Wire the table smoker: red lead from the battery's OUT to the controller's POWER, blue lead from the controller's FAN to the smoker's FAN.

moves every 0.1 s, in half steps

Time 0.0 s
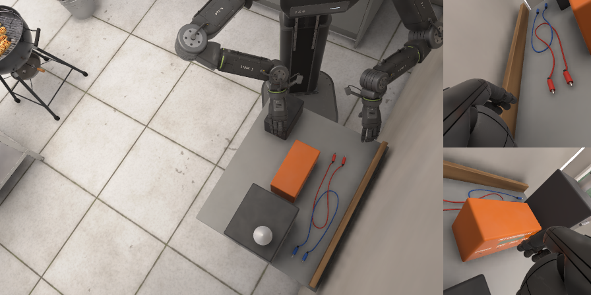C568 R513795383500600500501500400081t513490603i518589604m503590605r489590602l476588586e445720421 L587813379500600500499500600081t513510603i518411604m503410605r489410602l476412586e644781451

R500498503 L500498503
L475506507500510500500
L436518513500524500500
L398528517500538500500
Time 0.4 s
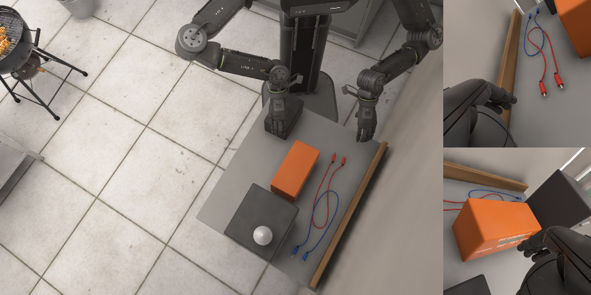C568 R513795383500600500501500400081t513490603i518589604m503590605r489590602l476588586e445720421 L582815380500600500506500600081t513510603i518411604m503410605r489410602l476412586e643782451

R499500502 L380534521500546500500
L373534521499550502500
L375534522499550502500
L384534517499546502500
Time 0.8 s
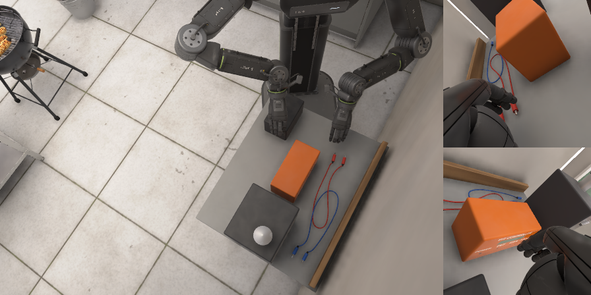C568 R513795383500600500501500400081t513490603i518589604m503590605r489590602l476588586e445720421 L561820383500600500533500595081t513510603i518411604m503410605r489410602l476412586e633785447

L398532507499540502500
L415532495499532502500e449502465
L429530482499526502500
L450524481499520502500
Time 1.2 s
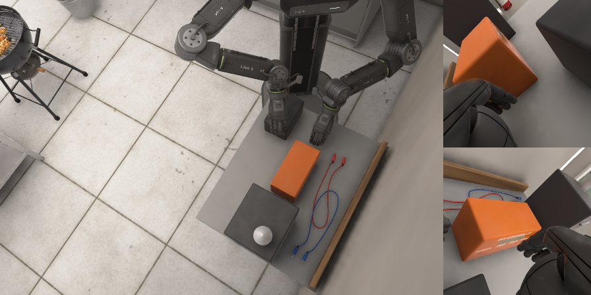C568 R513795383500600500501500400081t513490603i518589604m503590605r489590602l476588586e445720421 L547826382500600500549500587081t513510603i518411604m503410605r489410602l476412586e624787442

L472514487
hold
hold
L500498503
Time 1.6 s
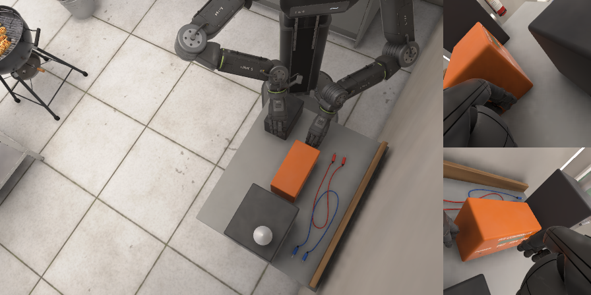C568 R513795383500600500501500400081t513490603i518589604m503590605r489590602l476588586e445720421 L545827381500600500553500585081t513510603i518411604m503410605r489410602l476412586e622786440

hold
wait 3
L502498504
hold
hold
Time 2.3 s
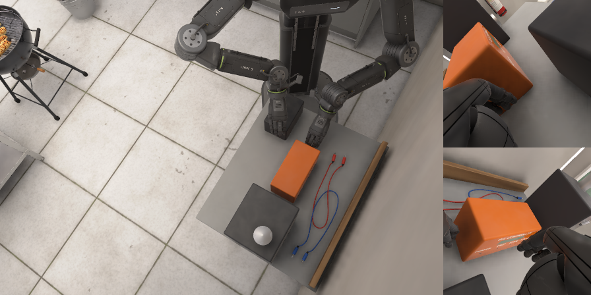C568 R513795383500600500501500400081t513490603i518589604m503590605r489590602l476588586e445720421 L545827381500600500552501585081t513510603i518411604m503410605r489410602l476412586e622786440

hold
L496500495
L491500486
L487500481
L487498478
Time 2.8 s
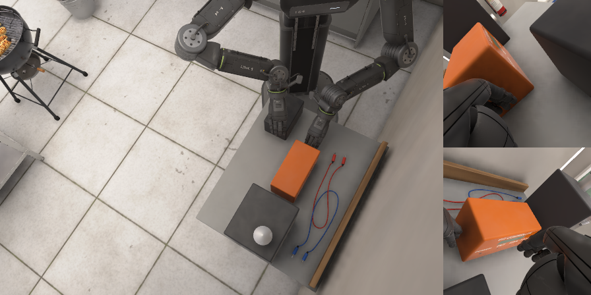C568 R513795383500600500501500400081t513490603i518589604m503590605r489590602l476588586e445720421 L543827379499600500553500585081t513510603i518411604m503410605r489410602l476412586e620786439

L487498478
L487498478
L487500478
L484502474m500495499
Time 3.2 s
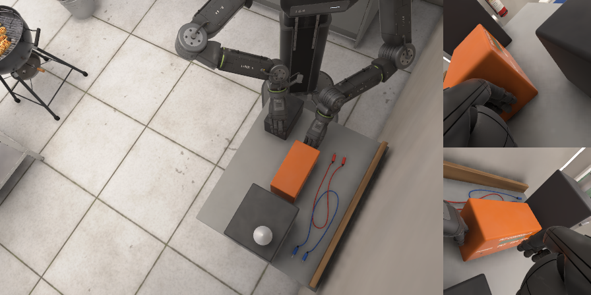C568 R514795384500600500501500400081t513490603i518589604m503590605r489590602l476588586e445720421 L542827377499600499552501585081t513510603i518411604m503416607r489410602l476412586e617786437

L488502476m500493498
L490502483m500491497
Lm500490497
Lm500489497
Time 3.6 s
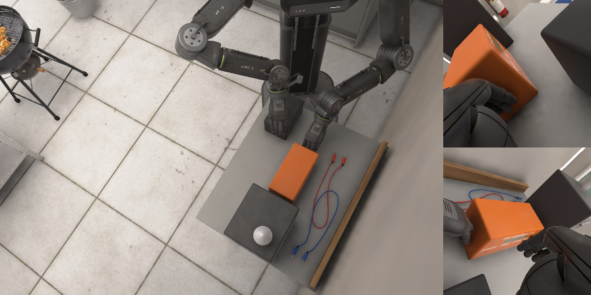C568 R513795383500600500501500400081t513490603i518589604m503590605r489590602l476588586e445720421 L540827374499600499552502585081t513510603i518411604m503415606r489410602l476412586e616785436

Lm500489497
Lm500489497
Lm500490496
Lm500489496
Ri499500500m500489500r500496501
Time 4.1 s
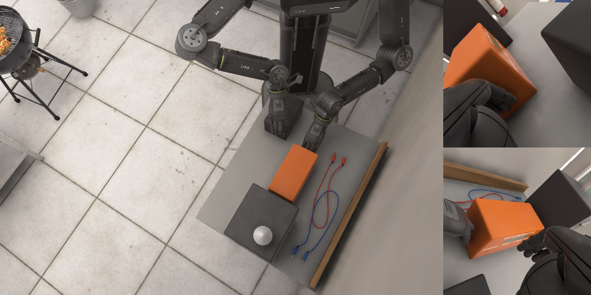C568 R513795383500600500501500400081t513490603i518589604m503590605r489590602l476588586e445720421 L540828374499600499552501585081t513510603i518411604m503413605r489410602l476412586e615785436

Ri497500500m500467492r500476499l501487505 Lm500489497
Ri496500500m501452473r501449481l504461502 Lm500489497
Ri496500500m502460461r502450459l506447481 Lm500488497
Rm502480466r503471456l505460461
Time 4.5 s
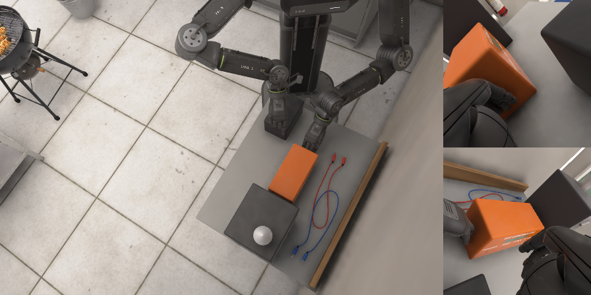C568 R513795383500600500501500400063t513490603i514589604m504542581r490541585l479549587e445720421 L540828374499600500552501585081t513510603i518411604m503412605r489410602l476412586e615785436

Rr502493471l503483465 Lm500488496
hold
hold
Rr500500499l501500498 Lm500499500
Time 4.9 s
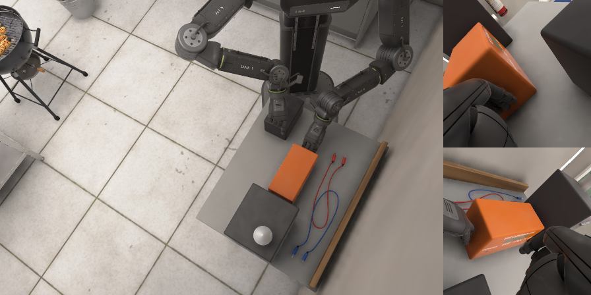C568 R513795383500600500501500400060t513490603i513588604m505537563r492534556l482532552e445720421 L540828374500600500552501585081t513510603i518411604m503412605r489410602l476412586e615785436

Li499500500m500508500r500504501
Li497500500m500530493r500524499l501513505
Rl500500499 Li496500500m501545473r501551481l504539502
Li496500500m502540461r502550459l506553481
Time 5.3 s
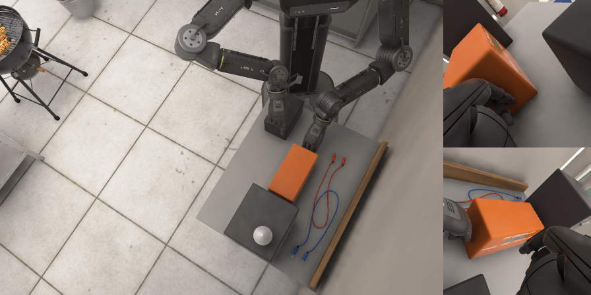C568 R513795383500600500501500400060t513489603i513588604m505537563r492534555l482532551e445720421 L540828373500600500552501585067t513510603i514411604m504451590r489450594l478439591e615785435

Lm502521465r503529456l504540462
Ll503517464
Rl500501499 Ll501502482
Ll500499494
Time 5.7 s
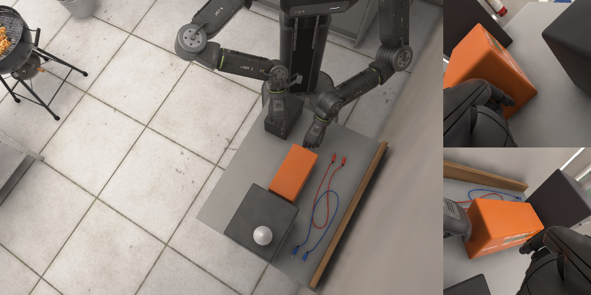C568 R513795383500600500501500400060t513489603i513588604m505537563r492534555l482533550e445720421 L540827373500600500552501585060t513511603i513412604m505463563r492466557l482468553e615785435

R493498500499504502500t500504501i500496501 L504496508t500496501i500505501r500500499l500499497
R473498493497512500500t500510501i500490501 L514488525t500492500i500510497r500500499
R452496487494520501500t500511501i500488501 L525480543t500489496i500512491
R439496482492524501500t500513500i500491499 L532472558499500502500t500487490i500509489
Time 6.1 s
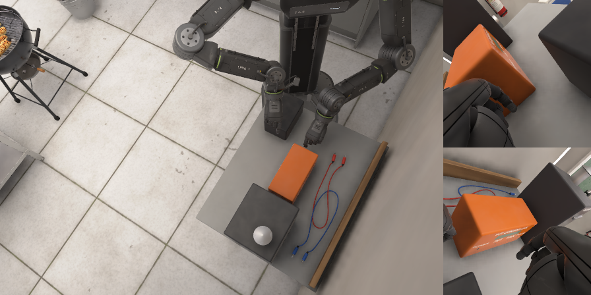C568 R508795382500600499494499400044t513500605i513576606m505537563r492534555l482533550e443720422 L542826377499600500552501585043t513500602i513426600m505463563r492466556l482467550e618785437

R433494480490526503500t500512500i500492499 L530466567496498502500t500488487i500509488
R431496479490528503500t500512500i500490500e473498527 L527458574489498505500t501488490i501510494
R431496479492528501500t500513500i500488500 L524450579484496508500t501489495i501511497
R431496479492528501500t500511500i500488500 L521446583483496510500t501490498
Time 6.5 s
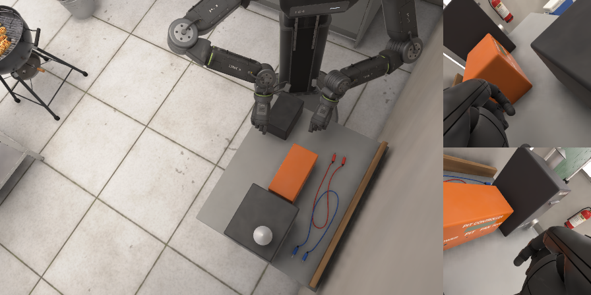C568 R497794378498600494479494402023t513514605i513564605m505537563r492534555l482533550e438721427 L546819389496600493551508586023t514486591i514438592m505463563r492466556l482467550e626787444

R433494480493528502500t500509500i500489500 L520444584482496511500t500495500i500505500
R431494479492528504500t500508500i500495500 L519444586482496511500t500498500i501505500e543506556
R431494479490528503500t500503500i500496500 L516450576483496510500e538502550
R432496478490528503500t500504500 L512466551t500499500e524500532
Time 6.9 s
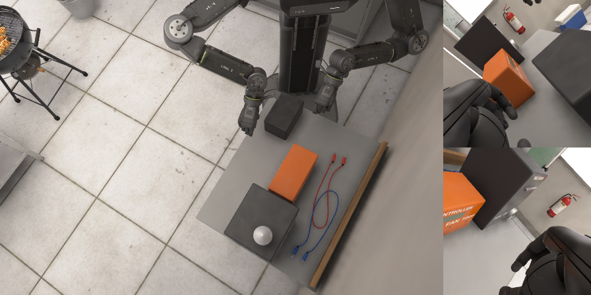C568 R485794374496599490464489407012t513522605i513556605m506537563r492534555l482533550e434721432 L549810401490598483548520585016t514482591i515443592m505463563r492466556l482467550e633788454

R441496482493524502500t500505498i501492498m500500499 L506484526495498504500t500497500e511500515
R461498489496516502500t500501500i500499500
R481498496 L500498503t500498499i500503499m500500499r500500499
Rt499499501 Li499500500m499500500r501500500
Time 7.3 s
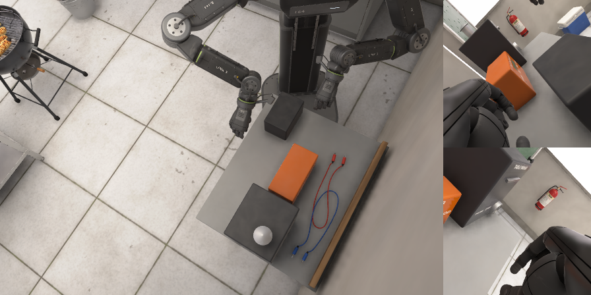C568 R478794372494599488456487411009t513524604i513554605m506537562r492534555l482533550e432722435 L549809403490598482547521585013t514479590i515445591m505463562r492466555l482467550e635789456

Rm500500501 Lt500499500m499500500r500500501
Li500498500m500500501r500500501
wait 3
R503498502
hold
hold
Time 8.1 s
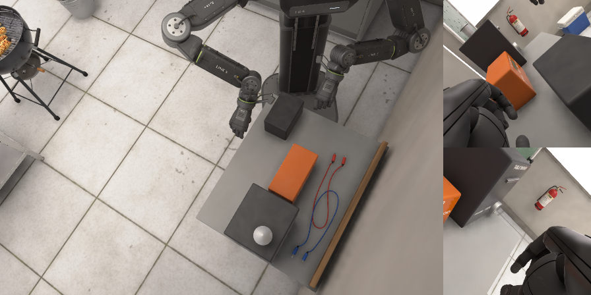C568 R479793372494599488456487411008t512525605i513554605m506537563r492534555l482533550e432722435 L549809403490598482548521585013t514478591i514443591m505463563r492466556l482467550e635788456

hold
B500500502
B501502510
B503504524
B506507539
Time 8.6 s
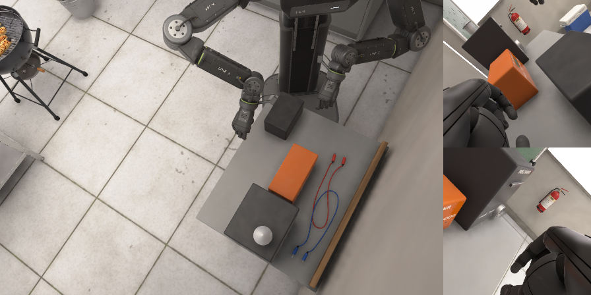C568 R483793370495599488459487410008t512525605i513554605m506537563r492534555l482533550e435722431 L552809403490598481545521587013t514478591i514443591m505463563r492466556l482467550e637788458

B507510552
B508512562
B509513570
R501496506 B510514575
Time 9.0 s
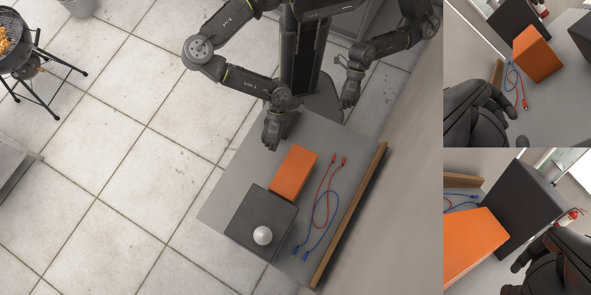C568 R511793357496599487475487404008t512525605i513554605m506537563r492534555l482533550e453722409 L574809402493598480530521593013t514478591i514443591m505463563r492466556l482467550e647788471

B510514577
B510514576
B510514573
B509513566
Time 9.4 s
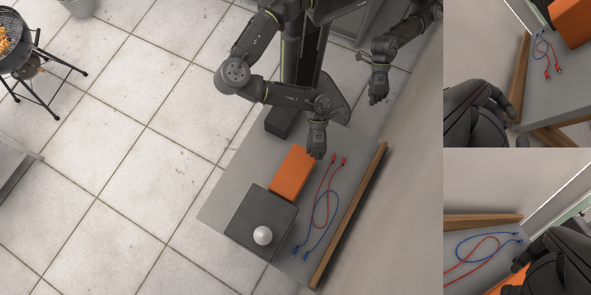C568 R547793349499599487496487401008t512525605i513554605m506537563r492534555l482533550e480722387 L599809406498598479509521597013t514478591i514443591m505463563r492466556l482467550e656788489

B507510557
B506508545
R495498504498500499500 B504506531
B502503516
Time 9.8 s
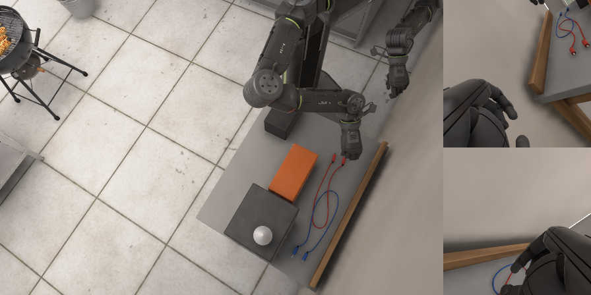C568 R571793348501599486510486401008t512525605i513554605m506537563r492534555l482533550e499722376 L615809411501598479495521598013t514478591i514443591m505463563r492466556l482467550e660788501

hold
hold
hold
R502498501
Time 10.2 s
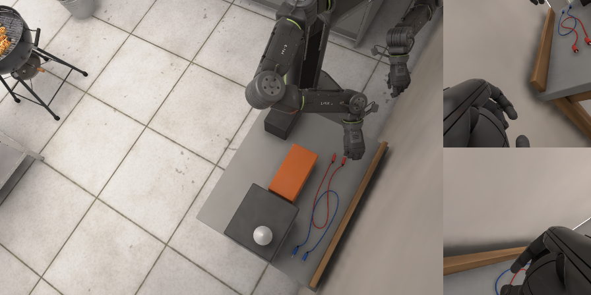C568 R572793348502599486510486402008t512525605i513554605m506537563r492534555l482533550e500722376 L616809412501598479495521598013t514478591i514443591m505463563r492466556l482467550e660788502

hold
hold
hold
hold
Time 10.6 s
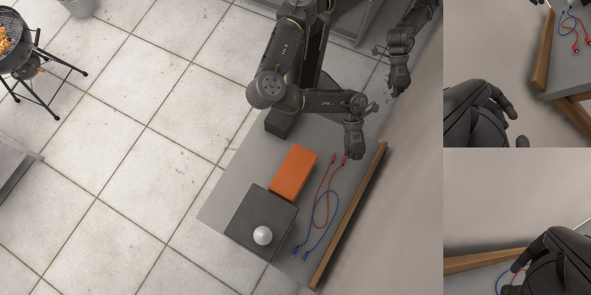C568 R573793348502599486511486402008t512525605i513554605m506537563r492534555l482533550e500722376 L616809412501598479495521598013t514478591i514443591m505463563r492466556l482467550e660788502

R479514467502508497500
R461530432504516495500
R443544401506522492500
R439548391506522492500e489514505
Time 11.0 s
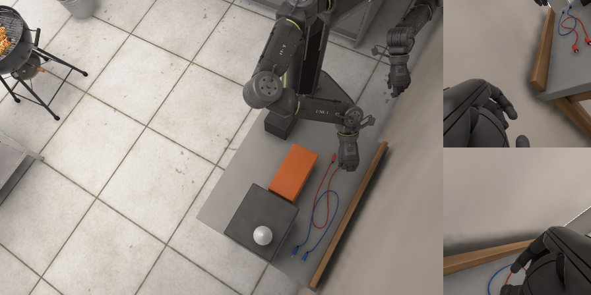C568 R567798337503599489502488401008t512525605i513554605m506537563r492534555l482533550e498723377 L616809412501598479495521598013t514478591i514443591m505463563r492466556l482467550e660788502

R437550390507524490500e496510502
R437548390506524492500
R437548390506524492500
R436548391506524492500
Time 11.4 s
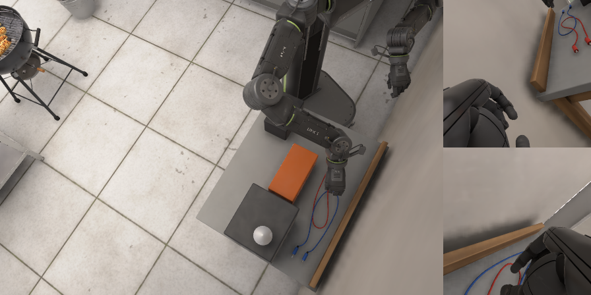C568 R557807319507599493489493401008t512525605i513554605m506537563r492534555l482533550e498726377 L616809412501598479495521598013t514478591i514443591m505463563r492466556l482467550e660789502

R439550391504524491500
R439552394504524491500e546528484
R444556404503522492500
R450558416503520492500
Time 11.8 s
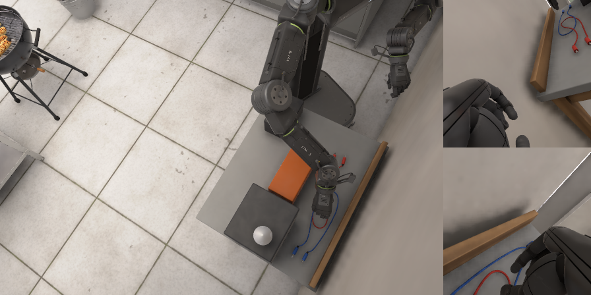C568 R547816302511599495476498403008t512525605i513554605m506537563r492534555l482533550e504730374 L616809411501598479495521598013t514478591i514443591m505463563r492466556l482467550e660789502

R459564431502516494500
R468564442501514496500
R480548463500510497500
R489526482
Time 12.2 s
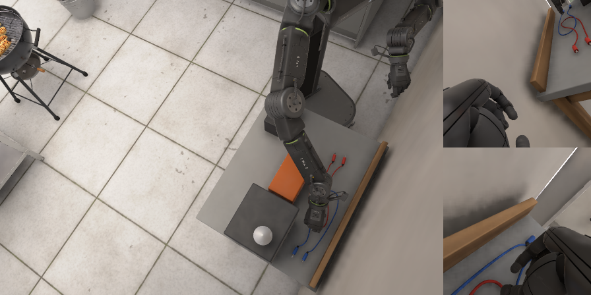C568 R542826293514599496469501405008t512525605i513554605m506537563r492534555l482533550e514739373 L616809411501598479495521598013t514478591i514443591m505463563r492466556l482467550e660789502

hold
hold
hold
hold
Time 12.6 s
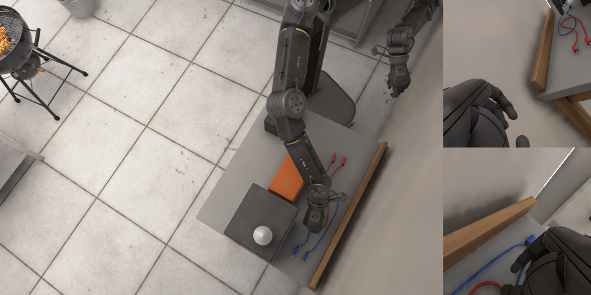C568 R541827292514599495468500405008t512525605i513554605m506537563r492534555l482533550e515741373 L616809412501598479495521598013t514478591i514443591m505463563r492466556l482467550e660789502

R503512500
R504526498
R506536499
R504536501
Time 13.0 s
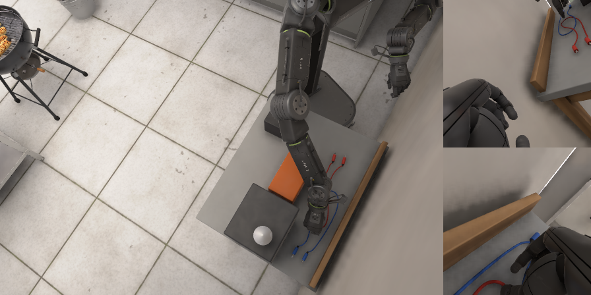C568 R542831291514599496468500405008t512525605i513554605m506537563r492534555l482533550e518744373 L616809411501598479495521598013t514478591i514443591m505463563r492466556l482467550e660789502

R503532502
R500528503
R500518503
hold
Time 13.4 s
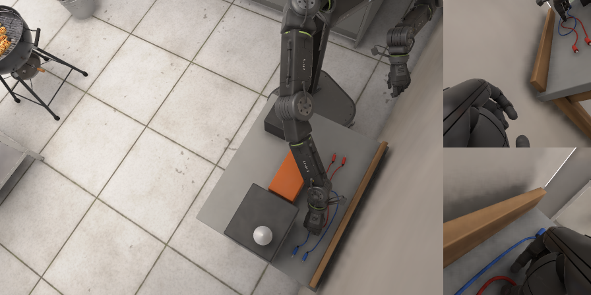C568 R542834291514599495468500405008t512525604i513554605m506537563r492534555l482533550e522749374 L616809412501598479495521598013t514478591i514443591m505463563r492466556l482467550e660789502

Rt501500500
Rt501499500
hold
Rt501499500
Rt500504500i500495500
hold
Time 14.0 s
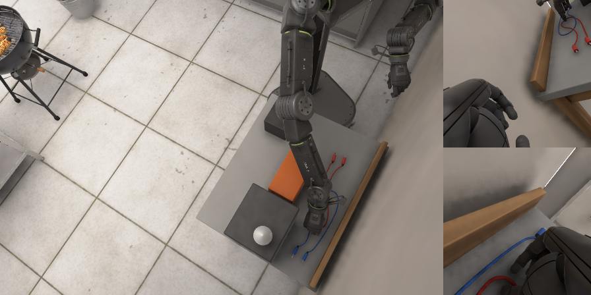C568 R542834291514599495468500405008t512524604i513553606m506537563r492534555l482533550e522749374 L616809412501598479495521598013t514478591i514443591m505463563r492466556l482467550e660789502

Ri500495500
R499508504t501506500i501493500
Ri501493500
Rt500504500i501492499
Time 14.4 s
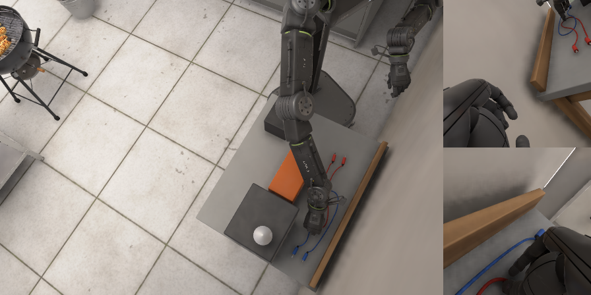C568 R542834291513599494468499405000t513530605i513550607m506537563r492534555l482533550e522749374 L616809412501598479495521598013t514478591i514443591m505463563r492466556l482467550e660789502

Rt500505500i501492498
Rt500505500
R501506508t500505500i501490498
R501504508t500506500
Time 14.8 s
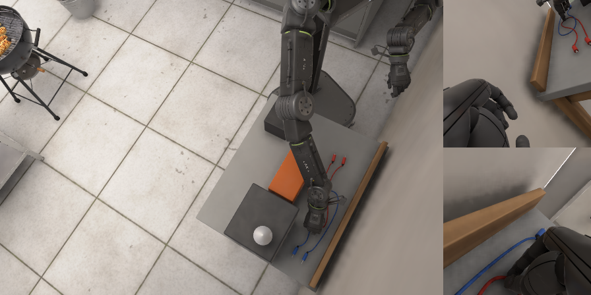C568 R542834291513599495468499405000t513535605i514545606m506537563r492534555l482533550e522749374 L616809412501598479495521598013t514478591i514443591m505463563r492466556l482467550e660789502

R499502504t500505500
hold
R499500504t501513495i503484494m500500498r500500499l500500499
R499496504t503525489i505474487m500500497r500500497l500500498
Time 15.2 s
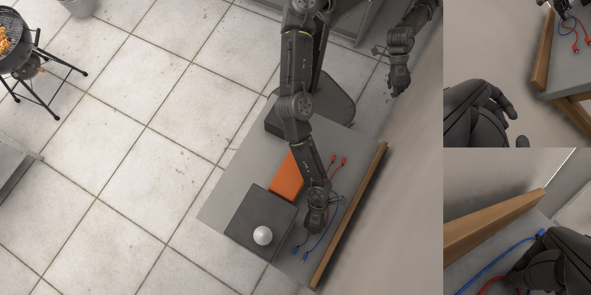C568 R542834291514599495468500405000t512536605i514543605m506537562r492534555l482533549e522749374 L616809412501598479495521598013t514478591i514443591m505463563r492466556l482467550e660789502

R499488504t504532483i507468481
R500478507499498502500m500500497l501500498
R499464512496496502500t506534483i506470481m500500497r500500498l501501498
R500452517493494502500i505480485r500500498
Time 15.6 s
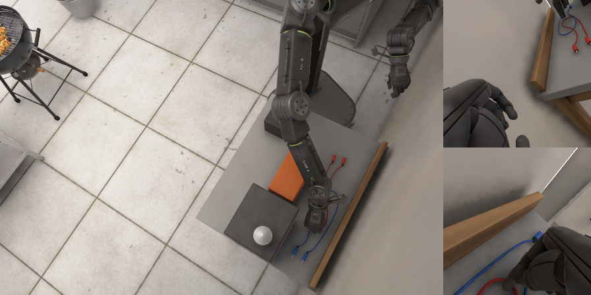C568 R542832291513599495469499405000t507545602i517527599m505538559r492534552l483533547e519745373 L616809411501598479495521598013t514478591i514443591m505463563r492466556l482467550e660789502

R500442520490492503500t509524488i503486489m500500498r500500498l500500498
R502438521489492505500t509522488i502490492m500500498r500500498l500500498
R501446518492492504500t506490503i496520510m500499499r500501498
R503466512m500497501r499501501l500500501
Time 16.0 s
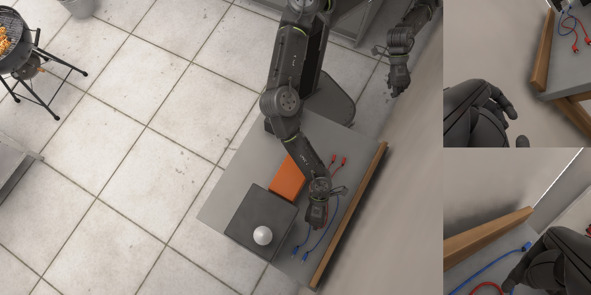C568 R542822294510599489473493404000t506546601i517528599m505541558r492534549l482534545e510738374 L616809412501598479495521598013t514478591i514443591m505463563r492466556l482467550e660789502

Rm500496502r499500503l500499503
Rt505491502i498513505m500497502r500500504l500499504
Rt505493502m500498502r500500504
Ri499509503m500499502l500500502
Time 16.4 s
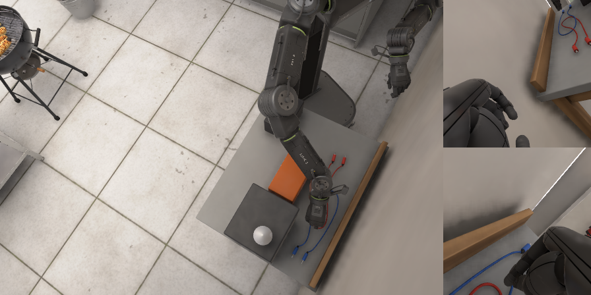C568 R542821294510599489474493404000t507541602i516534602m505537561r492534554l482533549e509737374 L616809411501598479495521598013t514478591i514443591m505463563r492466556l482467550e660789502

Rt504500501i500504502r500500501
Rt503495502i500511504
Rt503480505i499523506
Rt499463504i498540504
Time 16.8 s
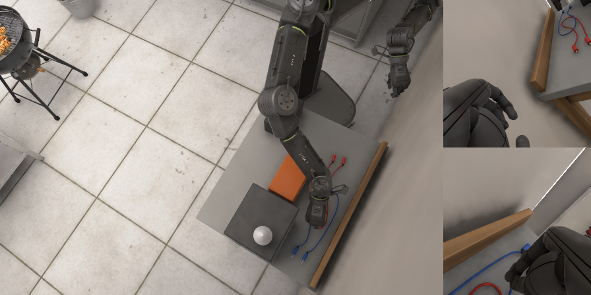C568 R542821295511599490474493404000t508532605i515546606m505537562r492534555l482533550e508737374 L616809412501598479495521598013t514478591i514443591m505463563r492466556l482467550e660789502

Rt503455501i499547500m500500501r500500501
Rt503466497i499533497
Rt504479496i499519496
Ri500508497
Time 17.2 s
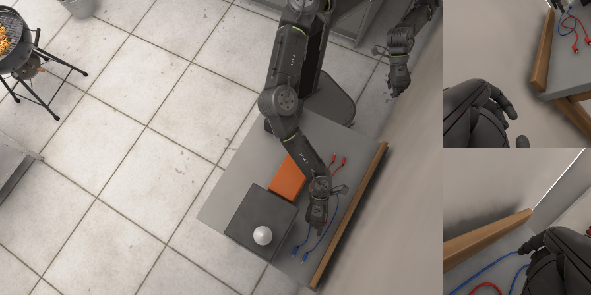C568 R542821295511599490474493404057t511492603i514586605m505537562r492534555l482533550e509737374 L616809412501598479495521598013t514478591i514443591m505463563r492466556l482467550e660789502

Rt501496499i499505498
hold
R505496516499494502500t502508500i499492499
R518494540496480505500t501513497i499484492
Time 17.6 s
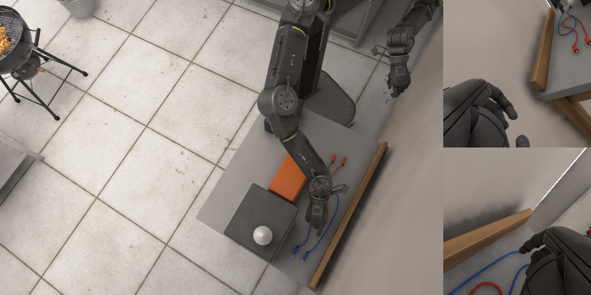C568 R543821295510599489476492403054t512494603i513583604m505537563r492534555l482533550e508737374 L616809411501598479495521598013t514478591i514443591m505463563r492466556l482467550e660789502

R532490565497466508500t501516490i500482488
R540488581497458510500t500513488i500488489
R542488588497454510500t501511490i501490494
R544488589496454512500t501511495i501490498e463482513
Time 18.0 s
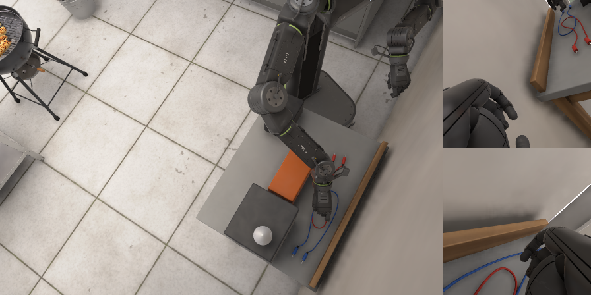C568 R549820308507599489498489401027t513511591i513565591m505537563r492534555l482533550e501734376 L616809412501598479495521598013t514478591i514443591m505463563r492466556l482467550e660789502

R544490589496454512500t501510498i501492500e469484512
R544490589497454510500t500504499e476486510
R542490588497454510500t500501500i501496500e475488511
R539492588499452512500i500497500
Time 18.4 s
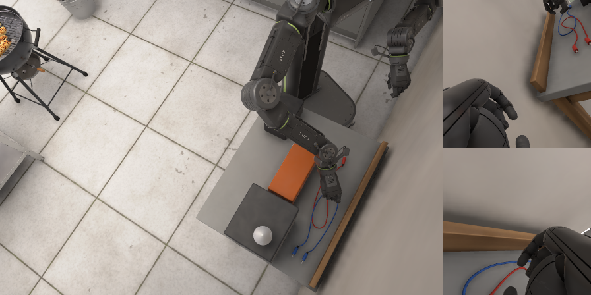C568 R555818320503599488521488403018t514517590i514559592m505537563r492534555l482533550e496732378 L616809411501598479495521598013t514478591i514443591m505463563r492466556l482467550e660788502

R536496586498452513500t500501500i500498500
R533502584498452513500t500504500e479508512
R528508580497454510500t500503500e483508510
R521514577497454510500t500503499i501496498m500500499r500500499
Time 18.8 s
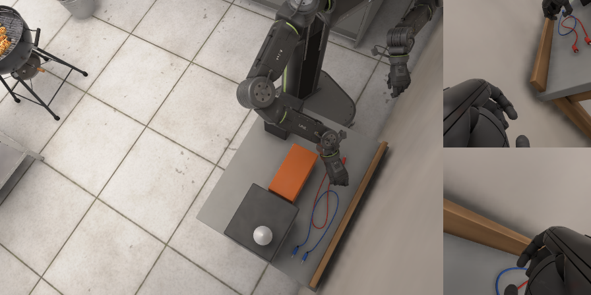C568 R561819335499599487550489414014t514520590i514557592m505537563r492534555l482533550e493732380 L616809412501598479495521598013t514478591i514443591m505463563r492466556l482467550e660788502

R514518572497454510500t500501500i500500499m500500499r500499500
R508524570497454510500t500502499i500498499r500499500
R504530570497454510500t500501501i499502501m500500501r500500501
R499536566497454510500i500501501e489514509
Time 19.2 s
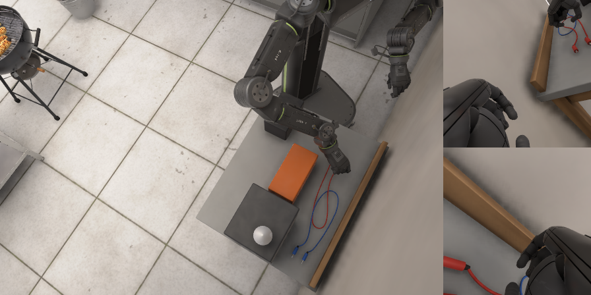C568 R562823346497599484571491430012t514522590i514556591m505536562r492533556l482533550e491733381 L616809412501598479495521598013t514478591i514443591m505463563r492466556l482467550e660789502

R497540565498454513500e492516507
R497540562498454513500
R497532555497460510500
R498520536498474506500
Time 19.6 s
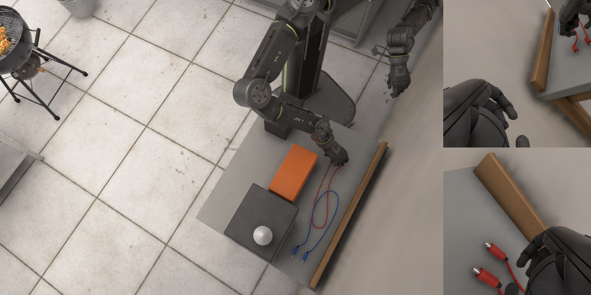C568 R562829355494598482586496450012t514522591i515556591m505536563r492534556l482533550e490736382 L616809412501598479495521598013t514478591i514443591m505463563r492466556l482467550e660788502

hold
R500502507
hold
hold
R500510503
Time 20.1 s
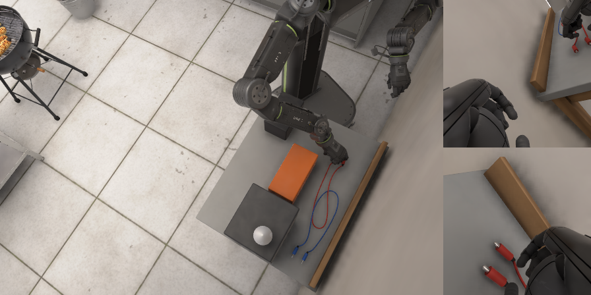C568 R562830356494598481588496453012t514522591i515556591m505536563r492534556l482533550e490736382 L616809412501598479495521598013t514478591i514443591m505463563r492466556l482467550e660788502

R500522503
R499532504
R498534503
R498532503
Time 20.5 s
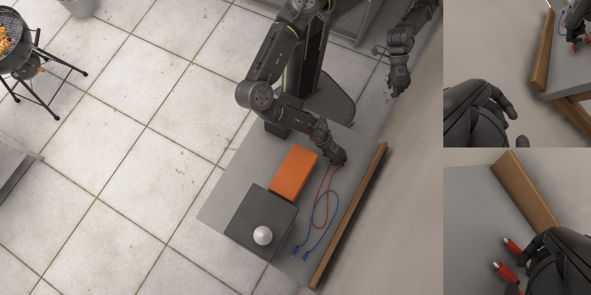C568 R562835356494598481588497452012t514522591i515556591m505536563r492534556l482533550e491739382 L616809412501598479495521598013t514478591i514443591m505463563r492466556l482467550e660788502

R500528503
R500518503
hold
hold
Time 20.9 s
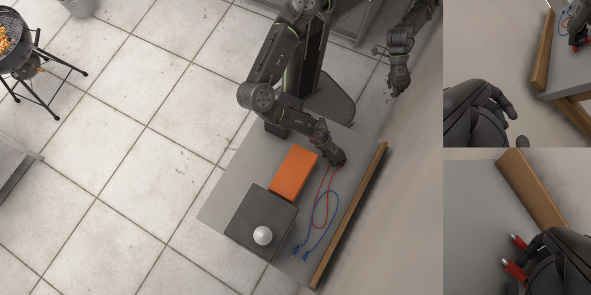C568 R562838356494598481588496452012t514522590i515557591m505536563r492534556l482533550e492741382 L616809412501598479495521598013t514478591i514443591m505463563r492466556l482467550e660788502

hold
Rt501502500i500498500
Rt501505500i500495500
hold
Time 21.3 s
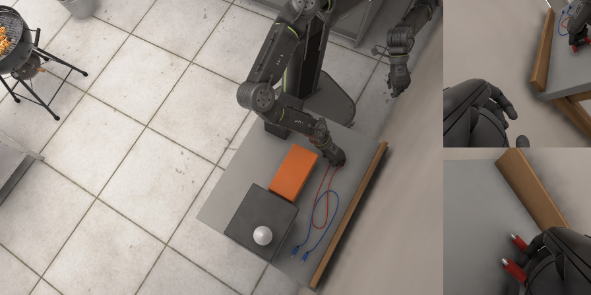C568 R562838356494598481588496452008t514525590i515554591m505536563r492534556l482533550e492741382 L616809412501598479495521598013t514478591i514443591m505463563r492466556l482467550e660788502

Ri501496501
Ri500496501
Ri500496501
Rt500501500i500496500
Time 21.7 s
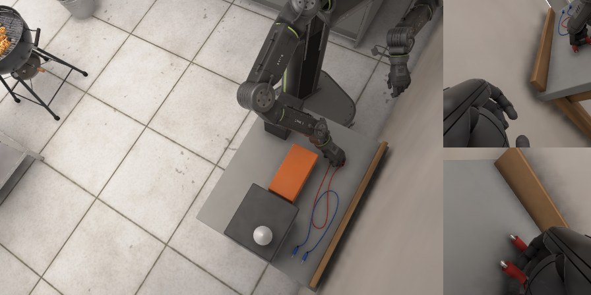C568 R562838356494598481588496452004t514527590i515550591m505536563r492534556l482533550e492741382 L616809412501598479495521598013t514478591i514443591m505463563r492466556l482467550e660788502

Rt500502500i500495500
Rt500500499i500498499r500500499
Rt501504498i501496498m500500498r500500498l500500499
Rt501508496i501493496m500500497r500500497l501500498
Ri501492496
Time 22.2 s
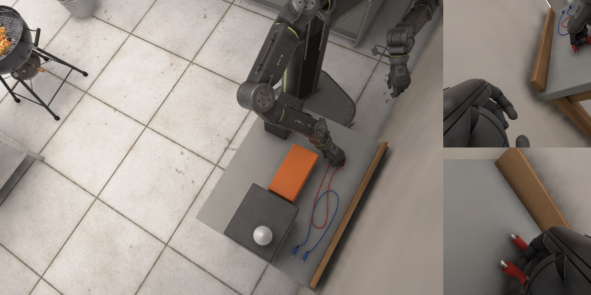C568 R562838356494598481588496452002t515528589i515549590m505537561r492534554l482533549e492742382 L616809412501598479495521598013t514478591i514443591m505463563r492466556l482467550e660788502

Rt501509497i501492497m500500497r500500498l501501498
R500496503t501508497m500500497r500500498l500500498
R500494503i502491497r500500498l500500498
R499490502i502491496m500500497r500500498l500500498
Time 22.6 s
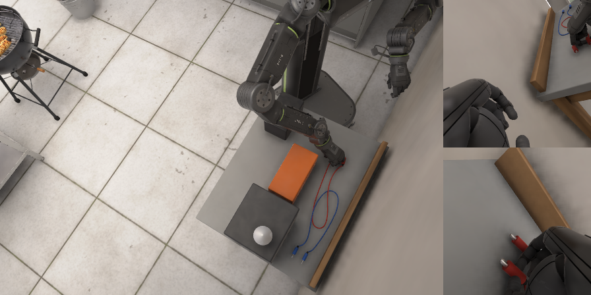C568 R562838356494598481588496452001t515529589i515548591m505537558r492534552l482533546e492741382 L616809412501598479495521598013t514478591i514443591m505463563r492466556l482467550e660788502

R499488502t501505498i501494497r500500498
R499488502t500503499i499496498m500500497r500500498l500501498
R500486503r500500498
R500480503m500501498r500501498
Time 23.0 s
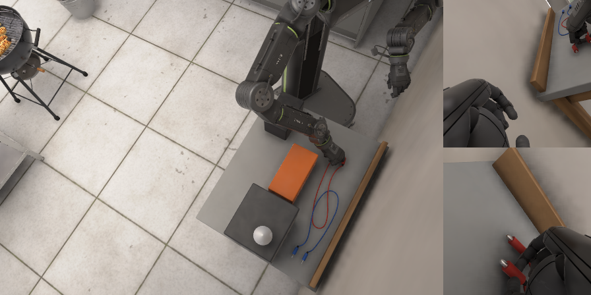C568 R561836356494598481588496452002t515528590i515548591m505537554r492534549l482534544e491740382 L616809412501598479495521598013t514478591i514443591m505463563r492466556l482467550e660788502

R500470503t501504499i501496498l500501499
R500464503
R500462503
R500472503r499501500
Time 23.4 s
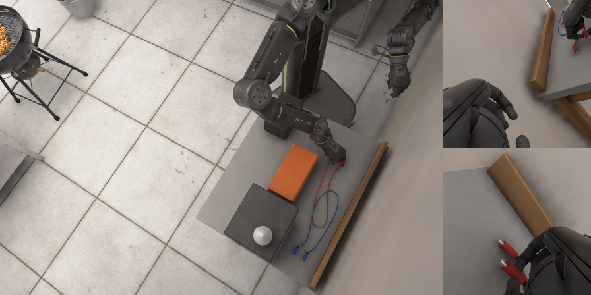C568 R561831356494598481588496452002t515528590i516548592m505538553r492534548l482535543e489737383 L616809412501598479495521598013t514478591i514443591m505463563r492466556l482467550e660788502

hold
R500494503
hold
hold
R496464512501508498500
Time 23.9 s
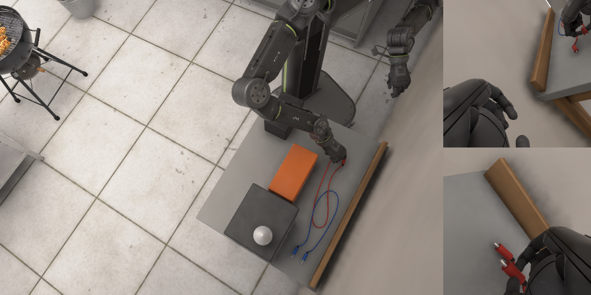C568 R562829356494598481588496452002t515528590i516548592m505538553r491535548l482535543e489736383 L616809411501598479495521598013t514478591i514443591m505463563r492466556l482467550e660788502

R491428523501518498500
R478404533504526498500
R466406540503532500500t500505498i500495498r500501499
R451424541504538498500t501506497i501494497
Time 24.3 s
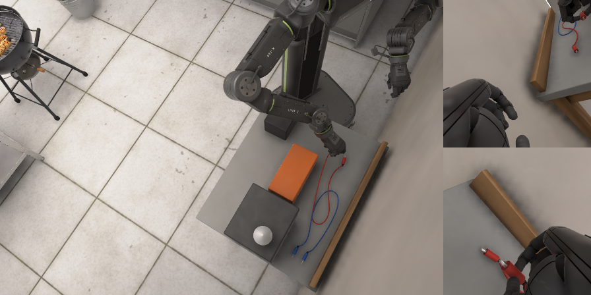C568 R559817360493598484581496442002t515528590i515548592m505538553r491535548l482535543e481731388 L616809412501598479495521598013t514478591i514443591m505463563r492466556l482467550e660788502

R436444540501544498500t500507496i501493496
R424460539502546497500t501508496i502492495
R417468539501548498500t501509496i502491495
R413472538502548497500m500500499
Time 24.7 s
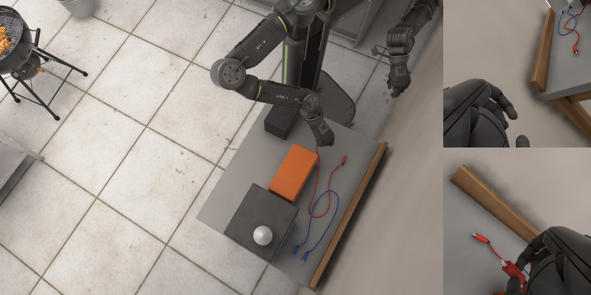C568 R547809367491599487565496424002t515529590i516548591m505538553r491536547l482535543e471729398 L616809411501598479495521598013t514478591i514443591m505463563r492466556l482467550e660788502

R410476536503550500500
R410480528503550500500
R411484520501550498500
R415490512501548498500
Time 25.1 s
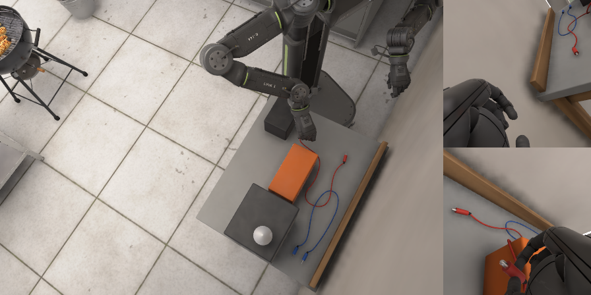C568 R533806371489599491541496409001t514529590i517548591m505538552r491536547l482535543e463726410 L616809412501598479495521598013t514478591i514443591m505463563r492466556l482467550e660788502

R416494506502548497500e471490563
R418498500502548497500t501506498i500494497e476496557
R419500495501550496500t501503499i499496498
R420502491500550497500i500496498
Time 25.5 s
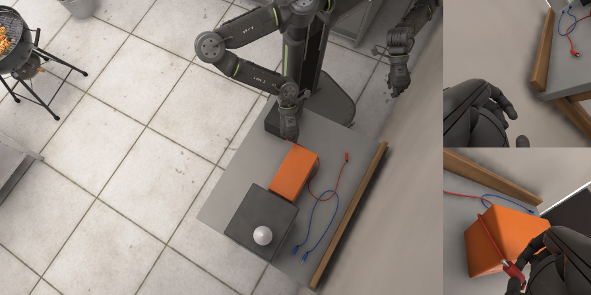C568 R519805372490599495514497401002t514529590i515548592m505538552r491536547l482535543e458725420 L616809412501598479495521598013t514478591i514443591m505463563r492466556l482467550e660789502

R421506489500550497500m500500501
R423510486500548497500i501495497
R424518482500548497500i501496498
R423528476500546497500
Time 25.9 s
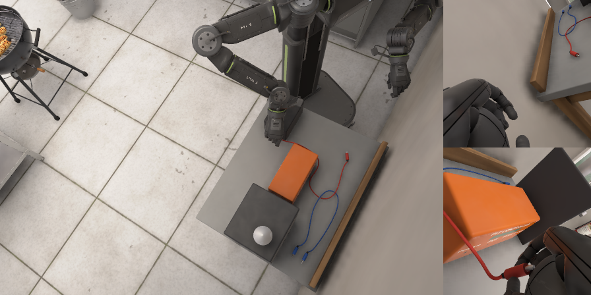C568 R506807369491600498487497401000t515530590i516546590m505538553r491536547l482535543e456724424 L616809412501598479495521598013t514478591i514443591m505463563r492466556l482467550e660789502

R422538471498546499500t500504499i500497499
R424546465498544496500t500504499i500497499
R428554462498542496500t499499502i499501502m500499509r500498508l501498507e515502456
R437562464497538498500t499502502i500499502e523498438
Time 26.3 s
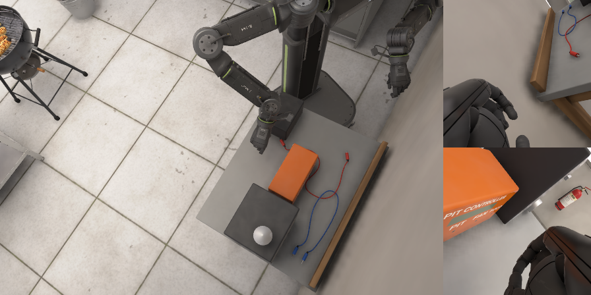C568 R494814364493600500462497408000t515533589i516544590m505537555r491535549l482534544e457725422 L616809412501598479495521598013t514478591i514443591m505463563r492466556l482467550e660789502

R448570469498532499500t499503501l500498506e531500424
R468568479498524499500t500504500i500498500e534508426
R484546491t500502499i500498499
R496522499t501502498i501497498m500500498r500500498l500501498
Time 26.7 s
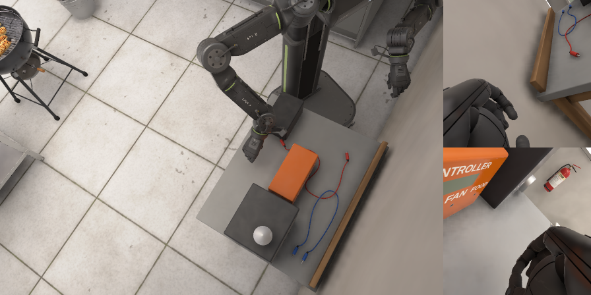C568 R487826359494600500448497415000t514534591i516544592m505536562r491534555l482533550e462725410 L616809411501598479495521598013t514478591i514443591m505463563r492466556l482467550e660788502

Rm500500497l501500498
Rt501502499r500500497l501500498
Rm500500498l500500498
R506480505500492500500t500501499i500499499l500500499
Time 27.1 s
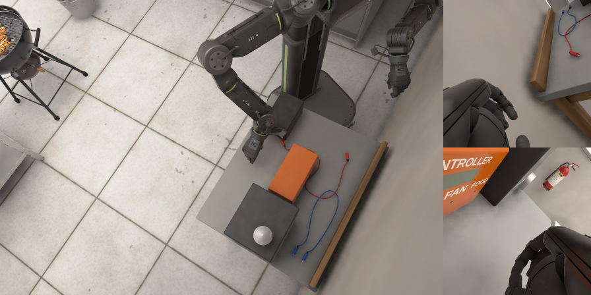C568 R486826360494600500448497415000t515534590i517543591m505536559r491534552l482533548e463726410 L616809412501598479495521598013t514478591i514443591m505463563r492466556l482467550e660788502

R517448510499476502500t500496500i499505500m500500501r500500501l500500501
R530420517499462502500t500490501i498511501m500500503
R536404522499454502500t500488502i498513501m500500504r500500502
R544406525499452502500r500500502l500500502
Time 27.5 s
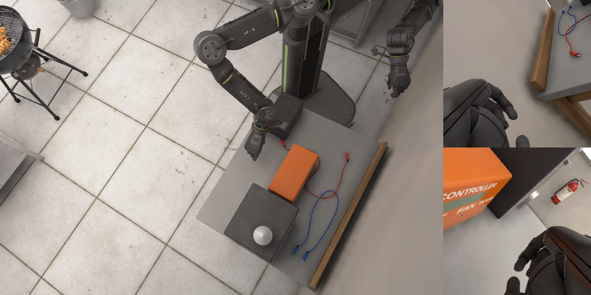C568 R490816361493600499462496407006t515526591i515553592m505536561r491534554l482533549e459721418 L616809411501598479495521598013t514478591i514443591m505463563r492466556l482467550e660788502

R554418525499450502500t499496500
R566434526499450502500t500499499
R577452527499450502500r500500501
R586470528499450502500i500500499
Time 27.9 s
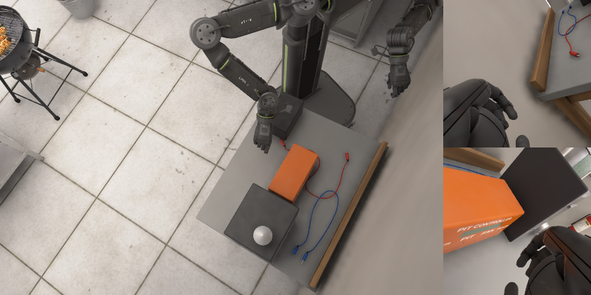C568 R500805365493600496489495401012t514522591i514557592m505536563r491534555l482533550e457716426 L616809412501598479495521598013t514478591i514443591m505463563r492466556l482467550e660788502

R595484530500450500500
R602492530498450499500
R604496531500450500500
R604498527499450502500
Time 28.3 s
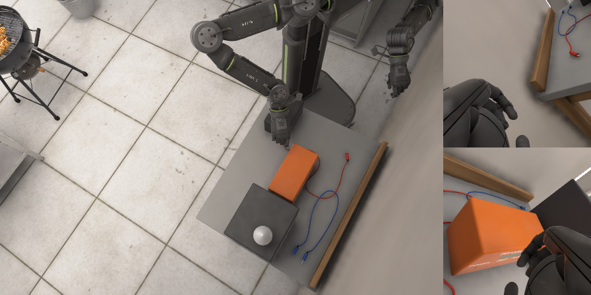C568 R516803369493600494518495402012t514522591i514557591m505536563r491534556l482533550e458717421 L616809412501598479495521598013t514478591i514443591m505463563r492466556l482467550e660788502

R605500522499450502500
R604504514499450502500
R601506507500450500500
R600510499500452500500
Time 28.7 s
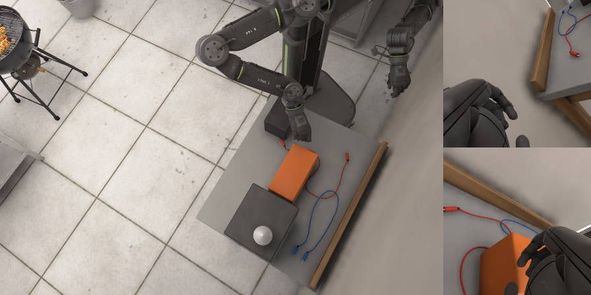C568 R531803371494599492541495409012t514522591i514557591m505536563r491534556l482533550e462722411 L616809412501598479495521598013t514478591i514443591m505463563r492466556l482467550e660788502

R599512493500452500500
R600514489497452500500
R599514486497450500500
R599514483497450500500
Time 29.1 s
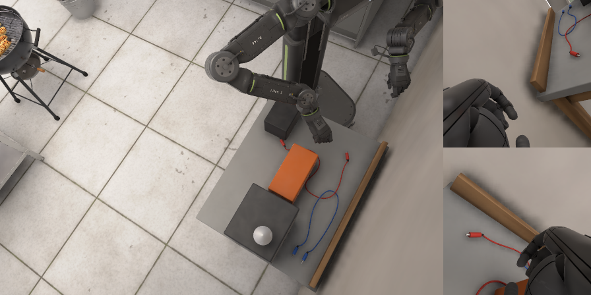C568 R549806369496599490567495426012t514522591i514557591m505536563r491534556l482533550e469728400 L616809411501598479495521598013t514478591i514443591m505463563r492466556l482467550e660788502

R596518484499450502500
R590526482499452502500e562528439
R584538480499452502500
R573552474497452500500
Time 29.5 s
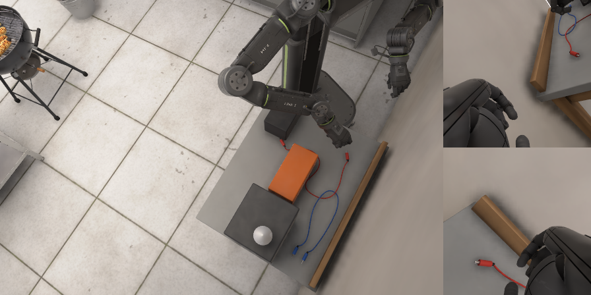C568 R564810365498599489585496448012t514522591i514557591m505536563r491534556l482533550e479733390 L616809412501598479495521598013t514478591i514443591m505463563r492466556l482467550e660789502

R563570472497454500500
R551586468498456499500
R542596466500458500500
R531582471500466500500
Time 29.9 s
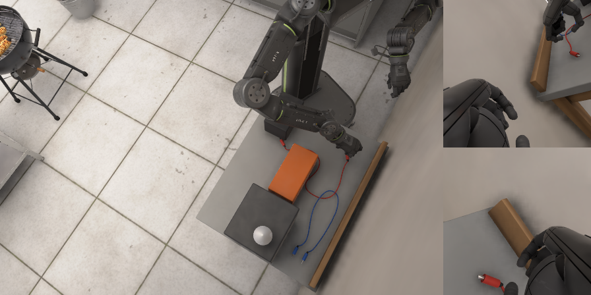C568 R574823360500599488596496472012t514522591i514557591m505536563r491534556l482533550e491738382 L616809412501598479495521598013t514478591i514443591m505463563r492466556l482467550e660789502

R519550481
R508520493497492500500
R500504500
hold
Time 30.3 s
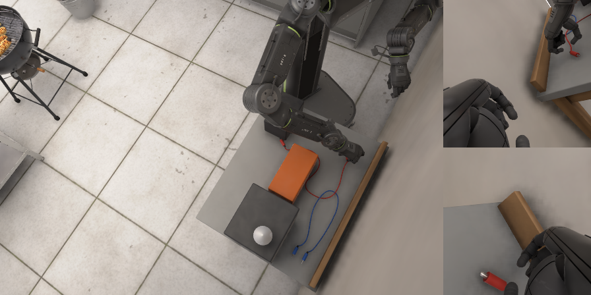C568 R576830357501599488598496480012t514522591i514557591m505536563r491534556l482533550e497740379 L616809411501598479495521598013t514478591i514443591m505463563r492466556l482467550e660789502

R499498502500500500500
hold
hold
hold
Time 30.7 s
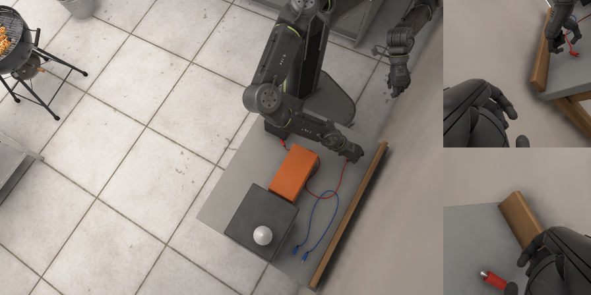C568 R576830357501599488598496481012t514522591i514557591m505536563r491534556l482533550e497740379 L616809411501598479495521598013t514478591i514443591m505463563r492466556l482467550e660789502

R499512504500498500500
R498524503503494500500
R499532502503492500500
R500532500
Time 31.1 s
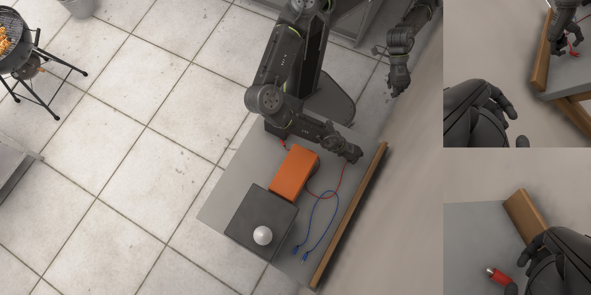C568 R576832357502599489598496482012t514522591i514557591m505536563r491534556l482533550e499740378 L616809412501598479495521598013t514478591i514443591m505463563r492466556l482467550e660789502

R500532503
R499528504500498500500
R499520504
hold
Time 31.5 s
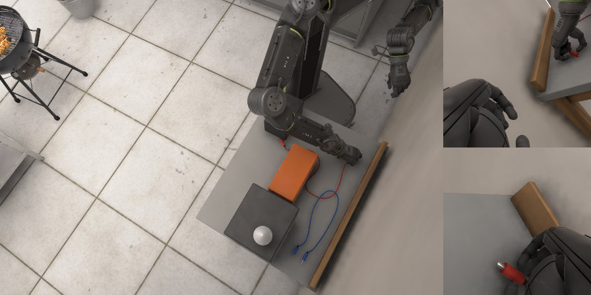C568 R576838357502599489599496485012t514522590i514557591m505536563r491534556l482533550e501743378 L616809412501598479495521598013t514478591i514443591m505463563r492466556l482467550e660789502

hold
R500502503
hold
Ri500500501
Rt500504501i500496501
hold
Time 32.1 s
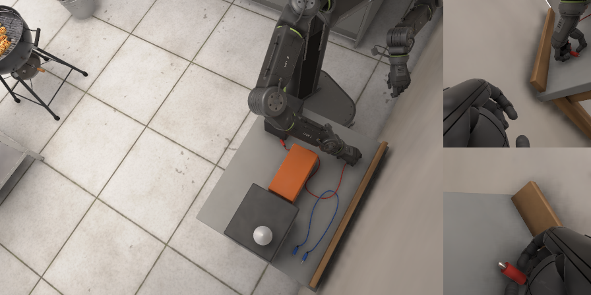C568 R576838357502599489599496485011t514523590i514556591m505536563r491534556l482533550e501743378 L616809412501598479495521598013t514478591i514443591m505463563r492466556l482467550e660789502

Rt500504500i500495500
Ri501495500
Ri501495500
Rt500502500i500495500
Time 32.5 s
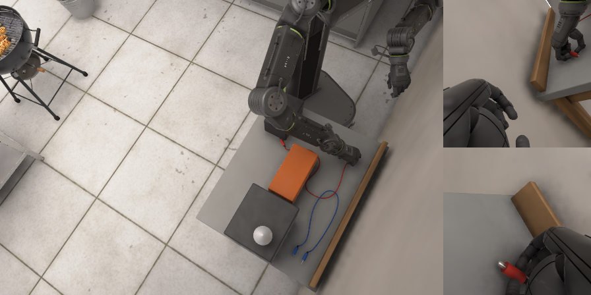C568 R576838357502599489599496485005t514526590i515551591m505536563r491534556l482533550e501743378 L616809412501598479495521598013t514478591i514443591m505463563r492466556l482467550e660789502

Ri500496501
Rt501499500i500500501
Rt501502498i501497498m500500499r500500499l501500499
Rt501507496i501494496m500500497r500500497l501500498
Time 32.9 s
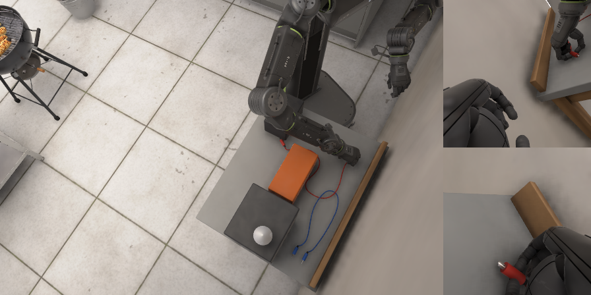C568 R576838357502599489599496485004t515526590i516549591m505536562r491534556l482533550e501743378 L616809412501598479495521598013t514478591i514443591m505463563r492466556l482467550e660789502

Rt501509496i502492496
Ri501493497m500500497l501500498
R499498502t501509497i501492497m500500497r500500498l501500498
R500496503r500500498
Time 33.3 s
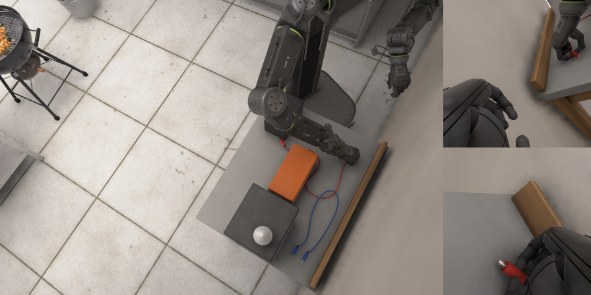C568 R576838357502599489599496485001t515528589i516547590m506537559r492534553l483533547e501743378 L616809412501598479495521598013t514478591i514443591m505463563r492466556l482467550e660789502

R499492502m500500497r500500498l500500498
R500490503i502491496r500500498l500500498
R500486503
R500482503m500500498r500500498l500500498
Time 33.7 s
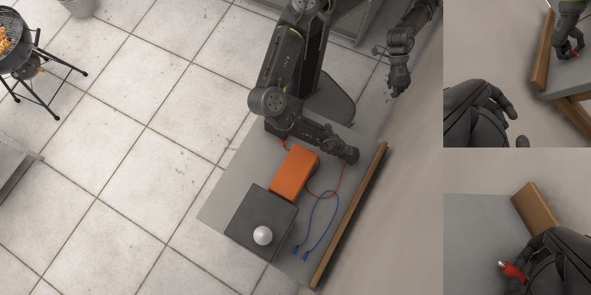C568 R576837357502599489599496485001t515528589i517547591m506537556r492534550l482533545e500743378 L616809411501598479495521598013t514478591i514443591m505463563r492466556l482467550e660789502

R500476503
R500470503
R499470504i499491494m500501498r500501499l500501499
hold
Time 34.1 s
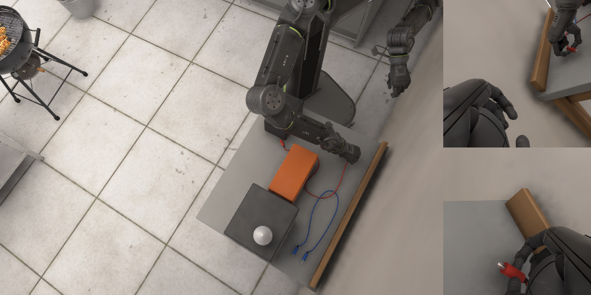C568 R576833357502599489599496485001t514528590i517547591m506537554r492534549l482533544e499740378 L616809412501598479495521598013t514478591i514443591m505463563r492466556l482467550e660789502

hold
hold
Rr500501499l500501499
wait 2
R502498501e498508503
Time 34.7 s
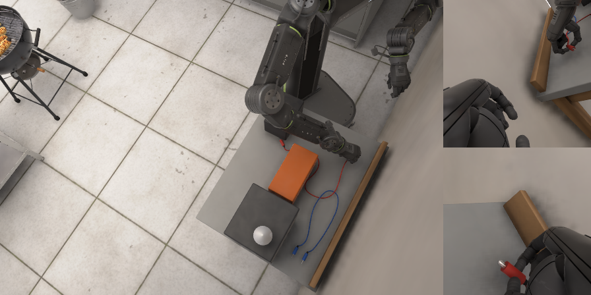C568 R576832357502599489599496485002t514528590i516547591m506538553r492535547l482535543e499739378 L616809412501598479495521598013t514478591i514443591m505463563r492466556l482467550e660789502

Re491516509
Re484528515
R500498503e479532519
Re475540524
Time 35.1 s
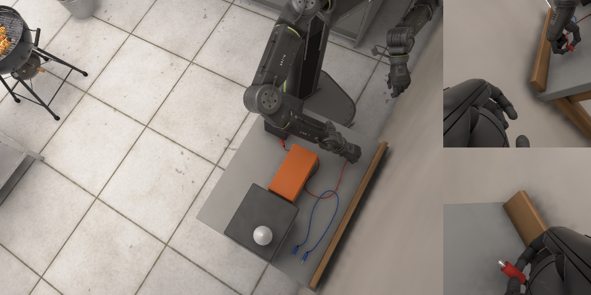C568 R576832357502599489599496485002t514528590i516547591m506538553r492535547l482535542e497742380 L616809412501598479495521598013t514478591i514443591m505463563r492466556l482467550e660788502

Re476544527
Re476546530
Re481538526
hold
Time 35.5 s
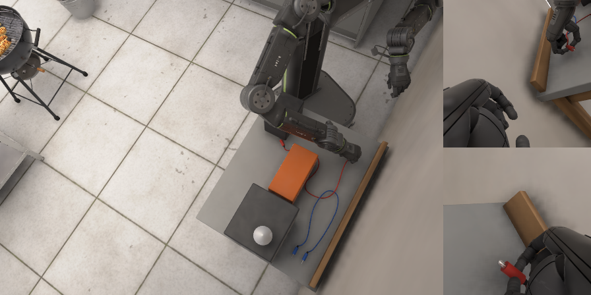C568 R576832357502599490599497485002t514528590i516547591m506538553r492535547l482535542e493749384 L616809412501598479495521598013t514478591i514443591m505463563r492466556l482467550e660789502

hold
hold
hold
hold
R490498525503486500500
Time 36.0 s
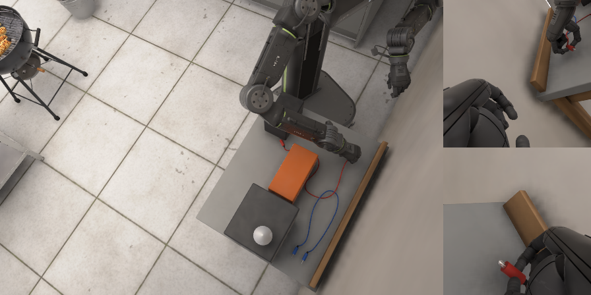C568 R576832357502599489599496485002t514528590i516547591m506538553r492535547l482535542e492750385 L616809412501598479495521598013t514478591i514443591m505463563r492466556l482467550e660788502

R479498546506472502500
R468498564509458501500
R467500572509454501500
R466500574510452500500
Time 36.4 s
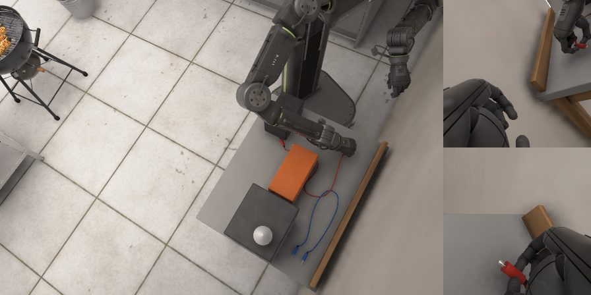C568 R573832364503600493600497500002t514528590i516547591m506538553r492535547l482535542e490747385 L616809412501598479495521598013t514478591i514443591m505463563r492466556l482467550e660788502

R467500575510452503500
R467498575510452503500
R467500572510452503500
R468502571512452501500
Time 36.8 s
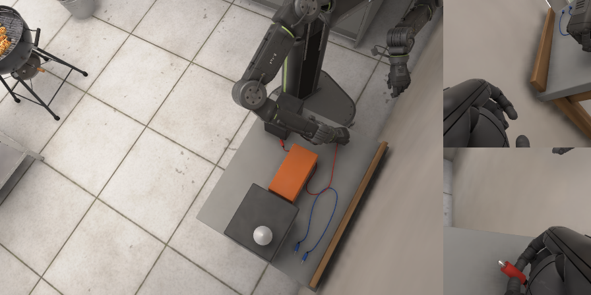C568 R566832377503600499596498529002t514528590i516547591m506538553r492535547l482535542e487746387 L616809412501598479495521598013t514478591i514443591m505463563r492466556l482467550e660788502

R470504568512456501500
R477512552509466501500
R484520535
R493526517
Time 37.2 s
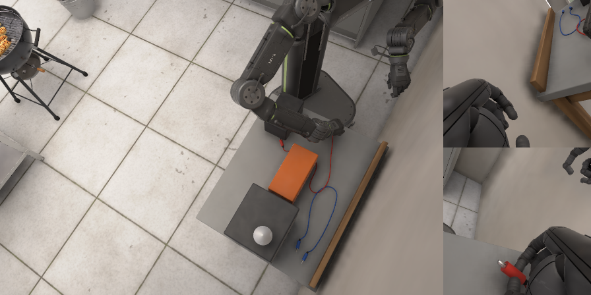C568 R562834386502600504588496548002t514528590i516547591m506538553r492535547l482535542e486747388 L616809412501598479495521598013t514478591i514443591m505463563r492466556l482467550e660788502

R497526508
R499520504
hold
hold
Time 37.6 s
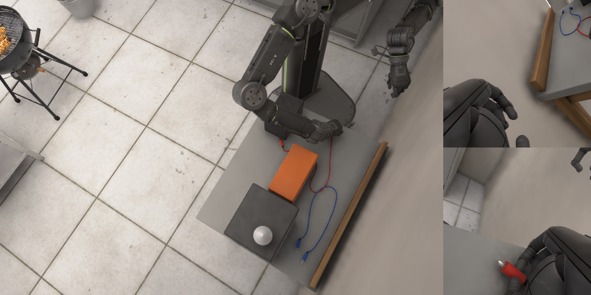C568 R562838387502600505587496549002t514528590i516547591m506538553r492535547l482535542e487749388 L616809411501598479495521598013t514478591i514443591m505463563r492466556l482467550e660788502

hold
hold
Rt500506498i501494496r500501500
Rt500502499i500498499r500501500
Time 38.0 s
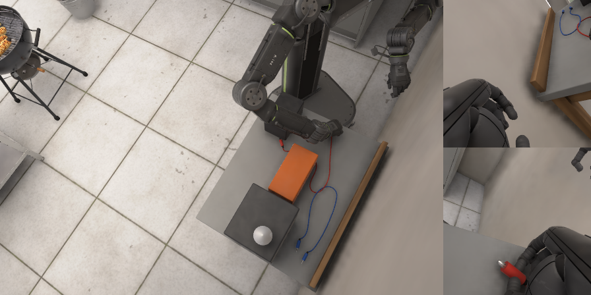C568 R562838387502600505587496549002t514528590i516547591m506538553r492535547l482535542e487749388 L616809412501598479495521598013t514478591i514443591m505463563r492466556l482467550e660788502

R500496503t500499500i500501500r500499500
Rt500499500i500501500r500499500
Rt500498500i500502500
Rt500498500i500502500
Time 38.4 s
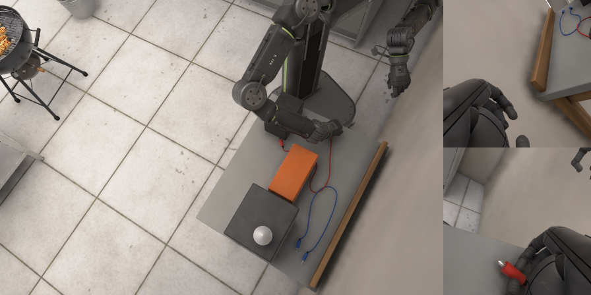C568 R562838387502600505587496549005t514526590i515549592m506538553r492535547l482535542e487749388 L616809412501598479495521598013t514478591i514443591m505463563r492466556l482467550e660788502

Rt500494501i499508500m500500502r500500501l500500501
Rt500495500i499507500m500500505r500500503l500499504
Rt500498500m500498506r500499503l500499503
Rm500499506r500499506l501499505
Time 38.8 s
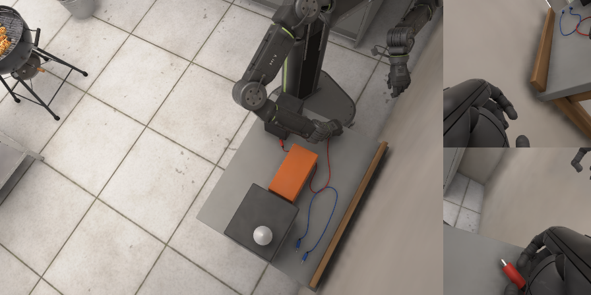C568 R562838387502600505587496549013t514521590i514556592m506537557r492535550l482534545e487749388 L616809412501598479495521598013t514478591i514443591m505463563r492466556l482467550e660788502

Rm500500505
Rl501499503
R502494501r500500502
R502480501l500500501
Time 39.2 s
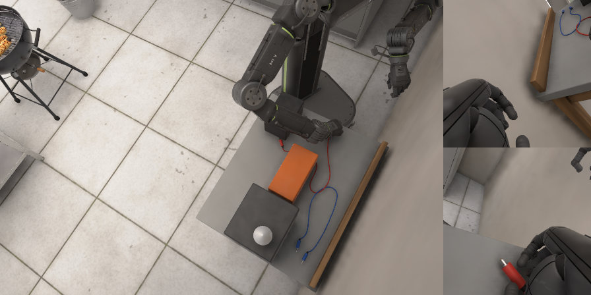C568 R562837387502600505587496549013t514522590i514557592m506537562r492534555l482533549e487749388 L616809412501598479495521598013t514478591i514443591m505463563r492466556l482467550e660788502

R502464501l500500501
R500454503
R499452504
R499466504
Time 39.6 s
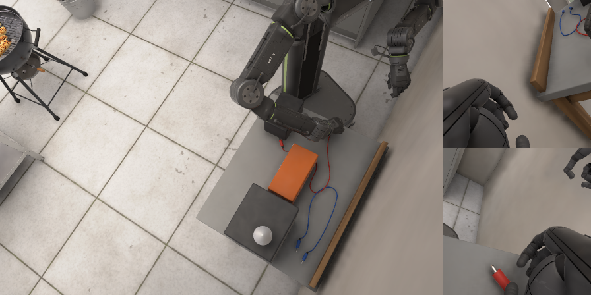C568 R562831387502600505587496549012t514522590i514557592m506537562r492534555l482533550e485746389 L616809412501598479495521598013t514478591i514443591m505463563r492466556l482467550e660788502

hold
hold
hold
hold
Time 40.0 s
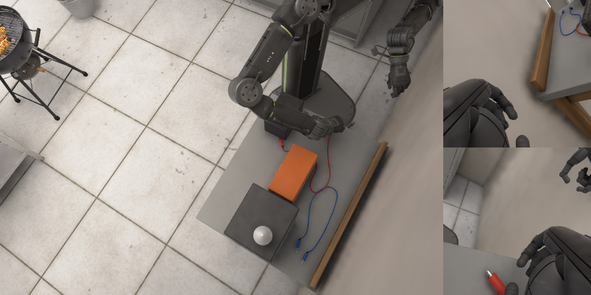C568 R562829387502600505587496549012t514522590i514557592m506537562r492534555l482533550e484745389 L616809412501598479495521598013t514478591i514443591m505463563r492466556l482467550e660788502

hold
hold
hold
hold
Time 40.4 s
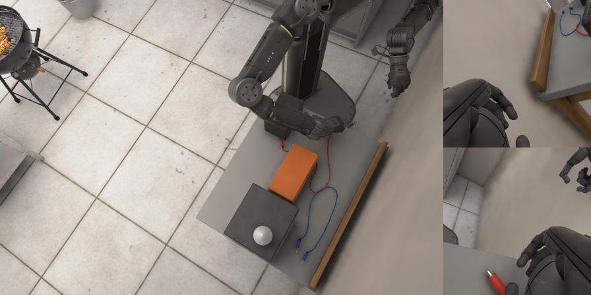C568 R562829387502600505587496549012t514522590i514557592m506537562r492534555l482533550e484745389 L616809412501598479495521598013t514478591i514443591m505463563r492466556l482467550e660788502

hold
hold
hold
hold
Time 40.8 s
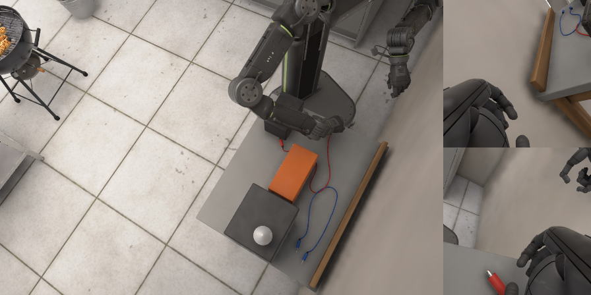C568 R562829387502600505587496549012t514522590i514557592m506537562r492534555l482533550e484745389 L616809412501598479495521598013t514478591i514443591m505463563r492466556l482467550e660788502

hold
hold
hold
hold
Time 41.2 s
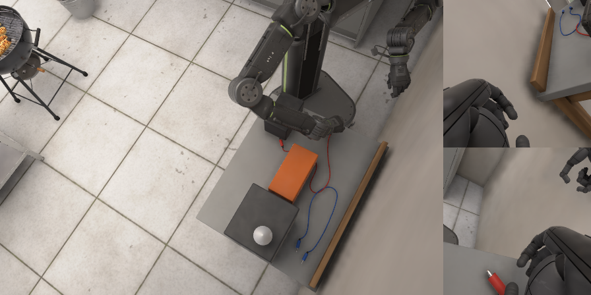C568 R562829387502600505587496549012t514522590i514557592m506537562r492534555l482533550e484745389 L616809412501598479495521598013t514478591i514443591m505463563r492466556l482467550e660788502

hold
hold
hold
hold
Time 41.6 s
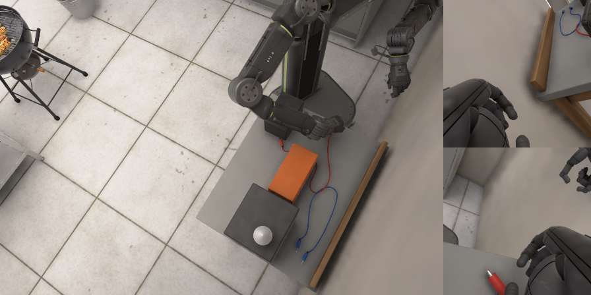C568 R562829387502600505587496549012t514522590i514557592m506537562r492534555l482533550e484745389 L616809412501598479495521598013t514478591i514443591m505463563r492466556l482467550e660788502

hold
hold
hold
hold
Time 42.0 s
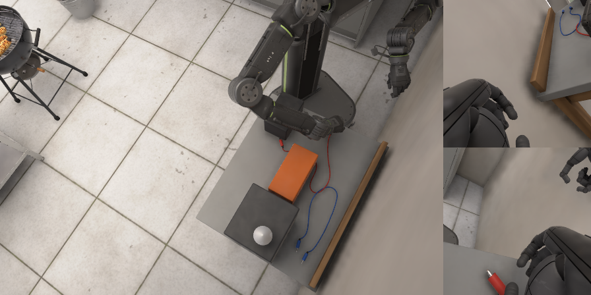C568 R562829387502600505587496549012t514522590i514557592m506537562r492534555l482533550e484745389 L616809412501598479495521598013t514478591i514443591m505463563r492466556l482467550e660788502

hold
hold
hold
hold
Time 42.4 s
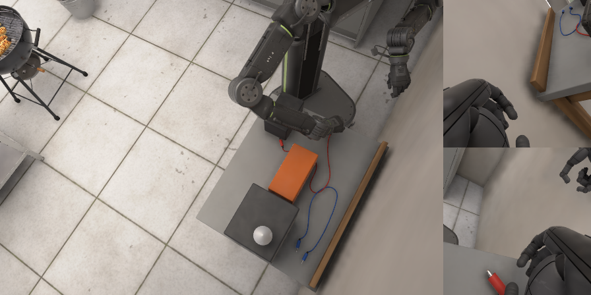C568 R562829387502600505587496549012t514522590i514557592m506537562r492534555l482533550e484745389 L616809412501598479495521598013t514478591i514443591m505463563r492466556l482467550e660788502

hold
hold
hold
hold
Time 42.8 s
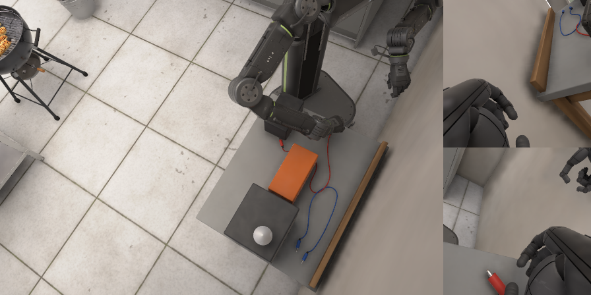C568 R562829387502600505587496549012t514522590i514557592m506537562r492534555l482533550e484745389 L616809412501598479495521598013t514478591i514443591m505463563r492466556l482467550e660788502

hold
hold
hold
hold
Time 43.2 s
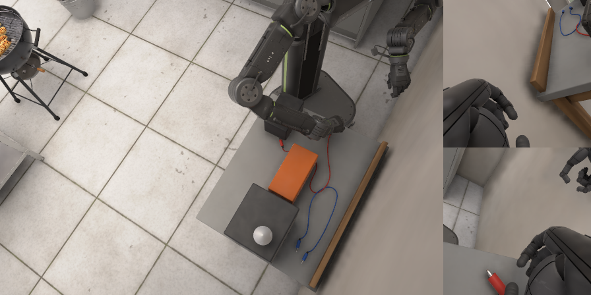C568 R562829387502600505587496549012t514522590i514557592m506537562r492534555l482533550e484745389 L616809412501598479495521598013t514478591i514443591m505463563r492466556l482467550e660788502

hold
hold
hold
hold
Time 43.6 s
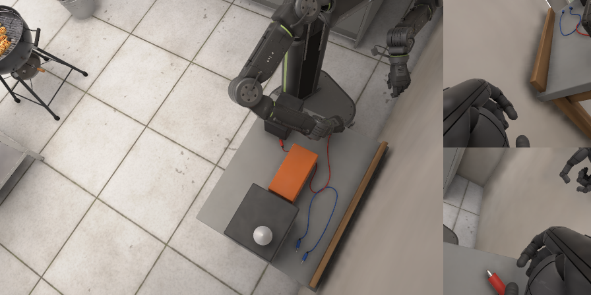C568 R562829387502600505587496549012t514522590i514557592m506537562r492534555l482533550e484745389 L616809412501598479495521598013t514478591i514443591m505463563r492466556l482467550e660788502

hold
R506492492499516502500
R513488482499532502500
R519484474498544503500
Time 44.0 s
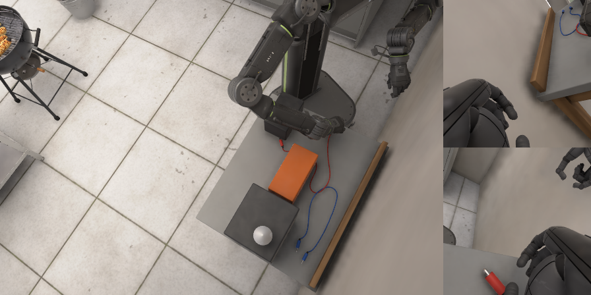C568 R563828386501600505590497543012t514522590i514557592m506537562r492534555l482533550e484744389 L616809412501598479495521598013t514478591i514443591m505463563r492466556l482467550e660788502

R520484473496550502500
R523482472496552502500
R521482471496552502500
R522482474496550502500
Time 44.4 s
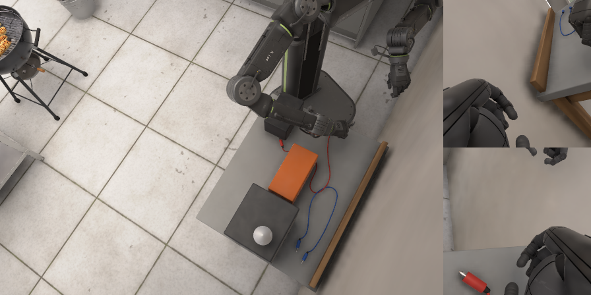C568 R566826381500600503599499516013t514522590i514557592m506537562r492534555l482533550e483743389 L616809412501598479495521598013t514478591i514443591m505463563r492466556l482467550e660788502

R520482473496552502500
R520482473496552502500
R520484470496552502500
R518484471496552502500
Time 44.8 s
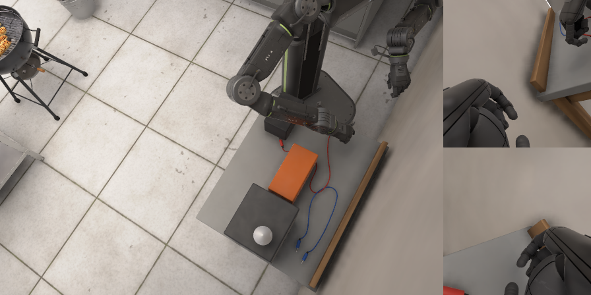C568 R569823376499600501599501487013t514522590i514557592m506537562r492534555l482533550e483743389 L616809412501598479495521598013t514478591i514443591m505463563r492466556l482467550e660788502

R516486472496552502500
R514486471496552502500e510512497
R511486468494552501500e512514497
R509486467494552501500
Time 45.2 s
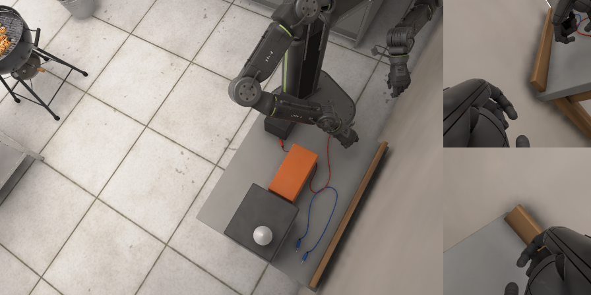C568 R571821370498600500591502459013t514522590i514557592m506537562r492534555l482533550e484745389 L616809412501598479495521598013t514478591i514443591m505463563r492466556l482467550e660788502

R506486465496552502500
R503486455496552502500
R497488446496552502500
R489490437496552502500
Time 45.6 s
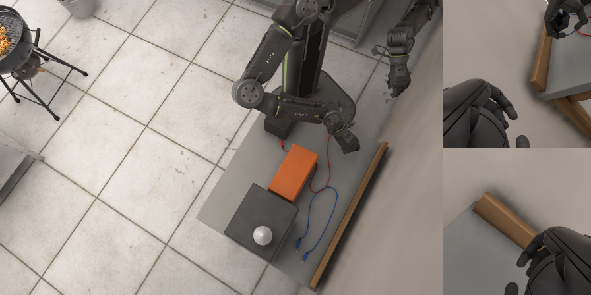C568 R572820364497600499578502437013t514522590i514557592m506537562r492534555l482533550e486748389 L616809412501598479495521598013t514478591i514443591m505463563r492466556l482467550e660788502

R481490434496552502500
R478492432496550502500
R474492431495550504500
R472494430495550504500
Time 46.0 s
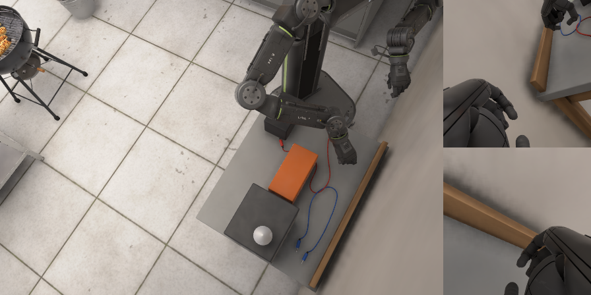C568 R568818352495600498553501415013t514522590i514557592m506537562r492534555l482533550e488750388 L616809412501598479495521598013t514478591i514443591m505463563r492466556l482467550e660788502

R472494430495552504500
R471494432496552505500
R473494436498548503500
R481494454498534503500
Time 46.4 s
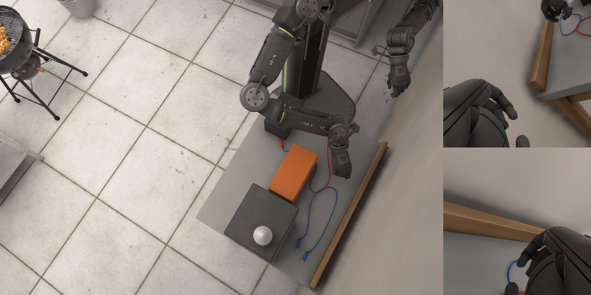C568 R563818340492600499526501404013t514522590i514557592m506537562r492534555l482533550e491752386 L616809412501598479495521598013t514478591i514443591m505463563r492466556l482467550e660788502

hold
R496496495497508500500
R499498502
hold
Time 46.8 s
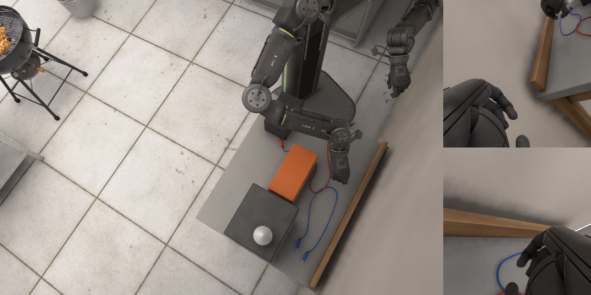C568 R562817337492600498518500402013t514522590i514557592m506537562r492534555l482533550e492752386 L616809412501598479495521598013t514478591i514443591m505463563r492466556l482467550e660788502

hold
hold
Rt500498504i499503505
Rt500489511i498513512
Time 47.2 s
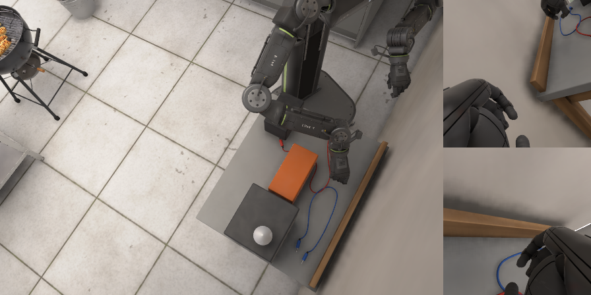C568 R562817337492600498518500402013t514522591i514558593m506537562r492534555l482533550e492752386 L616809412501598479495521598013t514478591i514443591m505463563r492466556l482467550e660788502

Rt501477514i498525513
Rt500474509i500525507
Rt499479503i501518500
Rt498489499
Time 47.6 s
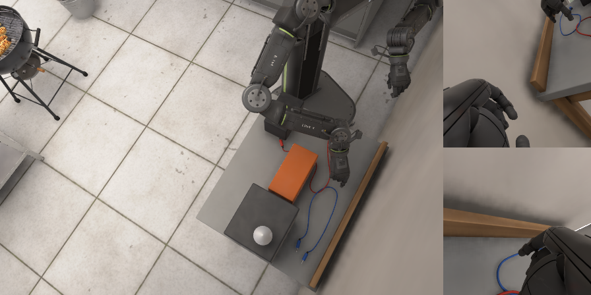C568 R562817337492600498518500402054t514495604i513586605m506537562r492534555l482533550e492752386 L616809412501598479495521598013t514478591i514443591m505463563r492466556l482467550e660788502

Rt498494499
hold
hold
hold
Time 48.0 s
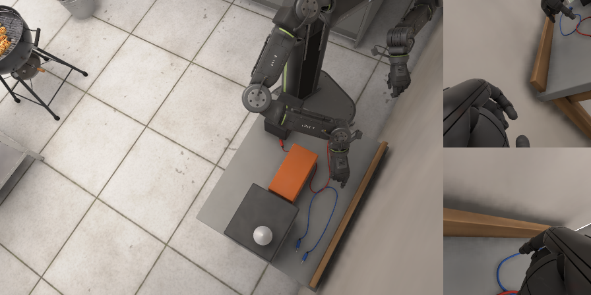C568 R562817337492600498518500402060t512490603i513587604m506537562r492534555l482533550e492752386 L616809412501598479495521598013t514478591i514443591m505463563r492466556l482467550e660788502

hold
hold
hold
hold
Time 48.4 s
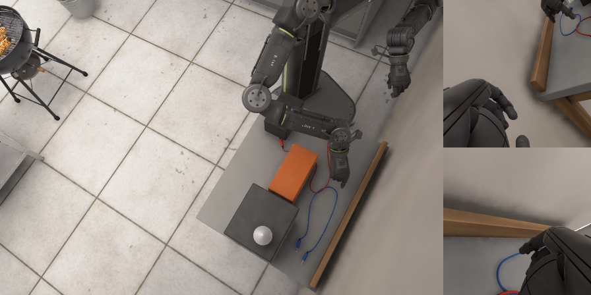C568 R562817337492600498518500402060t512489603i513587604m506537562r492534555l482533550e492752386 L616809412501598479495521598013t514478591i514443591m505463563r492466556l482467550e660788502

hold
hold
hold
hold
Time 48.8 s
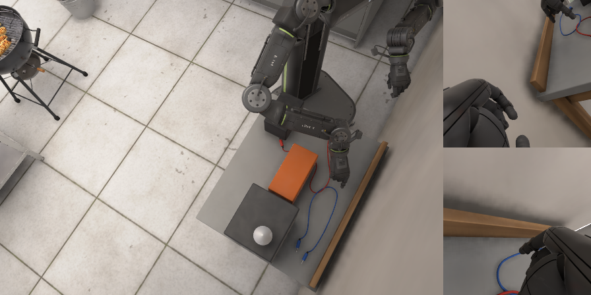C568 R562817337492600498518500402061t512489603i513587604m506537562r492534555l482533550e492752386 L616809412501598479495521598013t514478591i514443591m505463563r492466556l482467550e660788502

hold
hold
hold
hold
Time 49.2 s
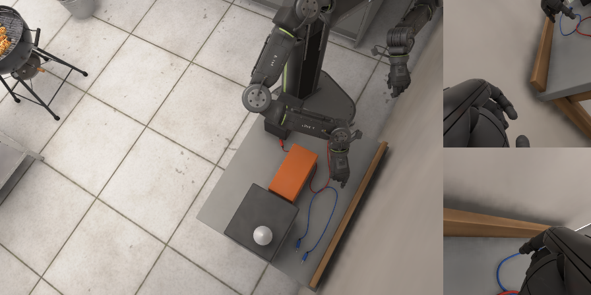C568 R562817337492600498518500402061t512489603i513587604m506537562r492534555l482533550e492752386 L616809412501598479495521598013t514478591i514443591m505463563r492466556l482467550e660788502

hold
hold
hold
hold
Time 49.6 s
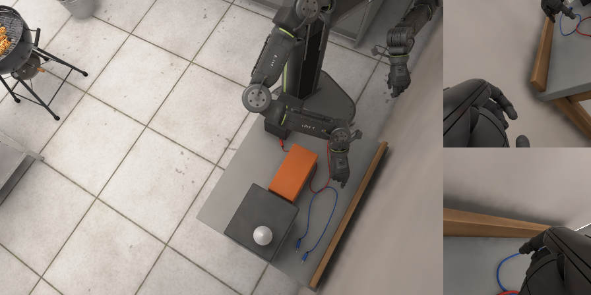C568 R562817337492600498518500402061t512489603i513587604m506537562r492534555l482533550e492752386 L616809412501598479495521598013t514478591i514443591m505463563r492466556l482467550e660788502

hold
hold
hold
hold
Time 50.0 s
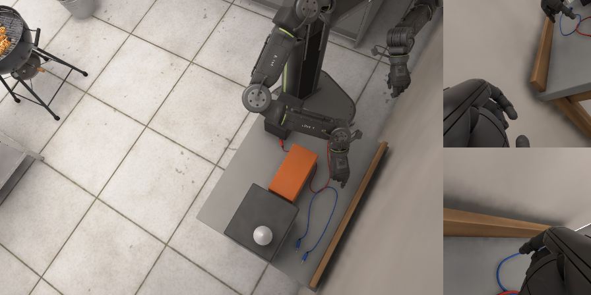C568 R562817337492600498518500402061t512489603i513587604m506537562r492534555l482533550e492752386 L616809412501598479495521598013t514478591i514443591m505463563r492466556l482467550e660788502

hold
hold
hold
hold
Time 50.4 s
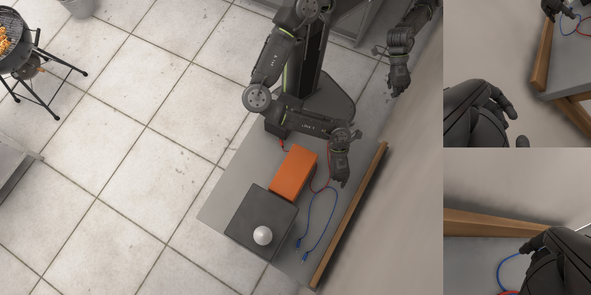C568 R562817337492600498518500402061t512489603i513587604m506537562r492534555l482533550e492752386 L616809412501598479495521598013t514478591i514443591m505463563r492466556l482467550e660788502

hold
hold
hold
hold
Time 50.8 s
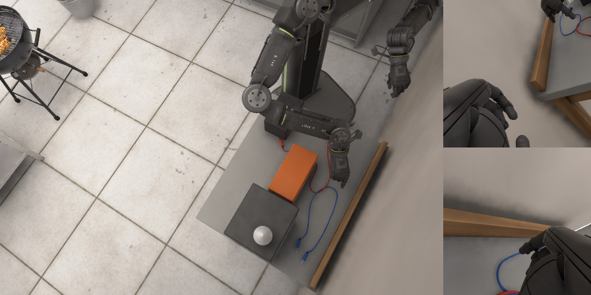C568 R562817337492600498518500402061t512489603i513587604m506537562r492534555l482533550e492752386 L616809412501598479495521598013t514478591i514443591m505463563r492466556l482467550e660788502

hold
hold
hold
hold
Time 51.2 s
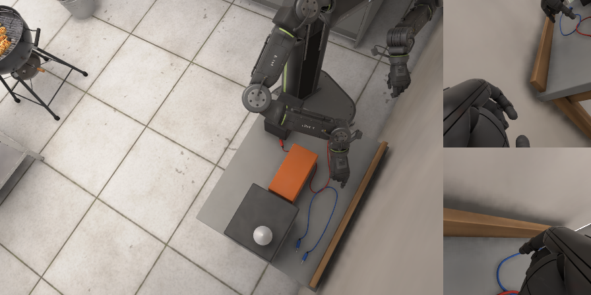C568 R562817337492600498518500402061t512489603i513587604m506537562r492534555l482533550e492752386 L616809412501598479495521598013t514478591i514443591m505463563r492466556l482467550e660788502

hold
hold
hold
hold
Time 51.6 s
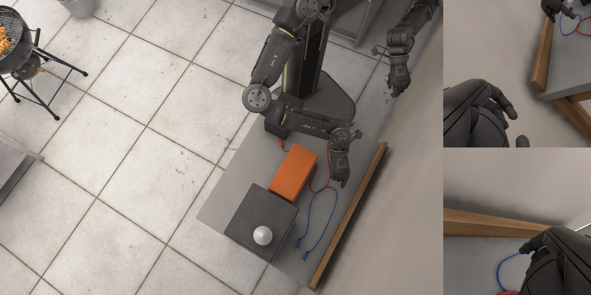C568 R562817337492600498518500402061t512489603i513587604m506537562r492534555l482533550e492752386 L616809412501598479495521598013t514478591i514443591m505463563r492466556l482467550e660788502

R485504479499488509500t500508501i499496501
R470508456499476519500t500514501i499490501
R456514438497468525500t500516501i500488501
R452514433497466528500t500513500i500492499
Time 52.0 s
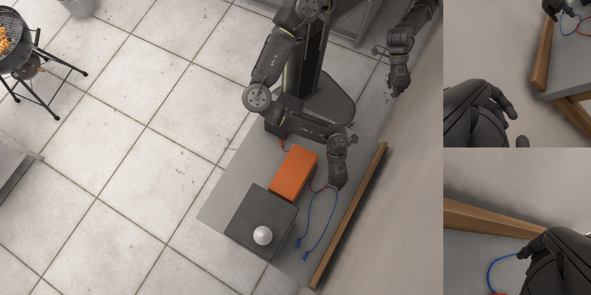C568 R558819331484599497528501404043t512502604i512577607m506537562r492534555l482533550e492751385 L616809412501598479495521598013t514478591i514443591m505463563r492466556l482467550e660788502

R451516432497464528500t500513500e508486489
R451514432497464528500t500514500i500495499
R451514432494464528500t500512500i500490500
R452514433496466526500t500509500i500488500
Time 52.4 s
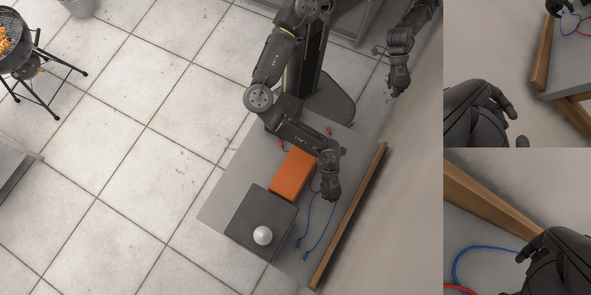C568 R550821321472596492544505410026t512515604i512571605m506537562r492534555l482533550e494749384 L616809411501598479495521598013t514478591i514443591m505463563r492466556l482467550e660788502

R454514437496474519500t500507500i500488500
R455514443498484513500t500502500i500492500
R459514448t500503500i500494500
R462514450t500501499
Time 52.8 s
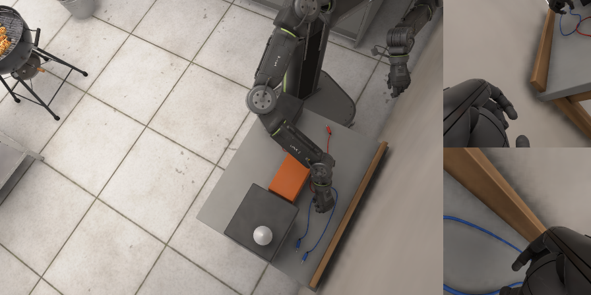C568 R541824309463592486555510417012t512522605i512557606m506537562r492534555l482533550e496750383 L616809411501598479495521598013t514478591i514443591m505463563r492466556l482467550e660788502

R464514451t501508498i501492498m500500499r500500499l500500499
R464512454t500501500i500497500m500500501r499500500l500500501
R474508468t500506499i501492498m500500499r500500499l500500499
Rt500497501i500503501m500500501r500500501l500500501
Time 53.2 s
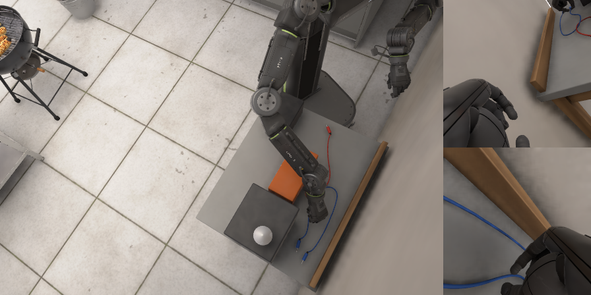C568 R535827301463592486556510417005t513527604i513551605m506537562r492534555l482533550e500751381 L616809411501598479495521598013t514478591i514443591m505463563r492466556l482467550e660788502

hold
hold
hold
hold
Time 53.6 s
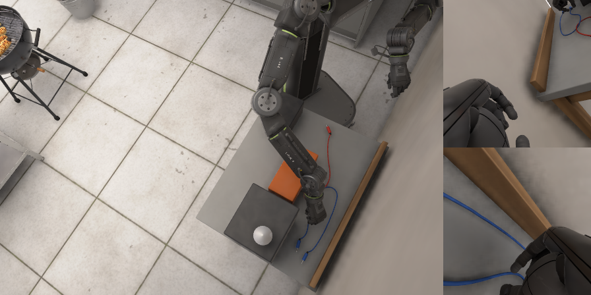C568 R535827300463592486556510417009t513524604i513554605m506537562r492534556l482533550e500751381 L616809412501598479495521598013t514478591i514443591m505463563r492466556l482467550e660788502

hold
hold
hold
hold
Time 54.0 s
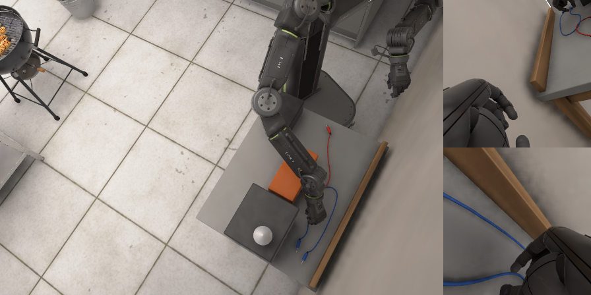C568 R535827300463592486556510417009t513524604i513555606m506537562r492534556l482533550e500751381 L616809411501598479495521598013t514478591i514443591m505463563r492466556l482467550e660788502

hold
hold
hold
hold
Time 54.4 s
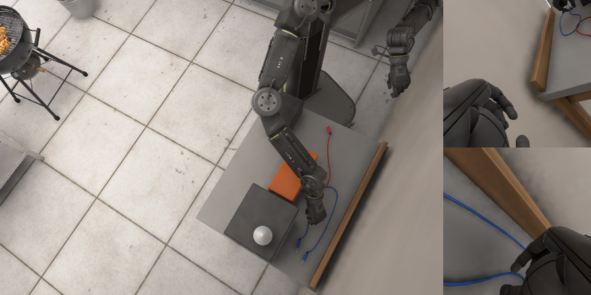C568 R535827300463592486556510417009t513524604i513555605m506537562r492534556l482533550e500751381 L616809412501598479495521598013t514478591i514443591m505463563r492466556l482467550e660788502

hold
hold
hold
hold
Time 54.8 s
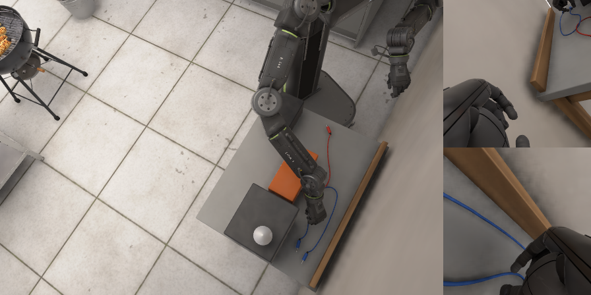C568 R535827300463592486556510417009t513524604i513555606m506537562r492534556l482533550e500751381 L616809412501598479495521598013t514478591i514443591m505463563r492466556l482467550e660788502

hold
hold
hold
hold
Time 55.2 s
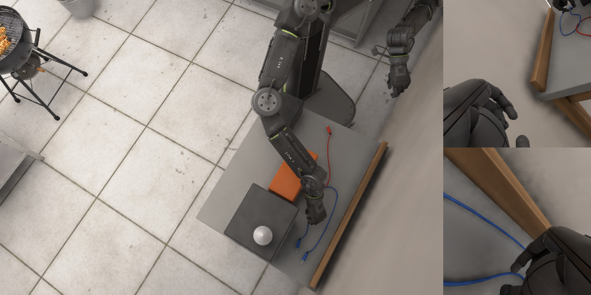C568 R535827300463592486556510417009t513524604i513555606m506537562r492534556l482533550e500751381 L616809412501598479495521598013t514478591i514443591m505463563r492466556l482467550e660788502

hold
hold
hold
hold
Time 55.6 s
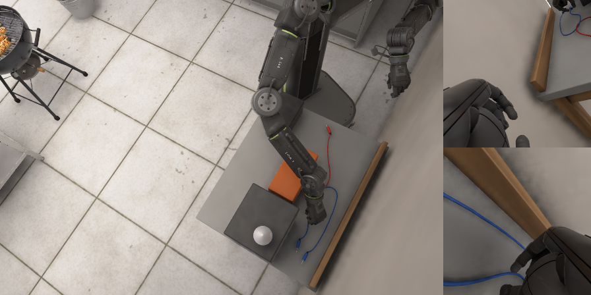C568 R535827300463592486556510417009t513524604i513555606m506537562r492534556l482533550e500751381 L616809412501598479495521598013t514478591i514443591m505463563r492466556l482467550e660788502

hold
hold
hold
hold
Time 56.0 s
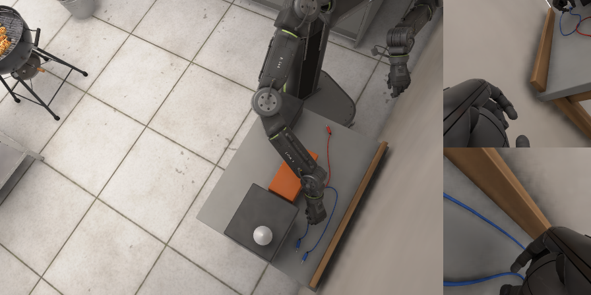C568 R535827300463592486556510417009t513524604i513555606m506537562r492534556l482533550e500751381 L616809412501598479495521598013t514478591i514443591m505463563r492466556l482467550e660788502

hold
hold
hold
hold
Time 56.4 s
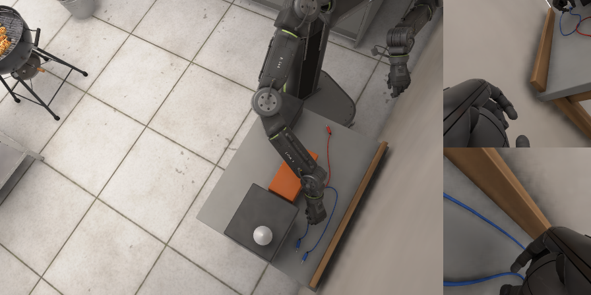C568 R535827300463592486556510417009t513524604i513555606m506537562r492534556l482533550e500751381 L616809412501598479495521598013t514478591i514443591m505463563r492466556l482467550e660788502

hold
hold
hold
hold
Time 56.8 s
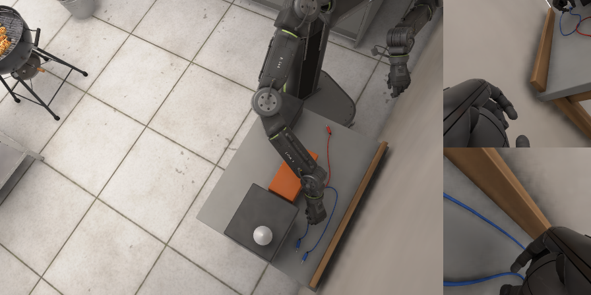C568 R535827300463592486556510417009t513524604i513555606m506537562r492534556l482533550e500751381 L616809412501598479495521598013t514478591i514443591m505463563r492466556l482467550e660788502

hold
hold
hold
hold
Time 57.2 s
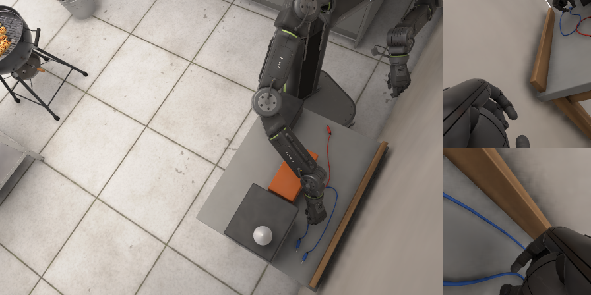C568 R535827300463592486556510417009t513524604i513555606m506537562r492534556l482533550e500751381 L616809412501598479495521598013t514478591i514443591m505463563r492466556l482467550e660788502

R497506488494494501500
R496512472489488502500
R492518460484484501500
R492520457483482503500
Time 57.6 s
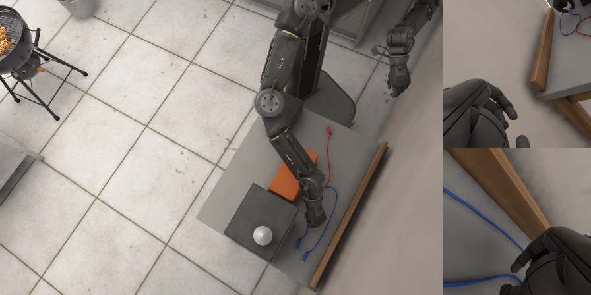C568 R534829297463591481559508419009t513524604i513555606m506537563r492534556l482533550e502753381 L616809412501598479495521598013t514478591i514443591m505463563r492466556l482467550e660788502

R492522464486484502500
R493524472488488503500
R496524485
R499524494
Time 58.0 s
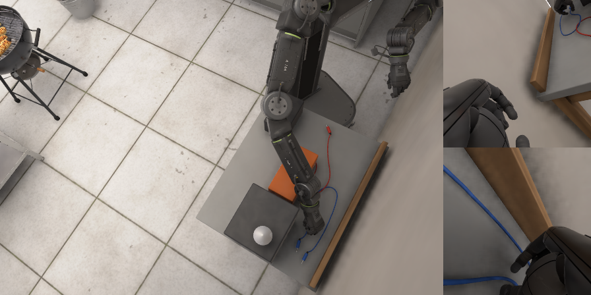C568 R533833291464589471565502424009t513524604i513555606m506537563r492534556l482533550e508756380 L616809411501598479495521598013t514478591i514443591m505463563r492466556l482467550e660788502

R500516500
hold
R498508503500500500500
Ri500501500
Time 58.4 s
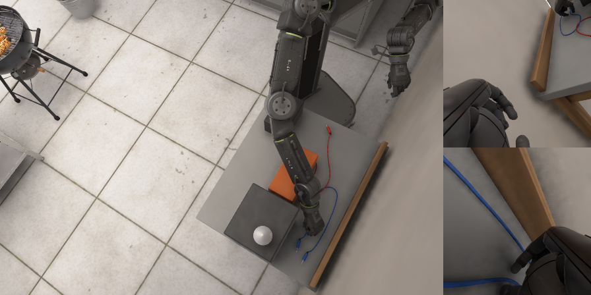C568 R533834290464588470566501425009t513524604i513554605m506537563r492534556l482533550e511758380 L616809412501598479495521598013t514478591i514443591m505463563r492466556l482467550e660788502

hold
R498506503
Ri500502501
hold
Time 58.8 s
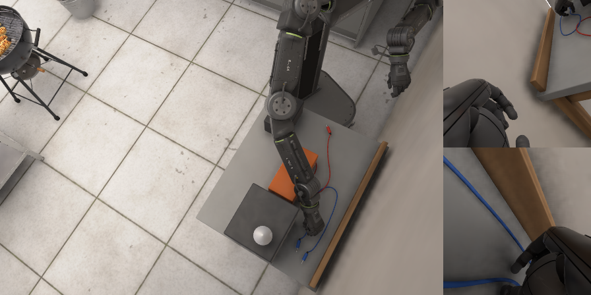C568 R533834290464588470566501425009t513524604i513553605m506537563r492534556l482533550e511758380 L616809412501598479495521598013t514478591i514443591m505463563r492466556l482467550e660788502

hold
hold
hold
Ri500503501
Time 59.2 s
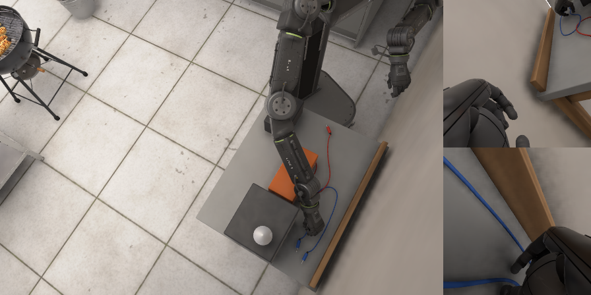C568 R533834290464588470566501425009t513524604i513553605m506537563r492534556l482533550e511758380 L616809412501598479495521598013t514478591i514443591m505463563r492466556l482467550e660788502

hold
hold
Ri499504501
hold
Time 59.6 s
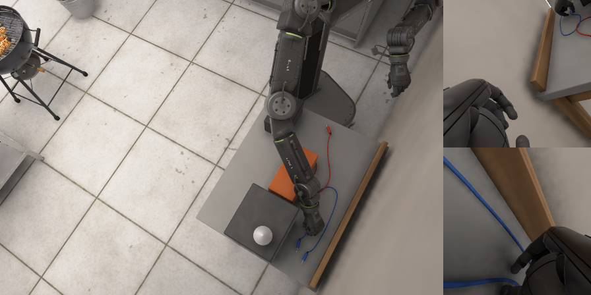C568 R533834290464588470566501425009t513524604i513553605m506537563r492534556l482533550e511758380 L616809412501598479495521598013t514478591i514443591m505463563r492466556l482467550e660788502

hold
hold
Ri500505501
hold
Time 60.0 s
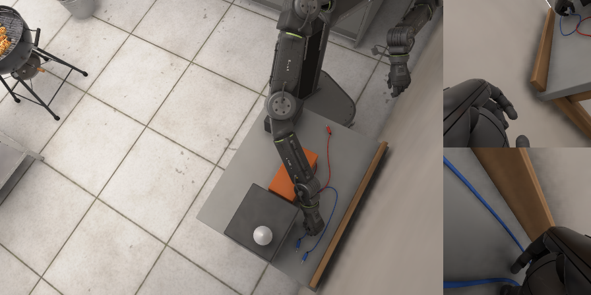C568 R533834290464588470566501425009t513524604i513553605m506537563r492534556l482533550e511758380 L616809412501598479495521598013t514478591i514443591m505463563r492466556l482467550e660788502

hold
hold
hold
Ri499506501
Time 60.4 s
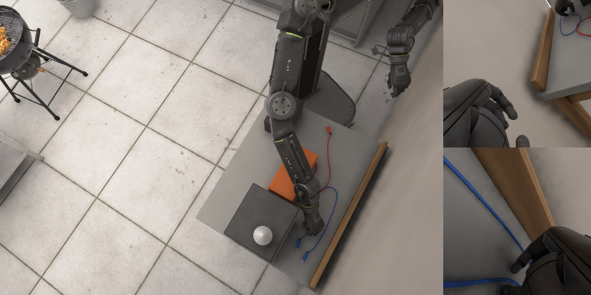C568 R533834290464588470566501425009t513524604i513553605m506537563r492534556l482533550e511758380 L616809412501598479495521598013t514478591i514443591m505463563r492466556l482467550e660788502

hold
hold
hold
hold
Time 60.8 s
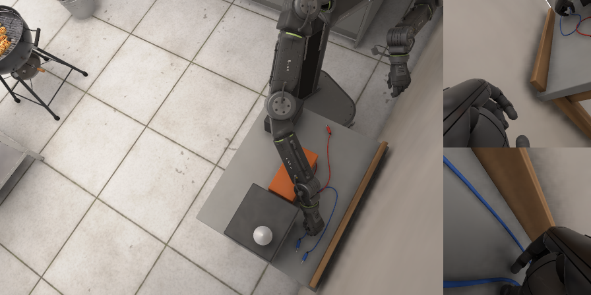C568 R533834290464588470566501425009t513524604i513554605m506537563r492534556l482533550e511758380 L616809412501598479495521598013t514478591i514443591m505463563r492466556l482467550e660788502

hold
hold
hold
Ri500507501
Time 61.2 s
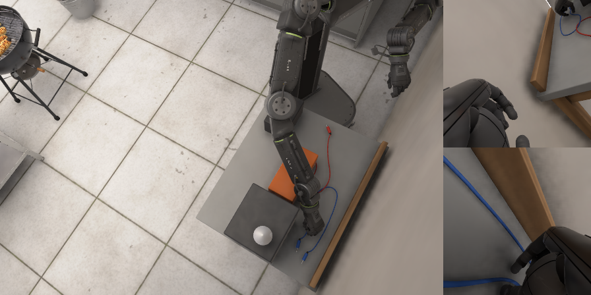C568 R533834290464588470566501425009t513524604i513554605m506537563r492534556l482533550e511758380 L616809412501598479495521598013t514478591i514443591m505463563r492466556l482467550e660788502

hold
hold
hold
Ri499507501
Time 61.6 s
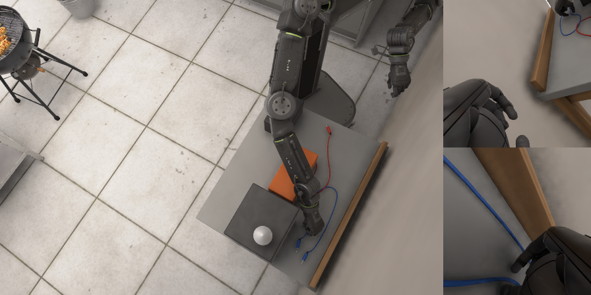C568 R533834290464588470566501425009t513524604i513554605m506537563r492534556l482533550e511758380 L616809412501598479495521598013t514478591i514443591m505463563r492466556l482467550e660788502

hold
Rt500500501
hold
Rt500504499i500498500r500500499l500500499
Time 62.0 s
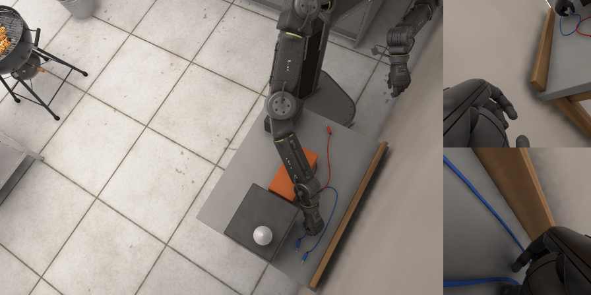C568 R533834290464588470566501425009t512525605i512556605m506537563r492534556l482533550e511758380 L616809412501598479495521598013t514478591i514443591m505463563r492466556l482467550e660788502

Rt501509497i501491498m500500497r500500498l500500498
Ri501490498r500500497l501500498
Rt500496501i500499500m499500500r500500501l500500501
Rl500500501
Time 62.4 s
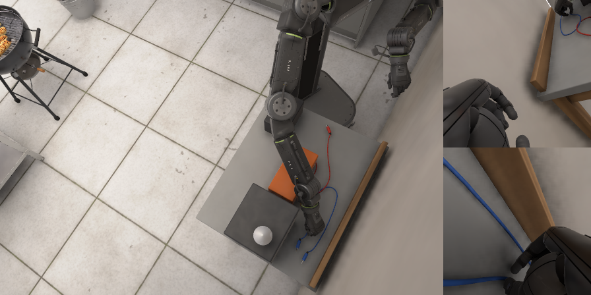C568 R533834290464588470566501425001t513531603i513553605m506537560r492534554l482533549e511758380 L616809412501598479494521598013t514478591i514443591m505463563r492466556l482467550e660788502

Rt499496502i500500501
Rt500503500i500496500
Rt500505500
Rt500505500i501494500
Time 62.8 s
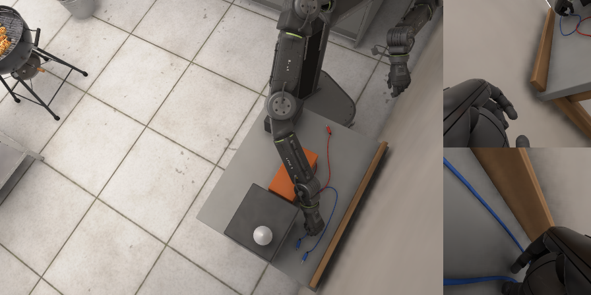C568 R533834290464588470566501425004t513529604i513554606m505537562r492534556l482533550e511758380 L616809412501598479495521598013t514478591i514443591m505463563r492466556l482467550e660788502

Rt500504500i501494500
Rt500504500i501493500
Rt500504500i501491499
Rt500504500i501490499
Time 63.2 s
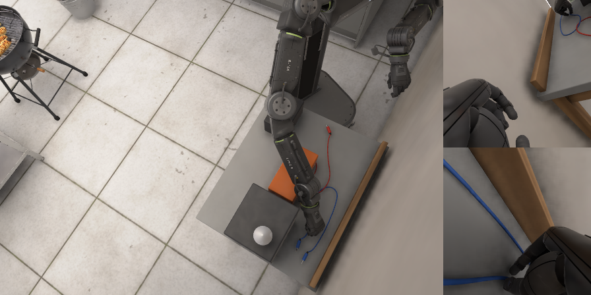C568 R533834290464588470566501425000t513533605i513552607m505537562r492534556l482533550e511757380 L616809412501598479495521598013t514478591i514443591m505463563r492466556l482467550e660788502

Rt500505500i502489498
R499508509t500505500i502488497
R502506514t500505499
R511506523503500500500t500507497i502487496r500500499
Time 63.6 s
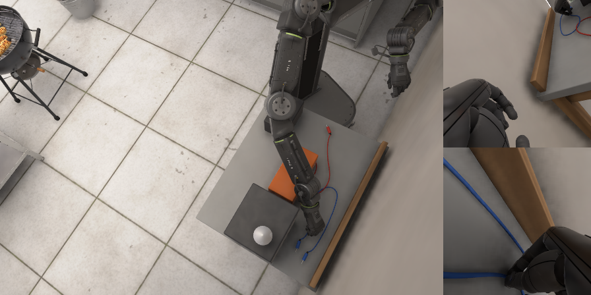C568 R533834290464588470566501425000t512537605i513547606m505537562r492534556l482533550e510757380 L616809412501598479495521598013t514478591i514443591m505463563r492466556l482467550e660788502

R520504534504500498500t501513494i503481493m501500498r500500497l500500498
R528504543505500496500t502518492i504477490m501500497l501500498
R533504549505502494500
R537504552505502494500m500500497r500500498l501501498e474498508
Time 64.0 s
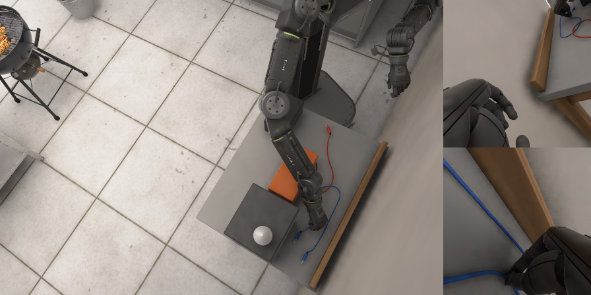C568 R536834294465589471566501425000t513537605i515544606m506537560r492534553l482533548e505757382 L616809412501598479495521598013t514478591i514443591m505463563r492466556l482467550e660788502

R538504553505502494500r500500498l500500498
R540504554505500494500m500500497r500500498l500500498
R539504556506500492500r500500498l500500498
R539504558506500492500m500500498r500500498
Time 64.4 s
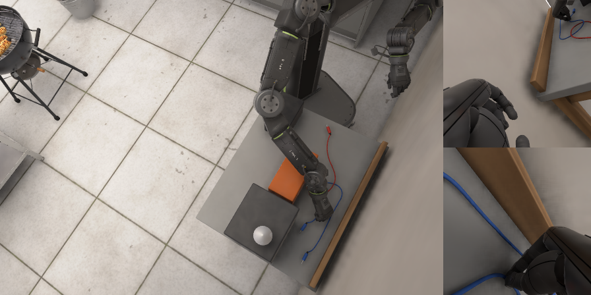C568 R543834302468591473565500424000t512537605i514543606m506537557r492534551l482533546e501757383 L616809412501598479495521598013t514478591i514443591m505463563r492466556l482467550e660789502

R536504559507502490500m500500498r500500498l500500498
R538504560507502490500m500500498r500501498l500501498
R538504560507502490500m500500498
R538504560507502490500m500501498
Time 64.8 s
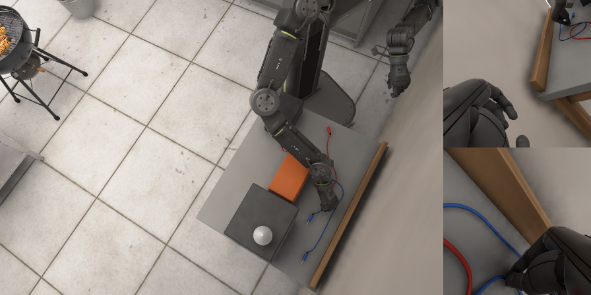C568 R550834312473593476564498423000t512537605i514543606m506537554r492534548l482534543e498758385 L616809412501598479495521598013t514478591i514443591m505463563r492466556l482467550e660789502

R536504559507500490500r499501499l500501499
R527504544
R516504529
Rt505517492r500501499
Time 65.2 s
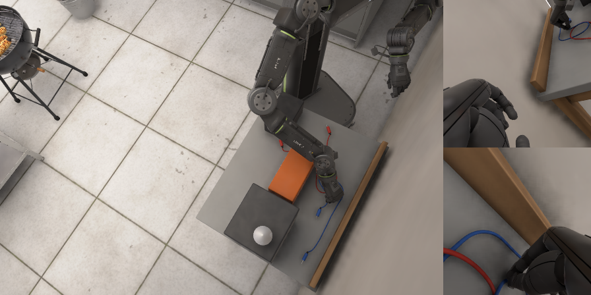C568 R554834319477595478564498423000t509538604i515543605m506538553r491535547l482535543e496758387 L616809412501598479495521598013t514478591i514443591m505463563r492466556l482467550e660789502

hold
hold
R513504519502500497500
R526504536504500495500
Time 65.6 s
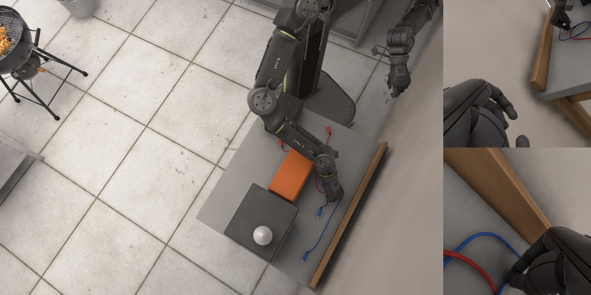C568 R555834319478595478564498423000t508539603i515541605m506538552r492536547l482535542e496758387 L616809412501598479495521598013t514478591i514443591m505463563r492466556l482467550e660789502

R536502549505500494500
R538502553505500494500t507516494
R538500553
R537498554502500494500t507512496e500504503
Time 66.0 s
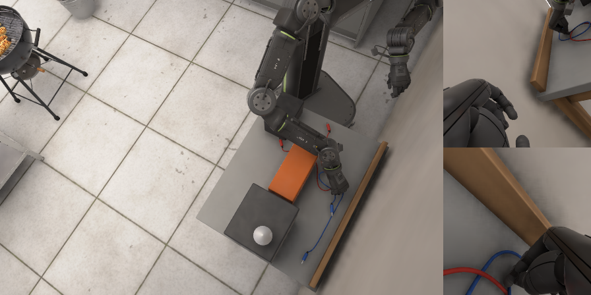C568 R561835327481596480564497423000t507544602i516533602m506539552r492536547l482535542e496760388 L616809412501598479495521598013t514478591i514443591m505463563r492466556l482467550e660789502

R533498556505500494500t507513495i502490494e499504504
R530498557505500494500t507513495e495504506
R529500558505500494500e497508508
R528500560504500495500
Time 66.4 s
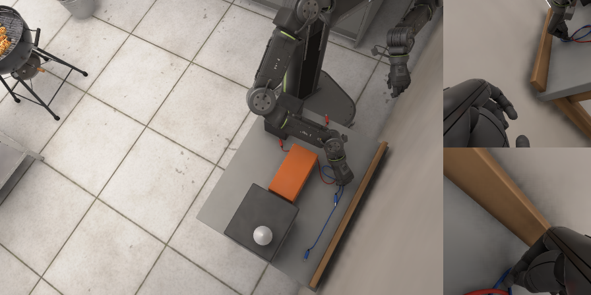C568 R566835336484597482564496423000t507544602i516533601m505539553r492536547l482535542e495761389 L616809412501598479495521598013t514478591i514443591m505463563r492466556l482467550e660788502

R528500560504500495500
R526500559506500495500
R526500559506500495500
R526500559506500495500
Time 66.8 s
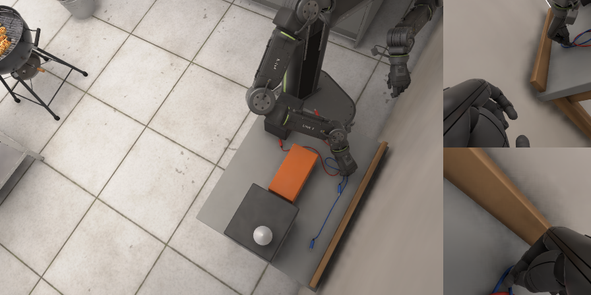C568 R571835345487598485564496423000t507544602i516533601m505539553r492536547l482535542e495763390 L616809412501598479495521598013t514478591i514443591m505463563r492466556l482467550e660788502

R528500560504500495500
R529500558504500495500
R529500558505500494500
R526500556
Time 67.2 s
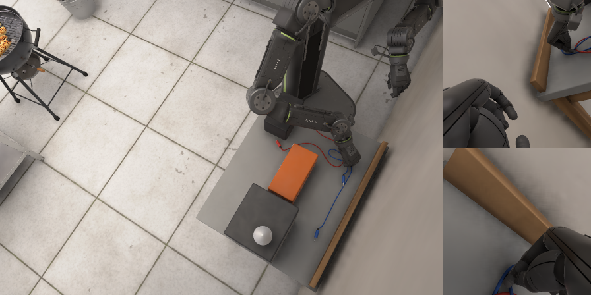C568 R575835353489599486564496423000t507544602i516533601m505539552r492536547l482535542e496765392 L616809412501598479495521598013t514478591i514443591m505463563r492466556l482467550e660788502

R519500541
hold
R503500510503500500500
hold
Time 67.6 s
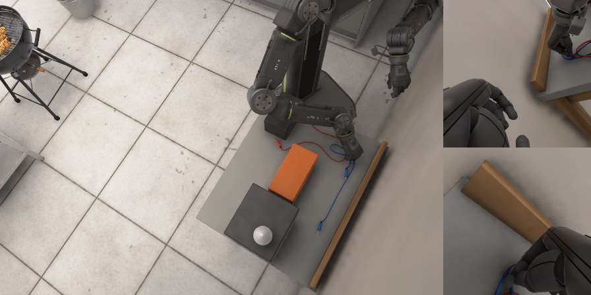C568 R578835359491599488564496423000t507544602i516533601m505539552r492536547l482535542e496767393 L616809412501598479495521598013t514478591i514443591m505463563r492466556l482467550e660788502

hold
hold
L469502515500516500500
L440506525500530500500
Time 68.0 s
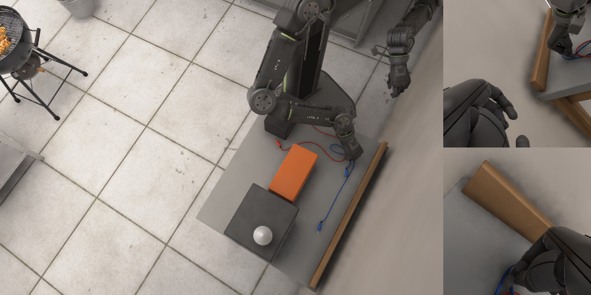C568 R578835359491599489564497423000t507544602i516533601m505539552r492536547l482535542e496766392 L615809412501598479496521598013t514478591i514443591m505463563r492466556l482467550e660788502

L414508533500544500500
L407508536500548500500
L404508536500550500500
L410508536499548502500
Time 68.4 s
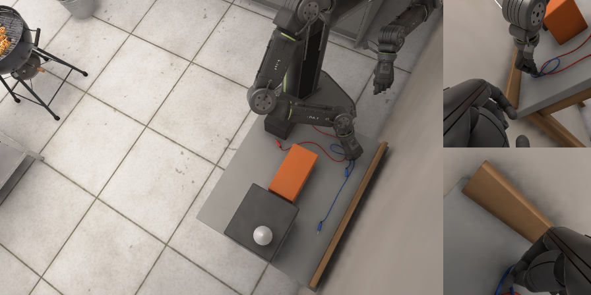C568 R578835359491599489564497423000t507544602i516533601m505539552r492536547l482535542e496767392 L601810417496598479521521596013t514478591i514443591m505463563r492466556l482467550e659789501

L433506528500534503500
hold
hold
L498500503500502500500
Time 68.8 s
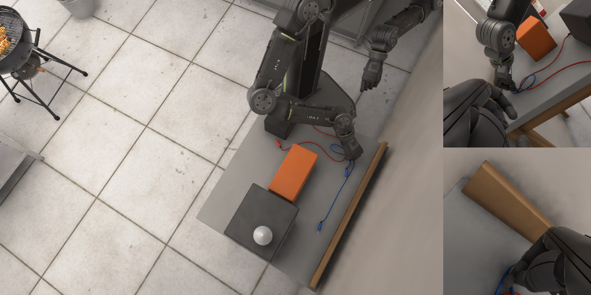C568 R578835359491599489564497423000t507544602i516533601m505539552r492536547l482535542e496767392 L592811420492598481534521592013t514478591i514443591m505463563r492466556l482467550e658789500

hold
hold
R502500501t507510496i501493496r500500501l500500501
R502498501t506497500i499505501m500499502r500500503l501498502
R503496500t506483503i497519504m500498505r500498507l501499504
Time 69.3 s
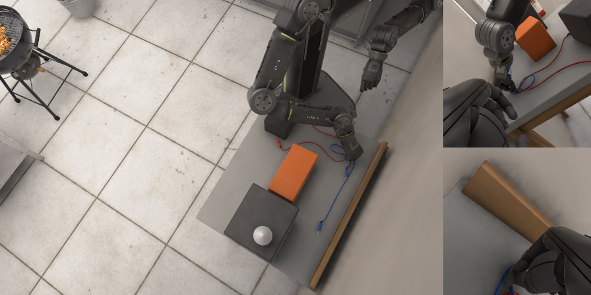C568 R578835359491599489564497423000t507544602i516534602m505539553r492536548l482535543e496767392 L592811420492598480535521591013t514478591i514443591m505463563r492466556l482467550e658789500

Rt506478503i497523504m500498509r500499504l501498506
R503490500t506477503
R502482501m500500502r500500502
R502472501t504488501i499507500m500500502
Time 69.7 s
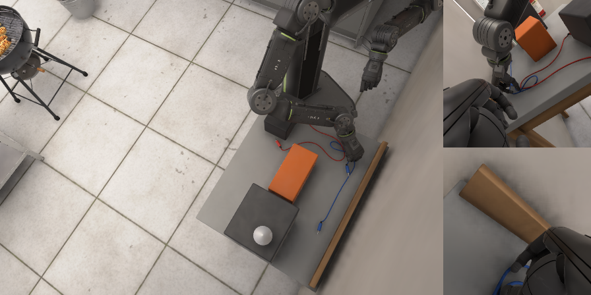C568 R579833359491599489564497423012t513522604i513556606m506537560r492534553l483533549e496766392 L592811420492598480535521591013t514478591i514443591m505463563r492466556l482467550e658789500

R501460498t502495501i500502500l500500501
R494446491499502502500t500500501r500500502
R485432484498504503500t499503500
R473418473499508504500e479452482
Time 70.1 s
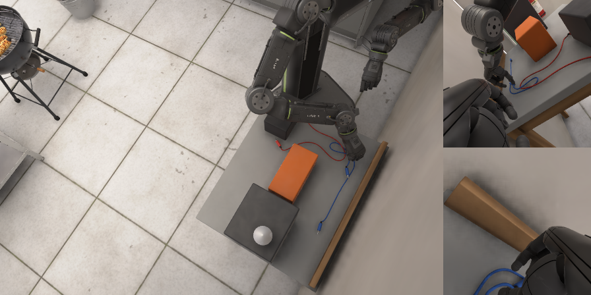C568 R577824357491599488563497422014t513521605i513557605m506537562r492534555l482533550e494763391 L592811420492598480535521591013t514478591i514443591m505463563r492466556l482467550e658789500

R466408465498508506500e474444481
R461404462500510507500e474440481
R460402460500510507500
R460402460499510509500
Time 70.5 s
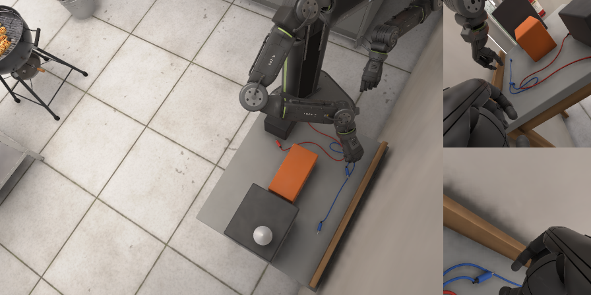C568 R571809350486598489559499419013t513522604i513557605m506537562r492534555l482533550e490753388 L592811420492598480535521591013t514478591i514443591m505463563r492466556l482467550e658789500

R461406462499510509500
R474432474
R485462487
hold
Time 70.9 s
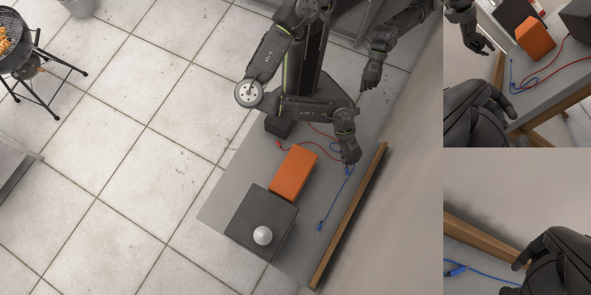C568 R566798346483598489556500417013t513522604i513557605m506537562r492534555l482533550e487747387 L592811420492598480535521591013t514478591i514443591m505463563r492466556l482467550e658789500

hold
hold
R496504519504486498500t500501500i500498500
R490510537508472496500t500505499i500495499
R485514551511460495500t500501500i500498500
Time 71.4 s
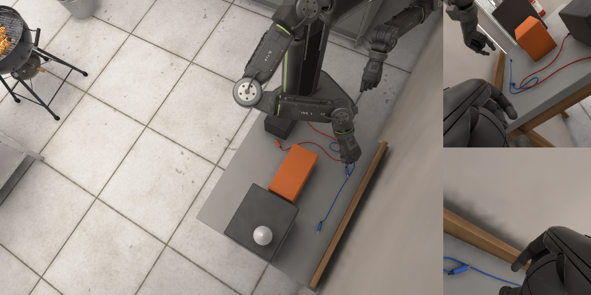C568 R566799348484598489560501420011t513523604i513555605m506537562r492534555l482533550e485746388 L592811420492598481535521591013t514478591i514443591m505463563r492466556l482467550e658789500

R483514554512456497500t500506499i500494499m500500499r500500499
R483514554512454497500t500499500i500501500m499500500r500499500
R483516554515454496500 L500500503
R484516555515452496500m500500501
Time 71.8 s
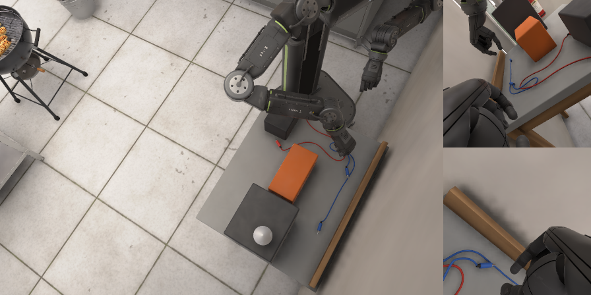C568 R563802356488599493578505438008t513525604i513553605m505537562r492533555l482533550e479740392 L592811420492598480535521591013t514478591i514443591m505463563r492466556l482467550e658789500

R483516557515452496500
R483514557514452495500
R483516557514454495500r500501500
R484514555514454495500
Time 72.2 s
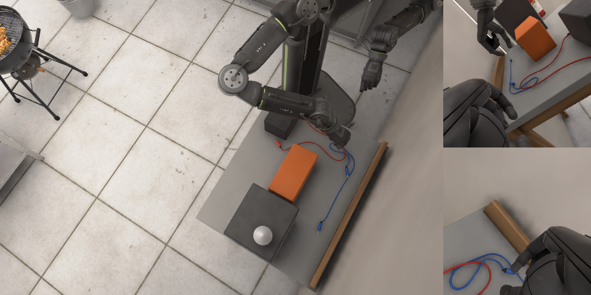C568 R561804366492600498592507462010t513524604i513555605m505537563r492533555l482533550e475736394 L592811420492598480535521591013t514478591i514443591m505463563r492466556l482467550e658789500

R484516555514454498500
R484516555514454498500
R484516555515454496500
R484516555515454496500
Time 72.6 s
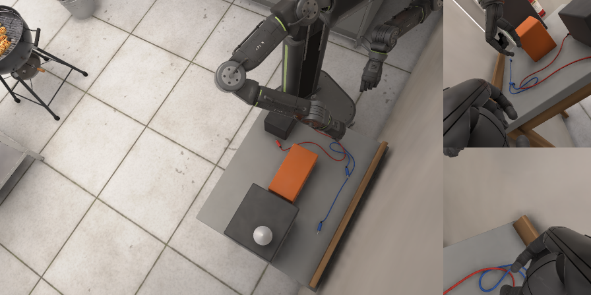C568 R558807374493600503599507487010t513524604i513555605m505537563r492534555l482533550e473734396 L592811420492598481535521591013t514478591i514443591m505463563r492466556l482467550e658789500

R484516555515452496500
R484518553514452495500
R483520550514454495500
R480528547514456495500
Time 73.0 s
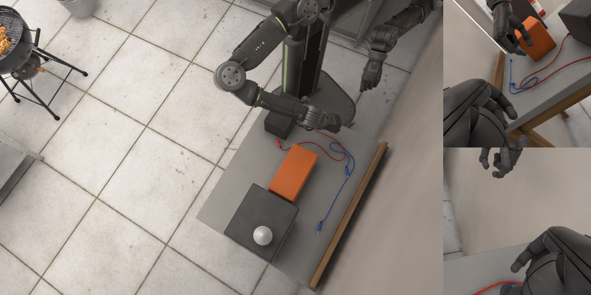C568 R556810383494599509599504514010t513524604i513555605m505537563r492534555l482533550e473734396 L592811420492598480535521591013t514478591i514443591m505463563r492466556l482467550e658789500

R476536547512458497500
R468550544511462498500
R461562543510466497500
R456574540508470499500
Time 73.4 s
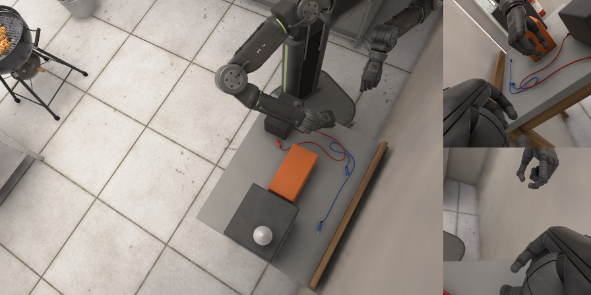C568 R551818390493599515593501536010t513524604i513555605m505537563r492534555l482533550e474738396 L592811420492598480535521591013t514478591i514443591m505463563r492466556l482467550e658789500

R455576534508472499500
R463572527506478499500
R473562520503484500500
R485550514502490501500
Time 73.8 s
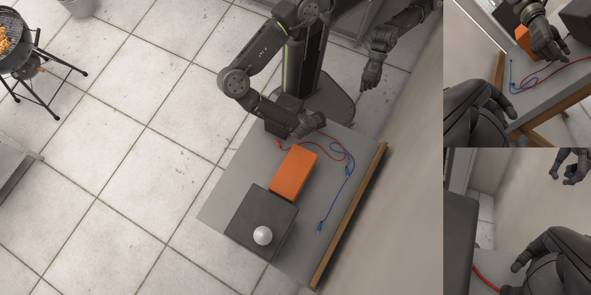C568 R544830395493598518587498548010t513524604i513555605m505537563r492534555l482533550e475743396 L592811420493598480535521591013t514478591i514443591m505463563r492466556l482467550e658789500

R492538507
R498524503500498500500
hold
hold
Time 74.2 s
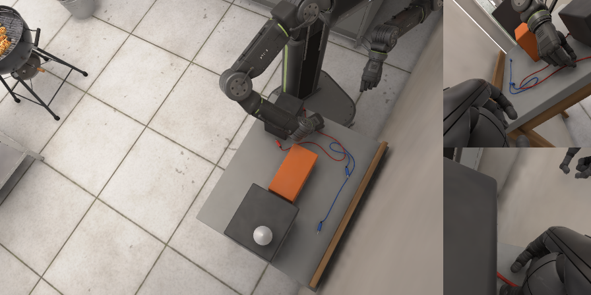C568 R543834395492598518586498550009t513524604i513555605m505537563r492534555l482533550e476746396 L592811420492598480535521591013t514478591i514443591m505463563r492466556l482467550e658789500

Rt499499501
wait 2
Rt499503500i500497500
Rt499504500
Ri500496500
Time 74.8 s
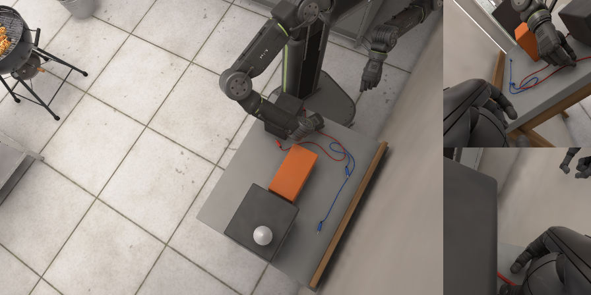C568 R543834395492598517586498550007t514525604i513553605m505537563r492534555l482533550e476746396 L592811421492598480535521591013t514478591i514443591m505463563r492466556l482467550e658789500

Rt499504500i500496500
Rt499504500i500496500
Rt499505500i500496500
Rt499506500i500496500
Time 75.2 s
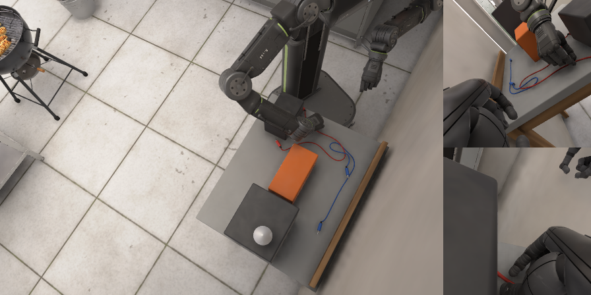C568 R543834395492598517586499550004t514526605i513548605m505537563r492534555l482533550e476746396 L592811420493598480535521591013t514478591i514443591m505463563r492466556l482467550e658789500

Rt499507499i500496500
Rt499508499i501496500
Rt499509499i501496500
hold
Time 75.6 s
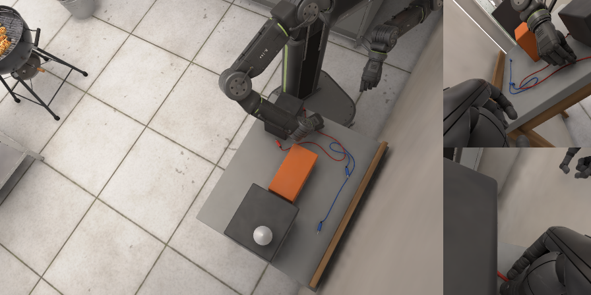C568 R543834395492598517586499550001t514527606i514544606m505537563r492534555l482533550e476745396 L592811420493598480535521591013t514478591i514443591m505463563r492466556l482467550e658789500

R507506500t499510499i500497499
R515506493t499511498i500495498
R523506485498500499500t499513498e518514489
R532506476t498511497i500499500m500500499
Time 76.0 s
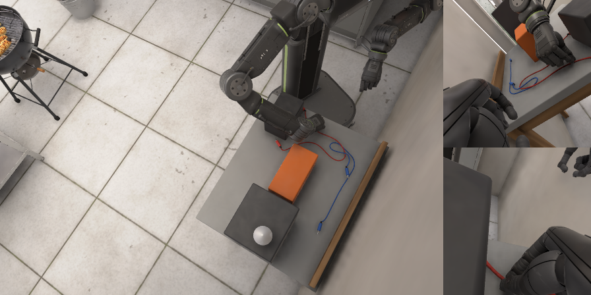C568 R544834394491598517586499550000t516532606i514540604m505537563r492534555l482533550e477746396 L592811421493598480535521591013t514478591i514443591m505463563r492466556l482467550e658789500

R538506468497500498500t498513495i501494498m500500498r500500499l500500499
R540504462495500496500t498521492i503485493m500500497r500500497l500500498
R542504459t498523491i504482491m500500497
R542504459494500498500m500500497l501500498
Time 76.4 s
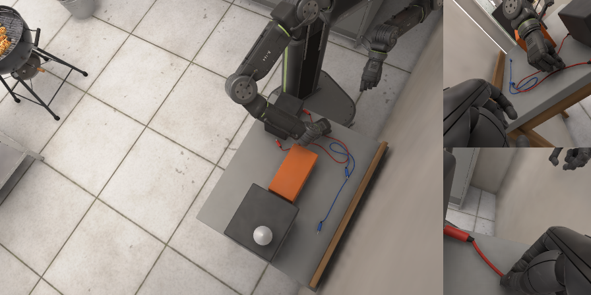C568 R550834389492599515586499551000t517534606i514540605m505537560r492534553l482533548e481749393 L592811421493598480535521591013t514478591i514443591m505463563r492466556l482467550e658789500

R542504459494500498500m500500497r500500498l501501498
R544504460492500497500r500500498
R542504459m500500497r500500498l500500498
R538504466494500498500r500500498l500500498
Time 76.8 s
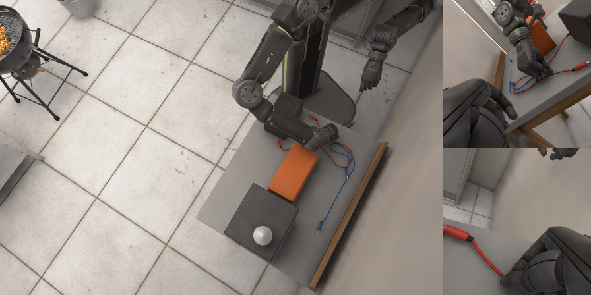C568 R557834382493599513586499551000t517534606i514540605m505537557r492534551l483533546e486753391 L592811421493598480535521591013t514478591i514443591m505463563r492466556l482467550e658789500

Rm500500498r500500498
Rm500500498r500500498l500500498
R506504495m500500498r500501498l500501498
Rm500501498
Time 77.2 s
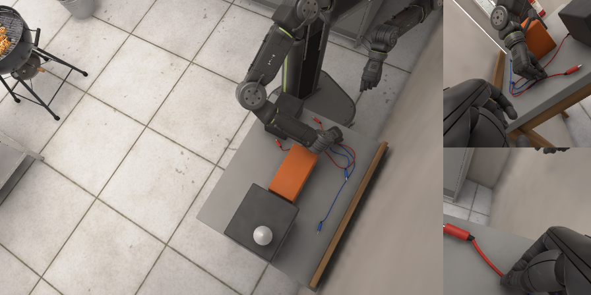C568 R559834379493599511586500551000t517534606i514540605m505537554r492534549l482533544e488754390 L592811421493598480535521591013t514478591i514443591m505463563r492466556l482467550e658789500

hold
Rr499501499
Rt498519492i503486493m500500501r499501500
R501502498t496506497i500499499m500499504r500499502l501499502
R501500498t496492499i499512501m500499507r500499506l500499504
Rt495488499i498516501m500501506r500499504
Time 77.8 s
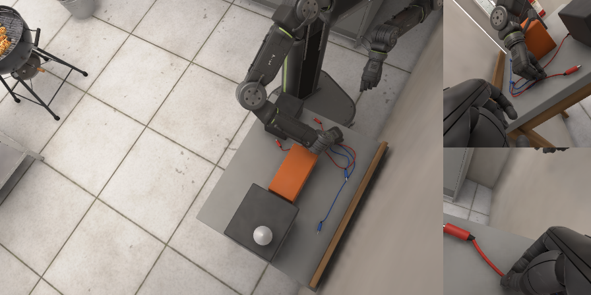C568 R560834379494599511586500551000t516533605i514542605m505537557r492534550l483533545e488754390 L592811421493598480535521591013t514478591i514443591m505463563r492466556l482467550e658789500

R502490501t496488499i498517500m500500505
R500474503t497489499i499512500m500500502r500500502l500500501
R499460504500502500500i500504500l500500501
R500450503500504500500t500499500i500499500m500500501l500500501
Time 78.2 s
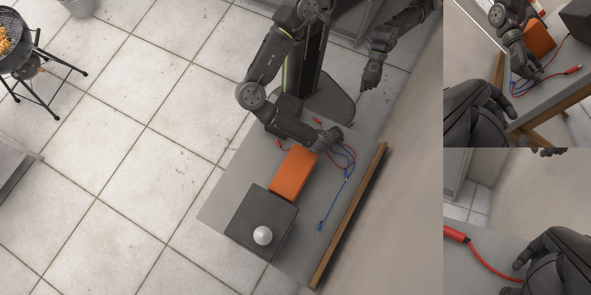C568 R560832379494599511586500551015t512521604i513559605m505537561r492534553l482533547e487753390 L592811420492598481535521591013t514478591i514443591m505463563r492466556l482467550e658789500

R500436503500516500500r500500502l500500501
R502420501503530500500i500498500l500500501
R500408497504542501500m500499501l500500501
R498402493504546501500l500500501
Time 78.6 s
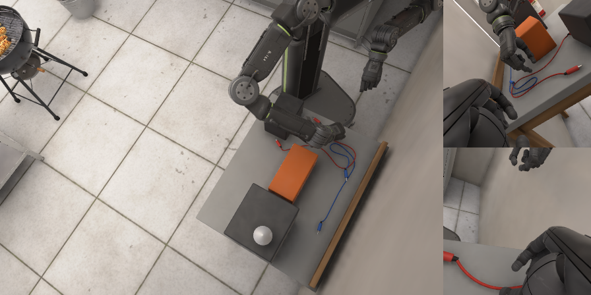C568 R560820378495599512592500539013t512522604i513557605m506537562r492534555l482533549e482746391 L592811420492598481535521591013t514478591i514443591m505463563r492466556l482467550e658789500

R495402484504548501500
R493404472504550501500l501500501
R490406460504550501500
R487408453506550499500
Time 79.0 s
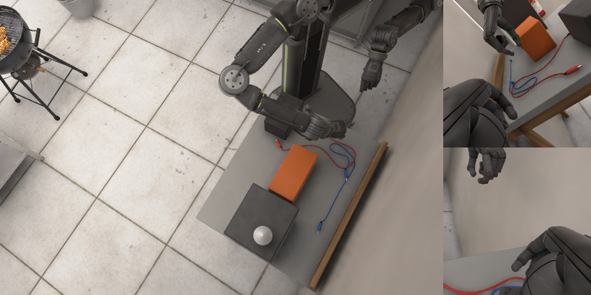C568 R559804374498599515599500512012t512522604i513557605m506536563r492534555l482533550e475735394 L592811420492598480535521591013t514478591i514443591m505463563r492466556l482467550e658789500

R488426459504540501500
R493454475503524500500
hold
hold
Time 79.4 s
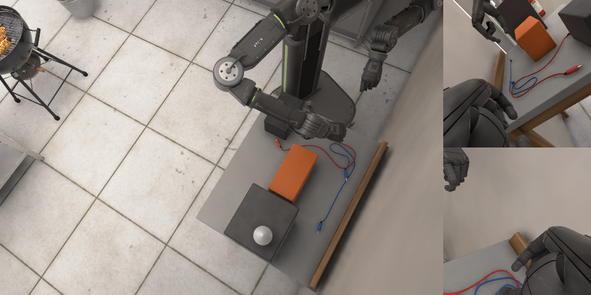C568 R557795369501598518600500494012t512522604i513557605m506536563r492534555l482533550e472730396 L592811420492598480535521591013t514478591i514443591m505463563r492466556l482467550e658789500

hold
hold
B499500500
B494497499
B486491499
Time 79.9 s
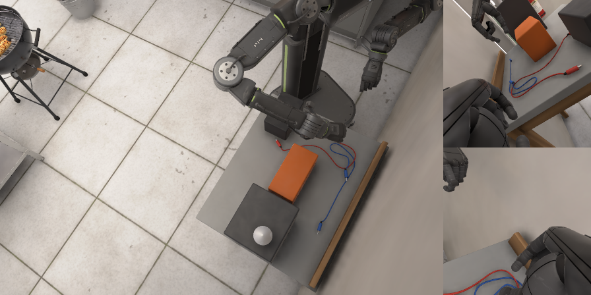C568 R557795369501598518600500494012t512522604i513557605m506536563r492534555l482533550e472730397 L592811421492598481535521591013t514478591i514443591m505463563r492466556l482467550e658789500

B476485498
B466479497
B458474496
B451470495
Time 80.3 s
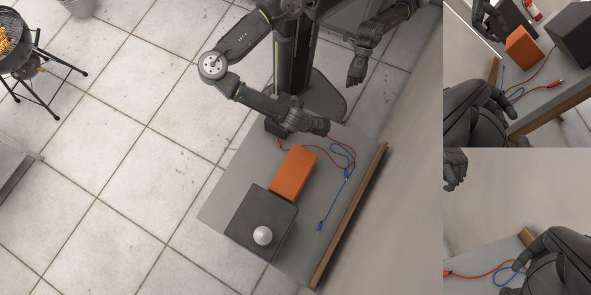C568 R542795376501598517600500493012t512522604i513557605m506536563r492534555l482533550e457730404 L577811427492598480535521591013t514478591i514443591m505463563r492466556l482467550e644789506

B446467495
B442465495
B441464495
B440464494
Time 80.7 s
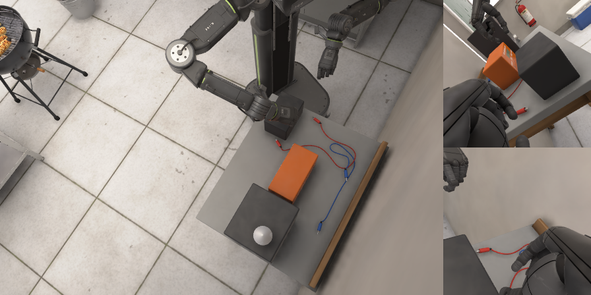C568 R515795388502598518600500492012t512522604i513557605m506536563r492534555l482533550e431730417 L551811439492598481537521591013t514478591i514443591m505463563r492466556l482467550e620789517

B442465494
B445467495
B450470496
B457474496
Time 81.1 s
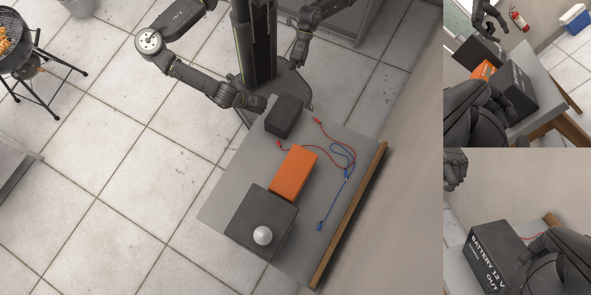C568 R490795401502598517600499490012t512522604i513557605m506536563r492534555l482533550e406730431 L526811451492598481538521590013t514478591i514443591m505463563r492466556l482467550e596789528

B465478496
B474484497
B484490499
hold
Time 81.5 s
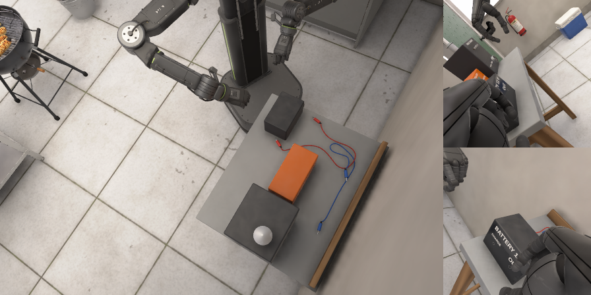C568 R476795407503598517599499490012t512522604i513557605m506536563r492534555l482533550e394730438 L513811457492598481539521590013t514478591i514443591m505463563r492466556l482467550e584789533

B501494498
B505485495
B509474492
B512465488
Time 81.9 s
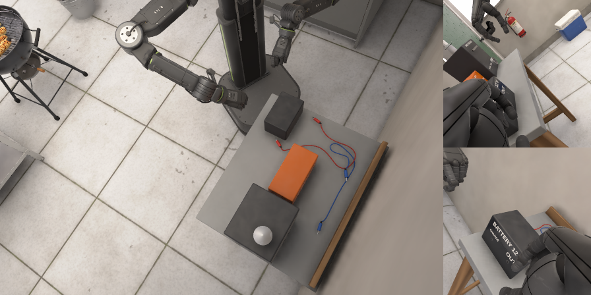C568 R473794404502599517599500489012t512522604i513557605m506536563r492534555l482533550e389730435 L511811453491598481540521589013t514478591i514443591m505463563r492466556l482467550e580789528

B514456485
B515449483
B517443482
B519440480
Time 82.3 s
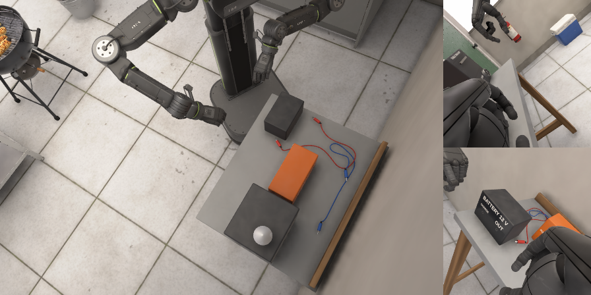C568 R451795388503598517599500484012t512522604i513557605m506536563r492534555l482533550e370730424 L491811436490598481544521587013t514478591i514443591m505463563r492466556l482467550e566789508

B520437480
B519437479
B519439480
B518443481
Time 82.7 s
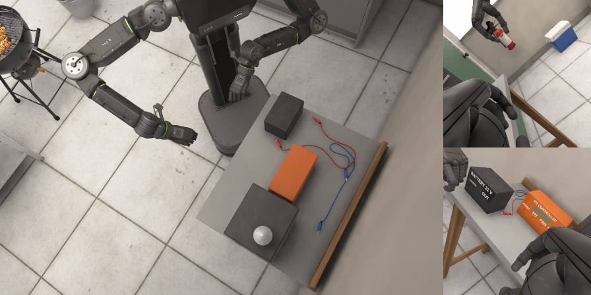C568 R424795371504598517598500478012t512522604i513557605m506536563r492534555l482533550e346730412 L467811416490598482549521585013t514478591i514443591m505463563r492466556l482467550e546789484

B516448483
B514454485
B512462488
B509472491
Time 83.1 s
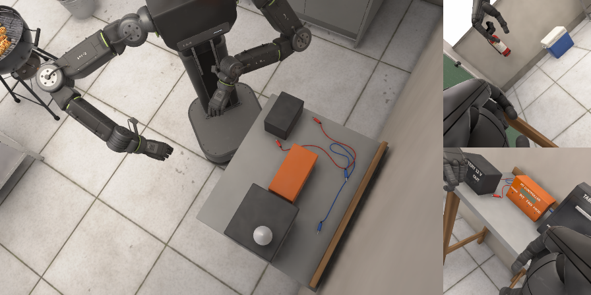C568 R404795359505598517596500474012t512522604i513557605m506536563r492534555l482533550e327730403 L448811402489598483553521582013t514478591i514443591m505463563r492466556l482467550e530789467

B506482494
hold
hold
hold
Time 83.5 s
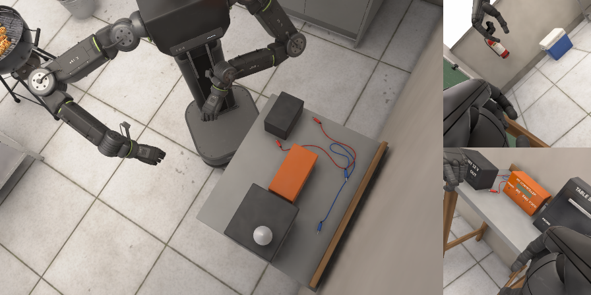C568 R399795356505598517596500473012t512522604i513557605m506536563r492534555l482533550e322730401 L444811399488598483554521582013t514478591i514443591m505463563r492466556l482467550e527789463

L541478495 B500499500
L577460487503502500500
L609444480
L625440482504502501500m500500499
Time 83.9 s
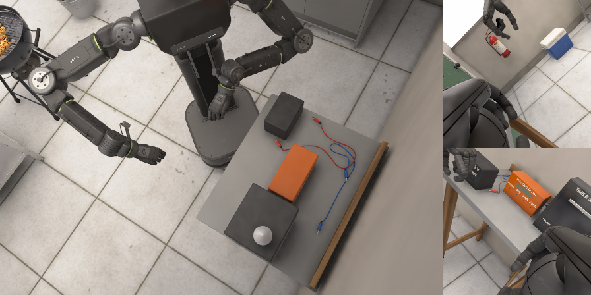C568 R398795356505598517596500473012t512522604i513557605m506536563r492534555l482533550e322730401 L453807397489598484554520582013t514478591i514443591m505463563r492466556l482467550e535784462

L633442488503502502500
L635450492503504502500
L635460495506506502500
L637470496509508501500
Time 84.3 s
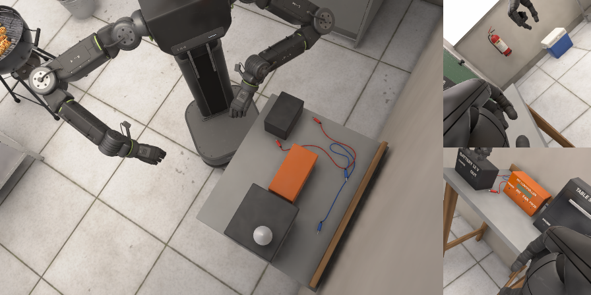C568 R399795356505598517596500473012t512522604i513557605m506536563r492534555l482533550e322730401 L475798395487598486556519581013t514478591i514443591m505463562r492466556l482467550e551767468

L640480501512508501500
L642490505513508502500
L645496509515508503500
L643498511514510505500
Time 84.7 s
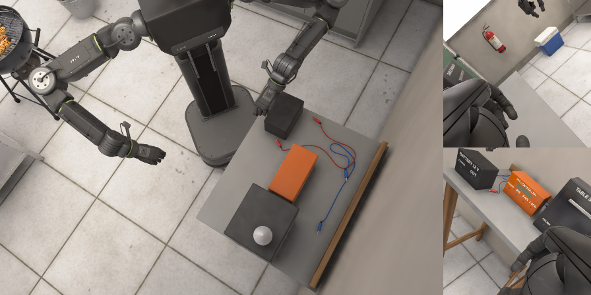C568 R399795356505598517596500473012t512522604i513557605m506536563r492534555l482533550e322730401 L498796395486599494560514579013t514478591i514443591m505463562r492466556l482467550e561749477

L643498511512510504500
L641498511512510504500
L641500511512510504500
L639502513512510504500
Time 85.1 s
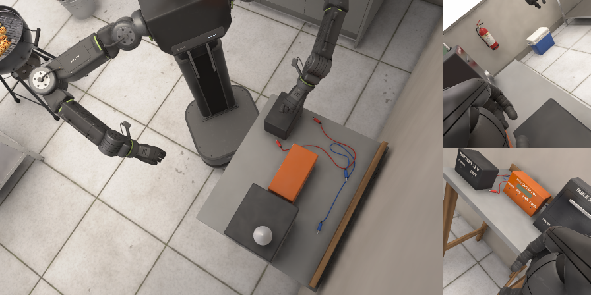C568 R399795356505598517596500473012t512522604i513557605m506536563r492534555l482533550e322730401 L522796397484599502564509577013t514478591i514443591m505463562r492466556l482467550e563741483

L638504511513510502500
L635512512513512502500
L615536509512510501500
L587562507509508501500
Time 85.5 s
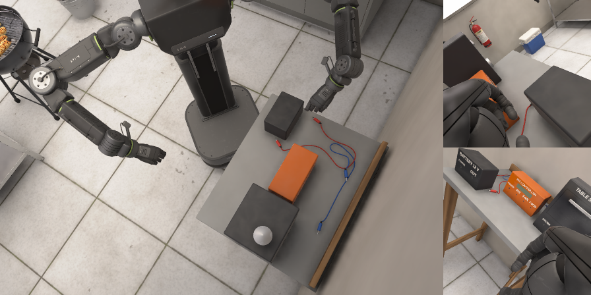C568 R399795356505598517596500473012t512522604i513557605m506536563r492534555l482533550e322730401 L544798398482598509568506573013t514478591i514443591m505463562r492466556l482467550e563741481

L552584503
L526596502e489542467
L510602500e488542466
L504604498
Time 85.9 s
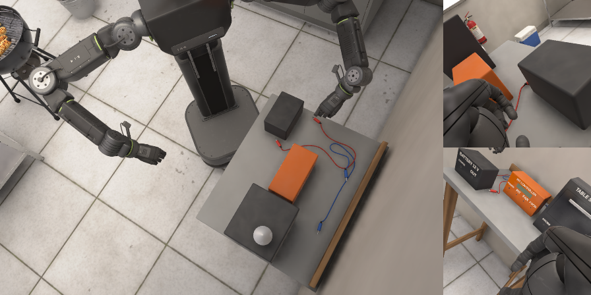C568 R399795356505598517596500473012t512522604i513557605m506536563r492534555l482533550e322730401 L551813398481598512569504572013t514478591i514443591m505463562r492466556l482467550e561748476

L503604500
L503598500
L500570500
hold
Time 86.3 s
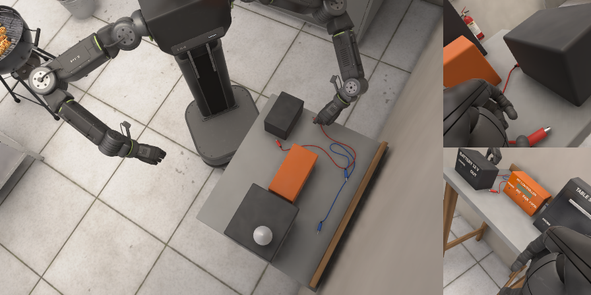C568 R399795356505598517596500473012t512522604i513557605m506536563r492534555l482533550e322730401 L552829398482598512569504572013t514478591i514443591m505463562r492466556l482467550e558756471

hold
hold
hold
hold
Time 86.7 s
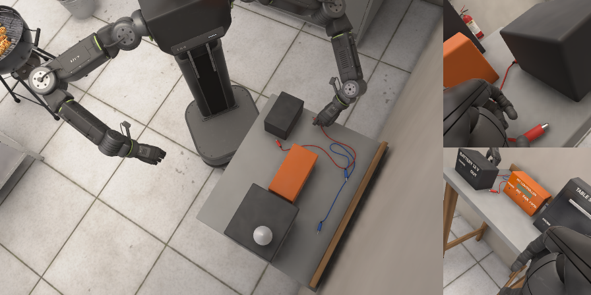C568 R399795356505598517596500473012t512522604i513557605m506536563r492534555l482533550e322730401 L552830398482598512569504572013t514478591i514443591m505463562r492466556l482467550e557757471

L500512503
L499524504
L496532505
L496532505
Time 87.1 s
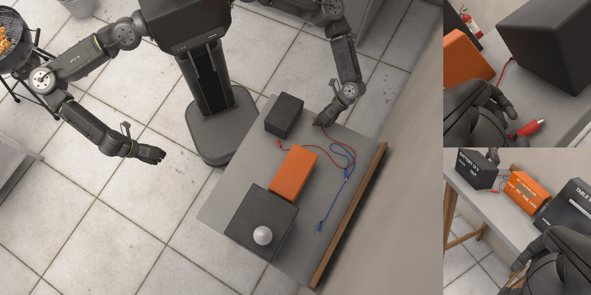C568 R399795356505598517596500473012t512522604i513557605m506536563r492534555l482533550e322730401 L552834398482598512569504572013t514478591i514443591m505463562r492466556l482467550e556759470

L498530503
L499528502
L499520502
hold
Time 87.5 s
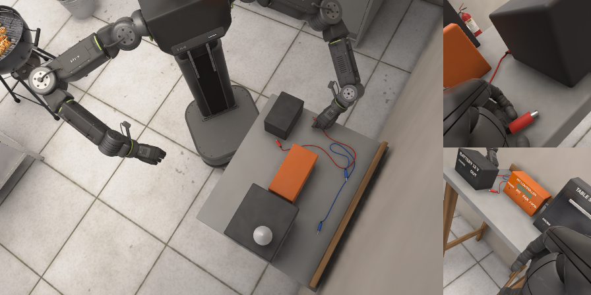C568 R399795356505598517596500473012t512522604i513557605m506536563r492534555l482533550e322730401 L552838398482598512569504572013t514478590i514443591m505463562r492466556l482467550e555761468

hold
hold
Lt501498500i500502500
Lt500495500i500505500
hold
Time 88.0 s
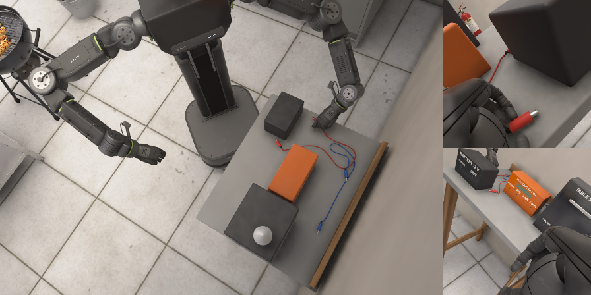C568 R399795356505598517596500473012t512522604i513557605m506536563r492534555l482533550e322730401 L552838398483598512569503572010t514477590i514445591m505463562r492466556l482467550e555761468

Li500505500
Lt500498501i500505500
Li500505500
Lt500498501i500505500
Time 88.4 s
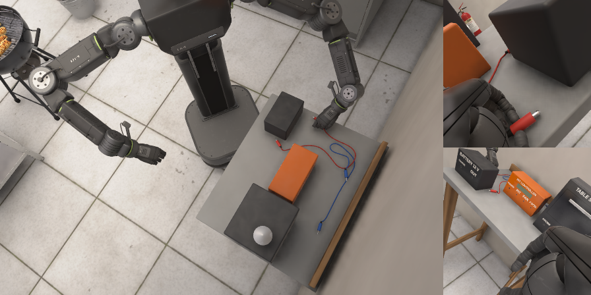C568 R399795356505598517596500473012t512522604i513557605m506536563r492534555l482533550e322730401 L552838398483598512569504572004t514473590i515450592m505463562r492466556l482467550e555761468

Lt500501501i500501500
Lt501498499i501503498r500500499
Lt501494497i502507496m500500497r500500497l501500498
Lt501491496i502509494
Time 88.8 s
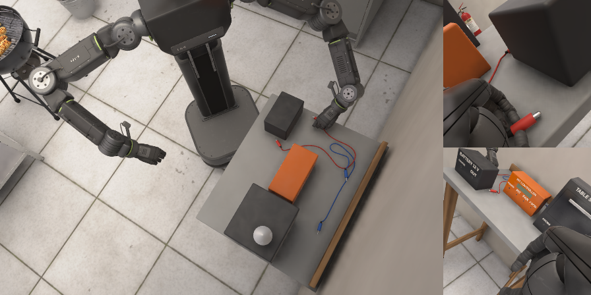C568 R399795356505598517596500473012t512522604i513557605m506536563r492534555l482533550e322730401 L552838398483598512569504572003t515473590i516452591m505463561r492466555l482467550e555761468

L499498502i501508495
L500494503t501490496i501509495m500500497r500500498l501500498
L500490503t501492498i501507497r500500498
L502488504t501495499i501505499m500500497r500500498l500500498
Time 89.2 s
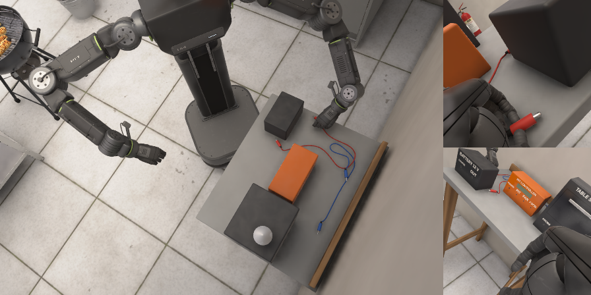C568 R399795356505598517596500473012t512522604i513557605m506536563r492534555l482533550e322730401 L552838398482598512569504572001t515472589i516453591m505463557r492466552l483467547e555761468

L502488504t501497499i501504499m500500497r500500498l500500498
L502486504r500500498
L500478503i500505497m500500498r500500498l500500498
L500470503i500505497m500499499r500499498
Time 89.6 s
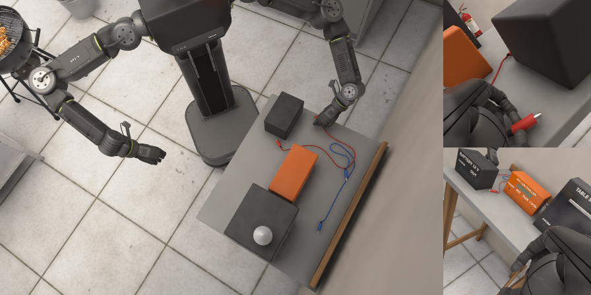C568 R399795356505598517596500473012t512522604i513557605m506536563r492534555l482533550e322730401 L552836399482598512569504572002t515473590i516452592m505463554r492467550l482467545e556760469

L499464502
L499464502
L499472502
Lr499499499l500499500
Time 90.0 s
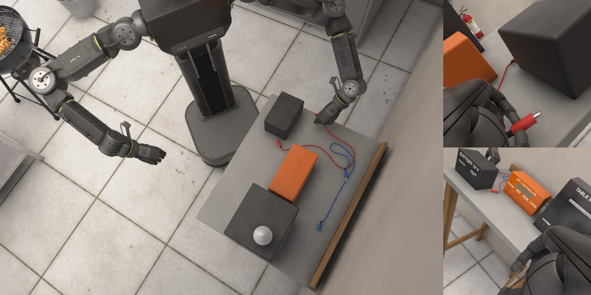C568 R399795356505598517596500473012t512522604i513557605m506536563r492534555l482533550e322730401 L552830398483598512569504572003t515473590i515453592m505462554r492466549l482467544e557757471

hold
hold
hold
L493474490500492500500
L483450475500482500500
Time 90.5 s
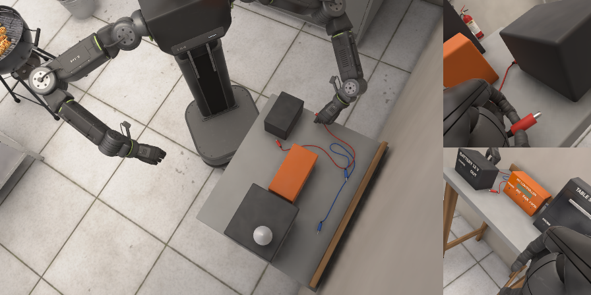C568 R399795356505598517596500473012t512522604i513557605m506536563r492534555l482533550e322730401 L552829398482598512569504573003t515473590i515453592m505462554r491465548l482466544e557757472

L477430463500474500500
L472426460500472500500e516464509
L469428458499470502500t500495498i501505497m500500499r500499499l500499499
L465432457499470502500t500494498i501506497
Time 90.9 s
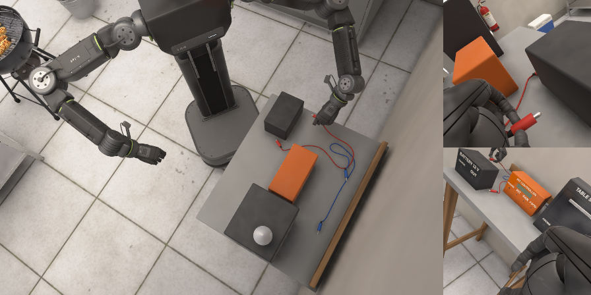C568 R399795356505598517596500473012t512522604i513557605m506536563r492534555l482533550e322730401 L548818392481598509557503582003t515473590i515453592m505462554r491465548l482466544e560751474

L456440455499466502500t500493497i501507496
L449450458500460500500t501492496i502508495
L440460456500454500500t501491496i502509495
L435468457500452500500
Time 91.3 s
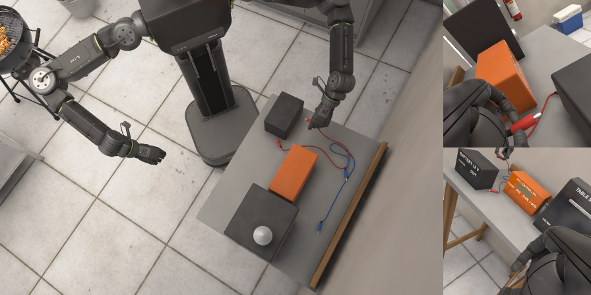C568 R399795356505598517596500473012t512522604i513557605m506536563r492534555l482533550e322730401 L540809384480598506538503592002t514472589i516453592m505462553r491464547l482465543e561748474

L429476455497450500500t501490496i501510494
L425480457497452500500
L422486458497450500500
L422488458499450502500
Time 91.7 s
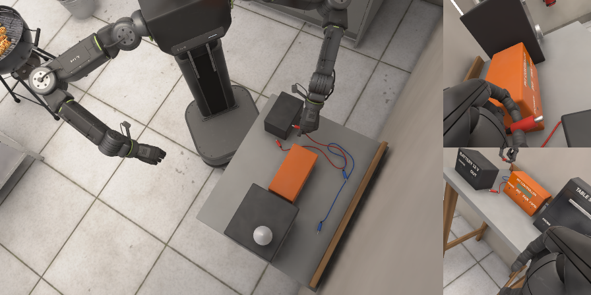C568 R399795356505598517596500473012t512522604i513557605m506536563r492534555l482533550e322730401 L528806377479598500512503599001t513471589i518453592m505462553r491464547l482465543e561749471

L422492458499450502500
L422496458497450500500
L421500459498448499500t503491496i499510494
L420504461498448499500
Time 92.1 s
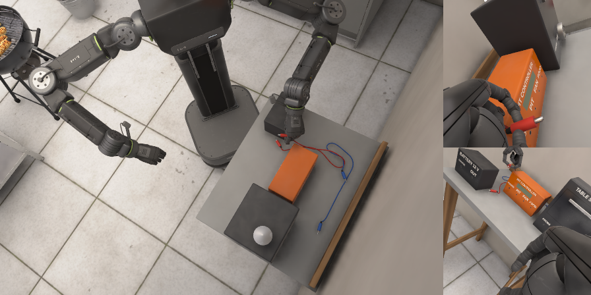C568 R399795356505598517596500473012t512522604i513557605m506536563r492534555l482533550e322730401 L515805370480598494484503599001t513471589i518453592m505462553r491464547l482465543e556758463

L418506463498448499500
L424506465497452500500e439560428
L446504475498464499500t504491496
L469502488
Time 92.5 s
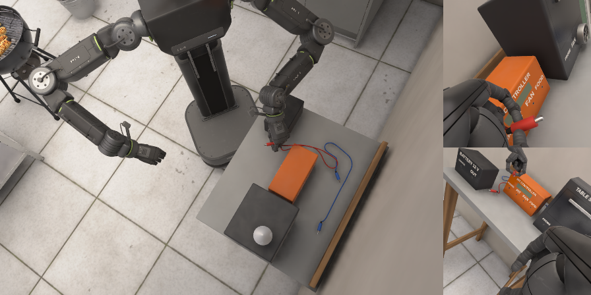C568 R399795356505598517596500473012t512522604i513557605m506536563r492534555l482533550e322730401 L503806363482598488458504591001t514471589i519453592m505462553r491464547l482465543e547768452

hold
Lt503494498i499508496
Lt502496499i498505497
Lt501496499
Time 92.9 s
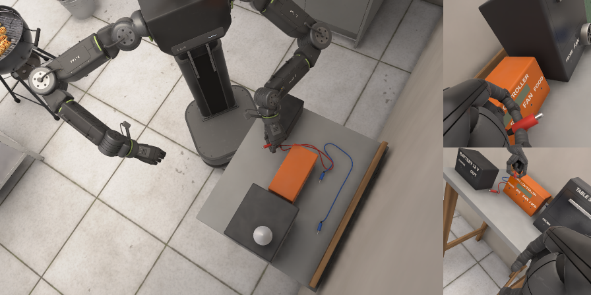C568 R399795356505598517596500473012t512522604i513557605m506536563r492534555l482533550e322730402 L502807363483598487455504589002t516472590i518453592m505462553r491464547l482465543e545769450

hold
Li500505497
L503500502
hold
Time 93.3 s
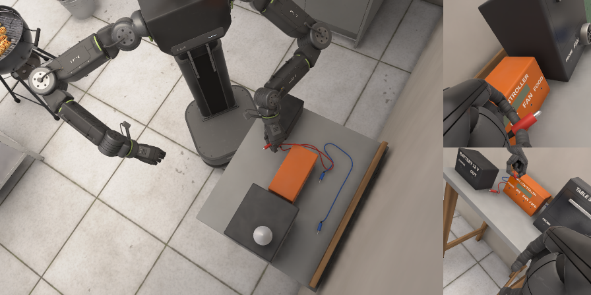C568 R399795356505598517596500473012t512522604i513557605m506536563r492534555l482533550e322730402 L502807363483598488455504589003t516473590i515453592m505462553r491464547l482465543e545769450

hold
hold
hold
hold
L495524496499494502500
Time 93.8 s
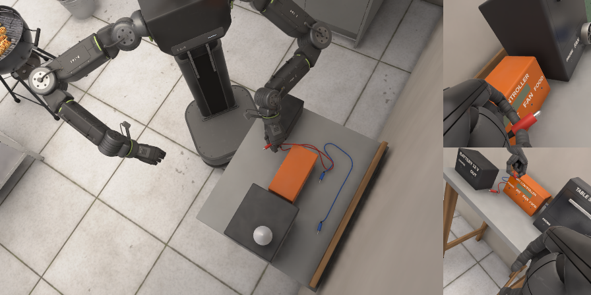C568 R399795356505598517596500473012t512522604i513557605m506536563r492534555l482533550e322730401 L502807363483598488455504589003t516473590i515453592m505462553r491464547l482465543e545769450

L488548489498490503500
L481568481496486505500
L478570476496482505500t500494498
L477564473496476505500t500493497i501506497
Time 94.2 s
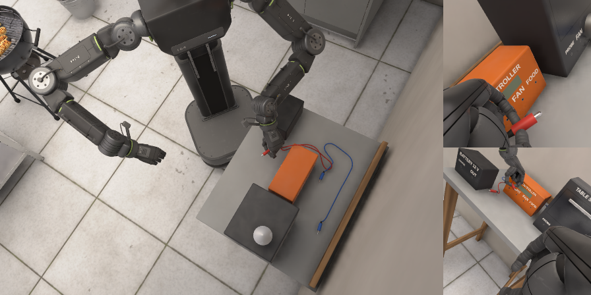C568 R399795356505598517596500473012t512522604i513557605m506536563r492534555l482533550e322730401 L499817359482597485448503585002t516472590i515453592m505462553r491464547l482465543e540774449

L476554472494468505500t500492496i501507496
L474548468494462505500t500491496i502509495
L473542466494458505500i502510495
L470540463494456505500t501490496i502511494e425530457
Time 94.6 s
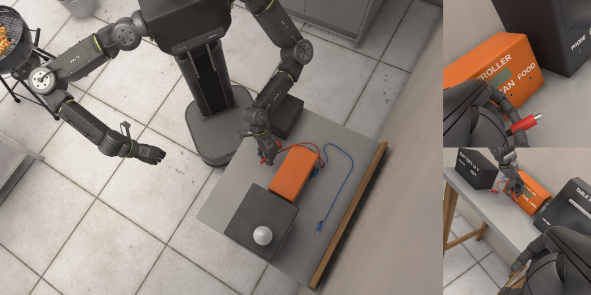C568 R399795356505598517596500473012t512522604i513557605m506536563r492534555l482533550e322730401 L495825354483596479431504573002t515472590i516453592m505462553r491464547l482465543e530781445

L470538460495454504500
L470538460493454502500
L473538466495456504500
L478536476495468504500
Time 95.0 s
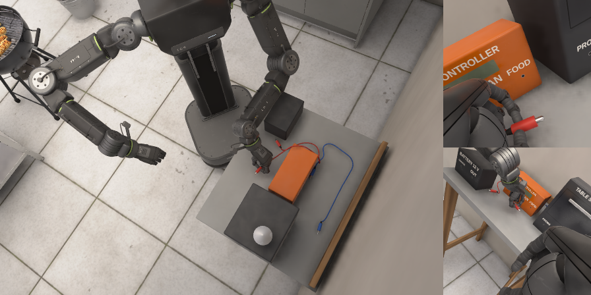C568 R399795356505598517596500473012t512522604i513557605m506536563r492534555l482533550e322730401 L491832347487595472415503553001t514472590i518453592m505462553r491464547l482465543e517785438

L485534487
L492532494
L497530498
L497524500
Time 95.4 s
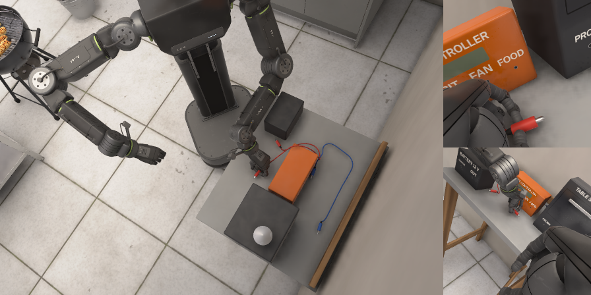C568 R399795356505598517596500473012t512522604i513557605m506536563r492534555l482533550e322730401 L490837345487595471413503549001t514472590i518453592m505462553r491464547l482465543e512786436

Lt502491496i500509495
Lt501492496i499508495
L500500503t501495498i497505497
Lt502494498i497506497
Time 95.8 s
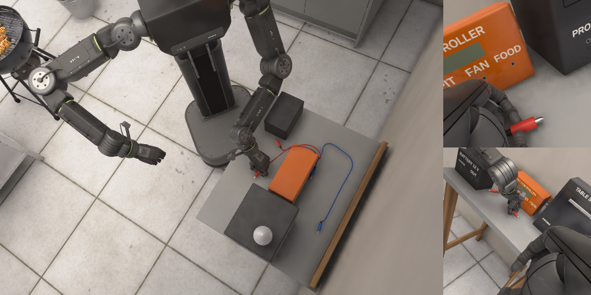C568 R399795356505598517596500473012t512522604i513557605m506536563r492534555l482533550e322730401 L489838345487595471413503549002t513472590i516453592m505462553r491464547l482465543e511786436

Lt502495498i500506497
hold
hold
Le511488488
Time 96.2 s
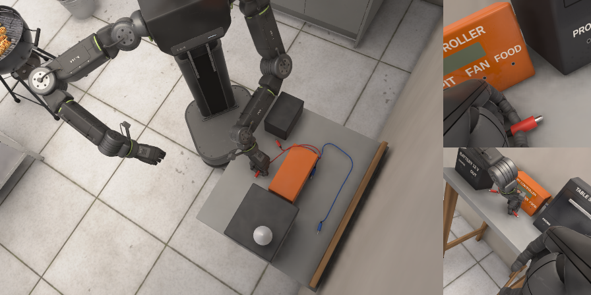C568 R399795356505598517596500473012t512522604i513557605m506536563r492534555l482533550e322730401 L489838345487595471413503549002t514473590i515453592m505462553r491464547l482465543e511786436

L500498500e526472474
Le536460464
Le538452458
L503498502t501493497i501507496e538448458
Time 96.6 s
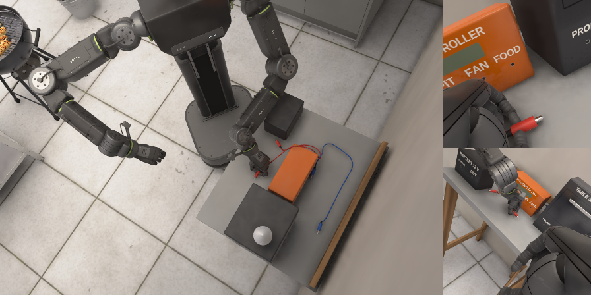C568 R399795356505598517596500473012t512522604i513557605m506536563r492534555l482533550e322730401 L489838345488595470413504549002t514473590i515453592m505462553r491464547l482465543e516781432

L505480511501502498500t502491497i502508496e540454470
L507458518503504500500t502490496i502509495e542462486
L507438525504506498500i502510494e546468499
L506428526503508500500t502489495i501511494e559428474
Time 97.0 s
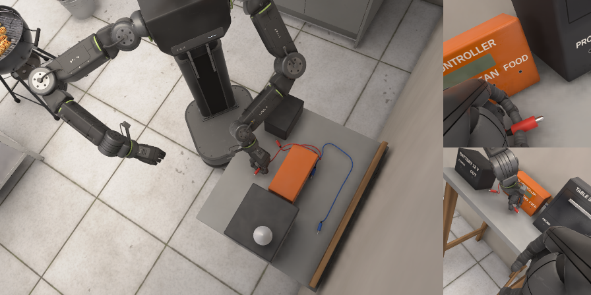C568 R399795356505598517596500473012t512522604i513557605m506536563r492534555l482533550e322730402 L490831348488595472414504551002t514472590i517454592m505462553r491464547l482465543e523774428

L511422533504516498500e574400467
L516418539508526496500e581396480
L522416551509538494500i502511493e585412510
L522416558509544494500
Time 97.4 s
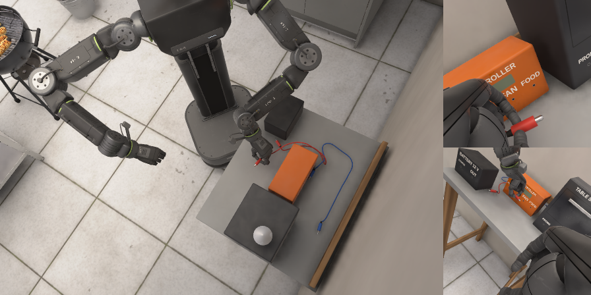C568 R399795356505598517596500473012t512522604i513557605m506536563r492534555l482533550e322730401 L492819354486596476423505563002t514472590i516454592m505462553r491464547l482465543e535760425

L521426560508548496500
L520440557507550498500
L520454557505552496500
L520464557502552497500
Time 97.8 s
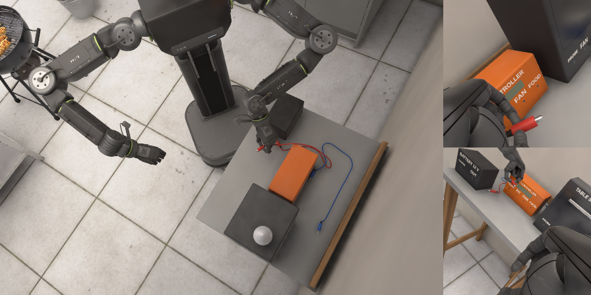C568 R399795356505598517596500473012t512522604i513557605m506536563r492534555l482533550e322730402 L495809363483597483443504582002t514472590i516454592m505462553r491464547l482465543e547751433

L520472557502552497500
L519478556502552497500
L509496549501542498500
L497518538501530498500
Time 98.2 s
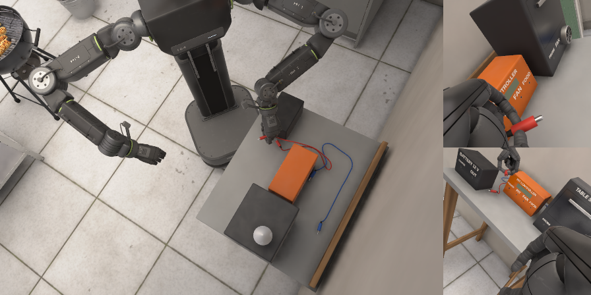C568 R399795356505598517596500473012t512522604i513557605m506536563r492534555l482533550e322730402 L498807372481598489466504594002t514472590i516454592m505462553r491464547l482465543e555745444

L482546521500510500500t501490495i502510494
L471566506500496500500t501493497i501507496
L461578496500486503500t501495498i501506497
L459584492499482502500t501494498
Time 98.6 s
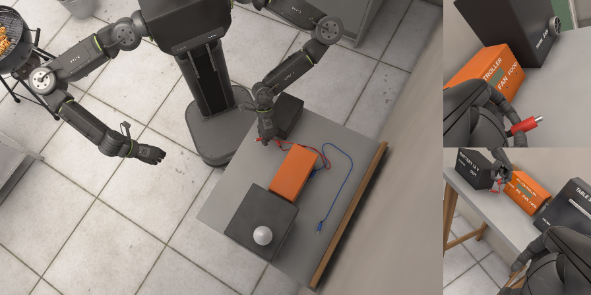C568 R399795356505598517596500473012t512522604i513557605m506536563r492534555l482533550e322730401 L493818373481598489465503594002t513473591i515454592m505462553r491464547l482465543e553751443

L457584491499480502500t501493497i501507496e448566467
L458582489499480502500t501491496i502508495e445562467
L468562494499486502500t502490495i502509494e456546475
Lt502489495i502510494
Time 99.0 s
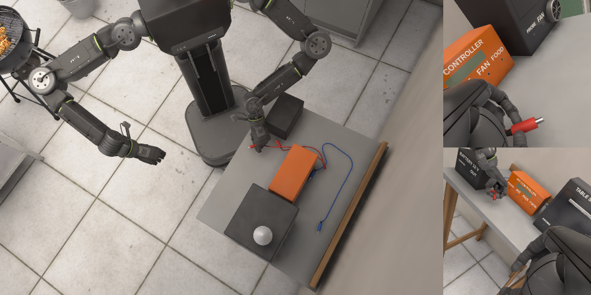C568 R399795356505598517596500473012t512522604i513557605m506536563r492534555l482533550e322730401 L487830371481597488456503590002t513472590i517454592m505462553r491464547l482465543e544761438

L494514501t502489495i501511494
Lt502491496i501508495
Lt502495498i500505497
hold
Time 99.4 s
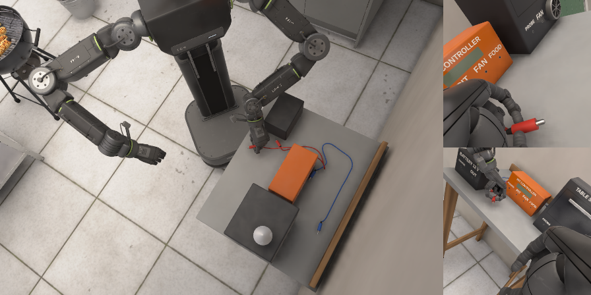C568 R399795356505598517596500473012t512522604i513557605m506536563r492534555l482533550e322730401 L486831371481597487456503590002t513472590i517454592m505462553r491464547l482465543e543763438

L502498501500498500500
L500500490500486500500
L498504472500472500500
L496506458498460499500
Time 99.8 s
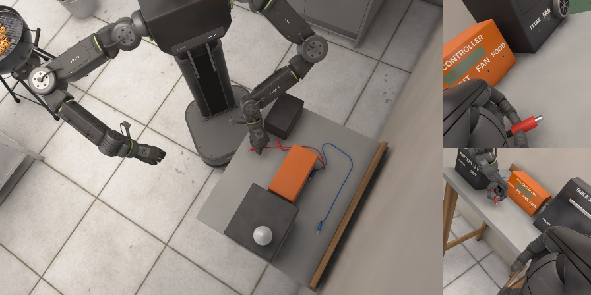C568 R399795356505598517596500473012t512522604i513557605m506536563r492534555l482533550e322730401 L486831368482597486448503585002t514473591i515453592m505462553r491464547l482465543e542764437

L495508449498454499500t501493497i501506497m500500501
L497508450498452499500t501492497i501507496e440524456
L498508452500452500500t501491496i502508495e440520456
L503506452496454502500t501490496i502509495m500500499e444516461
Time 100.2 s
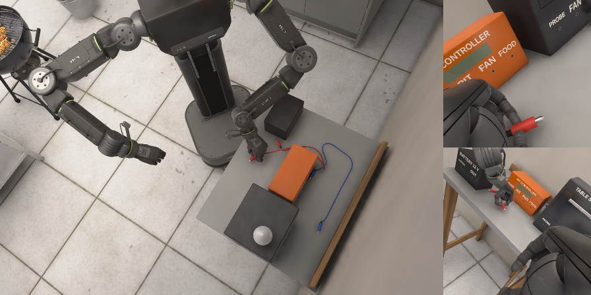C568 R399795356505598517596500473012t512522604i513557605m506536563r492534555l482533550e322730401 L486833359487597482427503569002t513472590i516454592m505462554r491464547l482465543e532768430

L505506452493456502500t502490495i502510494
L511506451489458505500t502489495i501511494
L515506452488460506500
L516508455488462506500
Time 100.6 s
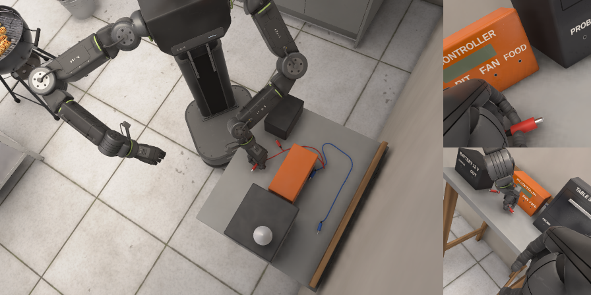C568 R399795356505598517596500473012t512522604i513557605m506536563r492534555l482533550e322730401 L488834351489596474413504549001t513472590i515454592m505462552r491464547l482465543e524771426

L515510459488466506500
L511516471492474504500
L509518484
L505516494497494500500
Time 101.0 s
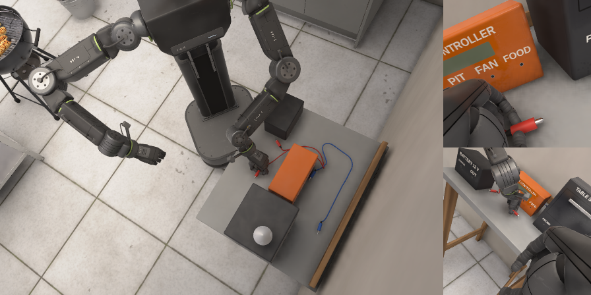C568 R399795356505598517596500473012t512522604i513557605m506536563r492534555l482533550e322730401 L489837346491595469407503537001t512472590i515454592m505462552r491464547l482465543e518773424

Lt503492496i502508495
Lt502495498i501505497
hold
Lm500500501
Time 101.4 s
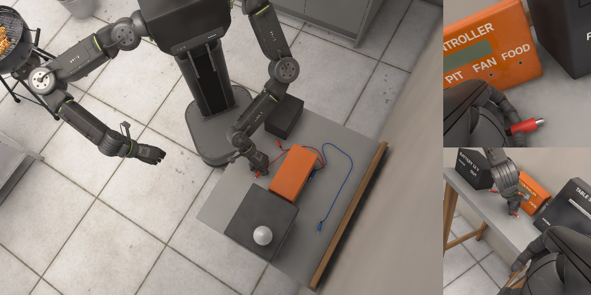C568 R399795356505598517596500473012t512522604i513557605m506536563r492534555l482533550e322730401 L489838345491594468407504536002t513472590i516453592m505462552r491464547l482465543e517773424

hold
hold
hold
Lt501496499i501504498
Lt500499500i500501500
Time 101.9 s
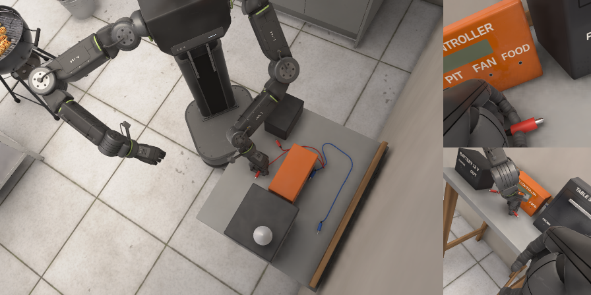C568 R399795356505598517596500473012t512522604i513557605m506536563r492534555l482533550e322730401 L489838345491594468407504537002t513472590i516453592m505462553r491464547l482465543e517773424

Lt500501500i500499500
Lt500502500i500499500
Lt500503500i500498500
Lt500503500i500498499
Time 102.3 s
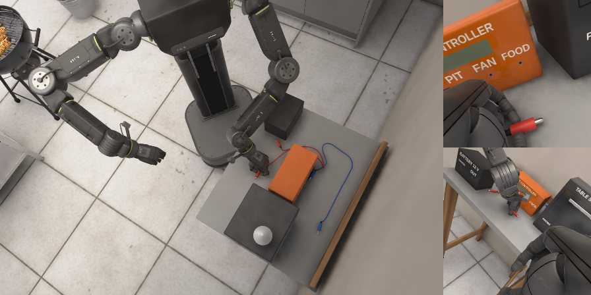C568 R399795356505598517596500473012t512522604i513557605m506536563r492534555l482533550e322730401 L489838345491594468407504537005t513474590i515451593m505462553r491464547l482465543e517773424

Lt500508501i499491499m500501502r500500501l500500501
Lt501508500i499492499m500501505r500500503l500500503
Lt501507501m500501506r500501503l500501503
Lt501505500i499499500m500500505r500502505l501502505
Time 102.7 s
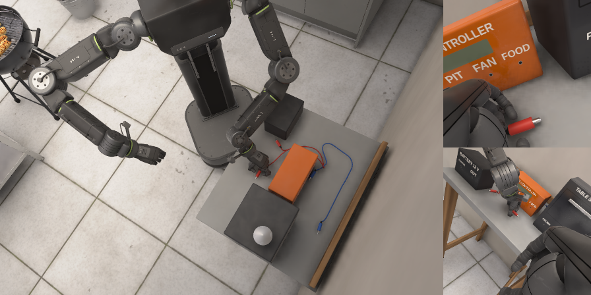C568 R399795356505598517596500473012t512522604i513557605m506536563r492534555l482533550e322730401 L489838345491594468407504537016t514481590i514443591m505464559r491465550l481466546e517773424

Lt501503501m500500504r500502504l501502503
L500498503t501502501r500500503
L500494503t501500500m500500502r500500502l500500501
L500484503r500500502l500500502
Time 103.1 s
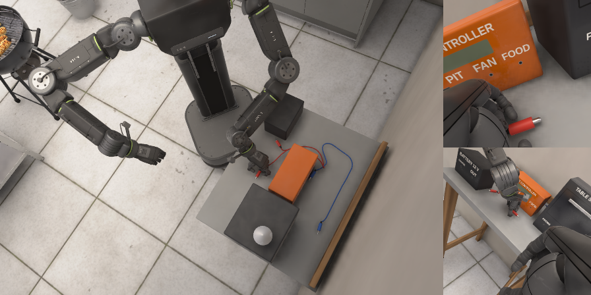C568 R399795356505598517596500473012t512522604i513557605m506536563r492534555l482533550e322730401 L489838345491595468407504537017t515483591i514443592m505464562r491466554l482467549e517773424

L502472501501504498500t500498500
L502462501505514496500t499496500e523478492
L502456501508524493500t499496500e531470491
L502452501511534491500
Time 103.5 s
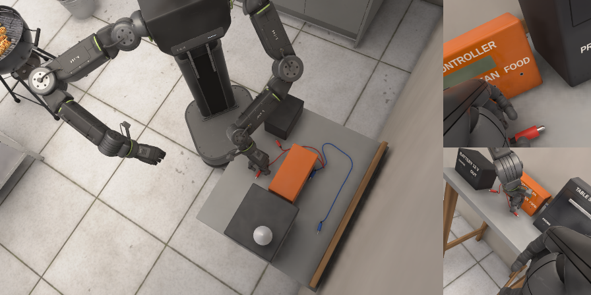C568 R399795356505598517596500473012t512522604i513557605m506536563r492534555l482533550e322730402 L489832345491595472410505544013t514479590i514443592m505464562r491466555l482467550e520771423

L502448507514538491500t500498500
L503436517515542489500
L503422530515542489500e561434498
L507406545515544489500e573400491
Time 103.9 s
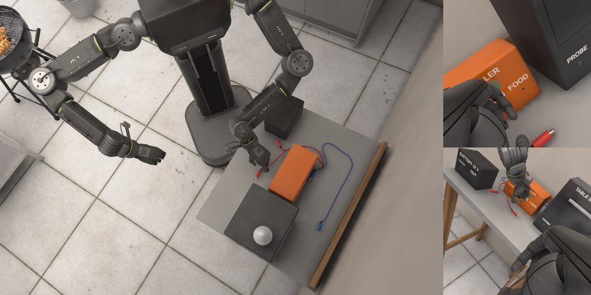C568 R399795356505598517596500473012t512522604i513557605m506536563r492534555l482533550e322730402 L490821348492598481423506564012t514478590i514443592m505464562r491466555l482467550e528764423

L509398559515544489500e578378492
L512396568515544489500e574366497
L516400576517542490500e565362506
L525410585517538490500e560358516
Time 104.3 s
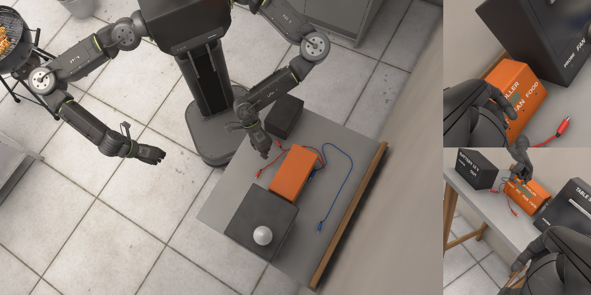C568 R399795356505598517596500473012t512522604i513557605m506536563r492534555l482533550e322730402 L492805359495599490442505581012t514478590i514443592m505464562r491466555l482467550e540744422

L534422592514532491500e556360531
L549438603513526492500e560384554
Re500504500 L559454610512522494500e564416579
L567466616511518495500e566452603
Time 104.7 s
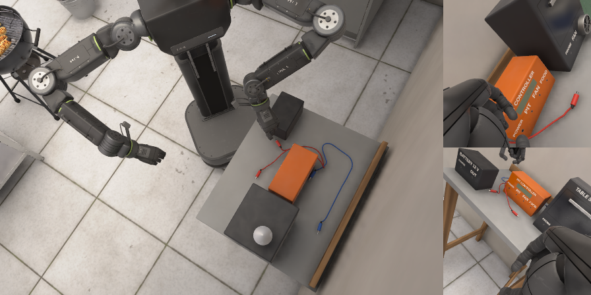C568 R399795356505598517596500473012t512522604i513557605m506536563r492534555l482533550e322730401 L499795375499600497455502589012t514478590i514443592m505464562r491466555l482467550e550724430

L561476606508514496500e563472608
L543484573e539484576
L522494538503504500500
hold
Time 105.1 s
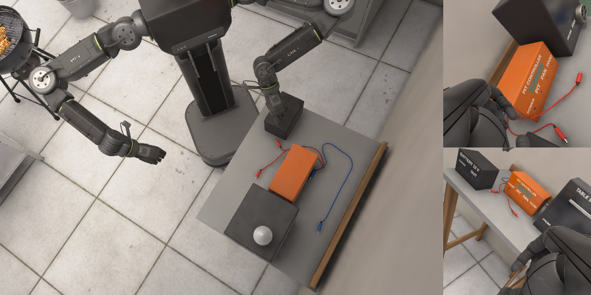C568 R399795357505598517596500473012t512522604i513557605m506536563r492534555l482533550e322730402 L506792386500600499460501592012t514478590i514443592m505464562r491466555l482467550e558720443

L500500503
hold
hold
hold
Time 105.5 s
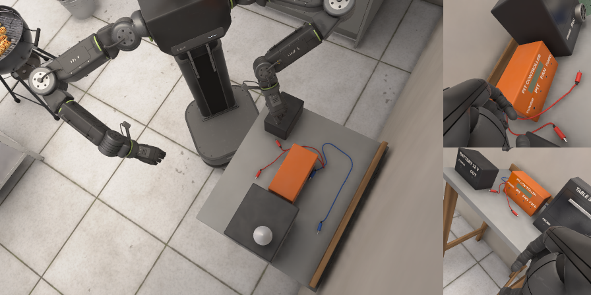C568 R399795356505598517596500473012t512522604i513557605m506536563r492534555l482533550e322730402 L506792386500600500460500592012t514478590i514443592m505464562r491466555l482467550e558720444

L502498504
L502498504
hold
hold
B500500501
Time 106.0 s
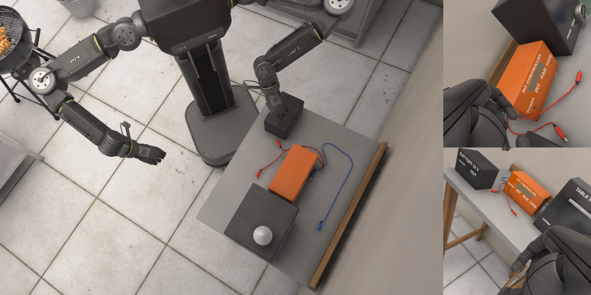C568 R399795356505598517596500473012t512522604i513557605m506536563r492534555l482533550e322730401 L507792386500600500460500592012t514478590i514443592m505464562r491466555l482467550e559720444

B500498509
B500494522
B500490537
B500486550
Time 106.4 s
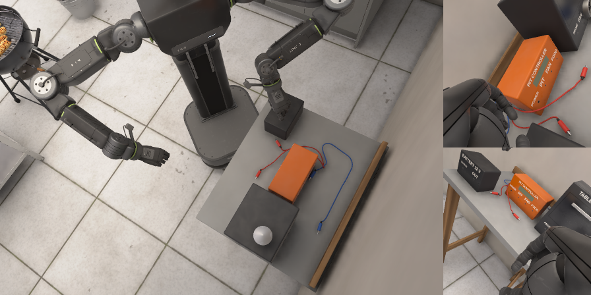C568 R404795354504598517598500478012t512522604i513557605m506536563r492534555l482533550e324730395 L510792390500600500455500589012t514478590i514443592m505464562r491466555l482467550e558720451

B501483561
B501480569
B501479575
B501478578
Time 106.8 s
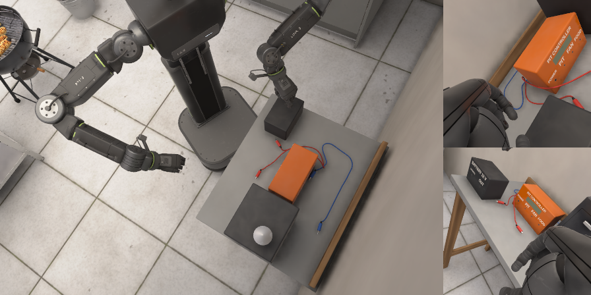C568 R420795347501598518600500497012t512522604i513557605m506536563r492534555l482533550e334730372 L517792403500600500439500579012t514478590i514443592m505464562r491466555l482467550e553720472

B501478578
B501479574
B500481568
B500484559
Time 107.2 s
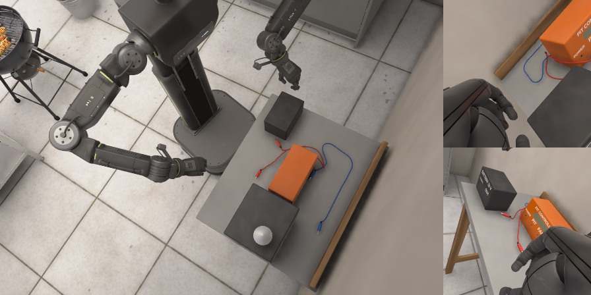C568 R439795344497598517598500519012t512522604i513557605m506536563r492534555l482533550e350730350 L522792419500600500423500564012t514478590i514443592m505464562r491466555l482467550e543720494

B500487548
B501490535
B500494521
hold
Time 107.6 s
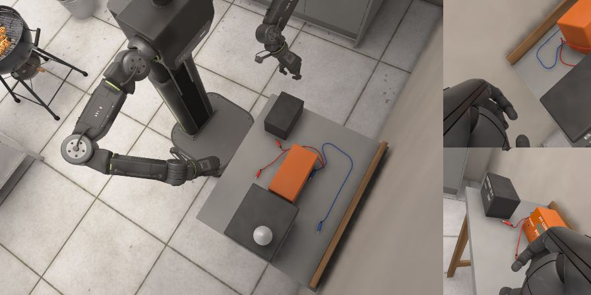C568 R448795343495598517596500529012t512522604i513557605m506536563r492534555l482533550e360730340 L523792427500600500417500556012t514478590i514443592m505464562r491466555l482467550e536720504

hold
hold
hold
hold
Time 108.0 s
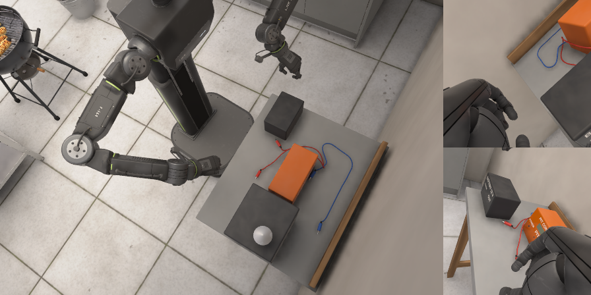C568 R449795344495598517596500529012t512522604i513557605m506536563r492534555l482533550e360730340 L523792427500600500417500555012t514478590i514443592m505464562r491466555l482467550e536720504

hold
Rt500498501i499503501
Rt500490502i499513502
Rt500478501i500524500
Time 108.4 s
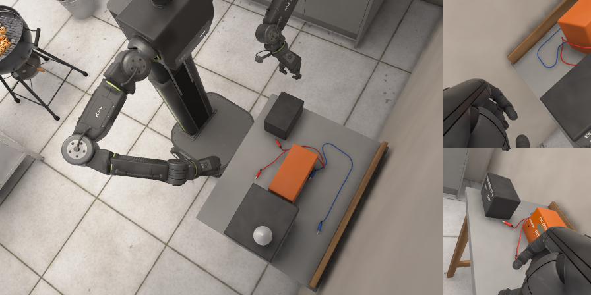C568 R449795343495598517596500529022t512516606i512565607m506536563r492534555l482533550e360730340 L523792427500600500417500555012t514478590i514443592m505464562r491466555l482467550e536720504

Rt500473499i500527498
Rt500477497i501520497
hold
hold
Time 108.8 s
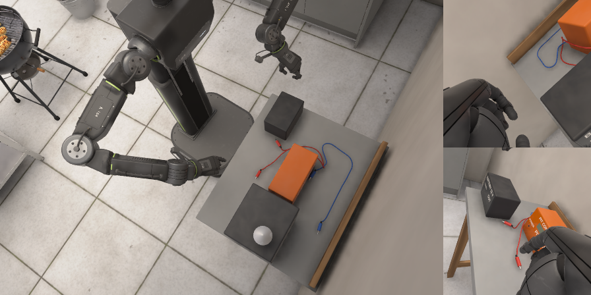C568 R449795343495598517596500529060t512490604i513589604m506536563r492534555l482533550e360730340 L523792427500600500417500555012t514478590i514443592m505464562r491466555l482467550e536720504

hold
R524504515500504500500t501501500i500498500
R550512527500506500500t501507501i500493501
R570518536501508498500t501510499i500488494
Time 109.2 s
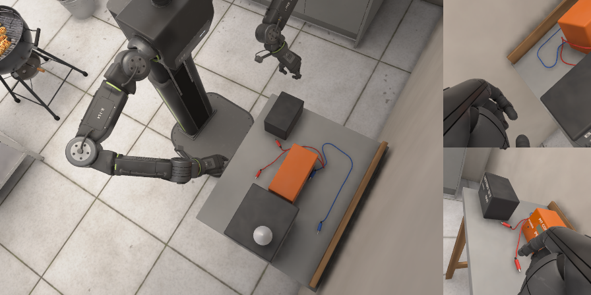C568 R453796346495598517596500527053t513494604i513582606m506536563r492534555l482533550e362733339 L523792427500600500417500555012t514478590i514443592m505464562r491466555l482467550e536720504

R578520539501508498500t500512494i500490491
R578518542500510497500t500513487i500492488
R578518542500510497500t499510488i500493490
R577518541500510497500t500511492i501490494
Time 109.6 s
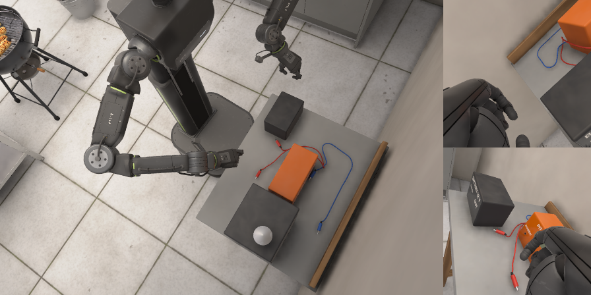C568 R467799352497598518597499522031t513509592i513569593m506536563r492534555l482533550e371742337 L523792427500600500417500555012t514478590i514443592m505464562r491466555l482467550e536720504

R577520541500510497500t500510497i501490497
R577518541500510497500t501511499
R578518542500510497500t501505500i501495500
R578518542501510498500t500501500i500495500
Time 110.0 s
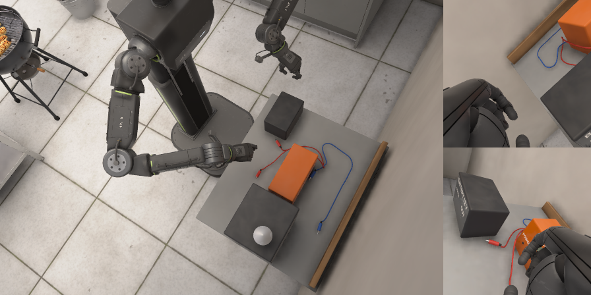C568 R480803358499598519599498517016t514519591i514560592m506536563r492534555l482533550e383751336 L523792427500600500417500555012t514478590i514443592m505464562r491466555l482467550e536720504

R578520542501510498500t500498500i500496500
R577520541501510498500t500500499
R578520539500510497500t501503500
R575522540500510497500t500501500i500498500
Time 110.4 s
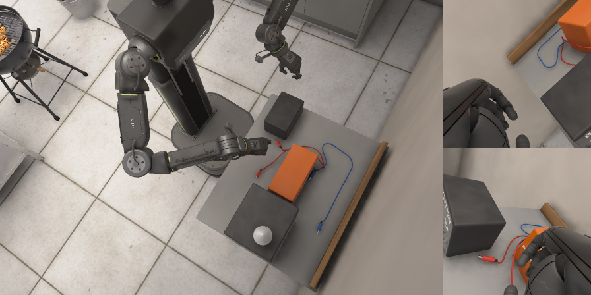C568 R493806364500598520599498511014t514520591i514557592m506536563r492534555l482533550e395758338 L523792427500600500417500555012t514478590i514443592m505464562r491466555l482467550e536720504

R573528539500510497500t500504499i501495498m500500498r500500499l500500499e573534521
R564538534498508499500t500501500i500499500m500501500r500499500l500499500
R556546531498506499500t500502500i500502500
R544554527m500500501r500500501l500500501
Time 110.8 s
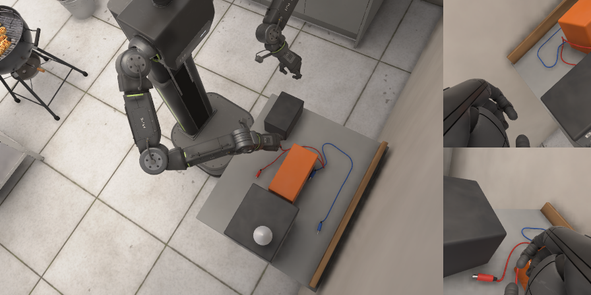C568 R504813370501598519600497507012t514522590i515556591m506537562r492533555l482532550e406764342 L523792427500600500417500555012t514478590i514443592m505464562r491466555l482467550e536720504

R533558522
R524564518
R519566514
R517568515
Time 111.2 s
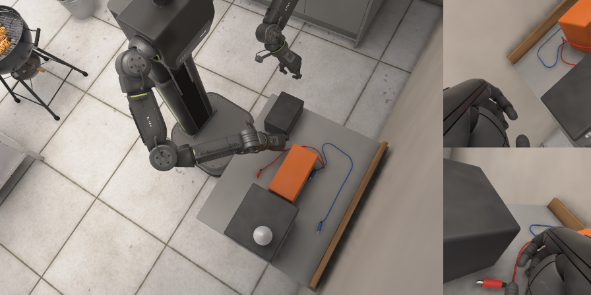C568 R509823373501598519600497507012t514522590i514557591m506536562r492534556l482533550e412769346 L523792427500600500417500555012t514478590i514443592m505464562r491466555l482467550e536720504

R516564512
R510546510
hold
hold
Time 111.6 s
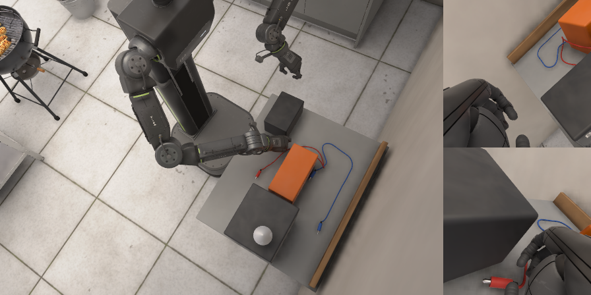C568 R511830374502598519600497507012t514522590i515557591m506536562r492534556l482533550e415772350 L523792427500600500417500555012t514478590i514443592m505464562r491466555l482467550e536720504

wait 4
R498498499
hold
R497498498
hold
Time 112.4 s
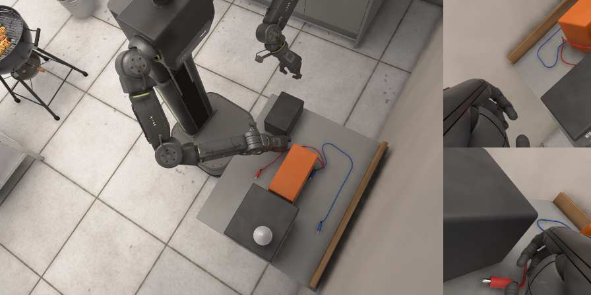C568 R511830374502598519600497507012t514522590i514557591m506536562r492534556l482533550e415772350 L523792427500600500417500555012t514478590i514443592m505464562r491466555l482467550e536720504

hold
hold
R496510505
R495522506500502500500
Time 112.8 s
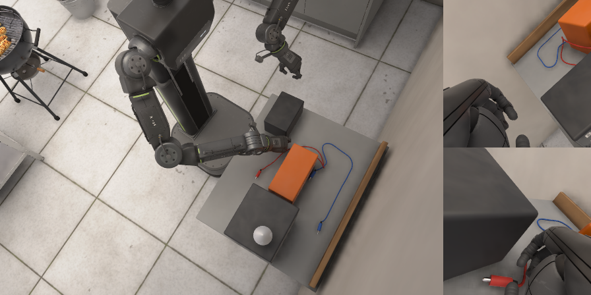C568 R510831374502598519600497507012t514522590i515557591m506536562r492534556l482533550e415773350 L523792427500600500417500555012t514478590i514443592m505464562r491466555l482467550e536720504

R494532508
R495534506
R496532505
R498528503
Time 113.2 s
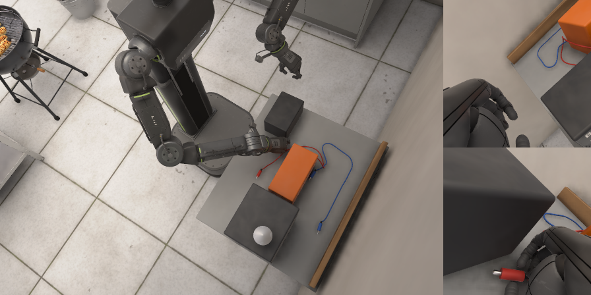C568 R510837375502598519600497506012t514522590i514557591m506536562r492534556l482533550e415775352 L523792427500600500417500555012t514478590i514443592m505464562r491466555l482467550e536720504

hold
hold
R497504500
hold
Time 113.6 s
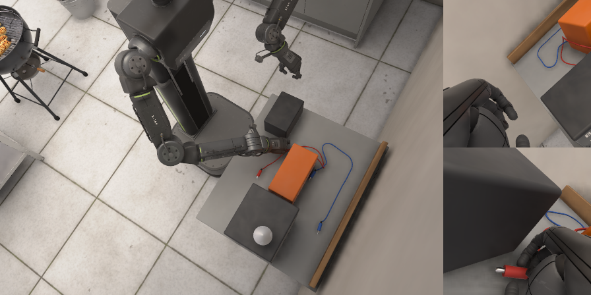C568 R510838375502598519600497506012t514523590i514557591m506536562r492534556l482533550e415775353 L523792427500600500417500555012t514478590i514443592m505464562r491466555l482467550e536720504

R497502500t500499501
hold
Rt500504501i500495500
hold
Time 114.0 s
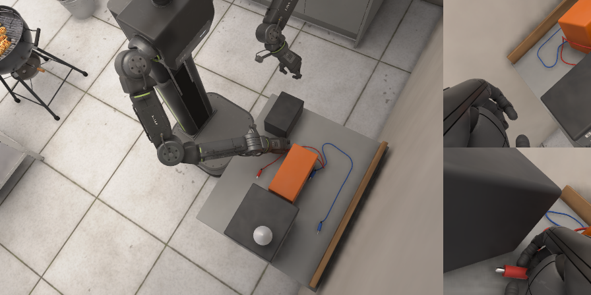C568 R510838375502598519600497506010t514523590i515555591m506536562r492534556l482533550e415775353 L523792427500600500417500555012t514478590i514443592m505464562r491466555l482467550e536720504

hold
Rt500503500i500495500
hold
Ri500497500
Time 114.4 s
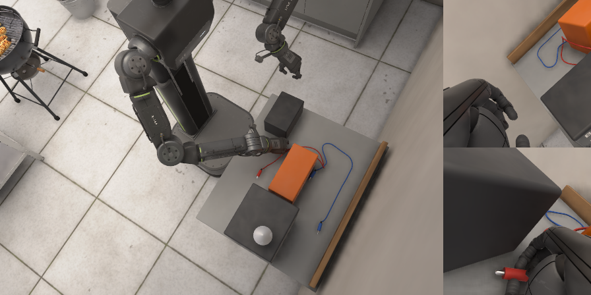C568 R510838375502598519600497506005t514526590i515550592m506536562r492534556l482533550e415775353 L523792427500600500417500555012t514478590i514443592m505464562r491466555l482467550e536720504

Rt501502499i501497498r500500499l500500499
Rt501506497i502493496m500500498r500500497l500500498
Rt501510496i502490495m500500497l501500498
Rl501500498
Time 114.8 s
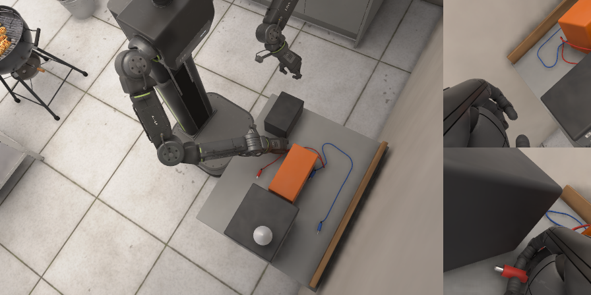C568 R510838375502598519600497506002t515528589i516548590m506536560r492534553l482533548e415775353 L523792427500600500417500555012t514478590i514443592m505464562r491466555l482467550e536720504

R497498500i501492496m500500497r500500498l501500498
R497494500i501491496m500500497r500500498
R498490499i501492496r500500498l500500498
R498488499t501505499i501495498m500500497r500500498l500500498
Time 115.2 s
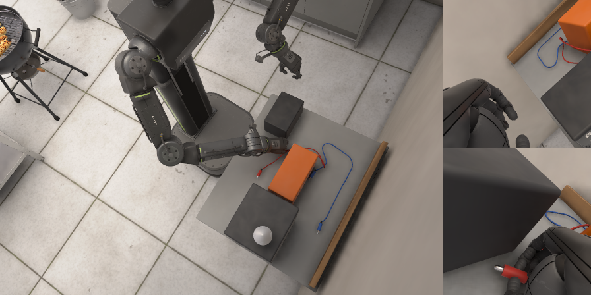C568 R510838375502598519600497506001t515528590i515548591m506536557r492534551l483533546e415775353 L523792427500600500417500555012t514478590i514443592m505464562r491466555l482467550e536720504

R498482499t501504499i501496498r500500498
R499472502m500500497r500500498l500501498
R499470502t500504498m500501498r500501498
R499478502
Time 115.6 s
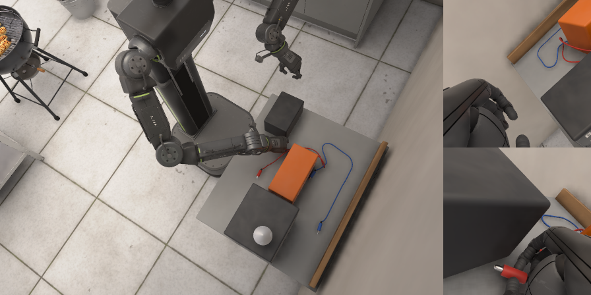C568 R510834375502598519600497506003t515527590i516548591m506537554r492534549l482534544e414774352 L523792427500600500417500555012t514478590i514443592m505464562r491466555l482467550e536720504

hold
hold
R497498500r499501499l500501499
hold
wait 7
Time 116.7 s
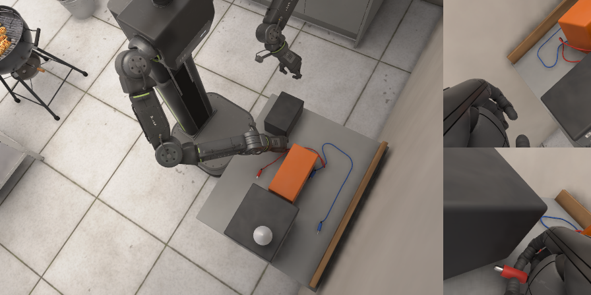C568 R510833375502598519600497506003t515527590i516548591m506537554r491535548l482535543e414774351 L523792427500600500417500555012t514478590i514443592m505464562r491466555l482467550e536720504

hold
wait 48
R479498495501506498500
R461496489501514498500
R445496484500518500500
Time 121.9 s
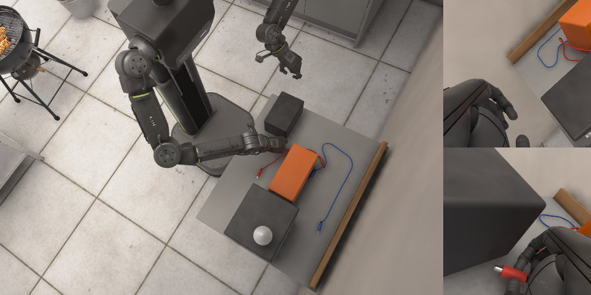C568 R508833374503598519600497503003t515527590i516548591m506537554r491535548l482535543e411774351 L523792427500600500417500555012t514478590i514443592m505464562r491466555l482467550e536720504

R439496482500520500500
R439496482500520500500t502506498i501495498
R439498482500522500500t502505498r500501499
R443500486500530500500
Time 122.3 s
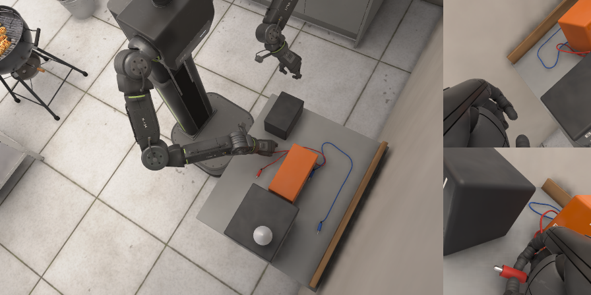C568 R498833371505598519600496491002t516528590i516548591m506537554r491535548l482535543e401775350 L523792427500600500417500555012t514478590i514443592m505464562r491466555l482467550e535720504

R448500487503538500500e441510509
R451500486503544500500t500505498
R452502487503546500500
R455502490503546500500t500506498i500494497m500500499
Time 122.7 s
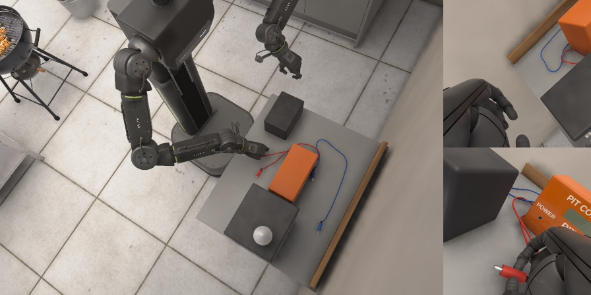C568 R491833369509598519596497472003t516528590i516548592m506537554r491536547l482535543e391777352 L523792427500600500417500555012t514478590i514443592m505464562r491466555l482467550e536720504

R459504492504546498500t501507497i501493496
R466504495502546497500t501508496i501492495
R476504500502546497500t501509496i502491495
R484502501502548497500t501510496
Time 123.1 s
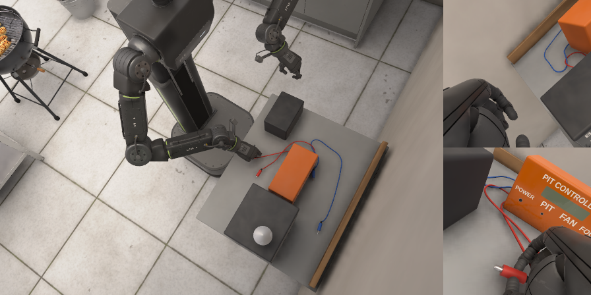C568 R485833367515597517584496446002t515528590i516547591m506537553r491536547l482535543e384781357 L523792427500600500417500555012t514478590i514443592m505464562r491466555l482467550e536720504

R492502504504548495500i502491495
R497504508504548495500
R500504510504546495500i501490494
R505504511504546495500e515536553
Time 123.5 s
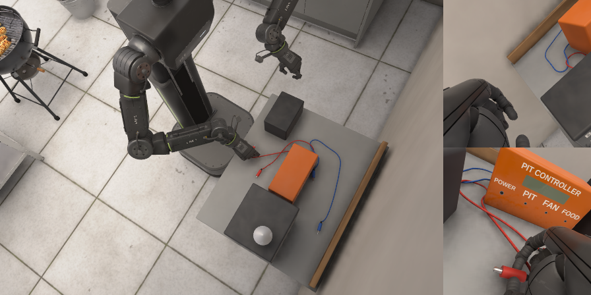C568 R484834368522596515566496425002t515528590i517547591m506537553r491536547l482535543e384787366 L523792427500600500417500555012t514478590i514443592m505464562r491466555l482467550e536720504

R506502512502546494500e520534554
R508504513502548494500t502508496i502492496e524532555
R508504513502546494500t501507497i501493497e526532559
R506506512504544495500t501506497i501494497e528528557
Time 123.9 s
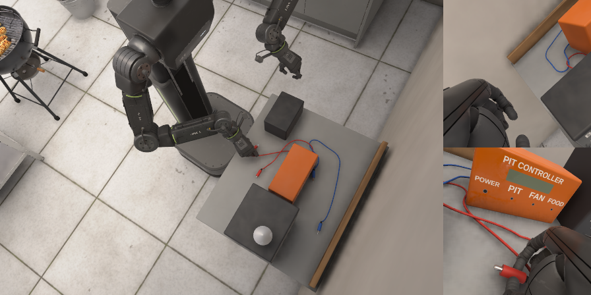C568 R486835370529595510544496410002t516528591i516547591m506537553r491536547l482535543e387793375 L523792427500600500417500555012t514478590i514443592m505464562r491466555l482467550e536720504

R506508509504540495500t501505498i500495497e525524553
R504514508502528497500t501504498e520516537
R501518506i501496498
R500516503i501496498
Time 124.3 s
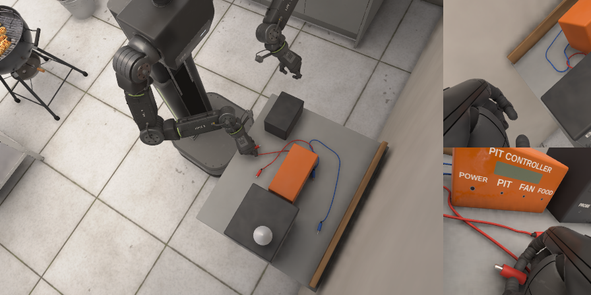C568 R487837371532595506527497404003t516527591i516547591m506537553r491536547l482535543e390796382 L523792428500600500417500555012t514478590i514443592m505464562r491466555l482467550e536720504

Rm500500501
hold
Rt499505498i500495498
hold
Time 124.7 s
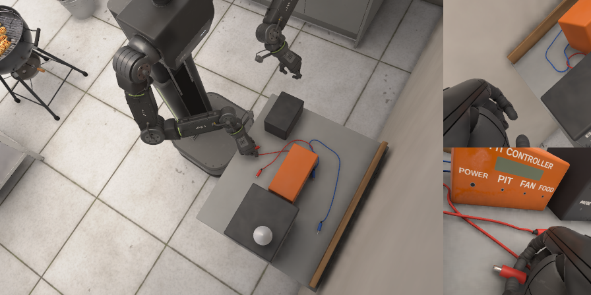C568 R487838371532595506527497404003t516527591i516547591m506537553r491536547l482535543e391796382 L523792427500600500417500555012t514478590i514443592m505464562r491466555l482467550e536720504

hold
R501494506
R502490511
R504490518
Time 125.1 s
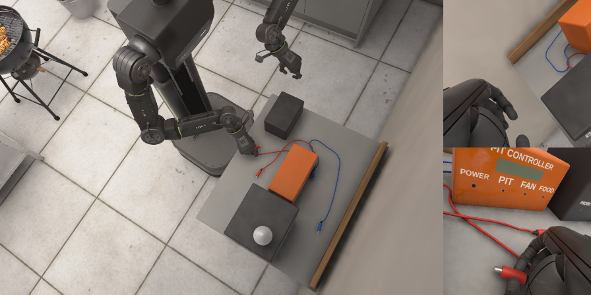C568 R487837371532595506527497404003t515527591i515547592m506537553r491536547l482535543e391796382 L523792427500600500417500555012t514478590i514443592m505464562r491466555l482467550e536720504

R506492522e510510524
R508498523e510512534
R509500521e510512540
R509504519e510510537
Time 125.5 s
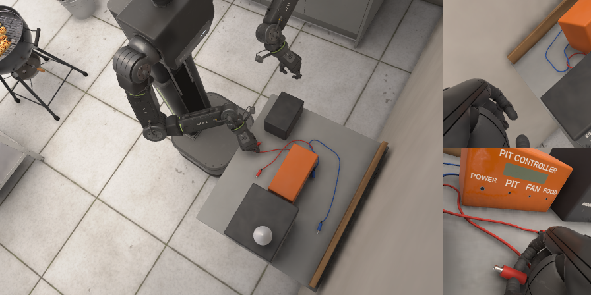C568 R489837375532595506527497404003t515527591i515547592m506537553r491536547l482535543e392798387 L523792427500600500417500555012t514478590i514443592m505464562r491466555l482467550e536720504

R505508516e506508532
hold
hold
R499500502
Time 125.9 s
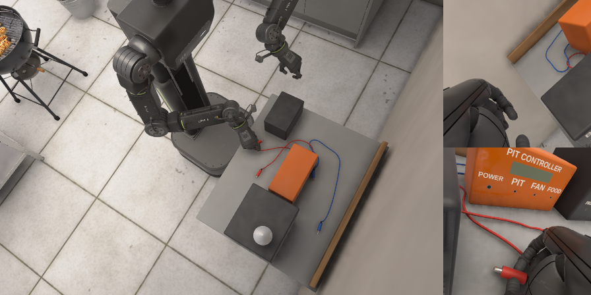C568 R490838377532595506527497404003t515527591i515547592m506537553r491536547l482535543e393799391 L523792428500600500417500555012t514478590i514443592m505464562r491466555l482467550e536720504

hold
hold
hold
hold
Rt500503499i500497499
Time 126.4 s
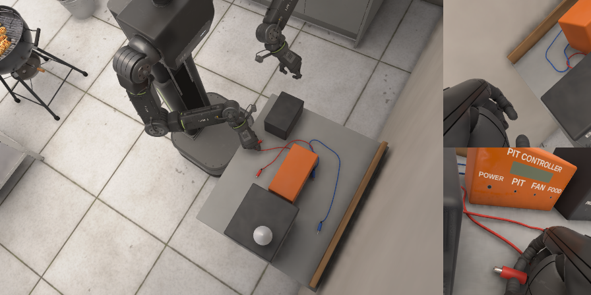C568 R490838377532595506527497404003t515527591i515547592m506537553r491536547l482535543e393799391 L523792427500600500417500555012t514478590i514443592m505464562r491466555l482467550e536720504

Rt500501500i500499500e500502510
Rt500499500i500501500
Rt500498500i500502500
Rt500498499i500502499
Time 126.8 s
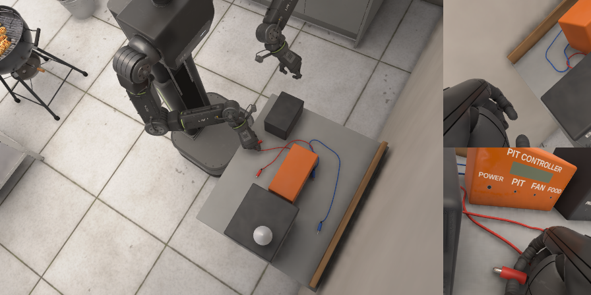C568 R490838377532595506527497404004t515526591i515549592m506537553r491536547l482535543e393799392 L523792427500600500417500555012t514478590i514443592m505464562r491466555l482467550e536720504

Rt500497500i500503500
Rt500494501i499507500m500499503r500499502l500500501
Rt500497500m500500505r500498503l500499503
Rm500499506r500498505
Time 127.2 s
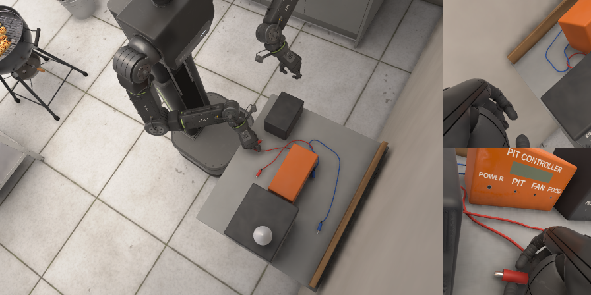C568 R490838377532595506527497404012t515521591i515555592m506537556r491535549l482535544e393799392 L523792427500600500417500555012t514478590i514443592m505464562r491466555l482467550e536720504

Rm500500505r500499503l501498504
Rm500500504l500500503
R498498499r500500502e501502516
R497492500l500500501e500504520
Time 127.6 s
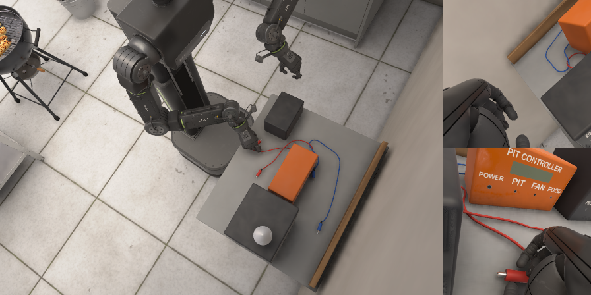C568 R490838377532595506527497404013t515522590i514556592m506537561r491534552l482533548e393799393 L523792427500600500417500555012t514478590i514443592m505464562r491466555l482467550e536720504

R497480500l500500501e501502516
R497468500500496500500r500500502e499502504
R497460498500486500500l500500501e493500500
R496456492500474500500r500500502e484498488
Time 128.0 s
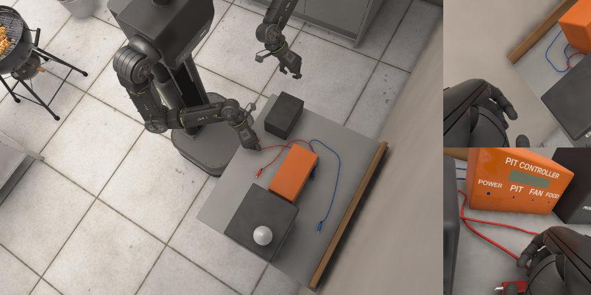C568 R490834377531595506529497404013t515522590i514557592m506537562r491534554l481534549e393799395 L523792428500600500417500555012t514478590i514443592m505464562r491466555l482467550e536720504

R494454491501462498500
R494458491500462497500
R495470494500472497500
hold
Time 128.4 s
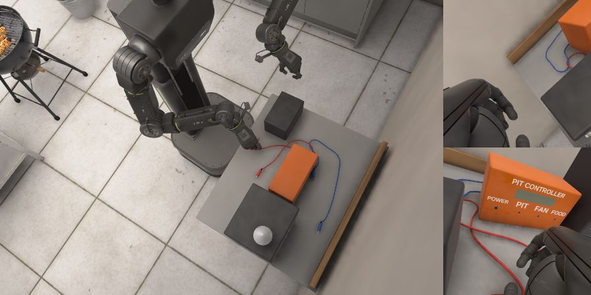C568 R489828376530595512545497411013t515522590i514557592m506537562r491534555l481533549e389798389 L523792427500600500417500555012t514478590i514443592m505464562r491466555l482467550e536720504

hold
hold
hold
R496488505496488505500
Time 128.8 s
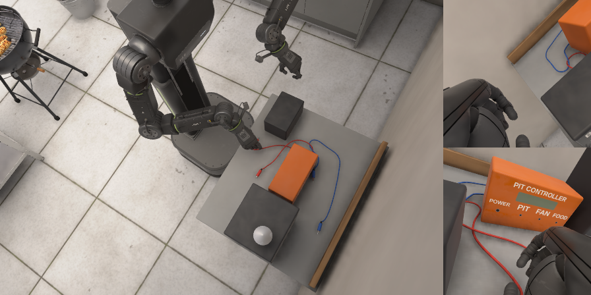C568 R489827376530594513549496413013t515522590i514557592m506537562r491534555l481533549e388798388 L523792428500600500417500555012t514478590i514443592m505464562r491466555l482467550e536720504

R496478509491476509500
R496474512490466510500
R497474510492462511500
R496476512495460511500
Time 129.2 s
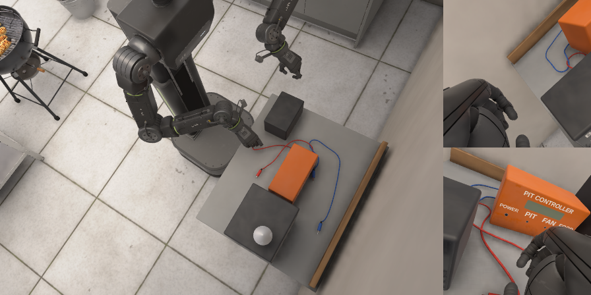C568 R489824377525596513560495420013t515522590i514557592m506537562r491534555l481533549e389796383 L523792427500600500417500555012t514478590i514443592m505464562r491466555l482467550e536720504

R496472512496458509500
R494470518494458508500
R496466519494460505500
R497470520492464504500
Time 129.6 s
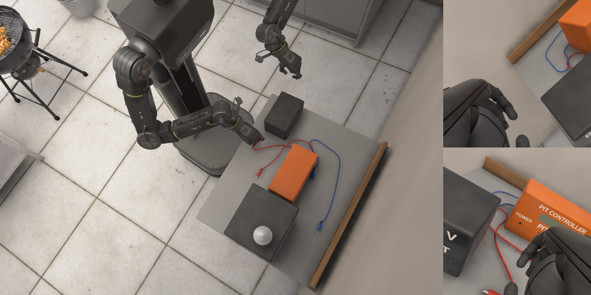C568 R488819380515598514579496438013t515522590i514557592m506537562r491534555l481533549e389794376 L523792427500600500417500555012t514478590i514443592m505464562r491466555l482467550e536720504

R500478517493470502500
R501486513
hold
hold
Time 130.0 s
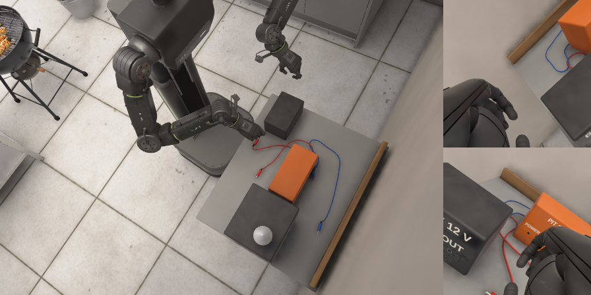C568 R488816382512598513586496449013t515522590i514557592m506537562r491534555l481533549e390792373 L523792427500600500417500555012t514478590i514443592m505464562r491466555l482467550e536720504

hold
hold
B501496501
B504486505
R497500498 B508471510
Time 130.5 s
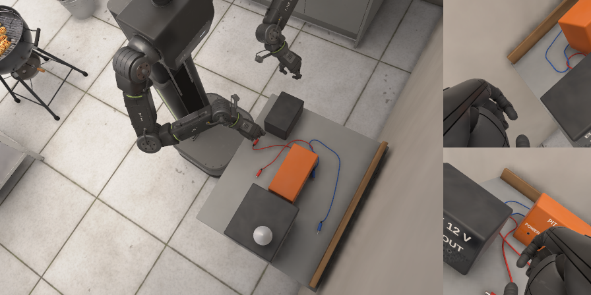C568 R488816381512598512586496450013t515522590i514557592m506537562r491534555l481533549e390792370 L523792427500600499416500555012t514478590i514443592m505464562r491466555l482467550e534720502

B512457515
B515447518
B516443519
B515446518
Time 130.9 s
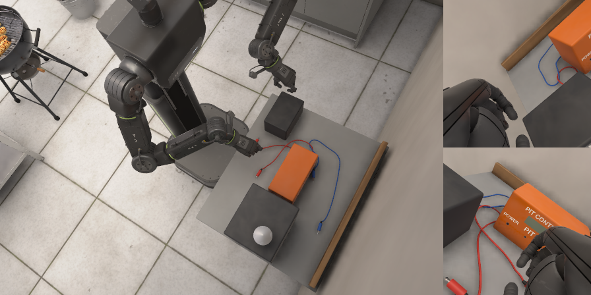C568 R484816364512598514589496454013t515522590i514557592m506537562r491534555l481533549e387792350 L516792411500600500414500551012t514478590i514443592m505464562r491466555l482467550e525720488

B513454515
B510466511
B505481506
hold
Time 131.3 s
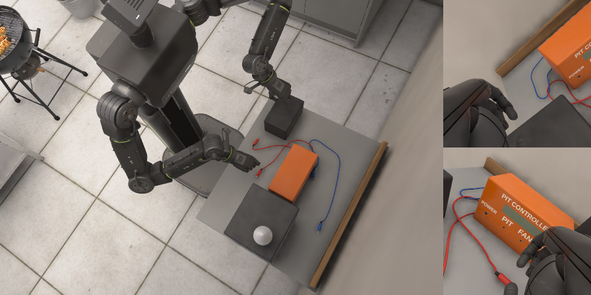C568 R482816351511598514590496457013t515522590i514557592m506537562r491534555l481533549e385792335 L513792400500600500412500548012t514478590i514443592m505464562r491466555l482467550e518720478

hold
hold
hold
hold
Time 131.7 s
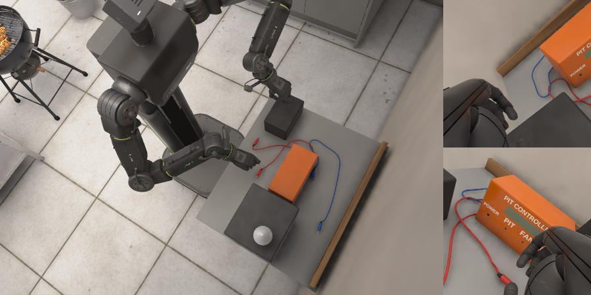C568 R482816353511598514590496457013t515522590i514557592m506537562r491534555l481533549e385792335 L513792401500600499412500548012t514478590i514443592m505464562r491466555l482467550e519720478

hold
hold
hold
hold
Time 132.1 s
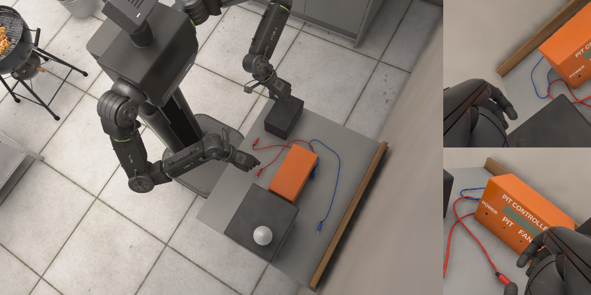C568 R482816352511598514590496457013t515522590i514557592m506537562r491534555l481533549e385792335 L513792401500600500412500548012t514478590i514443592m505464562r491466555l482467550e519720478

hold
hold
R497498500500498500500
R500496507497484500500
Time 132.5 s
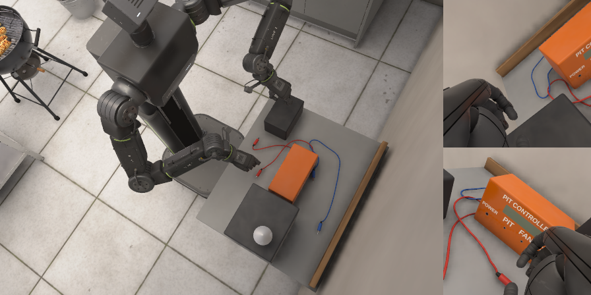C568 R482816352511598514590496457013t515522590i514557592m506537562r491534555l481533549e385792335 L513792401500600500412500548012t514478590i514443592m505464562r491466555l482467550e519720478

R501494516493470502500
R503492522490458503500
R505492524488454503500
R503492522489452502500
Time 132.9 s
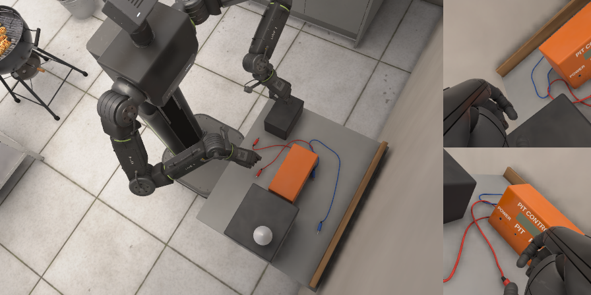C568 R482815355507599511597496476013t515522590i514557592m506537562r491534555l481533549e387790331 L513792401500600500412500548012t514478590i514443592m505464562r491466555l482467550e519720478

R503492522489452502500
R502492521489450502500
R502494521487450501500
R500496520488452499500
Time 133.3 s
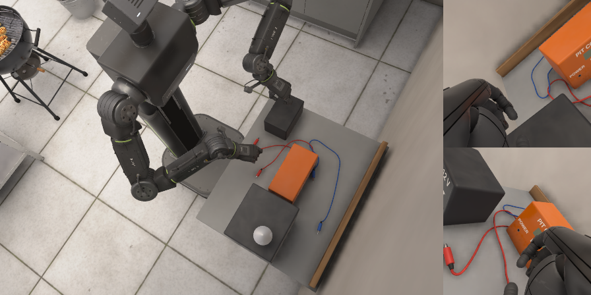C568 R483814358504600505600496504013t515522590i514557592m506537562r491534555l481533549e391787325 L513792401500600500412500548012t514478590i514443592m505464562r491466555l482467550e519720478

R501498518488452496500
R501498516488452496500
R499500514488452496500
R499500512486452495500
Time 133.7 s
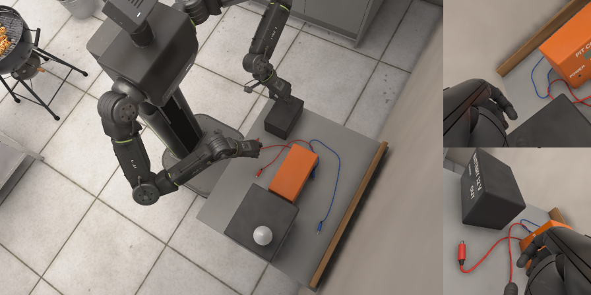C568 R484814361505600499595496531013t515522590i514557592m506537562r491534555l481533549e394783321 L513792401500600500412500548012t514478590i514443592m505464562r491466555l482467550e519720478

R499502512488452493500
R499502509488452493500
R498502506489454492500
R495502506487454491500
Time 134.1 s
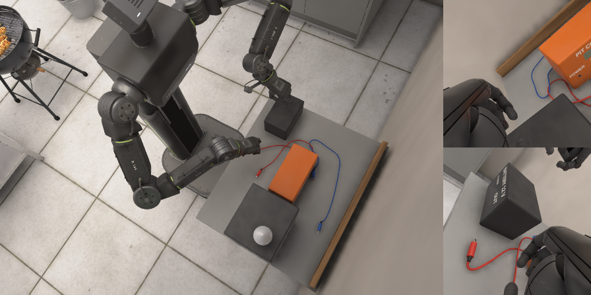C568 R484815362510599493583496556013t515522590i514557592m506537562r491534555l481533549e396780317 L513792401500600500412500548012t514478590i514443592m505464562r491466555l482467550e519720478

R496502505488454489500
R496502505488452489500
R496502505489452487500
R498500503489454487500
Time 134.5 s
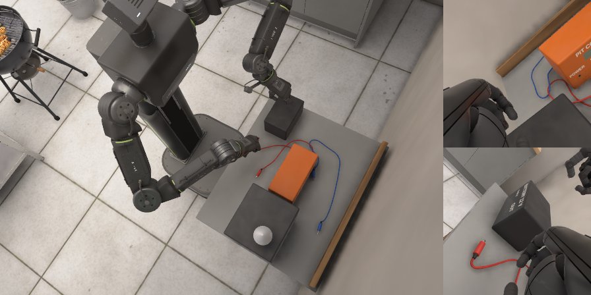C568 R484815363518598490565496576013t515522590i514557592m506537562r491534555l481533549e397776314 L513792401500600500412500548012t514478590i514443592m505464562r491466555l482467550e519720478

R495500504491454486500
R496500502491454486500
R496500505492454484500
R496500505493454482500
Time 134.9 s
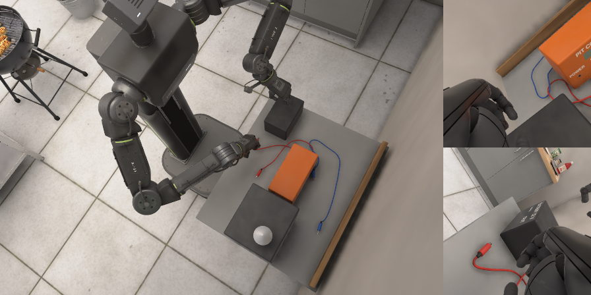C568 R484815364529595490543496590013t515522590i514557592m506537562r491534555l481533549e398773311 L513792401500600500412500548012t514478590i514443592m505464562r491466555l482467550e519720478

R498502506495454484500
R498502506496454482500
R499504509496454482500
R499506509497454480500
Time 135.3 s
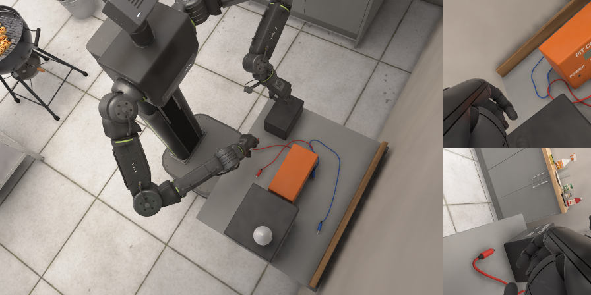C568 R484815365540592497517496598013t515522590i514557592m506537562r491534555l481533549e400771310 L513792401500600500412500548012t514478590i514443592m505464562r491466555l482467550e519720478

R499508512499454482500
R499512514501454481500
R501514516501454481500
R503516517503454480500
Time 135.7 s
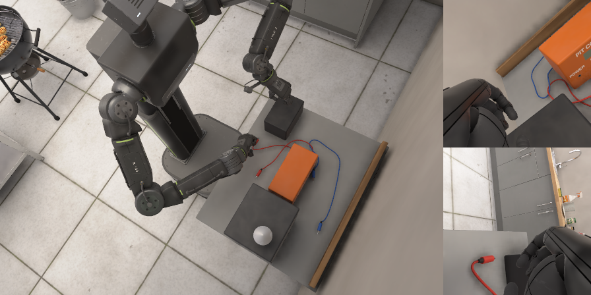C568 R485817367549587508491496599013t515522590i514557592m506537562r491534555l481533549e401771310 L513792401500600500412500548012t514478590i514443592m505464562r491466555l482467550e519720478

R503518517504454481500
R503522520505454479500
R503526522507454480500
R504528525507454480500
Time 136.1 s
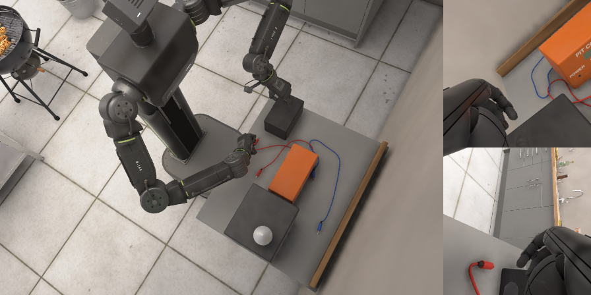C568 R486821371554580524465496593013t515522590i514557592m506537562r491534555l481533549e405774313 L513792401500600500412500548012t514478590i514443592m505464562r491466555l482467550e519720478

R504530525509454481500
R504534525510454483500
R505534524512456484500
R505532524511462485500
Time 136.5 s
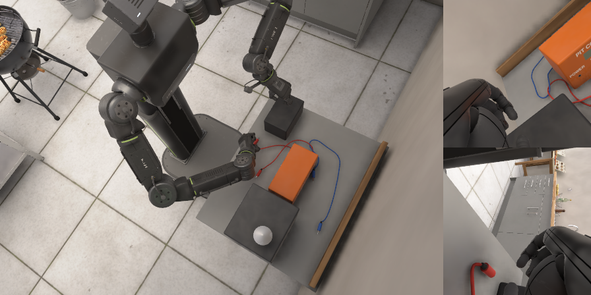C568 R487826375553573543441496581013t515522590i514557592m506537562r491534555l481533549e410777318 L513792401500600500412500548012t514478590i514443592m505464562r491466555l482467550e519720478

R505526521509468487500
R502516514506480492500
hold
hold
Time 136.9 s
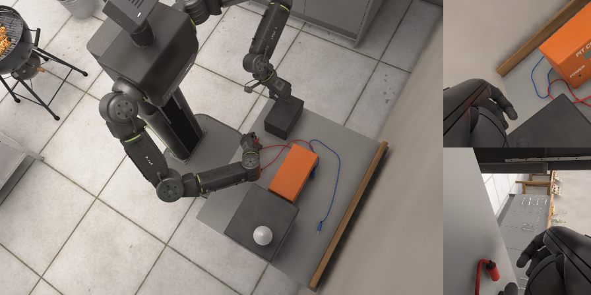C568 R488829378551568553430496571013t515522590i514557592m506537562r491534555l481533549e415779323 L513792401500600500412500548012t514478590i514443592m505464562r491466555l482467550e519720478

hold
hold
R497512500
R496524499498502499500
R496532499
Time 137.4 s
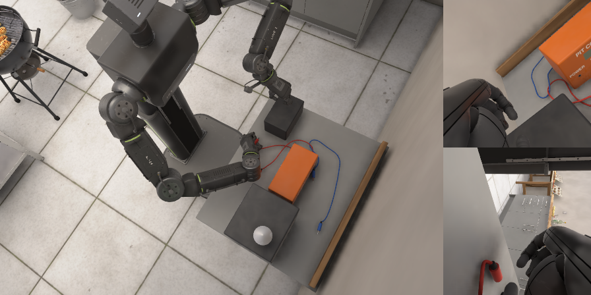C568 R488831378551568553430496571013t515522590i514557592m506537562r491534555l481533549e415779323 L513792401500600500412500548012t514478590i514443592m505464562r491466555l482467550e518720478

R496534499500504500500
R496532499
R497528500
R497518500
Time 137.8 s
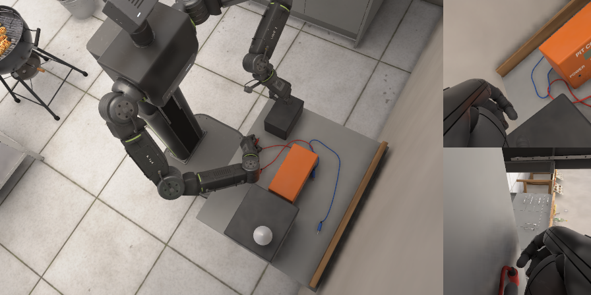C568 R487836378551568552431496573013t515522590i514557592m506537562r491534555l481533549e415781325 L513792401500600500412500548012t514478590i514443592m505464562r491466555l482467550e519720478

hold
hold
Rt501500501
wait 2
R497500500t502500501
R497498500
Ri500500499
Rt503500501
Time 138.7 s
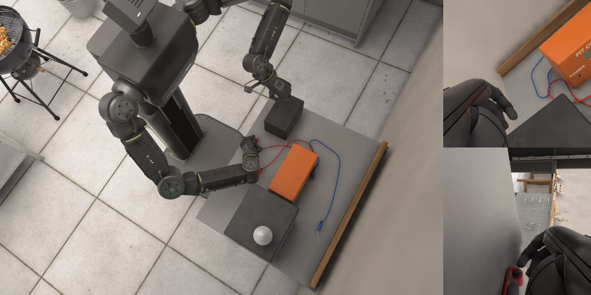C568 R487837378551568552431496573012t514522590i514557591m506537562r491534555l481533549e415781326 L513792401500600500412500548012t514478590i514443592m505464562r491466555l482467550e519720478

hold
R498498499
hold
Ri500500501
Rt501505500i500496501l501499501
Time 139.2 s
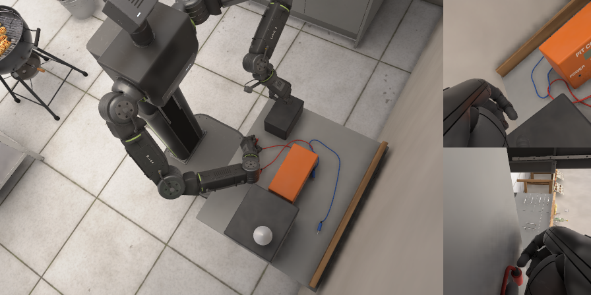C568 R487837378551568552431496573012t514523591i514557591m506537562r491534555l481533549e415781326 L513792401500600500412500548012t514478590i514443592m505464562r491466555l482467550e518720478

R497500500
Ri501495500
Ri501495500
Ri501495500
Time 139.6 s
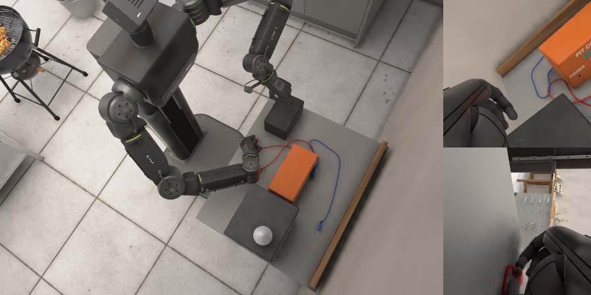C568 R487837378551568552431496573005t514527591i515552592m506537562r491534556l482533550e415781326 L513792401500600500412500548012t514478590i514443592m505464562r491466555l482467550e519720478

Rt500501500i500495500
Rt500499500i500499499
Rt501505497i501493496m500500499r500500499l500500499
Rt502513494i503487492m500500497r500500497l500500498
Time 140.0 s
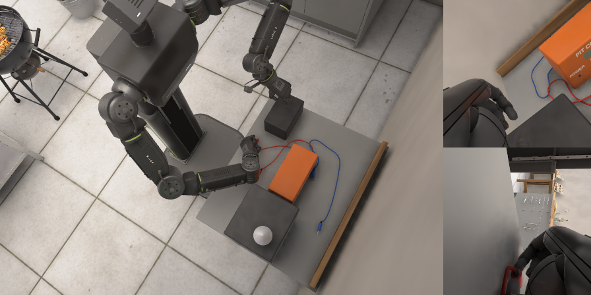C568 R487837378551568552431496573004t514527590i515549592m506537562r491534556l482533550e415781326 L513792401500600500412500548012t514478590i514443592m505464562r491466555l482467550e519720478

Rt502513494l501500498
R497496500t501507497i502492496m500500497l501500498
R497492500m500500497r500500498l501500498
R497490500t501507497r500500498
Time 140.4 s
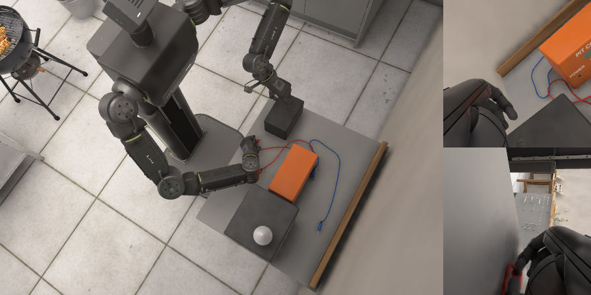C568 R487837378551568552431496573002t515528589i516548592m506537558r492534553l483533548e415781325 L513792401500600500412500548012t514478590i514443592m505464562r491466555l482467550e519720478

R498488499i501491495m500500497r500500498l500500498
R498484499
R499476502m500500498r500500498l500500498e502488487
R499466502t501507497m500500498r500500498
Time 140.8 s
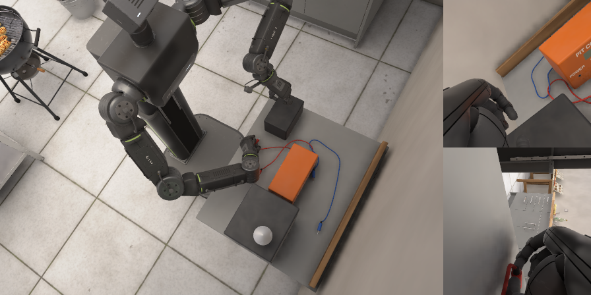C568 R487834378551568552431496573002t515528590i517548592m506537555r492533551l482533546e414781324 L513792401500600500412500548012t514478590i514443592m505464562r491466555l482467550e518720478

R497460500
R498464499
Rm500501499r500501499l500501499
hold
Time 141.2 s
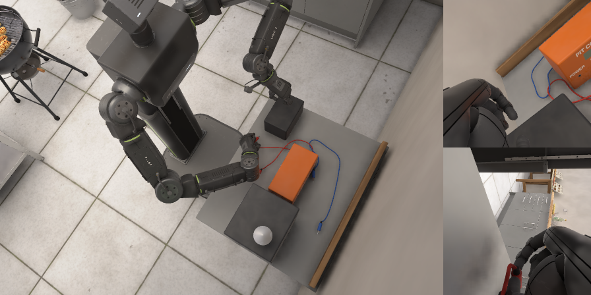C568 R487829378551568552431496573002t515528590i517548592m506537553r492533549l482533544e414778322 L513792401500600500412500548012t514478590i514443592m505464562r491466555l482467550e518720478

hold
R497498500
Rr500501499l500501499
R496498502 L497498500500502500500
R493492510496508499500 L497500498502516497500
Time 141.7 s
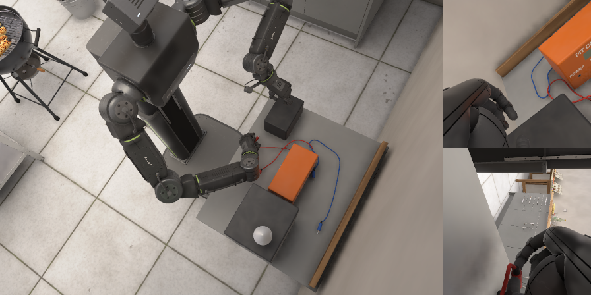C568 R487828378551568552431496573002t515528590i517548592m506538553r492535548l482535543e414778321 L513792401500600500413500548012t514478590i514443592m505464562r491466555l482467550e518720478

R488486516492518501500 L496502495505530496500
R485482524490526503500r499501499 L495504494506542495500
R484478525492530504500 L495504494506546495500
R484478525492534504500 L495504494506548495500
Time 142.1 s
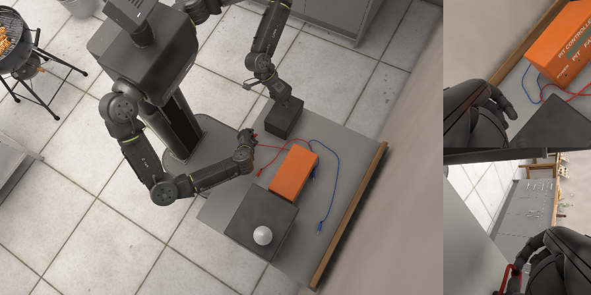C568 R486826381557572541442499582002t515528590i517548592m506538553r491536547l482535543e410778319 L513793400503600503426500567012t514478590i514443592m505464562r491466555l482467550e518720480

R486478527492536504500 L496504492505548494500
R488482523495536504500 L496506492505542494500e496506512
R491484519498532503500 L496506495504534495500e496510509
R495488511 L497504498502522497500
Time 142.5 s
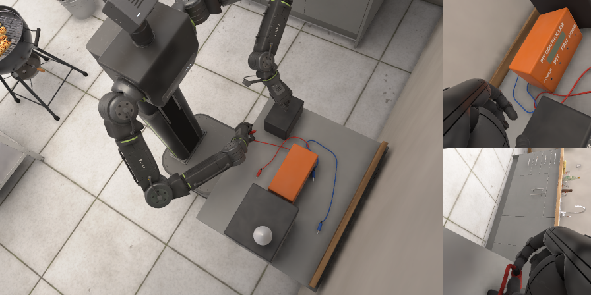C568 R484823384562574526460501591002t515528590i517548592m506538553r491536547l482535543e405778318 L512794399507600505443500582012t514478590i514443592m505464562r491466555l482467550e517720482

R495494506500510500500 L497500498
hold
hold
hold
hold
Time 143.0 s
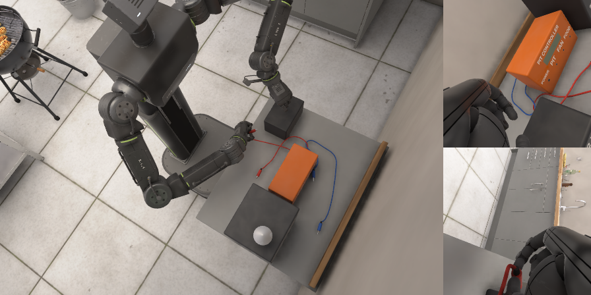C568 R484823385562574525462501592002t515528590i517548592m506538553r491536547l482535543e404778317 L512794398508600504446501584012t514478590i514443592m505464562r491466555l482467550e517720483

hold
hold
R497500500 L497498498
L495498496
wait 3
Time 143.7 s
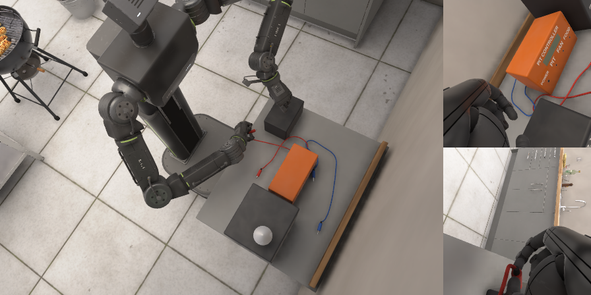C568 R484823385562574525462501592002t515528590i517548592m506538553r491536547l482535543e404778317 L512794398508600504446501584012t514478590i514443592m505464562r491466555l482467550e517720482

hold
L497500500e500506500
Le498532513
Le491558523
Le487572528
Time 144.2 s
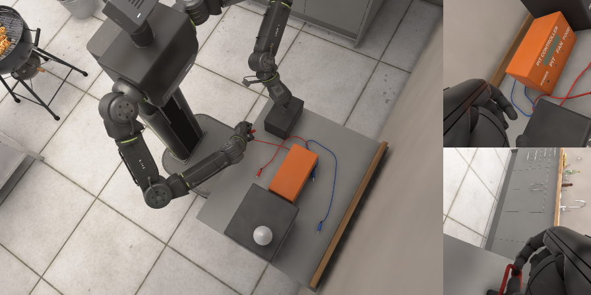C568 R484823385562574525462501592002t515528590i517548592m506538553r491536547l482535543e404779317 L512794398508600504446500584012t514478590i514443592m505464562r491466555l482467550e517724484

Le484574525
Le482572524
Le479574522
Le477574518
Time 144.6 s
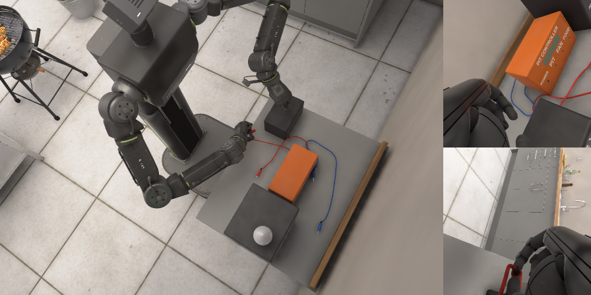C568 R484823385562574525462501592002t515528590i517548592m506538553r491536547l482535543e404778317 L512794398508600505446500584012t514478590i514443592m505464562r491466555l482467550e514736488

Le477568515
hold
hold
hold
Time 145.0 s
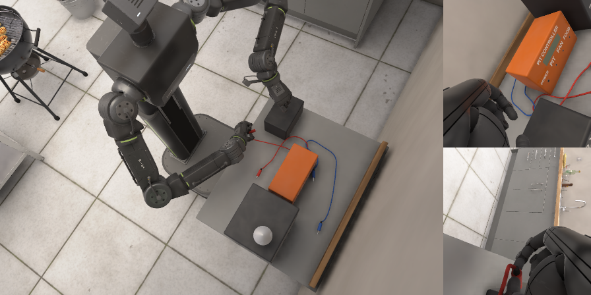C568 R484823385562574525462501592002t515528590i517548592m506538553r491536547l482535543e404778317 L512794398508600504446500584012t514478590i514443592m505464562r491466555l482467550e511744490

hold
hold
R493498512500512503500 L496500499501516498500
R490498525502524504500 L497500498504532495500
R486496532505536504500 L495502496505542494500
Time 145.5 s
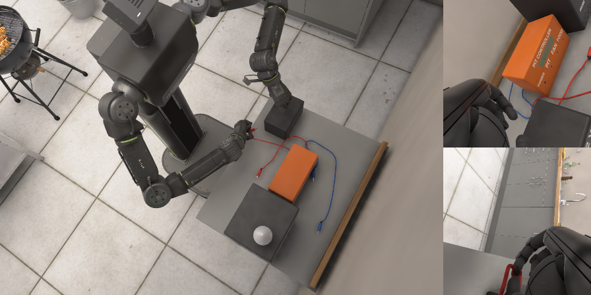C568 R484823387563575521469500595002t515528590i517548592m506538553r491536547l482535543e403779318 L512795398510599505454500589012t514478590i514443592m505464562r491466555l482467550e511744490

R490494530506542502500 L495502496503546492500
R495492524507546500500 L496502495503542492500
R499490519508548499500 L496504495502540494500
R501490513507550498500t501509496i500490494 L495506494502538494500
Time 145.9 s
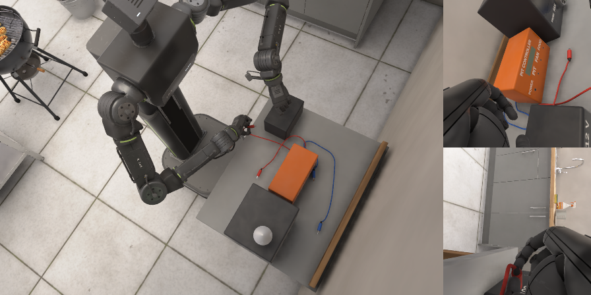C568 R483822390566575507494496600002t515528590i517548592m506538553r491536547l482535543e398783322 L512795397515599504477500597012t514478590i514443592m505464562r491466555l482467550e511742492

R502488511508550496500t502511495i501488493 L496506492501538496500
R502488511506550495500t502513494i502487492 L497508490500538493500
R499488512508550493500t502514493i503485491 L495510489500540493500
R497488515507544490500t502516491i504484489 L495516486500544493500
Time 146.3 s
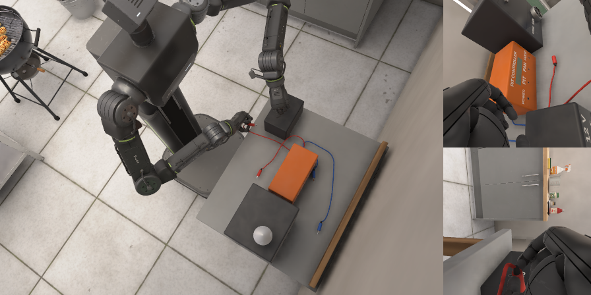C568 R484820392567574492522491597002t515528590i516547592m506538553r491536547l482535543e389791332 L511797395519598500499500600012t514478590i514443592m505464562r491466555l482467550e511741491

R494488518507538490500 L495518484500548493500
R494492525507530488500 L496522482499548492500
R498494530507524488500 L495526479499548492500
R506500536506522485500 L495528476497548490500
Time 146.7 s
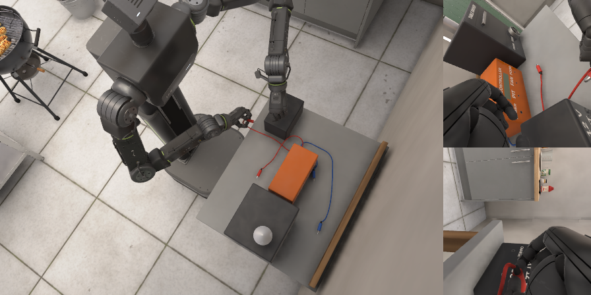C568 R484819395570570483537485592001t514529589i515547592m506538553r491536547l482535543e381796345 L511801392522597495526499596012t514478590i514443592m505464562r491466555l482467550e513741489

R515504541505524484500t502514493i503485490 L496530475496550492500
R530508544504530481500t501512494i503487491 L494532474496550492500
R540512544504534481500t501513493i503486490 L494532474496548492500
R543512539503534482500t502515492i503484489 L495530476498540493500
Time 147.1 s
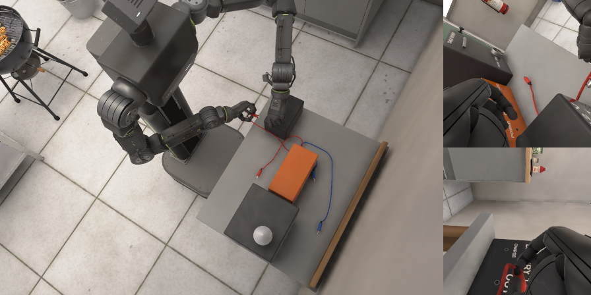C568 R488820401573564475548479585001t514529589i516547592m506538553r491536547l482535543e378799363 L511806388524596487549500587012t514478590i514443592m505464562r491466555l482467550e514742484

R538510533501530486500t502516491 L496524482498532496500
R523506522499522492500 L497514488500520497500
hold
hold
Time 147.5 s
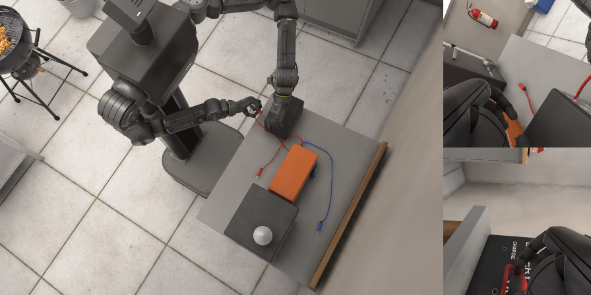C568 R493821405572560465558476578000t513529589i516547592m506538553r491536547l482535543e378799381 L511809385523596483561499579012t514478590i514443592m505464562r491466555l482467550e515743480

Rt502511495i502487492
Rt502506498i501492495m500500499l500501500
hold
R498506499502500501500t502506498
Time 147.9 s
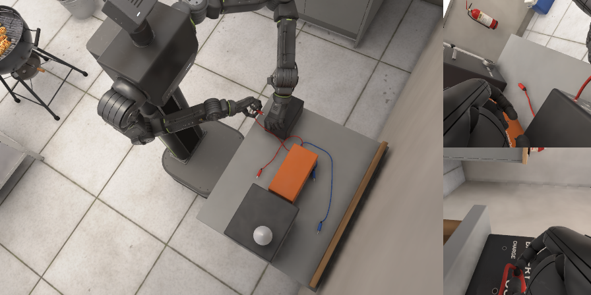C568 R493821405572560464558476578002t514528590i515547592m506538552r491536547l481536543e378799382 L511809385524596483561499579012t514478590i514443592m505464562r491466555l482467550e515743480

R500520500507500508500i501493496
R501532498512500511500t501506498
R501538498514500515500
R504536495514500515500m500500501
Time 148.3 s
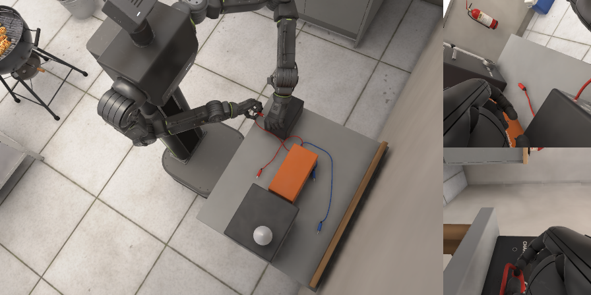C568 R494827405568566468560475576002t514528590i515547592m506538552r491536547l481536543e379799380 L511809385524596483561499579012t514478590i514443592m505464562r491466555l482467550e515743480

R508528493511500513500
R509518491507500508500
hold
hold
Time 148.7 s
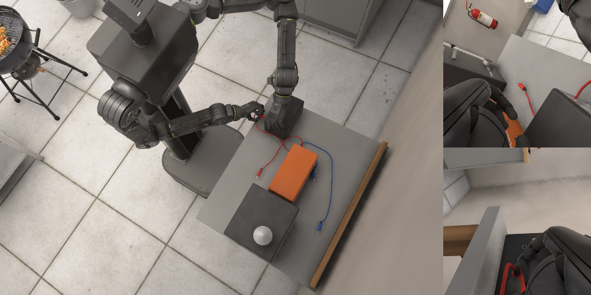C568 R495830404565570471561475575002t514528590i515547592m506538553r491536547l481536543e382800378 L511809385524596483561499579012t514478590i514443592m505464562r491466555l482467550e515743480

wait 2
R500498500
R503496500
hold
R503494500
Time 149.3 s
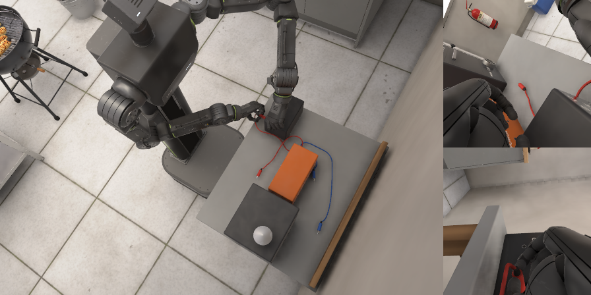C568 R496830404565570471561475575002t514528590i515547592m506538553r491536547l481536543e383800378 L511809385524596483561499579012t514478590i514443592m505464562r491466555l482467550e515743480

R501496498
R501496498t500505498i501494496
R501498498
hold
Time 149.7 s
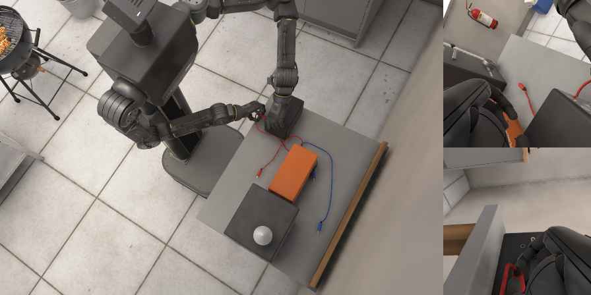C568 R496829404565570471561475575002t514528590i515547592m506538553r491536547l481536543e383800378 L511809385524596483561499579012t514478590i514443592m505464562r491466555l482467550e515743480

R501500498
R500500497
R501498496
R501498496
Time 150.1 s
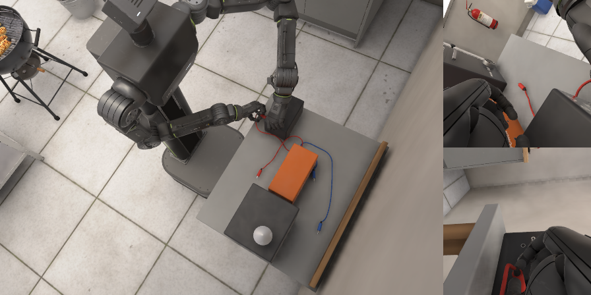C568 R497829404565570471561475575002t513528590i515547592m506538553r491536547l481536543e384800377 L510809385524596483561499579012t514478590i514443592m505464562r491466555l482467550e515743480

hold
Rt500506498
Rt501507497i502492496
Rt501509497i502491495
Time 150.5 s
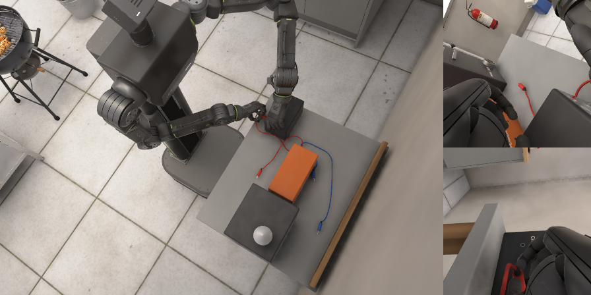C568 R497829403565570471561475575002t513528590i516547592m506538553r491536547l481536543e384800377 L510809385524596483561499579012t514478590i514443592m505464562r491466555l482467550e515743480

Rt501510496i502490494
Rt500506498i500494497
Rt501507497i501492495 L490500503498494496500
Rt501509496i501491494 L479502509495484489500
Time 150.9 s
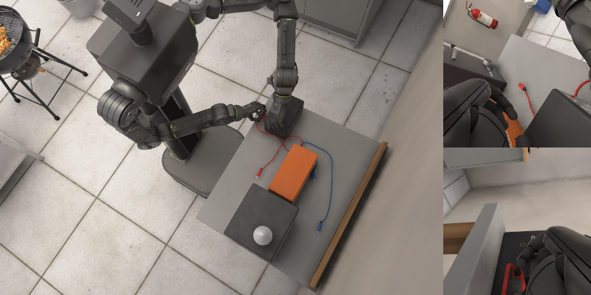C568 R497829403565570471561475575002t513528589i516547592m506538553r491536547l481536543e384800377 L510809385524596483561499579012t514478590i514443592m505464562r491466555l482467550e515743480

Rt501510496i501489494 L471506513493476485500
Rt501508497i500491495 L468508514493474485500
Rt502510496i502489494 L474512508494478488500
Rt501506498i501493496 L483518503
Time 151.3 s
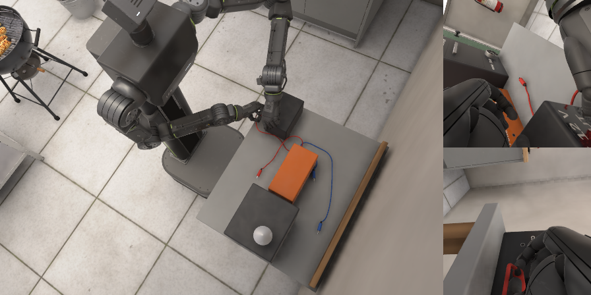C568 R497829403565570471561475575002t513529589i515547592m506538553r491536547l481536543e384800377 L506810388533593484550498587012t514478590i514443592m505464562r491466555l482467550e513747484

Rt501507497i502491495 L491522499
Rt501509496i502490494 L496522499
Rt501510495i501489493 L497520500e501504496
Rt502511495i502488492 L497518500
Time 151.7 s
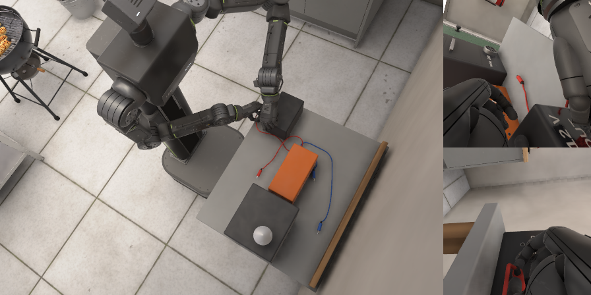C568 R497829403565570471561475575001t513529589i517547592m506538553r491536547l481536543e384800377 L506813388535592483547498588012t513478589i514443592m505464562r491466555l482467550e512749484

Rt501510496i500490494 L498518499
Rt502509497 Lt503500502
Rt502505499i500494497m500500499
L500514497t505501503
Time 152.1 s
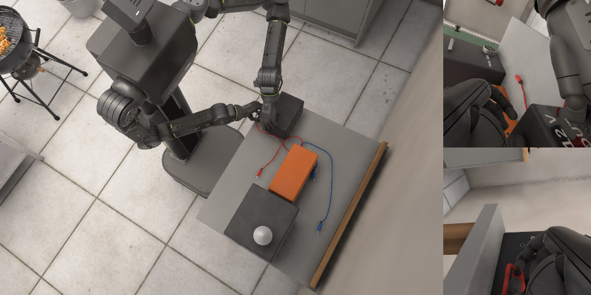C568 R497829404565570471561475575002t513528590i516547592m506538553r491536547l481536543e384800377 L506814388536592484547497588011t511477587i514443592m505464562r491466555l482467550e512749484

Rt502506498 Lt505502504
Ri501493496 Lt506502504
Rt501507497m500500501 Lt506502505
R502500494t501508497i502491495 Lt507503505
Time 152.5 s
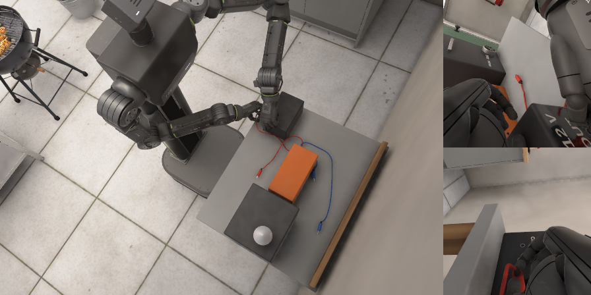C568 R497829404565570471561475575002t514528590i515547592m506538552r491536547l481536543e384800377 L506814388536592484547497588011t512477588i514443592m505464562r491466555l482467550e512749484

R503500492
R505500489502500501500t502509496i502490494 Lt507503506
R505498489t502511495i502489493 Lt508503506
R507498490t502513494i502488492 Lt508503506
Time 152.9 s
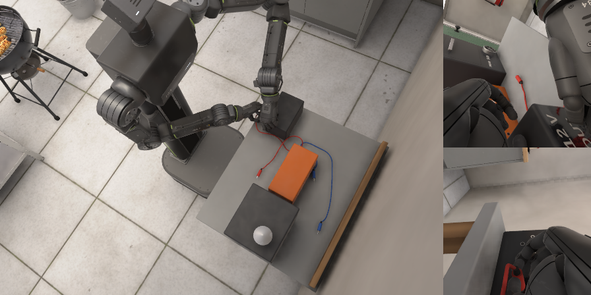C568 R497829403565570471561475575001t514528589i517547592m506538553r491536547l481536543e385800376 L506813388536592484547497588011t512477589i514443592m505464562r491466555l482467550e513749484

R509500491t502514494i502486491 Lt509503506
Rt503516493i504485490
Rt503517491i504483488 Lt510503506
hold
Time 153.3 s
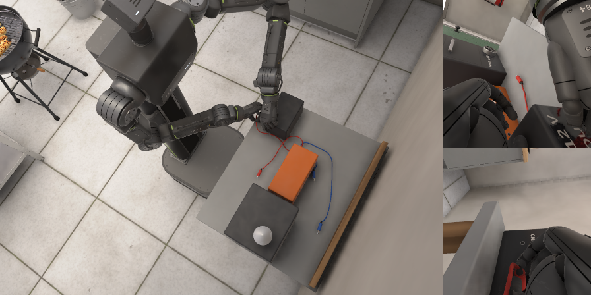C568 R498829402565571471561475575000t514533588i517541589m506538553r491536547l481536543e385800376 L505813388536592484548497588012t513478589i514443592m505464562r491466555l482467550e513749483

Rt503513493i503488492 Lt510503505
Rt503514493i503488492
Ri503487491 Lt510502505
Rt503515492i503487490
Rt503516491i503486489 Lt511502505
R502500497t503514493i503488491r500500501l500499501
R498500499t501505497i500498496m500500502r500499503l500500502 Lt511502504
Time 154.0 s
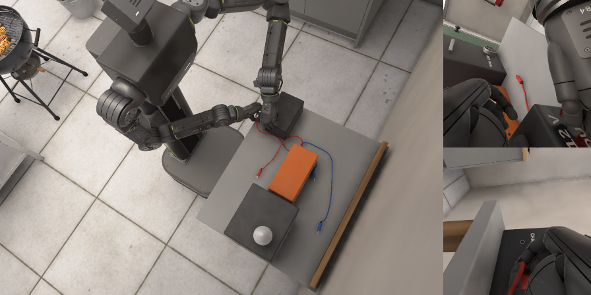C568 R498829402565571471561475575000t514533589i517541591m506538552r491536547l481535543e385800376 L506813388536592484548497588012t513478589i514443592m505464562r491466555l482467550e513748483

Rt500495500i498510500m500497506r501498507l501497504
Rt500491502i498514501m499498509r500499505l501498506
R497498500t500490502m499499509
R492496504t500492502i499508501m499501507r500500502
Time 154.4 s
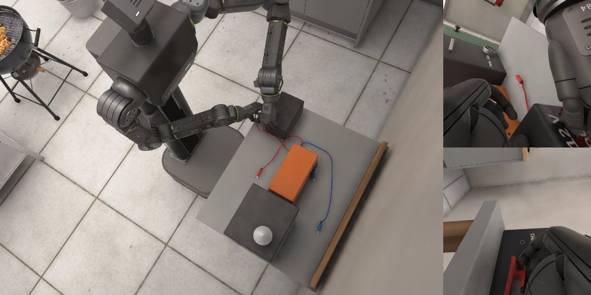C568 R498829402565571471561475575006t514526590i515553591m505536560r491534553l482533549e385800376 L506813388536592484548497588012t514478589i514443592m505464562r491466555l482467550e513748484

R484494508t500497500i500502500m500500502
R480494510t499500500m500500501r500500502 Lt510501504
R482494507t500501500
R489496505r500500501
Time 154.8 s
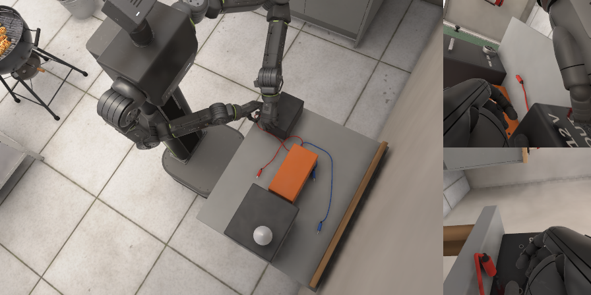C568 R495828404565571471561475575010t514524591i515555592m505536563r491534555l482533550e383800377 L506813388535592484548497588012t514478589i514443592m505464562r491466555l482467550e513748483

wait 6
R500500497
hold
hold
R503508502488492503500
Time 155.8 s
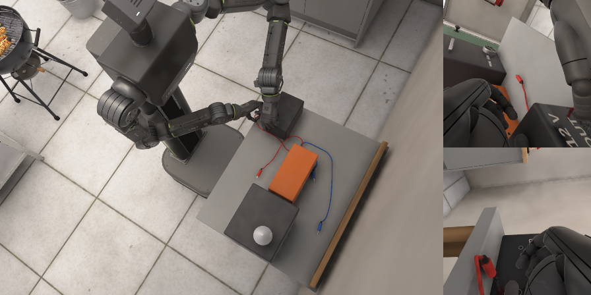C568 R495828404565571471561475575009t515524591i515555592m505536563r492534555l482533550e382800378 L506813388535592484548497588012t514478589i514443592m505464562r491466555l482467550e513748483

R509518509474484508500
R512526511465478511500
R513528512465476511500
R509526509474482508500
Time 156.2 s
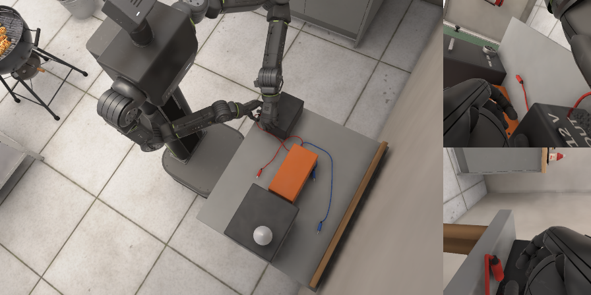C568 R497832406564569466554490584009t515524591i515555592m505536563r492534555l482533550e388801375 L506813388535592484548497588012t514478589i514443592m505464562r491466555l482467550e513748483

R502524507
R498522503
R493520502
R492518501
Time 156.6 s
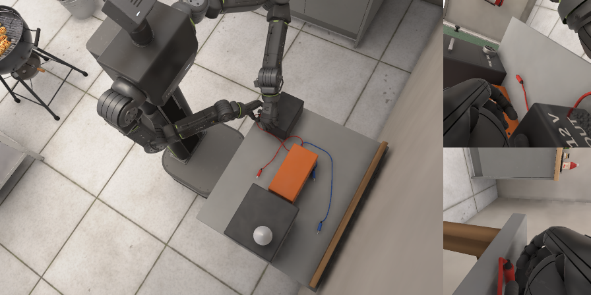C568 R497835407564568465550497586009t515524591i515555592m505536563r492534555l482533550e390801374 L506813388535592484548497588012t514478589i514443592m505464562r491466555l482467550e513748483

R492514501
R494508501
hold
hold
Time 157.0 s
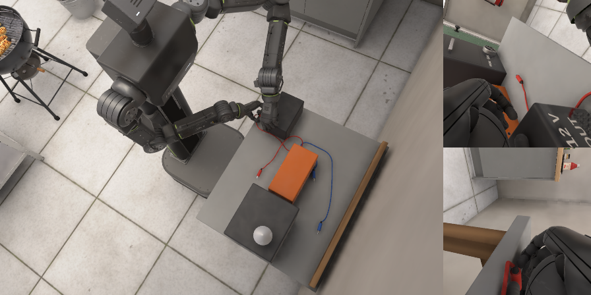C568 R496837407564568465550497586009t513524591i515555591m505536563r492534555l482533550e389801374 L506813388535592484548497588012t514478589i514443592m505464562r491466555l482467550e513748483

Lt510501504
Ri500499500
Rt503501500
Rt502504500i500495500
R496500499
Ri501495500
Rt501503500i501495500
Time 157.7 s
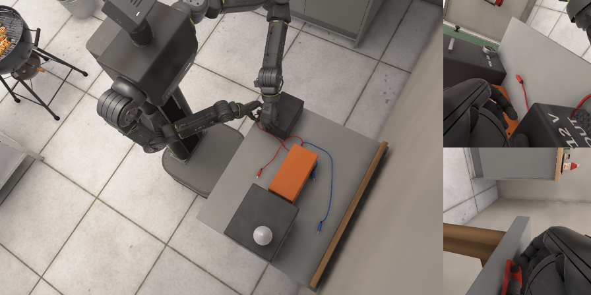C568 R496837407564568465550497586005t514527591i515551592m505536563r492534555l482533550e389801374 L506813388535592484548497588012t514478589i514443592m505464562r491466555l482467550e513748483

Ri501495500
Ri501495500
Rt501504497i501493496m500500499r500500499
Rt502512493i502487492m500500497r500500497l500500498
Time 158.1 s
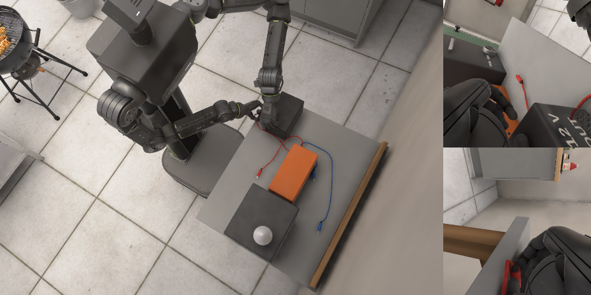C568 R496837408564568465550497586002t514528591i516549592m505536563r492534555l482533550e389801374 L506813388535592484548497588012t514478589i514443592m505464562r491466555l482467550e513748483

Rt503518490i504482488l501500498
Ri503483489m500500497
R498500499m500500497r500500498l501501498
R500496497r500500498l500500498
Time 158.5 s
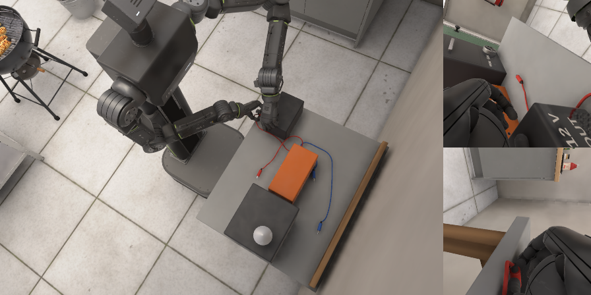C568 R496837408564568465550497586002t514528591i516548592m505536559r492534552l483533547e389801374 L506813388535592484548497588012t514478589i514443592m505464562r491466555l482467550e513748483

R500492497i504482488m500500497r500500498l500500498
R500490497t503516491i503484490r500500498l500500498
R500486497t502512494i502488493m500500497r500500498
R500482497t502509496i502491495r500500498l500501498
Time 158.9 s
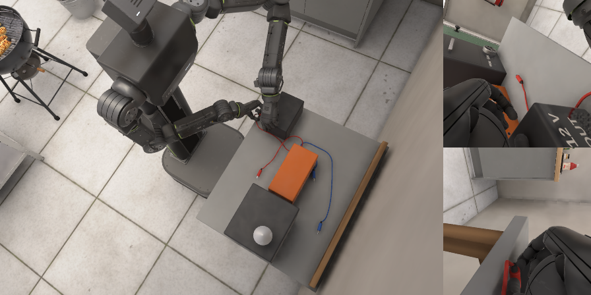C568 R496835407564568465550497586002t514528591i516548592m505536556r492534550l482534545e389801374 L506813388535592484548497588012t514478589i514443592m505464562r491466555l482467550e513748483

R498476499m500500498r500501498e497498508
R498468499m500501498
R498470499l500501499 Lt509501504
R498478499
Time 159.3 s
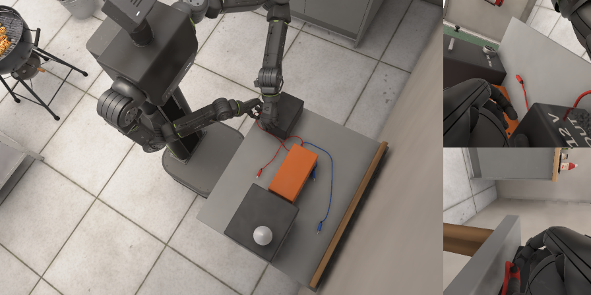C568 R496831407564568465550497586002t514528591i517547593m505537553r492535548l482535543e389800375 L506813388535592484548497588012t514478589i514443592m505464562r491466555l482467550e513748483

Rr500501499
hold
hold
hold
R498498493512500494500
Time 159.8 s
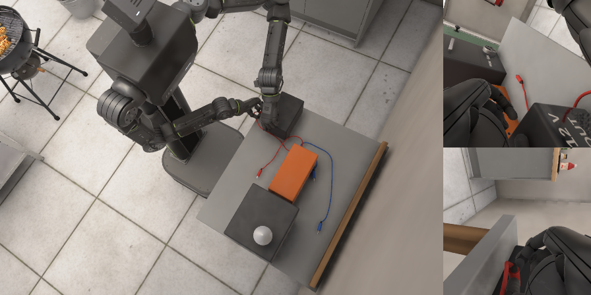C568 R496830407564568465550497586002t514528591i517547593m505537553r492536547l482535543e389800375 L506813388535592484548497588012t514478589i514443592m505464562r491466555l482467550e513748483

R495496489522502487500
R493494485531502481500
R492492484535502479500
R492492484537500477500t501510495i500490494
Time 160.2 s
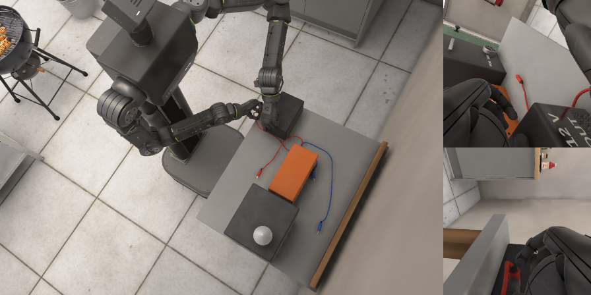C568 R496829406570567474550480584002t514528591i517547593m505537553r492536547l482535543e385800370 L506813388535592484548497588012t514478589i514443592m505464562r491466555l482467550e513748483

R493494482535500479500
R497496483527500483500t502512494i502488493
R503496485518500489500t501511495i502489494r499501500 Lt508501504
Rt501510495i502490494
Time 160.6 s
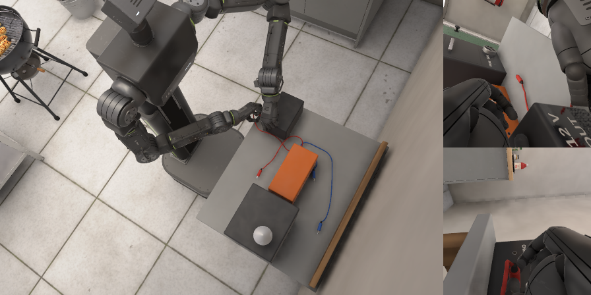C568 R495828404576563485547461579002t514528591i516547593m505537553r492536547l482535543e383800364 L506813388535592484548497588012t514478589i514443592m505464562r491466555l482467550e513748484

R502498494504500498500
hold
hold
hold
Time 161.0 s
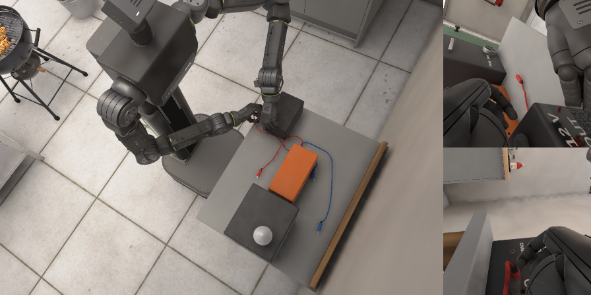C568 R496828404577562486547460579002t514528591i516547593m505537553r491536547l482535543e384800363 L506813388535592484548497588012t514477589i514443592m505464562r491466555l482467550e513748484

R501500498500504497500
R503502500499508494500 L496520499
R504502498498510493500
R504502498495510494500
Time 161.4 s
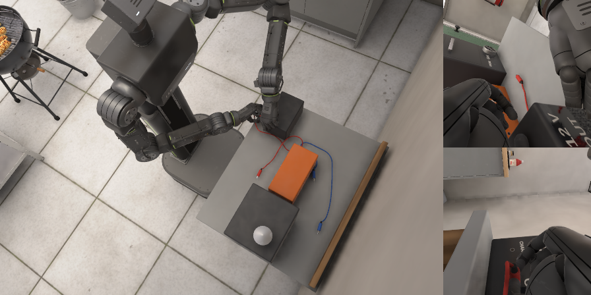C568 R496828404578561483549459577002t514528591i516547593m505537553r491536547l482535543e383800366 L506813388536592484548497588012t514477588i514443592m505464562r491466555l482467550e513748483

R502500497 Lt508502505
R504502495
R504500495
R504500495
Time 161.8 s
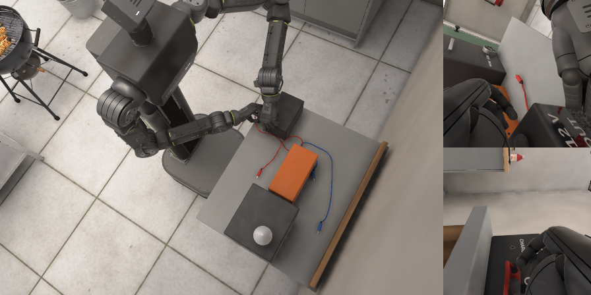C568 R497828403578559480550460577002t514528591i516547593m505537553r491536547l482535543e383800369 L506813388536592484548497588012t514478589i514443592m505464562r491466555l482467550e513748483

L497522500
R501500496
R504500495
hold
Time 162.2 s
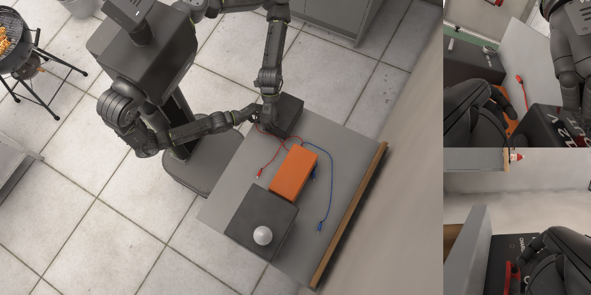C568 R497828403578559480550460577002t514528591i516547593m505537553r491536547l482535543e383800369 L506813388536592484548497588012t513478588i514443592m505464562r491466555l482467550e513748483

Lt509501505
Rt502512494i502489493
Rt502514493i502487492
Rt502515492i503486491
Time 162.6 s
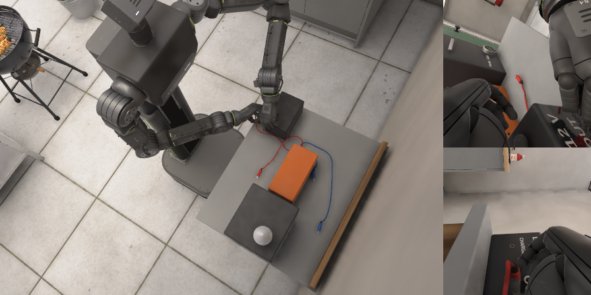C568 R498828403578559480550460577002t514528591i515547593m505537553r491536547l482535543e383800369 L506813388536592484548497588012t513478588i514443592m505464562r491466555l482467550e513748483

Rt503517491i504484489
Rt503519490i504483488
R504500495t504524484i505478482
R505500494t504525483i506477481
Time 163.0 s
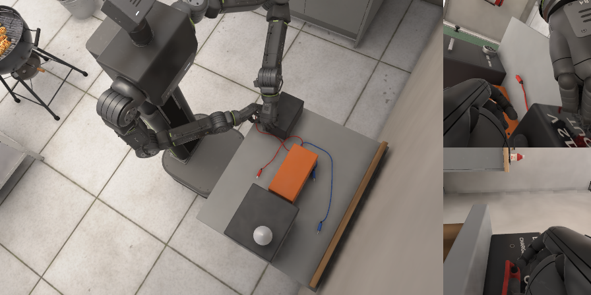C568 R498828403578559480550460577002t514528591i515547593m505537553r491536547l482535543e383800369 L506813388536592484548497588012t513478589i514443592m505464562r491466555l482467550e513748483

R506500492
R509500491
R509500491495500504500 Lt510501505
R510500493482500511500
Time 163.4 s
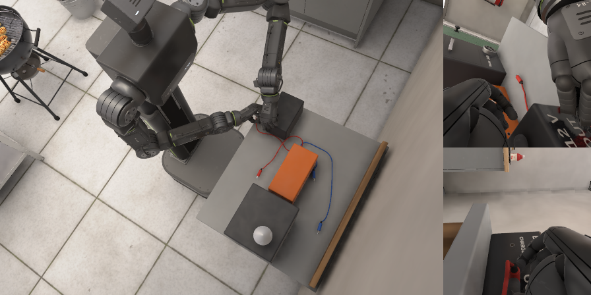C568 R498828402578559480550460577002t514528591i515547593m505537553r491536547l482535543e384800368 L506813388536592484548497588012t513478589i514443592m505464562r491466555l482467550e513748483

R510500493
R510500490500500500500
R511500488
R511502488496500502500 Lt511501504
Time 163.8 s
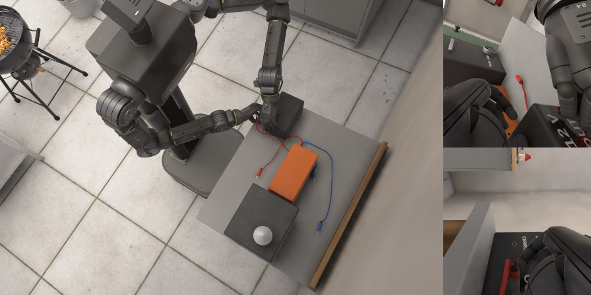C568 R499828402577560477551465578002t515528591i515547593m505537553r491536547l482535543e384800369 L506813388536592484548497588012t513478589i514443592m505464562r491466555l482467550e513748483

R514502488
R514502488504502498500
R512502487509502494500
R513502485497500500500
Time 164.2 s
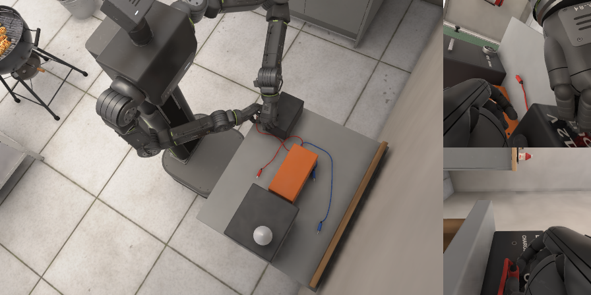C568 R499828402577560477551465578002t515528591i515547593m505537553r491536547l482535543e385800369 L506813388536592484548497588011t513477588i514443592m505464562r491466555l482467550e513748483

hold
R510502490504500498500
R508504489516500492500
R508504489517502490500
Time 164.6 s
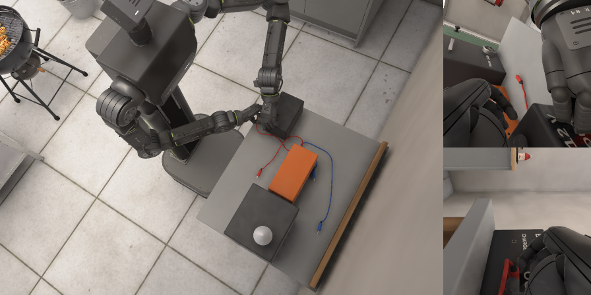C568 R500828401577560478551464578002t515528591i515547592m505537553r491536547l482535543e385800368 L506813388536592484548497588011t513477588i514443592m505464562r491466555l482467550e513748483

Lt512501505
hold
hold
hold
R508502493
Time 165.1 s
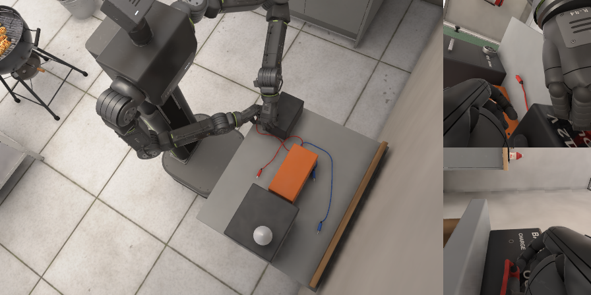C568 R499828401579558480550459577002t515528591i515548593m505537553r491536547l482535543e385800367 L506813388536592484548497588012t513478589i514443592m505464562r491466555l482467550e513748483

R502502497
R500500500
R498500503
R496500502
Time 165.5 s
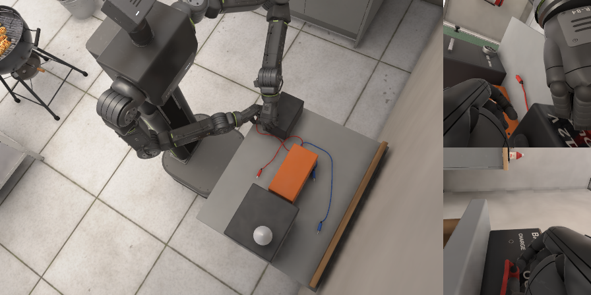C568 R499828401579558479550459576002t515528591i515547593m505537553r491536547l482535543e385800368 L506813388536592484548497588012t514478589i514443592m505464562r491466555l482467550e513748483

R496500502t502525482i506477479 Lt512501505
hold
hold
R498498499t501514492i503486491
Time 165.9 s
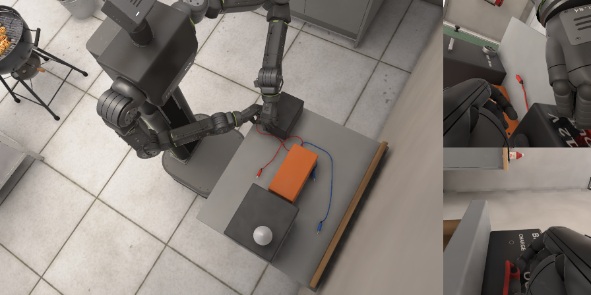C568 R499828402578558479550459576002t513528591i515547593m505537553r491536547l482535543e384800369 L506813388536592484548497588012t514478589i514443592m505464562r491466555l482467550e513748483

R501498496t501500500i500499500 L497520500
Rt502499500i500501500 L497512500
R500496497t502498500i500502500 L497502500t511501505
R494488498t501498500i500503500 L494492501
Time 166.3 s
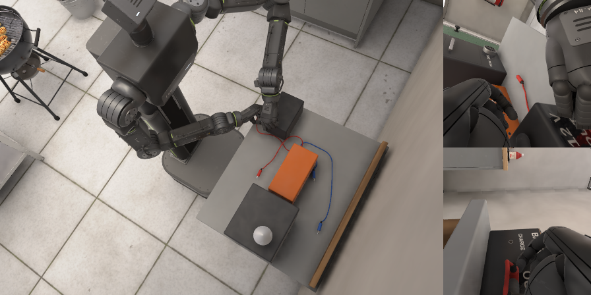C568 R499827401578558480550459576004t515527591i515549593m505537553r491536547l482535543e384800368 L506813388535592484548497588012t515477590i514443592m505464562r491466555l482467550e513748483

R486476502t500497500i499503500 L494486501
R480466503t499493499i499509499m500499504r500498502l500498502 L493478502t508502503
R479462505t499495500i499507499m500500505r500499502l501498503 L495474504t505502501
R480460503t500498500i500505499m500500505r500498505l501498505 L497468500t498501500
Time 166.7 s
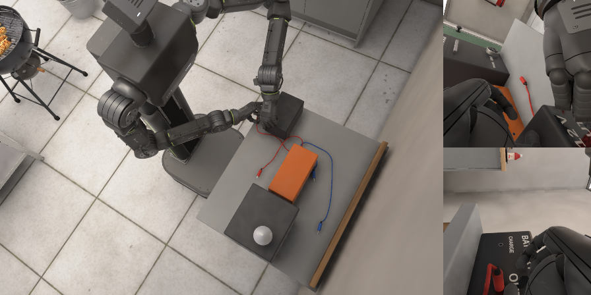C568 R497822402578559480550459576014t514521591i514557592m505537557r491535549l482533545e382800369 L505809388535592484547497588013t524479593i514443592m505464562r491466555l482467550e513747485

R483462500t500501500i500501499m500500505r500500504 L498470499t493499498
R487474498m500500505r500500503 Lt492499497
Rr500500502l500500501 L498488499t493499498
R496496499m500500502l500500502
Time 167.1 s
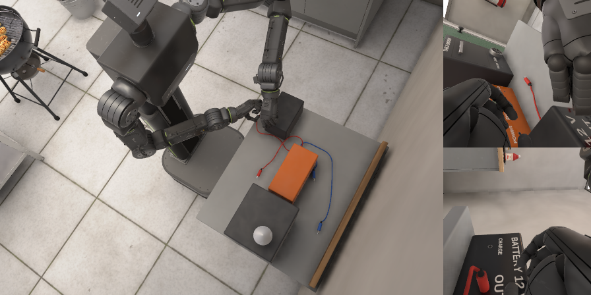C568 R495818402578559480550459576013t514522591i514557592m505537562r491534553l482533548e379800369 L506806388535592484547498588012t515478591i514443592m505464562r491466555l482467550e513745485

Rr500500502
hold
Rr500500501
hold
Rr500499501
L497502498
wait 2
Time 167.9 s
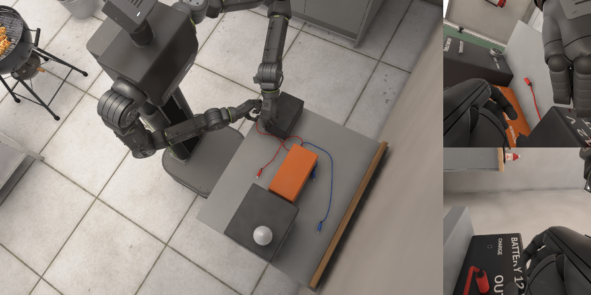C568 R495818402578559480550459576012t514522591i514557592m505537562r491534556l482533550e379800369 L506806388535592484547498588012t514478591i514443592m505464562r491466555l482467550e513745485

L498500499
hold
hold
R476492468499510502500
R457484434498522503500e440490525
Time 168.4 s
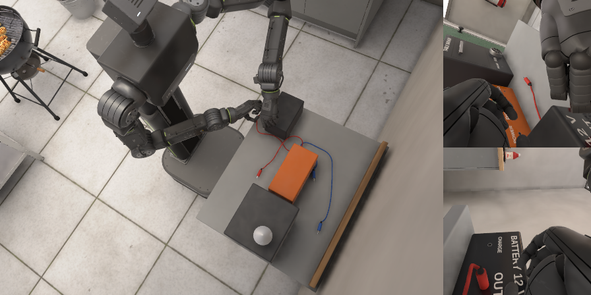C568 R494818400578559478552460575012t514522591i514557592m505537562r491534556l482533550e379800369 L506806388535592484547498588012t514478591i514443592m505464562r491466555l482467550e513745485

R448482402496532505500e425484535
R450488389496538505500
R463496381495540506500
R476500376495542506500
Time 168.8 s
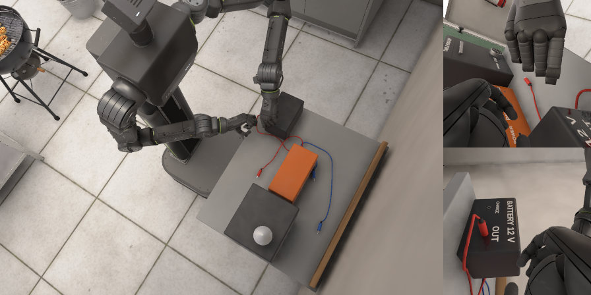C568 R486816382570561462567463564012t514522591i514557592m505537562r491534556l482533550e368797374 L506806388535592484547498588012t514478591i514443592m505464562r491466555l482467550e513745485

R485500375495542506500
R486498373495542506500
R479490376497542508500
R472484378496542509500
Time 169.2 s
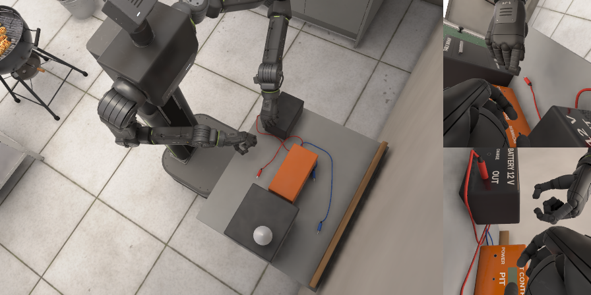C568 R483815361557563447581467548012t514522591i514557592m505537562r491534556l482533550e366796379 L506806388535592484547498588012t514478591i514443592m505464562r491466555l482467550e513745485

R462478383497540508500
R456476384497540508500e494500501
R453480384497540508500e492502474
R455486383497540508500e493504452
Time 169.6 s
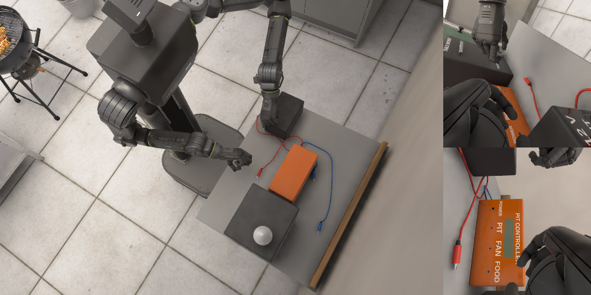C568 R476812342541564435591471529012t514522591i514557592m505537562r491534556l482533550e365796379 L506806388535592484547498588012t514478591i514443592m505464562r491466555l482467550e513745485

R461492394498536506500e495504446
R471496412499530504500e499502447
R480498443499520502500e500502463
R490498470499512502500e501500481
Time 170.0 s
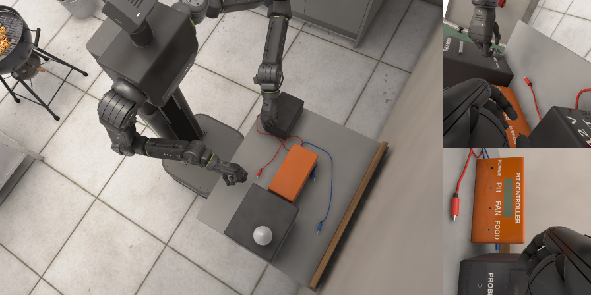C568 R471812328529565430595473515012t514522591i514557592m505537562r491534556l482533550e364797371 L506806387535592484547498588012t514478591i514443592m505464562r491466555l482467550e513745485

hold
hold
hold
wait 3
R498498503
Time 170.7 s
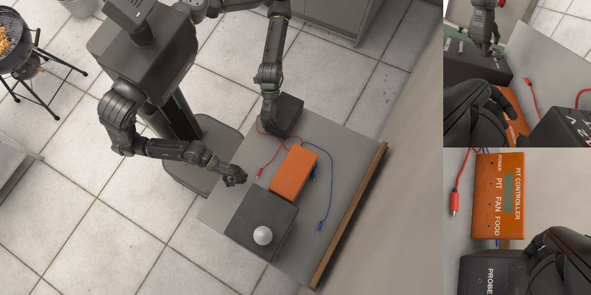C568 R471812327528565429596474514012t514522591i514557592m505537562r491534556l482533550e364797370 L506806387535592484547498588012t514478591i514443592m505464562r491466555l482467550e513745485

hold
hold
R497500500
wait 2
B500502499
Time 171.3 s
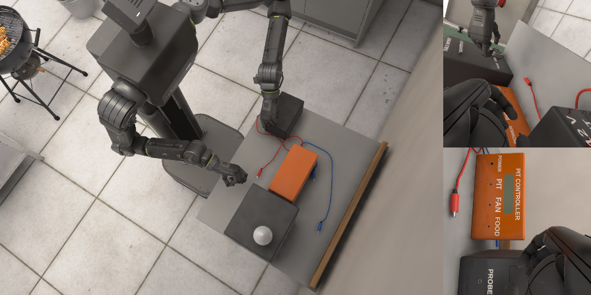C568 R471812328528565429596474514012t514522591i514557592m505537562r491534556l482533550e364797370 L506806387535592484547498588012t514478591i514443592m505464562r491466555l482467550e513745485

B500510495
B500520490
B501532485
B501541480
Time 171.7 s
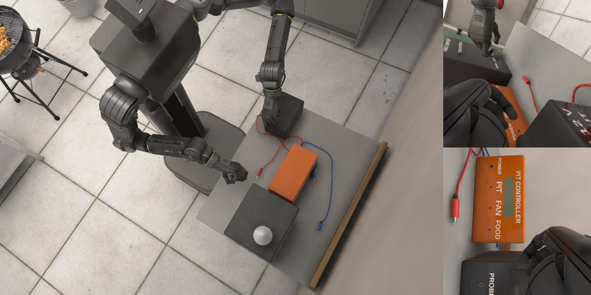C568 R472812331526565429596474511012t514522591i514557592m505537562r491534556l482533550e367797378 L508806390535592483550497587012t514478591i514443592m505464562r491466555l482467550e519745488

B501550475
B501557472
B502562470
B503564469
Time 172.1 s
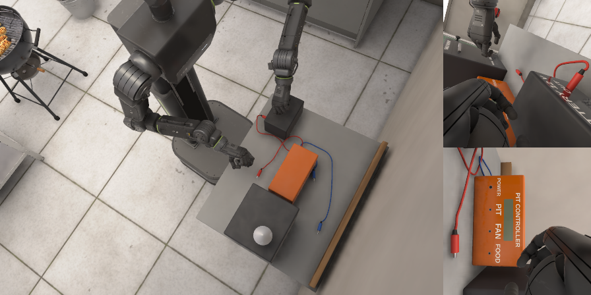C568 R478812346520565427596474504012t514522591i514557592m505537562r491534556l482533550e376797399 L518806402533592480556497583012t514478591i514443592m505464562r491466555l482467550e536745498

B503565468
B502564468
B502561470
B501556473
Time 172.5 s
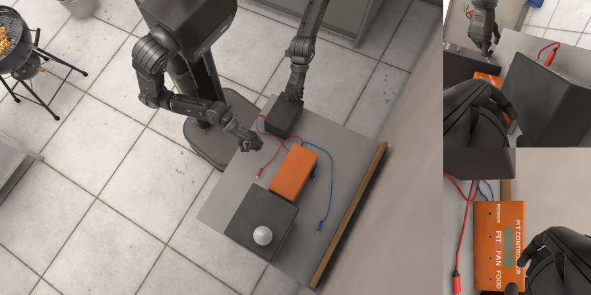C568 R486811361514565425596474495012t514522591i514557592m505537562r491534556l482533550e389797423 L532806413531592477563498577012t514478591i514443592m505464562r491466555l482467550e557745507

B501549476
B501541480
B501531485
B500520490
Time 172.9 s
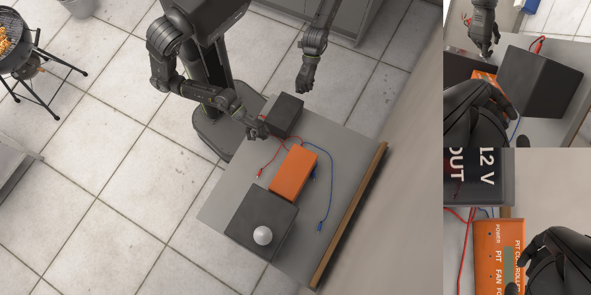C568 R492811371509565424596474489012t514522591i514557592m505537562r491534556l482533550e399796438 L541806420530592475568498573012t514478591i514443592m505464562r491466555l482467550e572745512

B500509495
hold
hold
hold
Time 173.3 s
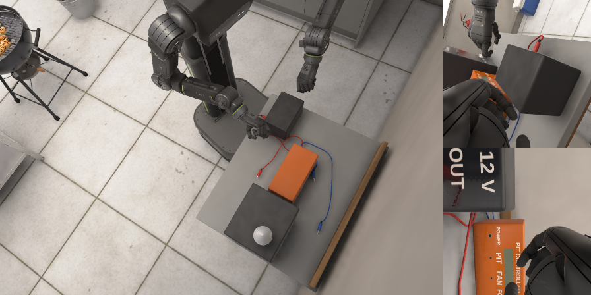C568 R492812372508565424596474488012t514522591i514557592m505537562r491534556l482533550e400796441 L541806420530592475569497573012t514478591i514443592m505464562r491466555l482467550e574745512

hold
hold
hold
L497498500
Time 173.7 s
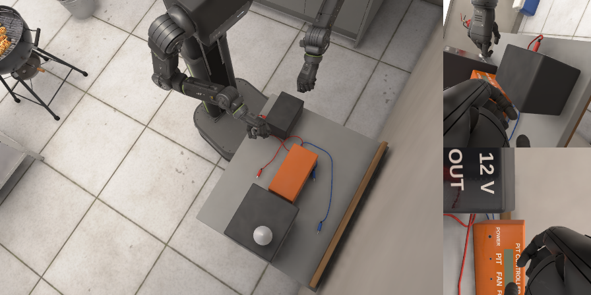C568 R492811372508565424596474488012t514522591i514557592m505537562r491534556l482533550e400797441 L541806421530592475569498573012t514478591i514443592m505464562r491466555l482467550e574745513

hold
hold
hold
hold
R497518473502510507500e513506475
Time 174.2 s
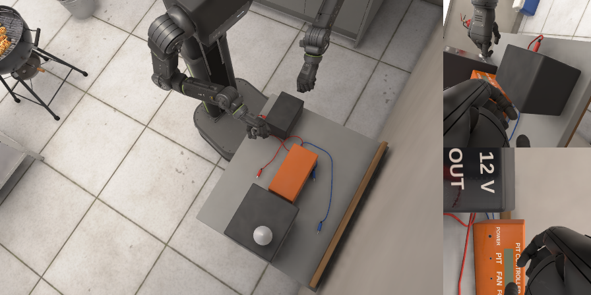C568 R492812372508565424596474488012t514522591i514557592m505537562r491534556l482533550e400797441 L541806420530592475569498573012t514478591i514443592m505464562r491466555l482467550e574745513

R497536443505520514500e528512448
R496552420509530519500e545514431
R498556412510534520500e551512426
R496556410510534520500e556508427
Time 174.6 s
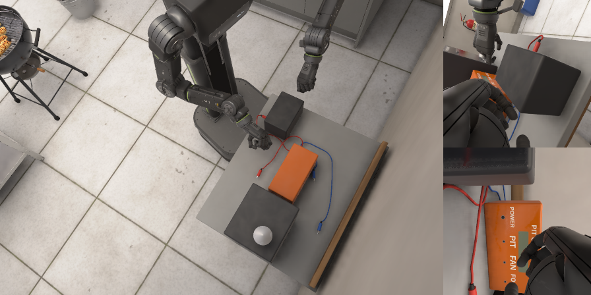C568 R491819361493568427595483475012t514522591i514557592m505537562r491534556l482533550e406798431 L541806420530592475569498573012t514478591i514443592m505464562r491466555l482467550e574745513

R495554412510534520500e560506435
R495548422510530517500e555502439
R496538438508524513500e544498443
R497524460506516509500e526496457
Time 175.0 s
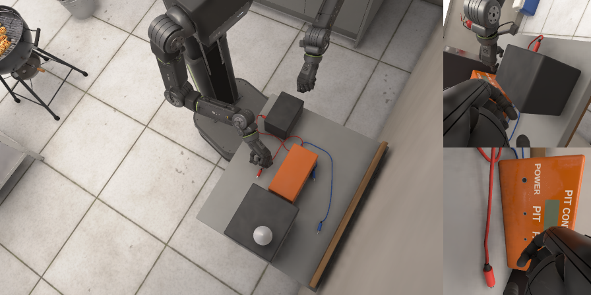C568 R490828348473570434590494458012t514522591i514557592m505537562r491534556l482533550e414799421 L541806420530592475569498573012t514478591i514443592m505464562r491466555l482467550e574745513

hold
hold
hold
hold
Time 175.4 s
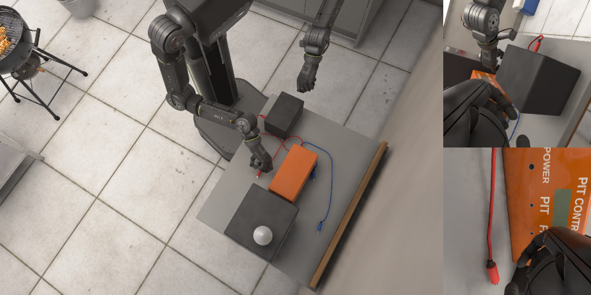C568 R490829346470570436589497454012t514522591i514557592m505537562r491534556l482533550e416799418 L541806420530592475569498573012t514478591i514443592m505464562r491466555l482467550e574745513

hold
R498512499497500500500
R500524500
R500532500496498502500
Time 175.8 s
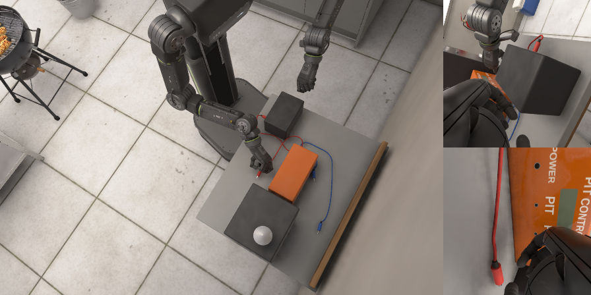C568 R490831345469570435589497454012t514522591i514557592m505537562r491534556l482533550e416799418 L541806420530592475569498573012t514478591i514443592m505464562r491466555l482467550e574745513

R502532501496498502500
R499532502
R499530502
R499520502
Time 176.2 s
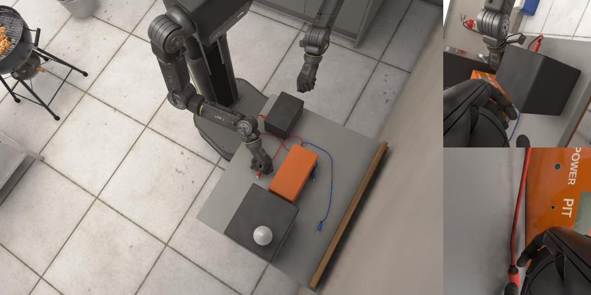C568 R490837345469568434589497455012t514522591i514557592m505537562r491534556l482533550e417799419 L541806420530592475569498573012t514478591i514443592m505464562r491466555l482467550e574745513

hold
Rt501500500
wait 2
Rt502505500i501495500
R499500502
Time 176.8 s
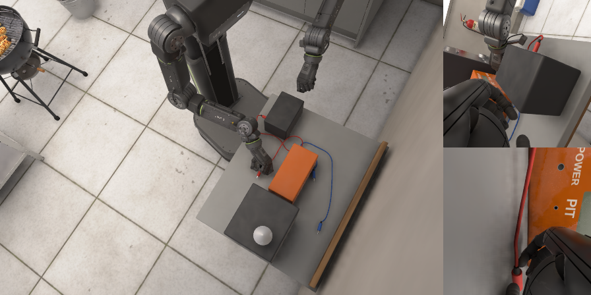C568 R490837345469568434589497455012t513522590i514557592m505537562r491534556l482533550e417799419 L541806421530592475569498573012t514478591i514443592m505464562r491466555l482467550e574745513

hold
Ri500495500
Ri501495500
Ri501495500
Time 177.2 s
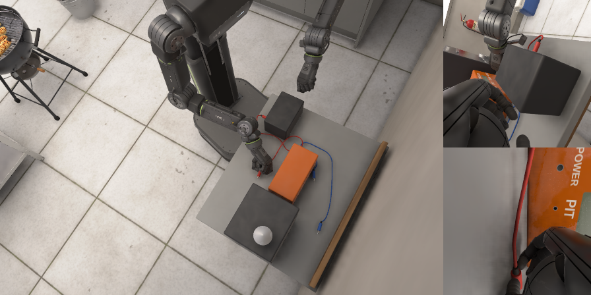C568 R490837345469568434589497455005t514527590i515552592m505537562r491534556l482533550e417799419 L541806420530592475569498573012t514478591i514443592m505464562r491466555l482467550e574745513

Rt501502501i501495500
Ri500494500
R497504500500500500500t500503500
R497504500t501502498i501496497
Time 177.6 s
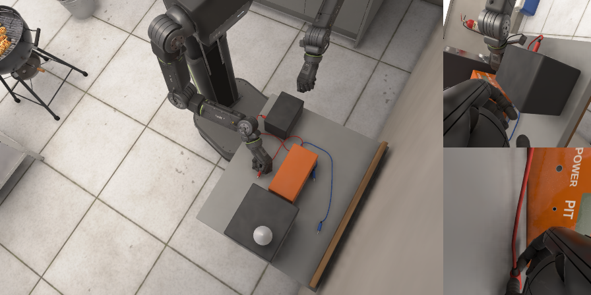C568 R491837346469568434589496455003t514528591i515549593m505536562r491534556l482533550e417799419 L541806421530592475569498573012t514478591i514443592m505464562r491466555l482467550e574745513

R497500500t502509494i502490493m500500498r500500498l500500498
R497498500t502515491i503485489m500500497
R497492500t502516491i503485490r500500497l501500498
R497490500t502515492i503485491m500500497l501501498
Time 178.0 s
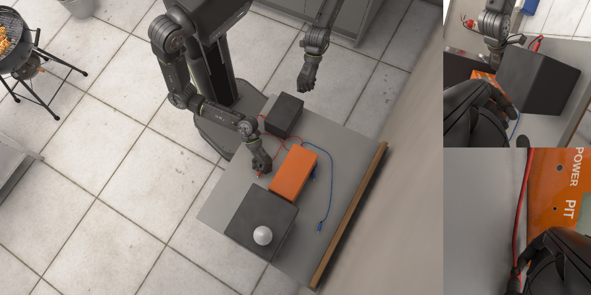C568 R490837345469568434589497455002t514528590i516548592m505537560r491534554l482533548e417799420 L541806420530592475569498573012t514478591i514443592m505464562r491466555l482467550e574745513

R497488500t501510496i501490495r500500498
R497486500t501507497i501492496m500500497r500500498l500500498
R499478502r500500498l500500498
R499470502m500500497r500500498
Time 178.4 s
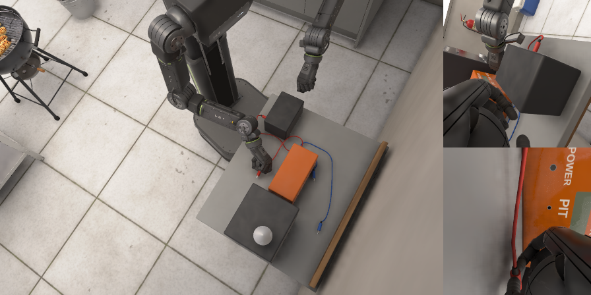C568 R490835345469568434589497455002t514528590i516548592m505537557r492534551l482533546e417799419 L541806420530592475569498573012t514478591i514443592m505464562r491466555l482467550e574745513

R499464502r500500498l500501498
R497464500
R497472500m500501498r500501498l500501498
hold
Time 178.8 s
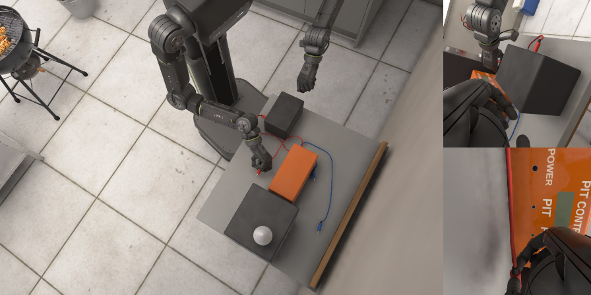C568 R490829346469568434589497455002t514528590i516548592m505537554r492534549l482534544e416799419 L541806420530592475569498573012t514478591i514443592m505464562r491466555l482467550e574745513

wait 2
Rr500501499
hold
R499498502503492500500 L497496490
R497496500510480497500 L497494470499498502500
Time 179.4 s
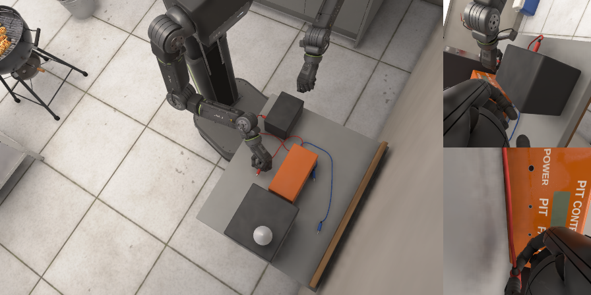C568 R490828346470568434590497456002t514528590i516548592m505538553r492535547l482535543e416799418 L541806420530592475569498573012t514478591i514443592m505464562r491466555l482467550e574745512

R496492502515468496500 L495490452
R494490501518460496500t502508497i501491495r500501500 L495488442499498502500
R495490504518456496500t502510495i501490493 L493486438499498502500
R495488504520454497500t502512494i501488492 L493486438498496503500
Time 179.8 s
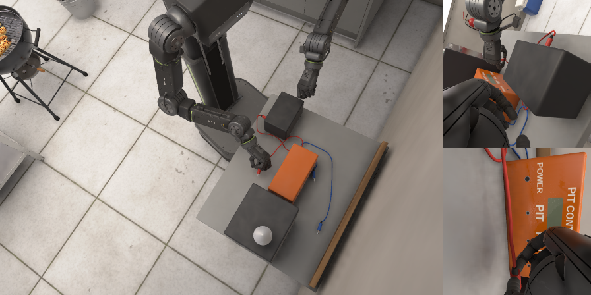C568 R490827346484574435597498474002t515528590i516548592m505538553r492536547l482535543e407795411 L541805412529593475568499573012t514478591i514443592m505464562r491466555l482467550e574746505

R498484506518454499500t502514493i502487491 L493486438
R498480506518454499500t502515492i503486490 L492488440498496503500
R499478509517454500500t502516491i501484489 L492488440498496503500
R499476512516454499500 L493488438496496502500
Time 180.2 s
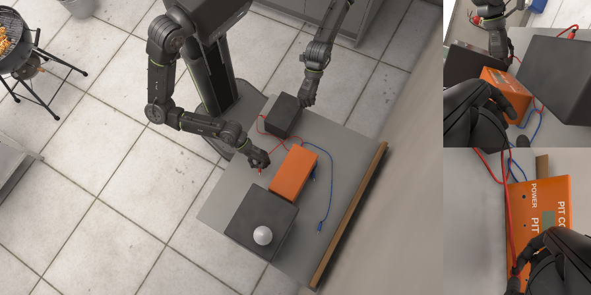C568 R491825347500580440600499499002t515528590i516548592m505538553r492536547l482535543e398787398 L539803401527593475566501575012t514478591i514443592m505464562r491466555l482467550e573747496

R499474514513454499500 L493488435496496502500
R500474517510454500500 L491490434496496502500
R502478521507452498500 L491492431496496502500
R506482526504452495500 L492492430496496502500
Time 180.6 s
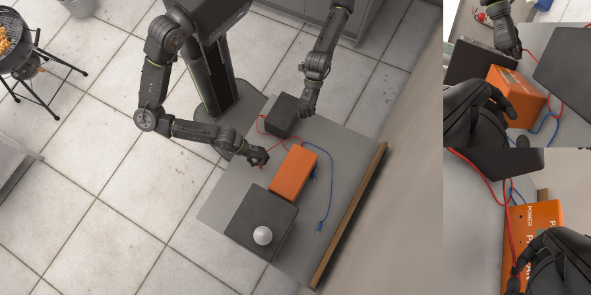C568 R492821349515583447597498525002t515528590i516548592m505538553r492536547l482535543e393777387 L538802390526593474564503576012t514478591i514443592m505464562r491466555l482467550e570748486

R508488530501452491500 L494494426496496502500
R512494534498454489500 L495496422496496502500
R517500537496454485500 L495498419495494504500
R523506539494456481500 L496500418
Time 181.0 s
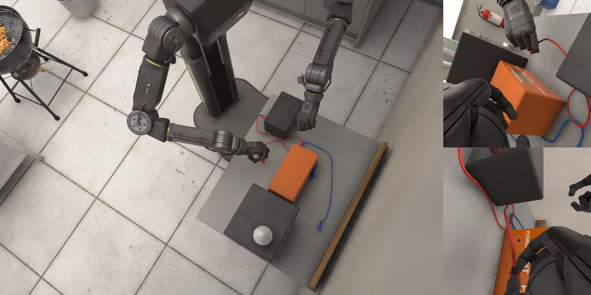C568 R494820355533582453587494550002t515528590i516548592m505538553r492536547l482535543e391769381 L537801377526593474563505578012t514478591i514443592m505464562r491466555l482467550e566749475

R530508540494458478500 L493502418495496504500e461500427
R539510538496460475500 L493506418495496504500e457500427
R548508535497462473500 L490508419493496502500
R558504532501462471500 L489508417494494501500
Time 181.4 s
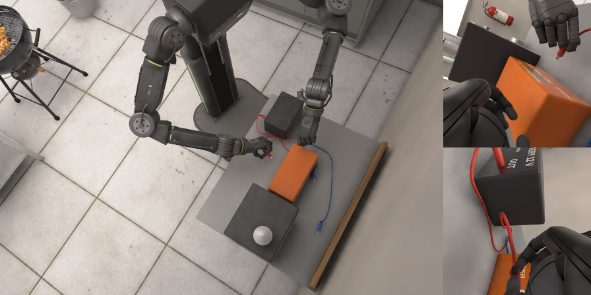C568 R501822361553575461571485568002t515528590i516548592m505538553r492536547l482535543e394769379 L536802363524593472561508579012t514478591i514443592m505464562r491466555l482467550e559749463

R562500530503464472500t502515492i503486490l500501500 L485508425494494501500
R559494528503468475500t502516491i503485489 L486508435494494501500
R545494520503476482500t502517490i503484488 L487506453
R527494514i504484489
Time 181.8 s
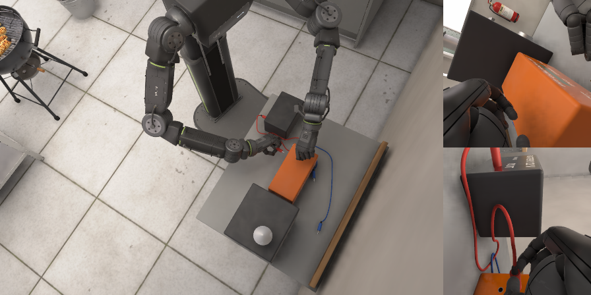C568 R511821365569567473555475580002t515528590i515548592m505538553r492536547l482536543e402778383 L534804351524593471558510581012t514478591i514443592m505464562r491466555l482467550e551750454

Rt502513493i503488492m500500499r500500499 L496500492
Rt501508496i501492495
hold
hold
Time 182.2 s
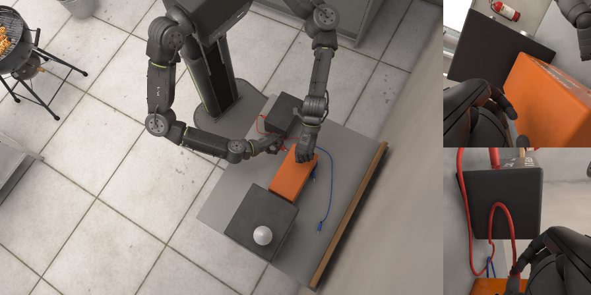C568 R512821366571566475552474581002t515528590i515548592m505538552r492536547l481536543e404779383 L533804350524592470558511581012t514478591i514443592m505464562r491466555l482467550e549750452

hold
hold
R500498503 L501498506
R502496504 L502496507
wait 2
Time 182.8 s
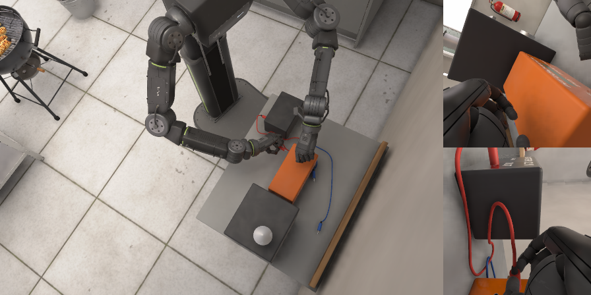C568 R513821366571566475552474581002t515528590i515548592m505538552r492536547l481536543e404779383 L534804350524592470558511581012t514478591i514443592m505464562r491466555l482467550e550750453

L499498504
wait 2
R500510503
R500522503498498499500
R500530503500496497500
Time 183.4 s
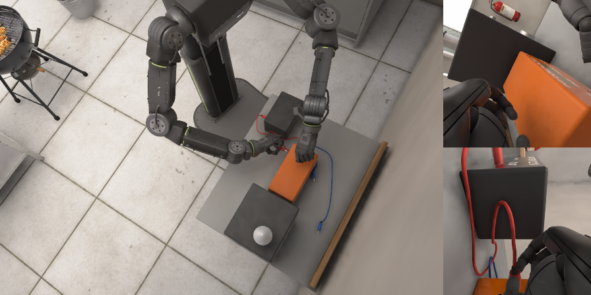C568 R513823366571566475552474581002t515528590i515548592m505538552r492536547l481536543e405779384 L533804350524592470558511581012t514478591i514443592m505464562r491466555l482467550e550750453

R502532501
R506526499500496500500
R507520498
R507510498
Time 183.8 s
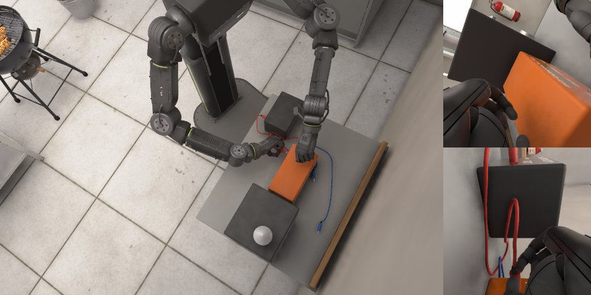C568 R514827365572565477550474583002t515528590i515548592m505538552r492536547l481536543e408782385 L533804350524592470558511581012t514478591i514443592m505464562r491466555l482467550e550750453

hold
R502500501
hold
Rt500508496
hold
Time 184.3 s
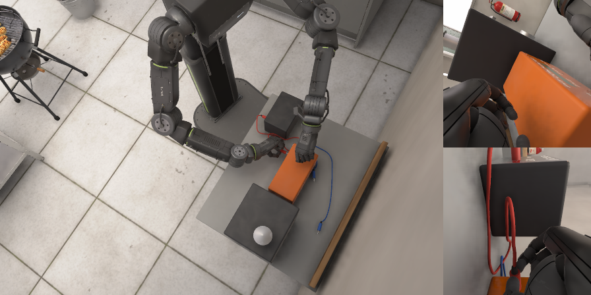C568 R514828365572566477550474583002t515528590i515548592m505538552r492536547l481536543e409782385 L533804350524592470558511581012t514478591i514443592m505464562r491466555l482467550e550750453

R502498501
R504498501
R506498499
R506498499
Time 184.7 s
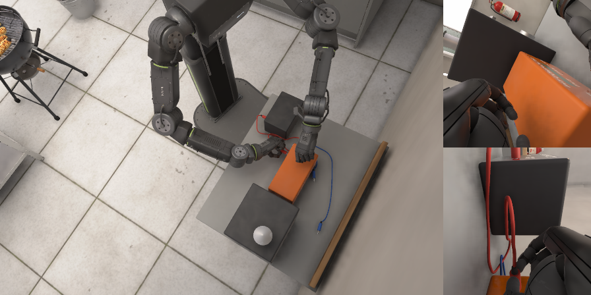C568 R515828364572566477550474583002t515528590i515548592m505538552r492536547l481536543e409782385 L533804350524592470558511581012t514478591i514443592m505464562r491466555l482467550e550750453

R506498499
R504498501
R504498501
hold
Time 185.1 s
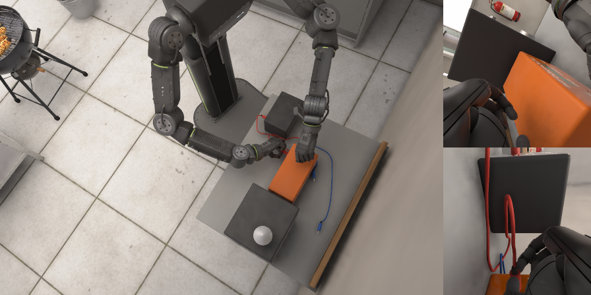C568 R515828364572566477550474583002t515528590i515548592m505538552r492536547l481536543e410782385 L533804350524592470558511581012t514478591i514443592m505464562r491466555l482467550e550750453

R504498501
hold
R504498501
Rt499509495
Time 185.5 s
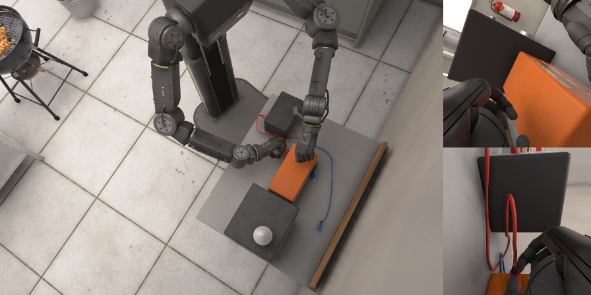C568 R516828364572566477550474583003t515528590i515548592m505538552r492536547l481536543e411782385 L533804350524592470558511581012t514478591i514443592m505464562r491466555l482467550e550750453

R504498501t499511494i502490494
Rt500512494i503488493
Rt500514493i503487492
Rt500516491i503485490
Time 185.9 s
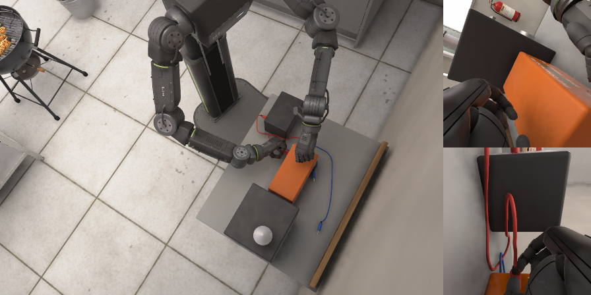C568 R516828364572566477550474583002t515528590i515548592m505538552r492536547l481536543e411782385 L533804350524592470558511581012t514478591i514443592m505464562r491466555l482467550e550750453

Rt501517490i504484489
hold
hold
L480498503498494503500
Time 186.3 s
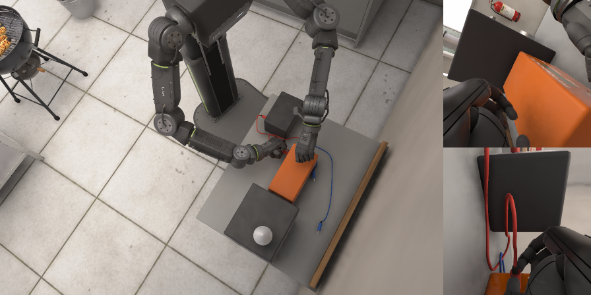C568 R516828364572566477550474583002t515528590i515548592m505538552r492536547l481536543e411782385 L533804350524592470558511581012t514478591i514443592m505464562r491466555l482467550e550750453

L460500503496490505500
L445504504495486506500
L445508504495486506500
L460516503
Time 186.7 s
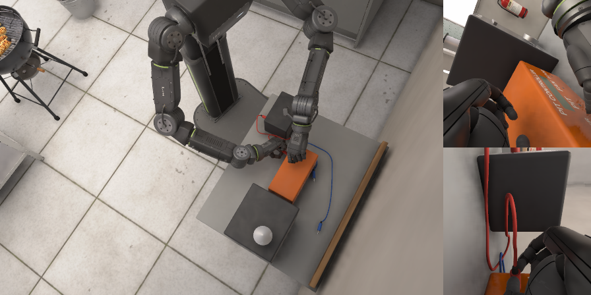C568 R516828364572566477550474583002t515528590i515548592m505538552r492536547l481536543e411782385 L526805350524593470552514584012t514478591i514443592m505464562r491466555l482467550e548752453

L478520503498494503500
L492524504
L498520503
L500518503
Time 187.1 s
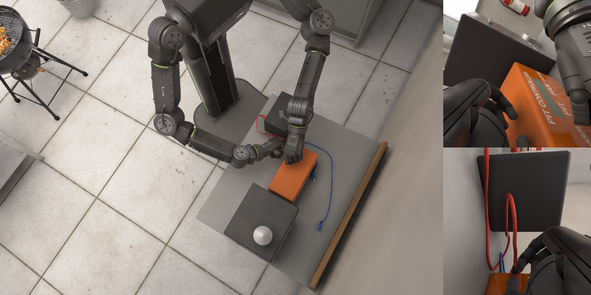C568 R516828364572566477550474583002t515528590i515548592m505538552r492536547l481536543e411782385 L523808350523593470550515585012t514478591i514443592m505464562r491466555l482467550e547755453

L500516503
L500516503
hold
L502512501t502501502
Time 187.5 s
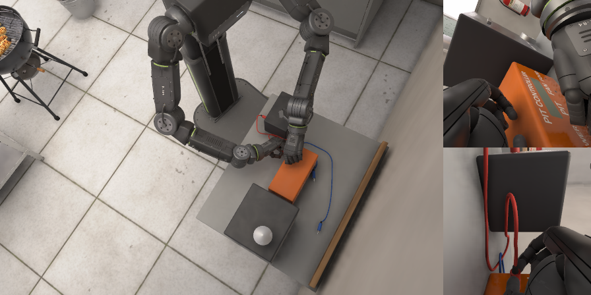C568 R516828364572566477550474583002t515528590i515548592m505538552r492536547l481536543e411782385 L523809351523593470550515585011t512477589i514443592m505464562r491466555l482467550e546756453

hold
Lt503502503
Lt504502503
R504498498t501522486i505480484m500500501 Lt504503504
R506500495t501523485i505479483 Lt504503504
R509500494504498498500i505478482 Lt505503504
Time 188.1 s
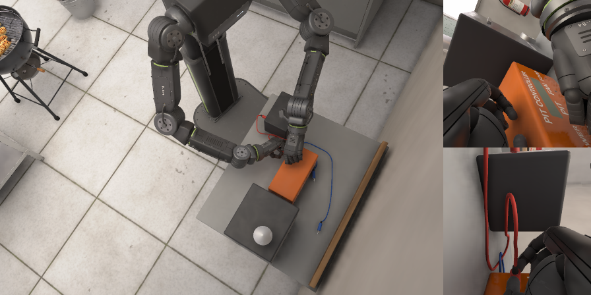C568 R516828364572566477550474583002t515528590i515548592m505538553r492536547l481536543e412782385 L523809351523593470550515585011t513477589i514443592m505464562r491466555l482467550e546756453

R510500493510498493500t501523484 Lt505504504
R512500494505500496500 Lt506504504
R511500495488500506500
R511500495487500508500
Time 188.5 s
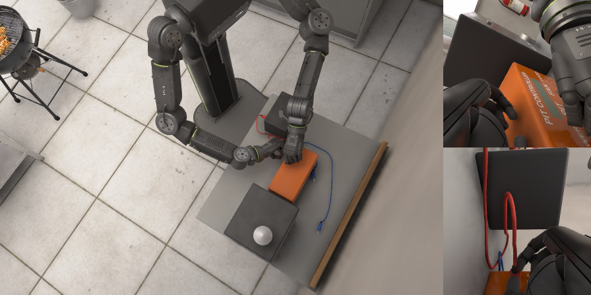C568 R517828363572566477550474583002t515528590i516548592m505538553r492536547l481536543e413783385 L523809351523593470550515585012t512477590i514443592m505464562r491466555l482467550e546756452

R512500494501500498500 Lt507504504
R512500494
R512500494496500502500e510492490 Lt508504504
R513500492
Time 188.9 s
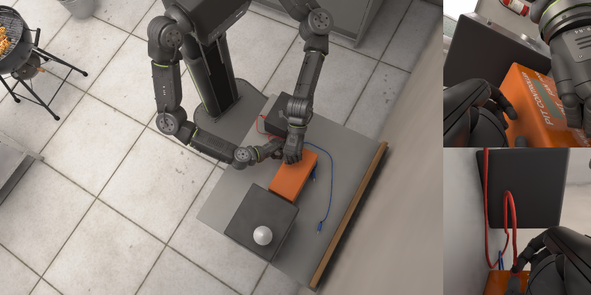C568 R517828363572565477550474583002t515529590i516548592m505538553r492536547l481536543e414783385 L523808350523593470550515585012t513478591i514443592m505464562r491466555l482467550e546755452

R514500491504500498500
R512500494513500492500 Lt508504503
R509500494506500495500 Lt508504503
R511500495496500502500
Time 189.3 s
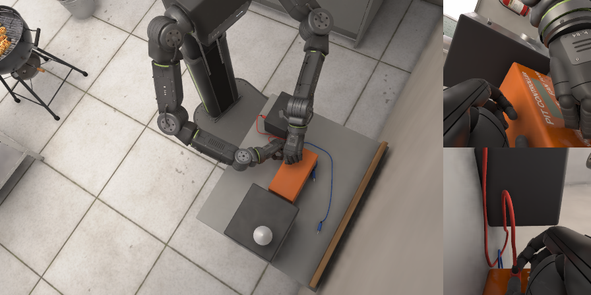C568 R518828362573565479549471582002t514529590i516548592m505538553r492536547l481536543e415783385 L523808350523593470550515585012t513478591i514443592m505464562r491466555l482467550e546755452

Lt509504503
hold
hold
hold
R507498498
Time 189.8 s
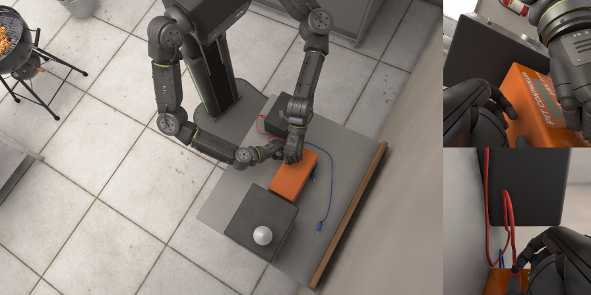C568 R518828362572565478549474583002t514529590i516548592m505538553r492536547l481536543e415782384 L523808350523593470550515585012t513478591i514443592m505464562r491466555l482467550e546755452

R503498502 Lt509505503
R499496504
R497496508 Lt509505503
R497496508 Lt509504503
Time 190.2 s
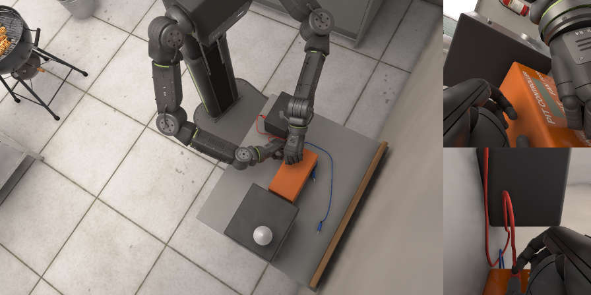C568 R517828363572565477550474583002t514529590i516548592m505538553r492536547l481536543e414782384 L524808350523593470550515585012t515478590i514443592m505464562r491466555l482467550e546755452

R497496508
hold
hold
R499498504t503518489i504483487
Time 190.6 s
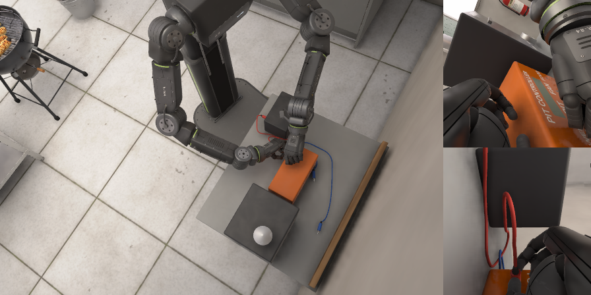C568 R517828363572566477550474583002t513529591i516548593m505538553r492536547l481536543e413782384 L524808350523593471550515585012t515478590i514443592m505464562r491466555l482467550e546755452

R500500503t501507497i501493496 L499514504
Rt500499500i500501500 L499504504t507505504
R499496502t500499500 L499492504
R491486509t500498500i500502500 L499476504
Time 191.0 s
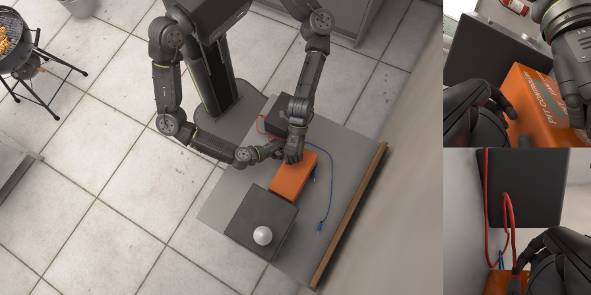C568 R517828363572566478549474583004t513527591i515549593m505538553r492536547l481536543e413782384 L524808350523593471550515585013t517479592i514443592m505464562r491466555l482467550e546755452

R482474514t500497500i500502500 L499458504e516478502
R475466521t500495499i499506499m500500501r500499501l500499501 L506444505t503503500
R472464522t501495500i499508499m500499505l501498504 L519438509t495497498
R473464520i499506499m500500505r500500504l500499503 L554446515497500500500t493496497
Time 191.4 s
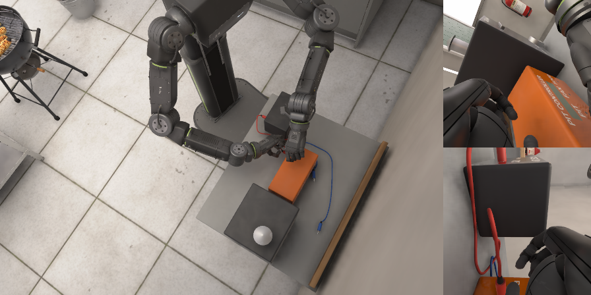C568 R513823365572566477550474583012t513522590i515556592m505537556r492535548l482534545e407780384 L525799351523593470550515585015t519481593i514443592m505464562r491466555l482467550e549751453

R477466518m500500505r500499504l501499504 L589458520493502500500
R485474514m500500505r500499506l500499503e477484491 L616470525490502500500
Rl501499503 L628478529490502500500t499499499
Rt500501500i500499500r500499504 L629482530490502500500
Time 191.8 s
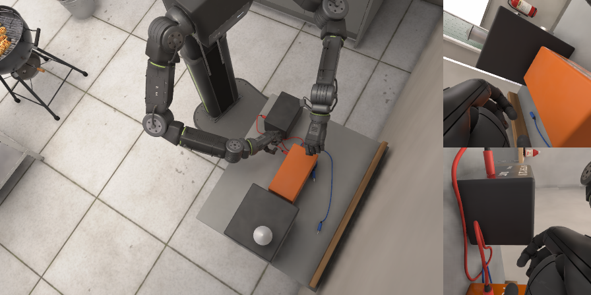C568 R511819367572566478550474583013t514521591i514557592m505537561r492534554l482533549e402777382 L543795354523591465551519584012t515478591i514443592m505464562r491466555l482467550e557748460

Rm500500501r500500502l500500501 L629482530490502497500
Rl500500501 L629482527490502497500
L629484527490502497500
L630484528490500500500
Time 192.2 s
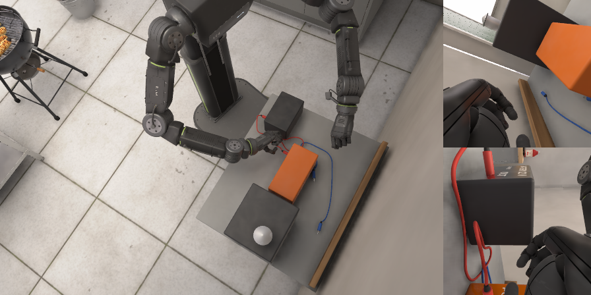C568 R511819367572566478549474583012t514522591i514557592m505537562r492534555l482533550e402777382 L565792357523589460552523582012t515478590i514443592m505464562r491466555l482467550e562747466

L622486530490500500500
L588490522491500499500
L545494513
hold
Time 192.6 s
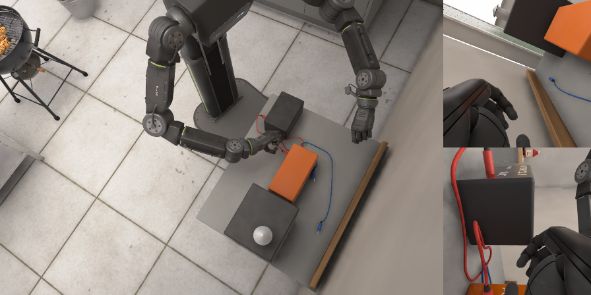C568 R511819367572566478549474583012t514522591i514557592m505537562r492534555l482533550e402777382 L579790360523587456552527581012t515478590i514443592m505464562r491466555l482467550e562749468

hold
hold
hold
hold
R494478498507514500500 L501490543500498500500e527488544
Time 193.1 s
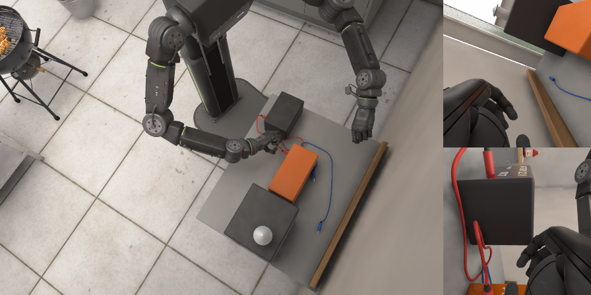C568 R511819367572566478549474583012t514522591i514557592m505537562r492534555l482533550e402777382 L579790360523587456552527581012t515478590i514443592m505464562r491466555l482467550e562749468

R486456495514528501500 L503482584500496500500e548484590
R480438493519540501500 L503478621500492500500
R479432495522542501500 L501476634502492501500
R481432491522544501500 L500476636502492501500
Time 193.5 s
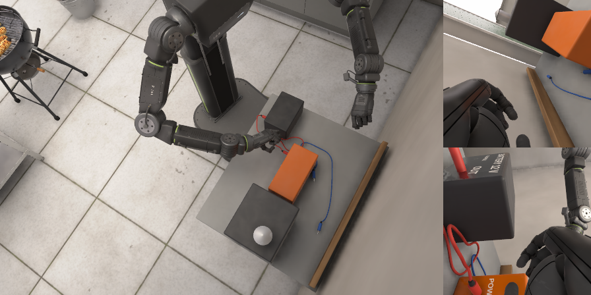C568 R508811366567569471564468570012t514522591i514557592m505537562r492534555l482533550e395771380 L579787375526587457549527583012t515478590i514443592m505464562r491466555l482467550e571746485

R482436487523544499500 L500478632502492501500
R483442485523542499500 L500478629500492503500
R488448486526542499500 L500478629500492503500
R491456489526542499500 L500476632502492501500
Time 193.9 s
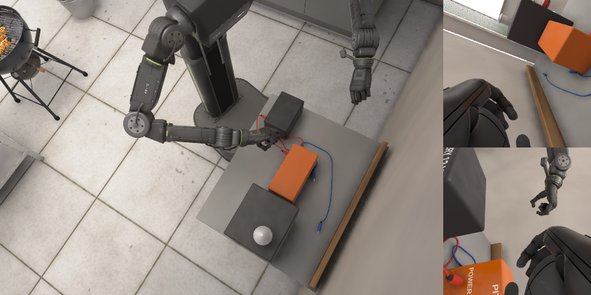C568 R505802363559573465578460548012t514522591i514557592m505537562r492534555l482533550e390762376 L580784396527587458545527585012t515478590i514443592m505464562r491466555l482467550e575742507

R492466487524544500500 L500476632502492501500
R493474480523546499500 L500476632502492501500
R492478477522548501500 L500478632502492501500
R493480475523548502500 L502478630502492501500
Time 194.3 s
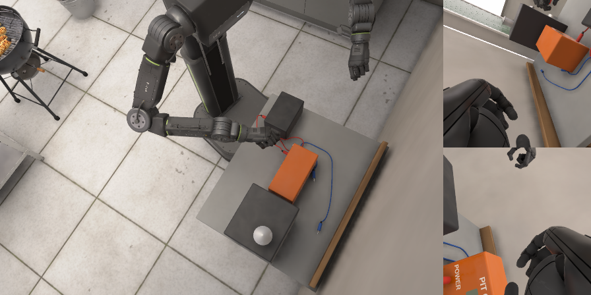C568 R504797360550578462587455522012t514522591i514557592m505537562r492534555l482533550e390774386 L581779417529587460541527587012t515478590i514443592m505464562r491466555l482467550e572737528

R493482475523548502500 L502478623502492501500
R493484475523546502500 L500482589
R495484476523546502500
R496484475523544502500 L497498518
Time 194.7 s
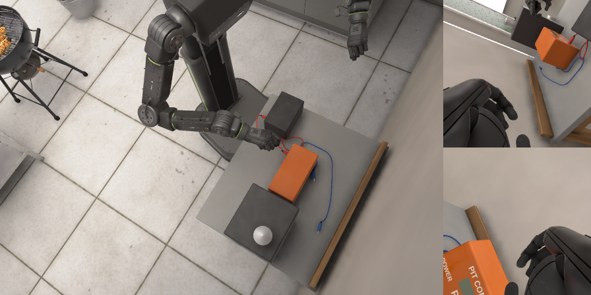C568 R503794356540583461589455493012t514522591i514557592m505537562r492534555l482533550e396785395 L581777433531587461538527589012t515478590i514443592m505464562r491466555l482467550e567731542

R498484476523542502500
R497488483517530500500
hold
hold
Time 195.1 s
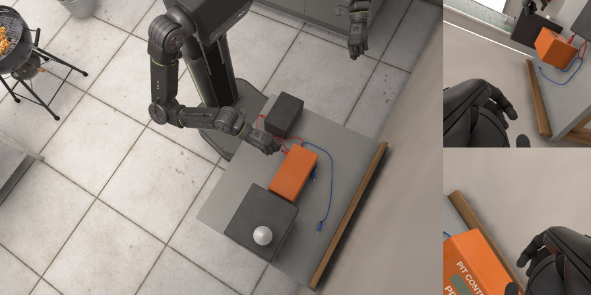C568 R503792353532587464586457472012t514522591i514557592m505537562r492534555l482533550e403790399 L582777433530587461538526589012t515478590i514443592m505464562r491466555l482467550e567731543

R497498500500502500500
hold
hold
hold
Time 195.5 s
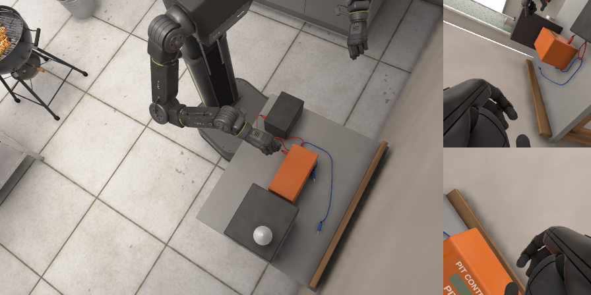C568 R503792353532587464585457471012t514522591i514557592m505537562r492534555l482533550e404790400 L582777434530587461538526589012t515478590i514443592m505464562r491466555l482467550e567731543

hold
R497500500 L496498499
R496500499
hold
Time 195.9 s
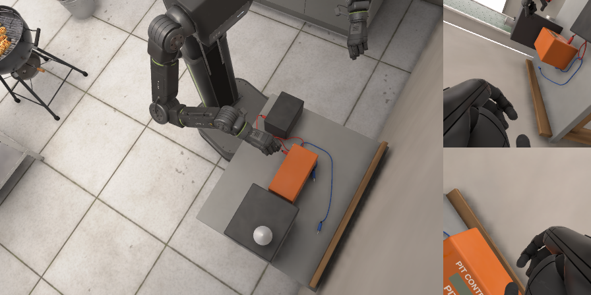C568 R503792353532587463586457471012t514522591i514557592m505537562r492534555l482533550e404790400 L581777433530587461538526589012t515478590i514443592m505464562r491466555l482467550e567731542

hold
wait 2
Rt500499501i499501502
Rt501494507i499508508
Rt500483513i498520513
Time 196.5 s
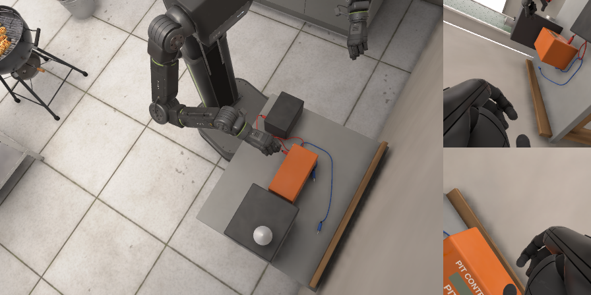C568 R503792353532588463586457471018t515519595i513562597m505537562r492534555l482533550e403790400 L581777433530587461538526589012t515478590i514443592m505464562r491466555l482467550e567731542

Rt500475512i499526510
Rt500473505i500521504
Rt499483500i501513499
Rt498491499
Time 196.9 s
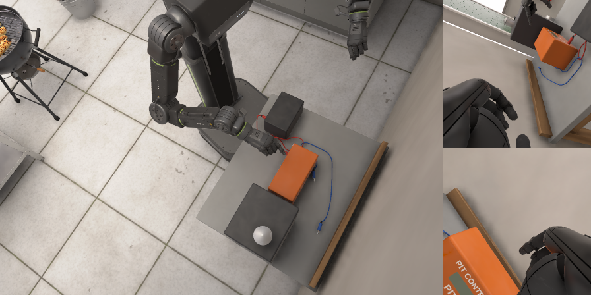C568 R503792353532588463586457471060t513490603i513589604m505537562r492534555l482533550e403790400 L581777433530587461538526589012t515478590i514443592m505464562r491466555l482467550e567731542

hold
hold
B502498505
B506491518
B512482536
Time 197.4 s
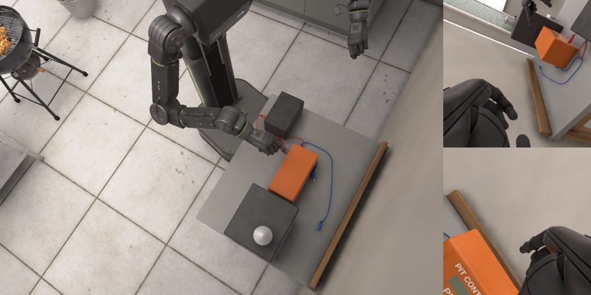C568 R505792353532587464586457473061t512489603i513589604m505537562r492534555l482533550e405790397 L582777435531587462536527589012t515478590i514443592m505464562r491466555l482467550e566731543

B518475552
B522471561
B522470562
B519474556
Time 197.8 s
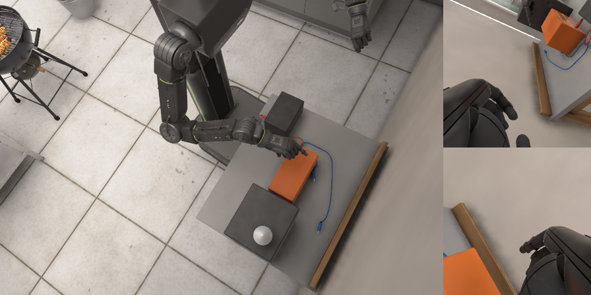C568 R523792348538588470589457487061t512489603i513589604m505537562r492534555l482533550e417790377 L586777442537587468521526594012t515478590i514443592m505464562r491466555l482467550e552731547

B514480543
B508489524
hold
hold
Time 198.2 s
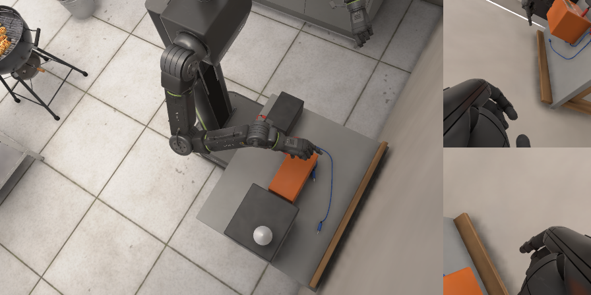C568 R532792348540588473590457495061t512489603i513589604m505537562r492534555l482533550e424790368 L587777447539587471513526596012t515478590i514443592m505464562r491466555l482467550e545731549

hold
hold
hold
hold
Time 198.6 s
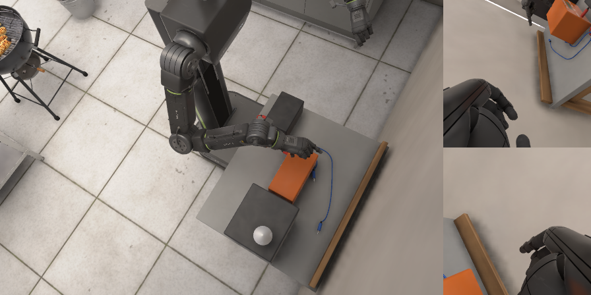C568 R532792349540588473590457494061t512489603i513589604m505537562r492534555l482533550e424790369 L587777447539587470513526596012t515478590i514443592m505464562r491466555l482467550e545731549

hold
hold
hold
hold
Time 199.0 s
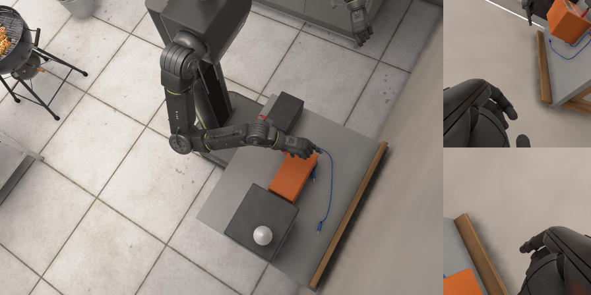C568 R532792349540587473590457494061t512489603i513589604m505537562r492534555l482533550e424790369 L587777447539587470513526596012t515478590i514443592m505464562r491466555l482467550e545731549

hold
R521502478506514502500t500508501i499497501
R545506459514528505500t500514501i499491501
R565508441520538507500t500516501i500489501
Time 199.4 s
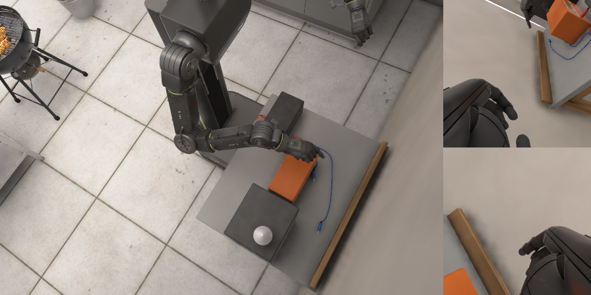C568 R536793345537589473590459485048t512499604i512583605m505537562r492534555l482533550e429791369 L587777447539587471513526596012t515478590i514443592m505464562r491466555l482467550e545731549

R572508439522542507500t500513500i500489500
R573508437522544507500t500513500i500488500
R569510439522544507500t500514500i500487500
R563518444521544508500t500514500i500487500
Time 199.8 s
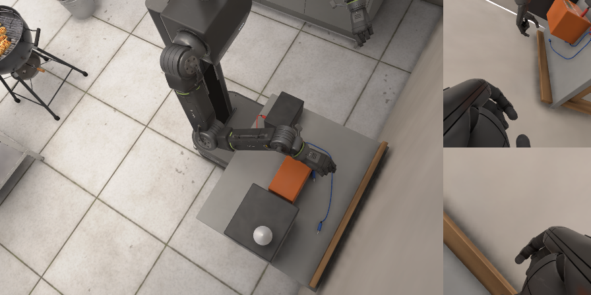C568 R548795335527594478585466459024t512515604i512567605m505537562r492534555l482533550e447791372 L588777447539587470513526596012t515478590i514443592m505464562r491466555l482467550e545731549

R555528451521542508500t500510500i500488500e591478507
R546538457519534511500t501500500i500496500e573472491
R537548463518526513500t501514496i502483496m500500499r500500499l500500499e559468484
R527558470517516517500t500502500i500496500m500500501r499500500l501500500
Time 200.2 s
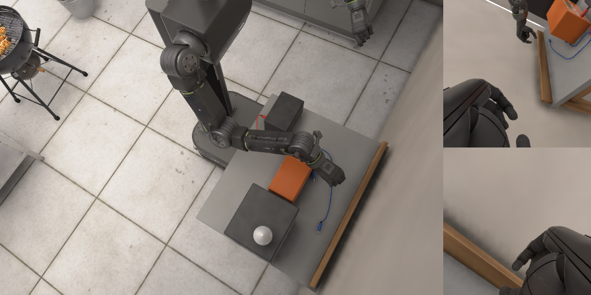C568 R556802328517597485577477440007t513526603i513553604m505537562r492534555l482533550e461787371 L588777447539587470513526596012t515478590i514443592m505464562r491466555l482467550e545731549

R518566476517510517500t500509498i501491498m500500499l500500499
R509572484515506516500t502520492i503481492m500500498r500500498l500500498
R504574491515504516500t500501500i500498500m500500501r501500500l500500501e522480484
R500574493514504515500t500491503i499508503r500500501l500500501e520480483
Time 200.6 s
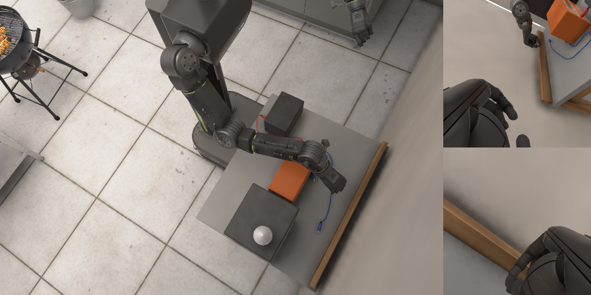C568 R557814326507600494576491436000t513533602i514546603m505537561r492534554l482533549e466784370 L587777447539587470513526596012t515478590i514443592m505464562r491466555l482467550e545731549

R499572492513504517500i498511504m500500502e523478485
R498574493515504516500e530476490
R499570494514504515500e532472486
R498550496510504510500e522476487
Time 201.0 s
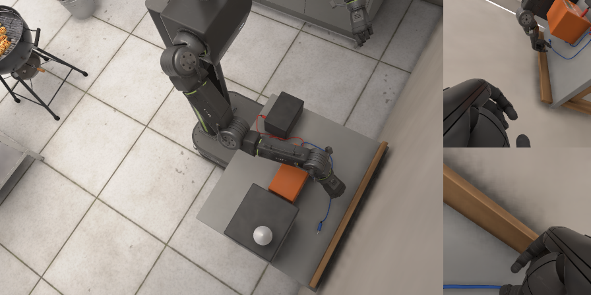C568 R557826325498600502575503434010t513524605i513555605m505537563r491534556l482533550e470780367 L587777447539587470513526596012t515478590i514443592m505464562r491466555l482467550e545731549

hold
hold
hold
R497498500500500500500
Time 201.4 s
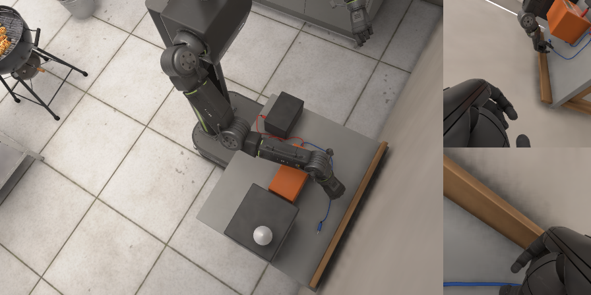C568 R557828325497600503574505433010t513523605i513555605m505537563r491534556l482533550e471778366 L587777447539587470513526596012t515478590i514443592m505464562r491466555l482467550e545731549

hold
R497510500
R497528500
R497540500
R497540500
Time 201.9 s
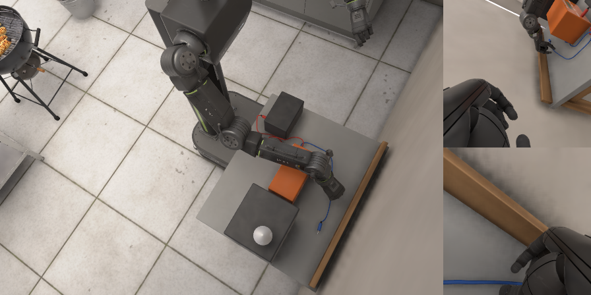C568 R557831325496600504574505433010t513523605i513555605m505537563r491534556l482533550e472778367 L587777447539587470513526596012t515478590i514443592m505464562r491466555l482467550e545731549

R497530500
hold
hold
hold
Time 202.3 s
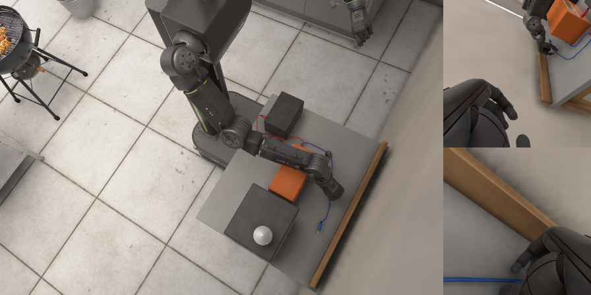C568 R557834325497600503575504433010t513523605i513554605m505537563r491534556l482533550e473778367 L587777448539587470513526595012t515478590i514443592m505464562r491466555l482467550e545731549

Ri500501500
hold
Rt499504500i500498501
Rt499506500i500497501
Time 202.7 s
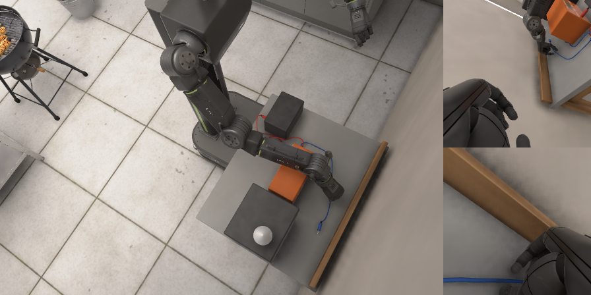C568 R558834324497600503575504433009t513524605i513554605m505537563r491534556l482533550e473778367 L587777447539587470513526596012t515478590i514443592m505464562r491466555l482467550e545731549

Rt500506500i501496501
Rt500506500i501493500
Rt500506500i501492500
Rt500506500i501491499
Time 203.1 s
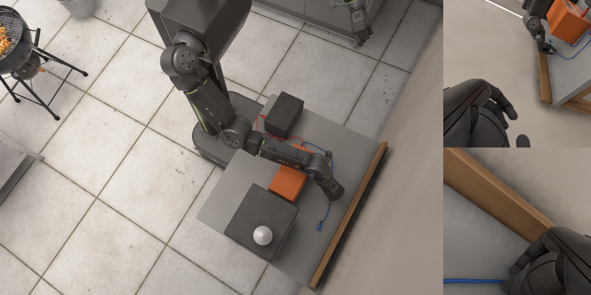C568 R558834324497600503575504433000t513531605i513551607m505537563r491534556l482533550e473778367 L587777447539587470513526596012t515478590i514443592m505464562r491466555l482467550e545731549

Ri501491498
R495510506t500507498i502487497m500500499r500500499
R499508512t501513495i503482494m500500497r500500498l501500498
R506506522500498503500t502518492i504479491r500500497
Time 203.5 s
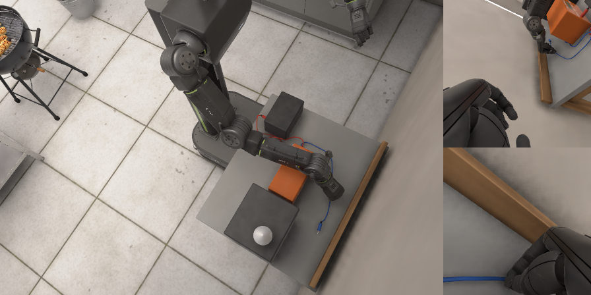C568 R558834325497600503575504433000t512536604i514544606m505537562r491534555l482533550e473778368 L587777447539587470513526596012t515478590i514443592m505464562r491466555l482467550e545731549

R512506534498494506500t502518492i504480491m500500497
R520504547495492506500m500500497r500500498l501500498
R523504557495490506500r500500498
R525506560495490506500m500500497r500500498l500500498
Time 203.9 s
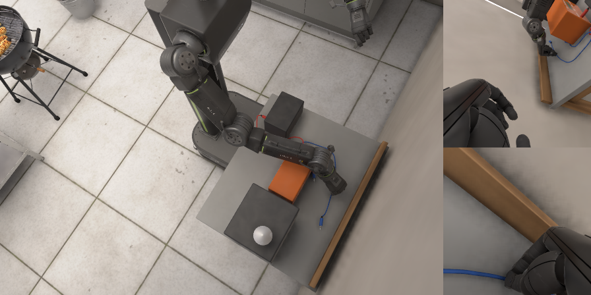C568 R561834331494600501577505436000t512536604i514543605m505537558r492534552l483533547e475778370 L587777447539587470513526596012t515478590i514443592m505464562r491466555l482467550e545731549

R524506562494488508500r500500498l500500498
R523506564494488508500m500500497r500500498
R520506564494488508500r500500498l500500498
R516506566496490505500m500500498r500501498
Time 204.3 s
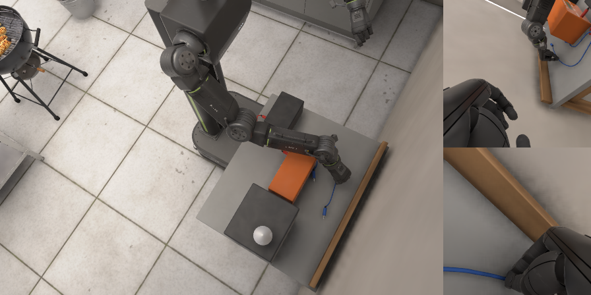C568 R565834340490599496580506441000t512536604i514543605m505537555r492533550l482533545e478779374 L587777447539587470513526596012t515478590i514443592m505464562r491466555l482467550e545731549

R512506565499490502500m500501498l500501499
R507506565501490498500r500501499l500501499
R503506564504490498500r500501499
R500506564505490496500l500501499
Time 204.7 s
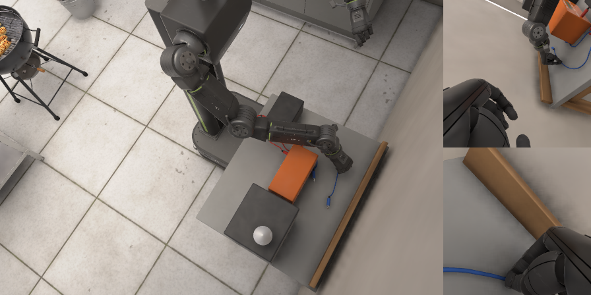C568 R567834350490599495584505445000t512536604i514543605m505538553r492535548l482534544e478781378 L587777447539587470513526596012t515478590i514443592m505464562r491466555l482467550e545731549

R499506566505490496500r500501499
R498506568504490495500
R496506566504490495500r500501499
R496506566504492495500
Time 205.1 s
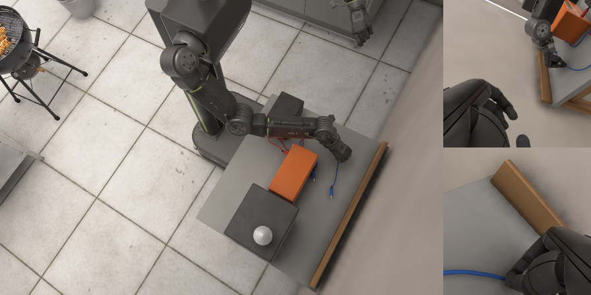C568 R568834360493600496587504450000t512536604i514543605m505538553r492536547l482535543e475784382 L587777447539587470513526596012t515478590i514443592m505464562r491466555l482467550e545731549

R497506565504492498500
R497504565504492498500
R498504568504490498500
R496504566504490495500
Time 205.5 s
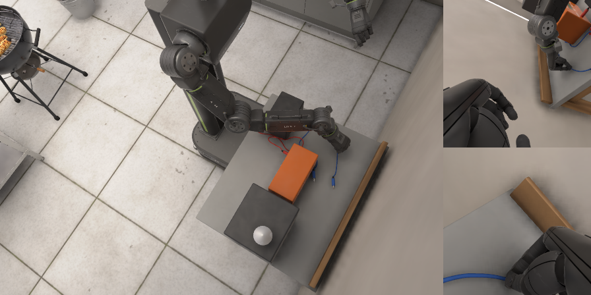C568 R568834371496600497589503454000t512536604i514543605m505538553r492536547l482535543e473787386 L587777447539587470513526596012t515478590i514443592m505464562r491466555l482467550e545731549

R496504566504490495500
R497504565504490495500
R497504565504490495500
R497504565504490495500e494508515
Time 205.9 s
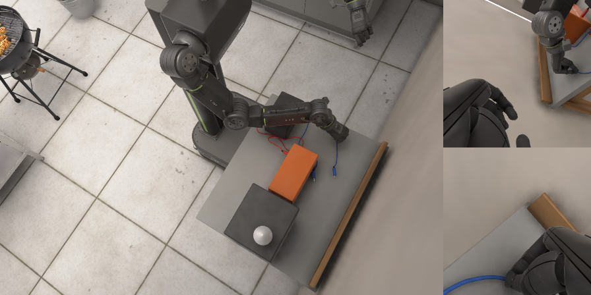C568 R568834381499600498591501459000t512536604i514543605m505538553r492536547l482535543e472789390 L587777447539587470513526596012t515478590i514443592m505464562r491466555l482467550e545731549

R497504562504492498500e495506506
R496504546504494498500e499502502
hold
hold
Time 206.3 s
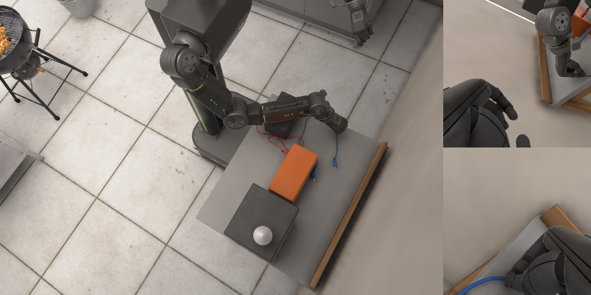C568 R568834389500600500593500463000t512536604i514543605m505538553r492536547l482535543e471790391 L587777447539587470513526596012t515478590i514443592m505464562r491466555l482467550e545731549

hold
hold
Rt502515493i503483492m500500501r500500501
R496502502t501504497i501495497m500499504r500498502l500500502
R496500502t500490500i499508500m500498507r500498504l501498506
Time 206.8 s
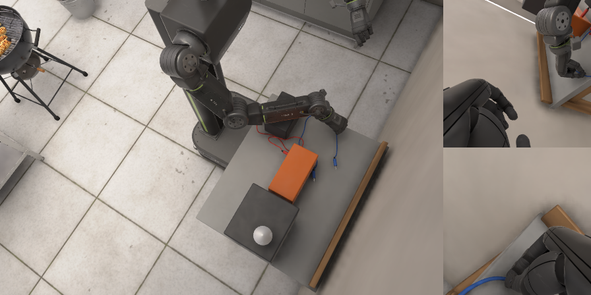C568 R568834389500600500593500463000t512536604i514544605m505537555r492535548l482535544e471790390 L587777447539587470513526596012t515478590i514443592m505464562r491466555l482467550e545731549

R496496502t500486501i498513500m500500505r500498507l500499505
R497482500t500485501i498515500m500500503l500499503
R497464498t501491500i499514500m500500502l500500501
R497448498t500497500i500505500m500500502l500500501e507492480
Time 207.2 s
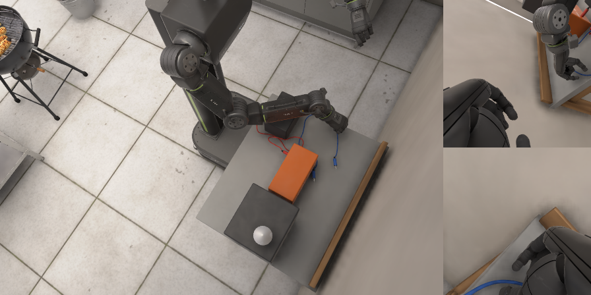C568 R568831389500600500593500463014t513521604i512559605m505536560r492533555l482533548e471790390 L588777447539587470513526596012t515478590i514443592m505464562r491466555l482467550e545731549

R497446498i500499500m500500502r500500501l501500502e508488471
R497460500t500501500m500500502e510488473
R497478500
hold
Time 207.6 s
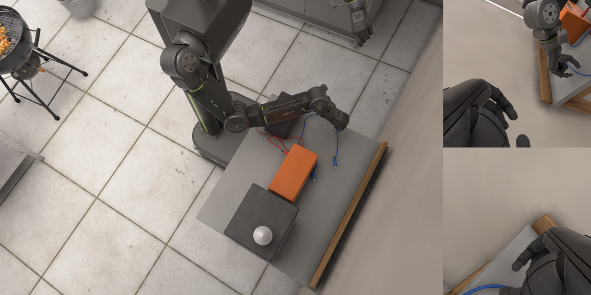C568 R568825389500600500593500463012t513522604i513557605m505536562r492533555l482533550e471788386 L587777447539587470513526596012t515478590i514443592m505464562r491466555l482467550e545731549

hold
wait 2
Rt500497501i500504501
Rt500487502i500515502
Rt500476501i500525501
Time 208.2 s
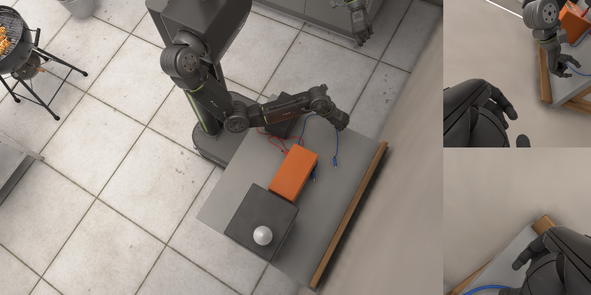C568 R568825389500600500593500463019t513518605i512562606m505536562r492533555l482533550e471788386 L587777447539587470513526596012t515478590i514443592m505464562r491466555l482467550e545731549

Rt500472498i500526498
Rt500479497i500517497
hold
Ri500503499
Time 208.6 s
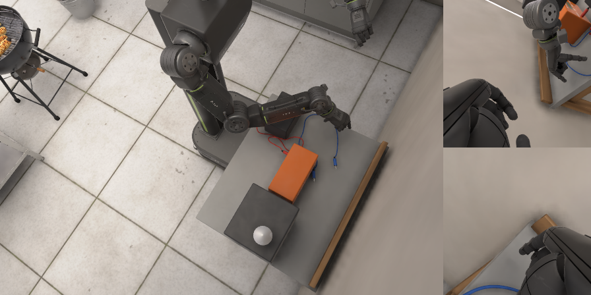C568 R568825390500600500593500463058t512491604i512587605m505536562r492533555l482533550e471788386 L587777447539587470513526596012t515478590i514443592m505464562r491466555l482467550e545731549

hold
hold
R497498483489496502500t500502501i500497501
R496498468478492503500t500507501i500492500
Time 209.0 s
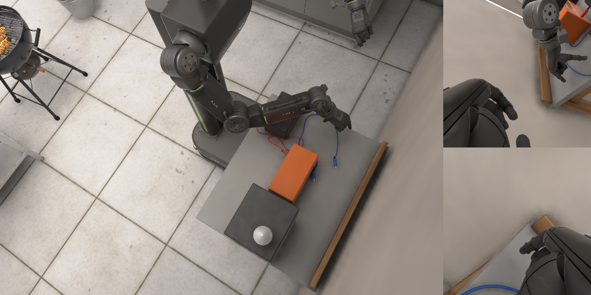C568 R568825388500600498593499464059t512490604i512587605m505536562r492533555l482533550e472788386 L587777447539587470513526596012t515478590i514443592m505464562r491466555l482467550e545731549

R497496453469488505500t500510498i500488495
R495498449466486505500t500512494i500488490
R495496449466486505500i500489487
R494498451466486505500i501490491
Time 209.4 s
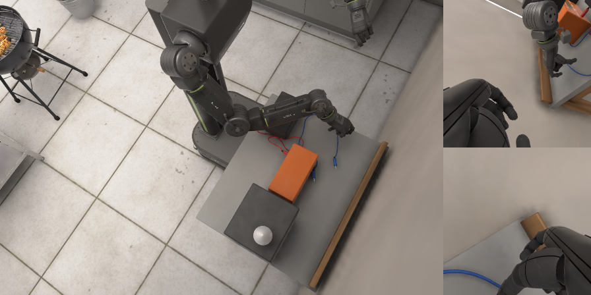C568 R568825380497598479596497472031t516509604i512569594m505536562r492533555l482533550e472786382 L587777447539587470513526596012t515478590i514443592m505464562r491466555l482467550e545731549

R495498449465488504500i501490496
R495498449465488504500t499496490i501491499
R495498449465488504500t499500488i501495500
R495498449466486505500t500508491i501495500
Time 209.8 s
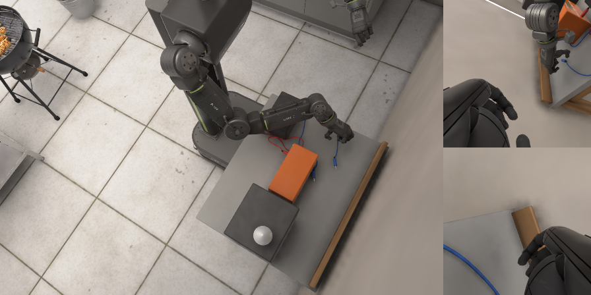C568 R567825371497592460598494479029t513507595i514560592m505536562r492533555l482533550e472785378 L587777447539587470513526596012t515478590i514443592m505464562r491466555l482467550e545731549

R495498449466486505500t501510494
R495500449466486505500t501510497
R494502451465486504500t501505499
R491506451464486506500
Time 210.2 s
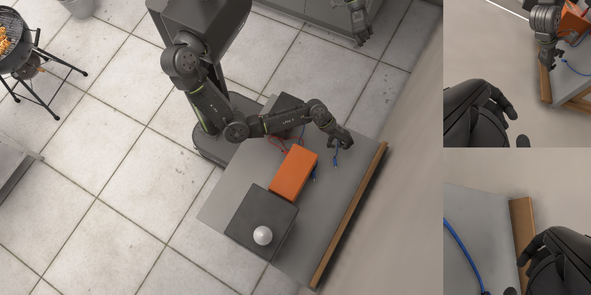C568 R567825362498582443599495488017t514517591i515557592m505536562r492533555l482533550e471784375 L587777447539587470513526596012t515478590i514443592m505464562r491466555l482467550e545731549

R487512456468488504500t500502500
R486518462472490504500t500504500
R484524468478492503500t500503500
R484526474480492503500t500502499i500497499m500500499
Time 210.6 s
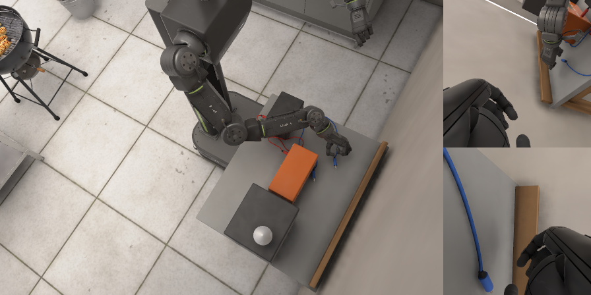C568 R565827356499572430600496495014t514521591i515557592m505536562r492533555l482533550e469784372 L587777447539587470513526596012t515478590i514443592m505464562r491466555l482467550e545731549

R487520483486494502500t500501500i499500500m499500500
Rt500502499i500497499
Rt500501500i500501500m500500501
hold
hold
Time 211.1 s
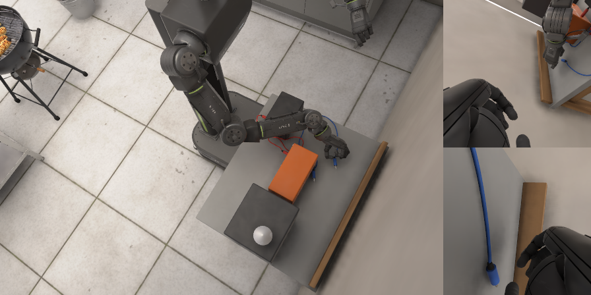C568 R564829354500568427600497497012t514522590i514556591m505536563r492533555l482533550e468784372 L587777447539587470513526596012t515478590i514443592m505464562r491466555l482467550e545731549

R496510499
R496522499
R496532499
R497532500
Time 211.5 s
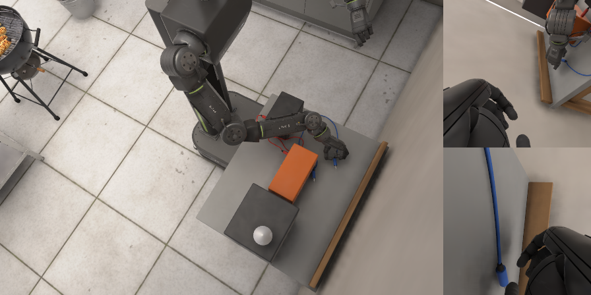C568 R564833354500568427600497497012t514522590i514557591m505536563r492533555l482533550e468784373 L587777447539587470513526596012t515478590i514443592m505464562r491466555l482467550e545731549

R497530500
R497526500
R497518498
hold
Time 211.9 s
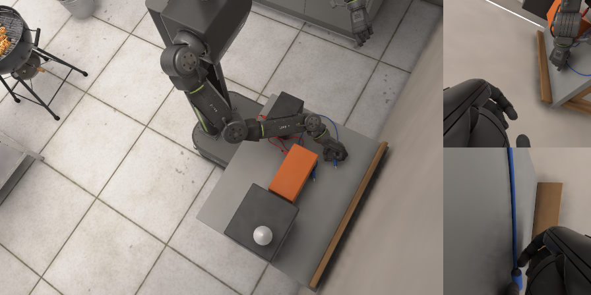C568 R564837354500568427600497497012t513522590i514557591m505536563r492533555l482533550e469785375 L587777447539587470513526596012t515478590i514443592m505464562r491466555l482467550e545731549

R497504500
hold
Rt502499501
Ri500500501
Rt502499502
R497500500t503499502
hold
R498500499
hold
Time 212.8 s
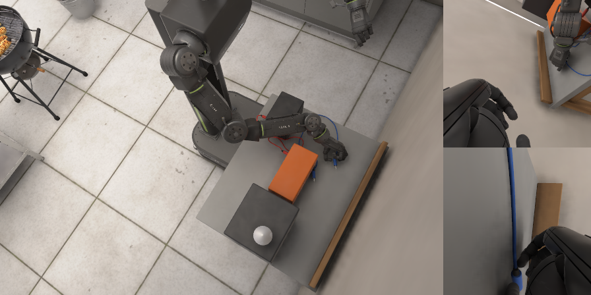C568 R564837354500568427600497497012t513522590i514557592m505536563r492533555l482533550e469785375 L587777447539587470513526596012t515478590i514443592m505464562r491466555l482467550e545731549

Rt504499501
Rt504499501
hold
Rt502502501i500497500
Rt501505500i500494500
Ri501494500
Ri501494500
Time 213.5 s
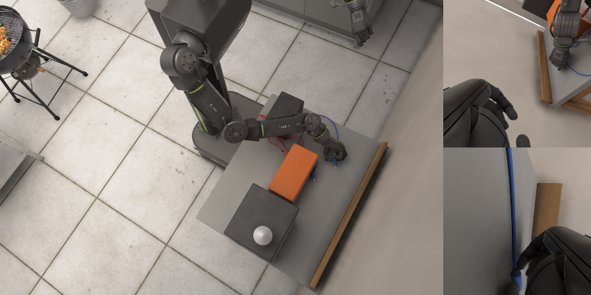C568 R564837354500568427600497497008t513524591i515553592m505536563r492533555l482533550e469785375 L587777447539587470513526596012t515478590i514443592m505464562r491466555l482467550e545731549

Ri501494500
Ri501494499
Rt501502500i501494499
R494502498t500501500i500498499
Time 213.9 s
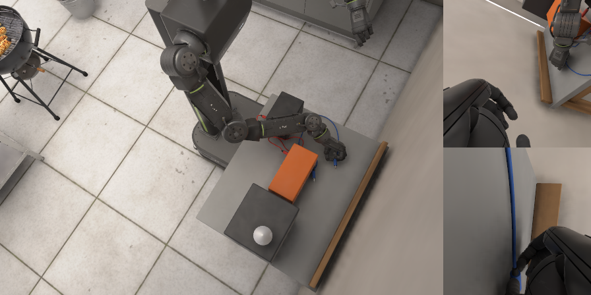C568 R564837354501568427600496497003t514527591i515549592m505536563r492533555l482533550e469785375 L587777447539587470513526596012t515478590i514443592m505464562r491466555l482467550e545731549

Rt501504497i501493496m500500499r500500499l500500499
Rt502511494i503488492m500500497r500500498l500500498
Rt503515491i504483489r500500497
R496498499m500500497l500500498
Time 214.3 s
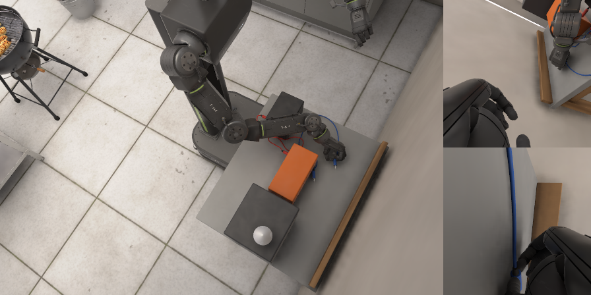C568 R564837354500568427600496497002t514528590i515548591m505536560r492533554l482533548e469785375 L587777447539587470513526596012t515478590i514443592m505464562r491466555l482467550e545731549

R497494500t503516491m500500497r500500498l500500498
R497492500t502517491i504483489r500500498
R498490499t501515492i503485491m500500497r500500498l501500498
R498488499t500510495i502489494r500500498
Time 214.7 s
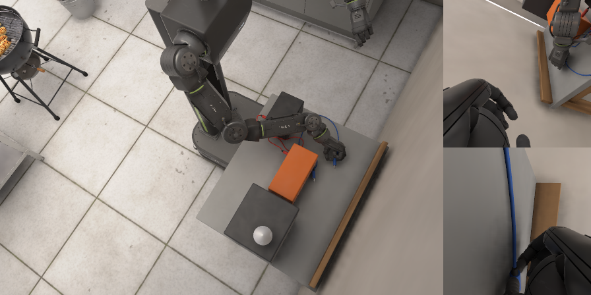C568 R564836354500568427600497497002t515527591i515547592m505537557r492533551l482533546e469785375 L587777447539587470513526596012t515478590i514443592m505464562r491466555l482467550e545731549

R498484499t500508496i501492495m500500497r500500498l500501498
R497478500i501492495r500500498l500500498e499494487
R497470500m500500498l500500498
R496466499t502508496m500501498r499501499l500501499
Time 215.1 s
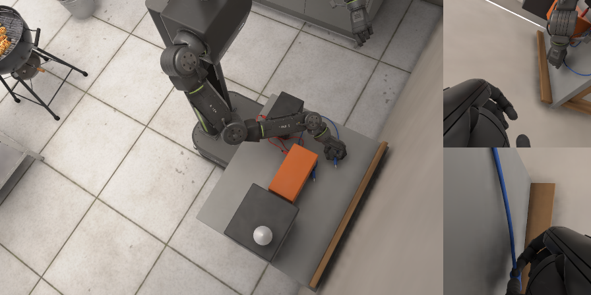C568 R564833354500568427600497497002t514527590i516547592m505537554r492533549l482534544e468784373 L587777447539587470513526596012t515478590i514443592m505464562r491466555l482467550e545731549

R497464500
R496474499
Rr500501499l500501499
hold
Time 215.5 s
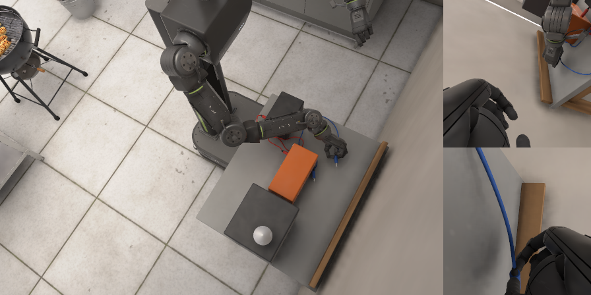C568 R564829354500568427600497497003t514527590i517547592m505538553r491534548l482535543e468784371 L587777447539587470513526596012t515478590i514443592m505464562r491466555l482467550e545731549

R498498499
hold
hold
R487472508500496500500r500501499
R477444515500490500500 L493498492
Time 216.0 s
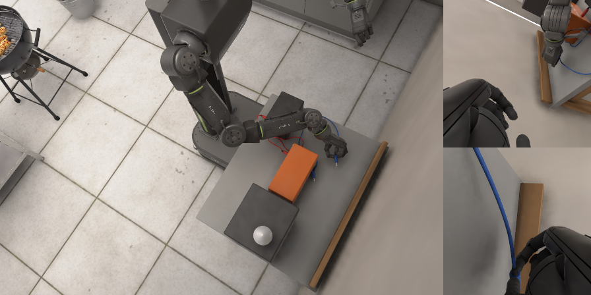C568 R563827355501568427600497498003t514527590i517547592m505538553r492535547l482536543e468784371 L588777447539587470513526596012t515478590i514443592m505464562r491466555l482467550e545731549

R468422524500486500500 L475502460500504497500
R462416524500486500500t502509495i501491494r500501500 L455506423500508493500
R457418525500486500500t502511494i501489493 L437510392500512490500
R448424527500484500500t502513494i501487492 L434510380498514489500
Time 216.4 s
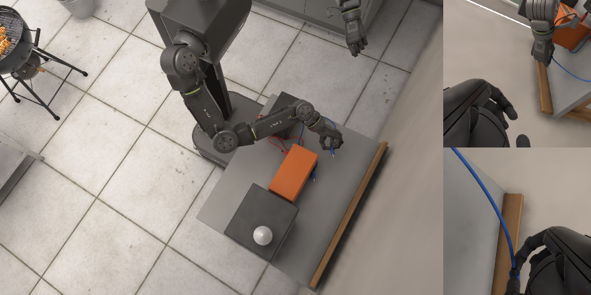C568 R558813359507568427600496506002t515528590i517547592m505538553r492536547l482536542e461783365 L581778435541586469519526595012t515478590i514443592m505464562r491466555l482467550e549735544

R433438530501482498500t502514493i500486491e443490459 L431508378497514490500
R419454533503478500500t502516491i502484489 L431508378497514490500
R409468533504476498500t503517490 L430508379497514490500
R402480532506476499500 L431510378498514489500
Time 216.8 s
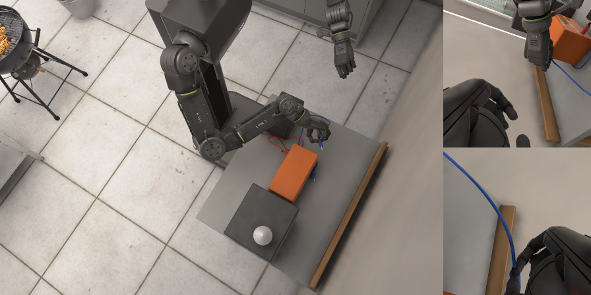C568 R546806364517569430598495519003t515527590i516547592m505538553r492536547l482536542e450782359 L570780415542583464528526593012t515478590i514443592m505464562r491466555l482467550e556744529

R400486528506476499500 L431510378498512489500
R398490524506476499500 L431510378498512489500
R398494514507474498500 L431510378498514489500
R396498503508472499500 L430510379498514489500e505538375
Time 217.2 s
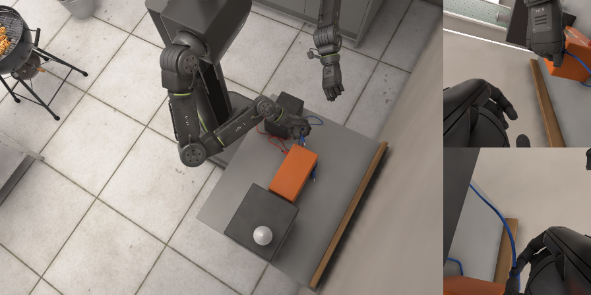C568 R530804368527571435594493532003t516527590i516547592m505538553r492536547l482536542e434779353 L559782395544581461536524590012t515478590i514443592m505464562r491466555l482467550e559754509

R399504488510466500500 L431510380498514489500e498530374
R404510475512462501500 L431512380497514490500e490524374
R408514463513458499500 L430514382497514490500
R414518455514458501500 L427516382497514490500
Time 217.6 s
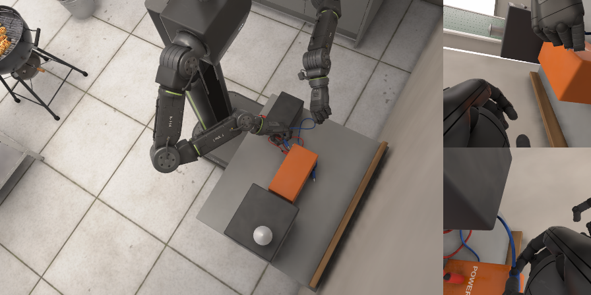C568 R515806365540574447586490551002t516527590i516547592m505538553r492536547l482536542e415764344 L548784375545578456544523587012t515478590i514443592m505464562r491466555l482467550e558758488

R418522450514456501500 L424520387497512490500
R424524445513458499500 L423524389499510492500
R436528446510462493500 L419530394499510492500
R448534449505470486500 L418532395499510492500
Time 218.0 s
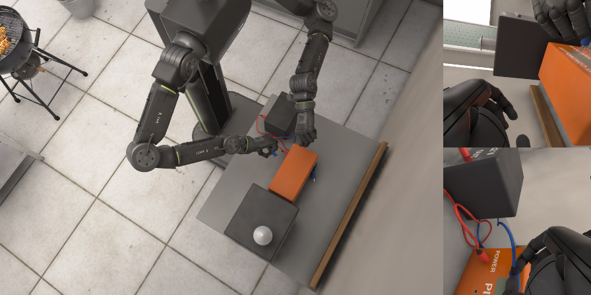C568 R504810356552576462572485568002t516528590i516547592m505538553r492536547l482536542e403745339 L535788356546575453550521584012t515478590i514443592m505464562r491466555l482467550e551762469

R461540454501474481500t501515491i503486490 L417532397498510493500
R470546456498480479500t500510495i502490494 L418534398498510493500e433494394
R476548455498482476500t499508496i501493496 L422538403498510493500e433482399
R479546457496486475500e473580557 L431544415499508494500
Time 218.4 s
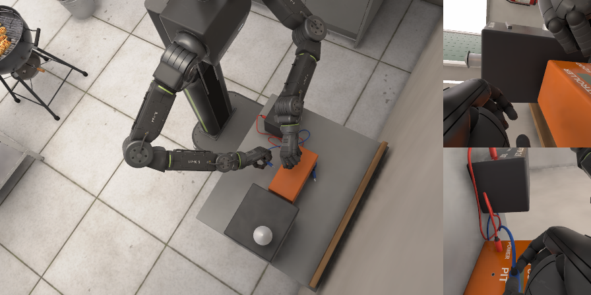C568 R500818349566569469560477576003t516527590i515547592m505538553r492536547l482536542e396750345 L522794339547573450555520581012t515478590i514443592m505464562r491466555l482467550e540762452

R485534469497490480500e484562543 L451554442499506494500
Re494538525 L472558470
L490546493
hold
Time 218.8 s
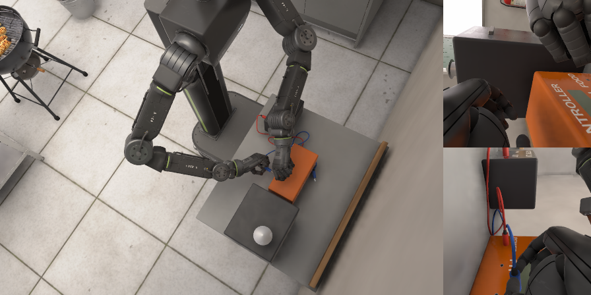C568 R499821346571564471556474579003t515527590i515547592m505538553r492536547l482536542e394758351 L517802333547572449557519580012t515478590i514443592m505464562r491466555l482467550e531763444

hold
L500502503
hold
hold
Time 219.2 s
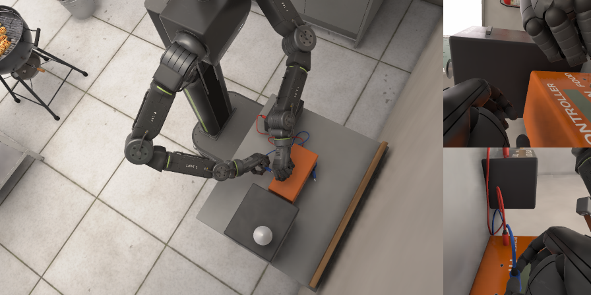C568 R499821346571564471556474578003t515527590i515547592m505538553r492536547l482536542e394758351 L517803333547572449557519580012t515478590i514443592m505464562r491466555l482467550e531764444

hold
hold
R501496506 L502498507
hold
hold
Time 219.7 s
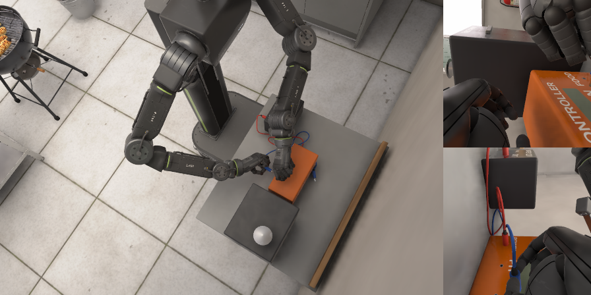C568 R499821346571564470556474578003t515527590i515547592m505538553r492536547l482536542e394758351 L517803333547572449557519580012t515478590i514443592m505464562r491466555l482467550e531764445

R499498504
hold
hold
R500508503500496503500 L499512504
R500520503500494503500 L499526504
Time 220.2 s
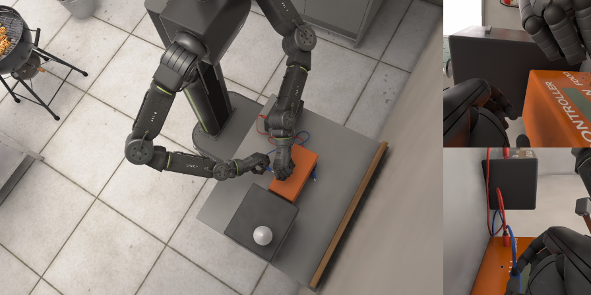C568 R499821346571564471556474579003t515527590i515547592m505538553r492536547l482536542e394758351 L517804333547572449557519580012t515478590i514443592m505464562r491466555l482467550e531764445

R500528500502492504500 L499530504
R500532500502492504500 L499526502
R504528498502492504500 L499520502
R507520498 L499516502
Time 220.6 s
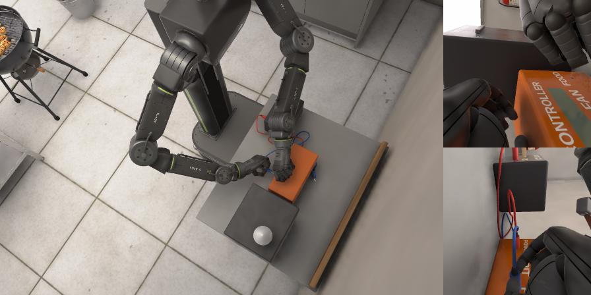C568 R499827346571566475552474581003t515527590i515547592m505538553r492536547l482536542e397760350 L517808334547572449557519580012t513478589i514443592m505464562r491466555l482467550e529766445

R508512496502496501500 L500514503t501500501
hold
Lt504501502
Lt506502503
hold
Lt507503504
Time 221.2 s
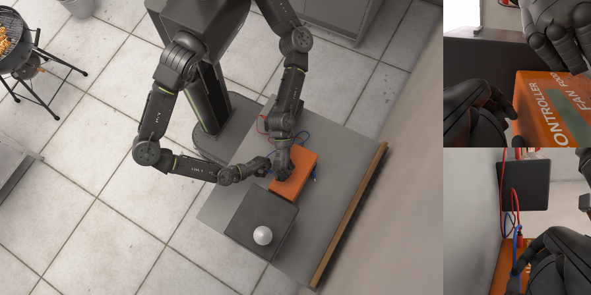C568 R500828345571566477552474582003t515527590i515547592m505538553r492536547l482536542e399762350 L517808334547572449557519580011t511477589i514443592m505464562r491466555l482467550e529766445

Lt508503504
Lt509503504
R500500497 Lt510503503
Lt510503503
Lt511503503
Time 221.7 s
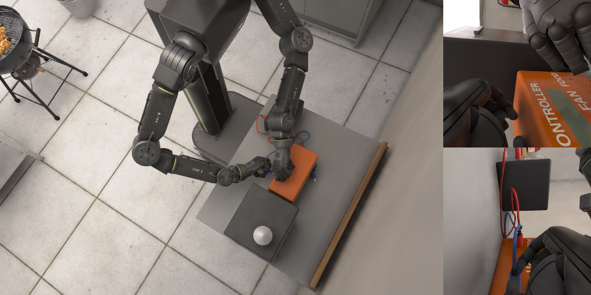C568 R500828345571566477552474582003t515527590i515547592m505538553r492536547l482536542e399762350 L517808334547572449557519580011t511477590i514443592m505464562r491466555l482467550e529766445

hold
Lt511503503
Lt512503503
hold
L503514500
R504500498 L502518501t513504503
R507500498 L502520501
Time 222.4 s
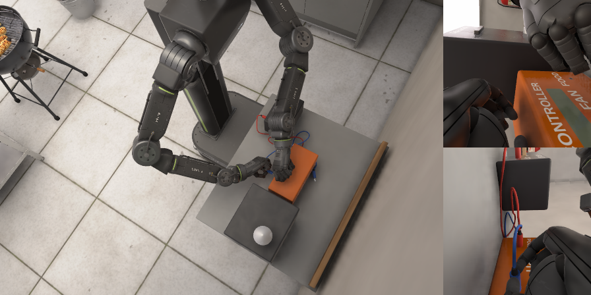C568 R500828345571566477551474582003t515527590i515547592m505538553r492536547l482536542e399762350 L517808334547572449557518580011t512477590i514443592m505464562r491466555l482467550e529766444

hold
R507500498 Lt514504503
R505500496 Lt515504503
Lt516504503
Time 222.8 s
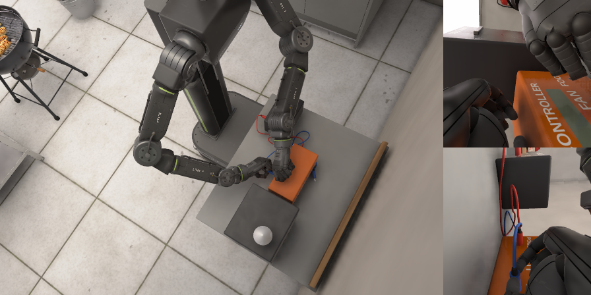C568 R501828344571566477552474582003t515527590i515547592m505538553r492536547l482536542e400762349 L517808334547572449558518580011t512477590i514443592m505464562r491466555l482467550e529766444

R504500498
R504500498
R504500498 Lt517504503
R504500498
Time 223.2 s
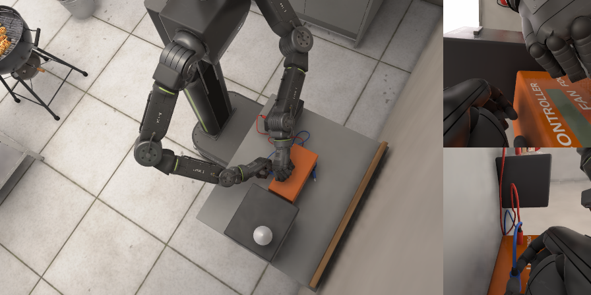C568 R502828344571566477552474582003t515527590i515547592m505538553r492536547l482536542e401762349 L517808334547572449558518580011t512477590i514443592m505464562r491466555l482467550e529766444

R504500498
hold
Lt518504503
hold
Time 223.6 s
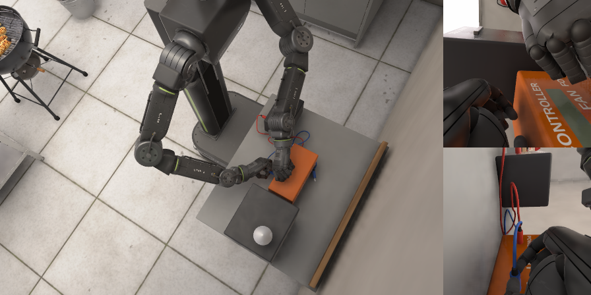C568 R502828344571566477552474582003t515527590i515547592m505538553r492536547l482536542e401763349 L517808334547572449558518580011t512477590i514443592m505464562r491466555l482467550e529766444

Lt518505503
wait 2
R504500498t500510495i502489494
R506500495t500511495i502489493
R509500494t500512494i502487492
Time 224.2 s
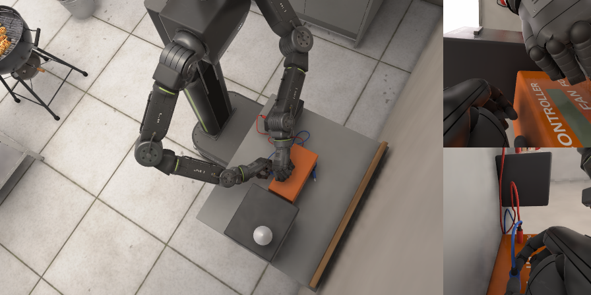C568 R502828344571566476552474582002t515527590i518547592m505538553r492536547l482536542e401763349 L517808334547572449558518580012t512478590i514443592m505464562r491466555l482467550e529766444

R509500494t501513494i500487492 L504520501
R511500495t502516492i500485490
R512500494t503518490i503483488
R510502493505500496500t503521488i504481486
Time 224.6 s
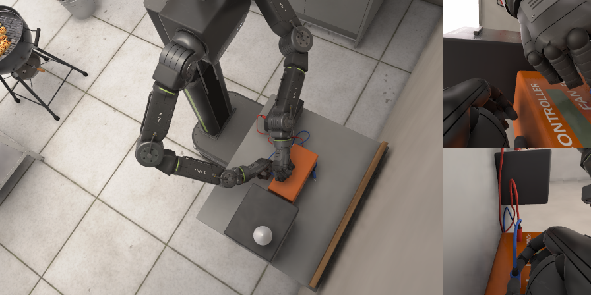C568 R503828343571566477551473582003t514527590i516547592m505538553r492536547l482536542e402763349 L517808334547572449558518580012t512478590i514443592m505464562r491466555l482467550e529765444

R510502493509500494500t503523486i504479483
R510502493499500502500t504525483i506478481
R512502494486500509500
R511502491494500505500
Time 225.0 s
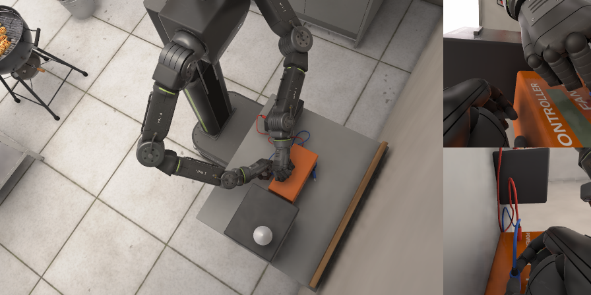C568 R504828343572566478551472581003t515527590i516547592m505538553r492536547l482536542e403763348 L517808334547572449558518580012t512478590i514443592m505464562r491466555l482467550e529765444

R513502489508500496500
R513502489504502498500
R513502489491502506500i505478483 Lt517505502
R514502488495502504500
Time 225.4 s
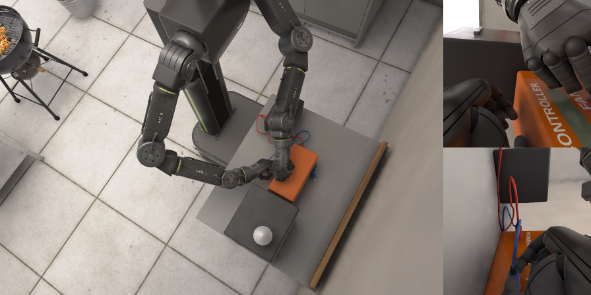C568 R504828343571566478551472581003t517527591i516547591m505538553r492536547l482536542e404763348 L517808334547572449558518580011t512477590i514443592m505464562r491466555l482467550e529765444

R512504487509500494500
R511504488510500493500
R509502491501500498500
R509502491495502504500
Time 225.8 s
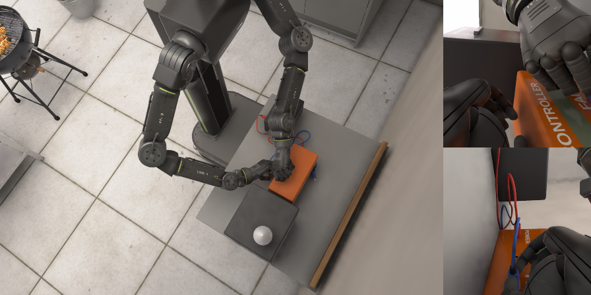C568 R505828342572566478551471581002t517527591i516547592m505538553r492536547l482536542e404765349 L517808334547572449558518580011t512477590i514443592m505464562r491466555l482467550e529766444

hold
hold
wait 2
R506504495
R502502497t500525482
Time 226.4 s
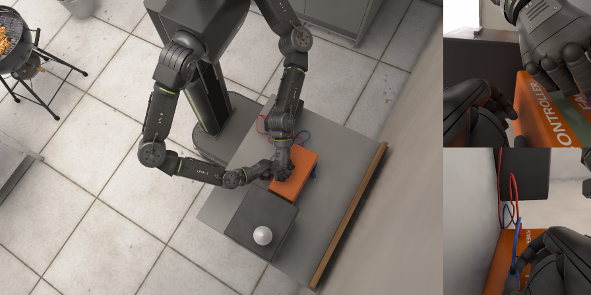C568 R505828342571566477552473581002t517527591i516547592m505538553r492536547l482536542e404764348 L517808334547572449558518580011t512477590i514443592m505464562r491466555l482467550e529766444

R499502502
R495500504 Lt517505502
hold
Rt500523483i505479484 Lt517505503
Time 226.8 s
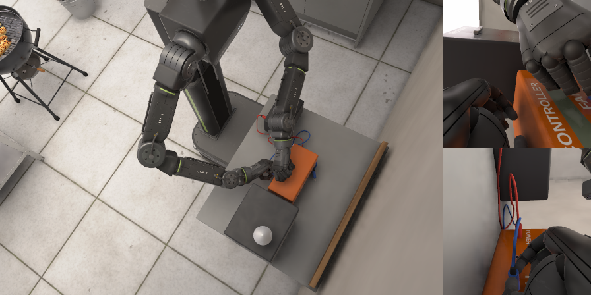C568 R505828342571566476552474581002t516528591i516547593m505538553r492536547l482536542e403763348 L517808334547572449558518580012t513478589i514443592m505464562r491466555l482467550e529766444

Rt501523482i505478482
Rt501524481i505477480
hold
hold
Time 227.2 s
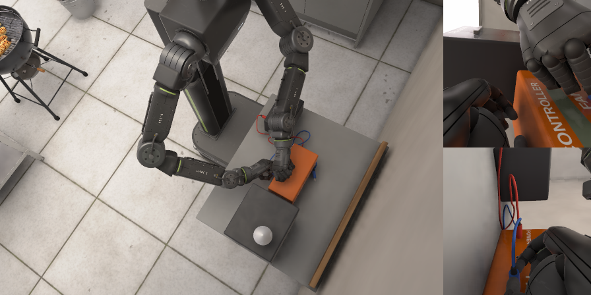C568 R505828342571567476552474581002t515528591i516547593m505538553r492536547l482536542e403763348 L517808334547572450558518580012t513478589i514443592m505464562r491466555l482467550e529766444

Rt501513492i503486491
R500498500t501500501i500499500 L502518501
Rt501499501i500501500 L502508501t517505503
R500498500t501498500 L503496502499498504500
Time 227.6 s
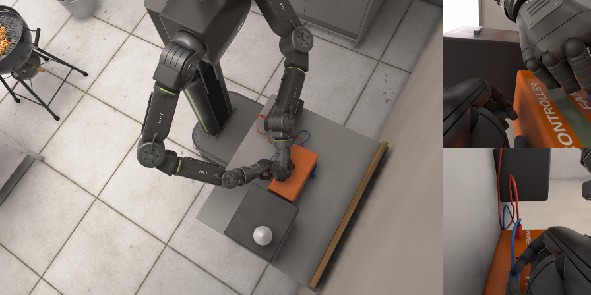C568 R504828342571567476552473581003t514527592i515548594m505538553r492536547l482536542e403763348 L517808334547572450558518580012t513478590i514443592m505464562r491466555l482467550e529765444

R494490505t501498499i500502499 L507478508500494510500
R483478513t501497499i500503499 L511464515501488516500
R476468520t500493499i499510498m500499504r500499503l500499503 L517450527501484523500e537484517
R472464524t499495500i499508499m500499506l500499502 L522444534503480527500t504502500e545474520
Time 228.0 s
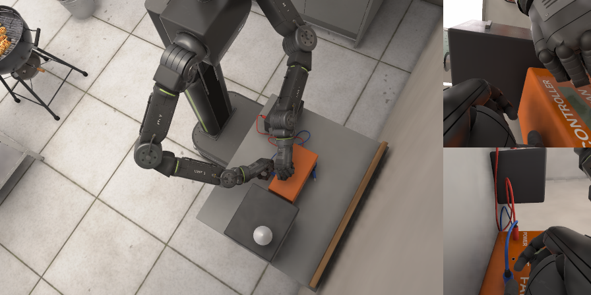C568 R503825343571567476552473581009t515524590i515552593m505537553r492536547l482535543e400760348 L518804335544576453552521583016t528482592i514443592m505464562r491466555l482467550e532765446

R473462523t499498500i499505499m500499507r500498506l501498505 L531452535505478531500t490498499e543472519
R474466518m500500505r500500503l500499502 L537468534507476535500t486496498e539474518
R482476511m500500504r500500503l501498503 L544484532509474539500e536476522
Ri500499500r500500502l500499502 L550494534509472539500t494498499e539472521
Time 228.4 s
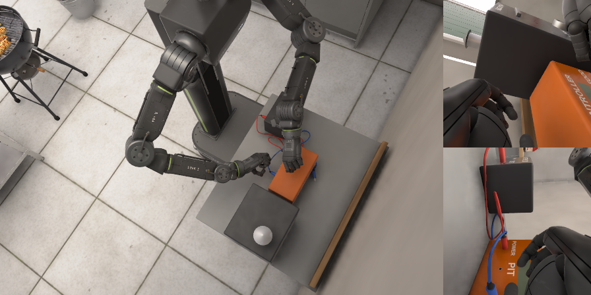C568 R499820346571567476552474581013t514521590i514557592m505536561r492535552l482533547e396754347 L524798340535585461536526589013t516479591i514443592m505464562r491466555l482467550e540760450

L553500536509472539500e538474523
Rr500500502l500500501 L553502539509472539500e533482526
Rl500500501 L553504539509472539500e527490527
Rr500500501l500500501 L553504539509472539500
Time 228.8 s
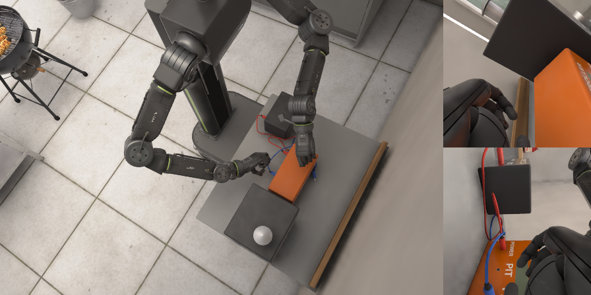C568 R498819346571567476552474581012t514522590i514557592m505536562r492534554l482533549e396754347 L531798345522593469518527595012t514478591i514443592m505464562r491466555l482467550e545757454

Rr500499501 L554504537509472539500
L556504539509472539500
L556506539509472539500
L553506539509474539500
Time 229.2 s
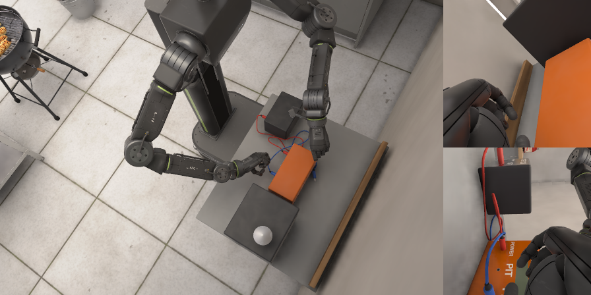C568 R498819346571567476552473581012t514522590i514557592m505536562r492534556l482532550e396754347 L541799352503597477495523597012t514478591i514443592m505464562r491466555l482467550e549757459

L555506540509474539500
L553506539509472539500
L556506539509472539500
L553504536508474536500
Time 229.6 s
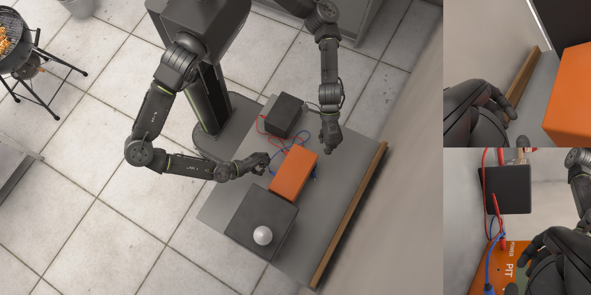C568 R498819346571567476552473581012t514522590i514557592m505536562r492534556l482532550e396754347 L549801358485597482475514596012t514478591i514443592m505464562r491466555l482467550e551758464

L537502527506482526500
L520502517
hold
hold
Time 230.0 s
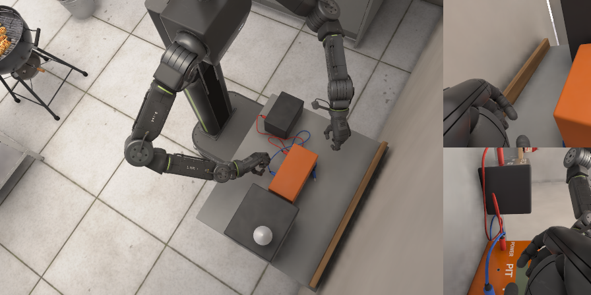C568 R498819346571567476552473581012t514522590i514557592m505536562r492534556l482532550e396754347 L554801361475595483467508594012t514478591i514443592m505464562r491466555l482467550e552758466

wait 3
R499498504
R498496506
hold
R498498503
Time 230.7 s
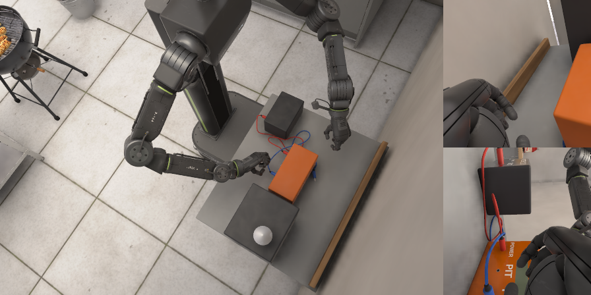C568 R498819347571567476552473581012t514522590i514557592m505536562r492534556l482533550e395754347 L554801361475595483466508594012t514478591i514443592m505464562r491466555l482467550e552758466

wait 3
Lt500500501i500499502
Lt500505507i498492509
Lt500517513i498481513
Lt500526512i499474510
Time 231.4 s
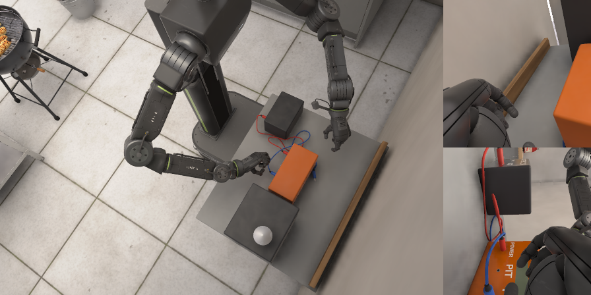C568 R498819347571567476552473581012t514522590i514557592m505536562r492534556l482533550e395754347 L554801361475595483466508594030t514488601i512429604m505464562r491466555l482467550e552758466

Lt499525506i500479504
Lt498517500i501487499
hold
hold
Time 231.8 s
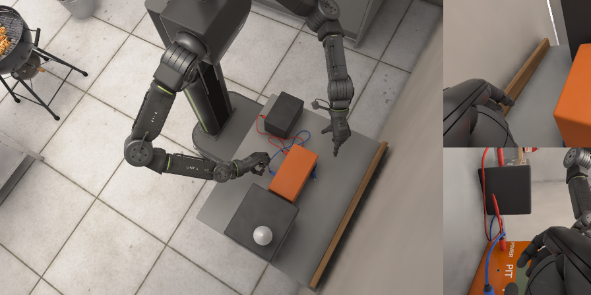C568 R498819347571567476552473581012t514522590i514557592m505536562r492534556l482532550e395754347 L554801361475595483466508594060t513510603i513411604m505464562r491466555l482467550e552758466

hold
L498508503499492502500t500495501i500505501
L496520502499486504500t500489501i500511501
L493528502498480506500t500487501i500513501
L492532501498480506500t500488500i500513500
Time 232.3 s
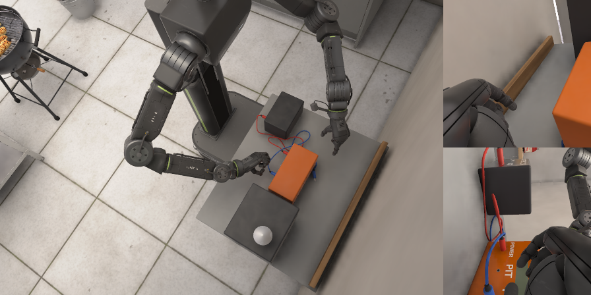C568 R498819347571567476552473581012t514522590i514557592m505536562r492534556l482532550e395754347 L554804361474595481461508592045t513501605i513422605m505464562r491466555l482467550e551760466

L492532501498478506500t500489500i500513500e488518499
L492532501498478506500t500488500i500513500
L493532500497478508500t500488500i500512500
L492532501497478508500t500490500i500512500
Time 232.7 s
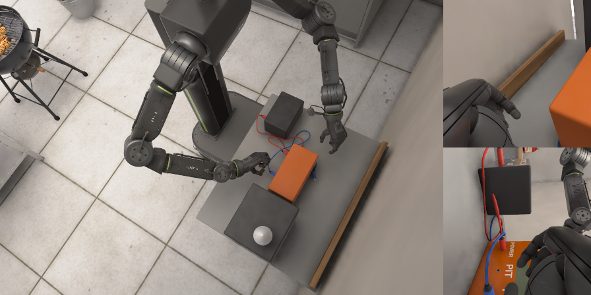C568 R498819347571567476552473581012t514522590i514557592m505536562r492534556l482532550e395754347 L552809360473593477449507586024t513487605i513437605m505464562r491466555l482467550e549763466

L492532501497478508500t500492500i500505500
L492532501498478506500t500492500i500505500
L492532501498480506500t500499499i500503499
L492534501498480506500t500493498i501510498m500500499r500500499l500500499
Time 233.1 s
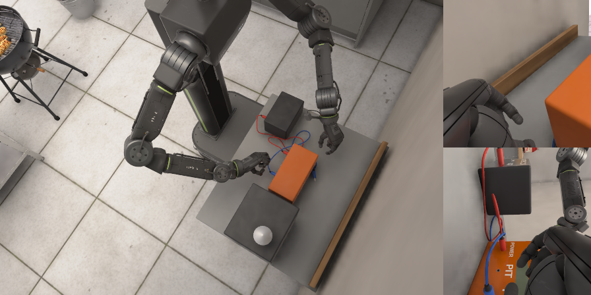C568 R498819347571567476552473581012t514522590i514557592m505536562r492534556l482533550e395754347 L551815360472592472439506579011t513478605i513445605m505464562r491466555l482467550e546768466

L493534502498478506500t500499500i499500500m500500501r500501500l501500500
L492534501498478506500t500494499i500504499m500500499r500500499l501500499
L493532500497478508500t500501501i500497501m500500501r500500501l501500500
L493532500497478508500t500499500i500502500
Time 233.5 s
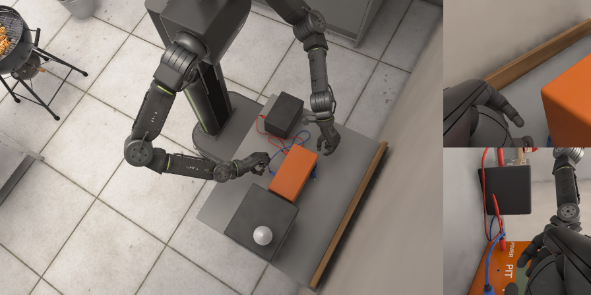C568 R498819347571567476552473581012t514522590i514557592m505536562r492534556l482532550e395754347 L550820360472591468430504571006t513474604i513449604m505464562r492466555l482467549e542772466

L492532501498478506500t501493498i501507498m500500498r500500499l500500499
L492532501498478506500t500500501i500498500m500499500r500500501l500500501
L492532501498480506500i499496501r500500501
L493530502498480506500t499504501i499494502m500500501r500500501l500500501
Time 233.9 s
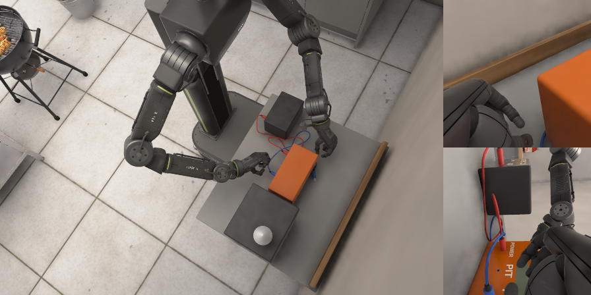C568 R498819347571567476552473581012t514522590i514557592m505536562r492534556l482533550e395754347 L549826359473589464422501562005t513474604i513448604m506463562r492466556l482467550e537776465

L494522501
L496512502499492502500
hold
hold
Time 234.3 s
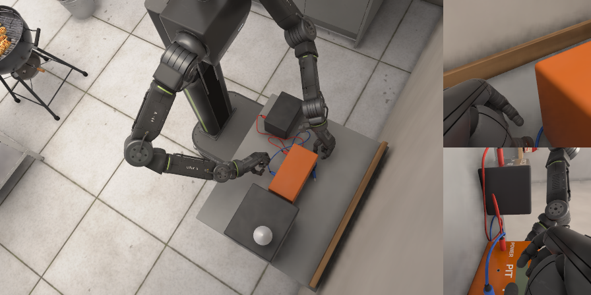C568 R498819347571567476552473581012t514522590i514557592m505536562r492534556l482533550e395754347 L548829359473588462418500557008t513475604i513446605m506463562r492466556l482467550e534778464

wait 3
L499496502
hold
hold
L499498502
hold
hold
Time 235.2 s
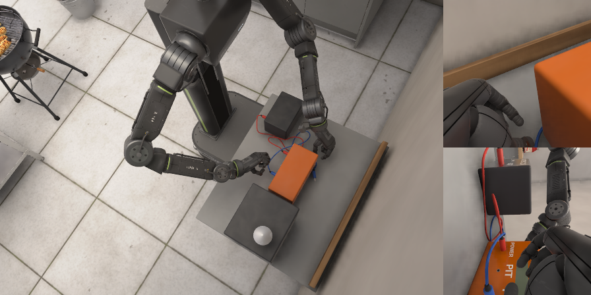C568 R498819347571567476552473581012t514522590i514557592m505536562r492534556l482532550e395754347 L548829359473588462418500557008t513475604i513446605m506463562r492466556l482467550e534778464

L492510497497498498500
L488520493495494494500
L485528489494494491500
L487528491496494492500e476508482
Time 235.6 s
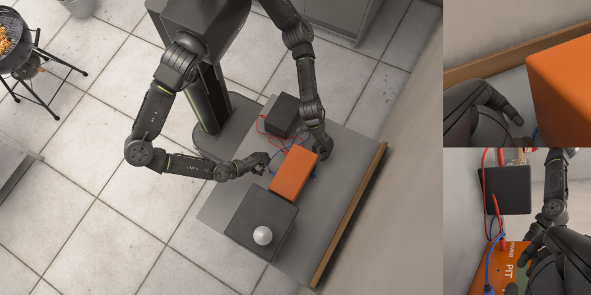C568 R498819347571567476552473581012t514522590i514557592m505536562r492534556l482532550e395754347 L547831358476588459417503555008t513475604i513446605m506463562r492466556l482467550e531780463

L490524490e485498484
L492520494e493494482
L495512496498500499500
hold
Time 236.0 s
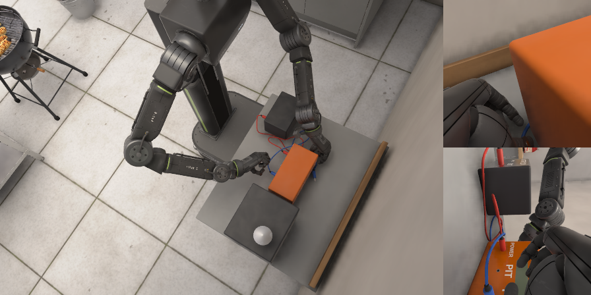C568 R498819347571567476552474581012t514522590i514557592m505536562r492534556l482532550e395754347 L546834356479588458416506554007t513474604i513446605m506463562r492466556l482467550e530779461

Lt500501501
hold
Lt499502501
Lt499503501
Lt499497500i500506500
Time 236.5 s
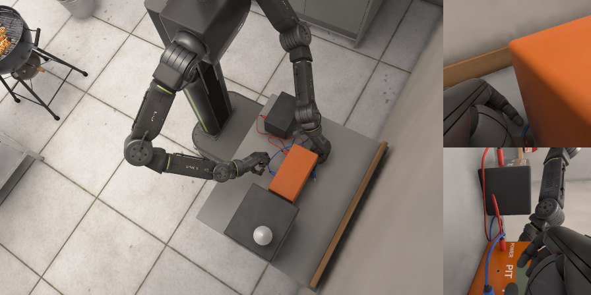C568 R498819347571567476552474581012t514522590i514557592m505536562r492534556l482533550e396754347 L546834356479588458416506554007t513474604i513446606m506463562r492466556l482467550e530779460

Lt499496500
Li501506500
Lt499496500i501506500
Lt499496500i501507499
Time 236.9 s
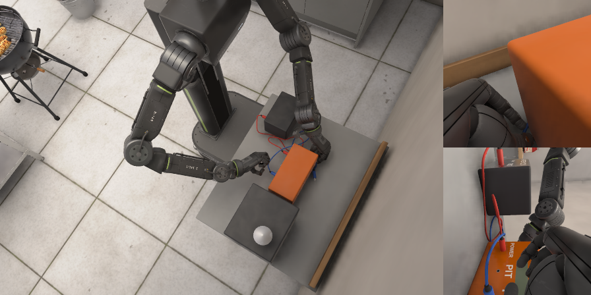C568 R498819347571567476552473581012t514522590i514557592m505536562r492534556l482532550e396754347 L546834356479588458416506554001t514471605i513452606m506463562r492466556l482467550e530779460

Lt499495500i501508499
Lt498495500i501508498
Lt498494499i500503499
L500506503t498493499
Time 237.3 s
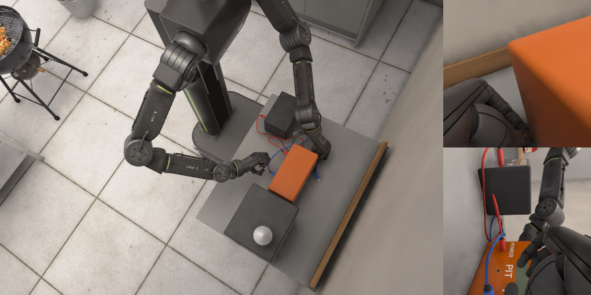C568 R498819347571567476552474581012t514522590i514557592m505536562r492534556l482533550e396754347 L546834356479588458416506554000t515469605i514455606m506463562r492466556l482467550e530779460

L506506502t498492499e504494495
L514506501498496499500e507488490
L526506499496490499500t498491499e509486487
L537506497493484500500t498490496i501508497r500500499l500500499e506486485
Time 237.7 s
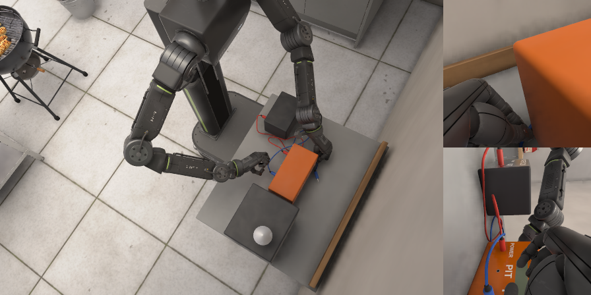C568 R498819347571567476552473581012t514522590i514557592m505536562r492534556l482533550e396754347 L548834355480587456415507552000t516466606i514458605m506463562r492466556l482467550e531778460

L545506496491478499500t498483493i502514494m500500498r500500497l500500498e503486482
L548506498490474500500t499475490i504521489m500500497l501500498e500488483
R500498503 L550504502488472499500l501500498e499488482
L551504505490474500500m500500497r500500498l501500498e500486483
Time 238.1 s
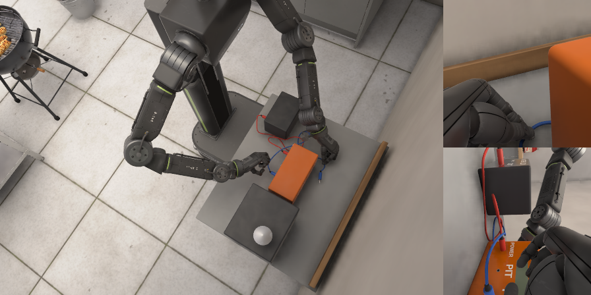C568 R498819347571567476552473581012t514522590i514557592m505536562r492534556l482532550e396754347 L556835354486585448408509539000t518465606i515460605m506463559r492466553l483467548e532776457

L550502509494476498500i503519490r500500498e505484484
L549502514497480498500m500500497r500500498l500500498e508482486
L550500519500480497500r500500498l500500498e510484490
L547500524502482497500m500500497r500500498e512486497
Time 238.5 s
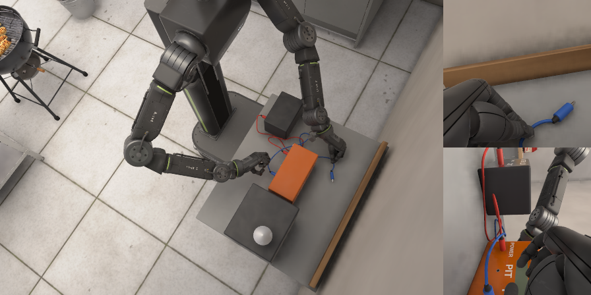C568 R498819347571567476552473581012t514522590i514557592m505536562r492534556l482533550e396754347 L564835355493583445405511528000t518465606i514459605m506463556r492466551l482467546e533773455

L545500530502482497500r500500498l500499498e515490503
L537500537504486498500m500500498r500499498
L531500542508492499500m500499498
L525500548511496498500r500499499l500499499
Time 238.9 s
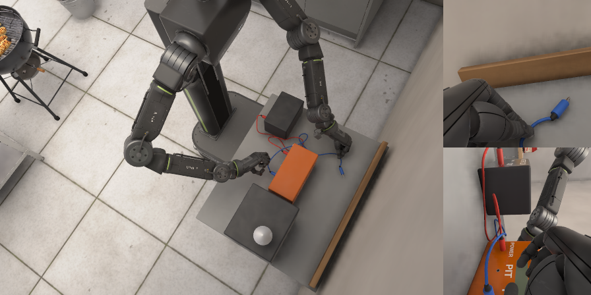C568 R498819347571567476552473581012t514522590i514557592m505536562r492534556l482533550e395754347 L570835361498585447403511522000t518464606i514459605m506463553r492466548l482466544e536772458

L518500550513498499500r500499499
L514500552513500499500l500499499
L511500553512500501500
L509500546510500500500r499499499
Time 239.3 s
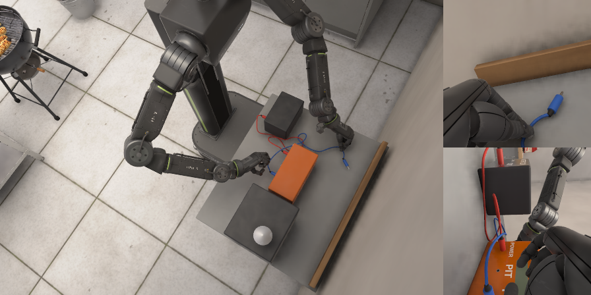C568 R498819347571567476552473581012t514522590i514557592m505536562r492534556l482532550e395754347 L572835368498588453403510522000t518464606i514459605m506462553r492465548l482465543e541772464

L505500531507500500500
L503502517
hold
hold
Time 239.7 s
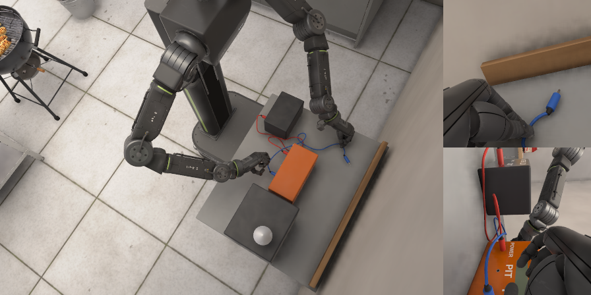C568 R498819347571567476552473581012t514522590i514557592m505536562r492534556l482532550e395754347 L573835371498589455403510523000t518464606i514459605m506462553r491464547l482465543e542772467

hold
R508478523499510512500 L501500506t496480492i503518491
R517462545497520520500 L501498506t495493497i501505497m500501504r500500501l501502502
R524452555498526526500 L501496506t494509499i498490500m500502507r500501505l501502505
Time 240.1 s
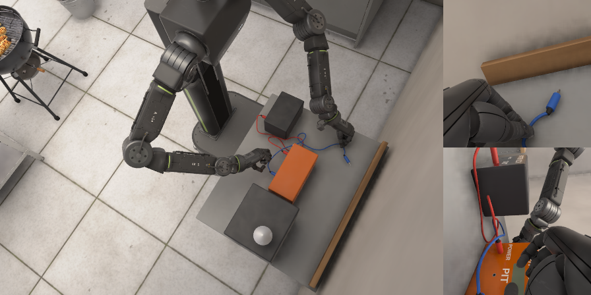C568 R500816350564571472559478578012t514522590i514557592m505536562r492534556l482532550e396750345 L573835371498589455403510523000t518465606i514458605m506463555r491464548l482466544e543772467

R527456552499526522500 Lt494514499i498485500m500500506r501502508l501502507
R525462540499524519500 L500496503t494515498i498484500m500500505
R526468539497524515500 L499488502t496514498i499491500m500499503r500501504l500500502
R539472546495530511500 L496468502t496511499l500500501e515484506
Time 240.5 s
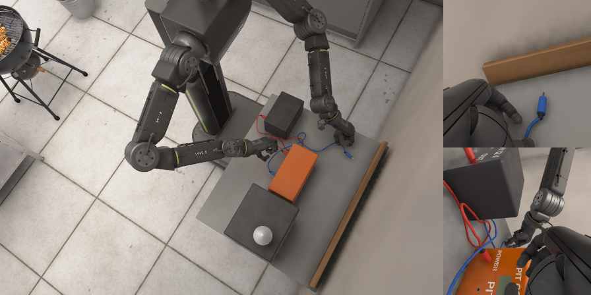C568 R504810357552577463571485568012t514522590i514557592m505536562r492534556l482532550e404741338 L573834371498590456403509523014t512479603i512443605m506463561r492466555l482467550e543772467

R554474555491538506500 L499446512t498505500i500501501m500500501
R573474563488544503500 L504430532t500498501
R586474563486548502500 L506426559t501496501i500501500
R593476556484548501500 L512426588
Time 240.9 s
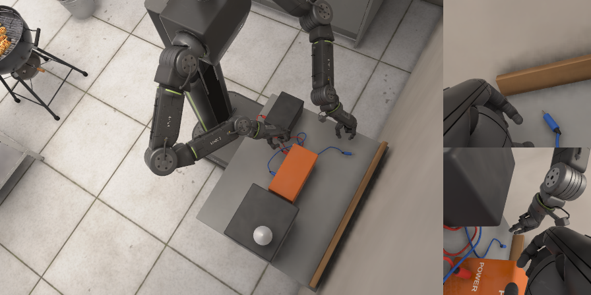C568 R516806365539575447586491550012t514522590i514557592m505536562r492534556l482533550e415754338 L573823376499589455403510522014t512480604i513444605m506463562r492467556l482467550e548768474

R600480543486544499500 L514428609e549468615
R607488526487536501500 L515430622t501499500e544462623
R616494508490528500500 L514430627e537456626
R620502489492520501500 L516432628e526454628
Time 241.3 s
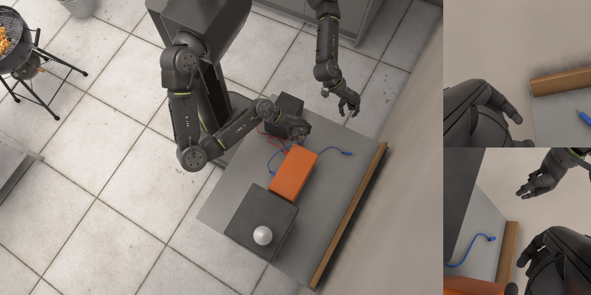C568 R533805368526572435594494532012t514522590i514557592m505536562r492534556l482533550e435770345 L576812396499589455403510522012t512478604i513444605m506463562r492467556l482467550e556763493

R619510476492516501500 L516432628e517450626
R618518467492514501500 L517432626e508444625
R611528467493512500500 L515430625e499438623
R600536469497506500500 L515430625
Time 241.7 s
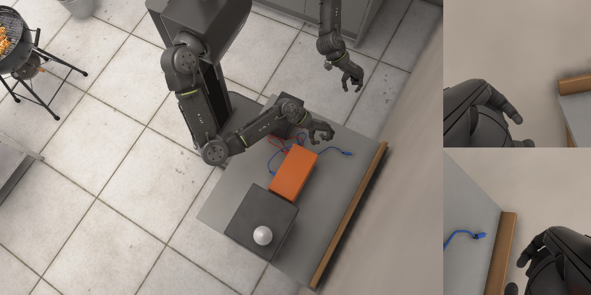C568 R552808363520569430597497525012t514522590i514557592m505536562r492534556l482533550e453774351 L580800416499589455403510522012t512478604i513444605m506463562r492467556l482467550e558755514

R586546474 L513440611
R571554478503496500500 L507458575
R561562480504494498500
R556566481506494499500
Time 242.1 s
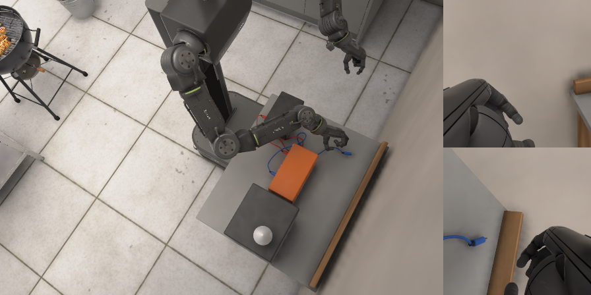C568 R564816359521570431597497526012t514522590i514557592m505536562r492534556l482533550e463775356 L581794428499589455403510523012t512478604i513444605m506463562r492467556l482467550e556747528

R555570483506494499500
R553570485506494499500
R545560486506494499500
R529540491
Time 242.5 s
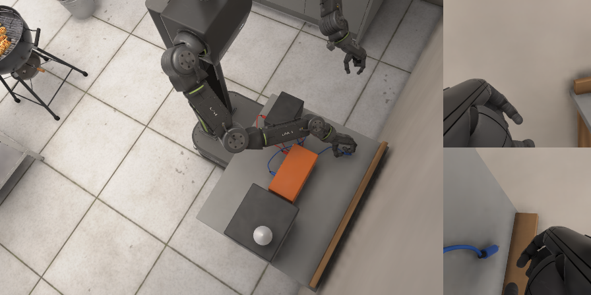C568 R573827357522572434596497529012t514522590i514557592m505536562r492534556l482533550e470776362 L582794428498589455403509523012t512478604i513444605m506463562r492467556l482467550e556747528

hold
hold
hold
hold
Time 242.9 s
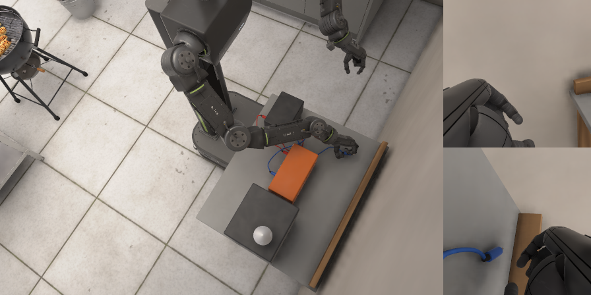C568 R574829356523572435596496529012t514522590i514557592m505536562r492534556l482533550e472776364 L581794428498589455403509523012t512478604i513444605m506463562r492467556l482467550e556747528

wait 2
R497500498
L496500499
hold
R497500498
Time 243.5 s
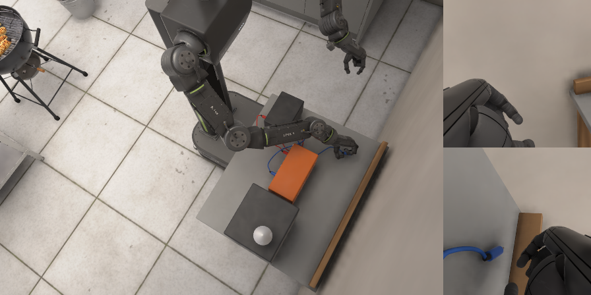C568 R574829356523572435596496529012t514522590i514557592m505536562r492534556l482533550e472776364 L581794428498589455403509523012t512478604i513444605m506463562r492467556l482467550e556747528

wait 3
Li500499500
Lt500506502i500492502
Lt500517502i499481502
Lt500526500i500474499
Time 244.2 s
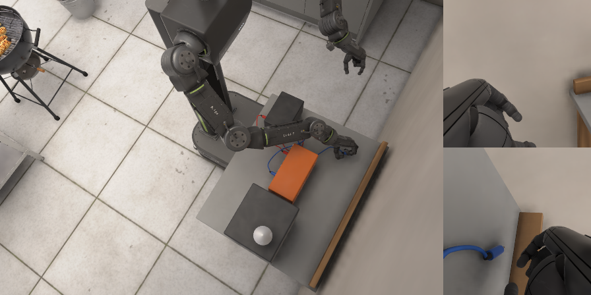C568 R574829356523572435596496529012t514522590i514557592m505536562r492534556l482533550e472776364 L581794428498589455403509523023t512484606i512435607m506463562r492467556l482467550e556747528

Lt500526498i500476497
Li501485497
hold
hold
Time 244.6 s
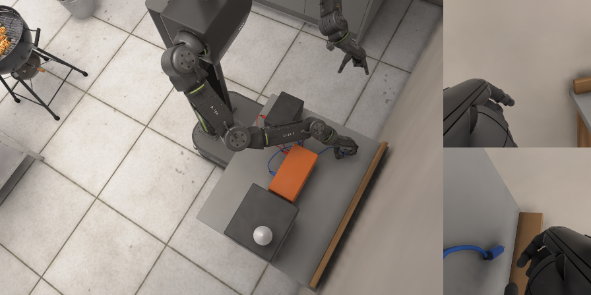C568 R574829356523572435596496529012t514522590i514557592m505536562r492534556l482533550e472776364 L581794428498589455403509523060t512509604i513411604m506463562r492467556l482467550e556747528

hold
R477464508497498500500 L503508492506508492500t500493500i500504501
R458430517496498499500 L509516487513518482500t501489498i500509500
R439402522494500498500 L515522483518526476500t500486492i500512494
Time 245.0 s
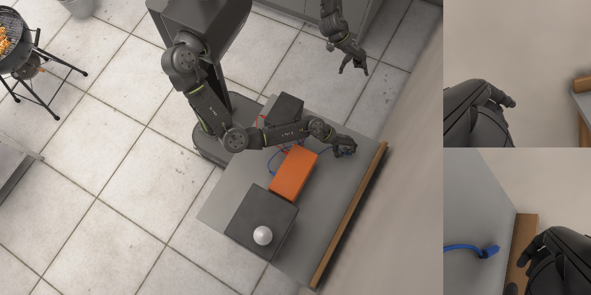C568 R572825357523571434595497530012t514522590i514557592m505536562r492534556l482533550e469776361 L582796427500591458404512527051t513504604i513416605m506463562r492467556l482467550e556747527

R432396522494500498500e449482448 L516524482520530473500t500487487i500511490
R420402521498502499500e446480448 L516526482520530473500t500489489i500510487
R409412520502504501500e442480450 L517526483522530474500t500489494i500510492
R390428519512510504500e430484454 L517526483520530473500t501490498i501510496
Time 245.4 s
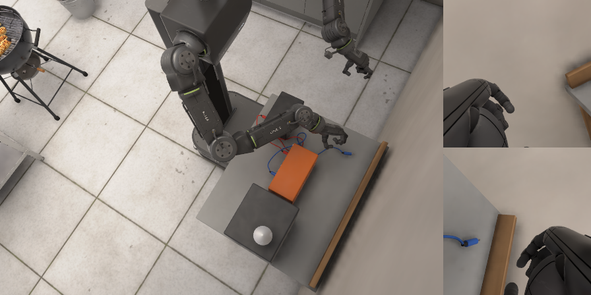C568 R560809361524570433595496530012t514522590i514557592m505536562r492534556l482533550e459773353 L585800424507594468413522544028t513488591i513432593m506463562r492467556l482467550e557748524

R375444515521514505500 L519526481520530473500t501495499i501509499
R365458512530516507500 L516526482520530473500t501498499
R359468511531516508500 L514526481520528473500i501505500
R355474508531518508500 L516526482520528473500
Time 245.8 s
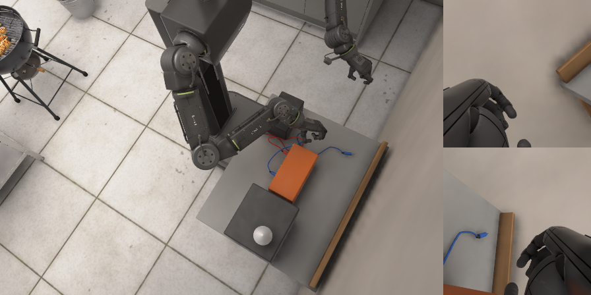C568 R539801364517579442597495522012t514522590i514557592m505536562r492534556l482533550e444771346 L589805422517596476426528561018t514483590i514441592m506463562r492467556l482467550e559749519

R355478505533518509500 L517528483520530473500t500498500e511498468
R361484497533518509500 L517528483520530473500t500496501
R369492489535518510500 L516528485520530473500
R390498484539520511500 L516526485520530473500t500498500i500503499l500500499
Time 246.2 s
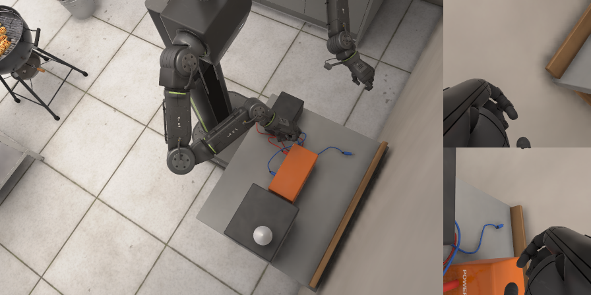C568 R516799364509589456599496512012t514522590i514557592m505536562r492534556l482533550e425764341 L592810419529594483442531576014t514480591i515443592m506463562r492467556l482467550e560749515

R411502480541522512500 L516526485520530473500i500501500l500499500
R428504477543524512500 L516528485520530473500t500499499i500503499
R436508473543524512500 L519528484520528473500t500499500i500499500
R438512470543524512500 L519528484520528473500
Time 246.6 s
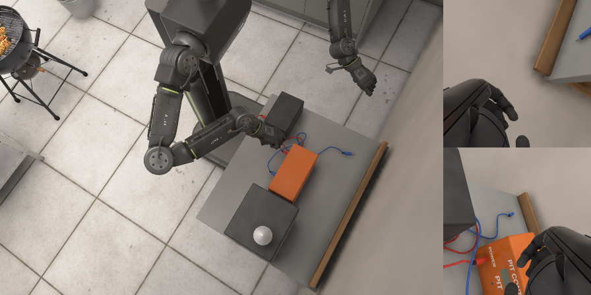C568 R503800361499598478600501499012t514522590i514557592m505536562r492534556l482533550e412751338 L596814416541590488461529587012t514478590i515445591m506463562r492467556l482467550e561750510

R438514467545524510500 L518528486520530473500l500501500
R437516464545522510500 L516528485522530474500
R438518462545522510500 L516528485522530474500
R440518461545522510500 L516528485520530473500
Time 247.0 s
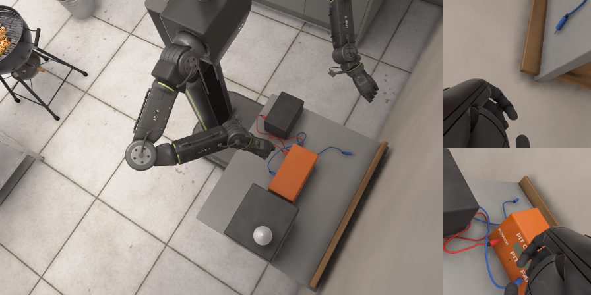C568 R493803357492600503599508487012t514522590i514557592m505536562r492534556l482533550e403737337 L599819413553584491481523595012t514478591i515444591m506463562r492467556l482468550e562751505

R440518461545524510500 L518528486520530473500
R438518462545524510500 L517528487520530473500
R438518462543524512500 L517528487520530473500
R440520464543524512500 L517530487520528473500
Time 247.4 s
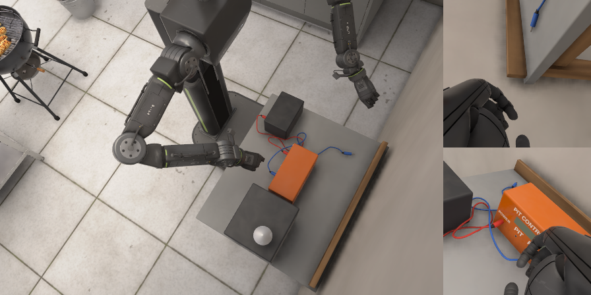C568 R482806351489595530596519478012t514522590i514557592m505536562r492534556l482533550e399725338 L603824411564576490500513599012t514478591i515444591m506463562r492467556l482468550e561752500

R440520464542524511500 L517528487519528474500
R440520464543524509500 L511520491513520482500
R438520462543524509500
R438520462545522510500 L502502501502504497500
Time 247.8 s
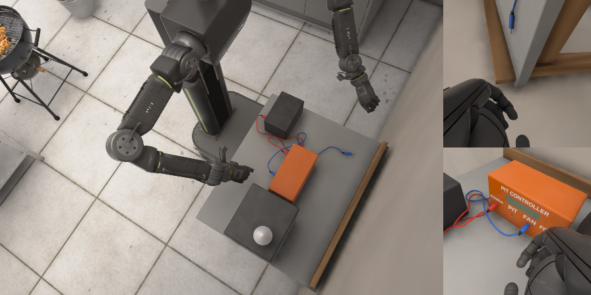C568 R473810346489584553591530471012t514522590i514557592m505536562r492534556l482533550e398721339 L605827408571569487514504599012t514478591i515443591m506463562r492467556l482468550e561754496

R443520466543522509500
R459512478531516505500
R477506491
hold
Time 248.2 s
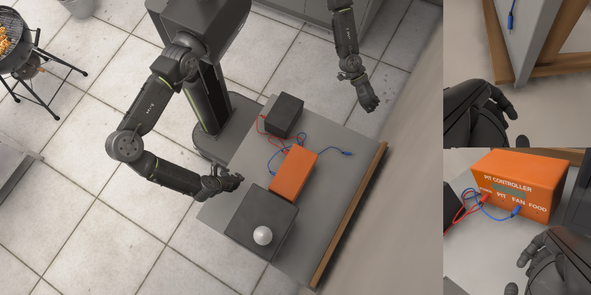C568 R465812341492572569587539469012t514522590i514557592m505536562r492534556l482533550e398722339 L605827408571569487515503599012t514478591i515443591m506463562r492467556l482468550e561754496

hold
hold
hold
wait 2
R501498506 L499498504
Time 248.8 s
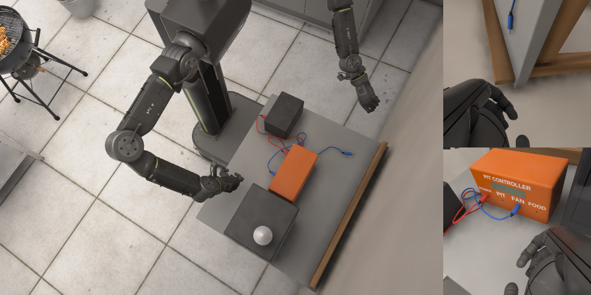C568 R465812341492571570586540469012t514522590i514557592m505536562r492534556l482533550e398722339 L605827409571569487514503599012t514478591i515443591m506463562r492467556l482468550e561753496

hold
hold
hold
hold
R499498502 B500497500
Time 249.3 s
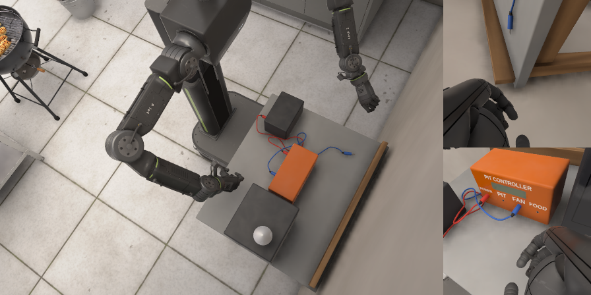C568 R465812342492571570586540469012t514522590i514557592m505536562r492534556l482533550e398722339 L605827409571569487514504599012t514478591i515443591m506463562r492467556l482468550e561753496

B500489500
B500477500
B500465500
B500454500
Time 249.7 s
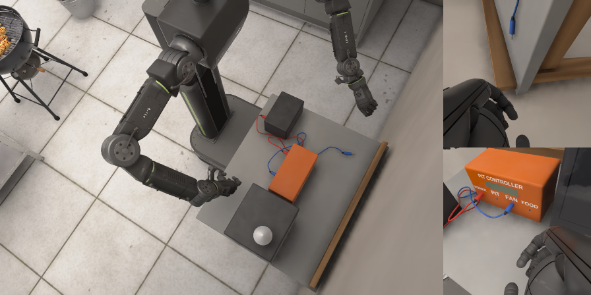C568 R461811336492572569586540469012t514522590i514557592m505536562r492534556l482533550e393722332 L602827403571569487514504599012t514478591i515444591m506463562r492467556l482468550e557753489

B500447500
B500442500
B500441500
B500442500
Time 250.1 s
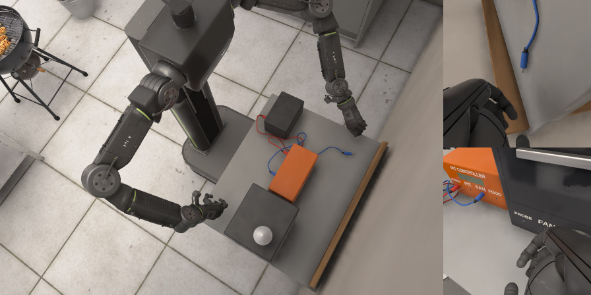C568 R449812315492571570586540469012t514522590i514557592m505536562r492534556l482533550e381722312 L589827382571569487514503599012t514478591i515443591m506463562r492467556l482468550e544753469

B501446500
B501453500
B500463500
B500474500
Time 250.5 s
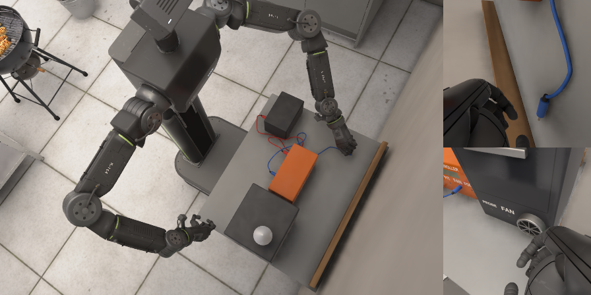C568 R438812297492571570586540469012t514522590i514557592m505536562r492534556l482533550e371722295 L578827364571569487514503599012t514478591i515443591m506463562r492467556l482468550e534753452

B500487500
hold
hold
hold
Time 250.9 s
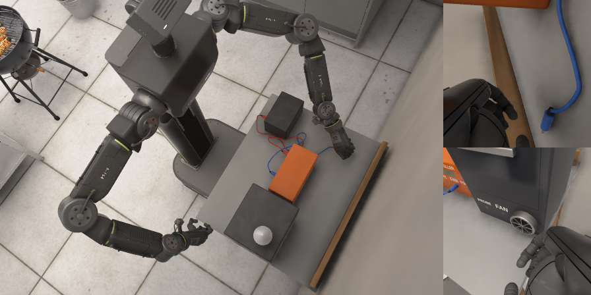C568 R437812296492572569586540469012t514522590i514557592m505536562r492534556l482533550e369722292 L577827363571569487514504599012t514478591i515444591m506463562r492467556l482468550e532754450

hold
hold
hold
hold
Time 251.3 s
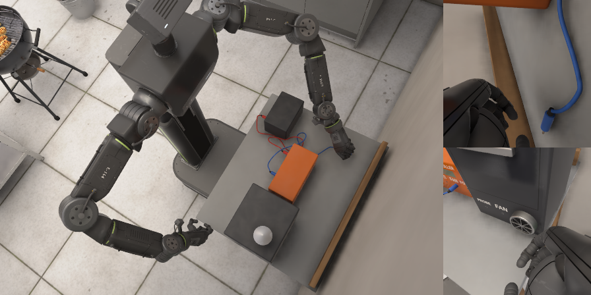C568 R437812295492571570586539469012t514522590i514557592m505536562r492534556l482533550e369722292 L577827362571569487514503599012t514478591i515443591m506463562r492467556l482468550e533753449

hold
hold
hold
hold
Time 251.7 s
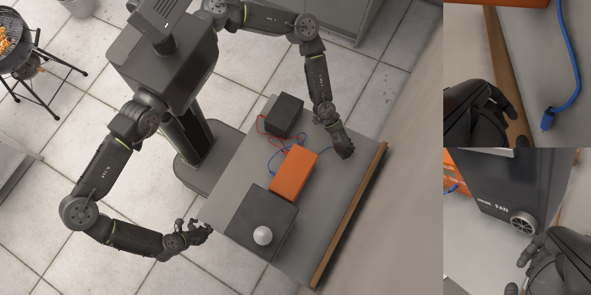C568 R437812295492571570586540469012t514522590i514557592m505536562r492534556l482533550e369722292 L577827362571569487514504599012t514478591i515443591m506463562r492467556l482468550e533753450

L496512502500502500500
L494528501500504497500
L493540500500506497500
L493542500498506496500
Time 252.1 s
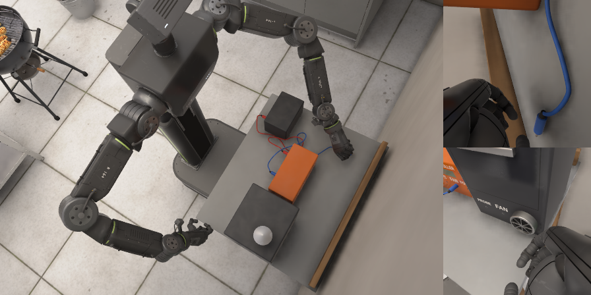C568 R437812295492571570586540469012t514522590i514557592m505536562r492534556l482533550e369722292 L576831362571569486516503599012t514478591i515443591m506463562r492467556l482468550e531757449

L494538501
L496534502
L499524502
hold
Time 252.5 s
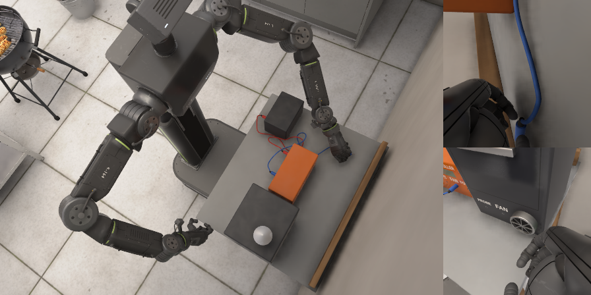C568 R437812295492571570586540469012t514522590i514557592m505536562r492534556l482533550e369722292 L576837362572568484518504598012t514478591i515443591m506463562r492467556l482468550e528763448

hold
hold
hold
L499498502t502501500
Lt502501501
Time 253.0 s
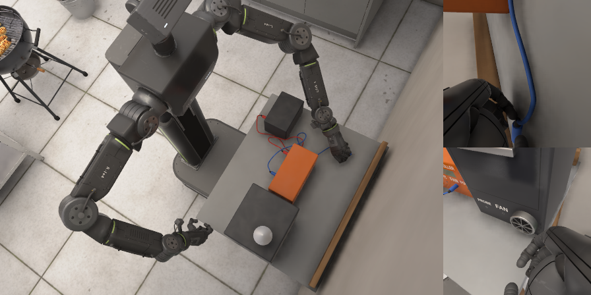C568 R437812295492571570586540469012t514522590i514557592m505536562r492534556l482533550e369722292 L576837362572568484518504598012t513478590i515443591m506463562r492467556l482468550e527764448

Lt503501501
hold
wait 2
L498498503t501495500i500505500
hold
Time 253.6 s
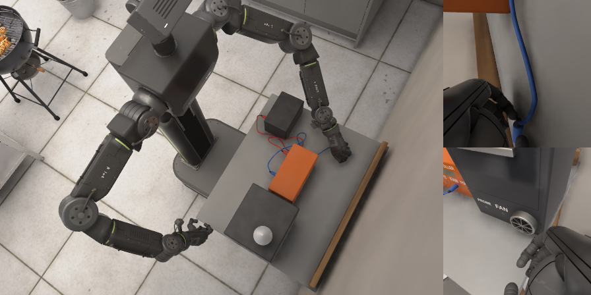C568 R437812295492571570586540469012t514522590i514557592m505536562r492534556l482533550e369722292 L576837362572568484518504598011t514477590i515444591m506463562r492467556l482468550e527763448

hold
Li501505500
Li501505500
Lt501499500
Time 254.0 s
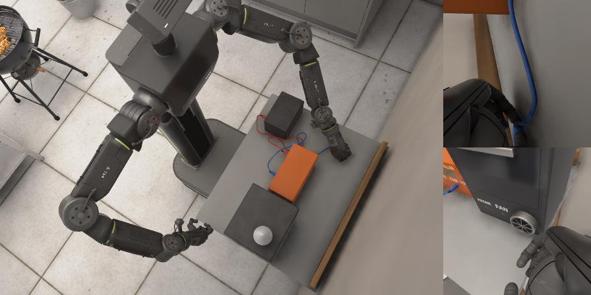C568 R437812295492571570586540469012t514522590i514557592m505536562r492534556l482533550e369722292 L576837362572568484518504598004t514473590i515450592m506463562r492467556l482468550e527763448

Lt501502500i500501500
Lt501495497i501506496m500500499r500500499l501499499
Lt502488494i502511493m500500497r500500497l501500498
Lt502486493i503512492
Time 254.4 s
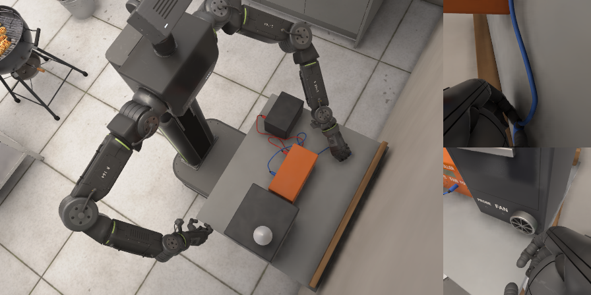C568 R437812295492571570586540469012t514522590i514557592m505536562r492534556l482533550e369722292 L576837362572568484518504598003t515473590i516452591m506463561r492467555l482467550e527763448

L500496503t501491496i501508495m500500497l501500498
L500494500t500494497i501506497m500500497r500500498l501500498
L500490500r500500498
L499488502m500500497r500500498l500500498
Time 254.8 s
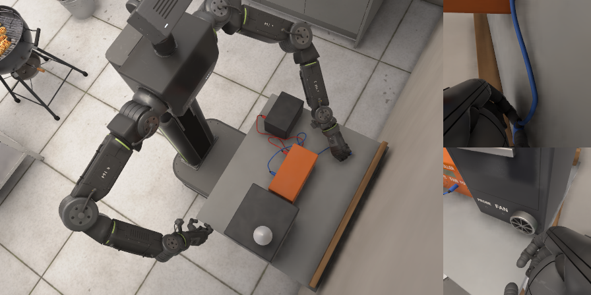C568 R437812295492571570586540469012t514522590i514557592m505536562r492534556l482533550e369722292 L576836362572568484518504598003t514473590i515452591m506463557r492467552l483467547e528763448

L500482503t501492497i502508496r500500498l500500498
L499476504
L500466503m500500498r500500498l500500498
L499460502
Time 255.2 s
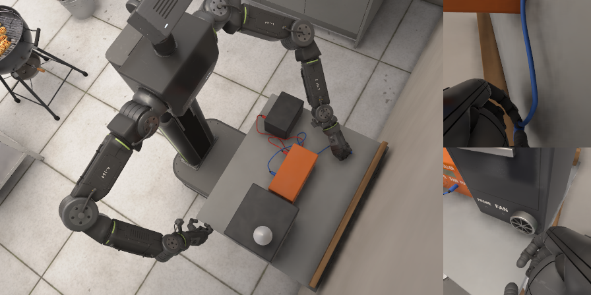C568 R437812295492571570586540469012t514522590i514557592m505536562r492534556l482533550e369722292 L576833362572568484518504598002t514472590i517452592m506463555r492467550l482467545e529760449

L499466502
L498478503i500508496m500499499r500499499l500499499
hold
L499496502
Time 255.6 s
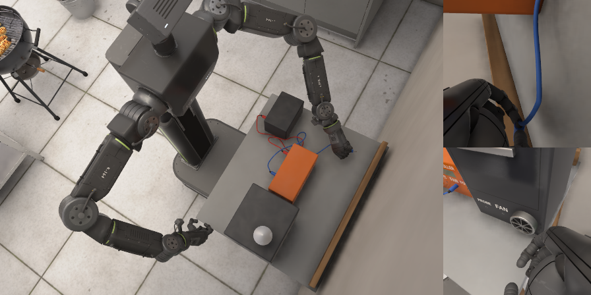C568 R437812295492571570586540469012t514522590i514557592m505536562r492534556l482533550e369722292 L576829362572568484518504598003t514472590i517452592m506462553r492466548l482466543e531756450

hold
Lr500499499l500499499
L498494503
L482472504500504500500
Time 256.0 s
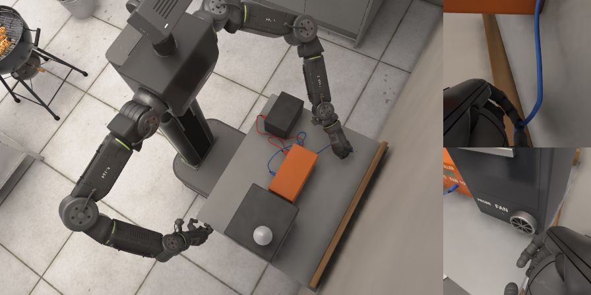C568 R437812295492571570586540469012t514522590i514557592m505536562r492534556l482533550e369722292 L576828362572568484518504598003t514472590i516452592m506462553r492465547l482465543e531756450

L464446508500506500500
L450426511500508500500r499499500e524434532
L445420514t502491496i501510494
L439422515502506501500t502489495i502511493
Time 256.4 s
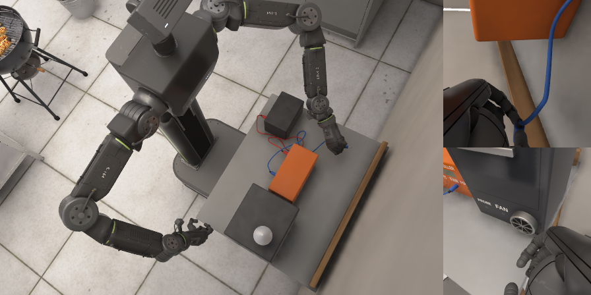C568 R437812295492571570586540469012t514522590i514557592m505536562r492534556l482533550e369722292 L568817363571568481522504598003t515473590i515452592m506462553r491465547l482465542e535748455

L435428517502508501500t502487494i502513492
L427438519499510502500t502485492i503514491
L419448520499512502500t502483491i504515490
L412462522496512502500t502483490i504516489r500499499
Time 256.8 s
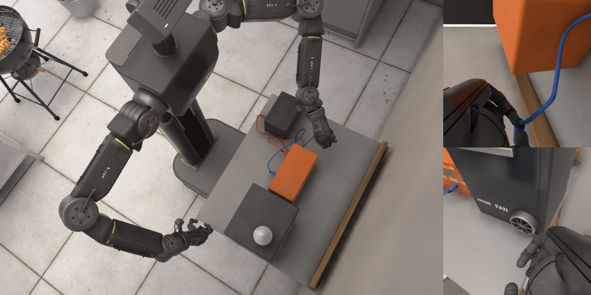C568 R437812295492571570586540469012t514522590i514557592m505536562r492534556l482533550e369722292 L556807365570568478527504596003t515473590i515453592m506462553r491464547l482465542e536740461

L408474524496512502500e494494535
L405486525496512502500e492504531
L404492526496512502500e491508526
L402494525496512502500e491512523
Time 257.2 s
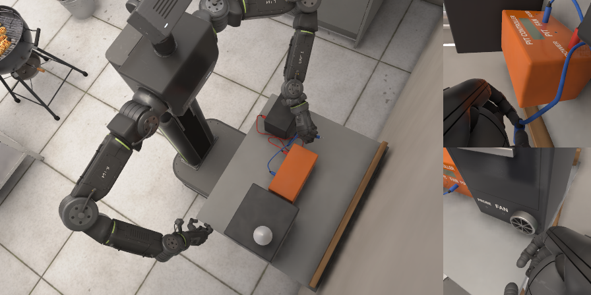C568 R437812295492571570586540469012t514522590i514557592m505536562r492534556l482533550e369722292 L541805369567568471533507594003t515473591i515453592m506462553r491464547l482465542e535740467

L403496524496512502500
L403496518496512502500
L402500512496512502500
L402504505494510501500t501485491i503514490
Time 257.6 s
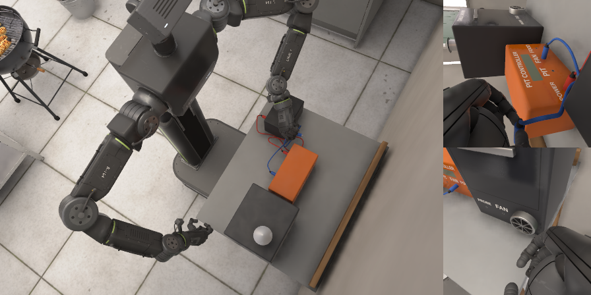C568 R437812295492571570586540469012t514522590i514557592m505536562r492534556l482533550e369722292 L527804372565568466539509592003t515473591i515453592m506462553r491464547l482465542e533743470

L402508498493508502500t500489495i502510494m500500499e494538481
L404512489493508502500t500492496i502508495
L405514485493508502500
L404514479493508502500
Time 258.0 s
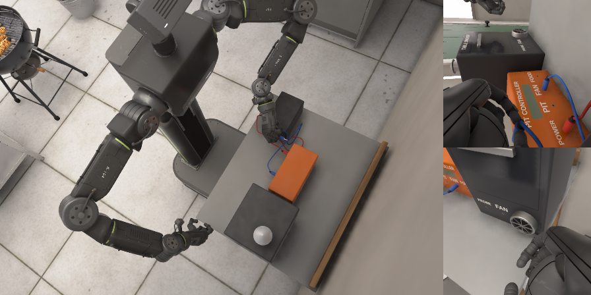C568 R437812295492571570586540469012t514522590i514557592m505536562r492534556l482533550e369722292 L509806370562567460543513589002t514472590i517453592m506462552r491464547l482465542e532750466

L405514478492508504500
L408516470492508504500
L412516465492508504500e482554437
L417518454495508504500
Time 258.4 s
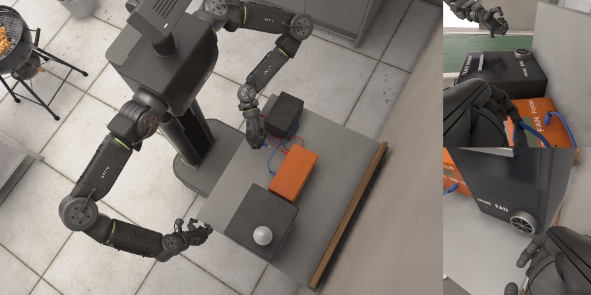C568 R437812295492571570586540469012t514522590i514557592m505536562r492534556l482533550e369722292 L496809365560567456546517587002t514472590i517453592m506462552r491464547l482465542e529760458

L423518446495506504500
L430518436495506504500
L436516431495504504500t502491496i500510494m500500501e467542419
L441516428493506502500t502489495i501511493e466536418
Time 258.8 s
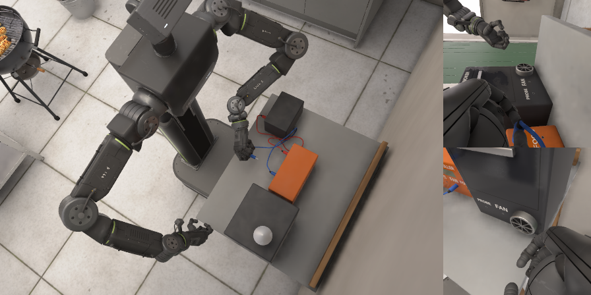C568 R437812295492571570586540469012t514522590i514557592m505536562r492534556l482533550e369722292 L482812354557567452549520585003t514473590i515453592m506462552r491464547l482465542e525768445

L443516426493506502500t503487494i502513492e465532420
L444516424493506502500t503485492i503514490e461530422
L446516428495504504500t503483491i504515489e459528428
L461510449i504516488
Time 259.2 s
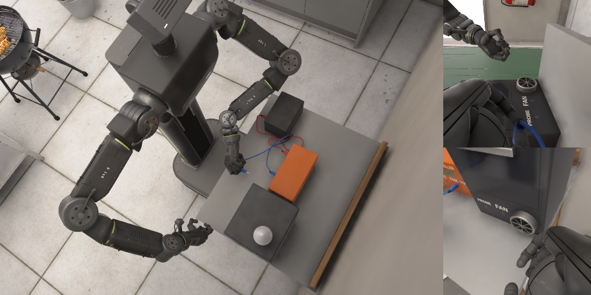C568 R437812295492571570586540469012t514522590i514557592m505536562r492534556l482533550e369722292 L473815341554566448551523583003t515473591i515453592m506462553r491464547l482465542e518773432

Lt502483490
hold
Lt502487493i503512492m500500499
Lt501492496i502508495
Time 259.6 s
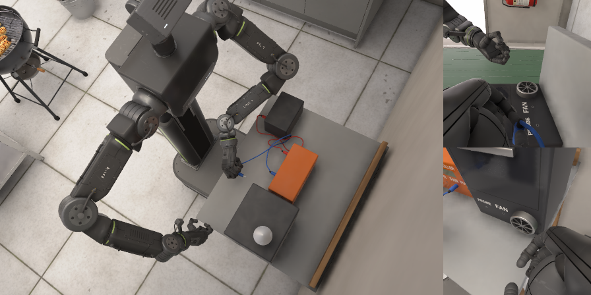C568 R437812295492571570586540469012t514522590i514557592m505536562r492534556l482533550e369722292 L471816339554566448551524583003t515473591i515453592m506462553r491464547l482465542e516774429

hold
hold
hold
hold
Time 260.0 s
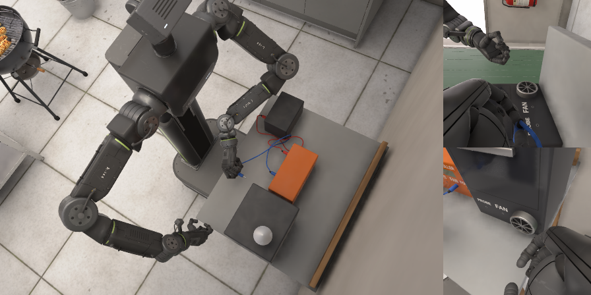C568 R437812295492571570586540469012t514522590i514557592m505536562r492534556l482533550e369722292 L471816339554566448551524583003t515473590i517453592m506462552r491464547l482465542e516774429

hold
hold
R504502505 L490502480499500502500
R508504506 L481506459
R514508508 L473508438500502503500
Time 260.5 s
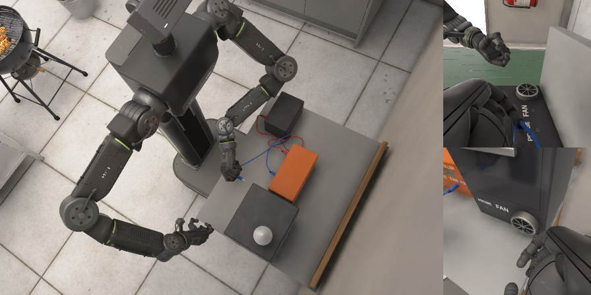C568 R438813296492571570586539469012t514522590i514557592m505536562r492534556l482533550e369723292 L470816335553566448551525583003t515473590i517453592m506462552r491464547l482465542e514775427

R514508508 L472506433t501491496m500500501e465502440
R513508509 L471506432500502503500t502490495i501510493e465500440
R515508511 L470506433t502488494i501512492e462498440
R515508511 L470506433499500504500t502486493i502513491e456506448
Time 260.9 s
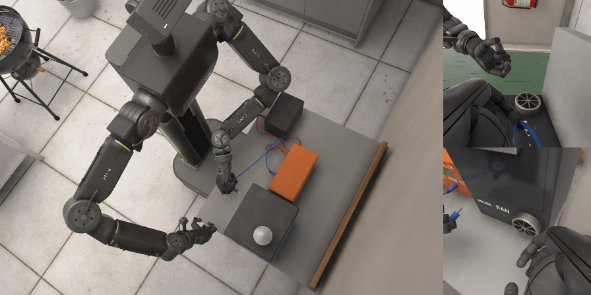C568 R440814297492571570586540469012t514522590i514557592m505536562r492534556l482533550e370725292 L465818323552567448551525582003t515473590i515453592m506462553r491464547l482465542e509775417

R516508509 L470506433t502484492i503514490e445520460
R516508509 L470506433499502504500t502482491i503516489e435532470
R515508511 L473506436t502483490e429536478
R515508511 L486508445500502503500e438530487
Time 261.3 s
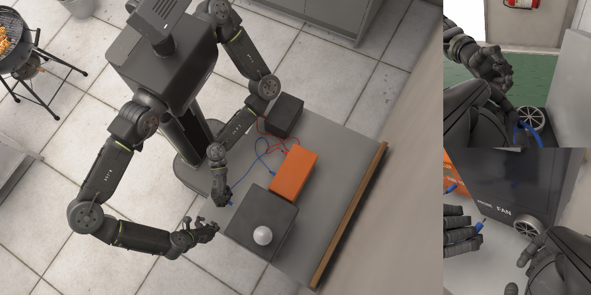C568 R443816298492571570586540469012t514522590i514557592m505536562r492534556l482533550e371728292 L460819312550568447551526582003t515472591i516453592m506462553r491464547l482465542e499779411

R513508509 L501508458t502483490i503516488e452524495
R510506507 L521508481e473522510
L534506498e491520523
L531504508
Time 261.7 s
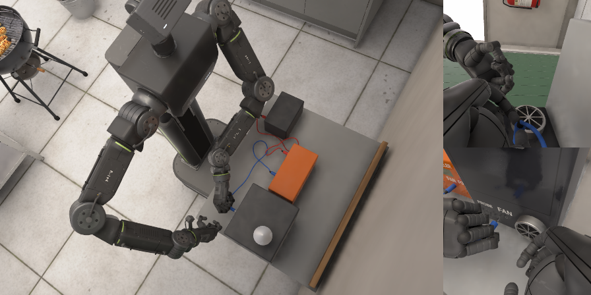C568 R444817298492571570586540469012t514522590i514557592m505536562r492534556l482533550e372730291 L463821308550569448551525582003t515473591i516453592m506462553r491464547l482465542e493783412

Lt501485492i503514490
Lt501486492i503513491m500500499
Lt500491496i501509495
R499498502 Lt500492496i502508495
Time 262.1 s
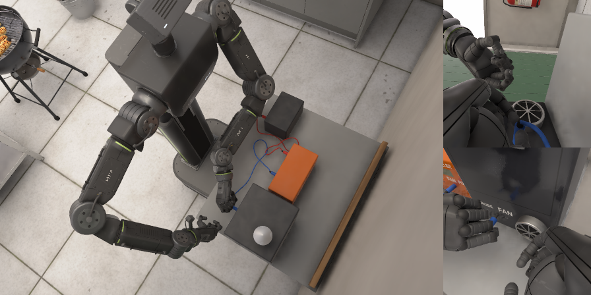C568 R444817298492571570586539469012t514522590i514557592m505536562r492534556l482533550e372731291 L465821308550569447551526582003t515473591i515453592m506462552r491464547l482465542e494784414

hold
L500504503
L500516503
L500526500500502500500
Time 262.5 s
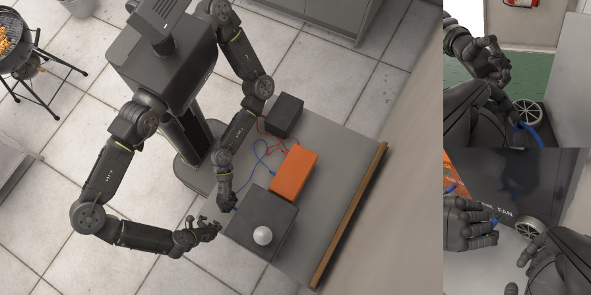C568 R444817298492571570586540469012t514522590i514557592m505536562r492534556l482533550e372731291 L465822308550569447551526582003t514472590i517453592m506462552r491464547l482465542e493784414

L500532500
L501532498500504500500
L505526496
L508516496
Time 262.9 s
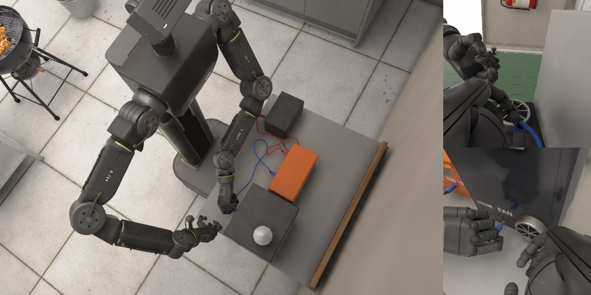C568 R444817298492571570586540469012t514522590i514557592m505536562r492534556l482533550e372730291 L466828307549569447552526581003t514472590i517453592m506462552r491464547l482465542e491785414

hold
hold
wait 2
L502498501
L504498501
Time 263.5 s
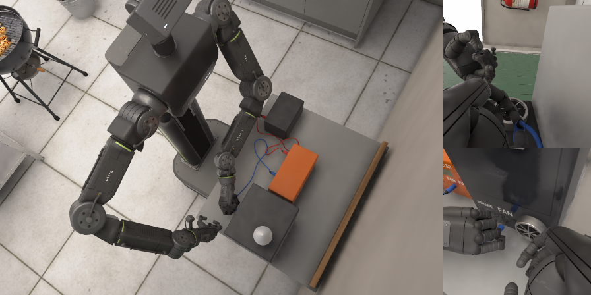C568 R444817298492571570586540469012t514522590i514557592m505536562r492534556l482533550e372731291 L466828307549569447552526581003t514472590i517453592m506462552r491464547l482465542e491785414

L506498502
L508498503
L506498502
L504498501
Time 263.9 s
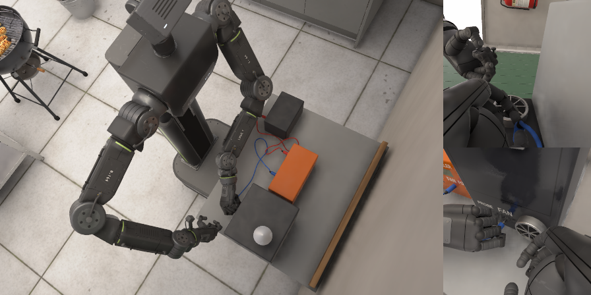C568 R444817298492571570586540469012t514522590i514557592m505536562r492534556l482533550e372731291 L468828307549569447553526581003t514472590i517453592m506462552r491464547l482465542e492785414

L504498501
L503498500
L503498500
L503498500
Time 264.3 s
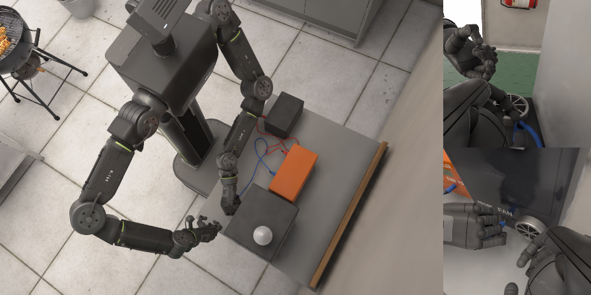C568 R444817298492571570586540469012t514522590i514557592m505536562r492534556l482533550e372731291 L468828306549569447553526581003t514472590i517453592m506462552r491464547l482465542e492785414

Lt502493497
L503498502
L502498501
hold
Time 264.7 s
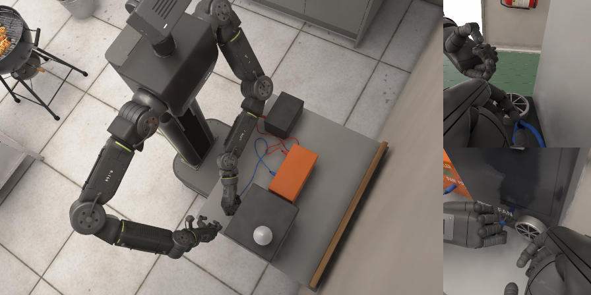C568 R444817298492571570586540469012t514522590i514557592m505536562r492534556l482533550e372731291 L469828306549569447552526581003t515473590i517453592m506462552r491464547l482465542e492785414

hold
hold
L503500502t501491496i500509494m500500501
L506500499t502489495i501511493
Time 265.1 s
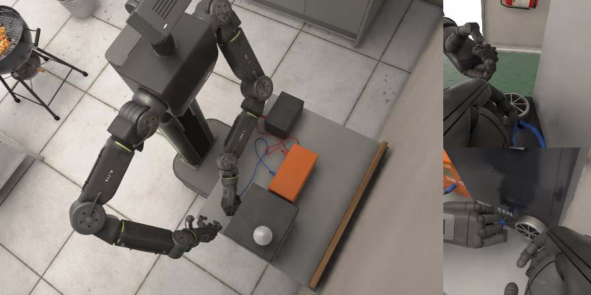C568 R444817298492571570586539469012t514522590i514557592m505536562r492534556l482533550e372731291 L469828306549569447553526581003t515473591i515453592m506462552r491464547l482465542e492785414

L508500499
L510498497t502486493i503513492
L511500498t502484491i504515490
L512500497t502481489i504516488
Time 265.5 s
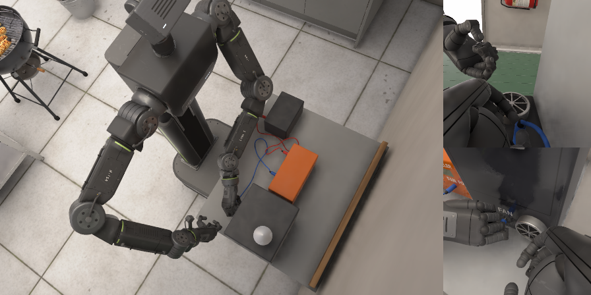C568 R444817298492571570586539469012t514522590i514557592m505536562r492534556l482533550e372731291 L469828305549569446553526581003t516473591i515453591m506462553r491464547l482465542e492784413

L512500497505498496500t502479487i505518486
L510500497509500494500t502477485i505520485
L511498498499500502500t502476484i505520484
L513500499486500509500
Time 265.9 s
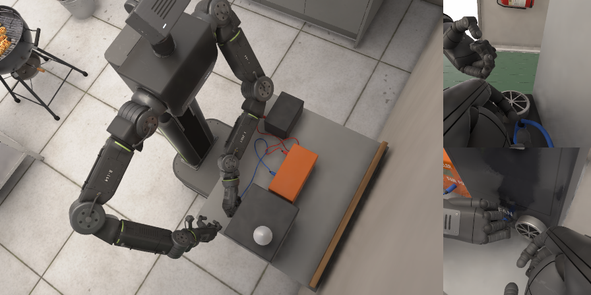C568 R444817298492571570586539469012t514522590i514557592m505536562r492534556l482533550e372731291 L470828305549569447553524581003t518473591i516453591m506462553r491464547l482465542e493783412

L514502498494498505500e487514511
L516502499506498495500
L515502496504498495500
L517502497492500504500
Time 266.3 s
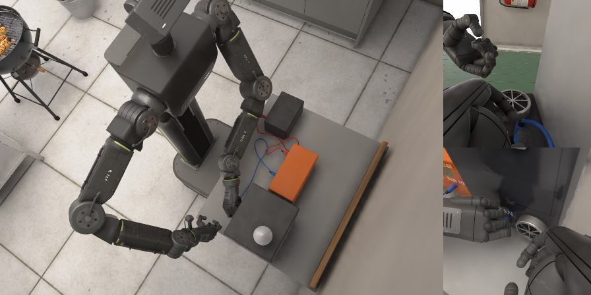C568 R444817298493571570587539469012t514522590i514557592m505536562r492534556l482533550e372731291 L470828304549569447553525581003t518473591i516453590m506462553r491464547l482465542e492784413

L518504496496500502500
L518504499509500494500
L517502497510498493500
L517504497501498498500
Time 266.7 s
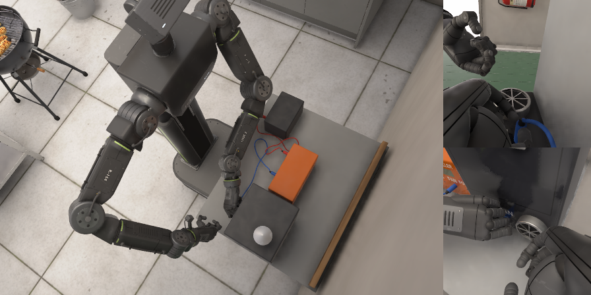C568 R444817298492571570587539469012t514522590i514557592m505536562r492534556l482533550e372731291 L471828304550569448553524581002t519473591i516453590m506462553r491464547l482465542e492784412

Lt499476483i505520486
hold
hold
hold
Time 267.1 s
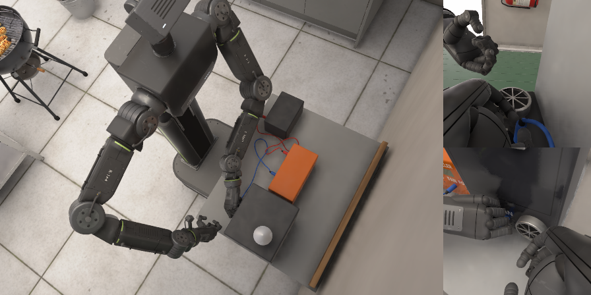C568 R444817298492571570587539469012t514522590i514557592m505536562r492534556l482533550e372731291 L471828304549569446553526581002t518472591i516453590m506462553r491464547l482465542e492785413

hold
L508502503
L505502504
L501500506t498477482
L495500506
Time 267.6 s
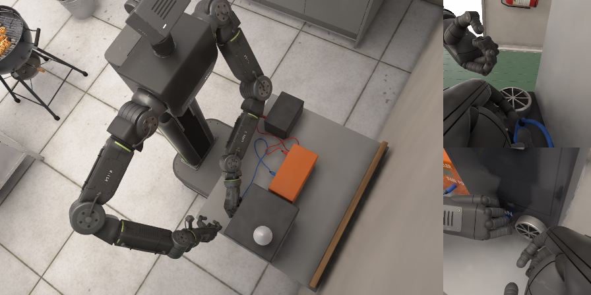C568 R444817298492571570586539469012t514522590i514557592m505536562r492534556l482533550e372731291 L471828304549569446553526581002t518472591i516453591m506462553r491464547l482465542e491785413

hold
Li505521483
hold
Lt500482487i505520485m500500499
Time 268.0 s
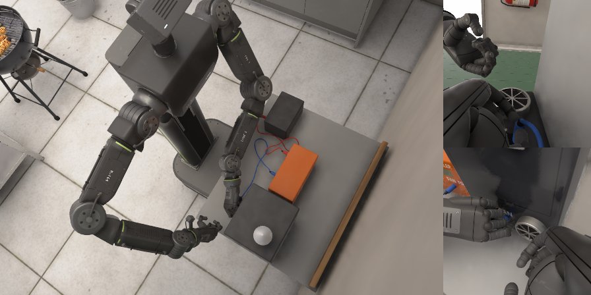C568 R444817298492571570586540469012t514522590i514557592m505536562r492534556l482533550e372731291 L471828304549569447552526581002t515471590i515452593m506462553r491464547l482465542e491785413

Lt499486491i503516489r500499499l500499499
Lt499490494i503512492l500499500
Lt499490494
Lt500490495i503512492
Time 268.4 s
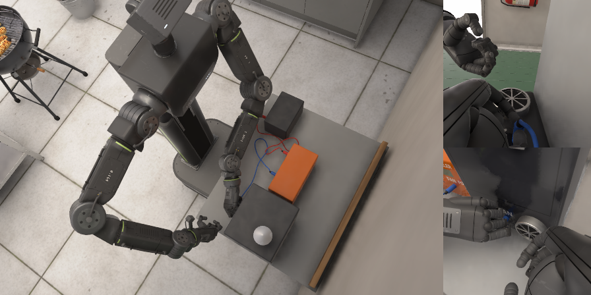C568 R444817298492571570586540469012t514522590i514557592m505536562r492534556l482533550e372731291 L471828304549569447552526581002t514472590i515452593m506462552r491463546l481464542e491785413

Lt500495498i502506497
Lt500499500i500499500
Lt501500500
Lt500501500i499497500
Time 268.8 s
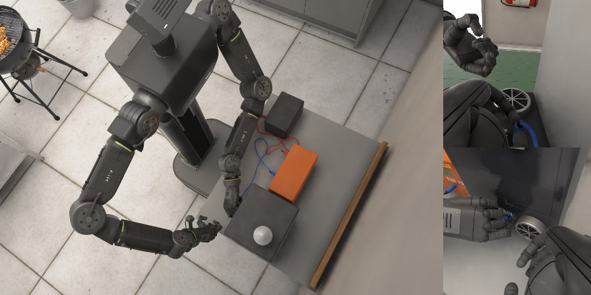C568 R444817298492571570586540469012t514522590i514557592m505536562r492534556l482533550e372731291 L471828304549569447552526581004t514473590i515451593m506462552r491463546l481464542e491785413

Lt500503500i499498500
Lt500504500i499496500m500500501r500500501
Lt500505500i499495499m500501504r500500503l500501501
Lt501502500i500496499m500502506r500501503l500501503
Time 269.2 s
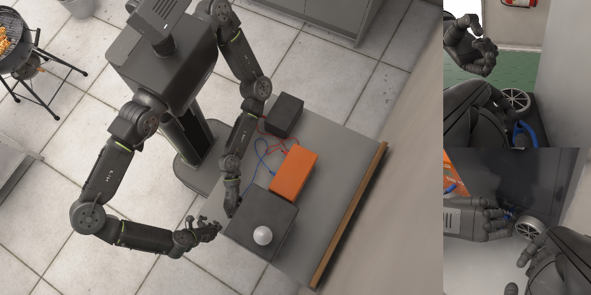C568 R444817298492571570586540469012t514522590i514557592m505536562r492534556l482533550e372731291 L471828304549569447552526581010t514477590i514446592m506463554r491463548l481465543e491785413

Lt501500500i500498499m500502506r500502504l500502503
Lm499500505r500503506l501502505
Lm499499504r500502505l501501503
Lm500499503
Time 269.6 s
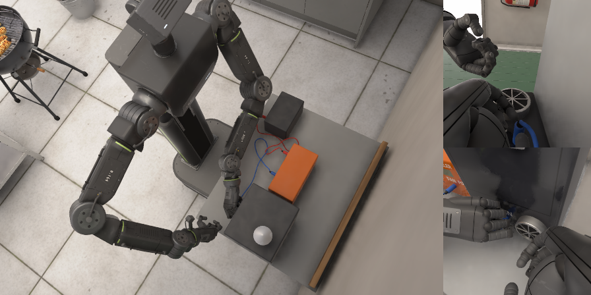C568 R444817298492571570586540469012t514522590i514557592m505536562r492534556l482533550e372731291 L471828304549569447552526581010t515476590i515445592m505464561r492466554l482467547e491785413

L496500505r500500502l500500501
L490500510m500500501l500500501
L485500514l500500501
L481498516l500500501
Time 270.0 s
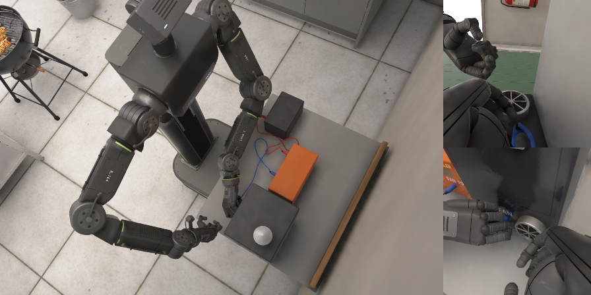C568 R444817298492571570586540469012t514522590i514557592m505536562r492534556l482533550e372731291 L470828305549569447552526581010t515476590i515445592m505464562r492466555l482467548e491786414

L483498513
L489498509l501500501
Lt500499501
hold
hold
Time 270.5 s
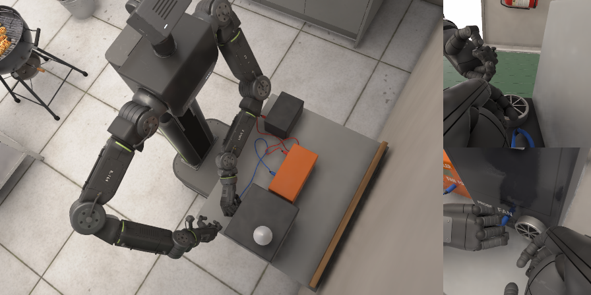C568 R444817298492571570586540469012t514522590i514557592m505536562r492534556l482533550e372731291 L468828307549569447552526581009t514476591i515445592m505464562r492466555l482467550e490786415

hold
L500498503
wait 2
Lt500496499i500505500
hold
Li500505500
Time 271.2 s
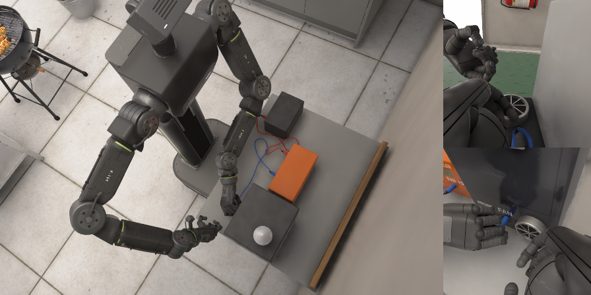C568 R444817298492571570586540469012t514522590i514557592m505536562r492534556l482533550e372731291 L468828307549569447552526581007t514474591i515447592m505464562r492466555l482467550e490786415

Li501505500
Li501505500
Lt500498500i501505500
Lt500497500i500500499
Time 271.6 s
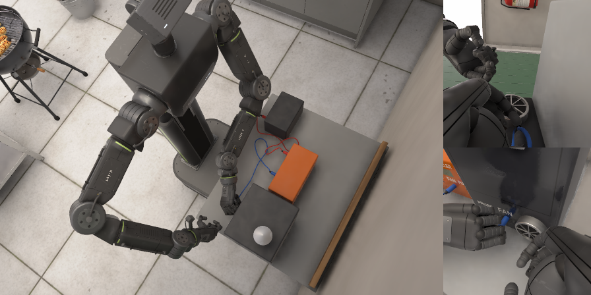C568 R444817298492571570586540469012t514522590i514557592m505536562r492534556l482533550e372731291 L468828307549569446552526581002t514473590i516452593m505464562r492466555l482467550e490786415

Lt500496500
Lt500495500
Lt500495500
Lt500500499
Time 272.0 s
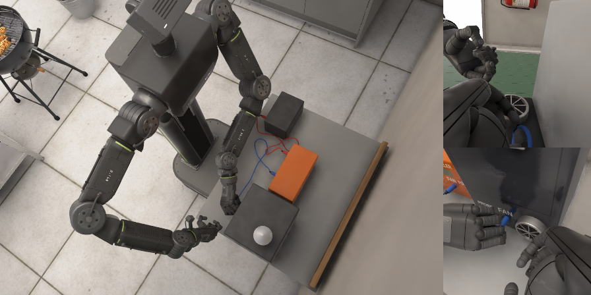C568 R444817298492571570586540469012t514522590i514557592m505536562r492534556l482533550e372731291 L468828307549569447552526581000t514470591i515451592m505463562r492466555l482467550e490786415

Lt500498498i500503499
Lt501495497i501506497m500500498r500500497l500500498
Lt501493497i501507497m500500497
Lt501493497
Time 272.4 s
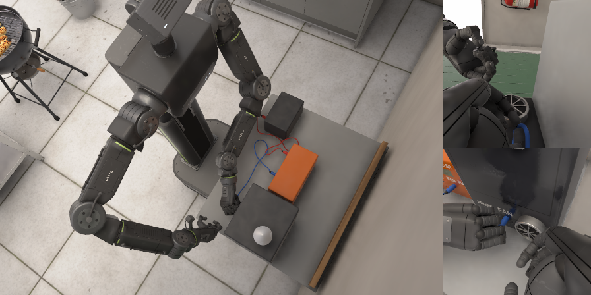C568 R444817298492571570586540469012t514522590i514557592m505536562r492534556l482533550e372731291 L468828307549569446552526581000t515470590i515452591m505463560r492466553l482467548e490786415

Li501506497m500500497r500500498l500500498
Li501506497r500500498
Lm500500497r500500498l501499498
Lr500500498l501499498
Lm500500497r500500498
Lr500500498l500500498
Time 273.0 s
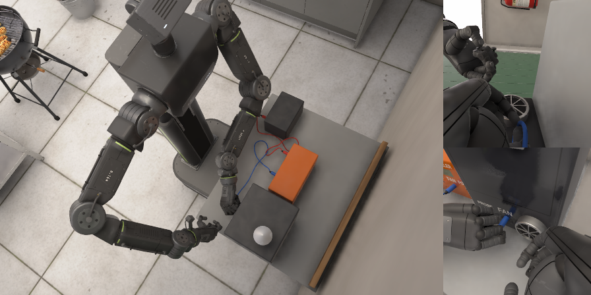C568 R444817298492571570586540469012t514522590i514557592m505536562r492534556l482533550e372731291 L468828307549569446553526581000t515469590i515453591m505463555r492466550l483466545e490786415

Li501506497m500500498r500499498
Lm500499498l500500499
Lr500499499l500499499
Lr500499499
Li501506497
hold
Lt500494498r499499499
hold
hold
Lt501494497i501507497
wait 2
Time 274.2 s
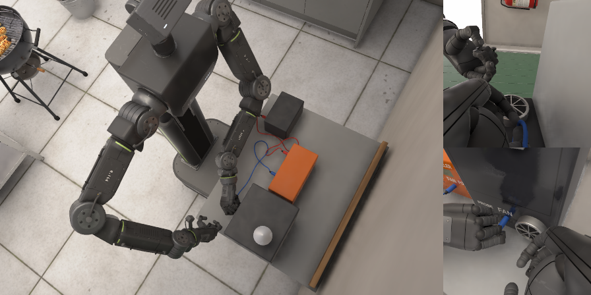C568 R444817298492571570586539469012t514522590i514557592m505536562r492534556l482533550e372731291 L468828307549569446552526581000t515468590i515453592m505462553r491464547l482465543e490786415

hold
L504498501
L507498500499500502500
L510498500492500504500
L511500498490500507500
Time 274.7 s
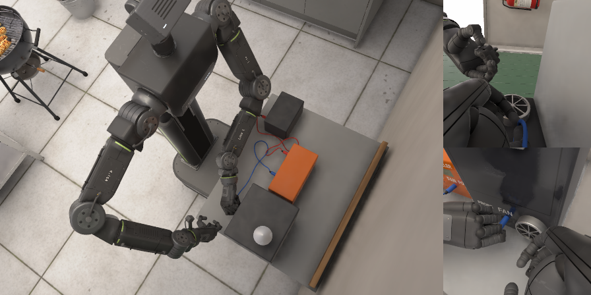C568 R444817298492571570586539469012t514522590i514557592m505536562r492534556l482533550e372731291 L468828306548568445552528580000t516468590i515453591m505462553r491464547l482465543e490787415

L511502498501500498500e507490490
L511502498514498491500
L512502497506498495500
L514502498494498505500
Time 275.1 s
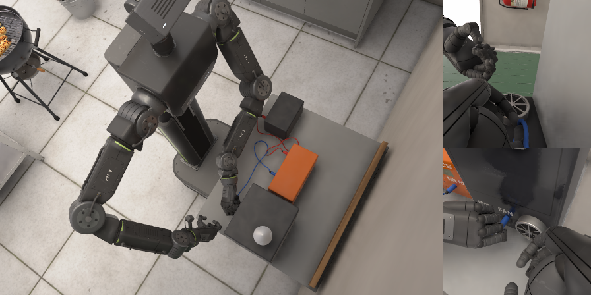C568 R444817298492571570587539469012t514522590i514557592m505536562r492534556l482533550e372731291 L468828306549569447553525581000t517469589i516453591m505462553r491464547l482465543e491785414

L514502498498500503500
L514502498509500494500
L514502498504500498500
L514502498491498506500
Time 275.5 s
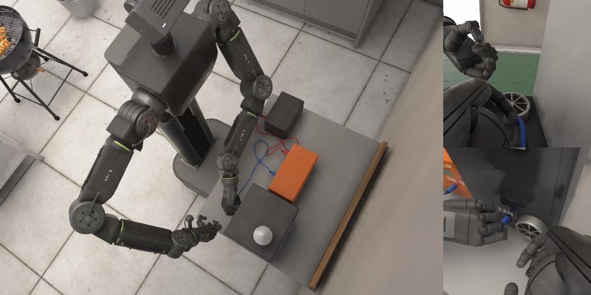C568 R444817298492571570587539469012t514522590i514557592m505536562r492534556l482533550e372731291 L469828306549569447553525581000t517468589i515453591m505462553r491464547l482465543e492785414

L512504497496498502500
L512504497510498493500e511480478
L512504497510498493500
L512504497503500500500
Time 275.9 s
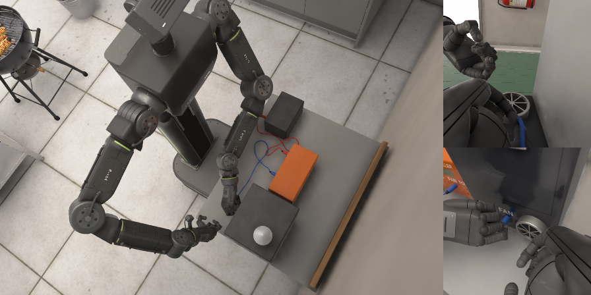C568 R444817299492572569587539469012t514522590i514557592m505536562r492534556l482533550e372731291 L469828306550569448553524581000t517468589i515453591m505462553r491464547l482465543e492784413

L513504499495500504500
hold
hold
L511504498500498500500
hold
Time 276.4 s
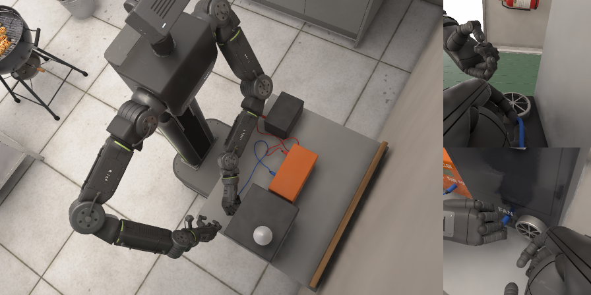C568 R444817299492571570587539469012t514522590i514557592m505536562r492534556l482533550e372731291 L469828306548569446553526581000t517468589i515453591m505462553r491464547l482465543e492785414

hold
L508502499
L503500500
L499500502
L495498504
hold
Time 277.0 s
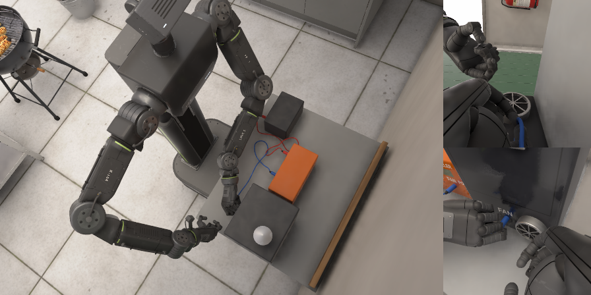C568 R444817298492571570586540469012t514522590i514557592m505536562r492534556l482533550e372731291 L469828306549569446552526581000t517468589i515453592m505462553r491464547l482465543e492785414

L495498504
hold
hold
hold
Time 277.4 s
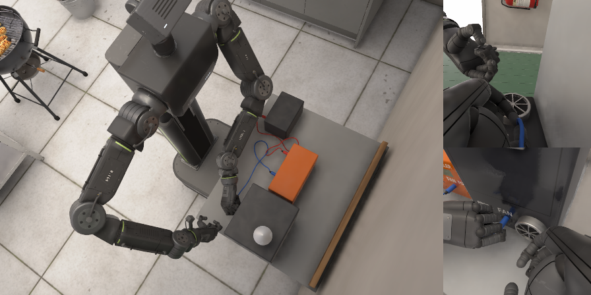C568 R444817298492571570586540469012t514522590i514557592m505536562r492534556l482533550e372731291 L468828306549569446552526581000t516468590i515453592m505462553r491464547l482465543e492785414

hold
Lt499498499i501503497m500500502r500500501l500501501
Lt499505500i500496499m500501506r500501503l500501503
Lt498509501i499491500r501503506l501502505
Lt499510501i499490501r500502507l501501506
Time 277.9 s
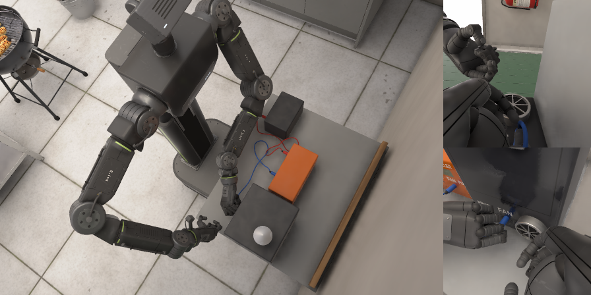C568 R444817298492571570586540469012t514522590i514557592m505536562r492534556l482533550e372730291 L468828306549569446552526581006t515474590i515448592m505463558r492466551l482467547e492785414

Lt499507501m500500505r500501505
Lt500503500l500500501
Lr500500501l500500501
hold
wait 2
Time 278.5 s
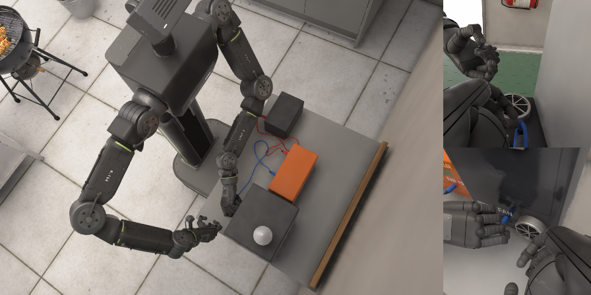C568 R444817298492571570586540469012t514522590i514557592m505536562r492534556l482533550e372730291 L468828306549569446552526581013t514478590i515443592m505463562r491467555l482467550e492785414

L498490503
L495480506
L494472508
L493468510
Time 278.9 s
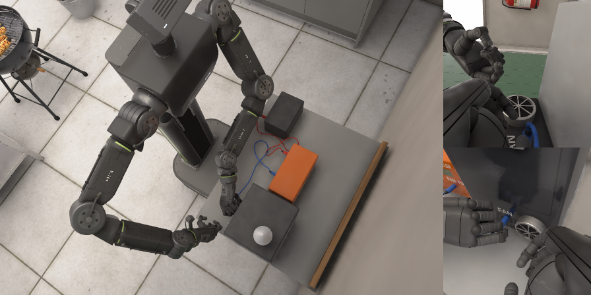C568 R444817298492571570586540469012t514522590i514557592m505536562r492534556l482533550e372730291 L467825307549569446552526581013t514478590i515443592m505463562r491466555l482467550e493785414

L490464517
L488458526
L484452538
L481448546
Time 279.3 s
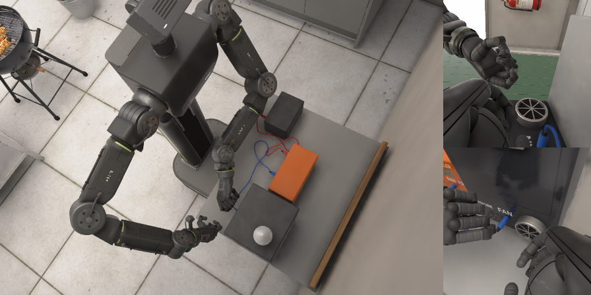C568 R444817298492571570586540469012t514522590i514557592m505536562r492534556l482533550e372730291 L466818311549569446552526581013t514479590i515443592m505463562r491466555l482467550e496784416

L478448553e526496522
L479450552
L486462539
hold
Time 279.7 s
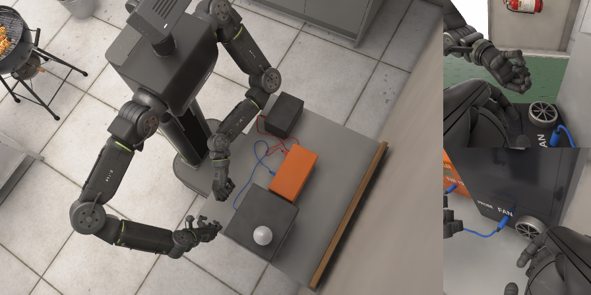C568 R444817298492571570586540469012t514522590i514557592m505536562r492534556l482533550e372731291 L463810318549569446552526581013t514479590i515443592m505463562r491466555l482467550e500784420

hold
hold
hold
R477484521t499495500i499506499 L520484540t499505500i499495499
R453468540t499489501i499511499 L541468579t498511501i498489499
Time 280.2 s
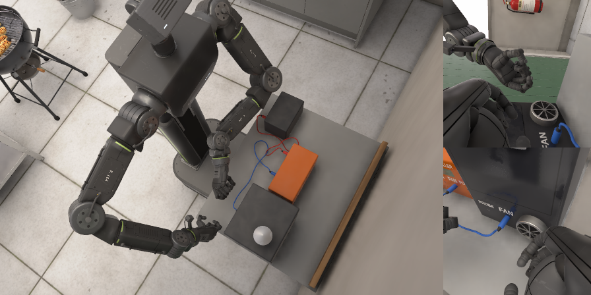C568 R443816299492571570587539469016t514519590i514560591m505536562r492534556l482533550e371730291 L464809321549569446552526581016t514481590i514441592m505463562r491466555l482467550e501784421

R434456556t498489501i498512500 L560456611t498511501i498488500
R429452560t498492500i499508500 L564454619t498508500e573474603
R437456553t499496500 L560458608t499504500
R448466541 L548466587t500502500
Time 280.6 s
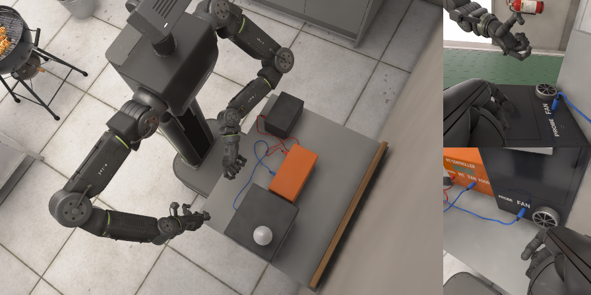C568 R432809309493572569586539468031t512509591i513570591m505536562r492534556l482533550e368714294 L474802339548569446553526581032t512491591i513430592m505463562r491466555l482467550e512780437

R467478525 L531478555
hold
R492496507
hold
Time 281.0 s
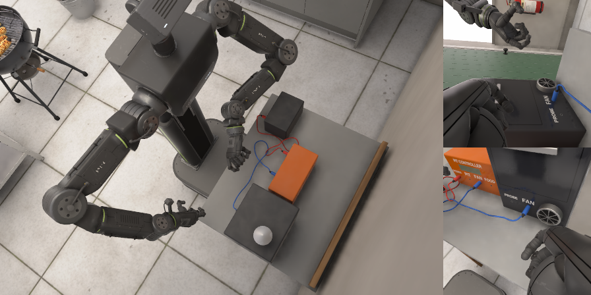C568 R429807311493572570586539469032t512509591i513570591m505536562r492534556l482533550e367709295 L477800344549569446553526581032t512491591i513430592m505463562r491466555l482467550e516778444

hold
L499498504
hold
hold
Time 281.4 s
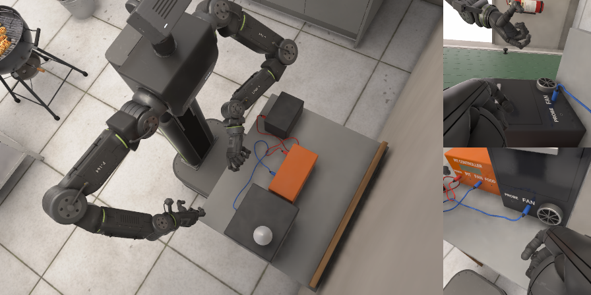C568 R429807311492571570586540469032t512509591i513570591m505536562r492534556l482533550e367709295 L477800344549569446552526581032t512491591i513430592m505463562r491466555l482467550e516778444

hold
hold
hold
hold
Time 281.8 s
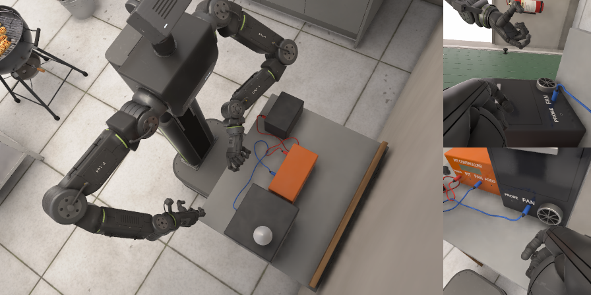C568 R429807311492571570586540469032t512509591i513570591m505536562r492534556l482533550e367709295 L477800344549569446552526581032t512491591i513430592m505463562r491466555l482467550e516778444

done
